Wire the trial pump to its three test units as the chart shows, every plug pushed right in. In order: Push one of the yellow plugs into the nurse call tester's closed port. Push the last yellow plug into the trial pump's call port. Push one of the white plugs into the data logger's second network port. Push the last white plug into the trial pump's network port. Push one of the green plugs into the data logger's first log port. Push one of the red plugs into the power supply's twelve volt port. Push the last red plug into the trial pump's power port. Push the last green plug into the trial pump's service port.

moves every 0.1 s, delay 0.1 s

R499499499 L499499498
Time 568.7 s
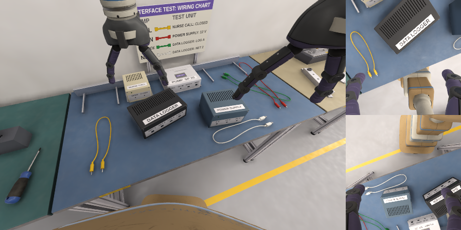C552 R551544294500600500400500505126t500426646i500574647e594478260 L477557323500600500600500495126t500575646i500426647e437488285 E503551

R499502498 L499502498
R500509498e500510502 L499509499e501510502
R500517499e500518502 L499517499e501519502
R499521499e499523502 L499522499e501523501
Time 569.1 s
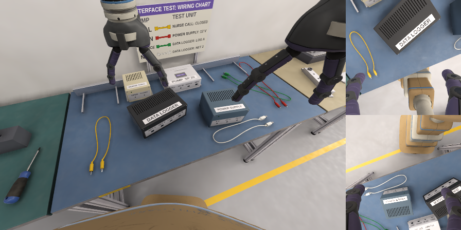C552 R551545294500600500400500505126t500426646i500574647e595478261 L477558323500600500600500495126t500575646i500426647e436488286 E503551

R499519499e498522501 L499520498e501522500
R499513498e498516500 L499513498e502517500
hold
hold
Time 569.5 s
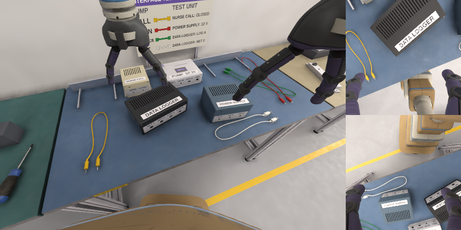C552 R551544293500600500400500505126t500426646i500574647e595478260 L477557322500600500600500495126t500575646i500426647e436487285 E503551

hold
hold
hold
R509508504502500501500e509503497 L495501498500492500500e498499499
R519517510505500501500e519505493 L490502498499484500500e495497497
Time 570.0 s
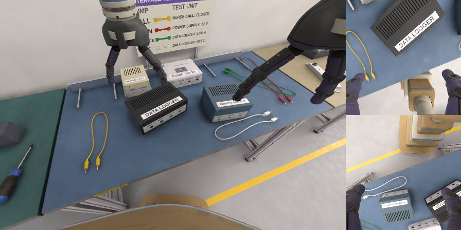C552 R551545293500600500400500505126t500426646i500574647e596478259 L477557322500600500600500496126t500575646i500426647e436487285 E503551

R528525514506500502500e527510493 L488503498498480501500e494496496
R531528516507500502500e532515497 L488503498498480501500e494496497
R533530517507500503500e533521500 L488503499499480500500e493496497
R533530517508500502500 L488503499499480500500e492496496
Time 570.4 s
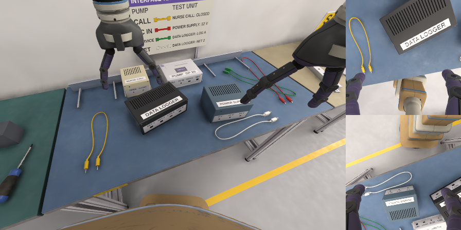C552 R562555300497600508400497505126t500426646i500574647e608484258 L472559322499600498597501523126t500575646i500426647e432485283 E503551

R533530517508501502500 L487504498498480500500e493498498
R532529517508501502500 L487503498498480500500e491501501
R530528516508501502500 L487503499498480499500e490503503
R527524514507500501500e524528499 L488504499498480499500e490502501
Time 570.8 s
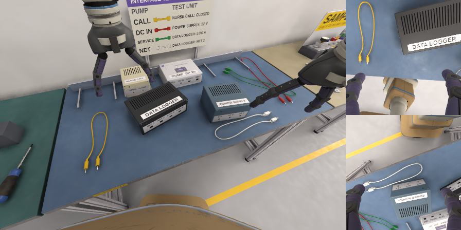C552 R576568308493598518400492505126t500426646i500574647e620494257 L467561322500600495587502550126t500575646i500426647e428485283 E503551

R521519511506500501500 L487504498498480500500
R516514508 L487503498499480500500
R509507504503501500500 L487503498499480499500
L486503499499480499500
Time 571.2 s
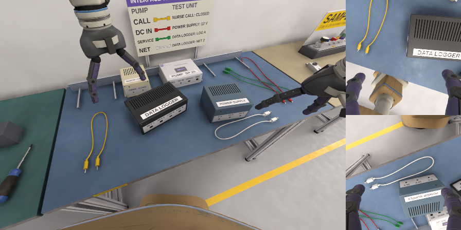C552 R584576312491597524401490505126t500426646i500574647e626502256 L463562322503600494569503572126t500575646i500426647e422486283 E503551

L486503498498480499500
L488503498498480499500e489502499
L488504499499480499500e488501498
L487503499499480499500
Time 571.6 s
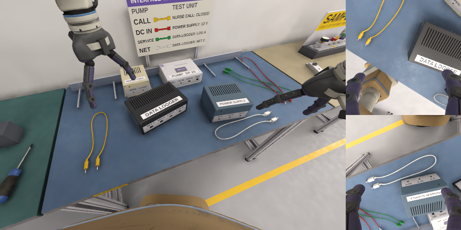C552 R585576313491596525401490505126t500426646i500574647e627502255 L458564322507600492545504589126t500575646i500426647e416487283 E503551

L487503498499480499500
L487503498499481499500
L487504498499480499500
L488503498499480498500
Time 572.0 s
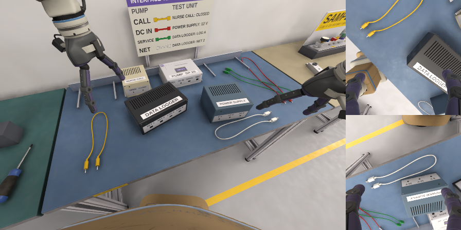C552 R585576313491596525401490505126t500426646i500574647e627502255 L453566322510599494519504598126t500575646i500426647e409490283 E503551

L488503498499480498500
L488503498500480498500
L487503498500480499500
L487503498500480499500
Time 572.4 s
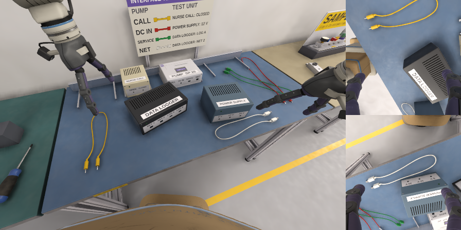C552 R585576313491596525401490505126t500426646i500574647e627502255 L448567321514599496490505599126t500575646i500426647e401494282 E503551

L488503498499481498500
L488503498500481498500
L488503498500480498500
L488503498500480499500
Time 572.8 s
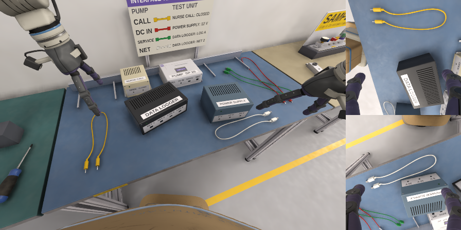C552 R585576313491596525401490505126t500426646i500574647e627502255 L443569321517599500463506593126t500575646i500426647e393497280 E503551

L488504498500480499500e489503493
L488504498500480498500e490499490
L489503498501480498500e489500490
L489502498501480498500
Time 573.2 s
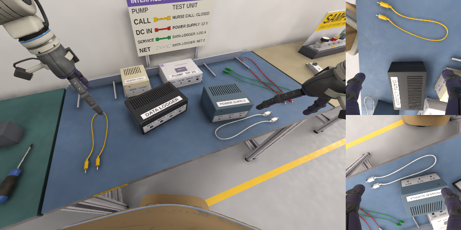C552 R585576313491596525401490505126t500426646i500574647e627502255 L439571321519598505438507578126t500575646i500426647e388498276 E503551

L488502498501481499500
L488503498501481499500
L489503498501480499500
L489503498501480499500
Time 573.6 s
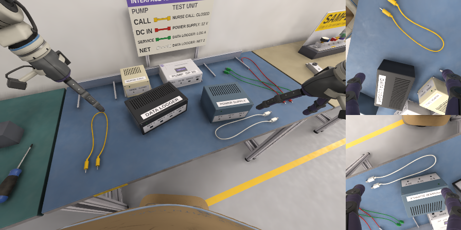C552 R585576313491596525401490505126t500426646i500574647e627502256 L434573321518598512419508558126t500575646i500426647e383501273 E503551

L489503498501480499500
L489503498501481499500
L489503498501480499500
L488503498501480499500
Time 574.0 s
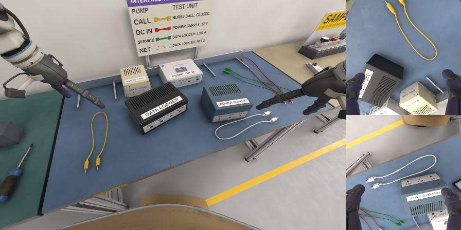C552 R585576313491596525401490505126t500426646i500574647e627502256 L430574321515597518406509533126t500575646i500426647e379503271 E503551

L489503498502480499500
L490503498502481499500e496501496
L493501498501488500500
hold
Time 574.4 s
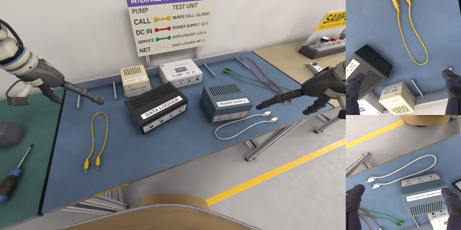C552 R585576313492596525401490505126t500426646i500574647e627502256 L425576321511596524401510506126t500575646i500426647e377504269 E503551

L500499499
hold
hold
hold
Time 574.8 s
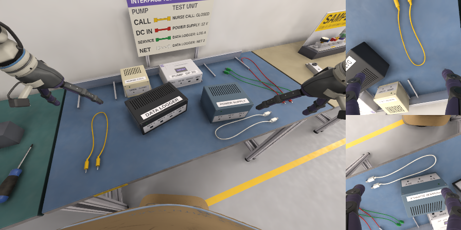C552 R585576313492596525401490505126t500426646i500574647e627502256 L425576321510597524401509505126t500575646i500426647e377504269 E503551

R499498498 L500498498
R499497498
L500498498
hold
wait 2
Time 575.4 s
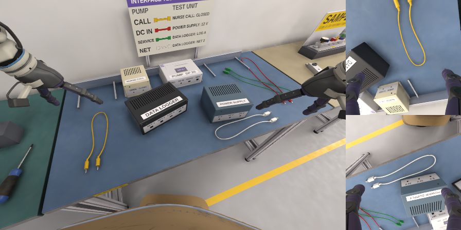C552 R585576313492596525401490505126t500426646i500574647e627502256 L425576320510597524401509505126t500575646i500426647e377504269 E503551

L515499498t500495500i500505500
L530500497t500489500i500511500
L542501496t500488500i500512500
L545501496t500490500i500511500
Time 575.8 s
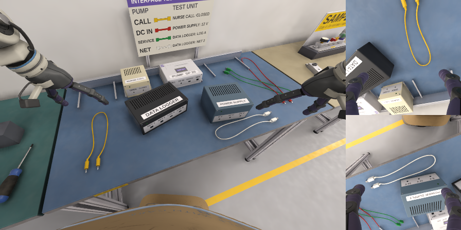C552 R585576313492596525401490505126t500426646i500574647e627502256 L435577320510597524401509505112t500565646i500436647e383501274 E503551

L548501496t500493500i500511500e535487522
L546500496t500495500i500511500e537488520
L543501496500500499500t500495500i500511500e536491518
L540500497t500494500i500511500
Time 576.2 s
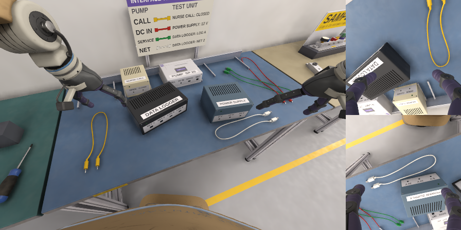C552 R584576313492596525401490505126t500426646i500574647e627501256 L454577319510597524401509505091t500556646i500449647e398496282 E503551

L533500497t500493500i500511500
L525500497t500492500i500511500
L514500498t500492500i500512500
Lt500492500i500512500
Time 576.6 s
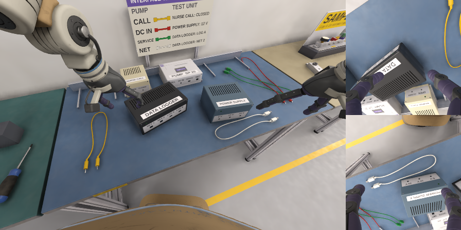C552 R584576313492596525401490505126t500426646i500574647e627501255 L465578318510597524401509505069t500547646i500462647e408494286 E503551

Lt500492500i500512500
Lt500492500i500512500
Lt500489500i500506500
Lt500488500i500506500
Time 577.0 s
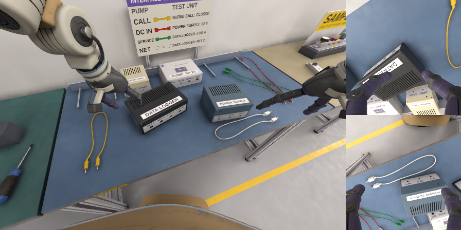C552 R584576313491596525401490505126t500426646i500574647e627501255 L465578318511597524401510505045t500537646i500475647e408494287 E503551

L498499499t500488500i500504500
Lt500498499i500505499
Lt500491497i500516495
Lt500496499i500504499
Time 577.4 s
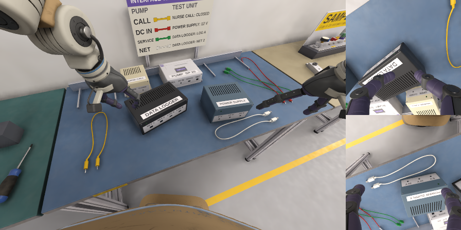C552 R584576313491596525401490505126t500426646i500574647e627501255 L465578318511597524401510505028t500527645i500482646e407495286 E503551

Lt500489498i500511496
Lt500499501i500492502
Lt500498500i500501500 E498495
Lt500493498i500508497 E492484
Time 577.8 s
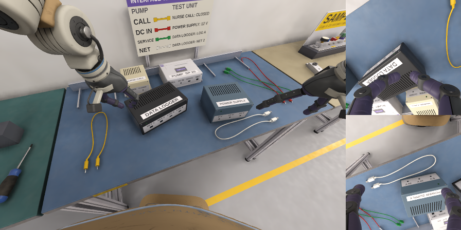C552 R584576313491596525401490505126t500426646i500574647e627502256 L464578318511597524401510505019t500520645i500484645e407495286 E503551

Lt500487495i500519492 E487475
E488477
Lt500492497i500508496
Lt500495499
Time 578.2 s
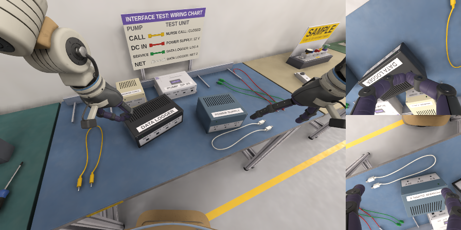C547 R580578315490596525401490500126t500426646i500574647e625504260 L460580315509597524400510500000t500510641i500498640e405497281 E500546

hold
Li500504498
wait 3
Lt500513504i500482506 B500500502
B501502509
Lt500511503 B503505520
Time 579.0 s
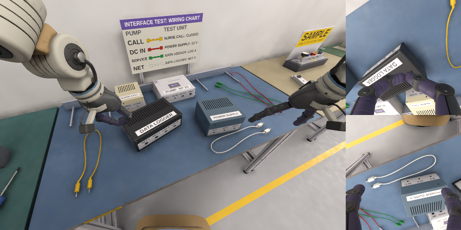C547 R580578316490596525401490500126t500426646i500574647e625504261 L460580315509597524400510500008t500515644i500490643e404497280 E500546

Li500493502 B504509533
B505512545
B506514555
B507516563
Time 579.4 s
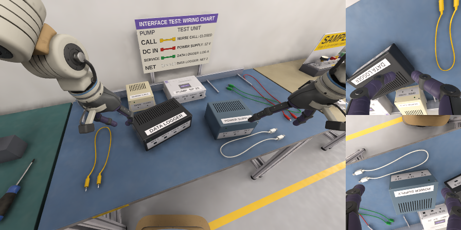C547 R580578316490596525401490500126t500426646i500574647e623504264 L460580315509597524400510500026t500522646i500479646e402497279 E500546

B508519571
B508520578
B509521582
B509521583
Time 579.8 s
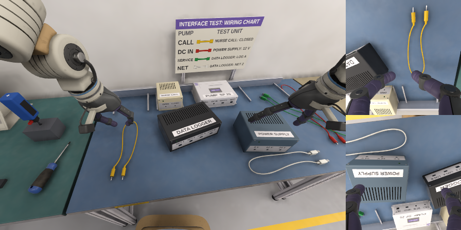C547 R580578315490596525401490500126t500426646i500574647e623504265 L460580315509597524400510500026t500522646i500479646e401497278 E500546

B509522583
B508521580
B508520575
B508518568
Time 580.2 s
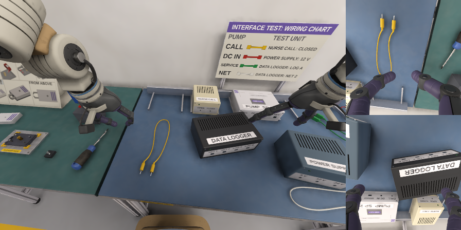C547 R580578315490596525401490500126t500426646i500574647e623504264 L460580315510597524400510500026t500522646i500479646e402497278 E500546

B507515559
B505513550
B504510538
B503507526
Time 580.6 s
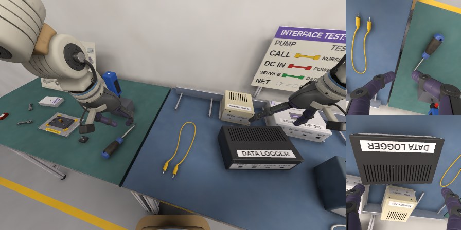C547 R580578315490596525400490500126t500426646i500574647e625504262 L460580315510597524400510500026t500522646i500479646e404497279 E500546

B502503514
hold
hold
hold
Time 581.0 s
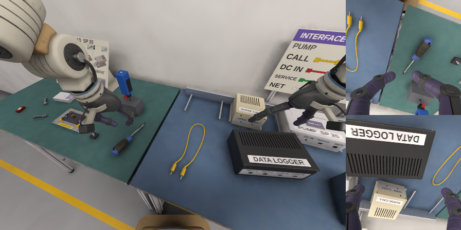C547 R580578315490596525401490500126t500426646i500574647e625504260 L460580315510597524400510500026t500522646i500479646e405497280 E500546

hold
hold
R503505507496500499500t500508500i500492500
R508512516492501498500t500512500i500488500
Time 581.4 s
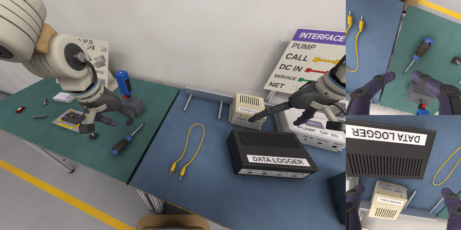C547 R580578316490596525401490500126t500426646i500573647e625504262 L460580315509597524400510500026t500522646i500479646e405497280 E500546

R511516521489501497500t500511500i500489500
R511516520489501497500t500509499i500490499
R510516519490502497500t500506500i500489500
R510516518490502497500t500505500i500489500
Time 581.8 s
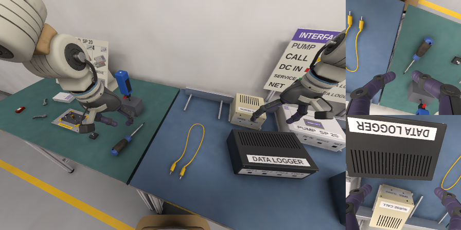C547 R585585324494599509400493503101t500440646i500558647e616505273 L460580315509597524400510500026t500522646i500479646e405497280 E500546

R509518517490502497500t500506500i500488500
R508520516490502497500t500500499i500496500
R506525512491502497500t500501500i500496500
R504528508492501498500t500502500i500495500
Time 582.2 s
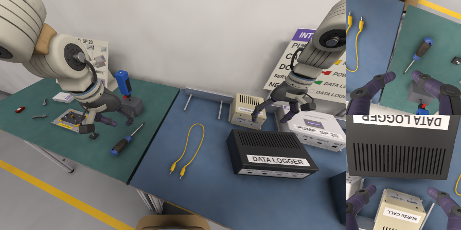C547 R589594331497600494400498506086t500445646i500548647e604509285 L460580315509597524400510500026t500522646i500479646e405497280 E500546

R502531504495501498500t500505500
R501533501t500506500i500495500
R500529499t500506500i500495500
R500521497i500495500
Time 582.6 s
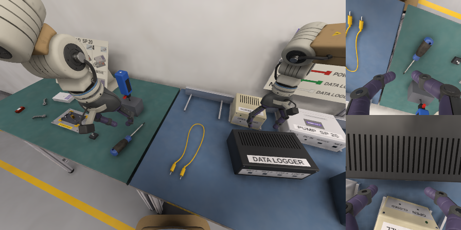C547 R590607332499599487400500507076t500450646i500543647e601518290 L460580315509597524400510500026t500522646i500479646e405497280 E500546

R499510494t500504500i500495500
R499502491t500503500i500495500
R498498489t500504500i500495500
R499498488t500504500i500495500
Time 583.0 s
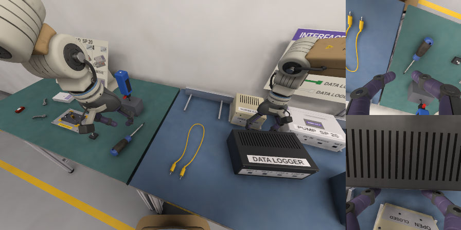C547 R590611330500599488400500508066t500455646i500537647e604519289 L460580315509597524400510500026t500522646i500479646e405497280 E500546

R498499487t500505500i500495500
R498499485i500495500
R498498483t500505500
R499498484t500505500i500495500
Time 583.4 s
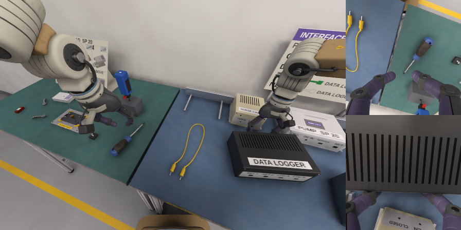C547 R589611326500599488400500507061t500457646i500535647e607518286 L460580315509597524400510500026t500522646i500479646e404497279 E500546

R499499485t500505500i500494500
R499499486t500505500
R499499486t500505500i500494499
R499497487t500505500i500494499
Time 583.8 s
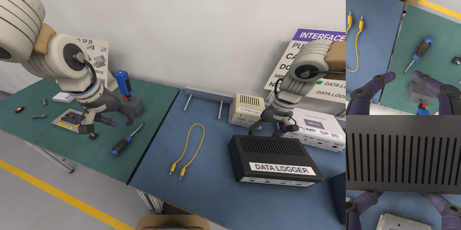C547 R589611322499599489400500507056t500460646i500532647e611518284 L460580315509597524400510500026t500522646i500479646e404497280 E500546

R499485493t500505500i500494499
R500471499t500505500i500494500
R499460501t500505500i500495500
R499458500t500505500i500495500
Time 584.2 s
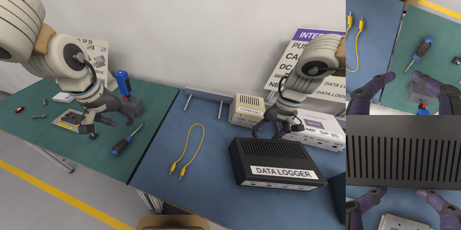C547 R589604321499599488400500508044t500465646i500527647e611513282 L460580315509597524400510500026t500522646i500479646e404497280 E500546

R499463499t500505500i500495500e491479495
R499471499t500506500i500495500
R499483499t500506500i500495500
R499493499t500506500i500495500
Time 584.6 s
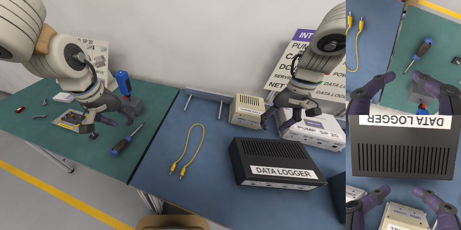C547 R589590321499599488400500508032t500472646i500521647e609506280 L460580315509597524400510500026t500522646i500479646e405497280 E500546

Rt500506500i500495500
Rt500506500i500495500
Rt500506500i500495500
Rt500506500i500495500
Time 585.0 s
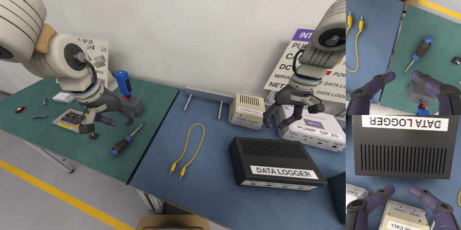C547 R589590321499599488400500507019t500480646i500515647e608506280 L460580315509597524400510500026t500522646i500479646e405497280 E500546

Rt500506500i500495500
R499499499t500506500i500495500
Rt500506500i500495500
Rt500506500i500495500
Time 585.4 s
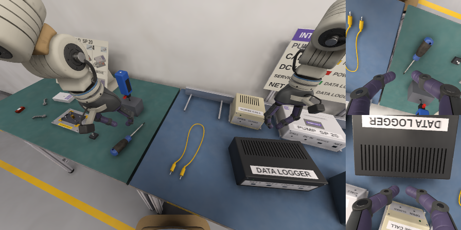C547 R589590321499599488400500508006t500487646i500510647e608506281 L460580315509597524400510500026t500522646i500479646e405497280 E500546

Rt500506500i500495500
Rt500506500
Rt500501501i500501501
Rt500484505i500518505
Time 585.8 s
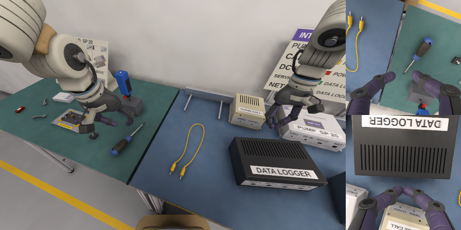C547 R589590321499599488400500507000t500493647i500507648e608506281 L460580315509597524400510500026t500522646i500479646e405497280 E500546

Rt500462506i500536506
Rt500448501i500556500
Rt500456497
Rt500472494i500534493
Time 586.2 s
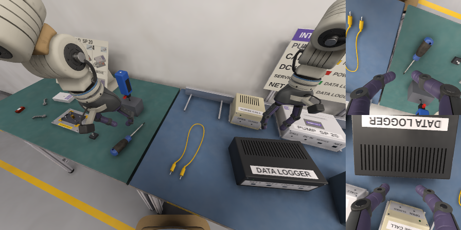C547 R589590321499599488400500508082t500449652i500548653e608506281 L460580315509597524400510500026t500522646i500479646e405497280 E500546

Rt500483495i500519495
hold
hold
Rt500497499i500501499
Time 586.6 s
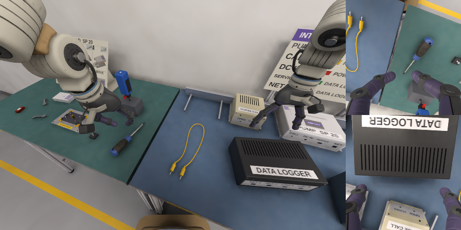C547 R589590321499599488400500508126t500426647i500574647e608506281 L460580315509597524400510500026t500522646i500479646e405497280 E500546

R495499497501496500500t500502500i500497500
R487500495502488500500t500503500
R481501493502482500500t500505500i500496500
R478501492503480499500t500502501i500497501
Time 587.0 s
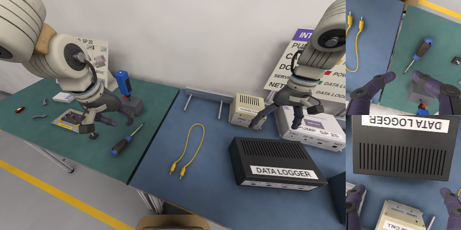C547 R586590320501599489400500497126t500428646i500571647e608506281 L460580315509597524400510500026t500522646i500479646e404497280 E500546

R478501491503480499500t500509503i500486504
R479501491503480500500t500504499i500497499
R479501492502480501500t500502498
R480501492502480500500t500499498i500503497
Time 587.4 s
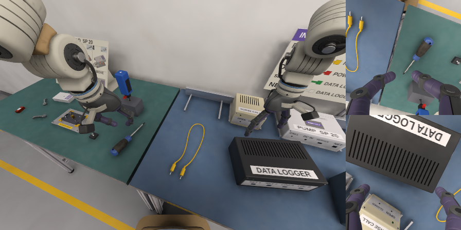C547 R577591318504600494405502469111t500435647i500563649e606504281 L460580315509597524400510500026t500522646i500479646e405497280 E500546

R479501492503480500500t500502500i500499499e491495502
R479501492503480501500t500504500i500496500
R480501492503480501500t500505500i500495500
R480501492502481501500t500504500i500496500
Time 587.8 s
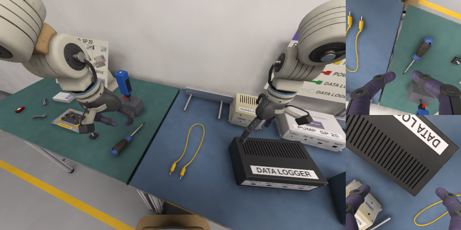C547 R569592315505600499418504443109t500437646i500562647e603503281 L460580315509597524400510500026t500522646i500479646e405497280 E500546

R480501492502480502500t500503500i500496500
R480501492502480502500i500495500
R480501492502481502500t500508500
R480501492502480502500t500505500i500495500
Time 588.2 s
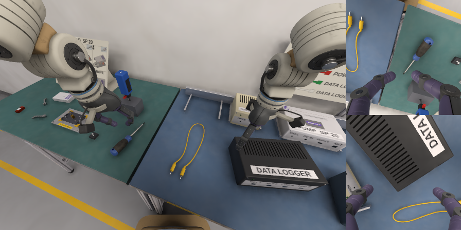C547 R561593312503600503437504423100t500441646i500557647e601502283 L460580315509597524400510500026t500522646i500479646e405497280 E500546

R480501492502480502500t500509500i500495500
R480501492502480502500t500503500i500495500e492498503
R480502492502480502500t500507500i500495500e492498503
R480502493502480503500i500495500e493499503
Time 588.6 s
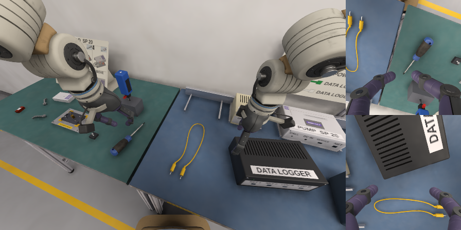C547 R553594310499600506461505408086t500449646i500552647e598501284 L460580315509597524400510500026t500522646i500479646e405497280 E500546

R480501493502480503500t500507499i500495500
R481501492501481503500t500499500i500495500
R481501492501481502500t500505495i500495499
R480501492501480503500t500500501i500495497
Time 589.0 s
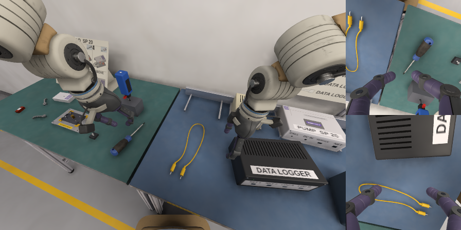C547 R544596307493600507488506401075t500454646i500546647e595501285 L460580315509597524400510500026t500522646i500479646e405497280 E500546

R481501493501480503500t500507494i500495495
R481502493501480503500t500506494i500495494
R481501493501480503500t500505493i500496493
R480501492500480503500t500503494i500496493
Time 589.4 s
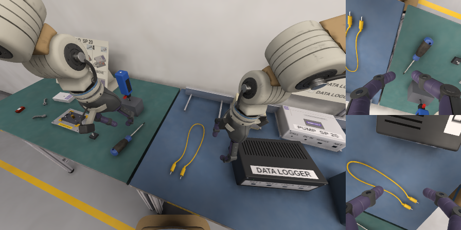C547 R536597305488599506516508402060t500462639i500539641e592503287 L460580315509597524400510500026t500522646i500479646e405497280 E500546

R480502493500480503500t500502496i500496493
R481502493500480503500i500496493
R481503493500480503500t500507494i500495495
R481503493500481503500t500502497i500495497e488503505
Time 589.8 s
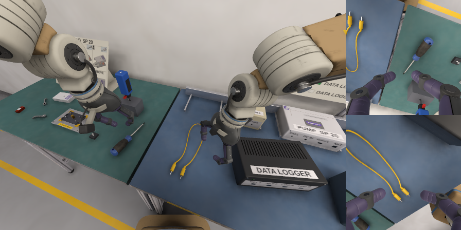C547 R528598302483599502543509410052t500464634i500533632e588504289 L460580315509597524400510500026t500522646i500479646e405497280 E500546

R481504493499480503500t500508496i500495499e487503505
R481505494499480503500t500501499i500495500
R482507493499481503500t500508499i500495500
R482508494499481503500t500502500i500494500
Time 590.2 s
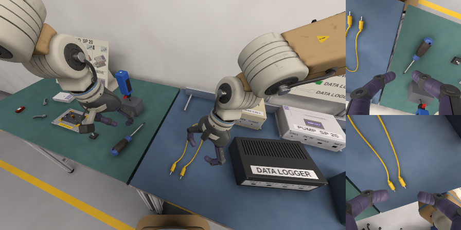C547 R520600299480598495566510426040t500470630i500527630e582506292 L460580315509597524400510500026t500522646i500479646e405497280 E500546

R484509494499480503500t500505498i500489497
R485511494499480503500t500503500i500496500
R486513495499481503500t500503500i500496500
R486517495499482502500t500503501i500499502
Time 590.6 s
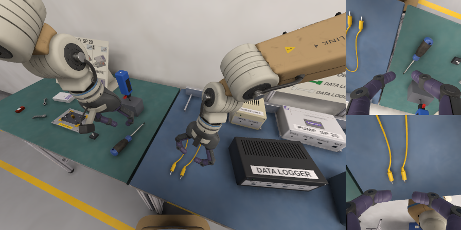C547 R513605297479597487584512447027t500476629i500519629e575510294 L460580315509597524400510500026t500522646i500479646e405497280 E500546

R489521496499487501500t500503500i500499501
R493524497500494501500t500504500
R497519497t500501499i500496498
R500510498t500502500i500499500
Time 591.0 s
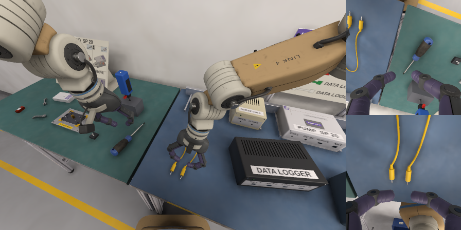C547 R509614296480596482591512461022t500480630i500519631e570517297 L460580315510597524400510500026t500522646i500479646e405497280 E500546

Rt500501500i500497499
Ri500502501
hold
hold
hold
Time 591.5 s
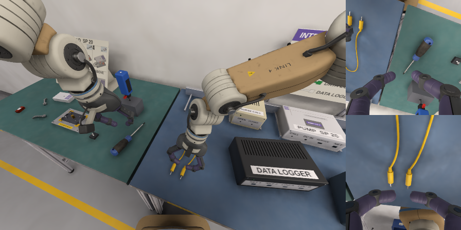C547 R509615296479596483591513460021t500481630i500518631e570517297 L460580315510597524400510500026t500522646i500479646e405497280 E500546

R502498499
hold
hold
hold
R501509497
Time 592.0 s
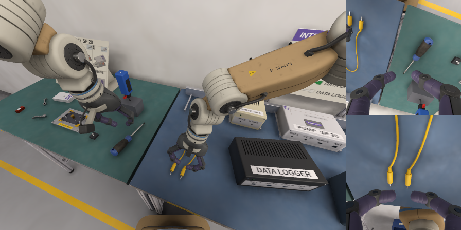C547 R509615296479596483591513460021t500481630i500519631e570517297 L460580315510597524400510500026t500522646i500479646e405497280 E500546

R501518496501500499500
R501523496e492514504
R501522497502501500500e493513503
R501518498501501500500
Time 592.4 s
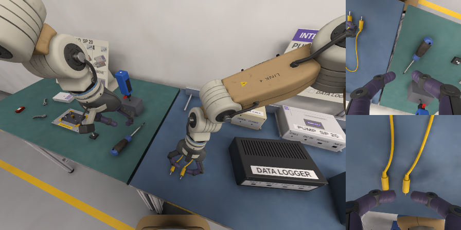C547 R510624295480597484591512460021t500481630i500519631e568522298 L460580315510597524400510500026t500522646i500479646e405497280 E500546

R501513498
R501506499
hold
hold
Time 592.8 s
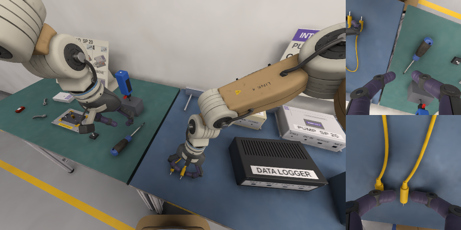C547 R510628295480597484591512460020t500481629i500518630e567525299 L460580315510597524400510500026t500522646i500479646e405497280 E500546

Rt500505501i500495501
Ri500495500
hold
Rt500503500i500495500
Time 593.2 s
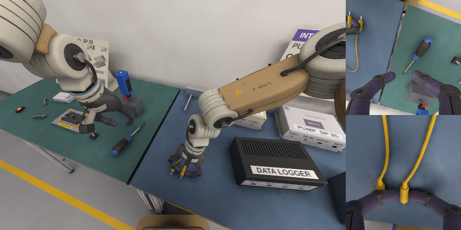C547 R510627295480597485591513460012t500485630i500514631e567525299 L460580315510597524400510500026t500522646i500479646e405497280 E500546

R501501499t500503500i500495500
Rt500503500i500495500
Rt500499500i500499500
Rt500501499i500497498
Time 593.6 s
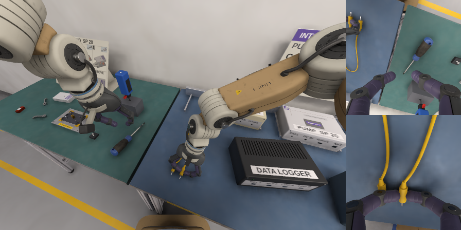C547 R510628295480597485591513460007t500487630i500511631e567525299 L460580315510597524400510500026t500522646i500479646e405497280 E500546

Rt500503498i500494496
Ri500495497
Ri500495498
hold
R501496499
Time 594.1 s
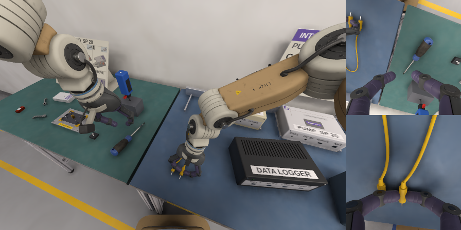C547 R510628295480597485591513460007t500487629i500510630e567525299 L460580315510597524400510500026t500522646i500479646e405497280 E500546

R501490499t500504498i500494497
R501480499t500505498i500493497
R501470499i500492496
R500467499t500506497i500491495
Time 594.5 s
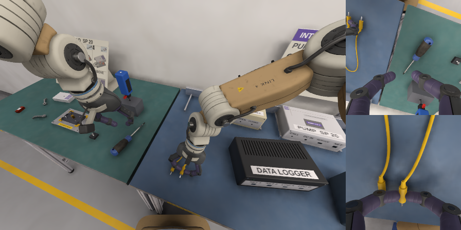C547 R510622295480597485591512460006t500487630i500510631e569520298 L460580315510597524400510500026t500522646i500479646e405497280 E500546

R500471498i500490495
R501479499t500507496i500490494
hold
hold
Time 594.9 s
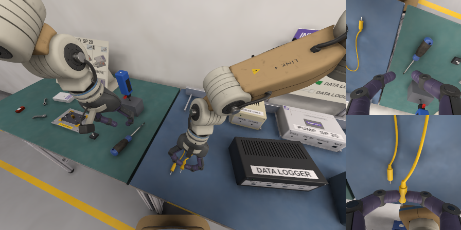C547 R510612295480597485591512460006t500487630i500510631e570514296 L460580315510597524400510500026t500522646i500479646e405497280 E500546

R500499499
hold
R502490499
R504474500
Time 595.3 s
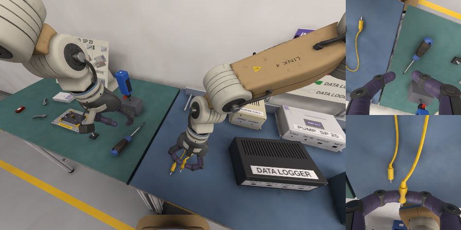C547 R510612295480597484591512460006t500488630i500510631e571514296 L460580315510597524400510500026t500522646i500479646e405497280 E500546

R509464503500502500500
R515463506500507500500i500488494
R518471508500513499500t500509495i500486492
R518481508500517499500t500510494i500484490
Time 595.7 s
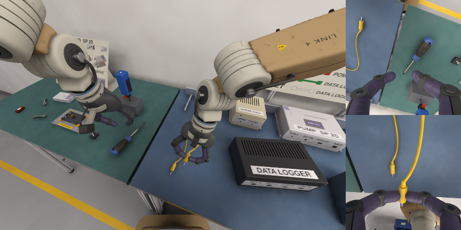C547 R514599297479597486588512454006t500488630i500510631e579505292 L460580315510597524400510500026t500522646i500479646e405497280 E500546

R517487507499519499500t500509494i500486491e518493493
R518490508499520499500t500507496i500490494
R518492508500520499500
R518493508500520499500
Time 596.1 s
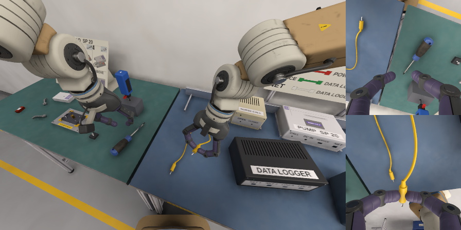C547 R521594301477597491572511432006t500488630i500510631e587503289 L460580315510597524400510500026t500522646i500479646e405497280 E500546

R519495508499520499500
R519496508499520499500
R519497508500520499500
R519498508500520499500
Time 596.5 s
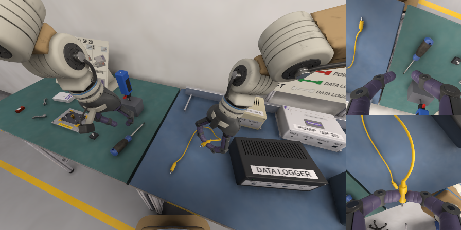C547 R528592305476597497550510414006t500488630i500510631e594503287 L460580315510597524400510500026t500522646i500479646e405497280 E500546

R519498508500520499500
R518498508499520499500
R518499508499520499500e510499495
R518499508499520499500
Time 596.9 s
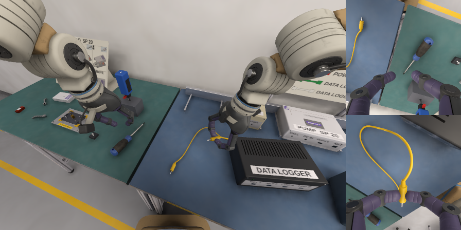C547 R536592309477597503524508403006t500488630i500510631e599504284 L460580315510597524400510500026t500522646i500479646e405497280 E500546

R519499508500520499500
R518499508500520499500
R519499509500520499500
R518499509499520499500
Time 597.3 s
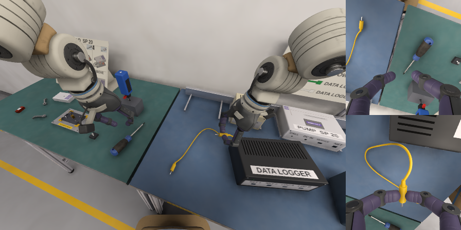C547 R544592313480598508495508400006t500488630i500510631e604504282 L460580315510597524400510500026t500522646i500479646e405497280 E500546

R518499508499520500500
R518499508499520500500
R519498508500520500500
R518498508500520499500
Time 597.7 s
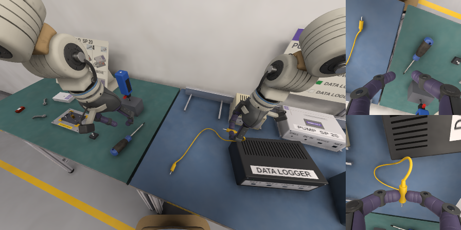C547 R551592317483598512467506406006t500488630i500510631e608506281 L460580315509597524400510500026t500522646i500479646e405497280 E500546

R518498508499520500500
R518499509499520500500e504500498
R518499509500520500500
R518499509500520500500
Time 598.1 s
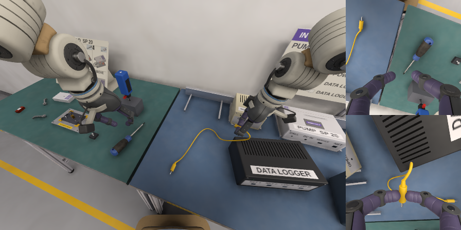C547 R559593321487598515442505419006t500488630i500510631e610506279 L460580315509597524400510500026t500522646i500479646e405497280 E500546

R518499508499520500500
R518499508499520500500
R518499508500520500500
R518499508500520500500
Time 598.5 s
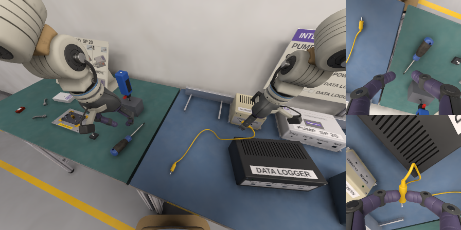C547 R567593325491598517421504439006t500488630i500510631e612508279 L460580315509597524400510500026t500522646i500479646e405497280 E500546

R517500508500520500500
R518500509499521500500
R518501509499520500500
R518502508500520500500e499502502
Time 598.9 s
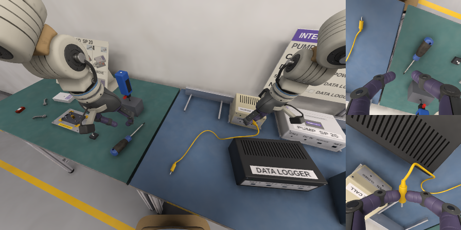C547 R574593329496598518407503464006t500488630i500510631e613509279 L460580315509597524400510500026t500522646i500479646e405497280 E500546

R517503508500520500500e499502502
R516504508500520500500e499504503
R515507508500520501500e498507505
R515509507501520501500
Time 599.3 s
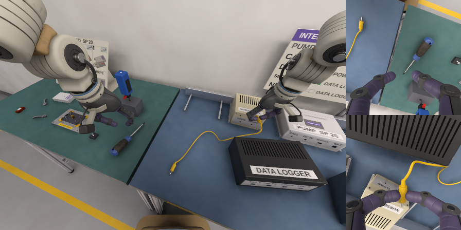C547 R582595333500598518400502491006t500488630i500510631e613511279 L460580315509597524400510500026t500522646i500479646e405497280 E500546

R514512506500520500500
R511514505500520500500
R506520503500518500500
R503526501501516501500
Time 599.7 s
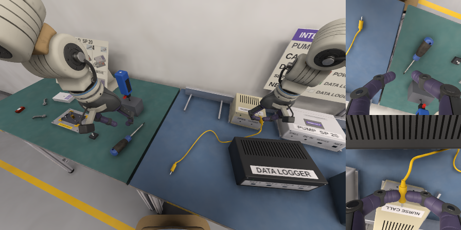C547 R587601336504598517402501520006t500488630i500510631e613515282 L460580315509597524400510500026t500522646i500479646e405497280 E500546

R501532501501511500500
R501536501501506500500i500488493
R501534502
R502527503t500509495i500486492
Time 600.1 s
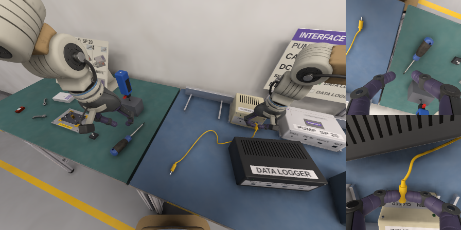C547 R588615337506598517406500533006t500487630i500510631e612524286 L460580315509597524400510500026t500522646i500479646e405497280 E500546

R501516503t500510494i500485490
R500506501t500509494i500486491
Rt500507496i500490494
hold
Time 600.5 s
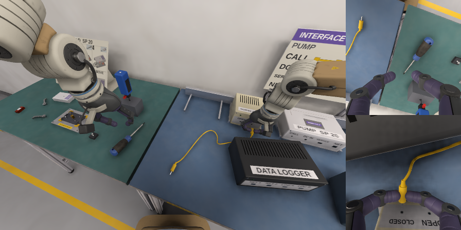C547 R589622338506598517406500533006t500488630i500510631e612527287 L460580315509597524400510500026t500522646i500479646e405497280 E500546

hold
R499498499
hold
R498498499
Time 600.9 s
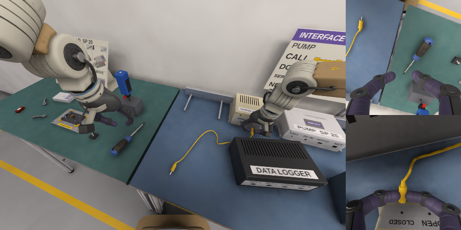C547 R589622338506598517406500533006t500488630i500510631e612527287 L460580315509597524400510500026t500522646i500479646e404497280 E500546

R497498499
R498498499e495498503
hold
hold
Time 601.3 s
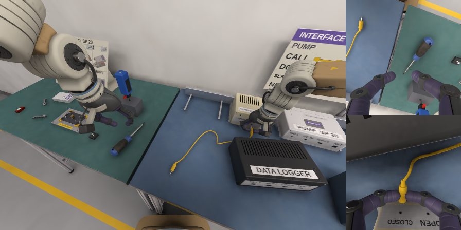C547 R588622338506598517406500533006t500488630i500510631e611526287 L460580315509597524400510500026t500522646i500479646e405497280 E500546

hold
R502497500495500502500
R503495503491501503500
R502495504493501503500e489506508
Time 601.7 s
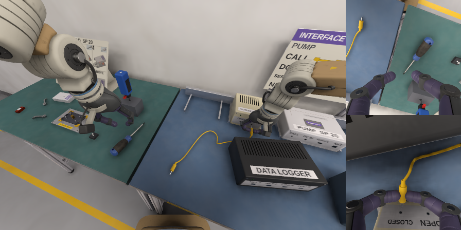C547 R589621338505599513406500533006t500488630i500510631e609526288 L460580315509597524400510500026t500522646i500479646e405497280 E500546

R501497504497501501500e494507505
R502499503
R501500502
R501500502
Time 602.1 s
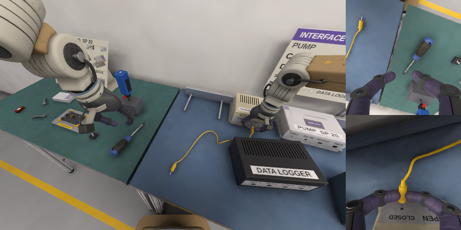C547 R590621340503600508406500534006t500488630i500510631e608528289 L460580315509597524400510500026t500522646i500479646e404497280 E500546

R501501502
R501500502
R500500501
R500499501
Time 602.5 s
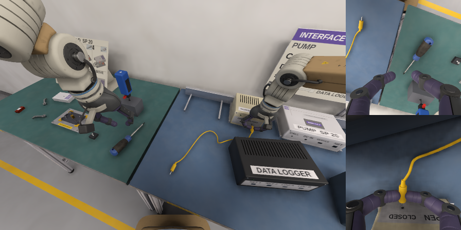C547 R590621342503600508406500534006t500488630i500510631e607528290 L460580315509597524400510500026t500522646i500479646e405497280 E500546

R501498503
R502498505i500489493
R502498505i500490494
R502498506t500508495i500487492
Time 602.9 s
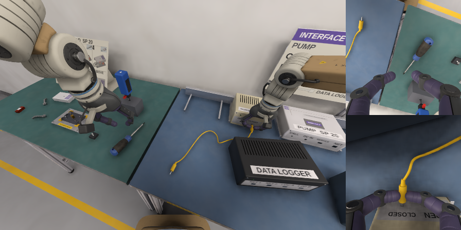C547 R590622343503600508406500534006t500488630i500510631e606529291 L460580315509597524400510500026t500522646i500479646e405497280 E500546

R502498506t500509494i500485491
R503498507t500511493i500483489
R503498507t500512492i500482487
Rt500513491i500480486
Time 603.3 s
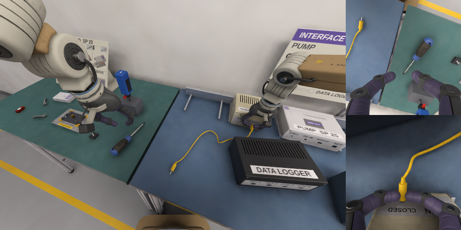C547 R591621345503600508406500534006t500488630i500510631e604529292 L460580315509597524400510500026t500522646i500479646e405497281 E500546

Rt500514491i500479485
hold
hold
R499498501
R498498500t500511493i500483489
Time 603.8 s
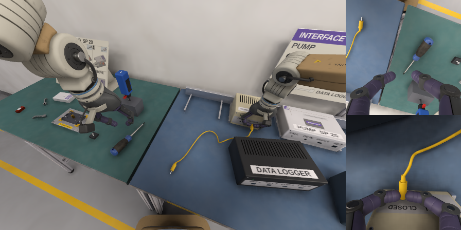C547 R591621346503600508406500534006t500488630i500510631e604529292 L460580315509597524400510500026t500522646i500479646e405497281 E500546

R498498499t500504498i500494497
Rt500499500i500501500
Rt500497500i500503500
Rt500495500i500506500
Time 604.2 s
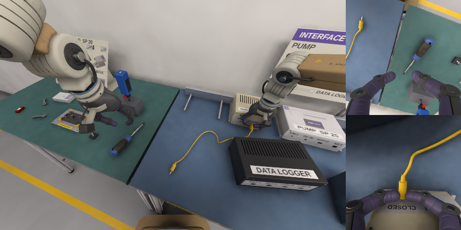C547 R591621346503600508406500534008t500486630i500511631e604529292 L460580315509597524400510500026t500522646i500479646e405497280 E500546

Rt500494500i500507500
Ri500505500
Rt500499500
R499498497t500501500
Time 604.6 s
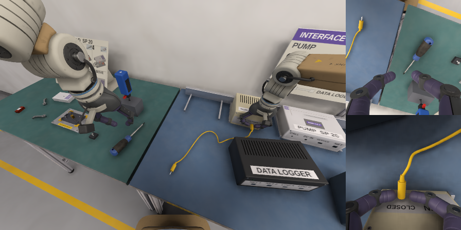C547 R591621346503600508406500534020t500481630i500517631e604529292 L460580315509597524400510500026t500522646i500479646e405497280 E500546

R497499492
R495499486
R495499483t500501500
R495499484
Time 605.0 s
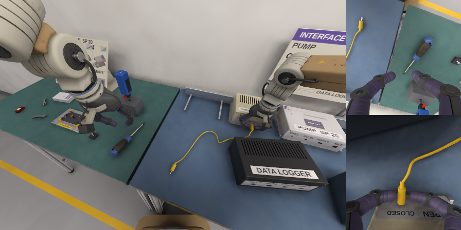C547 R590621341503600509406500534019t500482630i500517631e607529290 L460580315509597524400510500026t500522646i500479646e405497280 E500546

R496499490
hold
hold
Rt500505500i500495500
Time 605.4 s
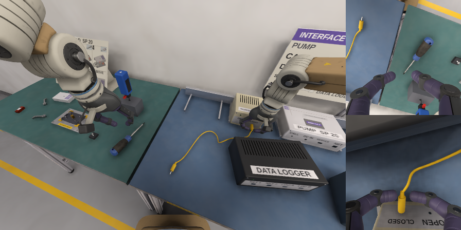C547 R589622339503600509406500534018t500483630i500517631e608528289 L460580315509597524400510500026t500522646i500479646e405497280 E500546

hold
Ri500495500
Rt500503500i500495500
Rt500503500i500495500
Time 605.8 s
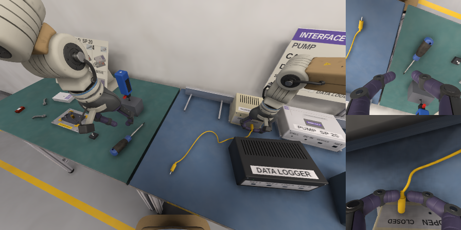C547 R589622339503600508406500534008t500487631i500512631e608528289 L460580315509597524400510500026t500522646i500479646e405497280 E500546

Rt500499500i500495500
Ri500494499
Rt500502498i500497498
Rt500507496i500493495
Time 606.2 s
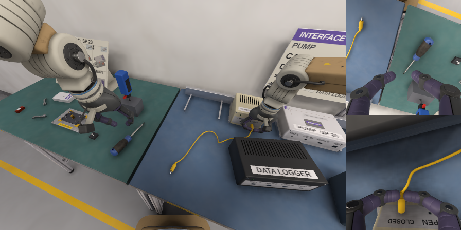C547 R589622339503600508406500534003t500487630i500507631e608528289 L460580315509597524400510500026t500522646i500479646e405497280 E500546

Rt500508496i500492494
R500498499t500507496i500491494
R500498501
R501498502
R502498504t500508496i500490494
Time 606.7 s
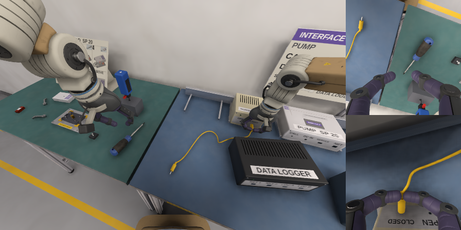C547 R589622339503600508406500534001t500489630i500507630e608529289 L460580315509597524400510500026t500522646i500479646e405497280 E500546

R502498506t500509495i500488492
R502498507t500510494i500486491
R502498507t500512493i500483489
Rt500513492i500481487
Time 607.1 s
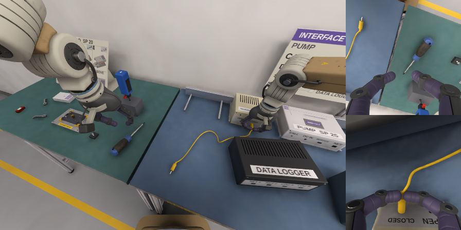C547 R589622341503600508406500534001t500490630i500507630e607529290 L460580315509597524400510500026t500522646i500479646e405497281 E500546

R501498505t500514491i500479485
Rt500514490
hold
R501498504
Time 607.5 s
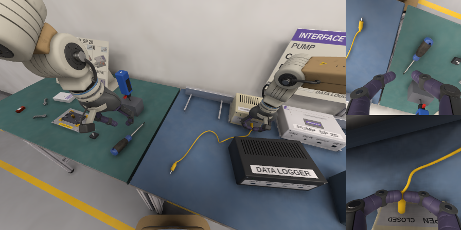C547 R590622341503600508406500534001t500490630i500507631e607529291 L460580316510597524400510500026t500522646i500479646e405497281 E500546

R500498502
R498498500
R498498499t500509493i500486489
Rt500500498i500499496
Rt500493501i500509500
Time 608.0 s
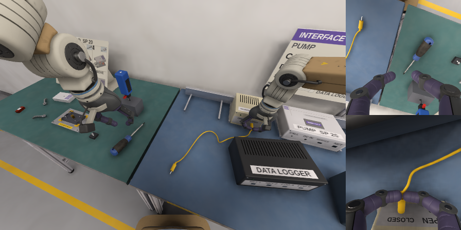C547 R589622340503600508406500535000t500490630i500507630e607529290 L460580315509597524400510500026t500522646i500479646e405497280 E500546

Rt500492502i500511501
Rt500492502i500511502
Rt500496500i500505501
Rt500500499
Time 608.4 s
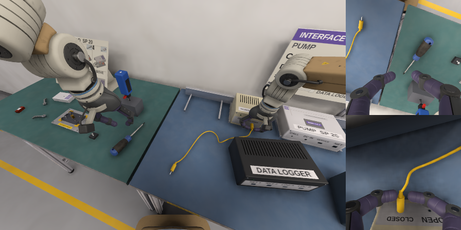C547 R589621341503600509406500534019t500481631i500517631e607529290 L460580315509597524400510500026t500522646i500479646e405497280 E500546

R499497498
R499491498
R499484498
R499474498
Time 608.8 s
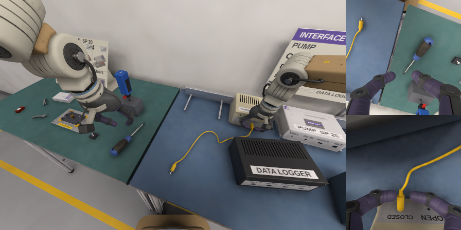C547 R589619340503600509406500534019t500482630i500518631e608527289 L460580315509597524400510500026t500522646i500479646e405497280 E500546

R499466498
R499458496501500500500
R498455494502500499500e501474491
R497457492504500498500e503475489
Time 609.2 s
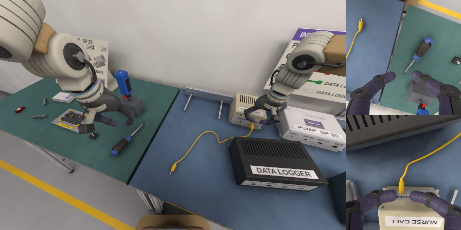C547 R589603339503599511406500534019t500482630i500518631e609519286 L460580315509597524400510500026t500522646i500479646e404497280 E500546

R497462492506500497500e502475488
R497470493505500498500e501478489
R497477494504500498500
R498487496
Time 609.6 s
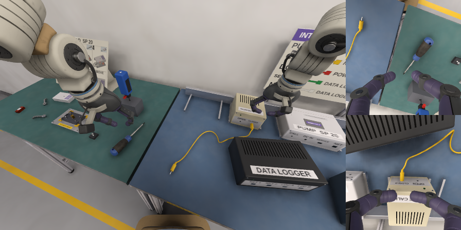C547 R588591337506598518406500534019t500482630i500518631e611510281 L460580315509597524400510500026t500522646i500479646e405497280 E500546

hold
R500498499
hold
hold
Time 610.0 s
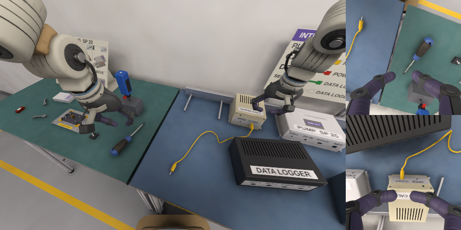C547 R588590337507598518406500534019t500482630i500518631e611509280 L460580315509597524400510500026t500522646i500479646e405497280 E500546

hold
R491500495501492500500
R484502492501485500500
R480503490500481500500
R480504490500480500500
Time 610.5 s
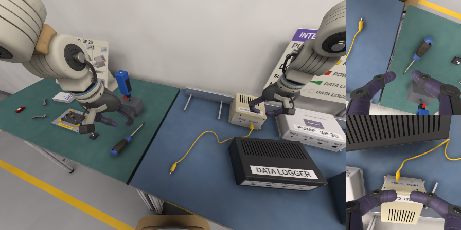C547 R582591335504598520402500518019t500482630i500518631e612509280 L460580315509597524400510500026t500522646i500479646e405497280 E500546

R480504490500480500500
R480504490500480500500
R480504491500480500500
R480504491500480501500e497500502
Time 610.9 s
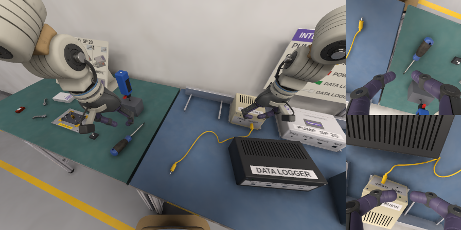C547 R574593331498598520401501489019t500482630i500518631e612510280 L460580315509597524400510500026t500522646i500479646e405497280 E500546

R481503491500481501500e497498501
R481503490501481501500
R480504490500480500500
R481504491500480500500
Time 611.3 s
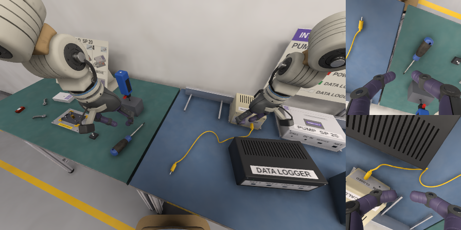C547 R567595328492598519407500463019t500482630i500518631e611510281 L460580315509597524400510500026t500522646i500479646e405497280 E500546

R480503491500480500500
R480503491501480501500
R480503490500480501500
R481504490500481500500
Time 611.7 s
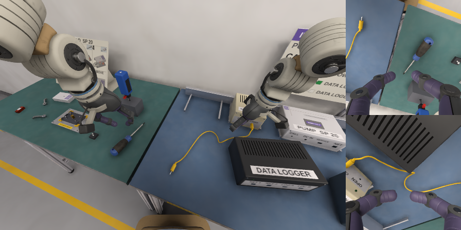C547 R558597324487598517422500438019t500482630i500518631e609510282 L460580315509597524400510500026t500522646i500479646e405497280 E500546

R481504491500481500500
R481504491500481501500
R481503491500480501500
R480504491500480501500e488500507
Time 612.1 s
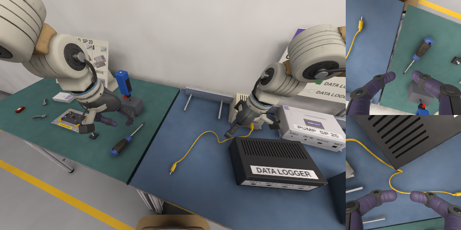C547 R550599321482598512442500418019t500482630i500518631e606511285 L460580315509597524400510500026t500522646i500479646e405497280 E500546

R480504491500481500500
R480503491501481500500
R480503491500480501500
R481503491500480501500
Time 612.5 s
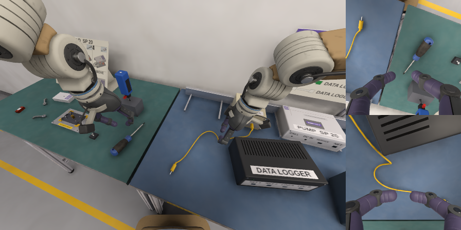C547 R542601318479598507467500406019t500482630i500518631e601511288 L460580315509597524400510500026t500522646i500479646e405497280 E500546

R481504491500480501500
R481504491500481500500
R480504491500481500500
R481503491500481501500t500499500
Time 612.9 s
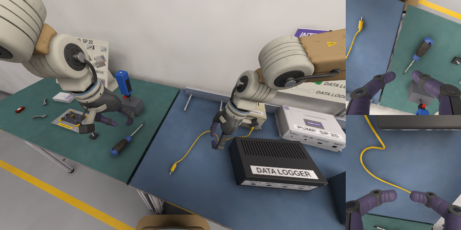C547 R534604314478598501494500400019t500482630i500518631e595512291 L460580315509597524400510500026t500522646i500479646e405497280 E500546

R480504491500480501500
R480504491500480501500
R480504491500481500500
R481503491501481500500e478499505
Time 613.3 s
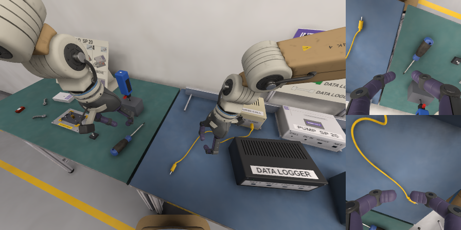C547 R526606311478597494522500403019t500481630i500518631e587513293 L460580315509597524400510500026t500522646i500479646e405497280 E500546

R481504491500481501500e477499504
R481504491500480501500e477501504
R481504491500481501500
R481504491500481500500
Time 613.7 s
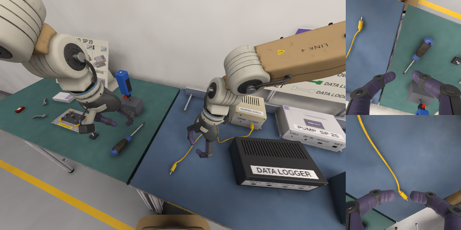C547 R518608307480597488549500413019t500481630i500518631e578513295 L460580315509597524400510500026t500522646i500479646e405497280 E500546

R481504491500481500500
R481505491500480500500i500501500
R481505491500480501500
R481505490500480501500
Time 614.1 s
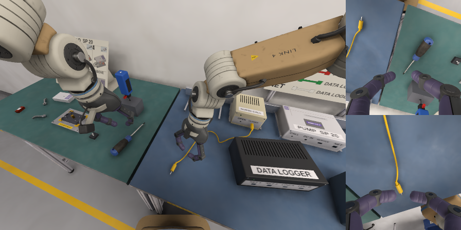C547 R511610304484597483571499429020t500481630i500518631e568514296 L460580315509597524400510500026t500522646i500479646e405497280 E500546

R481506491500480501500
R482507491500481500500
R484509492500485500500
R486510493501490501500
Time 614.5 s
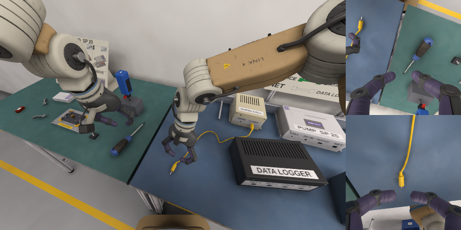C547 R503614301489597479587499450020t500481630i500518631e557516295 L460580315510597524400510500026t500522646i500479646e405497280 E500546

R492507495501495501500
R498503498
R501499499500500500500
hold
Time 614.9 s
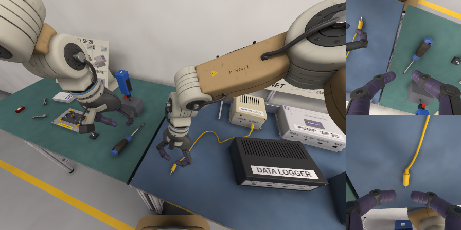C547 R501616300489597479589500454020t500481630i500518631e554518295 L460580315510597524400510500026t500522646i500479646e405497280 E500546

hold
R501499499
hold
R502499499
R503500499
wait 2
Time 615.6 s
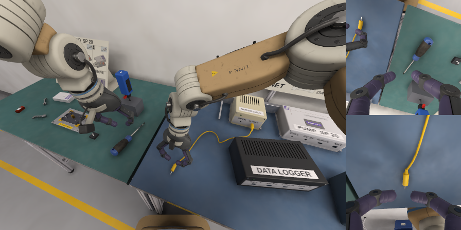C547 R501616300489597479589500454020t500481630i500518631e554518295 L460580315510597524400510500026t500522646i500479646e405497280 E500546

hold
R501508497
R502518495501500500500
R502524495
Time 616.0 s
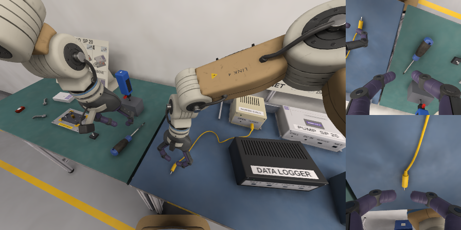C547 R501620299489597479589500454020t500481630i500518631e554520296 L460580315510597524400510500026t500522646i500479646e405497280 E500546

R501523497501500500500
R501518498
R501512498501500500500e500514503
R501505499
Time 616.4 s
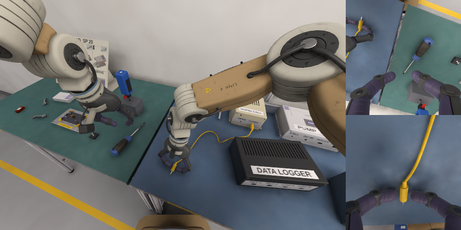C547 R501628298489597479589500454020t500481630i500518631e553526297 L460580315510597524400510500026t500522646i500479646e405497280 E500546

hold
hold
Rt500504501i500496501
hold
Rt500504501i500496501
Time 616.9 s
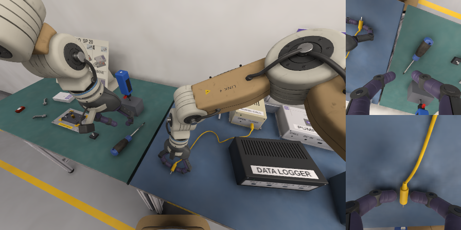C547 R501628299489597480589500454016t500484630i500516630e553527297 L460580315510597524400510500026t500522646i500479646e405497280 E500546

Rt500503500i500495500
Ri500495500
Rt500500501i500500501
Rt500499499i500498499
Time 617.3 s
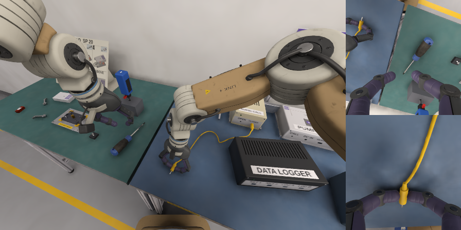C547 R501628299489597480589500454009t500487630i500512630e553527297 L460580315510597524400510500026t500522646i500479646e405497280 E500546

R501499499t500502498i500495497
R501493499t500506496i500488493
R501484499t500511493i500482489
R501474499t500510494i500485491
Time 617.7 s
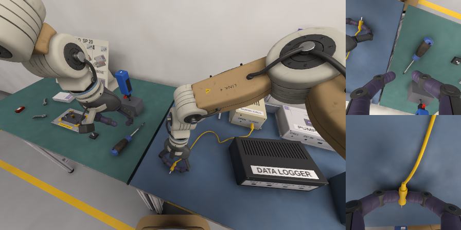C547 R501625299489597480589500454006t500487628i500510629e553525297 L460580315510597524400510500026t500522646i500479646e405497280 E500546

R501468498t500508497i500490495
R501468498t500505498i500493497
R501473499t500506497i500492496
R501484499t500505497i500492496
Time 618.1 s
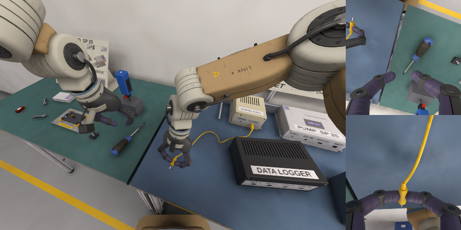C547 R501614299489597480589501454006t500487629i500510630e556517295 L460580315510597524400510500026t500522646i500479646e405497280 E500546

hold
hold
R501499499
R503498501500501500500
R512495508500503500500
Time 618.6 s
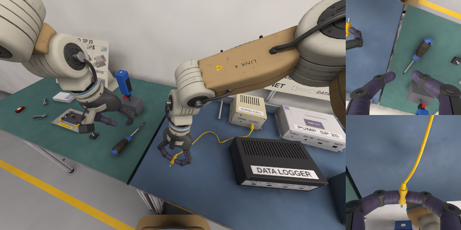C547 R501612299489597480589500454006t500487629i500510630e556516295 L460580315510597524400510500026t500522646i500479646e405497280 E500546

R521491517500507500500
R526490521500513500500
R526490521500517500500
R525490519500519500500
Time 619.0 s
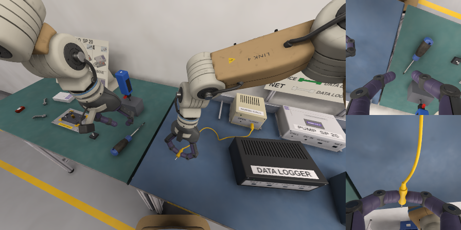C547 R509609306487597481582500443006t500487629i500510630e565515296 L460580315510597524400510500026t500522646i500479646e405497280 E500546

R525489519500520499500
R524490519501520499500
R524490519501520499500
R524490518500520500500
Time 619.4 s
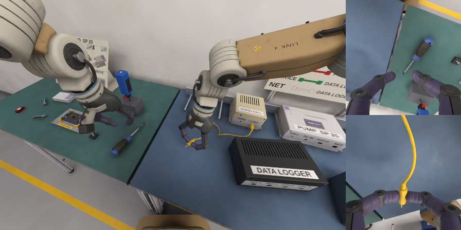C547 R519606314483598486563500422006t500487629i500510630e576514295 L460580315510597524400510500026t500522646i500479646e405497280 E500546

R526490518500521500500
R527491517500520500500
R527491516500520499500
R528492515501520499500
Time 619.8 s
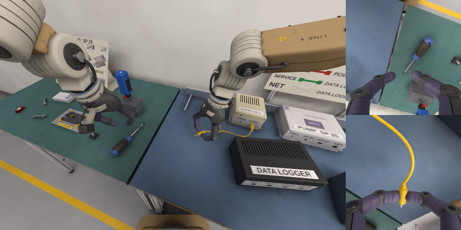C547 R529602322479597491538500407006t500487629i500510630e585513294 L460580315510597524400510500026t500522646i500479646e405497280 E500546

R527492514501520499500
R528492513500520500500
R529492513500520500500e518499494
R530493511500519500500e517498493
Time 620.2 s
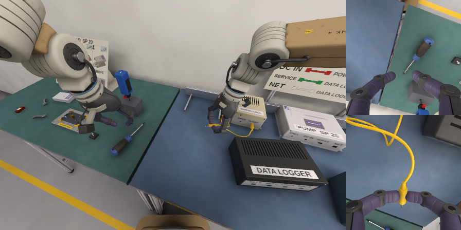C547 R540599329478598498510500400006t500487629i500510630e594513291 L460580315510597524400510500026t500522646i500479646e405497280 E500546

R531494509500520499500e516498493
R530495508500520499500
R531494508501521499500
R531494507500520499500
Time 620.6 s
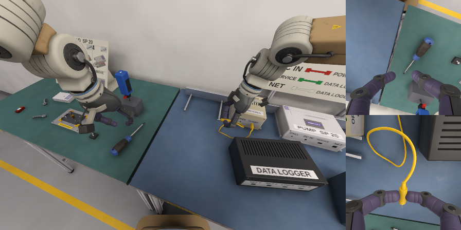C547 R553598333479598504481500402006t500487629i500510630e602513288 L460580315510597524400510500026t500522646i500479646e405497280 E500546

R531494507500520500500
R531495506500520500500
R531495505500520499500
R531495503500520499500
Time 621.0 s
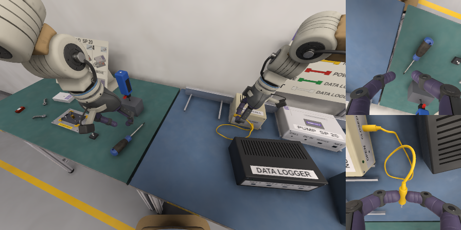C547 R566596337481598510454500411006t500487629i500510630e609514284 L460580315509597524400510500026t500522646i500479646e405497280 E500546

R531495502500520499500
R531496500500520499500
R531496498500520500500
R532496495500520500500
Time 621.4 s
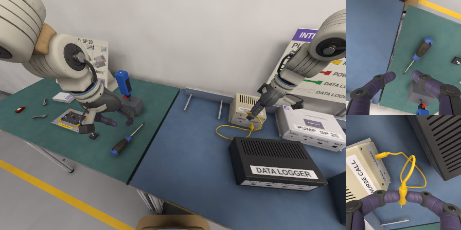C547 R579595338485598514431500428006t500487629i500510630e615515280 L460580315509597524400510500026t500522646i500479646e404497280 E500546

R531497493500520499500
R530497491500520499500e513500487
R530497490500520499500e513500486
R530498488500520499500e513501486
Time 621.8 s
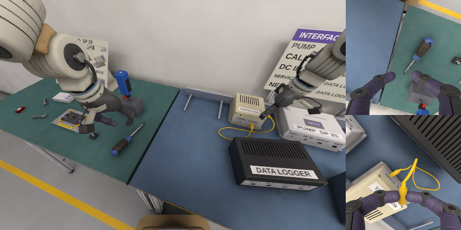C547 R592594336490598518413500450006t500487629i500510630e622515273 L460580315509597524400510500026t500522646i500479646e404497280 E500546

R529498486500520499500
R528498486500520500500
R528498485500520500500
R528499485500520500500
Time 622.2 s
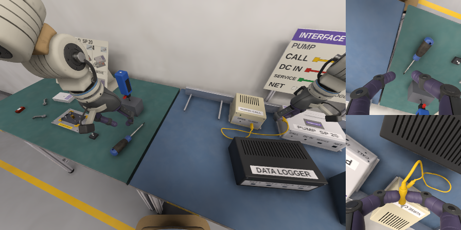C547 R605594331495598520403500477006t500487629i500510630e628517266 L460580315509597524400510500026t500522646i500479646e404497280 E500546

R528499485499520499500
R528499485499520499500
R527501486500521500500
R524509487500520500500
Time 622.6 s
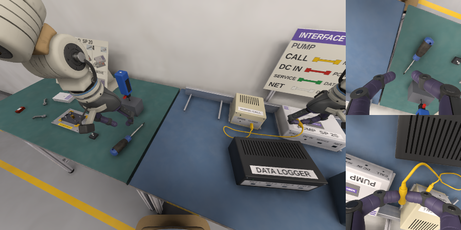C547 R617594325501598520400500506006t500487629i500510630e633520260 L460580315509597524400510500026t500522646i500479646e404497280 E500546

R520518489500519499500
R513531492500515499500
R506541495500509499500
R502545498500504500500t500506497i500491494
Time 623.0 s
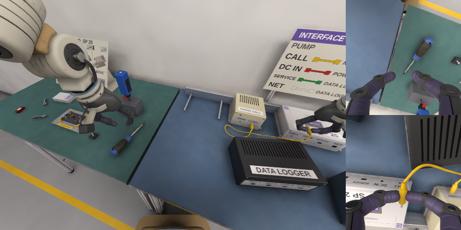C547 R624604322506598519404500530006t500487629i500510630e635526259 L460580315509597524400510500026t500522646i500479646e404497280 E500546

R500542498t500507496i500489493
R499532499t500509496i500487492
R499523498t500510494i500485490
R498512499t500509495i500487492
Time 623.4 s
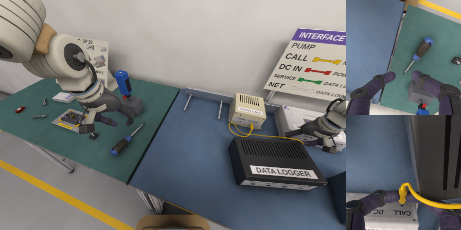C547 R625621321506598519405500532006t500487629i500510629e635532261 L460580315509597524400510500026t500522646i500479646e404497280 E500546

Rt500508495i500488493
Rt500506497i500491496
hold
hold
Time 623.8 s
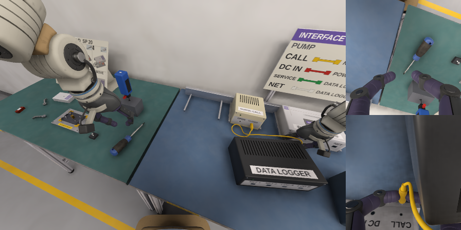C547 R625623321506598519405500532006t500487630i500510630e635532261 L460580315509597524400510500026t500522646i500479646e404497280 E500546

Ri500490495
hold
R497497499
hold
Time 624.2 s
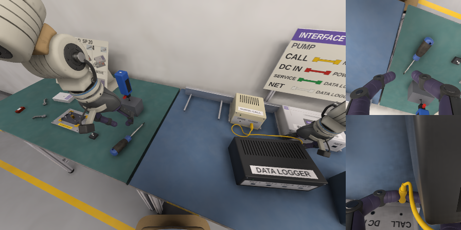C547 R625623321506598519405500532006t500487630i500510630e635532261 L460580315509597524400510500026t500522646i500479646e404497280 E500546

hold
hold
R501495502502501499500
R503492505505503498500
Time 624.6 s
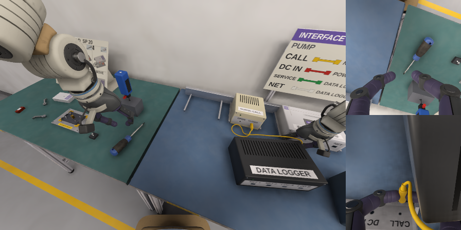C547 R625622322507598520405500532006t500487630i500510630e635532261 L460580315509597524400510500026t500522646i500479646e404497280 E500546

R502493506
R501496505
R501498504
R501500503
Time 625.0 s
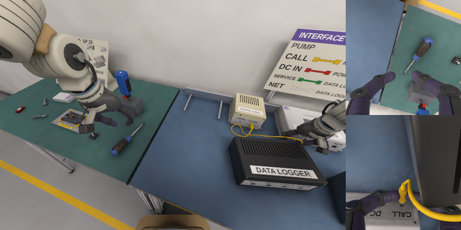C547 R626621325508597523406500534006t500487630i500510630e635532261 L460580315509597524400510500026t500522646i500479646e404497280 E500546

R501500502
R500501501
R500501501
R500501501
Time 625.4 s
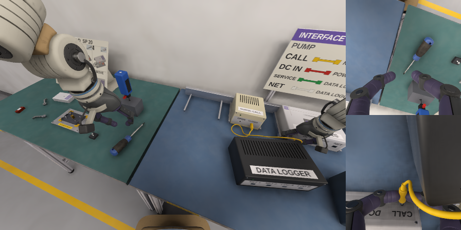C547 R626622326508597523406500534006t500487630i500510630e635532262 L460580315509597524400510500026t500522646i500479646e404497280 E500546

R500500502t500507496i500489494
R500500502t500509496i500487493
R500500502t500510494i500485491
R500499502t500511494i500483490
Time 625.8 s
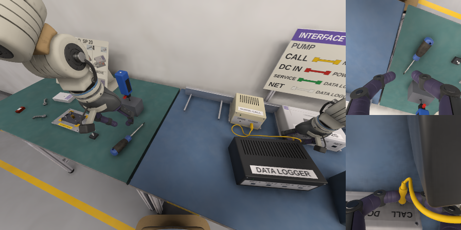C547 R627622326509597523406500534006t500488630i500510630e634532263 L460580315509597524400510500026t500522646i500479646e404497281 E500546

Rt500512493i500481488
R500498501t500513491i500479486
hold
hold
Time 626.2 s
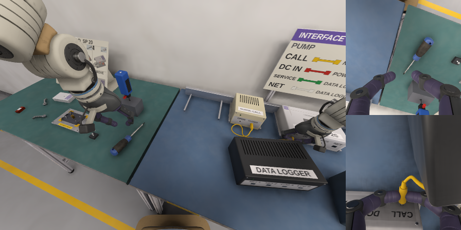C547 R627622327509597523406500534005t500488630i500510630e634533263 L460580315509597524400510500026t500522646i500479646e404497281 E500546

R500498503
R501498505
R502498506
R502497508
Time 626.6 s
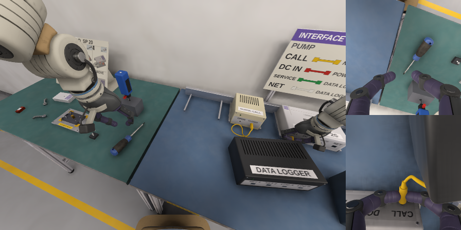C547 R627622328508597523406500534005t500488629i500510630e634533264 L460580315509597524400510500026t500522646i500479646e405497281 E500546

R503497509
R502498510
R502498507
hold
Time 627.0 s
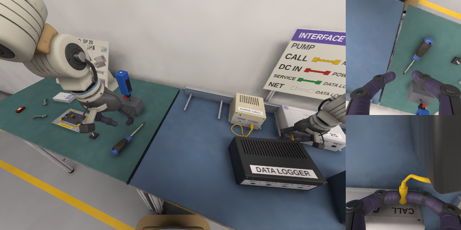C546 R628622330509597522406501534005t500488629i500511630e633533266 L460580316509597524400510500026t500522646i500479646e405497281 E500546

hold
R499498502
R498498500t500510494i500484490
R498498499t500503498i500494497
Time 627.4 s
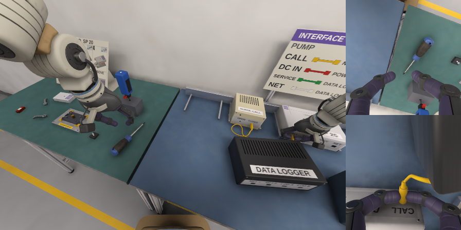C547 R628622329509597523406500534005t500488629i500510630e633533265 L460580316509597524400510500026t500522646i500479646e405497281 E500546

Rt500499500i500501500
Rt500497500i500503500
Rt500495500i500505500
hold
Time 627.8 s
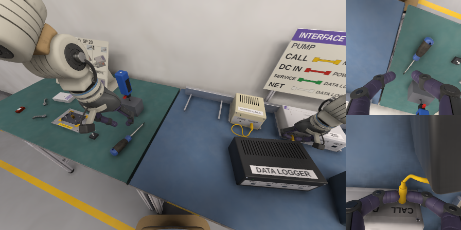C547 R627622329509597523406500534011t500485629i500513630e633533265 L460580315509597524400510500026t500522646i500479646e404497280 E500546

hold
Ri500502500
R499497499t500500501
R499491499
R499483499
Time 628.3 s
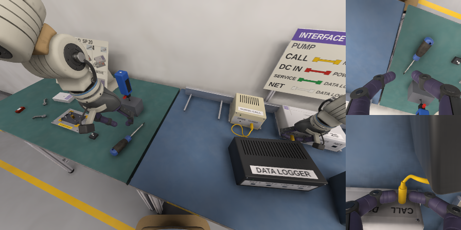C547 R627622329509597523406500534017t500482630i500516630e633532264 L460580315509597524400510500026t500522646i500479646e404497280 E500546

R499473498i500501500
R498465497
R498458496
R497455495
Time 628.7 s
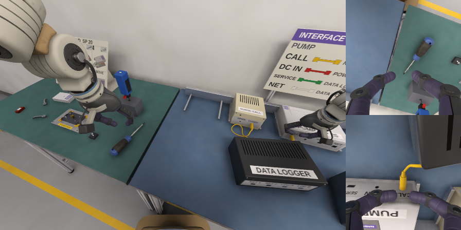C547 R627611329508597524406500534017t500483630i500517630e634528262 L460580315509597524400510500026t500522646i500479646e404497280 E500546

R497456494
R496461493e496480498
R497469493e496480497
R497475494e495481498
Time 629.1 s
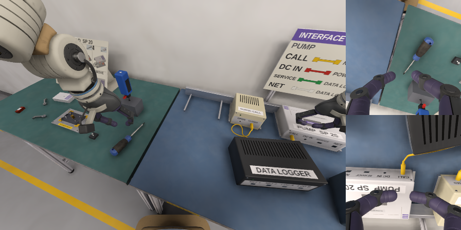C547 R626594326508597524406500534018t500483630i500517630e634521259 L460580315509597524400510500026t500522646i500479646e404497280 E500546

R498486496e496489501
R499494498
hold
hold
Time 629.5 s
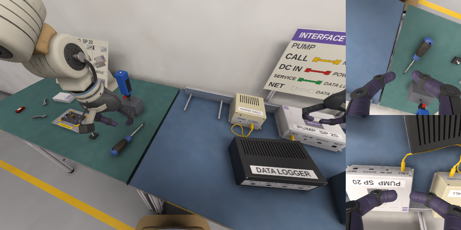C547 R626590326509597523406500534018t500483630i500517630e633518259 L460580315509597524400510500026t500522646i500479646e404497280 E500546

R482495495500496501500
R465491492501493502500
R453487489501490503500e495488500
R447487488501488503500e493484501
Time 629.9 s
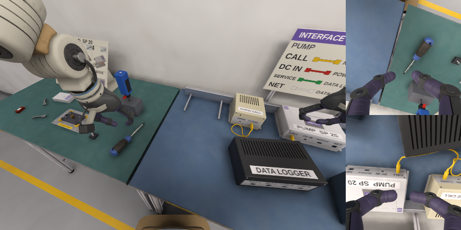C547 R618588324506597524404499528018t500483630i500517630e633516258 L460580315509597524400510500026t500522646i500479646e404497280 E500546

R444486487501488504500e491485505
R444487487500488504500e491488508
R446487488500488504500e489488510
R452489489500489504500e488488510
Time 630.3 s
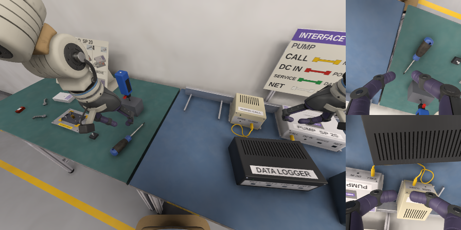C547 R595583319498597526401494512018t500483630i500517630e629510260 L460580315509597524400510500026t500522646i500479646e404497280 E500546

R460490491500491504500
R469492492499493503500
R482495495
hold
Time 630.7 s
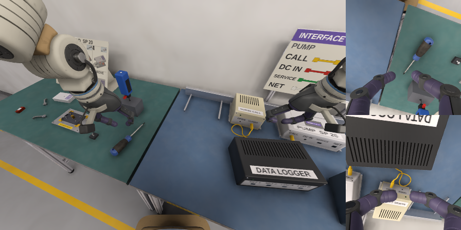C547 R581580316491597525400491500018t500483630i500517630e626507263 L460580315509597524400510500026t500522646i500479646e405497281 E500546

R498498499
hold
hold
B499497500
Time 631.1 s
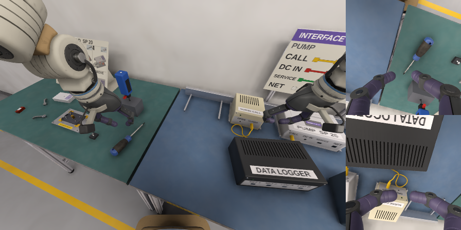C547 R580580316491597524400490500018t500483630i500517630e626507263 L460580315509597524400510500026t500522646i500479646e404497280 E500546

B498492498
B496486495
B494481493
B492475491
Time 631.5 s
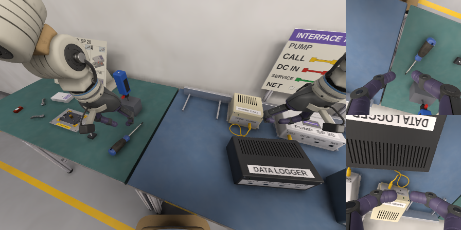C547 R580580316491597524400491500018t500483630i500517630e628507262 L460580315510597524401510500026t500522646i500479646e407497280 E500546

B491469489
B490464487
B488459485
B486455484
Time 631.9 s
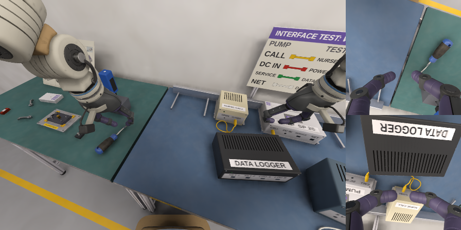C547 R580580316491597524400490500018t500483630i500517630e629507261 L460580315510597524400510500026t500522646i500479646e407497280 E500546

B485450483
B483445481
B482443480
B481440478
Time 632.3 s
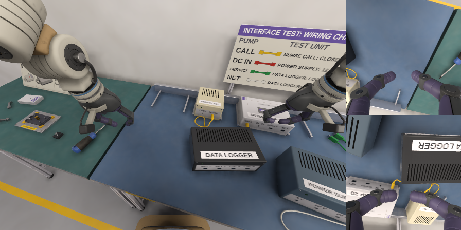C547 R580580316491597524400490500018t500483630i500517630e630507261 L460580315510597524400510500026t500522646i500479646e409497280 E500546

B481439478
B481437477
B480436477
B480435477
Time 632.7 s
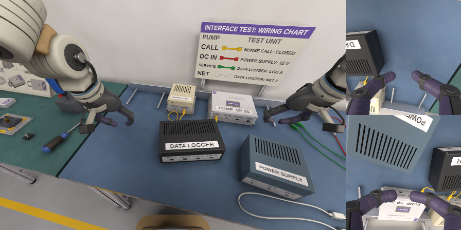C547 R580580316491597524400490500018t500483630i500517630e630507261 L460580315509597524400510500026t500522646i500479646e408497280 E500546

B480434477
B480433477
B480436477
B480437477
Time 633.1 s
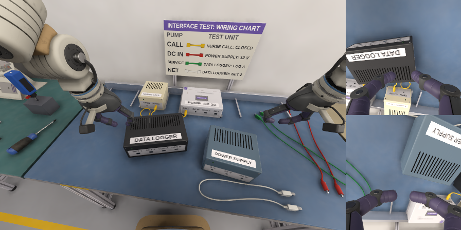C547 R580580316490597524400490500018t500483630i500517630e629507261 L460580315509597524400510500026t500522646i500479646e408497280 E500546

B481438478
B482441479
B483445481
B484448482
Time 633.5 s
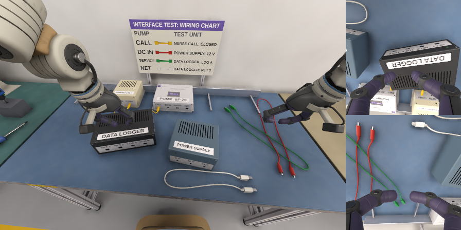C547 R580580316491597524400490500018t500483630i500517630e629507261 L460580315509597524400510500026t500522646i500479646e407497280 E500546

B485452483
B487457484
B488461486
B490467488
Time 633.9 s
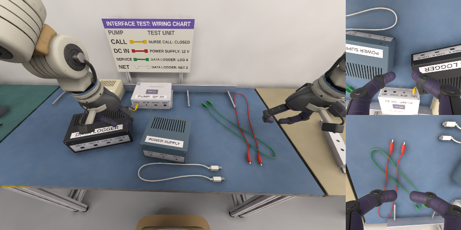C547 R580580316491597524400490500018t500483630i500517630e627507262 L460580315509597524400510500026t500522646i500479646e406497280 E500546

B492472490
B494478493
B495484495
B497490496
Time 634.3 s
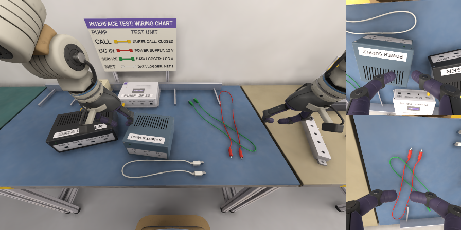C547 R580580316490597524400490500018t500483630i500517630e626507263 L460580315509597524400510500026t500522646i500479646e404497280 E500546

hold
hold
hold
hold
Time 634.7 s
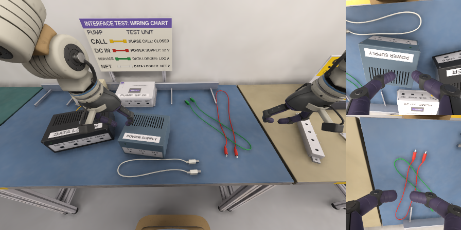C547 R580580316491597524400490500018t500483630i500517630e626507263 L460580315509597524400510500026t500522646i500479646e404497280 E500546

hold
L510502494502508500500
L520506491504516501500
L526509488505520501500
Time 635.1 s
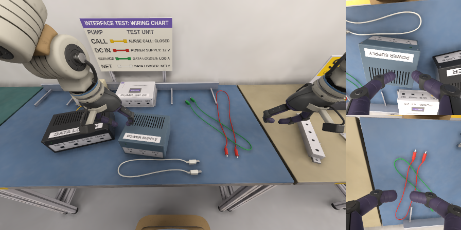C547 R580580316491597524400490500018t500483630i500517630e626507263 L463581314511596525401509507026t500522646i500479646e407497282 E500546

L526508489505519500500
L526508488505520499500
L525508488505520499500
L524508489505520499500
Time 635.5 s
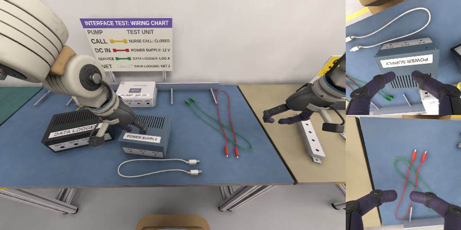C547 R580580316491597524400490500018t500483630i500517630e626507263 L474585310518594528407507535026t500522646i500479646e412499285 E500546

L525508489505520498500
L525508489505519498500e511506507
L525508488504519498500e512507507
L525508489504519497500e510510508
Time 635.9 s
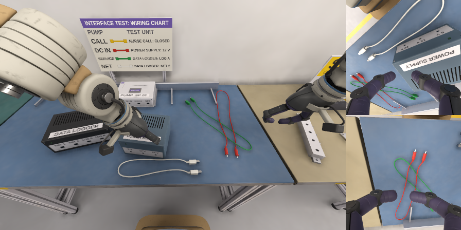C547 R580580316491597524400490500018t500483630i500517630e626507263 L485588306527592528420505559026t500522646i500479646e418501288 E500546

L525508489504520497500
L524508490504520497500
L524508490504520496500
L524509489504520496500
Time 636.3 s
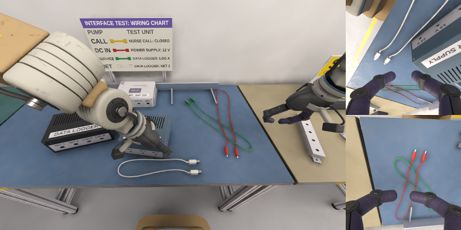C547 R580580316491597524400490500018t500483630i500517630e626507263 L496592302537590524440504580026t500522646i500479646e421506292 E500546

L524509490504519496500
L524510490503519495500
L523511490503519495500
L522513491503520495500e505520508
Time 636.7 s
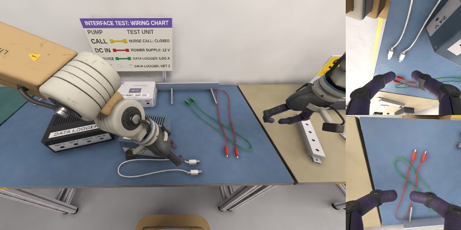C547 R580580316491597524400490500018t500483630i500517630e626507263 L506597298548586516464503593026t500522646i500479646e424514295 E500546

L521515491503520495500
L520518491502518495500
L518521492501515496500
L513523494501510497500
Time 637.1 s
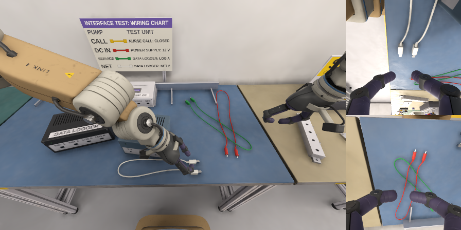C547 R580580316491597524400490500018t500483630i500517630e626507263 L515604295556583505490501599026t500522646i500479646e427523298 E500546

L508523496
L502515497
hold
hold
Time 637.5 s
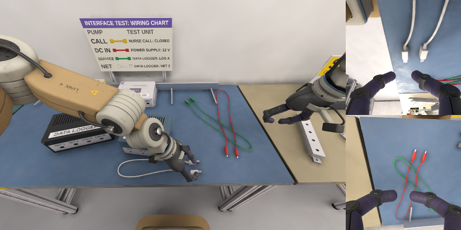C547 R580580316491597524400490500018t500483630i500517630e626507263 L519612294557582502496500600026t500522646i500479646e429529300 E500546

hold
L497508501500499500500
L495518502
L494524502
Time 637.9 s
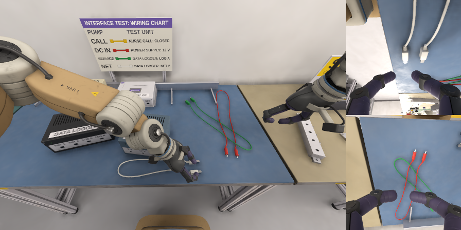C547 R580580316491597524400490500018t500483630i500517630e626507263 L518614294557582503495500600026t500522646i500479646e429532300 E500546

L496523501
L498518500
L499513498
hold
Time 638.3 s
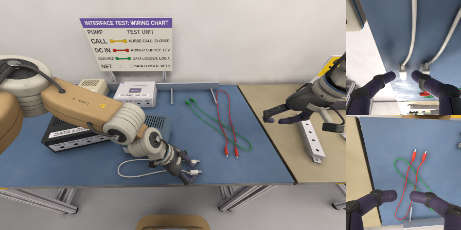C547 R580580316491597524400490500018t500483630i500517630e626507263 L517623295557582502495500600026t500522646i500479646e429539300 E500546

L499501499
hold
Lt500496500i500505500
hold
Lt500496500
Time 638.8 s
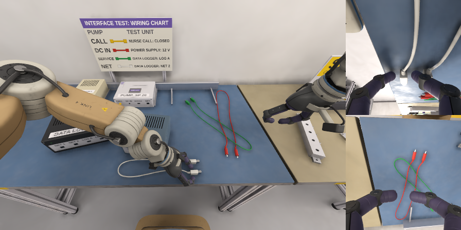C547 R580580316491597524400490500018t500483630i500517630e626507263 L517624295557582503495500600022t500520646i500481647e429540300 E500546

Lt500496500i500505500
Lt500496500i500505500
Lt500496500i500505500
Lt500496500i500505500
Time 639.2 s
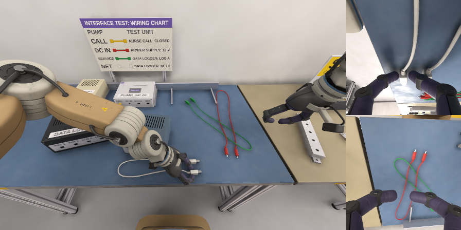C547 R580580316491597524400490500018t500483630i500517630e626507263 L517624295557582503495500600012t500515646i500486647e429539300 E500546

L499498499t500501500i500501500
L499493499t500492497i500513495e501493500
L499486499t500484492i500524487e501486500
L499475499t500486494i500520490
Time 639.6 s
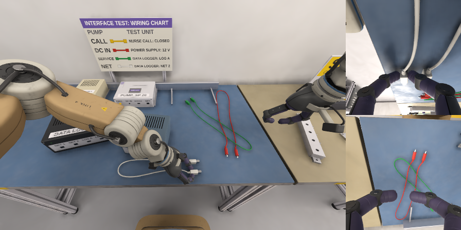C547 R580580316491597524400490500018t500483630i500517630e626507263 L517623295557582503495500600008t500514646i500489646e429537300 E500546

L499467499t500489496i500515493
L499459499
L499456499t500487495i500518492
L500458499t500485493i500521489
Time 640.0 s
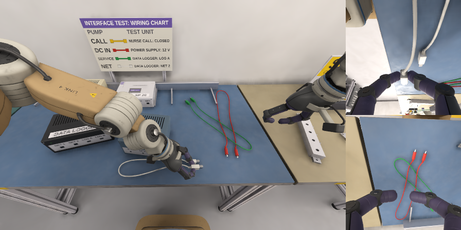C547 R580580316491597524400490500018t500483630i500517630e626507263 L517609295557582503495500600007t500514646i500489646e427525299 E500546

L500462499t500483492i500525487
L500469499t500481491i500528485
L499476499t500487494i500520490
L499486499t500490496i500515493
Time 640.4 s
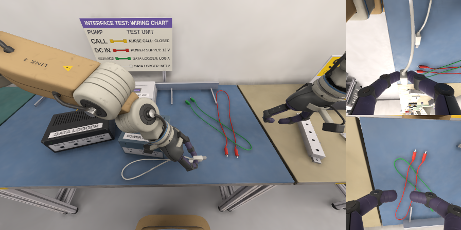C547 R580580316491597524400490500018t500483630i500517630e626507263 L517595295557582503495500600007t500513645i500490646e425517296 E500546

hold
hold
hold
hold
L499498499 B500502500
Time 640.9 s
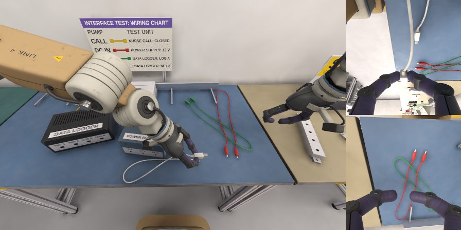C547 R580580316491597524400490500018t500483630i500517630e626507263 L517593295557582503495500600007t500513646i500489646e425516296 E500546

B500508500
B500516500
B500526500
B501535500
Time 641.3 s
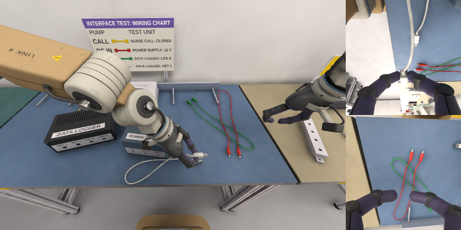C547 R579580316490597524400490500018t500483630i500517630e624507263 L516592295557582503495500600007t500513646i500489646e423516296 E500546

B501544501
B501550501
B501558501
B501563501
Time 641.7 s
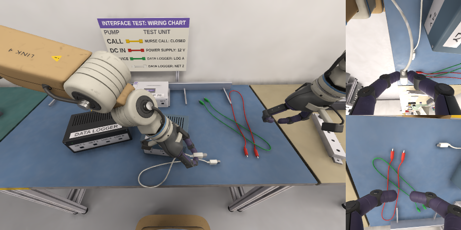C547 R580580316491597524400490500018t500483630i500517630e625507263 L516592295557582503495500600007t500513646i500489646e424516296 E500546

B501569501
B501570501
B501574501
B501574501
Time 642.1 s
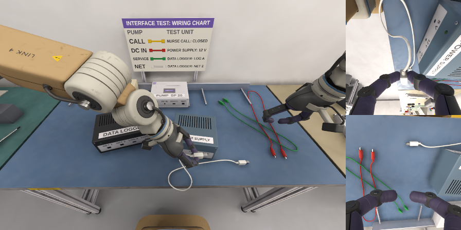C547 R580580316491597524400490500018t500483630i500517630e626507263 L517592295558582503495500600007t500513646i500489646e425516296 E500546

B501575501
B501573501
B501569501
B501565500
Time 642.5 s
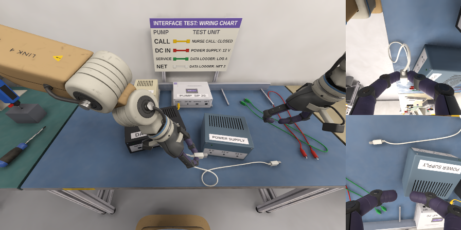C547 R580580316491597524400490500018t500483630i500517630e626507263 L517592295558582503495500600007t500513646i500489646e426516296 E500546

B501560500
B501555501
B501547501
B500540501
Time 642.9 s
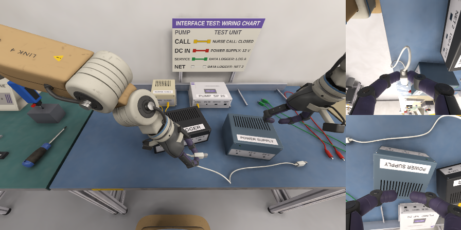C547 R580580316491597524400490500018t500483630i500517630e626507263 L517592295558582503495500600007t500513646i500489646e426516296 E500546

B500531500
L501499498 B500522500
B501513500
hold
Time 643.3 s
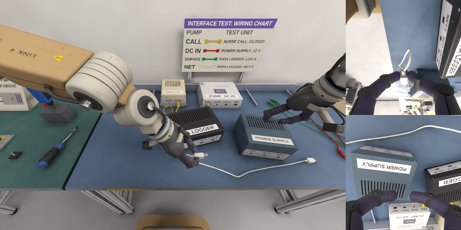C547 R580580316491597524400491500018t500483630i500517630e627507263 L517592295558582503495500600007t500513646i500489646e426516296 E500546

hold
hold
hold
hold
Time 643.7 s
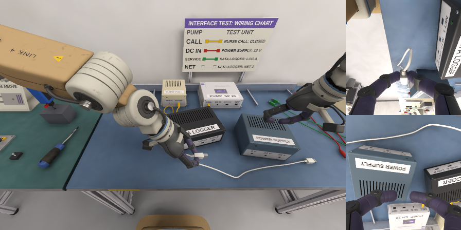C547 R580580316491597524400490500018t500483630i500517630e626507263 L517592295557582503495500600007t500513646i500489646e425516296 E500546

hold
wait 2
Rt500498502i500502502
Rt500489510i500512511
Rt500470517i500532518
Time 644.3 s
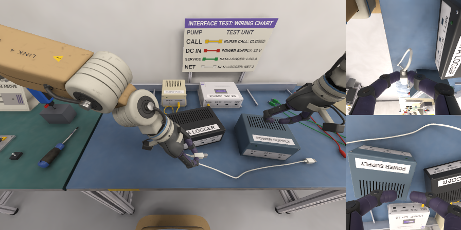C547 R580580316491597524400490500020t500481631i500518631e626507263 L517592295557582503495500600007t500513646i500489646e425516296 E500546

Rt500455514i500548514
Rt500459506i500544505
Ri500527499
Rt500486498i500512498
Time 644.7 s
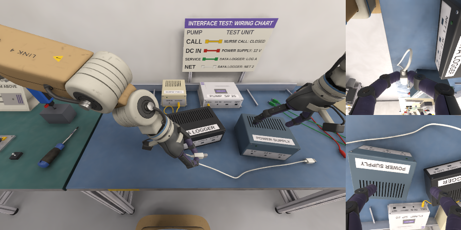C547 R580580316491597524400490500115t500435648i500567648e626507263 L517592295557582503495500600007t500513646i500489646e425516296 E500546

hold
hold
R482498501500500506500t500503500i500497500 L498498503497493500500
R465497504499500512500t500512500i500489500 L497496507493486500500
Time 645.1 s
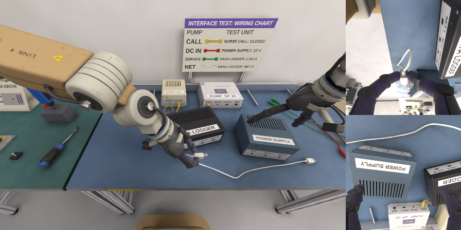C547 R580580316490596524401490500126t500425646i500574647e626507263 L517592295557582503494500600007t500513646i500489646e425516296 E500546

R453497506498500516500t500512500i500488500 L496495510491483499500
R446497506498499519500t500510499i500489499 L495496511491483499500
R442497507498499521500t500507499i500489499e495510515 L495496510491482499500
R443497507499499521500t500506500i500489500 L497496509491482498500
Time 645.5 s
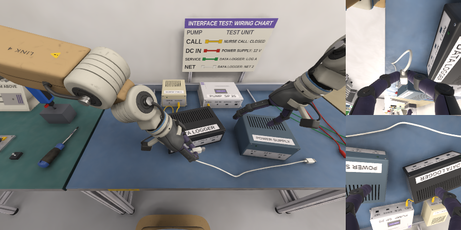C547 R560579319468592522405467500104t500439646i500560647e623510269 L516591299557582506471513595007t500513646i500489646e423517296 E500546

R443497506499499521500t500505500i500488500 L497496510491482497500
R443498506499499521500t500506500i500487500 L496496510492483497500
R445498507499499520500t500507500i500488500 L496495510492483496500
R450498506499499518500t500508500i500488500 L496496509492483496500
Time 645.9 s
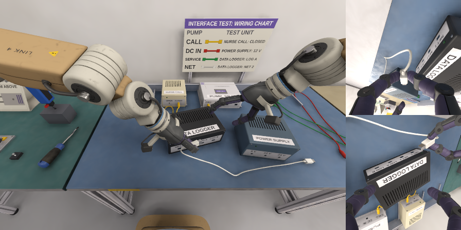C547 R536579322444580519418443501082t500447646i500545646e620517277 L515590304558581511450525583007t500513646i500489646e421519296 E500546

R459497504499499516500t500508500i500488500e491515514 L496496510492482495500
R469498503500499512500t500508500i500488500 L496496510493483495500e493504500
R483498501500500507500t500508500i500488500 L496496509494483494500e493502499
Rt500509500i500494500 L496496509494482494500e492504500
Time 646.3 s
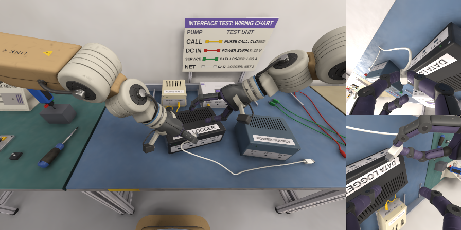C547 R521578324430569517430428500058t500457646i500532647e617521281 L513589308560578516434538564007t500513646i500489646e418520296 E500546

R499499499501500501500t500512500i500495500 L496496509494483493500e492507500
Rt500512500i500496500 L496496509494483493500
R499499499t500512500 L496496510494483492500
Rt500504499i500490498 L496495510495482492500
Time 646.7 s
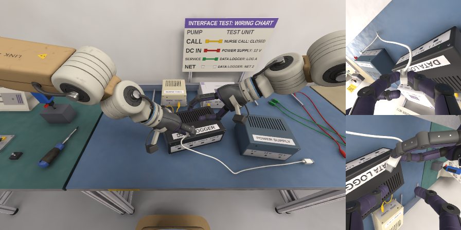C547 R520578324429568517431427500038t500470646i500525647e617521281 L512587313563574525424549543007t500513646i500489646e415522296 E500546

Rt500504500i500499500 L496496509496483492500
Rt500506499i500492498 L497497509497483492500
Rt500502501i500504501 L497496509497483491500
L496496509497483491500
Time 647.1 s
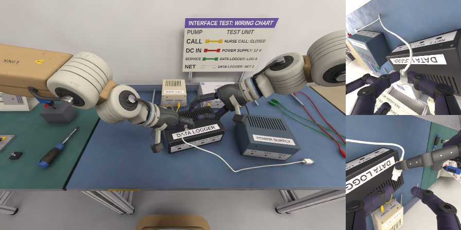C547 R520578324428568517431427500025t500477645i500519645e617521281 L511586318563568536423560520007t500513646i500489646e413525297 E500546

L496496509498482491500i500514494
L497496508499484492500
L498497505500490494500t500488495i500516493
Lt500489496i500515494
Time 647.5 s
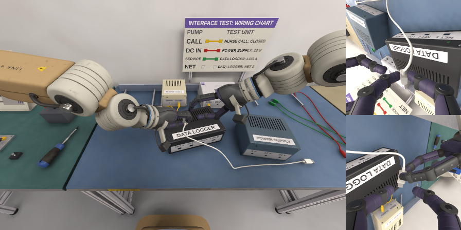C547 R520578324428568517431427500031t500476646i500523647e617521281 L510585322561562549429570501007t500513646i500489646e414527297 E500546

L499499499
hold
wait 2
R500499498
hold
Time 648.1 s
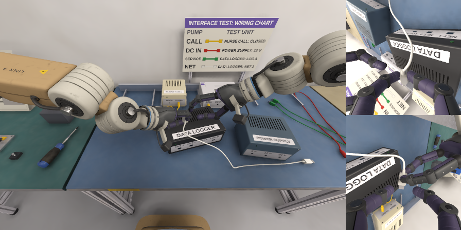C547 R520578324428568517431427500031t500476646i500523647e617521281 L510585322561561550429571500007t500513646i500489647e414527297 E500546

hold
R499499498
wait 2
R493504501497502499500
R486510503495504498500
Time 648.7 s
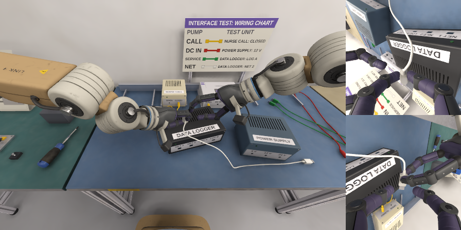C547 R519578324429568517431428502031t500476646i500523647e616521282 L510585322561561550429571501007t500513646i500489647e414527297 E500546

R483513503495504498500
R483513502496503499500
R487510501
R491507501
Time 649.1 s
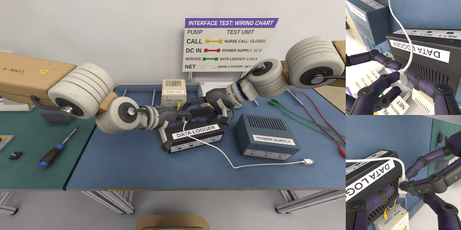C547 R514584325431570516430429509031t500476646i500523647e610523287 L510585322561561550429571500007t500513646i500489647e414527297 E500546

R495503500
hold
hold
Rt500506500i500495500
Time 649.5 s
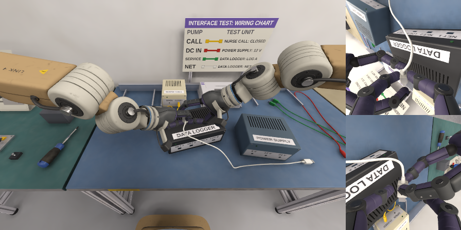C547 R512585326431570516430429509031t500476646i500523647e609524288 L510585322561561550429571501007t500513646i500489647e414527297 E500546

hold
Rt500506500i500495500
Rt500506500i500495500
Rt500506500i500495500
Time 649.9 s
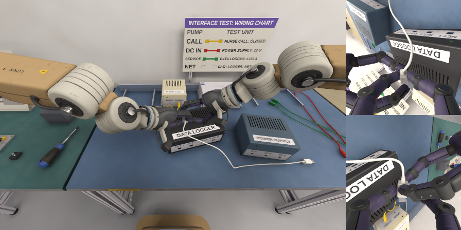C547 R512585326431570516430429509018t500483647i500518647e609524288 L510585322561561550429571500007t500513646i500489647e414527297 E500546

Rt500501499i500495500
Rt500500499i500495500
Rt500507498i500494498
Rt500517494i500482492
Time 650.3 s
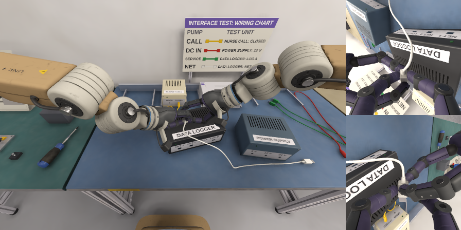C547 R512585326431570516430429509014t500484646i500514647e609524288 L510585322561561550429571500007t500513646i500489647e414527297 E500546

Rt500525488i500471484
Rt500526487i500468481 Lt500492497i500512495
Ri500467481 Lt500497499i500504499
Lt500501500i500499500
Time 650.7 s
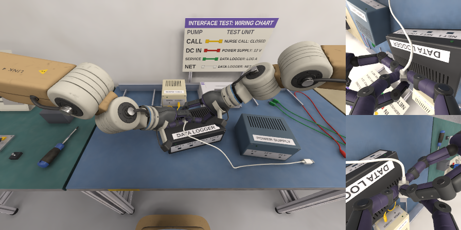C547 R512585326431570516430429509010t500487646i500514646e609524288 L510585322562561550429571501008t500513646i500488647e414527297 E500546

Lt500503500i500497500
Lt500505500i500495500
Lt500508500i500491500
Lt500505500i500493500
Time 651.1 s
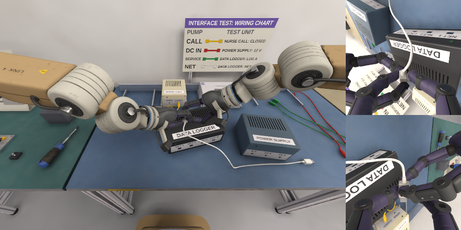C547 R512585326431570516430429509010t500487646i500514646e609524288 L510585322561561550429571500019t500518646i500483647e414527297 E500546

Li500496500
L499498498
L494493494
L488487490
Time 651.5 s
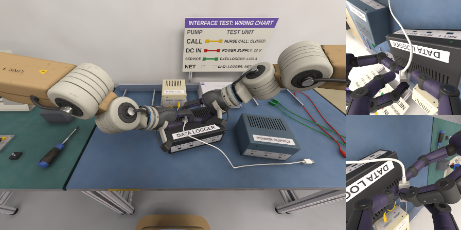C547 R512585325431570516430429509010t500487646i500514646e609524288 L509584322562561550429571500025t500521646i500479647e413526297 E500546

L481481485e488480492
L480480483
L485485487
hold
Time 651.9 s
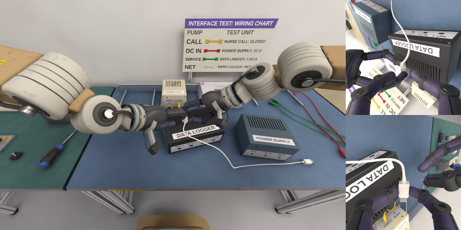C547 R512586326431570516430429509010t500487646i500514646e609524288 L502578316562561550430571501025t500521646i500479647e408519294 E500546

hold
hold
hold
hold
L500498498
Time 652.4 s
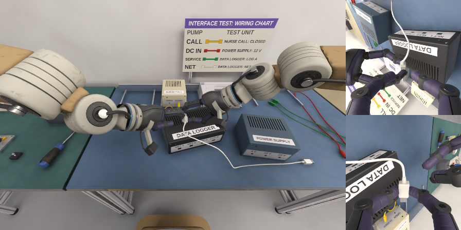C547 R512586326431570516430429509010t500487646i500514646e609524288 L502578316562561550429571500025t500521646i500479647e408519293 E500546

L500497498
hold
L500498498
L500499498
hold
R501500495500499496500 L500501502500502504500t500498499i500505498
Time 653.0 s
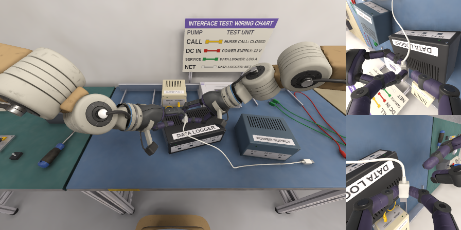C547 R512586326431570516430429509010t500487646i500514646e609524288 L502577316562561550429571500025t500521646i500479647e408518293 E500546

R505503488500496490500 L499504509500507509500t500494498i500510497
R508505482500494485500 L499506515500512513500t500498500i500504499
R508506481500493483500 L498507517501513514500t500493498i500510497
R508507481501493482500 L499508516502514515500t500501501i500500501
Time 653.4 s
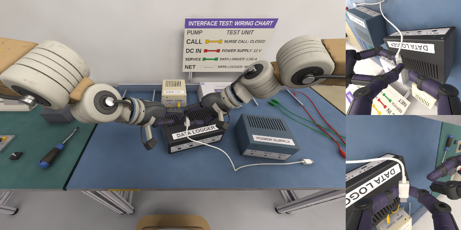C547 R515588321441580512420440505010t500487646i500514646e604518289 L502580320558569543421561509015t500517645i500486645e409518294 E500546

R508508482502493482500 L499508516503513515500t500494498i500509497
R508509482503493482500 L499508516503513515500t500501501i500499501
R508510483503493483500 L499508516504513514500t500494498i500508497
R507512484503493483500e470484503 L500508515504513514500t500503501i500495502
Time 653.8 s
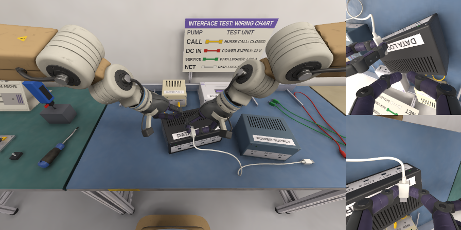C547 R519592314461591510408461494010t500487646i500514646e595511290 L502584327550579536414543527007t500514644i500491644e415517295 E500546

R506514485503493483500 L500509515505513514500t500496499i500506499
R505516486504492483500 L500509515506513514500t500500502i500497503
R503517489505492484500 L499510515507513513500
R502521493505493486500 L499510514507512513500t500499502i500500502e523496501
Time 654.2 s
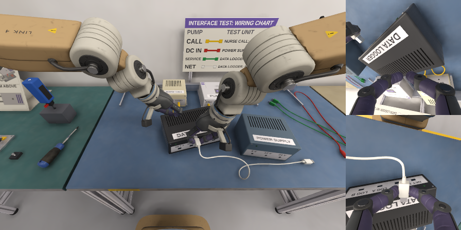C547 R522598308482598512403484483010t500487646i500514646e581506291 L501588334540585533414523546003t500512645i500492645e424515296 E500546

R500527496504495488500 L499511514508512513500t500496501i500503501e523496500
R499531499503496492500 L500513513508511511500t500495500i500504500
R499532501502498496500 L500518512506509508500t500494500i500504500
R499529502 L500518509504505505500t500496498i500505498
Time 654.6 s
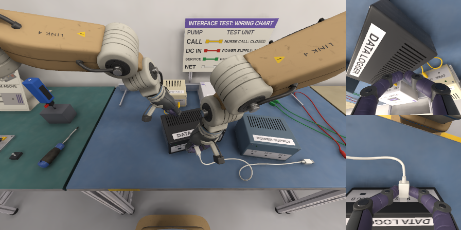C547 R523610308495599516403500475010t500487646i500514646e570512295 L501594340532588535421504561000t500508646i500493647e432515296 E500546

R499523503 L499515504t500489495i500516492
R499514502 L500512499t500481490i500528484
L500511498t500477487i500533479
R500500499 L500509498t500478487i500532479
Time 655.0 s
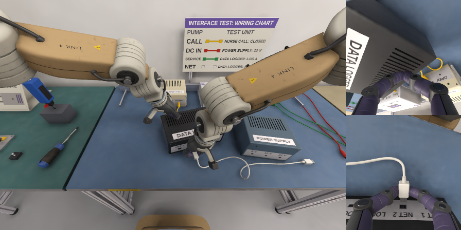C547 R522619309496599517403500475010t500487646i500514646e568517297 L501601342530588536423500563000t500505645i500495646e433519297 E500546

L500508498
L500506499
hold
Rt500524488i500466480
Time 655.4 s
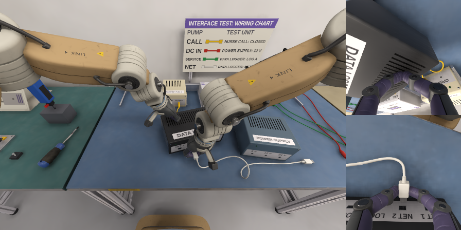C547 R522619309496598517403500475010t500487646i500514646e568518297 L501603343530588537422500563000t500505645i500495646e433520298 E500546

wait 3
L500506498
R501499500
hold
hold
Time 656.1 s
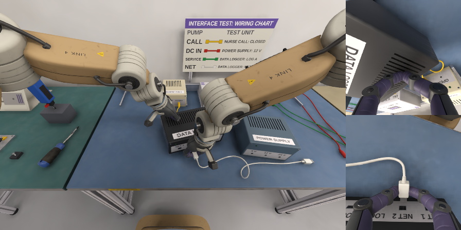C547 R522619310496598517403500475010t500487646i500514646e569518297 L501603343530588537422500563000t500505645i500495646e433520298 E500546

hold
R500496502499500500500
R499494505498499500500
R499494506
R499497505
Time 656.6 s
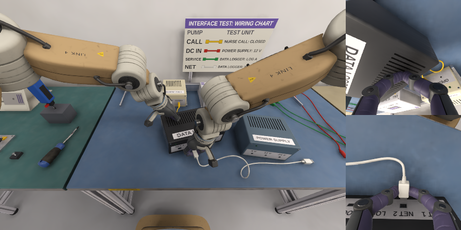C547 R522618311496599515403500475010t500487646i500514646e569517297 L501603343530588537422500563000t500505645i500495646e433520298 E500546

R499499504
R499501503
R499501503
R499501502
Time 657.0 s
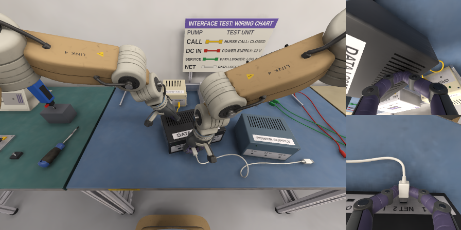C547 R522618313496599515403500475010t500487646i500514646e569518297 L501603343530588537422500563000t500505645i500495646e433520298 E500546

R499501502
R500500502
R500499503e497497499
R499498503e496497499
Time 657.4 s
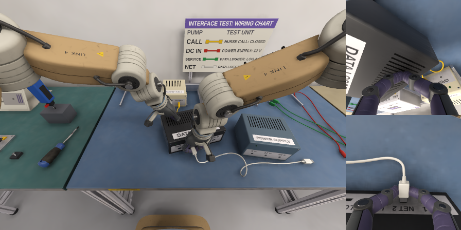C547 R521619314496599515403500475010t500487646i500514646e568518297 L501603343530588537422500563000t500505645i500495646e433520298 E500546

R499498502e499500500
hold
hold
hold
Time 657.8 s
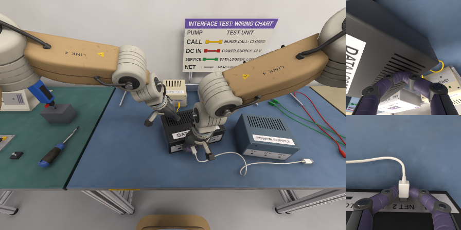C547 R521619315496599515403500475010t500487646i500514646e568518298 L501603343530588537422500563000t500505645i500495646e433520298 E500546

R499499502
R499498504
R498498505
R498498506
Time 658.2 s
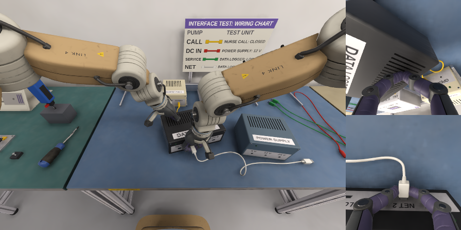C547 R521619316496599514403500474010t500487646i500514646e567518298 L501603343530588537422500563000t500505645i500495646e433520298 E500546

R498499507
R498499508
R498498508
R498498507
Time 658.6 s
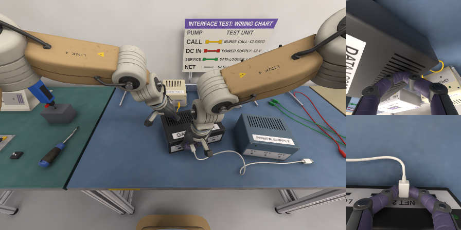C546 R520619318496599514403500474010t500487646i500514646e567519298 L501603343530588537422500563000t500505645i500495646e433520298 E500546

R498498507
hold
hold
R499498502
R501499499t500518492i500473486
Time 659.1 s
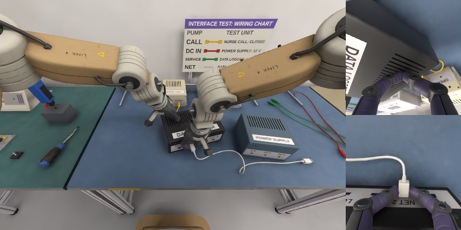C546 R520619318496599514403500474010t500487646i500514646e566519298 L501603343530588538422500563000t500505645i500495646e433520299 E500546

R501499499t500506498i500490497
Rt500499500i500501500
Rt500497500i500503500
Rt500495500i500504500
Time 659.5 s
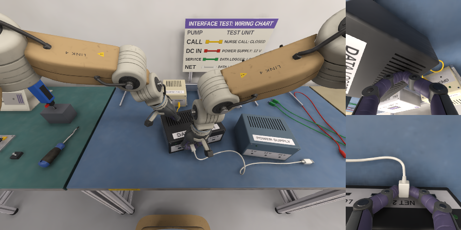C547 R521619318496599515403500475014t500485646i500516647e567518298 L501603343530588537422500563000t500505645i500495646e433520298 E500546

Rt500491499i500507499
R500499498t500493500i500507500
Rt500497500i500503500
R500497499 L500504498
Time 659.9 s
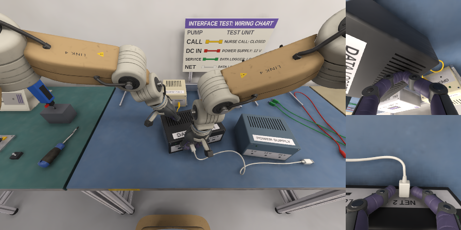C547 R521619317496599515403500475028t500477646i500522646e567518297 L501603343530588537422500563000t500505645i500495646e433520298 E500546

R500490499 L499497498
R500480499 L496487497
R500467497 L488473494499497501500
R501457495e505471489 L479466490498494501500e485476491
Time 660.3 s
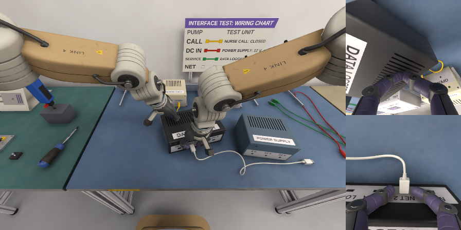C547 R520614317495599515403499474028t500478646i500522647e568513295 L500600342530588537422500563000t500505645i500495646e431517296 E500546

R501453492501500500500 L467471487496491501500t500485492i500524486e476476490
R502454491502500500500 L457480485495489501500t500498498i500507496
R502462492503500500500 L451487483495488501500t500507500i500494500
R502471493503500500500 L449490483495487501500t500507501i500493501
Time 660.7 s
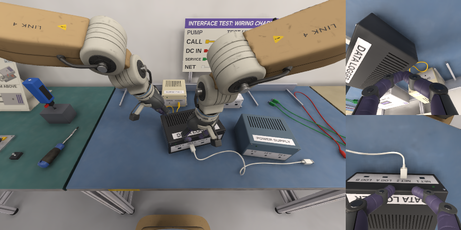C547 R521596315495598518403500475027t500478646i500522647e572501289 L485590337524590536415502552000t500507645i500495646e419509292 E500546

R501484495 L450491483495488501500t500507501i500492501
L451491482495488501500t500506501i500493501
L451491482495488500500i500495500
L450492482494487500500t500504500i500495500e464496480
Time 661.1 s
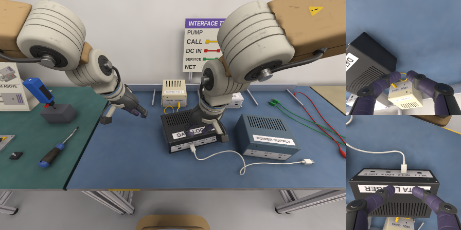C547 R522590314495598520403500475027t500478646i500522647e573499288 L465586330518592534407504537012t500515646i500486647e403507286 E500546

L450491483494487500500e465496477
L451491483495488500500t500503500i500496500e466499476
L450491482495488500500e466503475
L451491482495488500500t500503500i500497500e468504474
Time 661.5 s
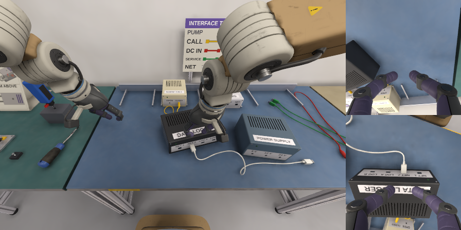C547 R522590313495598519403500475027t500478646i500522647e573499288 L444583323513594530402507520020t500519646i500482647e387506275 E500546

L455492484495489500500t500502500e473503474
L460493485495490499500t500502500i500498500e479499474
L468494488496492499500e484499478
L476494490497494500500
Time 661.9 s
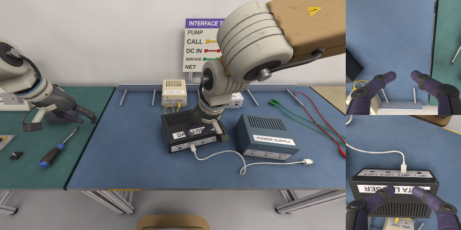C547 R522590314495598519403500475027t500478646i500522647e574499288 L427581317511596526401510505025t500521646i500479647e377507264 E500546

L487496494499496501500
hold
hold
hold
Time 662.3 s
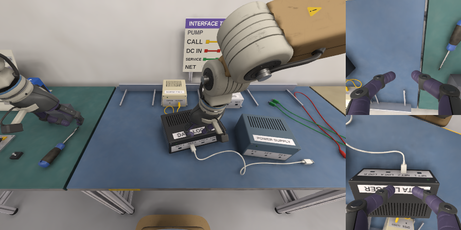C547 R522590314495598519403500475027t500478646i500522647e574499288 L422580315510596525400510500026t500522646i500479647e376507262 E500546

hold
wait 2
L502499499
hold
hold
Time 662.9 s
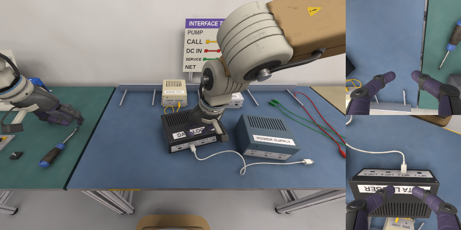C547 R522590314495598519403500475027t500478646i500522647e574499288 L422580315509596525400510500026t500522646i500479647e376507262 E500546

L501498499
hold
B501496499
B502490497
B504481495
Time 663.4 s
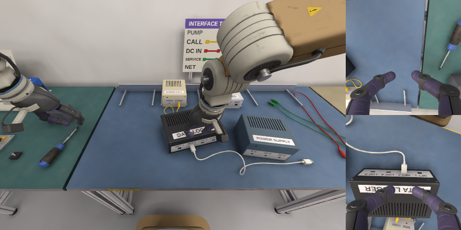C547 R522590314496598519403501475027t500478646i500522647e575499288 L422580316510596525400510500026t500522646i500479647e377507263 E500546

R503499499500500501500 B505473493
R503499499 B506466491
B508459489
B509451487
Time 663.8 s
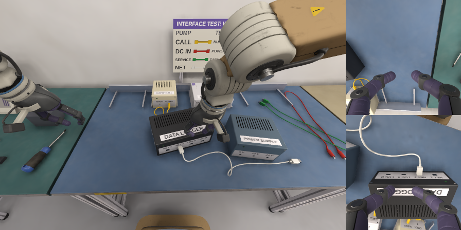C547 R523590314495598519403500475027t500478646i500522647e575499288 L422580316509596525400510500026t500522646i500479647e377507263 E500546

B510445485
B511441484
B512436482
B512431481
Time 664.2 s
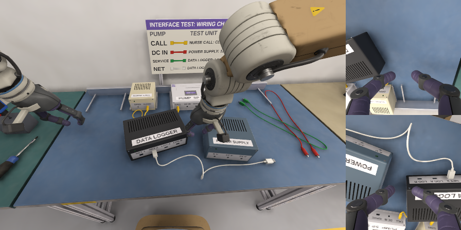C547 R522590314495598519403500475027t500478646i500522647e575499288 L422580316509596525400510500026t500522646i500479647e377507262 E500546

B513429481
B513427481
B513426480
B513425479
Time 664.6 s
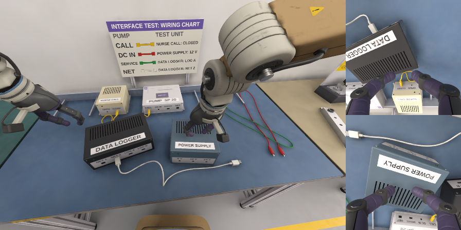C547 R522590314495598519403500475027t500478646i500522647e574499288 L422580315509596525400510500026t500522646i500479647e376507262 E500546

B513427480
B513428481
B513429481
B512434482
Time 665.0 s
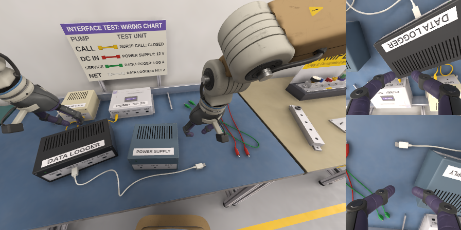C547 R522590314495598519403500475027t500478646i500522647e574499288 L422580315509596525400509500026t500522646i500479647e376507262 E500546

B511438483
B511443484
B510448486
B508454488
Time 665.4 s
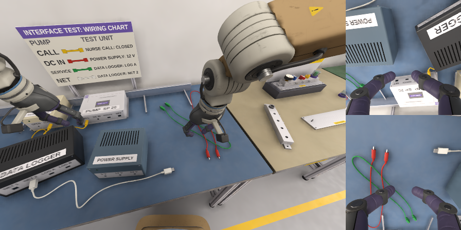C547 R522590313495598519403500474027t500478646i500522647e573499288 L421580315509596525400509500026t500522646i500479647e375507262 E500546

B507462490
B506470492
B504477494
B502485496
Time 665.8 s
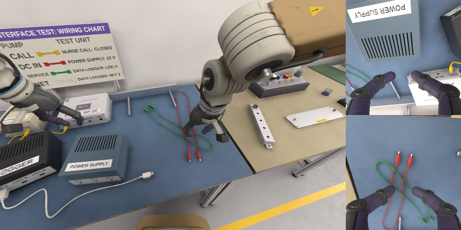C547 R522590313495598519403500474027t500478646i500522647e573499288 L421580315509596525400509500026t500522646i500479647e375507262 E500546

hold
hold
hold
hold
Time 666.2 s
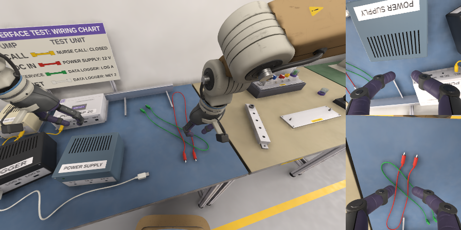C547 R522590314495598519403500475027t500478646i500522647e574499288 L422580315509596525400510500026t500522646i500479647e376507262 E500546

hold
hold
R516495500500503501500 L511501494498507501500
R531491501501505502500 L520504490497514501500
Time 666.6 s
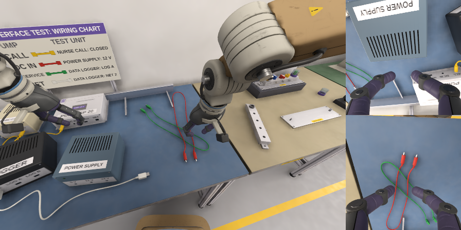C547 R524590314495598519403500476027t500478646i500522647e576499288 L423580315510597524400509503026t500522646i500479647e377507263 E500546

R545489502501507504500 L527505488496518502500
R551488501501508504500 L527505487496519502500t500501500i500499500
R553487502501509504500e551499481 L526504487496519502500
R551487502501509503500e546500478 L525505487496518502500
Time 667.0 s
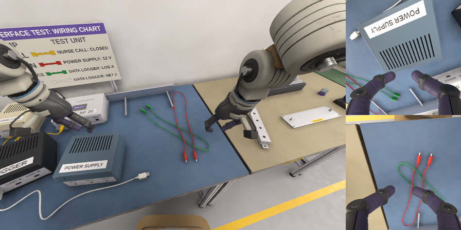C547 R542585315491597522401494486027t500478646i500522647e596498282 L433583310512598516404507528027t500522646i500478647e381505268 E500546

R547487501501509503500e543503477 L525505488496518503500
R543489501501508502500e537505478 L526505488496518503500
R536491501501506502500 L526505488496518503500
R527493501501505501500 L525505487497519503500
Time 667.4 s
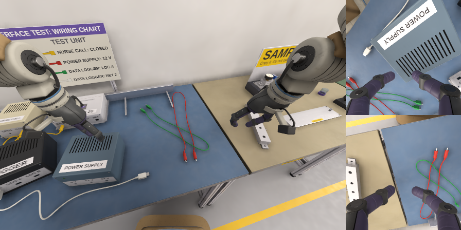C547 R560581316490596524401490497027t500478646i500522647e612500273 L443585306510599507414505551028t500523646i500478647e390503275 E500546

R515495500 L525506487497519503500
R505497499500501500500 L525506487497518503500
L524506488498517504500e530494514
L525507488498518504500e533493513
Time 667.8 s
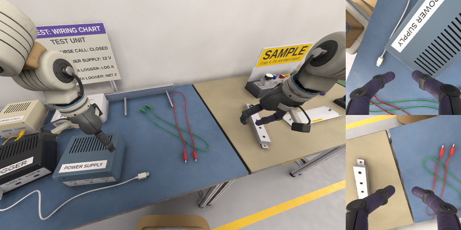C547 R564580316490596525401489499027t500478646i500522647e616501270 L454588301506600501430503571028t500523646i500478647e401501281 E500546

L524507488498518504500e533497513
L524509488498518504500t500501500i500499500
L523511488499518504500
L522514488499518504500
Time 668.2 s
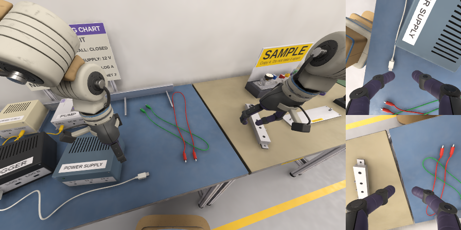C547 R564580316490596525401490499027t500478646i500522647e615501270 L463593296499600498451502587029t500523646i500478647e415500287 E500546

L520516489500518504500
L519519490500518504500
L516525491500512502500
L514531493500506501500
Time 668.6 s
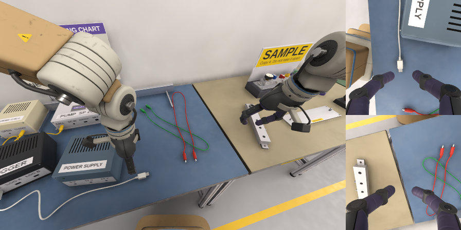C547 R564580316490596525401490499027t500478646i500522647e615501271 L471601293493600498472500596029t500523646i500477647e428504291 E500546

L509531494
L503525497
L500514498e504509504
Le502502501
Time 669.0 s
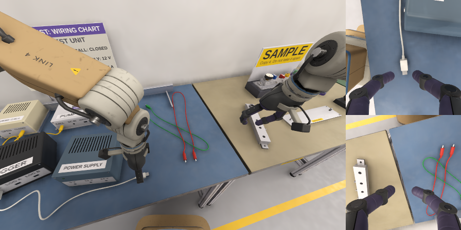C547 R564580316490596525401490499027t500478646i500522647e615501270 L474612291493600498473500596029t500523646i500477647e434511294 E500546

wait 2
L499499499
hold
L498499499
hold
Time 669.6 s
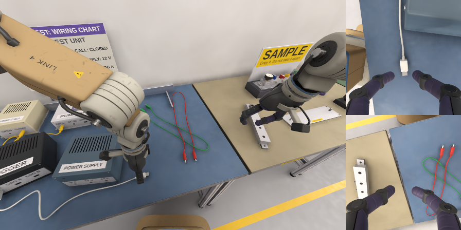C547 R564580316490596525401489499027t500478646i500522647e615501270 L474612291493600498473500596029t500523646i500477647e434511294 E500546

hold
L499499500
hold
hold
L499509499500498500500
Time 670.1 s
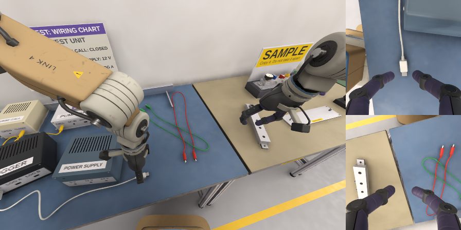C547 R564580316490596525401489499027t500478646i500522647e615501270 L474612292493600498473500596029t500523646i500477647e434511295 E500546

L499518499500496501500
L498524499500496501500
L499523500
L499518499500499500500
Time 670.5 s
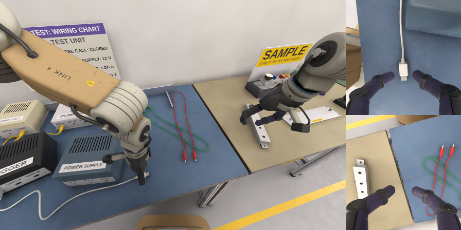C547 R564580316490596525401489499027t500478646i500522647e615501270 L473620292492600497469500595029t500523646i500477647e436518297 E500546

L499512499
L498506499
hold
Lt500495500i500505500
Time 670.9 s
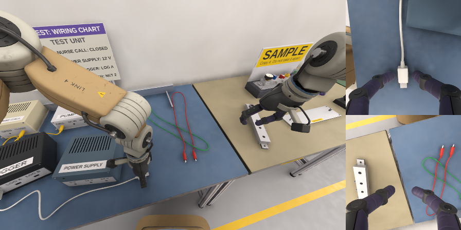C547 R564580316490596525401489499027t500478646i500522647e615501271 L473624292492600497469500595029t500523646i500477646e437521298 E500546

hold
hold
Lt500495500i500505500
Lt500495500i500504500
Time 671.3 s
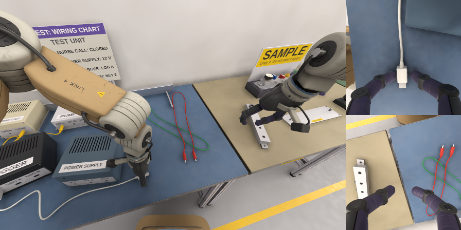C547 R564580316490596525401489499027t500478646i500522647e615501271 L473624292492600498469500595022t500520646i500481646e437521298 E500546

Lt500495500i500504500
L499502497t500495500i500504500
L499501497t500495500i500504500
L499496497t500499500i500501500
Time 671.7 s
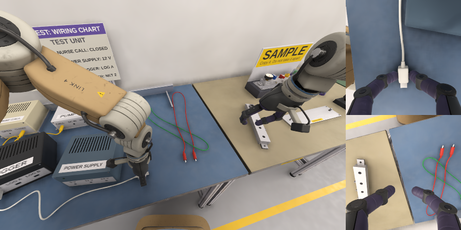C547 R564580316490596525401489499027t500478646i500522647e615501271 L473624292492600498469499595015t500516646i500485647e437521298 E500546

L499490497t500491496i500512495
L499481498t500483492i500525488
L499476499t500477488i500533481
L500475499e497480493
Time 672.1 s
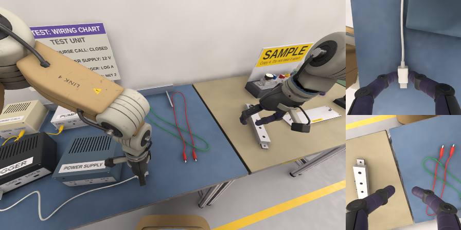C547 R564580316490596525401489499027t500478646i500522647e615501270 L473619292492600498469500595011t500514646i500486646e435516296 E500546

L499480499i500532482
L499487499
hold
hold
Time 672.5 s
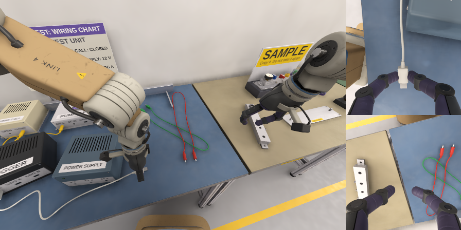C547 R564580316490596525401489499027t500478646i500522647e615501271 L473612292492600498469500595010t500514645i500486646e434511295 E500546

hold
L496483498500498500500
L492467498500495499500
L483458497501490499500
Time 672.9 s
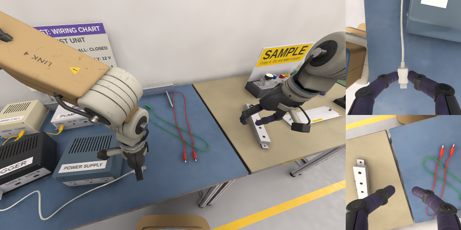C547 R564580316490596525401489499027t500478646i500522647e615501270 L472606291493600497466500594010t500514645i500486646e431507293 E500546

L473458495500486499500
L461466494500484499500
L451478493500483499500
L446489493500483499500e444496478
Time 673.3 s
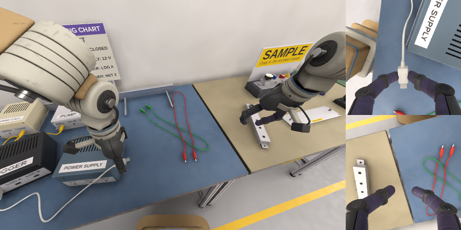C547 R564580316490596525401489499027t500478646i500522647e615501271 L458593290495600497447500585010t500514645i500486646e412500286 E500546

L444494495501482499500
L445496497501483500500
L445497500501483500500
L445498502501483500500
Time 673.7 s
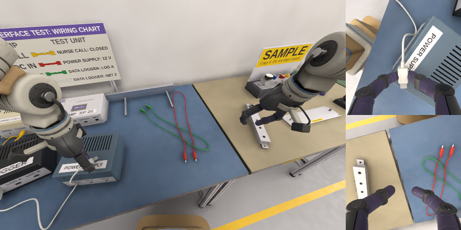C547 R564580316490596525401489499027t500478646i500522647e615501271 L436591289498600498428500569010t500514645i500486646e389502274 E500546

L446499504501483500500e459515468
L446500507501483500500e468511467
L447500511501483500500e474512471
L450501518501484500500e481513480
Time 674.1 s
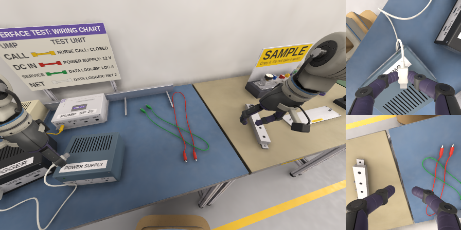C547 R564580316490596525401490499027t500478646i500522647e616501271 L414591292501600499413501550010t500514645i500486646e374508260 E500546

L454502527502483501500
L463504537502483502500
L472505544502483502500
L482507549502483501500
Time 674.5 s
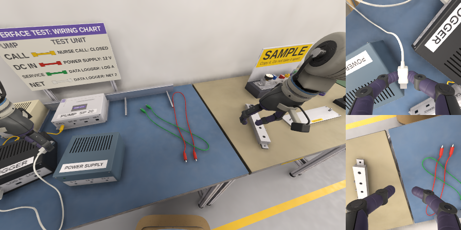C547 R564580317490596525401490499027t500478646i500522647e616501271 L399593306501600500404501528010t500514645i500486646e372512261 E500546

L489509552503483501500
L496513552503483501500
L502517550503483501500
L511524545503483501500
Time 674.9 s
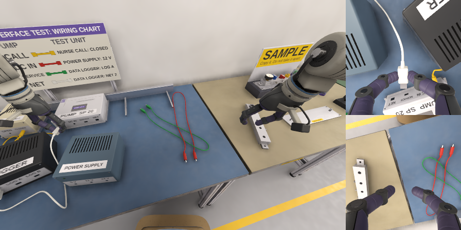C547 R564580316490596525401490499027t500478646i500522647e616501270 L396599326501600502400501504010t500514645i500486646e382514275 E500546

L521528539503483502500
L533523532503483502500
L540517526503484501500
L535518517503488500500
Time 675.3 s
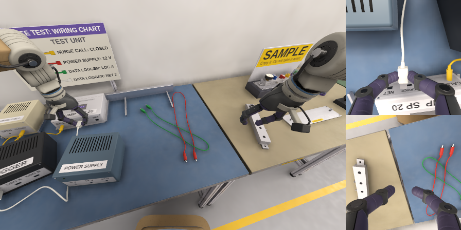C547 R564580316490596525401490499027t500478646i500522647e616501270 L407609340499600504402500481010t500514645i500486646e394521287 E500546

L522523510502493500500
L509523506501497500500
L502519505
L499510503
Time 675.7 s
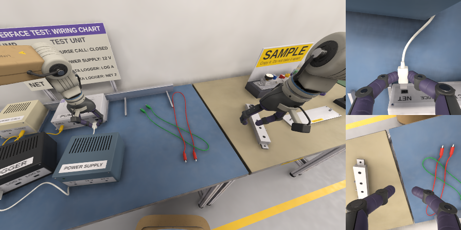C547 R564580316490596525401490499027t500478646i500522647e616501270 L412618344498600505403500474010t500514645i500486646e399527292 E500546

hold
L500499499501500500500i500533481
hold
hold
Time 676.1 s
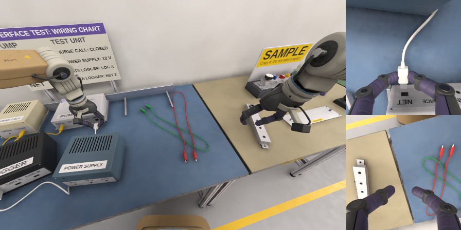C547 R564580316490596525401490499027t500478646i500522647e616501270 L412619345498600506403500474010t500514645i500487646e399528292 E500546

hold
hold
L501498498
L502498498
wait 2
L500498498
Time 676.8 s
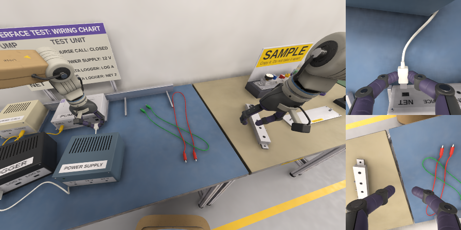C547 R564580316490596525401490499027t500478646i500522647e616501270 L413619344498600506403500474010t500514645i500487646e399528292 E500546

hold
L499497500
L497497503499499500500
L496496504
L497497504
L498498504
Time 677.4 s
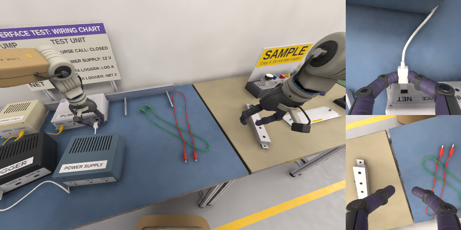C547 R564580316490596525401490499027t500478646i500522647e616501270 L411618346498600505404500473010t500514645i500487646e401528293 E500546

L499500503
L499501502
L499501501
L499501501
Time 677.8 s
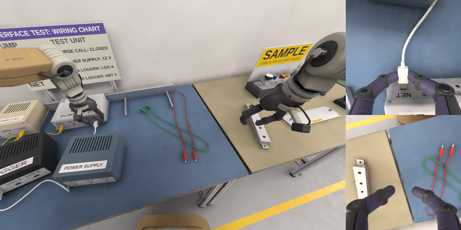C547 R564580316490596525401490499027t500478646i500522647e616501270 L411618348498600505404500473010t500514645i500487646e403529294 E500546

L500500501
L500499501
L499498502
L499498502
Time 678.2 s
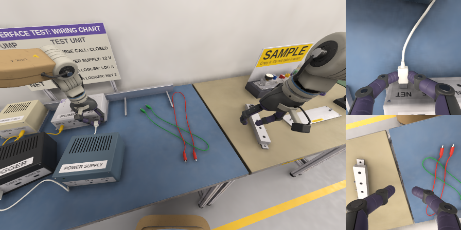C547 R564580316490596525401490499027t500478646i500522647e616501270 L411619349498600505404500473010t500514645i500487646e404529294 E500546

hold
hold
L499498502
L498498505
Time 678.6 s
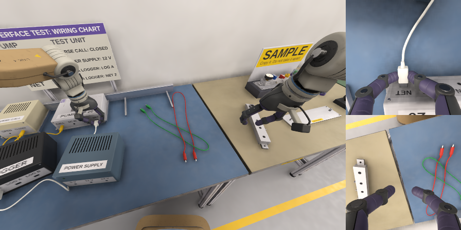C547 R564580316490596525401490499027t500478646i500522647e615501270 L410619350498600505404500474010t500514645i500487646e405530295 E500546

L498498506
L498498506
L497499507
L497499508
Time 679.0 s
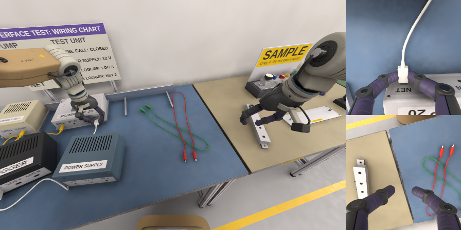C547 R564580317490596525401490499027t500478646i500522647e615501271 L410619352499600504404500474010t500514645i500487646e408531297 E500546

L497499506
hold
hold
hold
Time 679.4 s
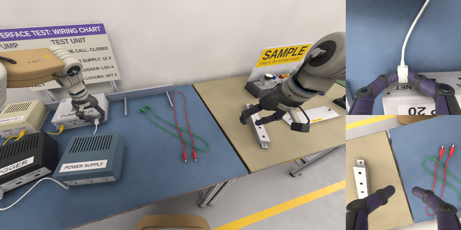C546 R564580317490596525401489499027t500478646i500522647e615501271 L410619353499600504404500474010t500513645i500486646e410532298 E500546

L500498501
L501498499t500483492i500525487
L501498499t500494498i500509497
L501498499t500501500i500499500
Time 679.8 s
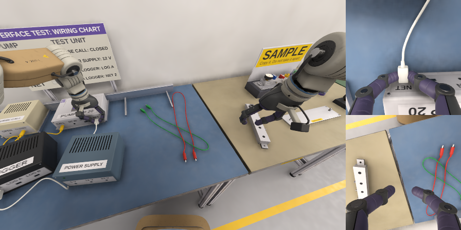C547 R564580317490596525401490499027t500478646i500522647e615501271 L410619352498600504404499473010t500514645i500487646e408531297 E500546

Lt500503500i500497500
Lt500504500i500495500
Lt500506500i500493500
Lt500506500
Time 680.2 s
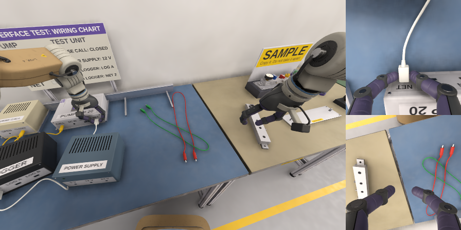C547 R564580316490596525401490499027t500478646i500522647e615501270 L410619352498600505404500473019t500519646i500483646e408531296 E500546

Lt500503500
L500497497
L500490498
L500480498
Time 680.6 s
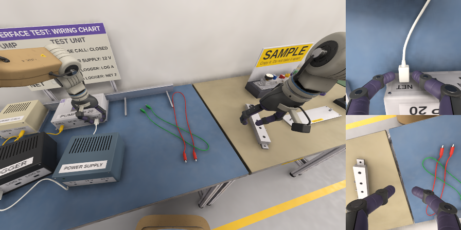C547 R564580316490596525401490499027t500478646i500522647e616501270 L410618352498600505404500474028t500523646i500478646e408530296 E500546

L501467496
L501457495501500500500
L502454492504500501500
L502454490508500502500
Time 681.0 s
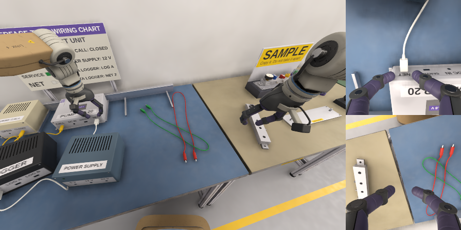C547 R564580316490596525401490499027t500478646i500522647e616501270 L411604352498600507404500473028t500523646i500478646e405520292 E500546

L502462489509500503500
L502471490508500502500
L502483494505500501500
hold
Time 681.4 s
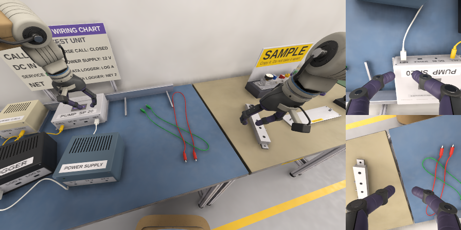C547 R564580316490596525401490499027t500478646i500522647e616501270 L411590349495598519404500473028t500523646i500478646e396513286 E500546

hold
L500499499500500500500
hold
hold
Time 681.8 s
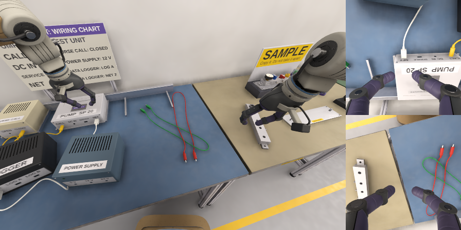C547 R564580316490596525401490499027t500478646i500522647e616501270 L411590348495598519404500473028t500523646i500478646e396513285 E500546

L500499498
B501506506
B503517517
B505529530
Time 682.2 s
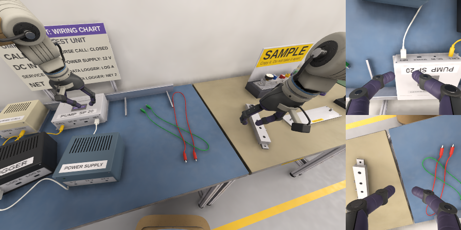C547 R563580316489596525401489499027t500478646i500522647e613501272 L411589349494598519404500473028t500523646i500478646e393513285 E500546

B506541541
B507551551
B508558559
B508565565
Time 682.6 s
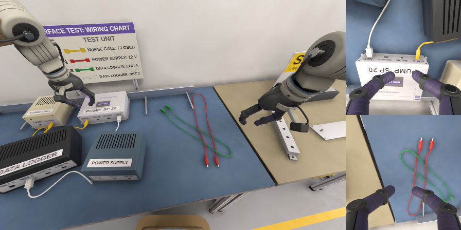C547 R563580316490596525401490499027t500478646i500522647e610500274 L411590348495598519404500473028t500523646i500478646e390513283 E500546

B508568568
B508569569
B508566567
B508561562
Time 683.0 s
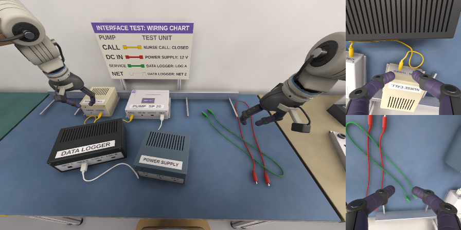C547 R564580316490596525401490499027t500478646i500522647e612501273 L411590348495598519404500473028t500523646i500478646e391513283 E500546

B507555555
B506546546
B505533534
B503522522
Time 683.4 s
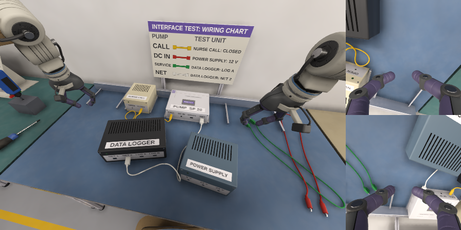C547 R564580316490596525401490499027t500478646i500522647e615501271 L412590348495598519404500473028t500523646i500478646e395513284 E500546

B501509509
hold
hold
hold
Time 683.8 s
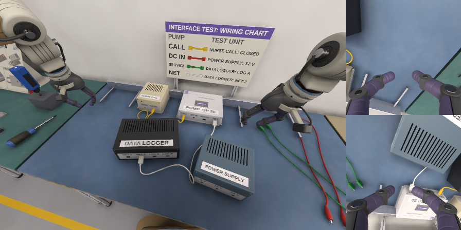C547 R564580316490596525401489499027t500478646i500522647e616501270 L412590348495598519404500474028t500523646i500478646e396513285 E500546

hold
hold
hold
hold
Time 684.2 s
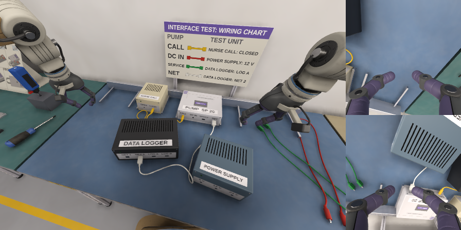C547 R564580316490596525401490499027t500478646i500522647e616501270 L411590348495598519404500473028t500523646i500478646e396513285 E500546

R513506506503498499500 L505493483501504499500e489494490
R525514514505495499500 L509489467502507498500e477488478
R534520519507494499500 L512485454503510497500e469489470
R539523522508493498500t500501500i500498500 L514484449502511496500e468494468
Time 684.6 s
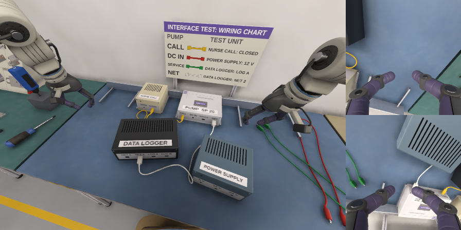C547 R570584320489595528401490494027t500478646i500522647e621506268 L414587340498598522402502480028t500523646i500478646e387509277 E500546

R541524524509492498500i500499500 L513484450502511495500e473494468
R542525525510492498500t500501500i500499500e525535489 L512485454501511496500e478493470
R542525525510492499500e524538487 L511488461501509497500e484495475
R543526525510492499500e520538487 L509491471500507497500
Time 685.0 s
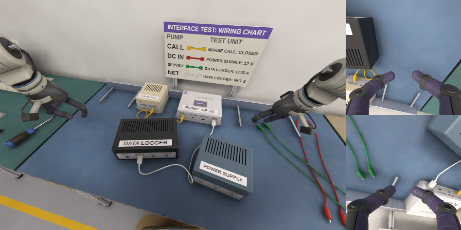C547 R586595331487592538402494483025t500479646i500521647e631520264 L419582322506597525400508495028t500523646i500478646e377507265 E500546

R543525525510492499500 L504495483
R542524524510493499500
R539523523509493499500 L500499498
R536520521509493500500t500501500i500499500
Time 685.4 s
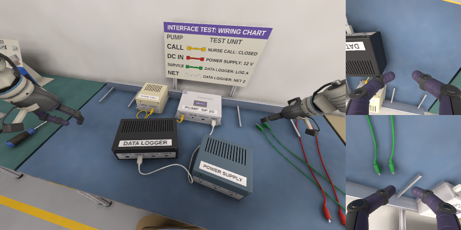C547 R603605342483587547404497471025t500479646i500521647e636530260 L421580316509596525400510499028t500523646i500478646e375507262 E500546

R529515516508495500500
R522511511506496500500
R512506506
R504501502
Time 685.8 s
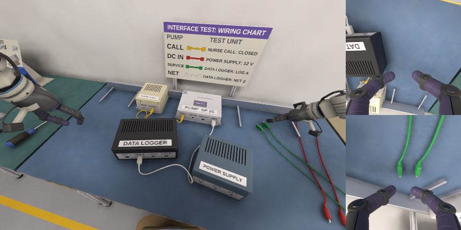C547 R614612348479582553407499464023t500480646i500520647e636534259 L421580316509596525400510499028t500523646i500478646e375507262 E500546

R500498500501500499500
hold
hold
hold
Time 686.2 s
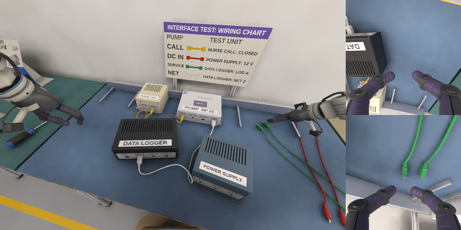C547 R615612349479582553407500464023t500480646i500520647e637534259 L421580316509596525400510499028t500523646i500478646e375507262 E500546

hold
R498498499 L499499499
R497498499 L498499499
hold
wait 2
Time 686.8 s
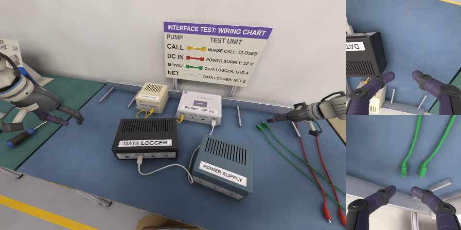C547 R614612349479582553407500464023t500480646i500520647e637534259 L420580316509596525400510499028t500523646i500478646e375507262 E500546

R500508497499500500500
R501518496
R501523496499499500500
R500523497
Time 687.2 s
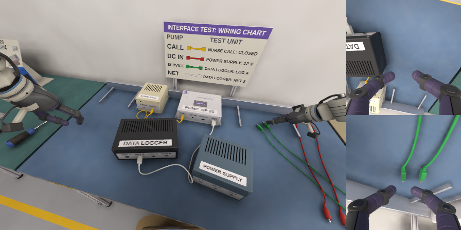C547 R614617348479583552407500464023t500480646i500520647e636537261 L420580316509596525400510499028t500523646i500478646e375507262 E500546

R499518498
R500513498500500499500
hold
hold
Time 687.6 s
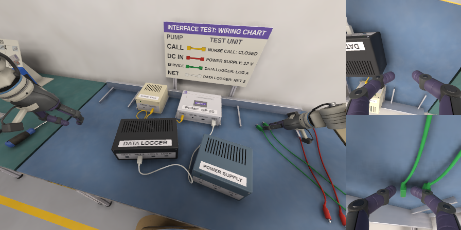C547 R614624348479583552407500463023t500480646i500519646e635539262 L420580316509596525400510499028t500523646i500478646e375507262 E500546

R499501499t500505500i500496500
hold
Rt500505500i500496500
Rt500505500i500496500
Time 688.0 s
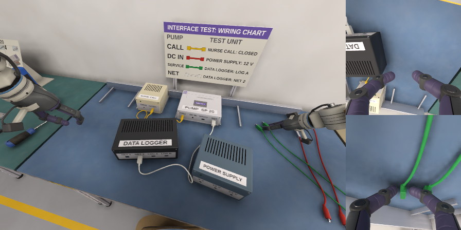C547 R614624348479583552407500463015t500484646i500516646e635539262 L420580316509596525400510499028t500523646i500478646e375507262 E500546

Rt500505500i500496500
Rt500505500i500496500
Rt500505500i500496500
Rt500504498i500495498
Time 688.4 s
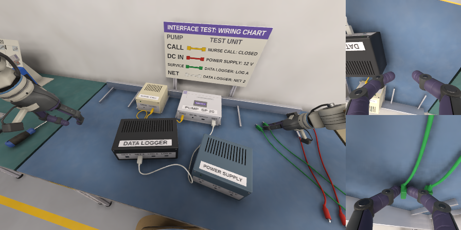C547 R614624348480583552407501463008t500488646i500513647e635539262 L420580316509596525400510499028t500523646i500478646e375507262 E500546

Rt500512494i500482492
Rt500520489i500471484
Rt500522488i500468481
Rt500522488
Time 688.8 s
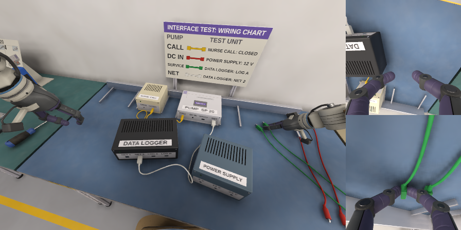C547 R614624348479583552407500463004t500490645i500511646e635539262 L420580316509596525400510499028t500523646i500478646e375507262 E500546

hold
hold
R500494499
R500488499
R499480499t500519490i500472484
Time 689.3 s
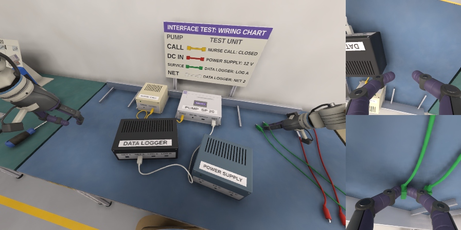C547 R614623348479583552407500463003t500491645i500511646e636538262 L420580316509596525400510499028t500523646i500478646e375507262 E500546

R499475499t500513494i500480490
R500475499t500509496i500486493
R499480499
R499487500
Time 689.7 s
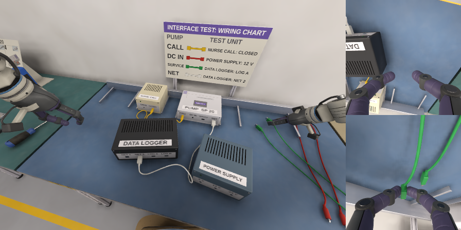C547 R614614348479583552407500463004t500490645i500511646e637535259 L420580316509596525400510499028t500523646i500478646e375507262 E500546

Ri500485493
hold
hold
R498483498 L514498502500500496500
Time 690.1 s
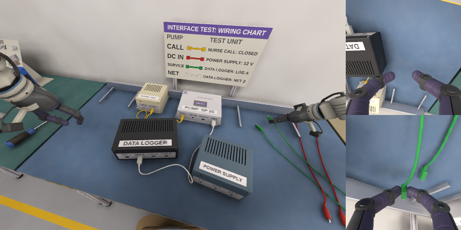C547 R614613348479583552407500463004t500490645i500511646e637535259 L420580316509596525400510499028t500523646i500478646e375507262 E500546

R494467498500500501500 L530498507499500493500
R484457498499501502500t500511495i500483492 L542498511499501490500
R473458497498503505500t500513494i500480490e496482503 L548498513499501488500
R461465496497504508500t500515493i500477488 L550497513499500487500
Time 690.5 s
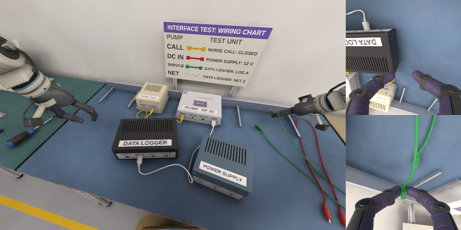C547 R608599347478583551407497464004t500490645i500511646e636530258 L436580321521595523402522500028t500523646i500478646e380507269 E500546

R453473495496505510500t500517491i500474486 L551497513499500487500t500501500i500499500e519502522
R449483495496505512500t500519490i500471484 L550497513499501487500e519503521
R448488495496506512500t500521488i500468481 L550498513499501487500e519506521
R447493494496506512500t500519490i500471484 L550498513499501487500
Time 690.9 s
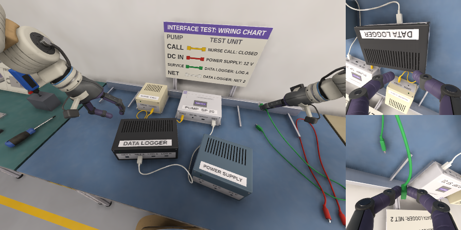C547 R588591345469581549406481473003t500490645i500511646e634526262 L458579326537591521408538500029t500523646i500477646e389508278 E500546

R447494494497506513500t500518491i500473485 L550498513500500487500
R447495494498505513500t500516493i500476488 L550497513500500487500
R445495493498505513500t500513494i500479490 L552497514500501486500
R447495493498506513500t500510496i500484493e488498517 L550497514499501486500
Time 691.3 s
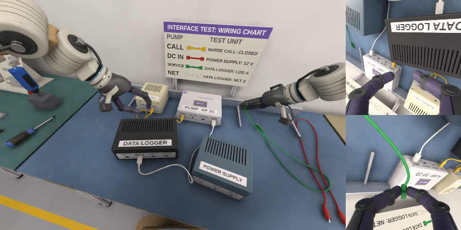C547 R567589343459577549409464482004t500490646i500511646e631527267 L479578332552583519415553500029t500524646i500477646e397513286 E500546

R446495493498506513500t500509496i500485494e486499519 L550498513499501487500i500499500
R447494494498506513500t500511495i500483492e485502520 L546498512500500488500
R447495493498505513500t500510495i500485493e482504522 L543498511500500489500
R447495494499505513500t500510496 L534498509500500490500
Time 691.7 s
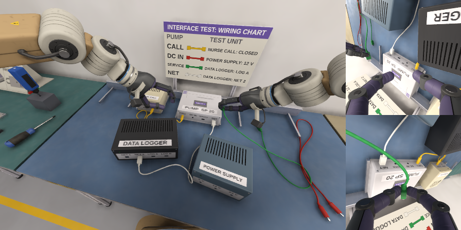C547 R544588341450571550416447491004t500490646i500511646e624526275 L499578338565574517425566499030t500524646i500476646e408519293 E500546

R448495494500506513500 L525498507500500492500
R449495493500506512500t500512494i500482491 L513498504
R454495493500505511500t500515493i500478489 L505498500501500498500
R464496495500504509500t500513494i500481491
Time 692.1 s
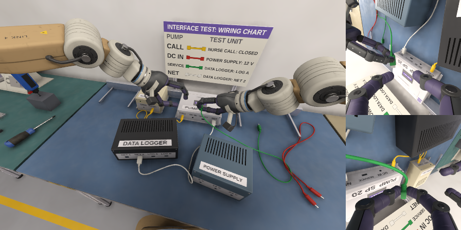C547 R524586339444562554425434498004t500490646i500511646e616529284 L507578340570569516430571499030t500524646i500476646e411522295 E500546

R472497496500503507500t500510496i500485494e483503513
R484497497
hold
Ri500485493
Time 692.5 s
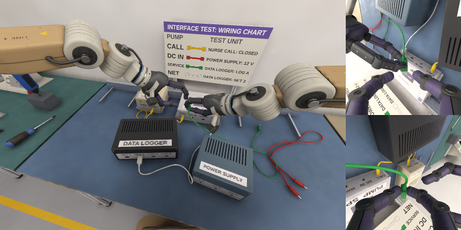C547 R517585338441559556429429500005t500490646i500511646e611529288 L507578340570569517430571500030t500524646i500476646e411522295 E500546

hold
R500499499
hold
R500499499
hold
R500499499
R500499499
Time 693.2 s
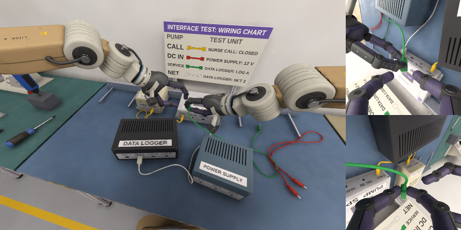C547 R517586338441559556429429500005t500490646i500511646e611530287 L507578340570569517430571500030t500524646i500476646e411522295 E500546

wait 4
L506505500
L512511502500499501500
L515514502500498501500e519506506
L515513502e518505505
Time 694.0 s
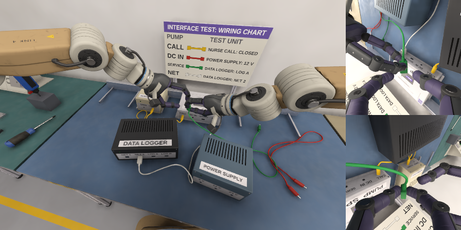C547 R517586338441559556429429500005t500490646i500511646e611530287 L510581340570570517429571499030t500524646i500476646e416524297 E500546

L512511501
L509508501
L504504500
hold
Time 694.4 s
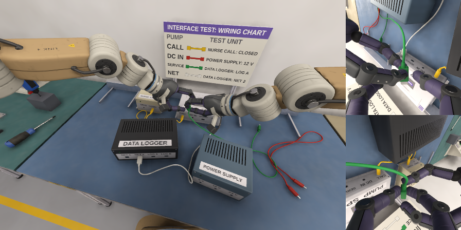C547 R517586338441559556429429500005t500490646i500511646e611530287 L515586342569570518429571498030t500524646i500476646e420526298 E500546

hold
hold
Lt500495500i500504500
hold
Li500504500
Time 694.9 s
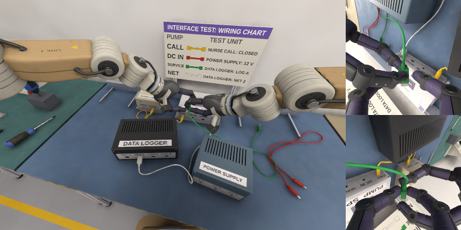C547 R517586338441559556429429500005t500490646i500511646e611530287 L515586342569570518429571498027t500521646i500478646e420526298 E500546

Lt500495500i500504500
Li500504500
Lt500496500i500504500
Lt500501500i500504500
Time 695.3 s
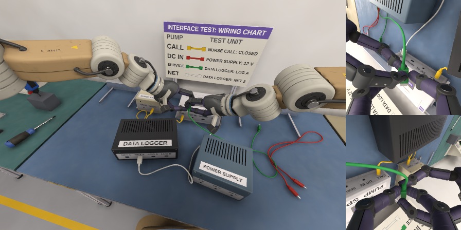C547 R517586338441559556429429500004t500490646i500511646e611530287 L515586342569570518429571498016t500516646i500483646e420526298 E500546

Lt500501500i500504500
Li500504500
Lt500499500i500501500
Lt500490496i500512495
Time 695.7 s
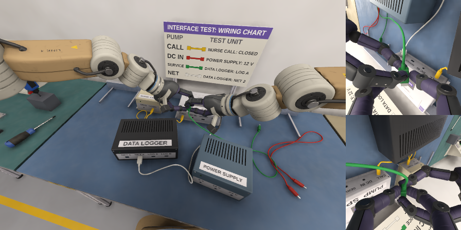C547 R517586338441559556429429500005t500490646i500511646e611530287 L515586342569570518429571498015t500517646i500486647e420526298 E500546

Lt500481492i500524488
Rt500508496i500489495 Lt500476488i500532481
Rt500503499i500496499 Lt500478489i500531482
Rt500499500i500501500 Lt500478489i500532482
Rt500497500i500503500
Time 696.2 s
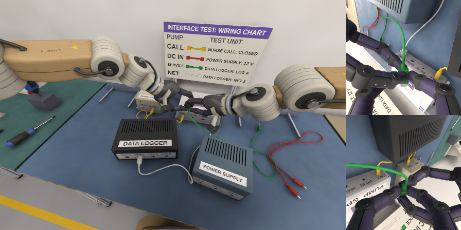C547 R517586338441559556429429500006t500489646i500512646e611530287 L515586342569570518429571498010t500514645i500487646e420526298 E500546

Rt500495500i500505500
Rt500491500i500508500
Rt500494500i500505500
hold
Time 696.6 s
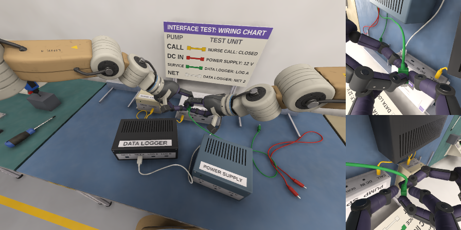C547 R517586338441559556429429500021t500481646i500519646e611530287 L515586341569570518429571498010t500514645i500487646e420526298 E500546

R500498498
R504493494
R510488488
R516482482
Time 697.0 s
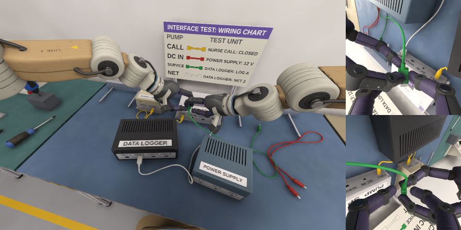C547 R519584336441559556429429500022t500480646i500519646e613528285 L515586341569570518429571498010t500514645i500487646e420526298 E500546

R518480481
R513485486
R504493494500500500500
hold
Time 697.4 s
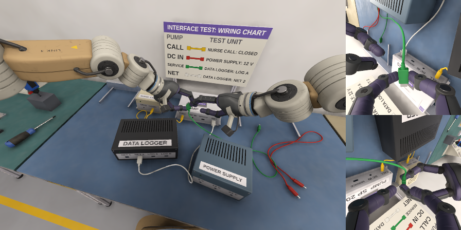C547 R524579331441558556429429500022t500480646i500519646e619526281 L515586342569570518429571498010t500514645i500487646e420526298 E500546

hold
R499499499
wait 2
L498498499
hold
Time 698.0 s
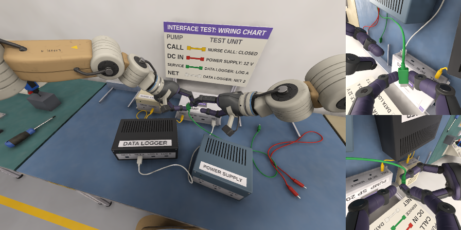C547 R524579331441559556429429500022t500480646i500519646e619526281 L515586342569570518429571498010t500514645i500487646e420526298 E500546

hold
hold
hold
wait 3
R505492493 L496505485500500502500
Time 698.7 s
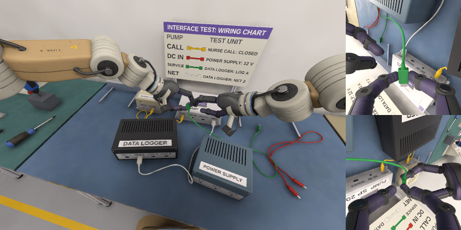C547 R524579331441559556429429500022t500480646i500519646e619526281 L514586342569570518429571498010t500514645i500487646e419526298 E500546

R511487488 L492511471500500505500
R512485486 L489515461499500511500
R508488489500499499500t500501500 L488516457499500516500
R498496495500494496500t500504499i500495499 L487517455498501518500e517481498
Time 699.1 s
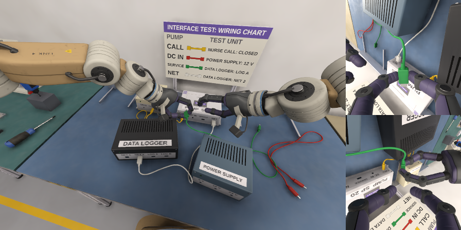C547 R529574327441558556429429500022t500480646i500519646e623523276 L511591330562577518422563498010t500514645i500487646e419523297 E500546

R488504501500488491500t500502500i500498500 L486515456498501519500e521479497
R481507505500485489500t500504499i500494499 L484513456498500519500e525479496
R480507505500485488500t500501501i500499501 L482510455498500519500e527479495
R480507503501485488500t500503499i500496499 L476506457498500519500
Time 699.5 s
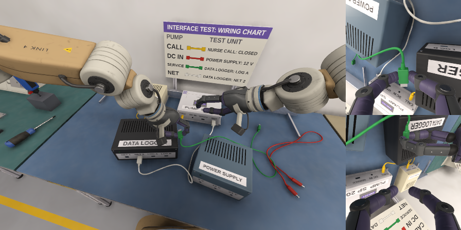C547 R524576328440566546422438487014t500484646i500515646e616520281 L505598312540590516409541497010t500514645i500487646e427514296 E500546

R481508503502485488500t500499501i500502501 L471504462498501520500
R480508504502485488500t500503499i500496499 L463503470498501520500
R480508504503485489500t500501501i500499501 L459504479498500519500
R480508504503485489500t500504499i500495499 L463515487498500517500
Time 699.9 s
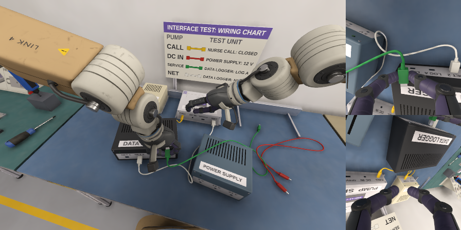C547 R516581330443575535418452469011t500486646i500513646e605518288 L492600299515598514401516497010t500514645i500487646e433508293 E500546

R480508504504485489500t500501501i500499501e469491512 L473528492498500514500
R480508504505485489500t500503499i500496499 L485535497499500508500
R481508503505485489500t500499500i500501500 L494533501
R481509503506485489500t500503499i500496499 L498527502e506519506
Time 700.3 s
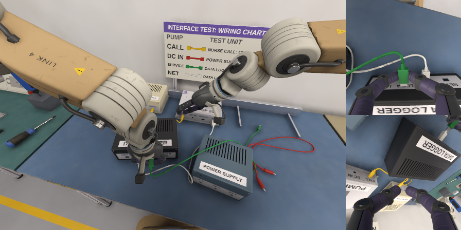C547 R509585331448581527421467449005t500488646i500510646e593514292 L482612296500599512400500497010t500514645i500487646e438515295 E500546

R480509503507485490500t500499501i500502501 L499520503
R481510503507485490500t500504499i500494498 L500510502
R482510503507485490500t500503501i500498501 L500502500500500500500
R482511502508486491500t500504500i500497501
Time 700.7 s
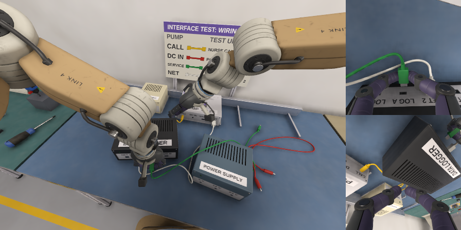C547 R501589333455586524431484430001t500490645i500508645e579513295 L482619298500599512400500497010t500514645i500487646e440518296 E500546

R483512502508486492500t500504501i500498502
R484517502507489494500t500502499i500499499 L500499499
R487519502505492496500t500508497i500489495
R492517501503496498500t500516492i500477488
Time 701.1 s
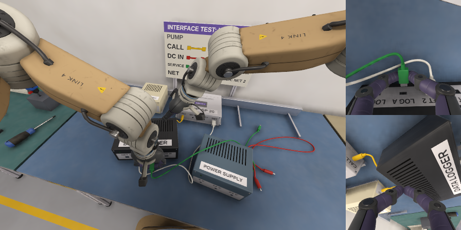C547 R494596335460588525443497418000t500493646i500507647e570516296 L482619298500599512400500497010t500514645i500487646e440518297 E500546

R497513500t500523487i500468480
R500511499i500468479
R501510498t500522487i500468479
R500509498
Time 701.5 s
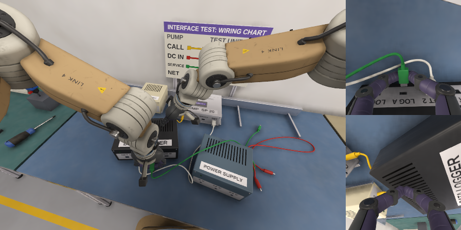C547 R493602335460588525445500416000t500495645i500505646e568519297 L482619298500599512400500497010t500514645i500487646e440518296 E500546

R500507499
R500507498
hold
hold
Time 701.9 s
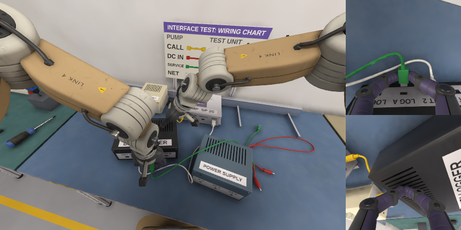C547 R493603336460588526445500416000t500496645i500506646e568520298 L482619298500599512400500497010t500514645i500487646e439519297 E500546

hold
hold
L500499500
hold
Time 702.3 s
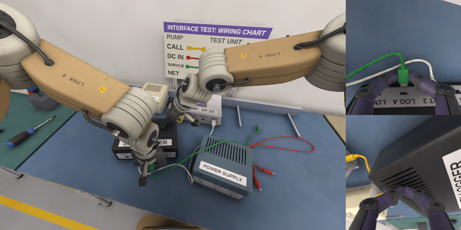C547 R493603336460588526445500416000t500496645i500506646e568520298 L482619298500599512400500497010t500514645i500487646e439519297 E500546

hold
hold
hold
L500498502504500500500
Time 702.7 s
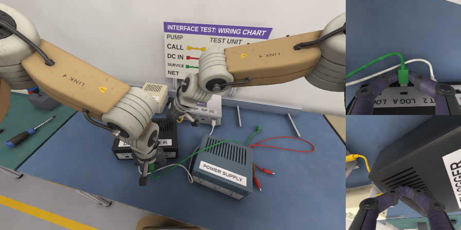C547 R493603336460588526445500416000t500496645i500506646e568520298 L482619298500599512400500497010t500514645i500487646e439519297 E500546

L500497505507500500500
L499497506506501500500
L499498506503500500500
L499499505
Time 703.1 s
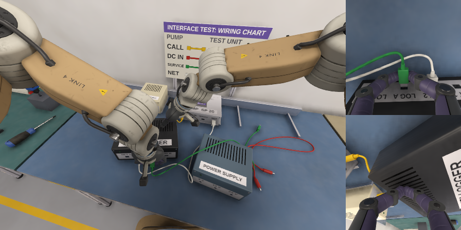C547 R493603336460588526445500416000t500496645i500506646e568520298 L482619301500598519400500497010t500514645i500487646e441518297 E500546

L500501503
L500501502
L499501502
L499501502
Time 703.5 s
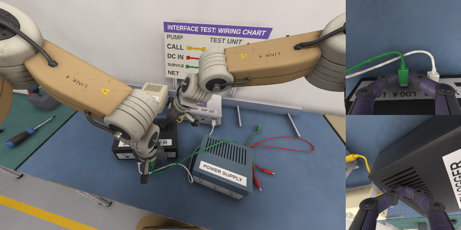C547 R493603336460588526445500416000t500496645i500506646e568520298 L482619303499598519400500497010t500514645i500487646e441519297 E500546

L499501502
L500499503
L500498504
hold
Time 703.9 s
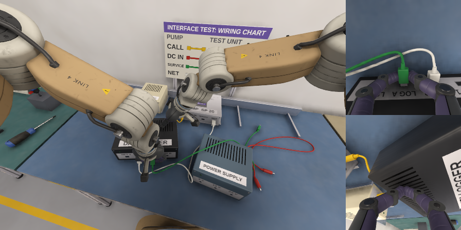C547 R493603336460588526445500416000t500496645i500506646e568520298 L482620304499598518400500497010t500514645i500487646e440519297 E500546

hold
hold
L499498504
L499498506
L499498508
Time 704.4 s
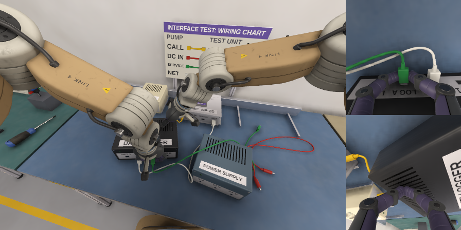C547 R493603336460588526445500416000t500496645i500506646e568520298 L482620305500598518400500497010t500514645i500487646e440519297 E500546

L499498509
L499499509
L499499508
L499499508
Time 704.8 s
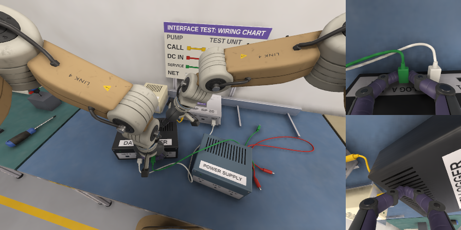C546 R493603336460588527445500416000t500496645i500506646e568520299 L482620306500598518400500497010t500514645i500487646e440519298 E500546

hold
hold
hold
L499499502
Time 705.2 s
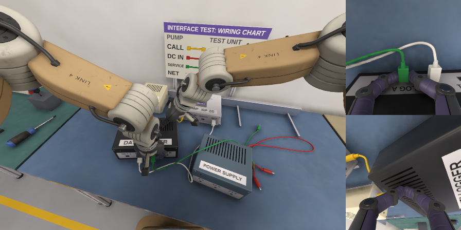C546 R493603336460588527445500416000t500496645i500506646e568520299 L482620307500598518400500497010t500514645i500487646e439519298 E500546

L499499499t500483493i500524488
L499499498t500494498i500509497
Lt500501500i500499500
Lt500503500i500497500
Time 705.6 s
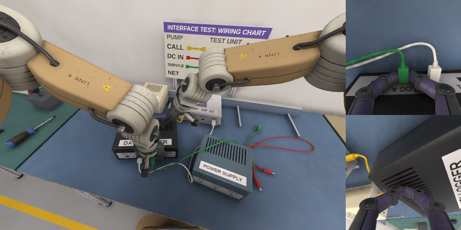C547 R493603336460588526445500416000t500496645i500506646e568520298 L482620306500598519400500497013t500515646i500486646e440519297 E500546

Lt500505500i500496500
L500499499t500507500i500493500
Lt500505500
hold
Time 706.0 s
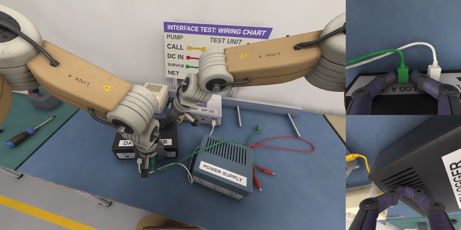C547 R493603336460588526445500416000t500496645i500506646e568520298 L482620306499598519400500497026t500522646i500480646e440519297 E500546

L500499498
L500498492
L500498485
L500497482
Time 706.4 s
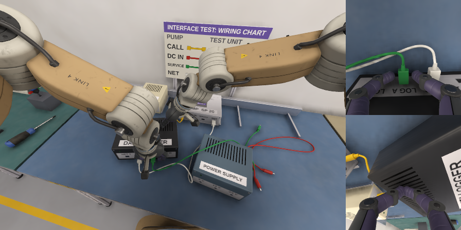C547 R493603336460588526445500416000t500496645i500506646e568520298 L482619303500598519400500497028t500522646i500478646e440519297 E500546

L500497484
L499498489e504496498
hold
hold
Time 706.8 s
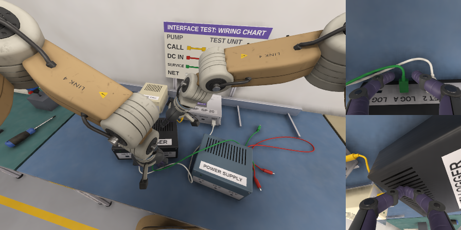C547 R493603336460588527445500416000t500496645i500506646e568520298 L482619299500598519400500497028t500522646i500478646e442518296 E500546

Lt500496500i500504500
hold
Lt500496500
Lt500496500i500504500
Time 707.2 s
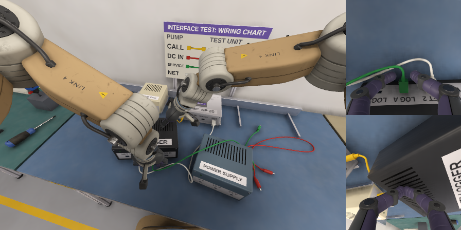C547 R493603336460588527445500416000t500496645i500506646e568520298 L482619299499598519400500497021t500519646i500481646e442518296 E500546

Lt500496500i500504500
Lt500496500i500504500
Lt500496500i500504500
Lt500496500i500504500
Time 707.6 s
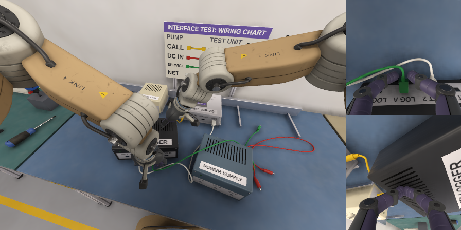C547 R493603336460588527445500416000t500496645i500506646e568520298 L482619299499598519400500497012t500514646i500485646e442518296 E500546

Lt500496500i500504500
Lt500496500i500504500
Lt500496500i500504500
Lt500496500i500504500
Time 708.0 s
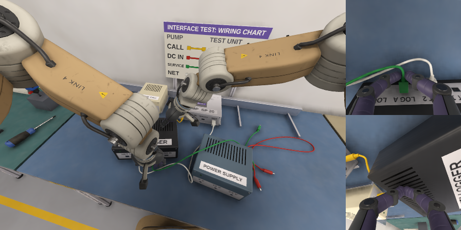C547 R493603336460588527445500416000t500496645i500506646e568520298 L482619299499598519400500497003t500510646i500489646e442518296 E500546

L500499500t500499500i500501500
L500499501t500491496i500514494
L500499503t500482491i500526486
L500499504t500476486i500533479
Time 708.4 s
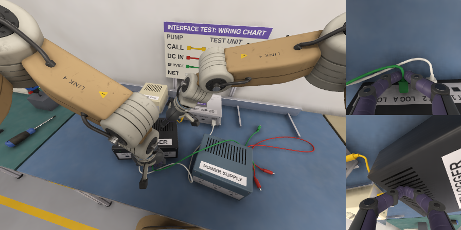C547 R493603336460588527445500416000t500496645i500506646e568520298 L482619299499598518400500497001t500508646i500491646e442518296 E500546

L500499506t500477487
L500499507
L500499508
L500499508
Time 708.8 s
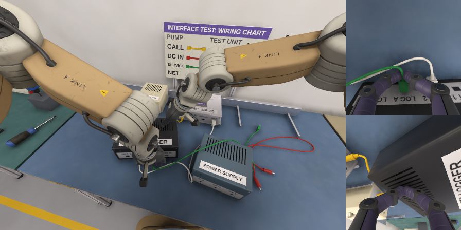C546 R493603336460588527445500416000t500496645i500505646e568520299 L482619300499598518400500497000t500508646i500491646e441518297 E500546

hold
L499499507
hold
hold
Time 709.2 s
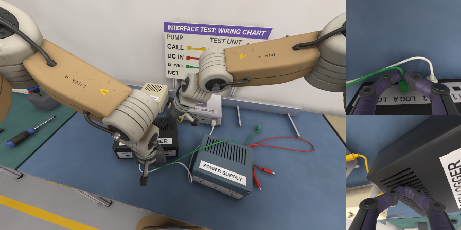C546 R493603336460588527445500416000t500496645i500506646e568520299 L482619301500598518400500497000t500508646i500491646e441518297 E500546

L500499502
L500499499i500532480
Lt500486492i500523487
Lt500502498i500503497
Lt500513500i500489500
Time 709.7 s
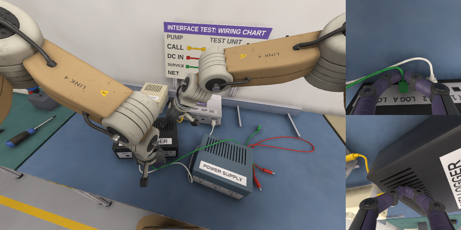C547 R493603336460588527445500416000t500496645i500506646e568520298 L482619300500598518400500497001t500508645i500491646e441518297 E500546

L499499500t500515501i500486501
Lt500513502i500484502
Lt500505501i500493501
Li500498500
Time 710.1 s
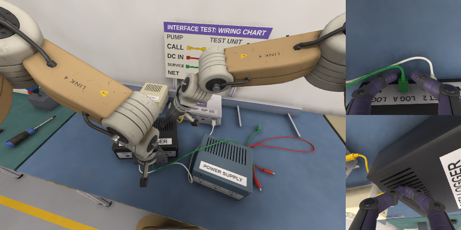C547 R493603336460588527445500416000t500496645i500506646e568520298 L482619300500598519400500497029t500523646i500478647e441518296 E500546

R501505497 L500497499t500499500i500501500
R502497497e499494498 L500490499
R505486496499501499500e502487496 L500480498
R514472495499505499500 L500467496
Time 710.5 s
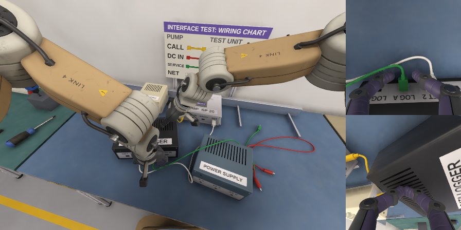C547 R494602335460588526445500416000t500496645i500506646e569517297 L482616300500598519400500497028t500523646i500478647e441515295 E500546

R525466492498510499500t500521488 L500457495
R538471489496514498500t500515492i500476486 L500453493
R548481488495516498500t500502498i500493496 L500455492500500501500
R552488488495517498500t500493500i500505500 L501463492501500501500
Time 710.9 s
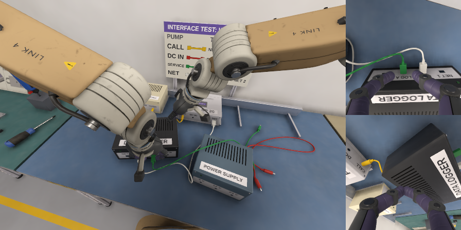C547 R505591332466590528433498425000t500495645i500506646e579509293 L482600298500598519400501497028t500523646i500478647e437503290 E500546

R554490488495517498500t500493501i500507501e536489487 L501471493e496479487
R554492487495517498500t500493501i500508501e535490485 L500484495
R554492487495517498500t500494501i500507501e535492484
R554491487495518499500e536494482
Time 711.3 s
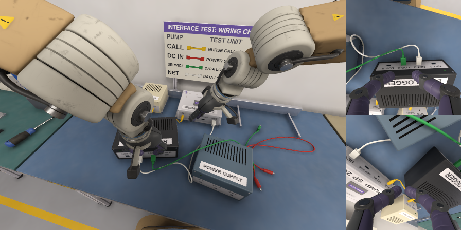C547 R527587328474592530418496444008t500487646i500512647e595505287 L482590296499598520400500497028t500523646i500478647e436497286 E500546

R553491487495517499500t500496500i500504500
R554492487495517499500
R553492487495517499500t500496500i500504500
R553491488495518500500
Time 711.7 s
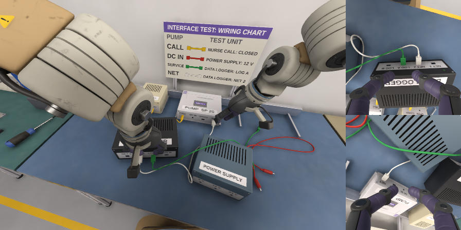C547 R549585323482594529407493465017t500482646i500517647e610505278 L482590296499598520400500497028t500523646i500478647e435497287 E500546

R553491488494518500500t500497500i500503500
R549492488495516500500i500502500e526503474 L499498499
R544492489496514500500t500498500i500502500
R535493491497512500500
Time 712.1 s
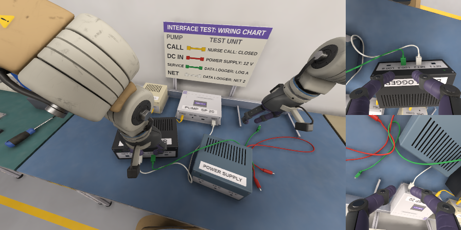C547 R570582319487596527401490488024t500479646i500520647e622506267 L482590296499598520400500497028t500523646i500478647e435497286 E500546

R528495493497509500500
R515497496498505500500
hold
hold
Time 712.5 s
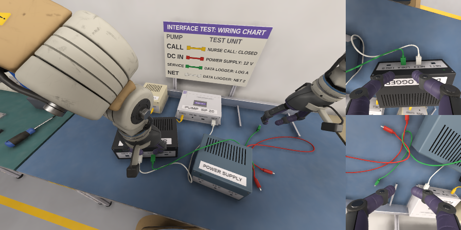C547 R580580317489596525401489499026t500478646i500521647e626508263 L482590296499598520400500497028t500523646i500478647e435497287 E500546

R499498499500500499500
B499500499
B495500490
B488500474
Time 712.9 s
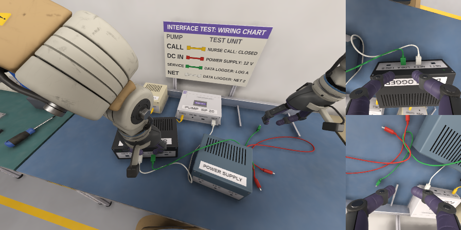C547 R581580317490596525401490499026t500478646i500521647e626508261 L482590296499598520400500497028t500523646i500478647e436497286 E500546

B479500457
B473500444
B469500437
B469500437
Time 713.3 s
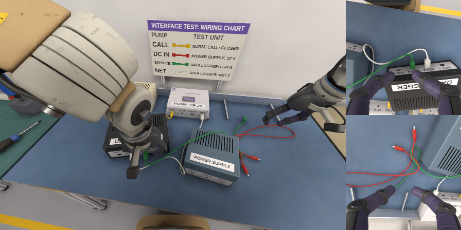C547 R581580316490596525401490499026t500478646i500521647e627508258 L482590296499598520400500497028t500523646i500478647e437497286 E500546

B472500443
B480500457
B488500475
hold
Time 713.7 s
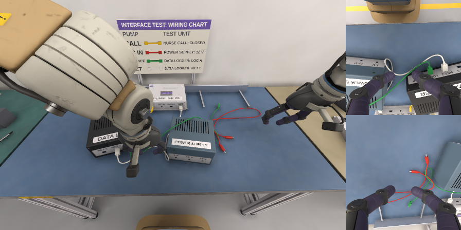C546 R580580317490596525401490499026t500478646i500521647e626508263 L482590297499598520400500497028t500523646i500478647e435497288 E500546

hold
hold
hold
hold
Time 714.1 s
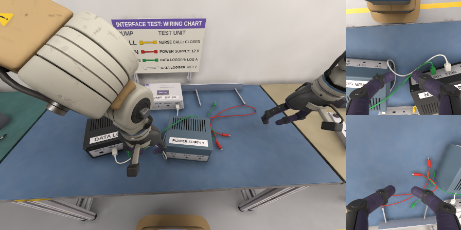C547 R581580317490596525401490499026t500478646i500521647e626508263 L482590296499598520400500497028t500523646i500478647e435497286 E500546

Rt500497501i500504501
Rt500483504i500517504
Rt500467504i500535504
Rt500456499i500541500
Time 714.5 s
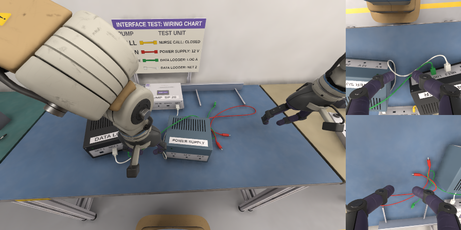C547 R581580317490596525401490499045t500468649i500530650e626508263 L482590296499598520400500497028t500523646i500478647e435497287 E500546

Rt500465496i500537496 L499499499
Ri500523495
Rt500491498
hold
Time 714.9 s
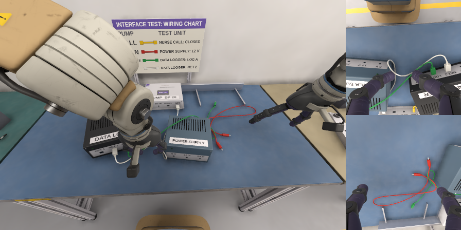C547 R581580317490596525401490499126t500428647i500571647e626508263 L482590296499598520400500497028t500523646i500478647e435497287 E500546

hold
R490508501501493500500t500505500i500496500 L485497503500500499500
R481518503502486500500t500512500i500489500 L469494508501500498500
R475523504503482499500t500512500i500488500 L456492513501501498500
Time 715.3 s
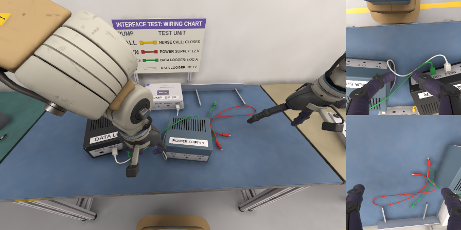C547 R578583317488596525401490493126t500428647i500571647e625509266 L478589297500598520400500497028t500523646i500478647e427497287 E500546

R475522504504482499500t500510499i500489499 L452491514501501498500
R476523503504482500500t500507499i500489499 L450491514501501498500
R476524503503481501500t500505500i500489500 L449490515502501498500e444505483
R477523503503482501500t500505500i500488500 L450491515502501498500e448507479
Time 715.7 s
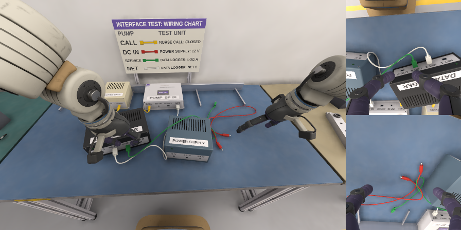C547 R569593319483595525406491468097t500441646i500555646e623513272 L460586303504598522400504498028t500523646i500478647e405498282 E500546

R476524503503481501500t500506500i500487496 L450491515
R477523504504482502500t500508500i500488493 L450491515501500498500
R477524504504482502500t500508500i500486485 L451490515501500498500
R479524504503482502500t500508499i500488488 L454491513501501498500e468509473
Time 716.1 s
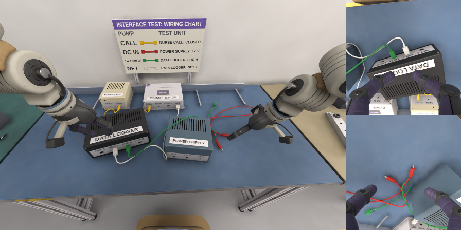C547 R559603321475594523418492444074t500449646i500539641e619519278 L439583310507597523400508499028t500523646i500478647e384504271 E500546

R480524503503483502500t500508496i500489492 L460492512502501499500e477504475
R484522503503487501500t500508492i500490497e490512513 L468493509e484504482
R488519502502491501500t500509489i500494499e490510511 L476495507501500500500e489506490
R493511500501495501500t500512488i500494500 L487496504
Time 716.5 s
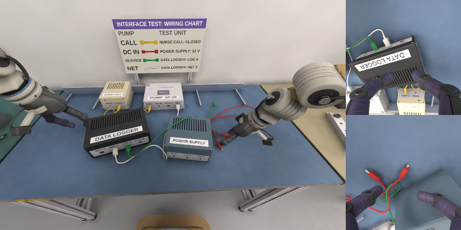C547 R551613323469593520432493427049t500460641i500526631e615524284 L424580315510596525400510501028t500523646i500478647e376506262 E500546

Rt500511492i500495500
Rt500508496
Rt500506498 L501499498
Rt500505499
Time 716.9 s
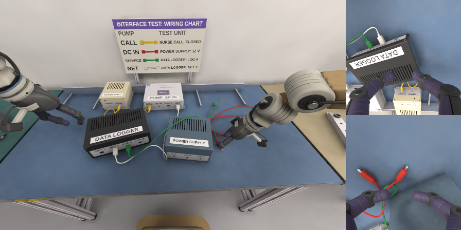C547 R550615323467592520434493425031t500473631i500520631e615525284 L422580316510596525400510501028t500523646i500478647e376507262 E500546

Rt500505499i500499499
R501498499t500505499i500496498 L501499499
R502498499t500503500i500501500 L502498499
Rt500500499i500498499
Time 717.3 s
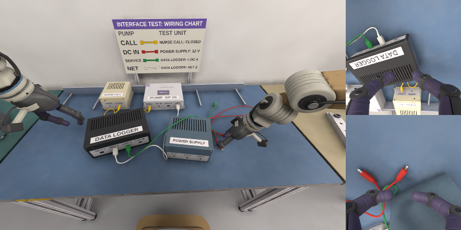C547 R550615323467592520434493425023t500479629i500518630e616525284 L422580316510596525400510501028t500523646i500478647e376507262 E500546

Rt500500501i500502501
hold
hold
R500509498500501500500
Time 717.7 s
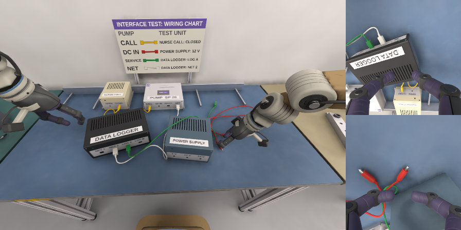C547 R550615323467592520434493425024t500479630i500520631e616525284 L422580316510596525400510501028t500523646i500478647e376506262 E500546

R500518497501502501500
R500523497501502501500
R500522498
R500519498501501500500
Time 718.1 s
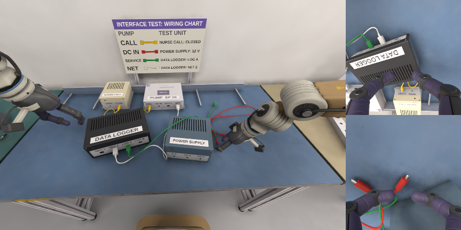C547 R550624322467592521433493426024t500479630i500520631e615531285 L422580316510596525400510501028t500523646i500478647e376506262 E500546

R500513498
R500506498
R500501499
hold
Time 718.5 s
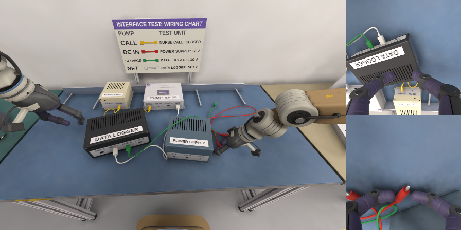C547 R550628322467592522432493427024t500479630i500520631e615534286 L422580316510596525400510501028t500523646i500478647e376506262 E500546

Rt500505500i500495500
hold
Ri500495500
Rt500503501i500495500
Ri500495500
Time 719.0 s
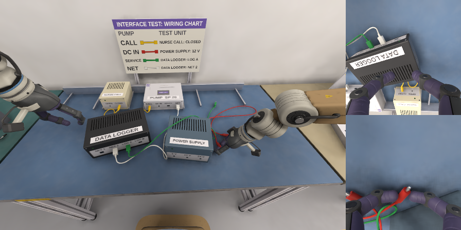C547 R550628322467592522432493427013t500484630i500515631e615534286 L422580316510596525400510501028t500523646i500478647e376507262 E500546

Rt500503500i500495500
Rt500499499i500499499
Rt500501499i500497498
Rt500502498i500495496
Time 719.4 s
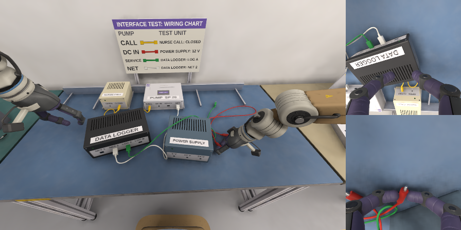C547 R550628322467592522432493427010t500485629i500512630e615534286 L422580316510596525400510501028t500523646i500478647e376506262 E500546

Ri500495497
Rt500504498i500495498
Rt500502499i500498500
R501496497t500503499i500497500
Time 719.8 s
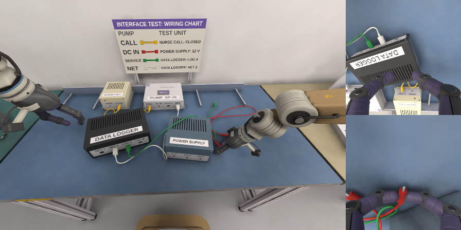C547 R550628322467592522432493427008t500486629i500510629e615534286 L422580316510596525400510501028t500523646i500478647e376506262 E500546

R504489494t500505497i500493497
R507486489500502500500t500506497i500492496
R510488483500505500500t500507497i500491496 L501499498
R510493481500509500500e508495492
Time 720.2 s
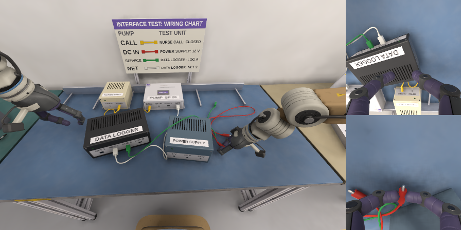C547 R552624318468592523430493429007t500486629i500510630e619532283 L422580316510596525400510501028t500523646i500478647e376507262 E500546

R509496482501514499500
R508498484501517499500t500507496i500490495
R507499484501519498500t500509495i500488493
R507499484501519498500t500510494i500486492
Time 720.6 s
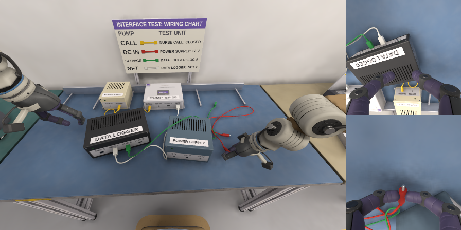C547 R556623312475592531416495447006t500487630i500510630e620531281 L422580316510596525400510501028t500523646i500478647e376507262 E500546

R507499485501518498500t500511493i500484490
R507499485500518498500t500512492i500482489
R507499484500518498500t500514491i500480487
R506500485500519498500e478500516
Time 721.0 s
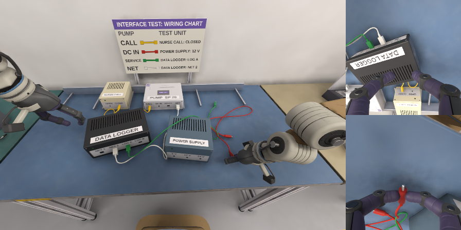C547 R559623306486592536405498470006t500487630i500510630e615529285 L422580316510596525400510501028t500523646i500478647e376507262 E500546

R506503486500519498500e473501518
R505507489501516498500
R504510492501510499500
R502509495t500508495i500488493
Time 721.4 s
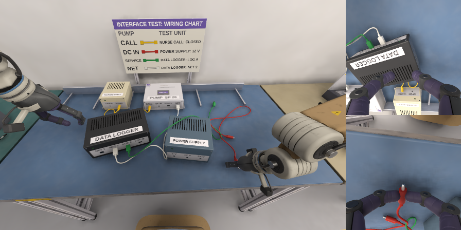C547 R562626302496592539400500490006t500487630i500510630e605530292 L422580316510596525400510501028t500523646i500478647e376506262 E500546

R502505497t500501500i500498500
Rt500498500i500502500
Rt500496500i500504500
Rt500491500i500510500
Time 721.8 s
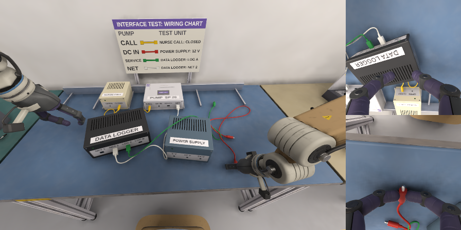C547 R562627301496592539400500491010t500485630i500512631e605532292 L422580316510596525400510501028t500523646i500478647e376507262 E500546

Rt500491500i500511500
Rt500496500i500507500
Ri500502500
hold
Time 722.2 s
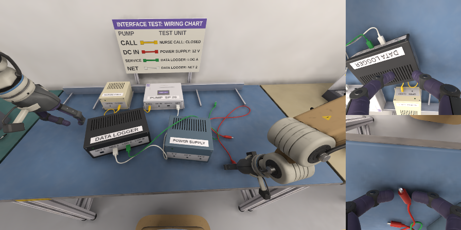C547 R562628301496592539400500491025t500478630i500521631e605532292 L422580316510596525400510501028t500523646i500478647e376507262 E500546

Rt500501500
R500494499
R500484499
R500478499500498499500
R500481499499492499500e506473491
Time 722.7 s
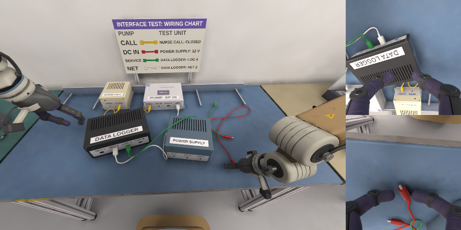C547 R562624302496592539400500491024t500479630i500520631e605527291 L422580316510596525400510501028t500523646i500478647e376506262 E500546

R501488499499486500500e514475485
R501494499499483500500e529495481
R501496499499480500500e538516478
R502498499499480500500e539522476
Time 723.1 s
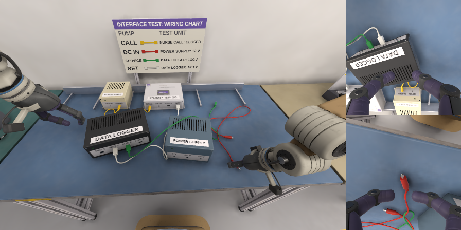C547 R562620301490593536404500472024t500479630i500520631e614524285 L422580316510596525400510501028t500523646i500478647e376507262 E500546

R502498499499480500500
R501498499499480500500
R500498500499479500500t500501500
R500498500500479500500
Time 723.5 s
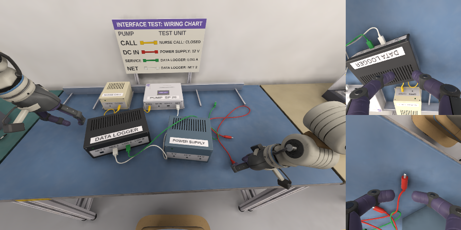C547 R562619301480593530416500446024t500479630i500520631e624529276 L422580316510596525400510501028t500523646i500478647e376507262 E500546

R501497500500479500500
R501498499499480499500
R500498499499483499500
hold
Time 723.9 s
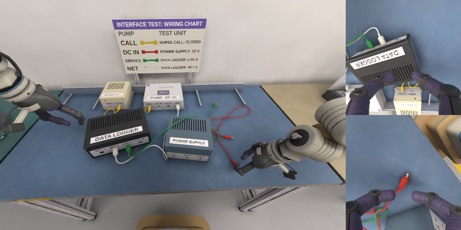C547 R562619302473594523435500424023t500480630i500520631e628530272 L422580316510596525400510501028t500523646i500478647e376507262 E500546

hold
hold
R501498499500492500500
R501498500500484500500e502497497
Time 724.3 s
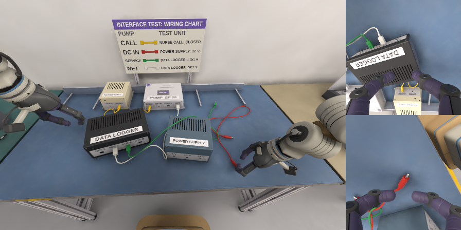C547 R562619301472594521439500421023t500480630i500520631e629530272 L422580316510596525400510501028t500523646i500478647e376507262 E500546

R501498500500480499500
R500498500500480499500
R500497499500479499500
R500497499500479499500i500499499
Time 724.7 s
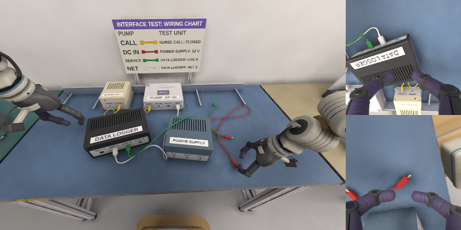C547 R562618302468594512464500407023t500480630i500520631e629529272 L422580316510596525400510501028t500523646i500478647e376507262 E500546

R500498500500480499500i500499500
R500498500499480499500
R500498499499480499500
R500497499500479499500
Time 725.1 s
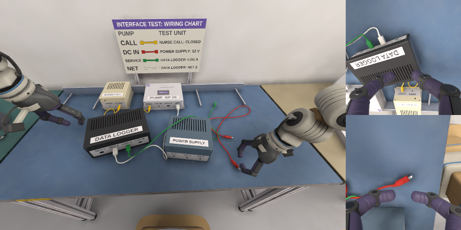C547 R562618301467595502492500400022t500480630i500519631e627528274 L422580316510596525400510501028t500523646i500478647e376507262 E500546

R500498499501479499500
R500498500500480499500e488492511
R500498499500481499500
R500497499500480499500
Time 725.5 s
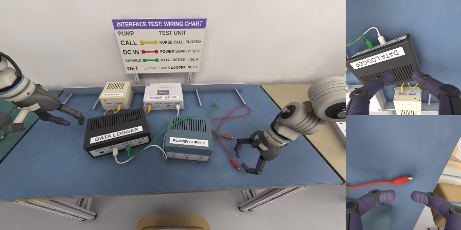C547 R562618301469595493521500402022t500480630i500519631e623526277 L422580316509596525400510501028t500523646i500478647e376507262 E500546

R500498499501480499500
R500498499501480499500
R499498499500480499500
R499498499500480499500
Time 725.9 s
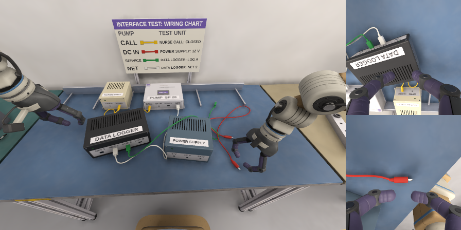C547 R562617301473595486548500412022t500480630i500519631e618524281 L422580316509596525400510501028t500523646i500478647e376506262 E500546

R500498499501480499500
R500497499501480499500
R500497499501480499500
R499498499501480499500e487501510
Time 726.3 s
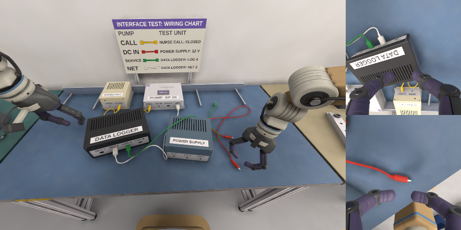C547 R562617301480596480571500429022t500480630i500519631e613522285 L422580316510596525400510501028t500523646i500478647e376506262 E500546

R499498499501480499500
R500498499501480499500
R500498499501480499500
R500498498501480500500i500499500
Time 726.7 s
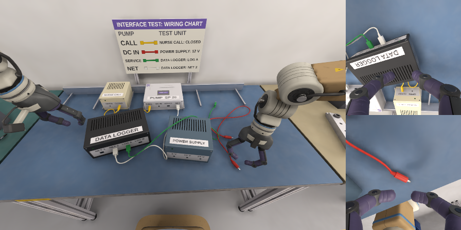C547 R562616301487596476588500452022t500480630i500519631e608521288 L422580316510596525400510501028t500523646i500478647e376507262 E500546

R500498498501480500500t500501500
R500498498501480500500
R500498499501480500500
R500498499501480500500
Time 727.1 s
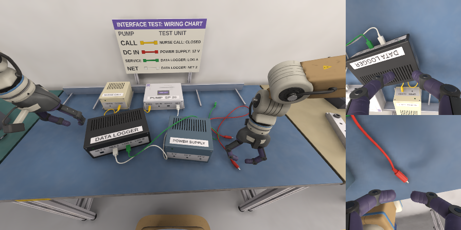C547 R562616300494597475598500479021t500481630i500518631e603519290 L422580316510596525400510501028t500523646i500478647e376507262 E500546

R500498498501480499500
R500498498501481499500e489500505
R500498498501488500500
hold
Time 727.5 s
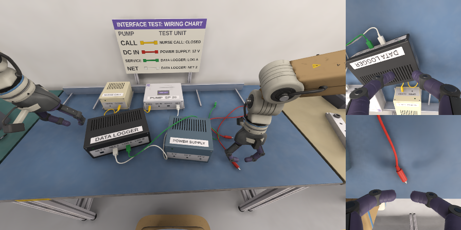C547 R562616300502597475600500507021t500481630i500518631e599518291 L422580316510596525400510501028t500523646i500478647e376507262 E500546

L501498499
R500499499500500500500
R500500499500499500500
R500503500500493500500
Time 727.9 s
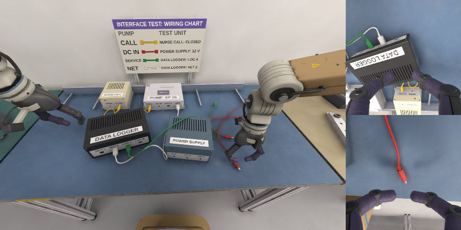C547 R562616300502597476600500508021t500481630i500518631e599518292 L422580316510596525400510501028t500523646i500478647e376506262 E500546

R500507500500487500500
R499509500501484500500
R499510500501484500500
R500510500501483500500
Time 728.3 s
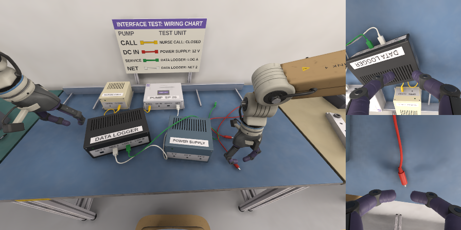C547 R562619301506597477597500526021t500481630i500518631e595520294 L422580316510596525400510501028t500523646i500478647e376506262 E500546

R500510500501484501500
R500512500501487501500e494512505
R500514500500491500500e495518506
R500514499500495500500e496518505
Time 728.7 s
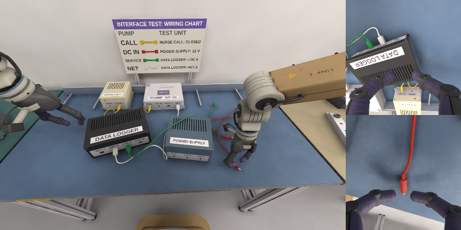C547 R561624301510597479589500545021t500481630i500518631e592524296 L422580316510596525400510501028t500523646i500478647e376506262 E500546

R500511499
R501506499
hold
hold
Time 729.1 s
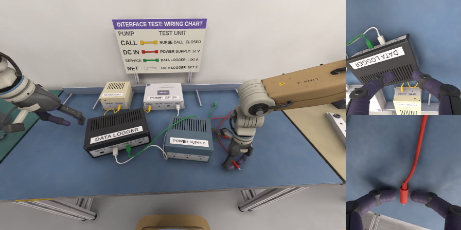C547 R561628301511597479588500548020t500481630i500518630e592527296 L422580316510596525400510501028t500523646i500478647e376507262 E500546

Rt500504500i500495500
hold
Rt500504500i500495500
Rt500503500i500495500
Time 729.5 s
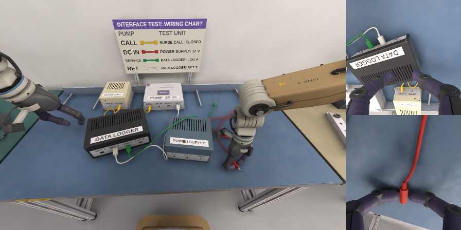C547 R561628301511597479588500548012t500485630i500514630e592527296 L422580316510596525400510501028t500523646i500478647e376507262 E500546

Rt500503500i500495500
Rt500503500i500500501
Rt500500499i500498499
R501498499t500502497i500494496
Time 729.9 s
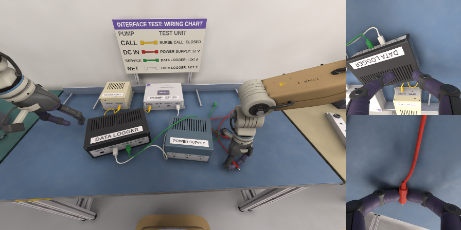C547 R561628301511597479588500548009t500487630i500512631e592527296 L422580316510596525400510501028t500523646i500478647e376507262 E500546

R501492499t500506495i500487492
R501484499t500511493i500482488
R500474498t500508496i500487492
R500468498t500504499i500494497
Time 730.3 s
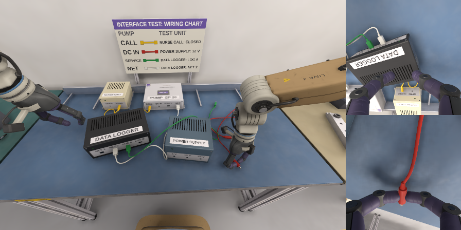C547 R561622301511597480588500548006t500487628i500510629e593523295 L422580316510596525400510501028t500523646i500478647e376507262 E500546

R501469499t500504498i500493496
R501474499t500506497i500490495
R501484499t500508496i500488493
Rt500504497i500493496
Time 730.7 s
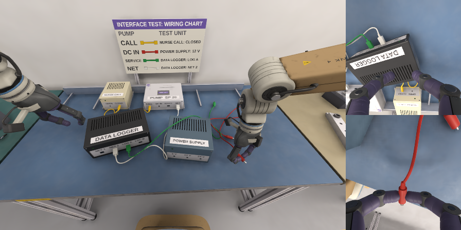C547 R561612301511597480588500548006t500487629i500510629e595516293 L422580316510596525400510501028t500523646i500478647e376507262 E500546

hold
hold
Rt500506498i500491496
hold
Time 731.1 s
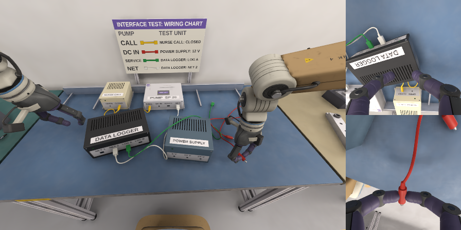C547 R561612301511597479588500548006t500487629i500510629e595516293 L422580316510596525400510501028t500523646i500478647e376507262 E500546

hold
R501500498
hold
hold
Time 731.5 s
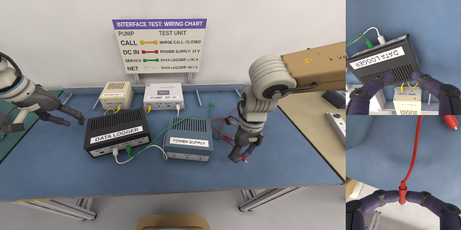C547 R562612301511597479588500548006t500487630i500510630e595516293 L422580316510596525400510501028t500523646i500478647e376507262 E500546

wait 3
R494498489500503500500 L515501501501505500500t500499500i500501500
R489497481500507500500 L531504504503510501500
R489498482500513500500 L544506506504514501500t500495498i500507498
R493498488500518500500 L549506506504516501500t500496500i500504500
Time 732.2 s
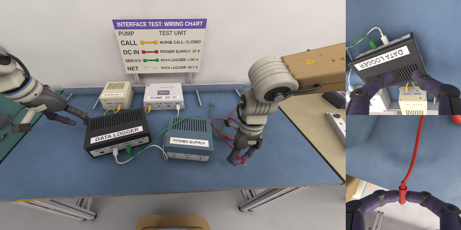C547 R559612297510597479591500542006t500487630i500510630e595517293 L430582317511596526401509510026t500522646i500479647e382505268 E500546

R495498491500520500500 L551506507504517500500t500494498i500508497e530494526
R495498491500521501500 L552507507504518500500t500497501i500502501e532496526
R494499491500520501500 L551507507505518500500t500495499i500507498e532498524
R494498491500520500500 L551507507505518499500t500498501i500501502
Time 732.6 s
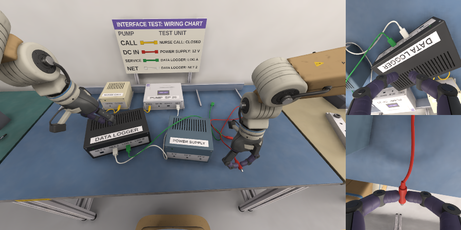C547 R556612293503597477599500514006t500487630i500510630e599519292 L450585321516595528406506534014t500516645i500485646e395503279 E500546

R494498491500520500500 L551506507505518499500t500495498i500507498
R493498491500520500500 L551506507505518498500t500499501i500500502
R493499492500521500500e505502498 L551507508505518498500t500497499i500505498
R492498493500521500500 L551507508505518498500t500499501i500500501
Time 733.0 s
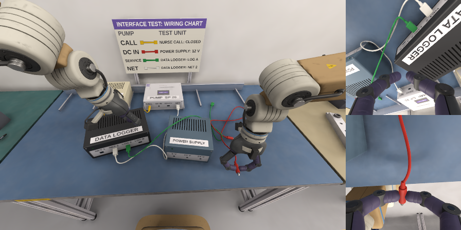C547 R552611290497597477599500486006t500487630i500510630e602520291 L472588324524593528418504557007t500512645i500489646e408505287 E500546

R492498493501520500500 L550507508505518498500t500497499i500506498
R491498492500520500500 L551507508505518498500t500498501i500501501e535510513
R492498493500520500500 L549507508504517497500t500497501i500502501e534509510
R492499493500520500500 L547506508504517497500t500497501i500501502e533512509
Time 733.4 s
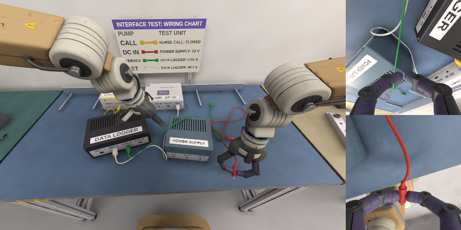C547 R549611288491597479591500458006t500487630i500510630e604521290 L492591328533591526434502575001t500510645i500492645e423508293 E500546

R491499493500520500500 L542505507504515497500t500496500i500503501
R490498494500521500500 L534505506504513497500t500498499i500502499
R490498494500521500500 L519506503t500492497i500511495
R490498494501520500500 L506508501501503499500t500484492i500523487
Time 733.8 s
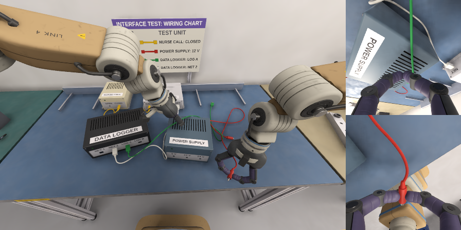C547 R545611285485597483575500434006t500487630i500510630e605522290 L509594331541589523451500587000t500507646i500493647e432513295 E500546

R489498495501520500500 L499509499t500477487i500532480
R489498496500520500500 L498510499t500478487i500532479
R490499496500520500500 L499510499
R490499496500520500500e493497502 L499508499
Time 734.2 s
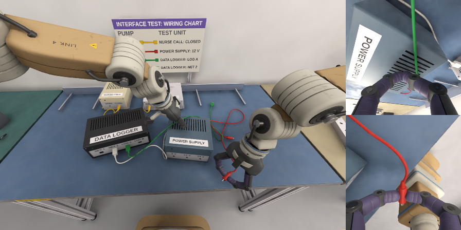C547 R541611284481598488553500415006t500487630i500510630e604523290 L510599331541588522452500588000t500504645i500494646e433516296 E500546

R489499496500520500500e491496503 L498506498
R489499497500521499500e489499505
R489499497500520500500e491502505
R489498498500520500500e489499504
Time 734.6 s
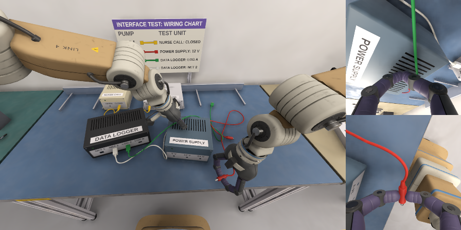C547 R537611284480598494527500404006t500487630i500510630e600523293 L510599331542588523452500588000t500504645i500494646e432516297 E500546

R490498498500520500500
R490499498500521500500
R489499499500520500500
R489499499500520500500
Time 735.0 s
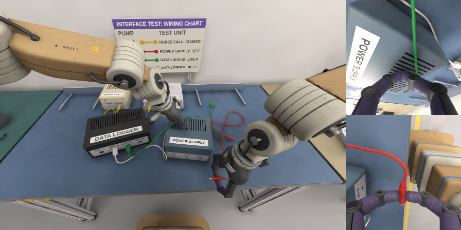C547 R533611283479598500498500400006t500487630i500510630e595521294 L510599331542588523452500588000t500504645i500494646e432516297 E500546

R489498499500520499500
R489498500500520499500
R489499500500520500500t500507496i500490494
R490499501500520500500t500506496i500491495
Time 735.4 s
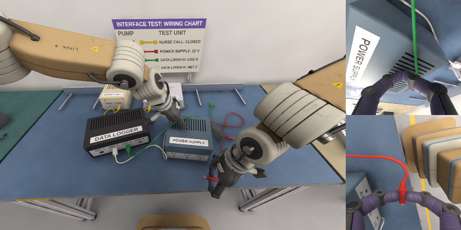C547 R529611284481598506470500405006t500487630i500510630e587520296 L510599331542588523452500588000t500504645i500494646e432516297 E500546

R490499501500520500500
R490498502500521500500t500506497
R490498503500520500500
R490499503500520500500e479493500
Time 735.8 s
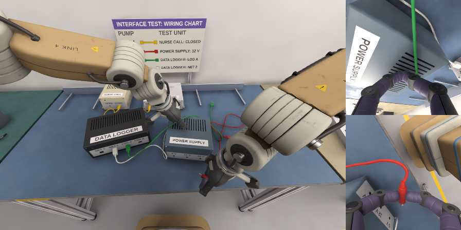C547 R525611285483598511443499418006t500487629i500510630e578518297 L510599331542588523452500588000t500504645i500494646e432516297 E500546

R491499504500520500500e480494499
R491499504500520499500
R491498505500520500500
R491498506500521500500
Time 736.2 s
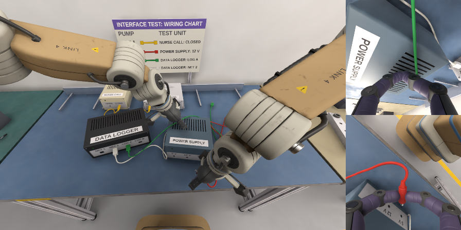C547 R521611287488598515423500436006t500487630i500510630e570517297 L510599331542588523452500588000t500504645i500494646e432516297 E500546

R492499506500521500500
R493499506500520500500
R493499506500520500500
R492500506500520500500
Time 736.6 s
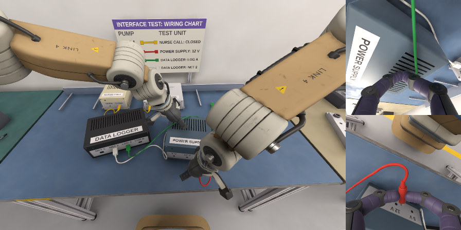C547 R518611290492598518408499462006t500487630i500510630e564516297 L510599331542588523452500588000t500504645i500494646e432516297 E500546

R492501506500520500500
R492501506501520500500e484495496
R493501506501520500500e483491494
R493503506500519500500e485496496
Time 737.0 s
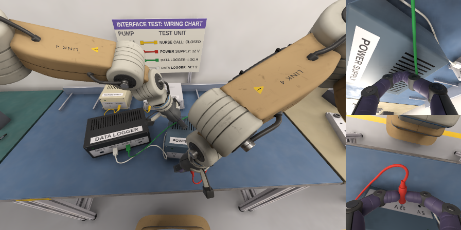C547 R515612293498598519401500490006t500487630i500510630e557515295 L510599331542588523452500588000t500504645i500494646e432516297 E500546

R495511506500516500500e488508500
R497519505500511500500e491516503
R499521505
R500518505
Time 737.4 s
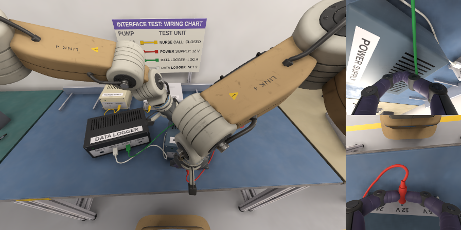C547 R513617295502598519400500510006t500487630i500510630e553520296 L510599331542588523452500588000t500504645i500494646e433516297 E500546

R501511502t500506496i500490494 L499506498
Rt500506497i500491495
R500499499
hold
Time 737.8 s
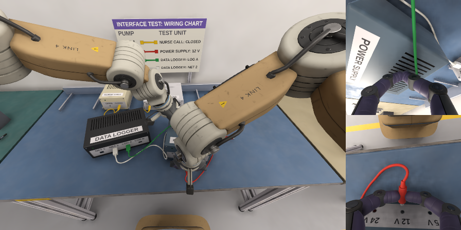C547 R513621297502598519400500510006t500487630i500510630e553522296 L510599331542588523452500588000t500504645i500494646e433516297 E500546

hold
R500498503497499500500
R500497507495499501500
R500497509496499501500
R501497507
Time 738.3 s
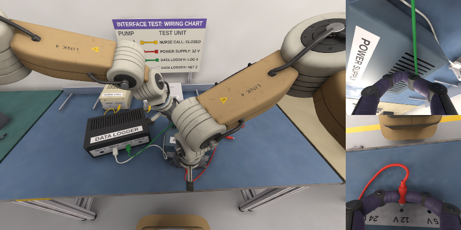C547 R513621298501599515400500509006t500487630i500510630e556522297 L510599331542588523452500588000t500504645i500494646e433516297 E500546

R501499504
R501500503
R500501503
R500501503
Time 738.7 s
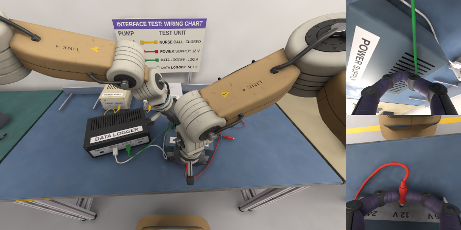C547 R513621301501599514400500508006t500487630i500510630e557523297 L510599331542588523452500588000t500504645i500494646e433516297 E500546

R501501502
R501501502
R501500503
R500498504
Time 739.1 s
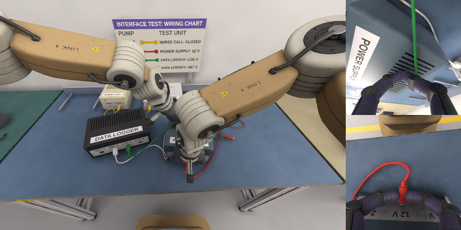C547 R513622302501599514400500508006t500487630i500510630e557523297 L510599331542588523452500588000t500504645i500494646e433516297 E500546

R501497505t500507496i500489494
R501497506t500508495i500487492
R501498507t500510494i500485491
R501498508t500511493i500483489
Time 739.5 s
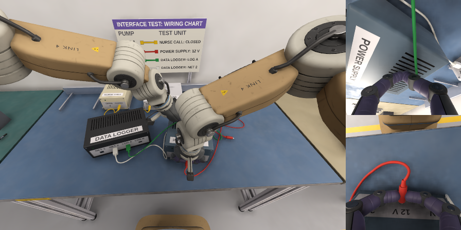C547 R514622303501599514400500508006t500487630i500510630e557523298 L510599332542588523452500588000t500504645i500494646e433516297 E500546

R501498509t500513491i500481487
R501498509
R501498508
hold
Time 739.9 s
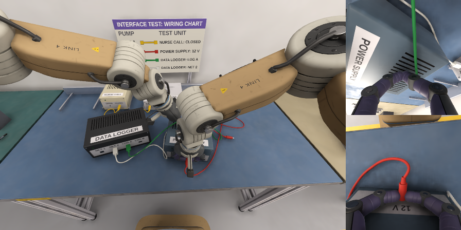C547 R514622305501599514400500508006t500487630i500510630e558523298 L510599332542588523452500588000t500504645i500494646e433516297 E500546

hold
hold
R501498500
R501498497t500510494i500485491
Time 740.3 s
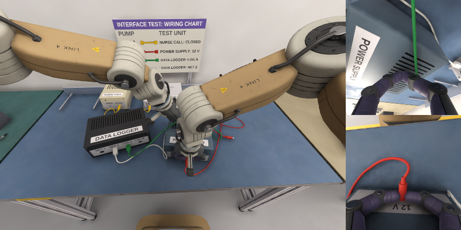C546 R514622306501599514400500508006t500487630i500510630e558523298 L510599332542588523452500588000t500504645i500494646e433517297 E500546

R501498496t500503498i500494497
Rt500499500i500501500
Rt500496500i500503500
Rt500494501i500505500
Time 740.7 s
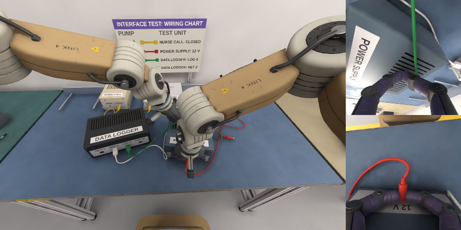C547 R514621304501599515400500508007t500487630i500511631e558523297 L510599331542588523452500588000t500504645i500494646e433516297 E500546

Rt500495500i500507500
Rt500498500i500505500
hold
R500499498t500501500
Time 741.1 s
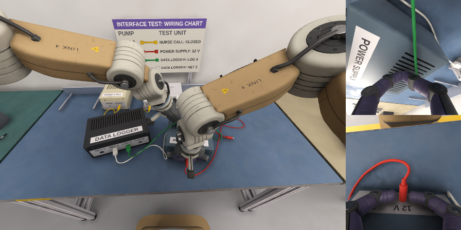C547 R514621304501599514400500508018t500482630i500517631e558523298 L510599331542588523452500588000t500504645i500494646e433516297 E500546

R500499492
R499499485
R499499482
R500499483
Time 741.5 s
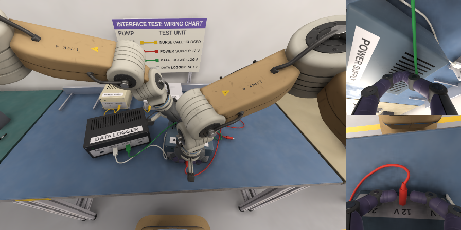C547 R514621300501599515400500508018t500482630i500517631e557523297 L510599331542588523452500588000t500504645i500494646e433516297 E500546

R500499489
hold
hold
Rt500505500i500495500
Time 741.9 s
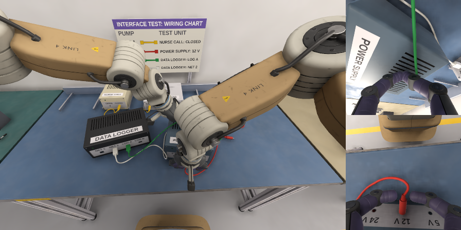C547 R514621297501599515400500508018t500482630i500517631e556523297 L510599331542588523452500588000t500504645i500494646e433516297 E500546

hold
Ri500495500
Rt500503500i500495500
Rt500503500i500495500
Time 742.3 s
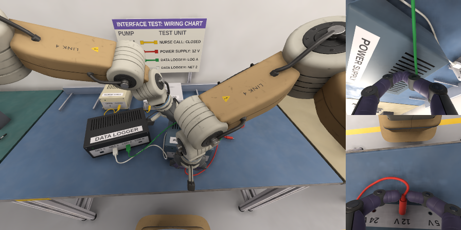C547 R514621297501599514400500508008t500488630i500512631e556523297 L510599331542588523452500588000t500504645i500494646e433516297 E500546

Rt500503500i500495500
Rt500504500i500495500
Rt500504500i500494500
R501499500t500499500
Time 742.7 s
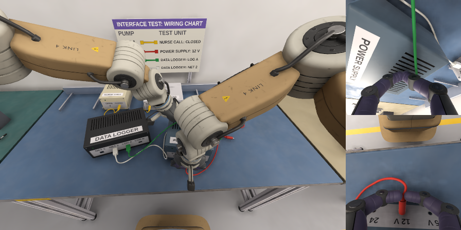C547 R514621297501599514400500508001t500491631i500508632e556523297 L510599331542588523452500588000t500504645i500494646e433516297 E500546

R501499501i500493499e499497499
R501499503t500506496i500490494
R501499505t500506497i500493495
R502499506
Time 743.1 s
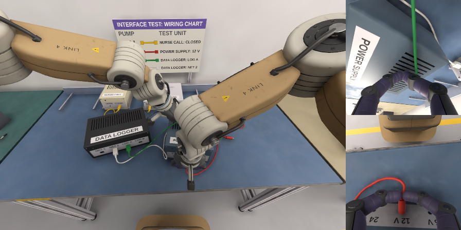C547 R514622298501599514400500508000t500490631i500506632e556522297 L510599332542588523452500588000t500504645i500494646e433517297 E500546

R502499508t500506497i500492495
R501499508t500507496i500491494
R501499505i500490493
hold
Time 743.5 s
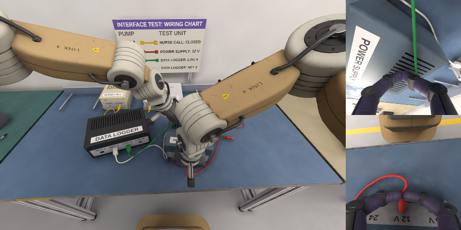C546 R514622299501599514400500508001t500490631i500508632e556523298 L510599332542588523452500588000t500504645i500494646e433517297 E500546

Rt500508495i500488492
hold
Rt500509495i500486491
R501498500
R501498497t500510494i500486490
R501498496t500506496i500491493
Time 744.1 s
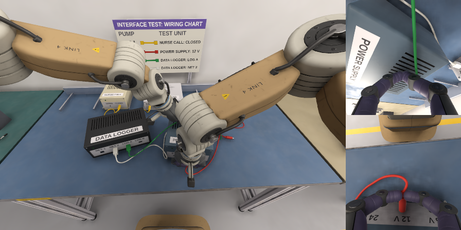C547 R514622299501599514400500508001t500490631i500508632e556522298 L510599332542588523452500588000t500504645i500494646e433517297 E500546

Rt500498498i500501496
R500499497t500492500i500508498
Rt500491501i500509499
Rt500494500
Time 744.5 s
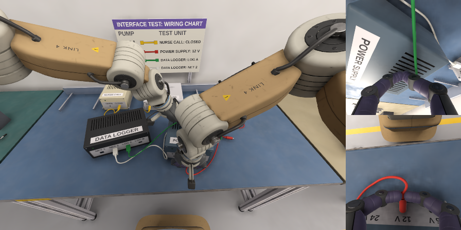C547 R514621298501599514400500508008t500486630i500511630e556522297 L510599331542588523452500588000t500504645i500494646e433516297 E500546

hold
hold
R500498499 L498504498
R500492499 L498496498
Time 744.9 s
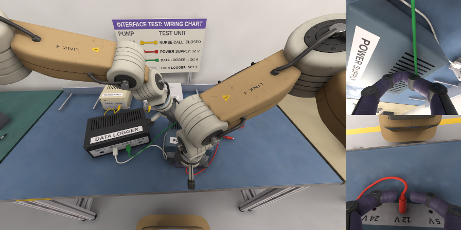C547 R514621298501599514400500508018t500482630i500517630e556522297 L510599331542588523452500588000t500504645i500494646e433516297 E500546

R500484499 L495486498499499501500
R500474498 L486472496499494501500
R500466497 L474466494498490502500t500480488i500531480
R500459495501500499500 L461474491497486502500t500486492i500524486e474477488
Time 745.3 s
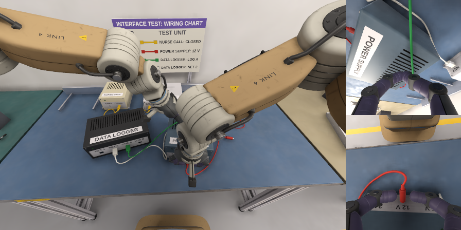C547 R514612297501599515400499508018t500482630i500517630e558516295 L504591330539589524446501584000t500504645i500494646e428510294 E500546

R500456494 L452483490496483502500t500499498i500507496
R499459493502500500500e504468485 L448491490496481503500t500507501i500495500
R499463493503500500500e501465481 L447492490495481503500t500508501i500493501
R500470493503500499500e500470482 L446493489495481502500t500507501i500492501
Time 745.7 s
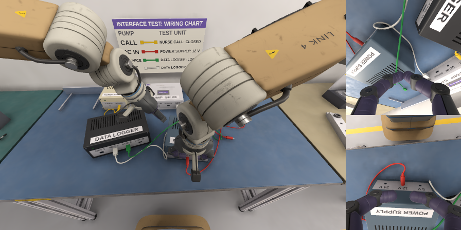C547 R514595295501598518400499508018t500482630i500517630e560502289 L484586326530591528426503568002t500510646i500491646e414504289 E500546

R500478493502500499500 L446494489495482502500t500506501i500493501
R500488496 L446494490495481502500
R501494498 L446494490495481501500t500504500i500496500
L447494490495481501500
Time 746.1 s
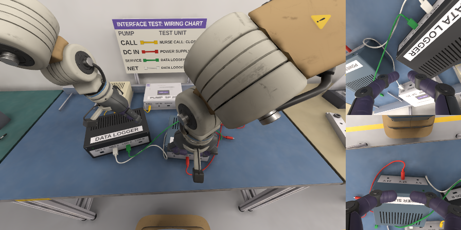C547 R514589294502598520400500508018t500482630i500517630e560497286 L462583323522593529411506546015t500516646i500485647e399503282 E500546

R501499499 L446494490495481501500t500503500i500496500e468500477
L447494489495481501500t500502500e470500476
L449493489495482500500t500503500i500497500e471504476
L452494490495483500500i500498500e473506477
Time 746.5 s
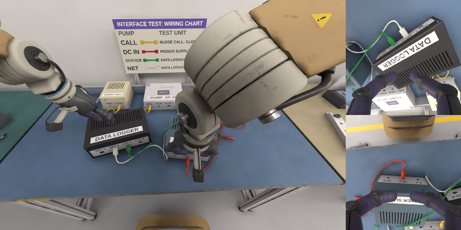C547 R514590294502598520400500508018t500482630i500517630e560497286 L439581319514595528403509521022t500520646i500481647e385504271 E500546

L456495492495485500500t500502500i500498500
L463495493496487500500
L472496494497490500500
L485497496
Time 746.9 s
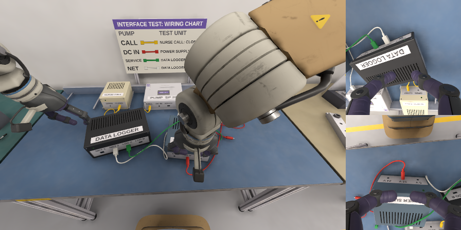C547 R514590294502598520400500508018t500482630i500517630e561497286 L424580316511596525401511503025t500522646i500479647e377507263 E500546

L495498498500498501500
L500498499500499501500
hold
B500499499
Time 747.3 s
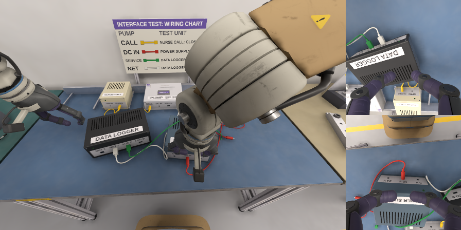C547 R514590294502598520400500508018t500482630i500517630e561497286 L422580316510596525401510500026t500522646i500479647e376507262 E500546

B504494493
B511485483
B519474472
B527463462
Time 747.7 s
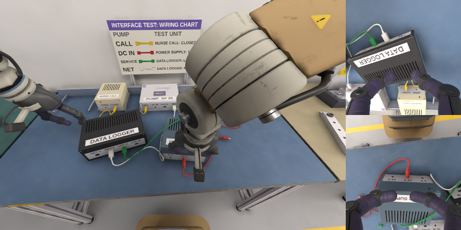C546 R515590295502598520400501508018t500482630i500517630e563497287 L423580317510596525401510501026t500522646i500479647e379507264 E500546

B532454454
B535449448
B537446444
B537447445
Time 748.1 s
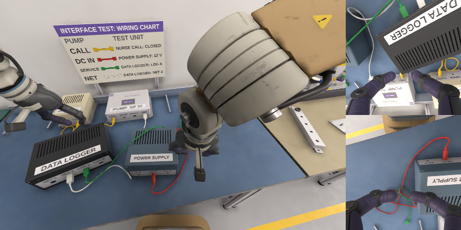C547 R514590294502598520400500508018t500482630i500517630e561497286 L423580316510596525400510501026t500522646i500479647e377507263 E500546

B535450448
B532455453
B526463462
B519474473
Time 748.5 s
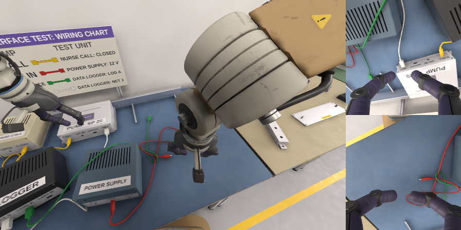C547 R513590293502598520400500508018t500482630i500517630e559497285 L422580315510596525400510500026t500522646i500479647e375507261 E500546

B510486486
L498499497
hold
hold
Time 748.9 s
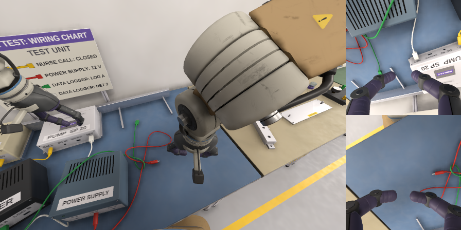C547 R514589293502598520400500508018t500482630i500517630e560497286 L422580315510596525401510500026t500522646i500479647e376507262 E500546

hold
hold
hold
hold
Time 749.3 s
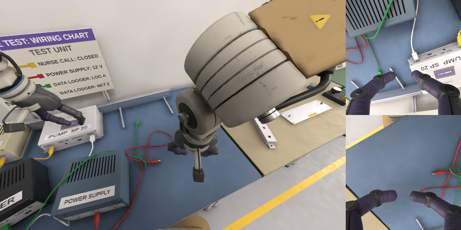C547 R514590294502598520400500508018t500482630i500517630e560497286 L422580316510596525400510500026t500522646i500479647e376507262 E500546

hold
hold
hold
Lt500501500i500499500
Lt500509503i500491503
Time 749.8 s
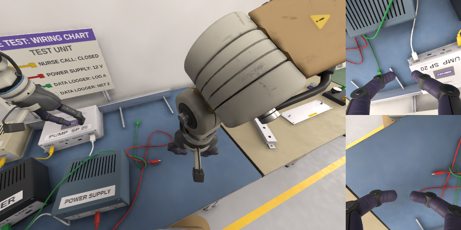C547 R514590294502598520400500508018t500482630i500517630e561497286 L422580316510596525401510500026t500522646i500479647e376507263 E500546

Lt500524505i500473505
Lt500541502i500457502
Lt500541497i500457497
Li500471495
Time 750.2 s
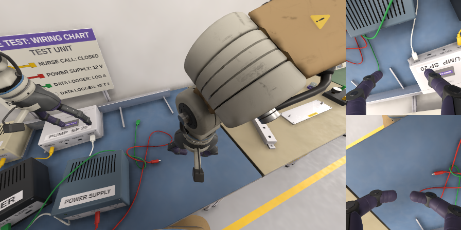C547 R514590294502598520400500508018t500482630i500517630e561497286 L422580316510596525401510500103t500561650i500440651e376507263 E500546

Lt500514496
Lt500507498
hold
hold
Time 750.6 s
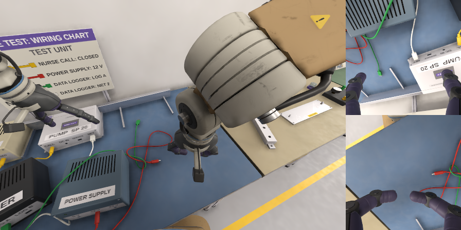C547 R514590294502598520400500508018t500482630i500517630e561497286 L422580316510596525401510500126t500576646i500427647e376507263 E500546

R516496505501499501500 L513504497499508501500t500493500i500504499
R533493512501499502500 L524509495498515501500t500488500i500510499
R547491517501498503500 L532511494498519502500t500493502i500508502
R551491519501498502500 L532511494498520502500t500498500i500502500
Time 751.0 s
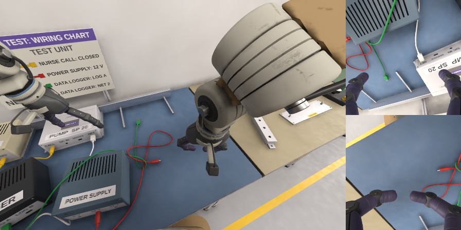C547 R525588298499598521400498507018t500482630i500517630e574497287 L430583315512597521402509517115t500566646i500435647e380507267 E500546

R553490520502498502500 L531512494498521502500t500492500i500504500
R553489520502498502500e560503485 L530512494498520502500i500509499
R552489519502498502500 L530512494498519501500t500491499i500510499
R552489520501498502500 L531512494498520502500t500493499i500510499
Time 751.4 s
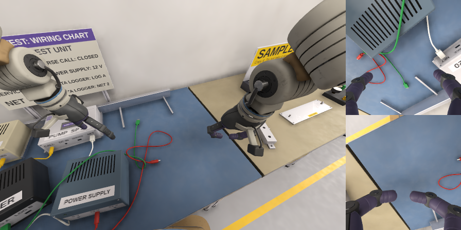C547 R545584307495597523400494503018t500482630i500517630e599498281 L442589312514598514410506543098t500558646i500443647e387506275 E500546

R550490519501498502500 L531512494499520502500t500494500i500511500e526498520
R545491517501498502500 L531512494499520502500t500495500i500512498
R537493514502498502500 L530512494499520502500t500494500i500511496
R528494510 L530512494499520502500t500493500i500509493
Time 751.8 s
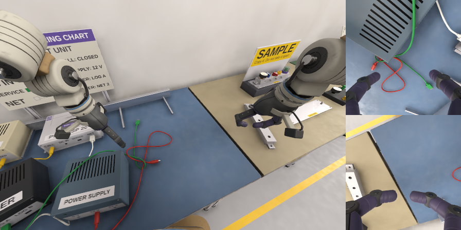C547 R563581315490597524401490500018t500482630i500517630e616504272 L454595310514599508426505567077t500551646i500457645e398506284 E500546

R515496505 L529512494500519502500t500492498i500506494
L529512494500519502500t500492495i500509488
L528513494500519503500t500492491i500504493
L529514494500520503500t500491489i500508493
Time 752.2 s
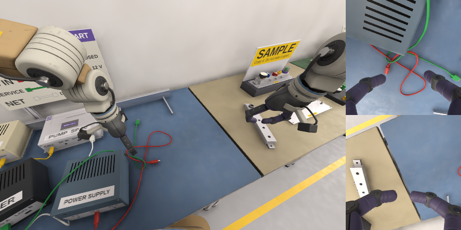C547 R567580316490596524401490500018t500482630i500517630e619505271 L467600308511599504447503585056t500540641i500467634e411508290 E500546

L529515494500520502500t500489489i500509497
L528516494501520502500i500511498e535507509
L526519495501520502500t500495496i500506499e536508507
L523521495501518502500t500496499i500506500
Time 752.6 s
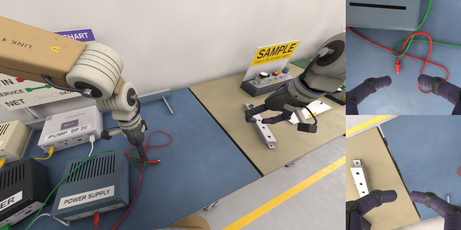C547 R567580316490596525400490500018t500482630i500517630e618505271 L478607306508600501473501596036t500529630i500476631e426511294 E500546

L517522496501511501500t500496500i500505500
L511521497t500496500
L504514498t500494500
Lt500496499i500503498
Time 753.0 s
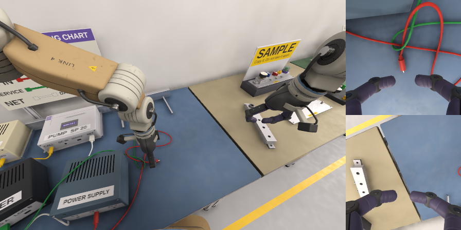C547 R567580316490596525401490500018t500482630i500517630e618505270 L484616306507600501483500599026t500524630i500481631e433516296 E500546

Lt500494498i500507496
Lt500501499i500502499
Lt500498499i500505498
Lt500499501i500496502
R498498500
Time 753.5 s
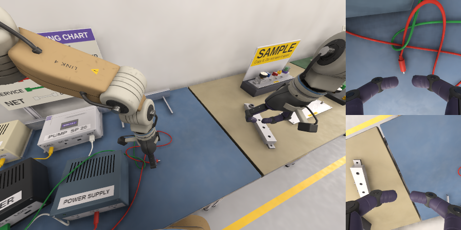C547 R567580316490596525401490500018t500482630i500517630e618505270 L484616306507600501483500598018t500520629i500486628e433516296 E500546

R497498500 L498498499
hold
R498498499
hold
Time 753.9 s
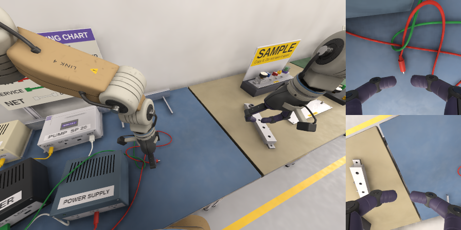C547 R567580317490596525401490500018t500482630i500517630e618505271 L483615306507600501482500598021t500519630i500482630e433516296 E500546

L499499499
L498503498500498501500
L498512498500494502500
L498519497499492502500
L498523497499492502500
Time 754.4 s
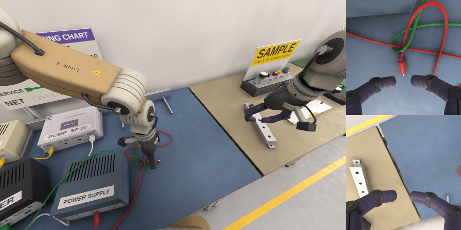C547 R567580317490596525401490500018t500482630i500517630e618505271 L483619305505600501477500597021t500519630i500482630e435520297 E500546

L498521498500494501500
L499517498
L500511499
hold
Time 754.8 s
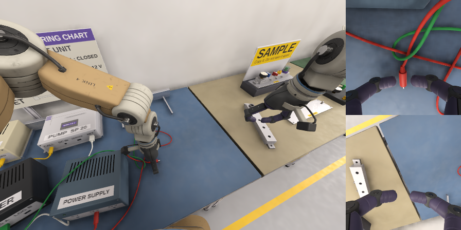C547 R566580317490596525401490500018t500482630i500517630e618505271 L483627305504600501471500596021t500519630i500482630e436525299 E500546

L499500499
Lt500496500i500503500
Lt500495500i500504500
Li500505500
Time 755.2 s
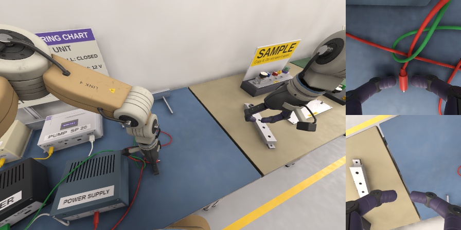C547 R566580317490596525401490500018t500482630i500517630e618505271 L483628305504600501471500596018t500517630i500483630e436526299 E500546

Lt500497500i500505500
Lt500498500i500505500
Lt500497500i500505500
Lt500501499i500502499
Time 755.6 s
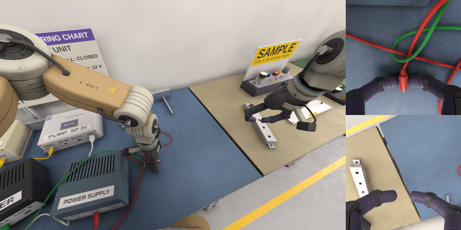C547 R566580317490596525401490500018t500482630i500517630e618505271 L483628305504600501471500596009t500514630i500487631e436526299 E500546

Lt500499498i500504497
Lt500498498i500505497
Lt500496498i500505497
Lt500496499i500505498
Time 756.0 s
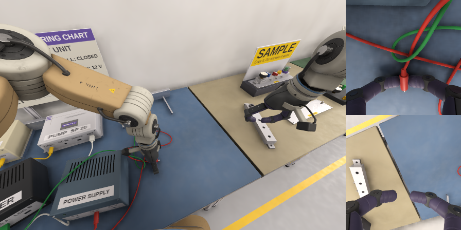C547 R566580317490596525401490500018t500482630i500517630e618505271 L483628305504600501471500596008t500514629i500489630e436526299 E500546

hold
hold
L499492499t500495498i500507497
L499483499t500491495i500513492
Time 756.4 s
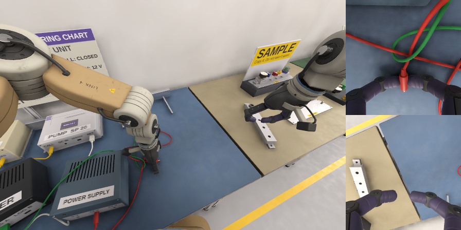C547 R566580317490596525401490500018t500482630i500517630e618505271 L483628305504600501471500596008t500513629i500489630e436525299 E500546

L499473499t500487492i500519487
L499468499i500519487
L499468499i500520488e498476493
L499474499e499481494
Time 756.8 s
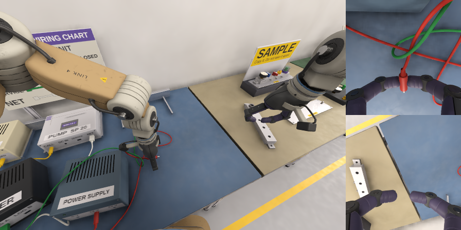C547 R566580317490596525401490500018t500482630i500517630e618504271 L483617305504600501471500596006t500512629i500489629e434516296 E500546

L499485499
L499494499
hold
hold
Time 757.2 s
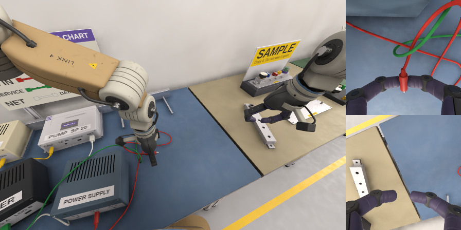C547 R567580317490596525401490500018t500482630i500517630e618505271 L483612305504600501471500596005t500512629i500490629e434514296 E500546

hold
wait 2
L501498501
L509496510500498500500
L518493521501495500500
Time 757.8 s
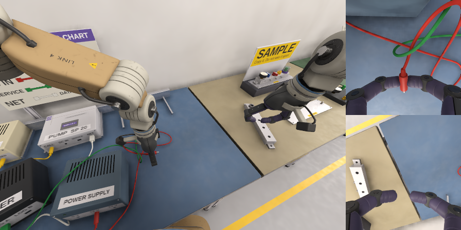C547 R567580317490596525401490500018t500482630i500517630e618505271 L483612306504600501471500596005t500512629i500490629e435514296 E500546

L523491528501491500500
L524490530502488500500
L521490532503487500500
L517488534503486500500
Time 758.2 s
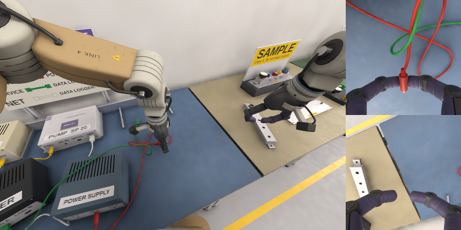C547 R566580317490596525401490500018t500482630i500517630e618505271 L493609318503600503458499591005t500512629i500490629e446516294 E500546

L507486535503486499500
L496484534503485499500
L483484531503485500500
L473484526503486500500
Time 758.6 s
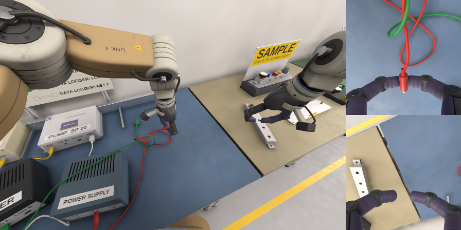C547 R566580317490596525400490500018t500482630i500517630e617505271 L494603332503600506440497580005t500512629i500490629e452517293 E500546

L466486518503486500500
L462487513503485501500
L459490506502485501500
L458493501502486501500e469491501
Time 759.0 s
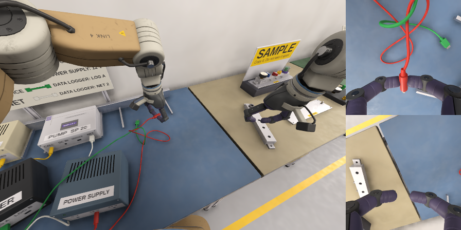C547 R566580316490596525401490500018t500482630i500517630e618505271 L481598340500600510425493566005t500512629i500490629e442514295 E500546

L458496495502486501500
L458498490502486501500
L459499486501486501500
L460501483501486501500
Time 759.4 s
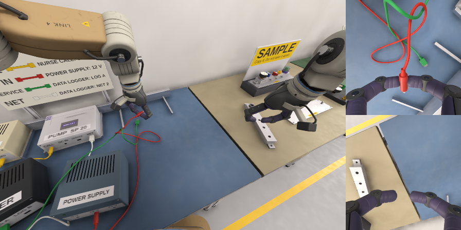C547 R566580316490596525401490500018t500482630i500517630e618505271 L464597338497599513413491549005t500512629i500490629e425510294 E500546

L462502482501486501500
L462502482501486502500
L461502482501485502500
L461502483501485502500
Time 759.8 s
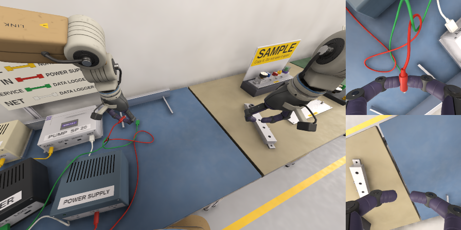C547 R567580316490596525401490500018t500482630i500517630e618505271 L448598331493599514406489531005t500512629i500490629e411510291 E500546

L461503483501486502500e474498490
L461504483500486502500e478493488
L462505483500486501500e478496488
L462506484500486501500e477501488
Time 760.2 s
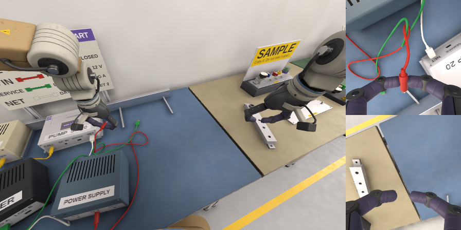C547 R567580317490596525401490500018t500482630i500517630e618505271 L433600325488598513401486511005t500512629i500490629e400509286 E500546

L461506484501486502500
L461507485501486502500
L462507485501486502500
L461507485500485502500
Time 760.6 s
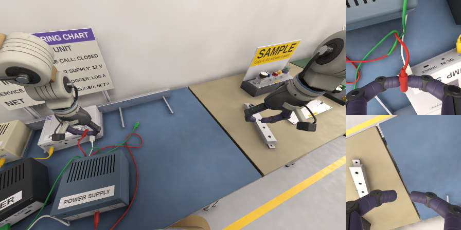C547 R567580317490596525401490500018t500482630i500517630e618505271 L417603319484598512402485491005t500512629i500490629e389511280 E500546

L461505485500485503500
L463505484500486503500
L466510484500487502500
L472517487500488502500
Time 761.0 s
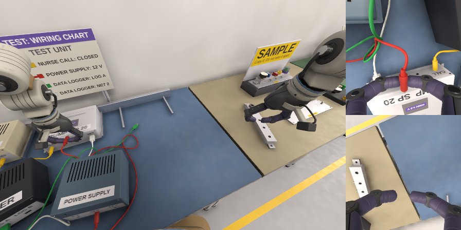C547 R567580317490596525401490500018t500482630i500517630e618505271 L401606313479597508406482471005t500512629i500490629e381515274 E500546

L482526493500492502500
L493531499
L498528503
L499521504501500500500
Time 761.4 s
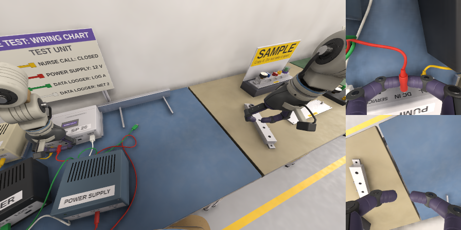C547 R567580317490596525400490500018t500482630i500517630e618505271 L395618311477597505409480462005t500512629i500490629e379522276 E500546

L500511502
hold
hold
L500498499
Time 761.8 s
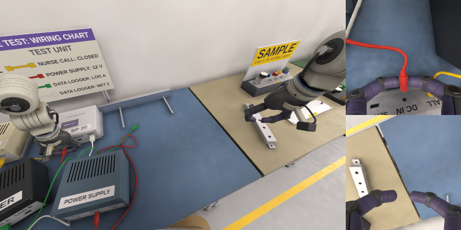C547 R567580317490596525400490500018t500482630i500517630e618505271 L394622312477597506409481462005t500512629i500490629e379524277 E500546

hold
hold
hold
hold
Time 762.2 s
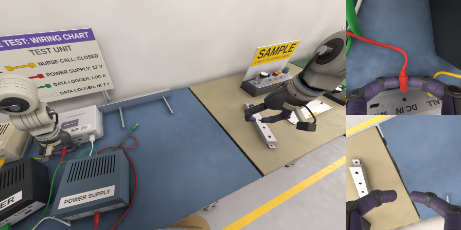C547 R567580317490596525400490500018t500482630i500517630e618505271 L394622312477597506409481462005t500512629i500490629e379524277 E500546

hold
hold
hold
hold
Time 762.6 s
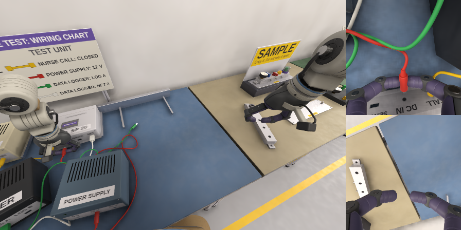C547 R567580317490596525400490500018t500482630i500517630e618505271 L394622312477597506409481462005t500512629i500490629e379524277 E500546

L500497501
L499496503501500500500
L498496505
L498497505
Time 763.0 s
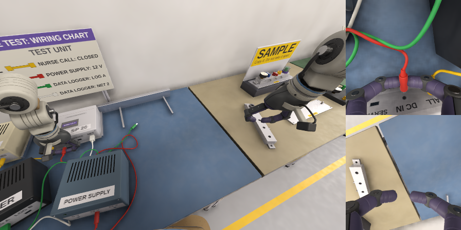C547 R567580317490596525400490500018t500482630i500517630e618505271 L394622313477597507409481462005t500512629i500490629e379524276 E500546

L499499504
L499500503
L499501502
L499501501
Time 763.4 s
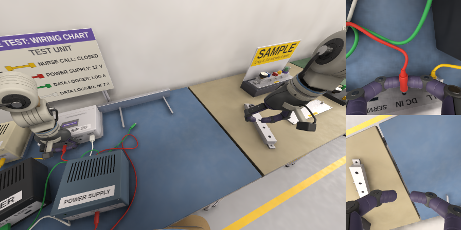C547 R567580317490596525400490500018t500482630i500517630e618505271 L393622315477597507409481462005t500512629i500490629e380525277 E500546

L499501501
L499500502
L499499503
L499498503
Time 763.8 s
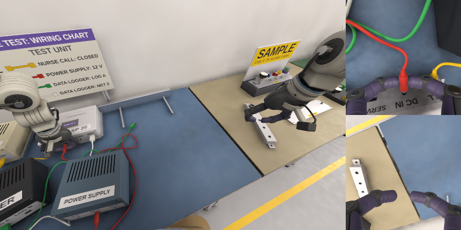C547 R567580317490596525400490500018t500482630i500517630e618505271 L393623316477597507409481462005t500512629i500490629e380525278 E500546

L499497503
L498496504
L498497505
L498498506
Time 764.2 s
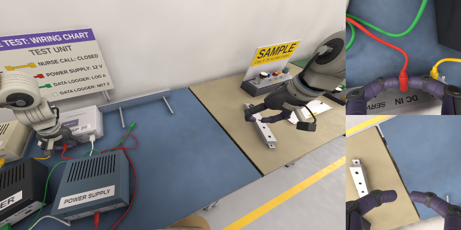C547 R567580317490596525400490500018t500482630i500517630e618505271 L392622317477597507409481462005t500512629i500490629e380525278 E500546

L497498507e501503502
L497498508e500506502
L497498507
hold
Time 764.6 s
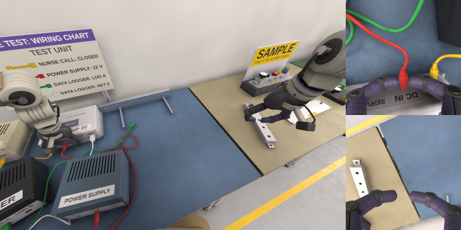C547 R567580317490596525400490500018t500482630i500517630e618505272 L391623319477597507409481462005t500512629i500490629e380527279 E500546

hold
L499498502
L500499500
hold
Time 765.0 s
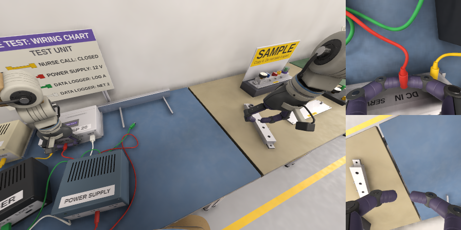C547 R567580317490596525400490500018t500482630i500517630e618505272 L391623319477597507409481462005t500512629i500490629e380527279 E500546

L499499500
L499499501
L498499503
L498499505
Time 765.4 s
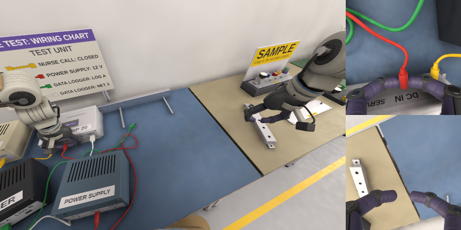C547 R567580317490596525400490500018t500482630i500517630e618505272 L391623319477597507409481462005t500512629i500490629e380527279 E500546

L497499506
L497498507
L497498508
hold
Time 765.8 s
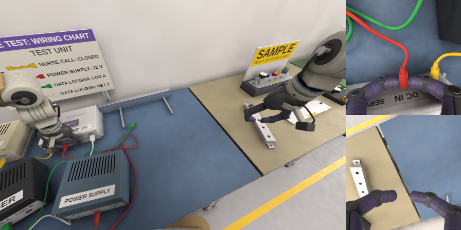C546 R567580317490596525401490500018t500482630i500517630e618505272 L391623320477597507409481462005t500512629i500490629e380527280 E500546

L497498506
hold
hold
L499497502
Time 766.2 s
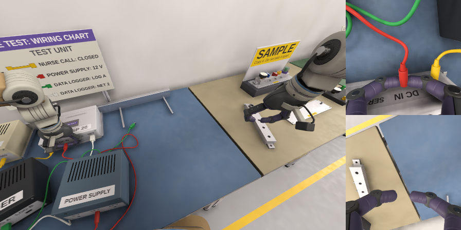C547 R567580317490596525400490500018t500482630i500517630e618505272 L391623320477597507409481462005t500512629i500490630e381527279 E500546

L499498500t500491495i500515491
L499498500t500497498i500506497
Lt500501500i500499500
L499498500t500503500i500497500
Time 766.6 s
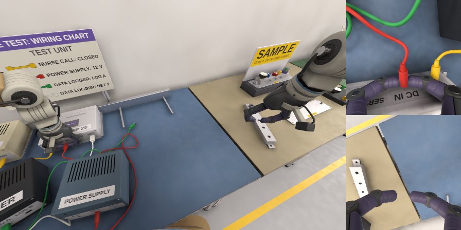C547 R567580317490596525400490500018t500482630i500517630e618505271 L391623320477597507409481462007t500513629i500489630e380527279 E500546

Lt500505500i500496500
Lt500504500
hold
L500498499i500498500
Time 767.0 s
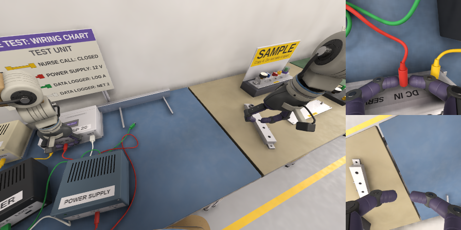C547 R567580317490596525400490500018t500482630i500517630e618505271 L391623320477597507409481462014t500517629i500486630e380527278 E500546

L500498498t500501500
L502497494t500501500
L504497490
L506496487t500499500i500499500
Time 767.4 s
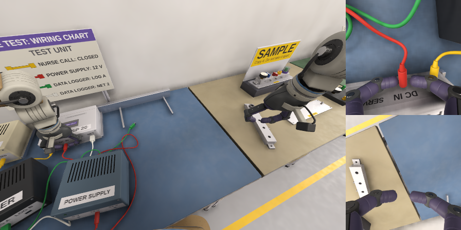C547 R567580317490596525400490500018t500482630i500517630e618505271 L391623318477597507409481462017t500518629i500484630e380527278 E500546

L506496486
L505496487t500499501
L504497489t500500501
L503498493i500499501
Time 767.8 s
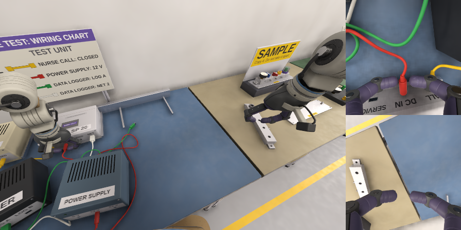C547 R567580317490596525400490500018t500482630i500517630e618505271 L393622313477597507409481462017t500517630i500484630e378527276 E500546

hold
hold
Lt500495500i500505500
hold
Li500505500
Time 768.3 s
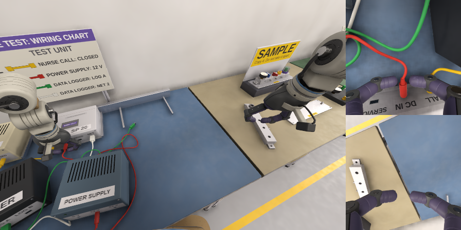C547 R567580317490596525400490500018t500482630i500517630e618505271 L394622313477597507409481462013t500515630i500485631e378527276 E500546

Lt500497500i500505500
Lt500497500i500505500
Lt500497500i500505500
Lt500499500i500500499
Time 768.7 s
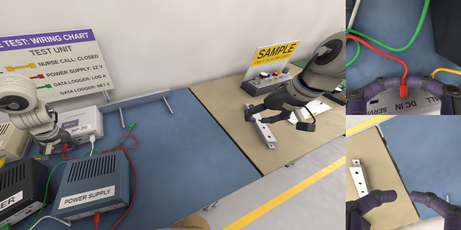C547 R567580317490596525400490500018t500482630i500517630e618505271 L394622313477597507409481462004t500511630i500490631e378527276 E500546

Lt500496497i500509495
Lt500490493i500517489
Lt500487490i500522484
Lt500487491i500521485
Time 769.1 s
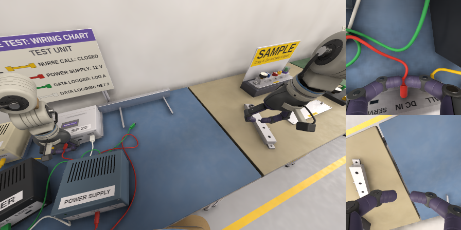C547 R567580317490596525400490500018t500482630i500517630e618505271 L394622313477597507409481462001t500510629i500492630e378527276 E500546

L500498501
L499498503i500520486
L498498505
L498498506
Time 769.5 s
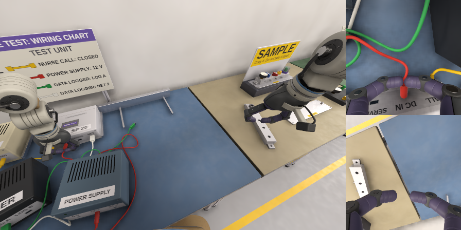C547 R567580317490596525400490500018t500482630i500517630e618505271 L394622313477597506409481462000t500509629i500493630e378527277 E500546

L497498508
L497498509
hold
hold
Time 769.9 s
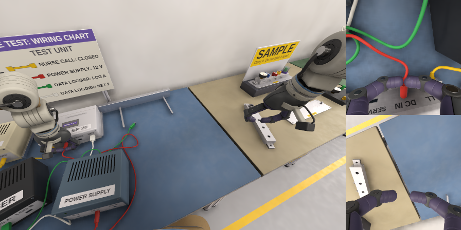C547 R567580317490596525400490500018t500482630i500517630e618505272 L393622314477597506409481462000t500509629i500493630e379527277 E500546

L499498502
L499498500t500488492
L499498499t500492495i500514491
Lt500501499i500501497
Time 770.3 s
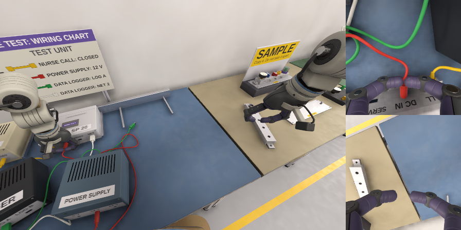C547 R567580317490596524400490500018t500482630i500517630e618505272 L393622314477597507409481462000t500509629i500493630e378527277 E500546

Lt500508502i500492501
Lt500509502i500490501
Lt500508501i500490501
Lt500503500i500495501
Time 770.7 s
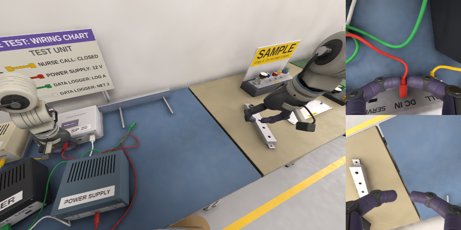C547 R567580317490596525400490500018t500482630i500517630e618505271 L393622314477597507409481462015t500517631i500485631e378527276 E500546

Lt500500499i500499500
L501497499
L501491499t500499500
L501484499
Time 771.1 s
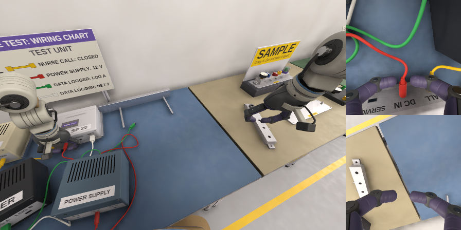C547 R567580317490596525400490500018t500482630i500517630e618505271 L393621314477597507409481462019t500518630i500482631e378526276 E500546

L500474498
L501466497e500480493
L501459495501500499500e502470489
L502455494501500498500e501467485
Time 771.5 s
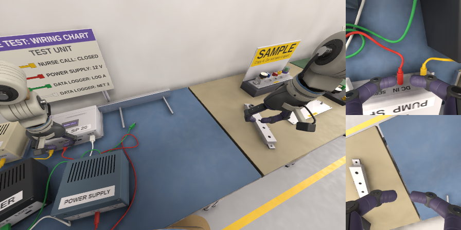C547 R567580317490596525400490500018t500482630i500517630e618505271 L393610313477597508409482462018t500518630i500482631e377518272 E500546

L502458493503500497500e498473481
L502462493504500496500e494482479
L502470493504501496500e493489481
L502477495503501497500e496491486
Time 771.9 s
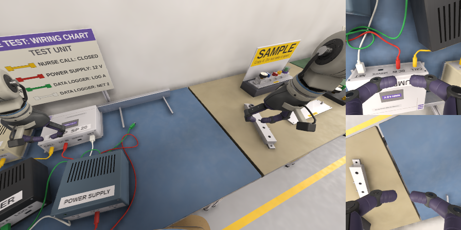C547 R567580317490596525400490500018t500482630i500517630e618505271 L394594311482598513408488462018t500518630i500482631e374510263 E500546

L501487496e500494494
hold
hold
hold
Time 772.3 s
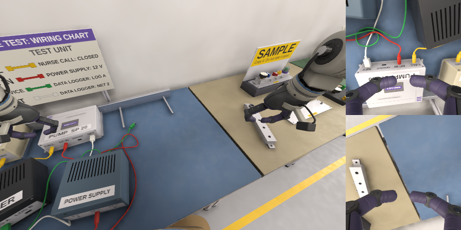C547 R567580317490596525400490500018t500482630i500517630e618505271 L394590310484598515408490462018t500518630i500482631e374508260 E500546

hold
hold
L502498499
hold
hold
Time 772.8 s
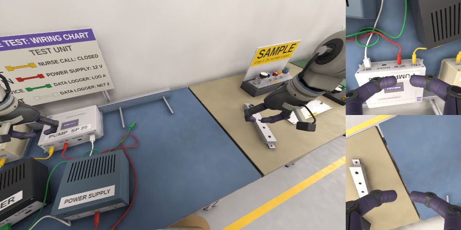C547 R567580317490596525400490500018t500482630i500517630e618505271 L395590310484598515408490462018t500518630i500482631e374508261 E500546

hold
L500499498
Lt500506506i500494506
Lt500522515i500477515
Lt500539517i500457517
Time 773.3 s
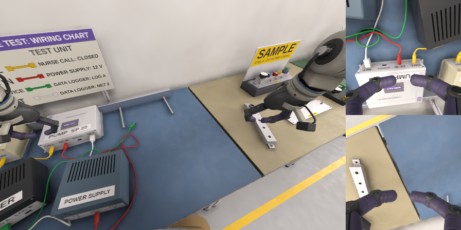C547 R567580317490596525400490500018t500482630i500517630e618505271 L395590310484598515408490462033t500525637i500475638e374508261 E500546

Lt500545510i500452509
Lt500534501i500466501
Lt500520498i500482498
Lt500508498
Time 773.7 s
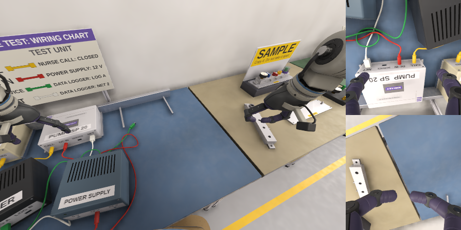C547 R567580317490596525400490500018t500482630i500517630e618505271 L395590310484598515408490462126t500572647i500428647e374508261 E500546

hold
L503499500t500495500i500505500
L514500507502506501500t500494500
L526502515504513502500t500489500i500510500
L534503520506518502500t500490499i500510499
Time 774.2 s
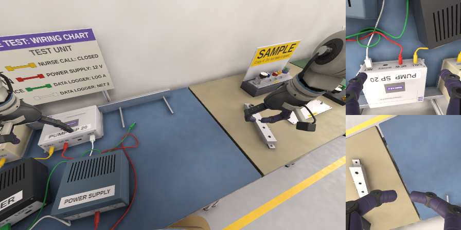C547 R567580317490596525400490500018t500482630i500517630e618505271 L398590312484597517406490467121t500569646i500431647e377507264 E500546

L536504521506519502500t500497501i500506501
L536503521506519501500t500501500i500501499
L536503521506519501500t500494500i500510500e519497519
L536504520507519500500t500491499i500509499e518498517
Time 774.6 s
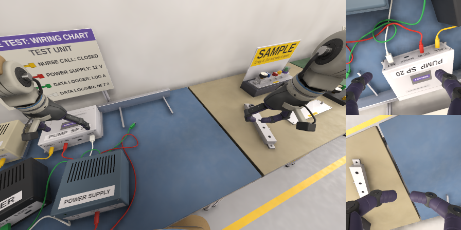C547 R567580317490596525400490500018t500482630i500517630e618505271 L413592322487595528401489492108t500563647i500439647e384506272 E500546

L536504521507519500500t500490499i500510499e515502516
L535503521507519500500t500493500i500511500e510512517
L535503521507519499500t500494500i500512500
L534505521507519499500t500495500i500512500
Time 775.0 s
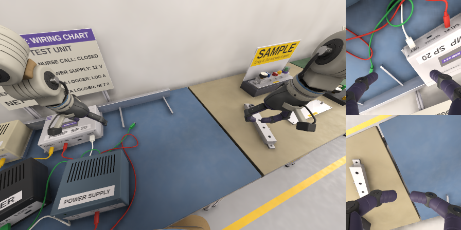C547 R567580317490596525400490500018t500482630i500517630e618505271 L427594331495592539402487517082t500551646i500452647e390509279 E500546

L534507521507520498500t500493500i500512500
L533510521506519498500t500492500i500512500
L532513520506519498500t500492500i500512500
L528520517505516498500t500492500i500512500
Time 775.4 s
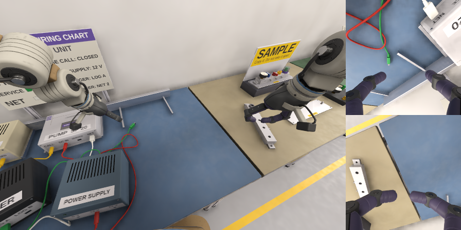C547 R567580317490596525400490500018t500482630i500517630e618505271 L442598341508589546410487542060t500543646i500466647e394514285 E500546

L523525514505512498500t500489500i500512500
L515527509t500488500i500505500
L507524504t500488500i500505500
L502515500t500488500i500504500
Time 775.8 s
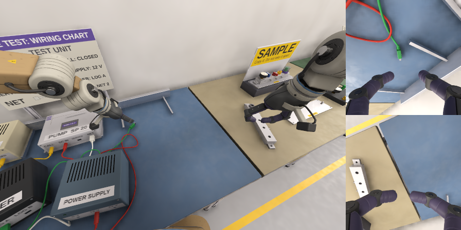C547 R567580316490596525400490500018t500482630i500517630e618505271 L451608346516586548417486554036t500530646i500477647e397523290 E500546

Lt500496499i500510498
Lt500496500i500502500
Lt500493498i500509497
Lt500486496i500516493
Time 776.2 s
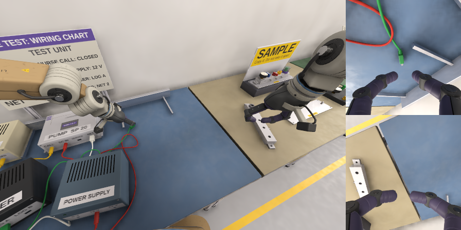C547 R567580316490596525400490500018t500482630i500517630e618505271 L451611346516586549417486554022t500522646i500484646e397524290 E500546

Lt500499501i500497501
L499504499500502500500t500504502
L499513500500505501500e501506502
L498521499500506501500
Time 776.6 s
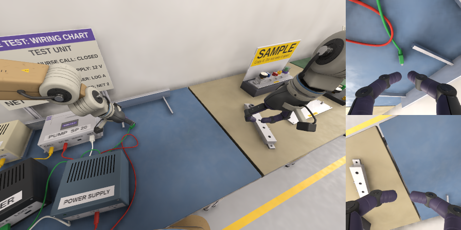C547 R567580317490596525401490500018t500482630i500517630e618505271 L451613347517586548418486555017t500518646i500484646e397525290 E500546

L499523499501505501500
L499520499
L499515499500501500500
L499509499500501500500
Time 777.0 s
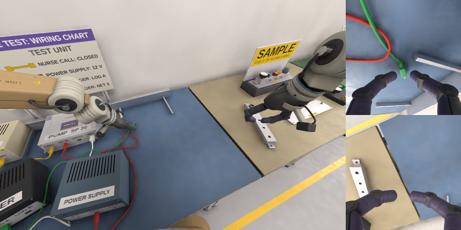C547 R567580316490596525400490500018t500482630i500517630e618505271 L451622347519586548421484560021t500519646i500481647e397531291 E500546

hold
hold
hold
Lt500495500i500504501
hold
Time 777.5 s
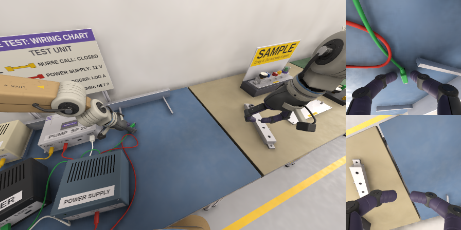C547 R567580317490596525401490500018t500482630i500517630e618505271 L451623347519586547422484560020t500519646i500482646e397531291 E500546

Lt500495500i500504500
Lt500495500i500505500
Lt500495500i500505500
Lt500495500
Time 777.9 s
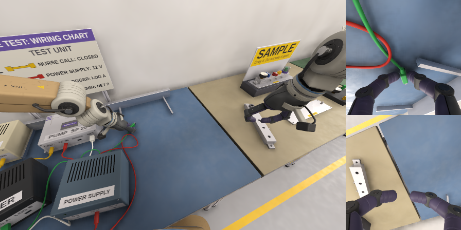C547 R567580317490596525400490500018t500482630i500517630e618505271 L450624347519586547422484560008t500513646i500488646e397531291 E500546

Lt500496498i500506498
Lt500487493i500518491
Lt500480488i500529482
Li500529483
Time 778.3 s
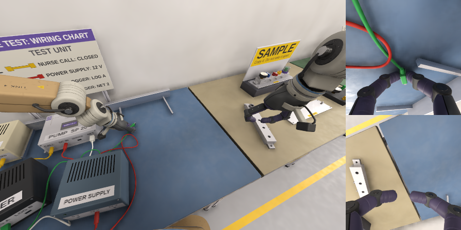C547 R567580317490596525400490500018t500482630i500517630e618505271 L450624347519586547422484560004t500510646i500489646e397531291 E500546

Lt500487494i500520490
Lt500492497i500514494
hold
Lt500491496
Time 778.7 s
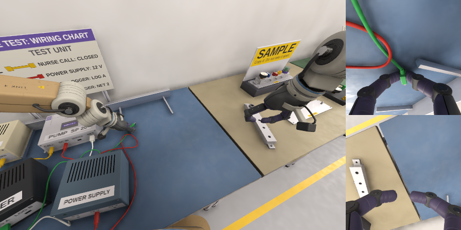C547 R567580317490596525400490500018t500482630i500517630e618505271 L450624347519586547422484560004t500511646i500490646e397531291 E500546

hold
L500498499
L500494499
L500488499
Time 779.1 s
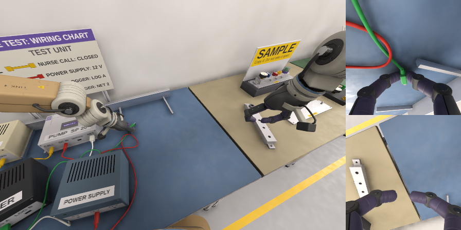C547 R567580317490596525400490500018t500482630i500517630e618505271 L450623347519586547422484560005t500511646i500489646e397531291 E500546

L500481499
L500477499
L500477499
L500481499
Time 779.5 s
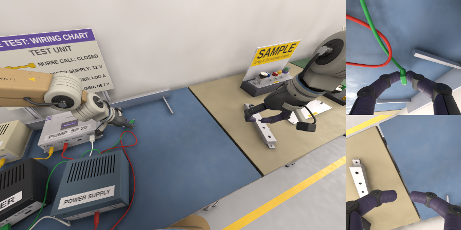C547 R567580316490596525400490500018t500482630i500517630e618505271 L451615347519586548422484560005t500511646i500489646e396526290 E500546

L500488499
hold
hold
hold
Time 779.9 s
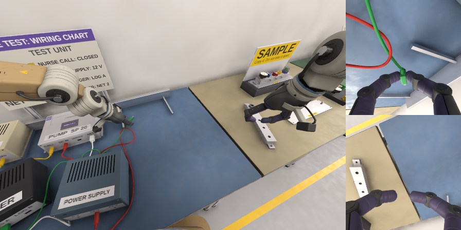C547 R567580317490596525400490500018t500482630i500517630e618505271 L451612347519586547422484560005t500511646i500489646e396525289 E500546

hold
Rt500500501
Rt500494507i500506506
Rt500478516i500523516
Rt500459516i500544517
Rt500456509i500549509
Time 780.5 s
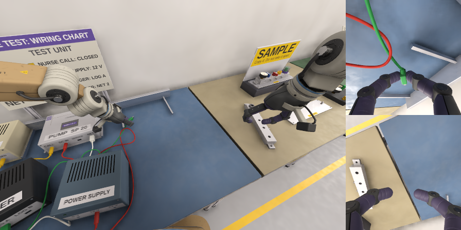C547 R567580317490596525400490500061t500461645i500539646e618505271 L451612347519586547422484560005t500511646i500489646e396525289 E500546

Rt500469502
Rt500482498
Rt500491498
hold
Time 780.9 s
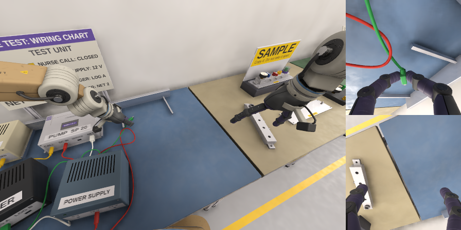C547 R567580317490596525400490500126t500427646i500573647e618505271 L451613347519586547422484560005t500511646i500489646e396525289 E500546

Ri500501500
R494499500500500502500t500505500i500498500 L500492498
R480499504499500505500t500512502i500489503 L502478498e502485497
R465499508498500509500t500509500i500492500 L505467497499499499500e504479496
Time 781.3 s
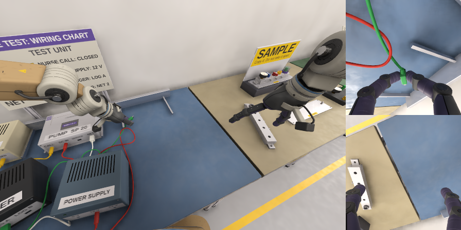C547 R563580317487596524401487500122t500431646i500570648e617505272 L451609346519586547422484560005t500511646i500489646e395522289 E500546

R453499511497499512500t500503499i500492499 L510464495498497497500t500490495i500515493e506478496
R448500513498499513500t500507499i500493498 L513469493496495494500t500487494i500519491
R446500514498499514500t500508500i500491499e478507521 L513477493493492491500
R446500514498499514500t500508500i500489500 L512484494491490488500t500490496i500516493
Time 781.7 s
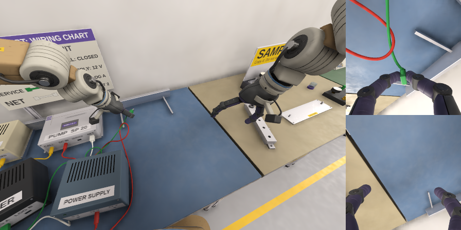C547 R543580323471594520404471500101t500441646i500559647e609507280 L456597344523587544417494555004t500511645i500490646e396515287 E500546

R446499514498499514500t500507500i500489500 L512487494492489487500t500491496i500514494
R446500513498499515500t500506500i500488500 L512489493493489486500
R447500513498499515500t500506500i500489500 L512491493493490486500
R448500513498499514500t500507500i500488500 L513492492493490486500
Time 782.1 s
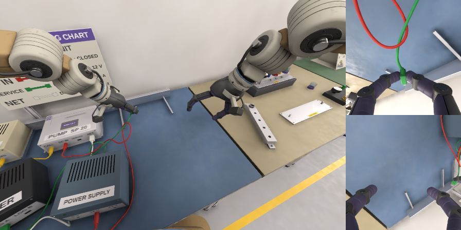C547 R521581328454587515412453500080t500448646i500545647e600512288 L461593342533586539410516541005t500511646i500489646e394516286 E500546

R447500514498498514500t500507500i500488500e474518518 L514492493494489485500
R448500513498498514500t500508500i500488500e473518516 L514493492495489485500
R451500512498498514500t500508500i500489500e474518514 L514494492495489485500
R457500511499499512500t500508500i500489500e476519512 L515495491496490485500
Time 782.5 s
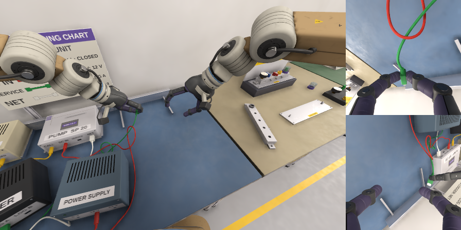C547 R499581334438578510422438500057t500458646i500532647e589519295 L467590339544581539411537525005t500511646i500489646e390520284 E500546

R467499509500499510500t500511500i500495500 L515496492497490485500
R476499506500500507500t500512500i500495500 L515497491497490484500
R489499502500500504500t500512500 L515497492497489484500
Rt500504499i500491498 L516497491498489484500
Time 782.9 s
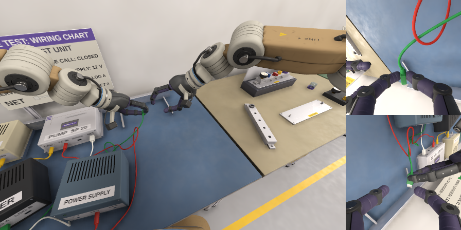C547 R488581337431572509428431500036t500471646i500525647e583523297 L473589336555572543418557509005t500511646i500489646e386526283 E500546

R501498499t500502500i500499500 L516497491499490485500
Rt500505499i500494498 L514497492500491487500
Rt500502500i500503500 L508498496500495492500
Rt500502500 L503499498
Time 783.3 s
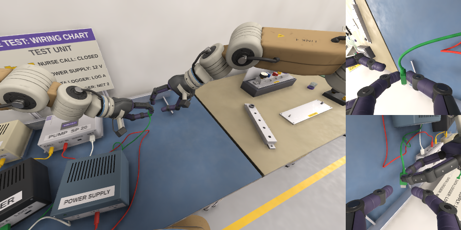C547 R488581337431571509428430500027t500476645i500520645e583524298 L478589334561562549429570499005t500511646i500489646e384531283 E500546

Ri500504501
Ri500502501
hold
hold
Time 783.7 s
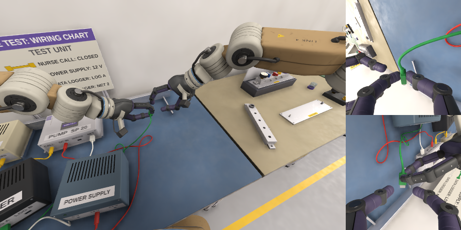C547 R488581337431571509428430500031t500476646i500524647e583524298 L478589334561562549429571500005t500511646i500489646e384532282 E500546

R502499498
R503499498
hold
hold
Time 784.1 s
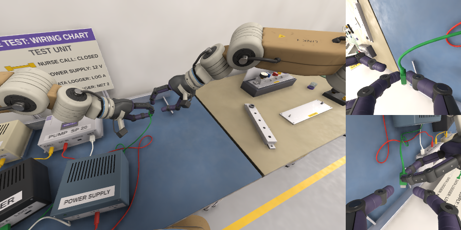C547 R489581337431571509428430500031t500476646i500524647e584524297 L478589334561562549429571500005t500511646i500489646e384532282 E500546

hold
R495505499502500500500
R489511499504500500500
R486514500505499500500
R486514501504499500500
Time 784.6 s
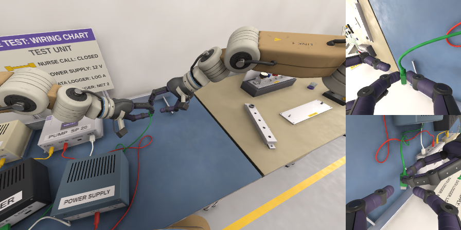C547 R486584337431571511428430498031t500476646i500524647e581526298 L478589334561562549429571500005t500511646i500489646e384532282 E500546

R489511501502500500500
R492507500
R496503499
hold
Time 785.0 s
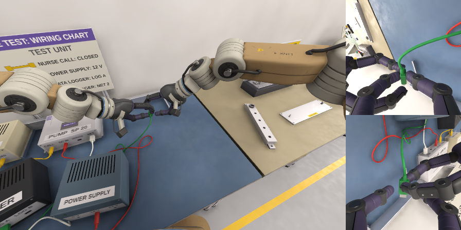C547 R481589338431571513428431495031t500476646i500524647e577529299 L478589334561562549429571500005t500511646i500489646e384532282 E500546

hold
hold
Rt500504500i500495500
hold
Rt500504500i500495500
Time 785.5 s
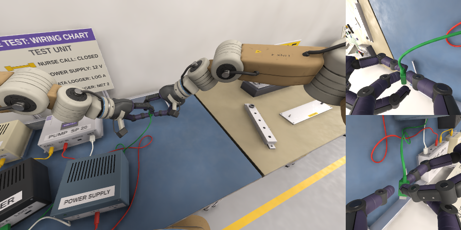C547 R481589338431571513428431496025t500479646i500521647e577529299 L478589334561562549429571500005t500511646i500489646e384532282 E500546

Rt500504500i500495500
Rt500504500i500495500
Rt500504500i500495500
Rt500504500i500495500
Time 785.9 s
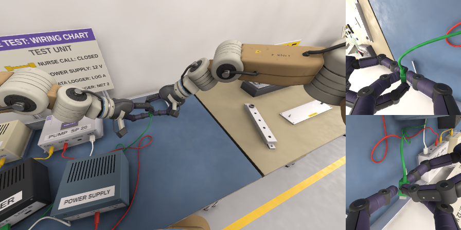C547 R481589338431571513428431496016t500483646i500516647e577529299 L478589334561562549429571500005t500511646i500489646e384532282 E500546

Rt500504500i500499500
Rt500507497i500487495
Rt500515492i500475487
Rt500522488i500466480 Lt500493497i500511495
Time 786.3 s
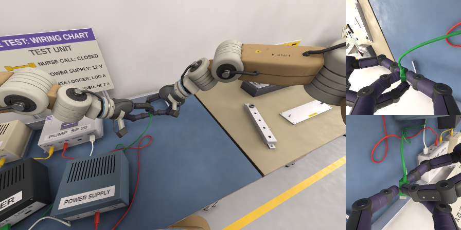C547 R481589338431571513428431496012t500486645i500514646e577529299 L478589334562562549429571500005t500511646i500489646e384532282 E500546

Rt500521489 Lt500498499i500504498
Lt500501500i500499500
Lt500503500i500497500
Rt500521490 Lt500505500i500495500
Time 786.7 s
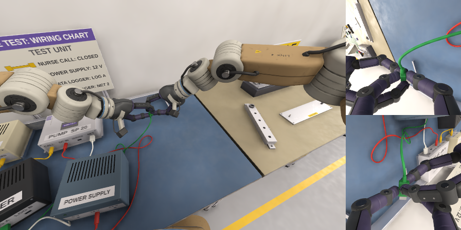C547 R481589338431571513428431496010t500486645i500513646e577529299 L478589334562562549429571500008t500513646i500488646e384532282 E500546

Lt500507500i500493500
hold
hold
L500497498e501496500
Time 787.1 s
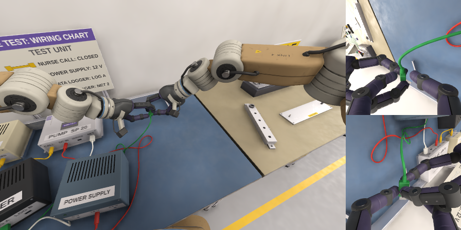C547 R481589338431571513428431496010t500486645i500513646e577529299 L478589334561562549429571500021t500519646i500481646e384532282 E500546

L495493494
L490487489
L484481485
L481479483
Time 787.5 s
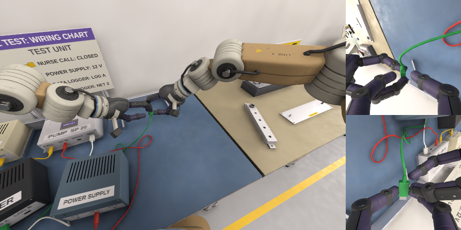C547 R481589338431571513428431496010t500486645i500513646e577528299 L474584331561562549429571500022t500520646i500481646e380528278 E500546

L487484488
hold
hold
hold
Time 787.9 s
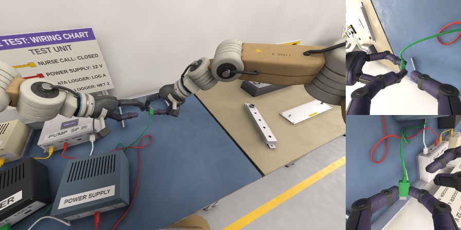C547 R481589338431571513428431496010t500486645i500513646e577529299 L471581328562562549429571500022t500520646i500481646e377527274 E500546

hold
L500498498
hold
hold
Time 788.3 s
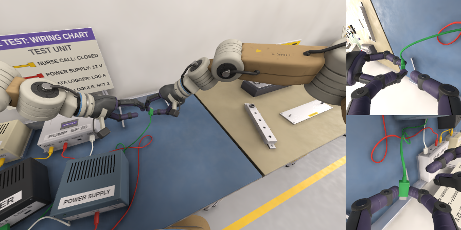C547 R481589338431571513428431496010t500486645i500513646e577529299 L471580328562562549429571500022t500520646i500481646e377527274 E500546

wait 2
R503499499
R505498499 B500501502
R507498500500501500500 B500502504
R508498500 B500504505
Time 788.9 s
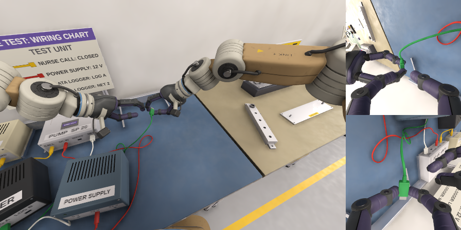C547 R482588338431571513428431496010t500486645i500513646e578528299 L471580328561562549429571500022t500520646i500481646e377527274 E500546

R511499500500502500500 B499505506
R513499500 B499505508
R516499500500502500500 B499506510
R519499501500502500500 B499508512
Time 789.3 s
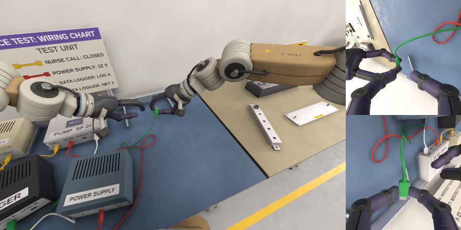C547 R487589339431571515428431498010t500486645i500513646e583529299 L471580328562562549429571500022t500520646i500481646e377527274 E500546

R520499500500503500500e514498497 B499509513
R521498500500503500500e517497496 B499509514
R524498501500503500500e519497495 B499510516
R527499501500503500500 B498512517
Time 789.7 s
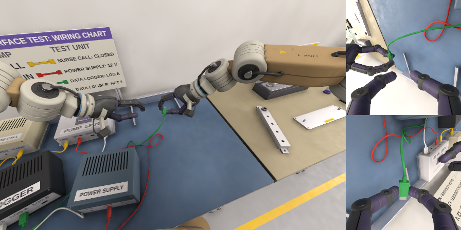C547 R496589340432571518428430501010t500486645i500513646e591528297 L471581328562562549429571500022t500520646i500481646e377527274 E500546

R528499500500503500500 B498512518
R530499499500504500500 B498513519
R532499499500504500500 B498514521
R533499500500504500500 B498515521
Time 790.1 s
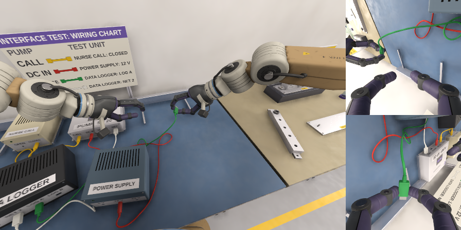C547 R508589340433571522428430505010t500486645i500513646e601528293 L471581328562562549429571500022t500520646i500481646e376527274 E500546

R533498499500504500500 B498515522
R534498498500505500500 B498515523
R536499497500505500500 B498516524
R536499496500505499500e523499484 B498516524
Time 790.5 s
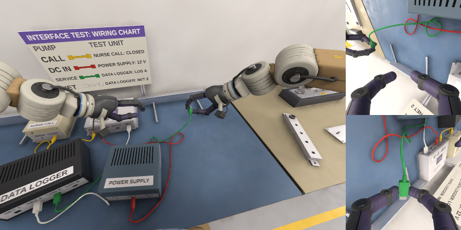C547 R522589340434570527429430509010t500486645i500513646e612529287 L471581328562562549429571500022t500520646i500481646e376527274 E500546

R538499496500505499500e523497482 B497517526
R539498495500505500500 B497517526
R538498494499505500500 B498517525
R540499494499505500500 B498517526
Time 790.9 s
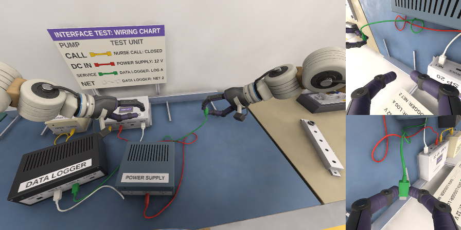C547 R538589339437571531430430515010t500486645i500513646e622529279 L471581328562562549429571500022t500520646i500481646e376527274 E500546

R538499494500505500500 B497517527
R538499493500505500500 B497518527
R539499491500505500500 B498518526
R538499491500505500500 B498518526
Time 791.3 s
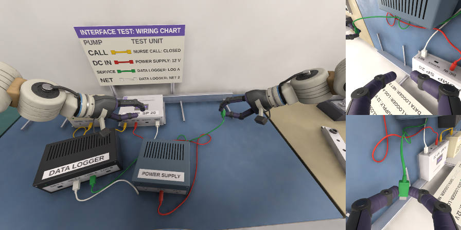C547 R554589336439571536431430520010t500486645i500513646e631531268 L471581328561562549429571500022t500520646i500481646e376527274 E500546

R537499490500505500500 B497517526
R536499489500505499500 B497517525
R534498489500505499500 B498516524
R534499489499505500500 B498516524
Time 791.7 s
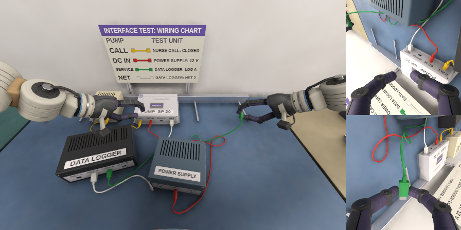C547 R569589333442571540432431524010t500486645i500513646e638534256 L471581328561562549429571500022t500520646i500481646e376527274 E500546

R533499490499505500500 B498516524
R531498489500505500500 B498515523
R530498488500504500500 B498515522
R528498488500504500500 B498514521
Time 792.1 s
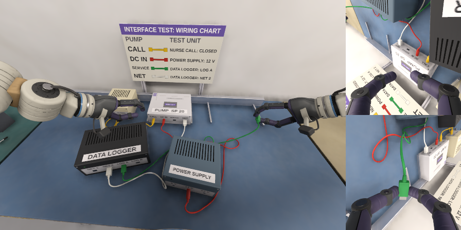C547 R582589329444571544435430529010t500486645i500513646e642536246 L471581328561562549429571500022t500520646i500481646e376527274 E500546

R527499489500504500500 L500499499 B498513520
R525499489500504499500 B498512519
R523499490500503499500 B498511517
R522499490500503500500 B499511516
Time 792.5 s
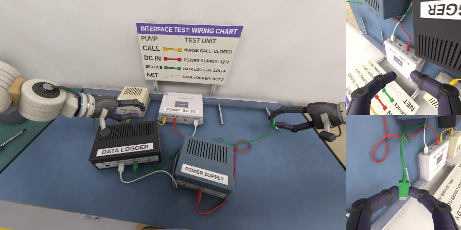C547 R593589325447571547436430533010t500486645i500513646e643538237 L471581328561562549429571500022t500520646i500481646e376527275 E500546

R519499490500503500500 B499510515
R518499491500503500500 B499509514
R516498491500503500500 B499508512
R514498492 B499507510
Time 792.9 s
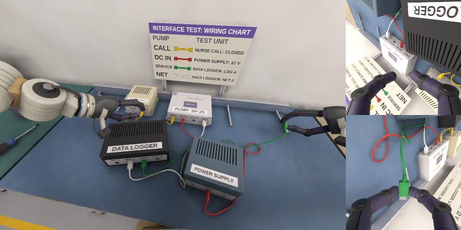C547 R601589321449570549438430535010t500486645i500513646e644540231 L471581328561562549429571500022t500520646i500481646e376527275 E500546

R511498493500501500500 B499506509
R509499494499501500500 B499505508
R507499495 B499504506
R505499497500501500500 B500503504
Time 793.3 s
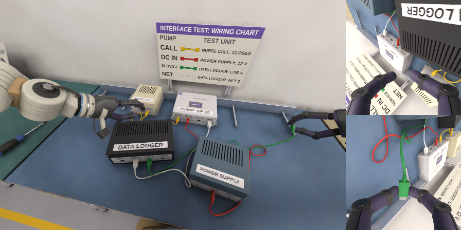C547 R605589319450571550438430537010t500486645i500513646e644541229 L471581329561562549429571500022t500520646i500481646e376527275 E500546

R502498498
hold
R500498499
hold
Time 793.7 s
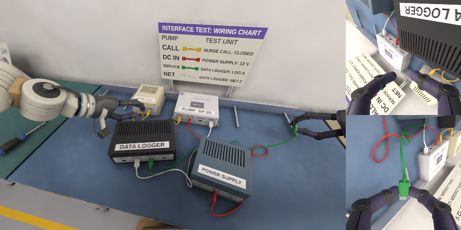C547 R606589319450571550439430537010t500486645i500513646e644541228 L471581329561562549429571500022t500520646i500481646e376527275 E500546

hold
hold
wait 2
R484500503499499499500 L484498495498501506500
R469502508498498497500 L468497492497503512500
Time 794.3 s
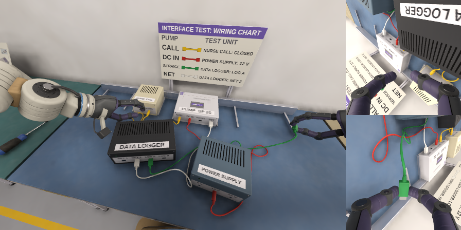C547 R604589319450571549438431537010t500486645i500513646e644540229 L469581328560564548427569499022t500520646i500481646e376526274 E500546

R455503512496496492500 L457496490495504516500
R451504513494494489500 L455497489494504518500
R449504515493492487500 L454497489494504519500
R450505515493492487500 L455497489494503518500e500482490
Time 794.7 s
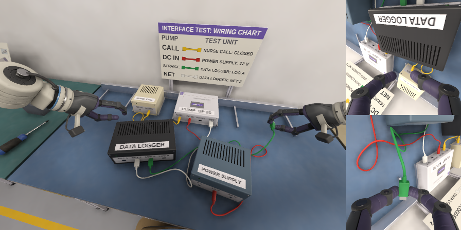C547 R585592325457581540427443536010t500486645i500513646e641535249 L451581324546579540413550500022t500520646i500481646e373520267 E500546

R448505515493493486500e468478568 L454497489493503519500
R449506514493493486500e458476566 L454497489493502519500
R449507515494493486500 L456497489493502519500
R448508515494493485500 L458497489493502518500e506483498
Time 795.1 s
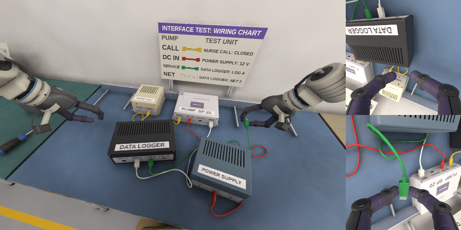C547 R565595331470591527414462533010t500486645i500513646e625526275 L432580319526592531404527500022t500520646i500481646e373514264 E500546

R448509516495492485500 L464497490494501515500e508481498
R449510516495492485500 L472497492496500512500e508483498
R449511516495493486500e417486536 L484498495498500508500e506489500
R451511515496493486500e414490525
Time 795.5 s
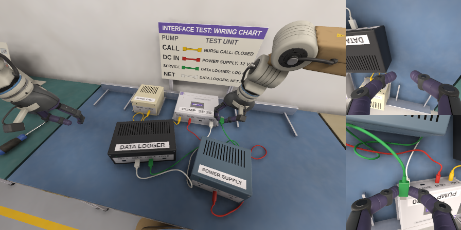C547 R545600338487598517405483526010t500486645i500513646e595520294 L421580316511596525401511500022t500520646i500481646e375509262 E500546

R458516515497493486500e417500516
R466523511498494488500
R481529508499496493500
R495531504
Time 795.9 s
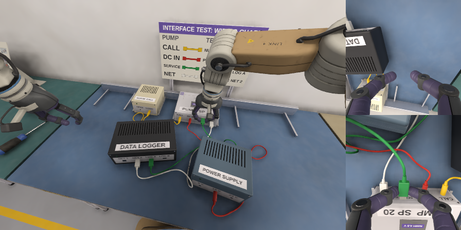C547 R531609343503599512402500518010t500486645i500513646e567523298 L421580316510596525401510500022t500520646i500481646e376508262 E500546

R503528504
R503520504
R501510502
R500503499501500500500
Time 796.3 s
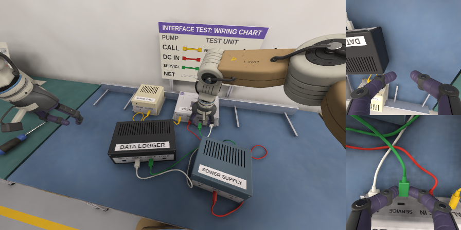C547 R531618345502599512402500518010t500486645i500513646e565530299 L421580316510596525400510500022t500520646i500481646e375508262 E500546

hold
hold
R502498499
hold
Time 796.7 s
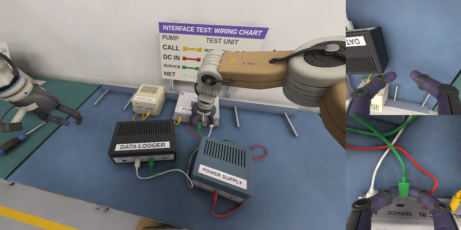C547 R531619345503599513402500518010t500486645i500513646e565530299 L421580316510596525401510500022t500520646i500481646e375508262 E500546

hold
R503497500
R505496502501501500500
R505496504
R504498504
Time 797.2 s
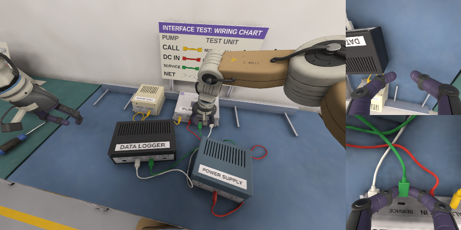C547 R533618346503599513402500519010t500486645i500513646e566529299 L421580316510596525401510500022t500520646i500481646e376508262 E500546

R502499503
R502500502
R502501501
R502501501
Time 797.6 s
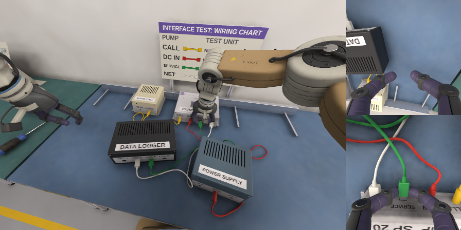C547 R533618348503599513402500519010t500486645i500513646e565530299 L421580316510596525401510500022t500520646i500481646e376508262 E500546

R502501501
R501501501
R502500502
R502498503
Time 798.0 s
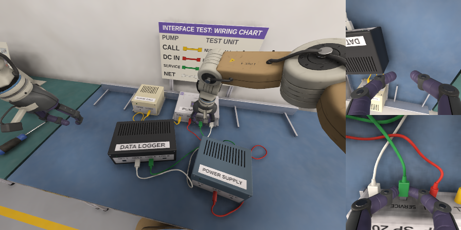C547 R533619349503599513402500519010t500486645i500513646e563531299 L421580316510596525401510500022t500520646i500481646e375508262 E500546

hold
hold
hold
R502498502
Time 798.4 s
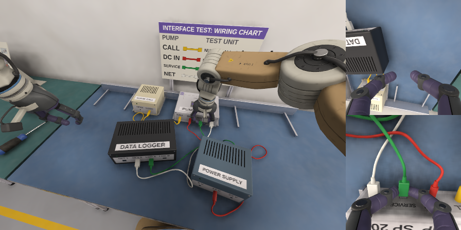C547 R533619350503599513402500519010t500486645i500513646e563531300 L421580316510596525401510500022t500520646i500481646e376508262 E500546

R503498504
R503498506
R503498507
R503498508
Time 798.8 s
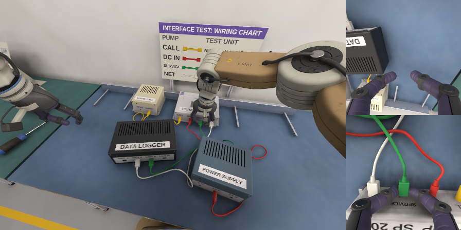C547 R534619351503599512402500518010t500486645i500513646e561532300 L421580316510596525401510500022t500520646i500481646e376508263 E500546

R503498507
R503497506
hold
hold
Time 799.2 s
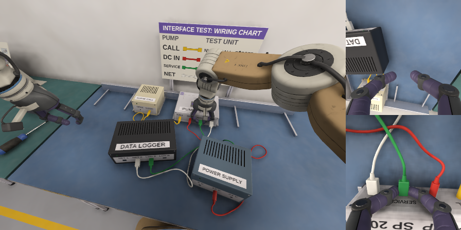C547 R534619352503599512402500518010t500486645i500513646e560533300 L421580317510596525401510500022t500520646i500481646e376508263 E500546

R501498502
R499498499t500516493i500475488
Rt500506498i500491497 L501498499
Rt500499500i500501500
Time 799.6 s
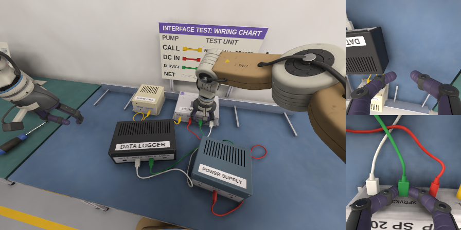C547 R533619352503599513402501519011t500486645i500513646e560532300 L421580317510596525401510500022t500520646i500481646e376508263 E500546

Rt500497500i500503500
Rt500496500i500505500
Rt500494500i500508500
Rt500494500i500509500
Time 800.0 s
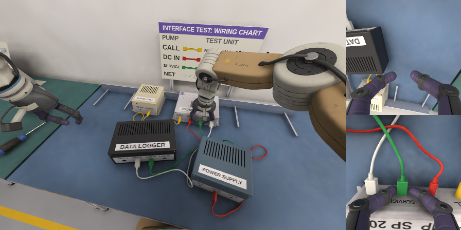C547 R533619352503599513402500519018t500481646i500516646e560532299 L421580316510596525401510500022t500520646i500481646e376508262 E500546

Rt500494500i500508500
R502497498t500495501i500502501
R502489498i500501501
R502479498t500504500i500493499
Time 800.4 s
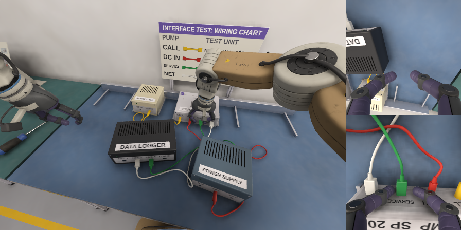C547 R533618351503599513402500519031t500476646i500524646e561531299 L421580316510596525401510500022t500520646i500481646e376508262 E500546

R501466497t500511497i500486495
R501456496t500515495i500481493
R500453493502500500500t500508497i500489496
R500453490503500500500t500492503i500510504e506464491
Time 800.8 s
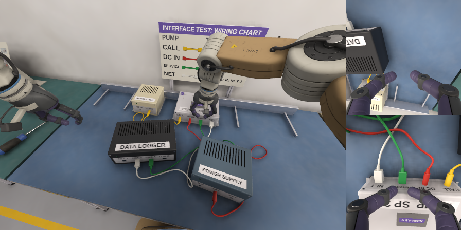C547 R533604351503599514402500519005t500487643i500509642e563521297 L421580316510596525401510500022t500520646i500481646e375508262 E500546

R500462489504500499500t500489504e504467490
R501470491503500499500e502477492
R500483494502500499500
hold
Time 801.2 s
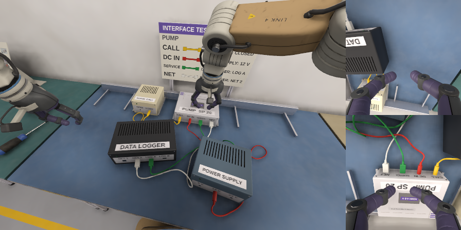C547 R532590348504598519402500519026t500478646i500521646e566511294 L421580316510596525401510500022t500520646i500481646e375508262 E500546

R501499498500500500500
hold
hold
R515496490500499501500i500501500e519492497
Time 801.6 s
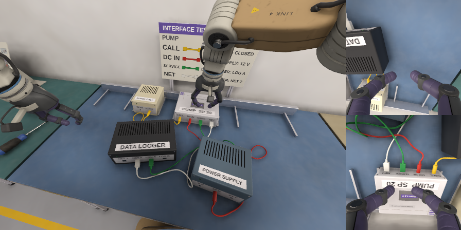C547 R532590348504598520402500519027t500477646i500521647e566511294 L421580316510596525401510500022t500520646i500481646e375508262 E500546

R530493480501497502500t500498500i500503500e542485493
R542490472502495503500e558484488
R546490469501495503500t500497500i500503500 L502498498500500500500
R547489469501495502500
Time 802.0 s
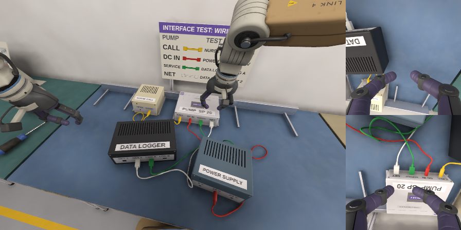C547 R544587340500597522401497514031t500476646i500524647e587504289 L421580316510596525401510500022t500520646i500481646e375508262 E500546

R548489469501495502500t500498500i500502500
R548489468501495502500
R548490468500495503500t500498500i500502500
R545490470500495503500
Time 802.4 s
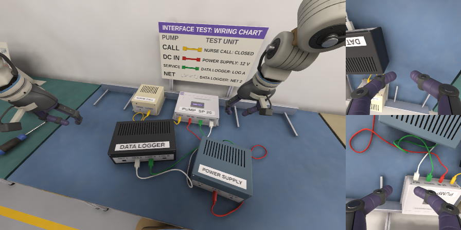C547 R563583328495597525400494507036t500473646i500526647e611504277 L420580316510596525401510500022t500520646i500481646e375508262 E500546

R542491473500495502500i500502500e541506465
R534492478500496501500e530505470
R525494482500497501500
R513496489
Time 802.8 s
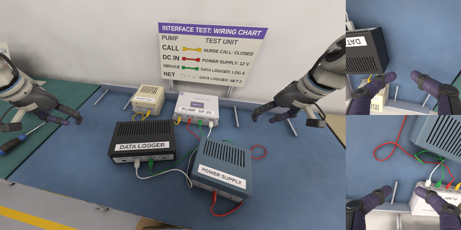C547 R578580318491596525400490500039t500472646i500528647e625508264 L420580316510596525401510500022t500520646i500481646e375508262 E500546

R505498496
hold
hold
hold
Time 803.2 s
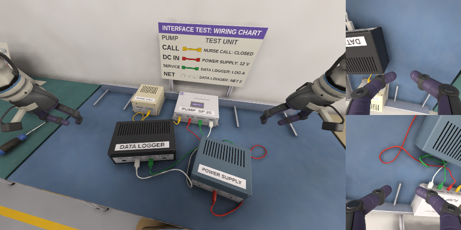C547 R581580317490596525401490500039t500472646i500528647e627508263 L420580316510596525401510500022t500520646i500481646e375508262 E500546

hold
R499498499
hold
hold
hold
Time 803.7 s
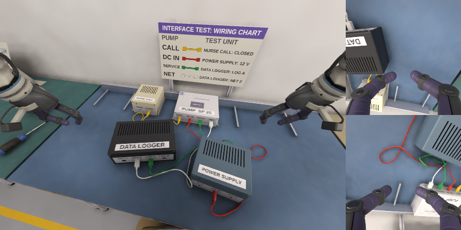C547 R580580317490596525401490500039t500472646i500528647e626508263 L420580316510596525401510500022t500520646i500481646e375508262 E500546

hold
hold
hold
hold
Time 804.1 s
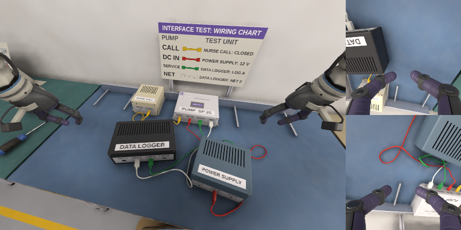C547 R580580317490596525401490500039t500472646i500528647e626508263 L420580316510596525401510500022t500520646i500481646e375508262 E500546

hold
hold
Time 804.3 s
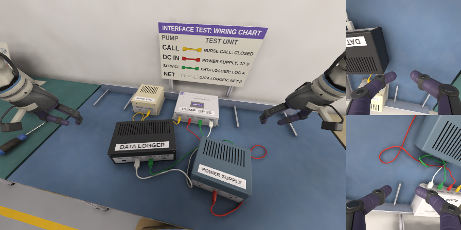C547 R580580317490596525401490500039t500472646i500528647e626508263 L420580316510596525401510500022t500520646i500481646e375508262 E500546

hold
hold
hold
hold
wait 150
done
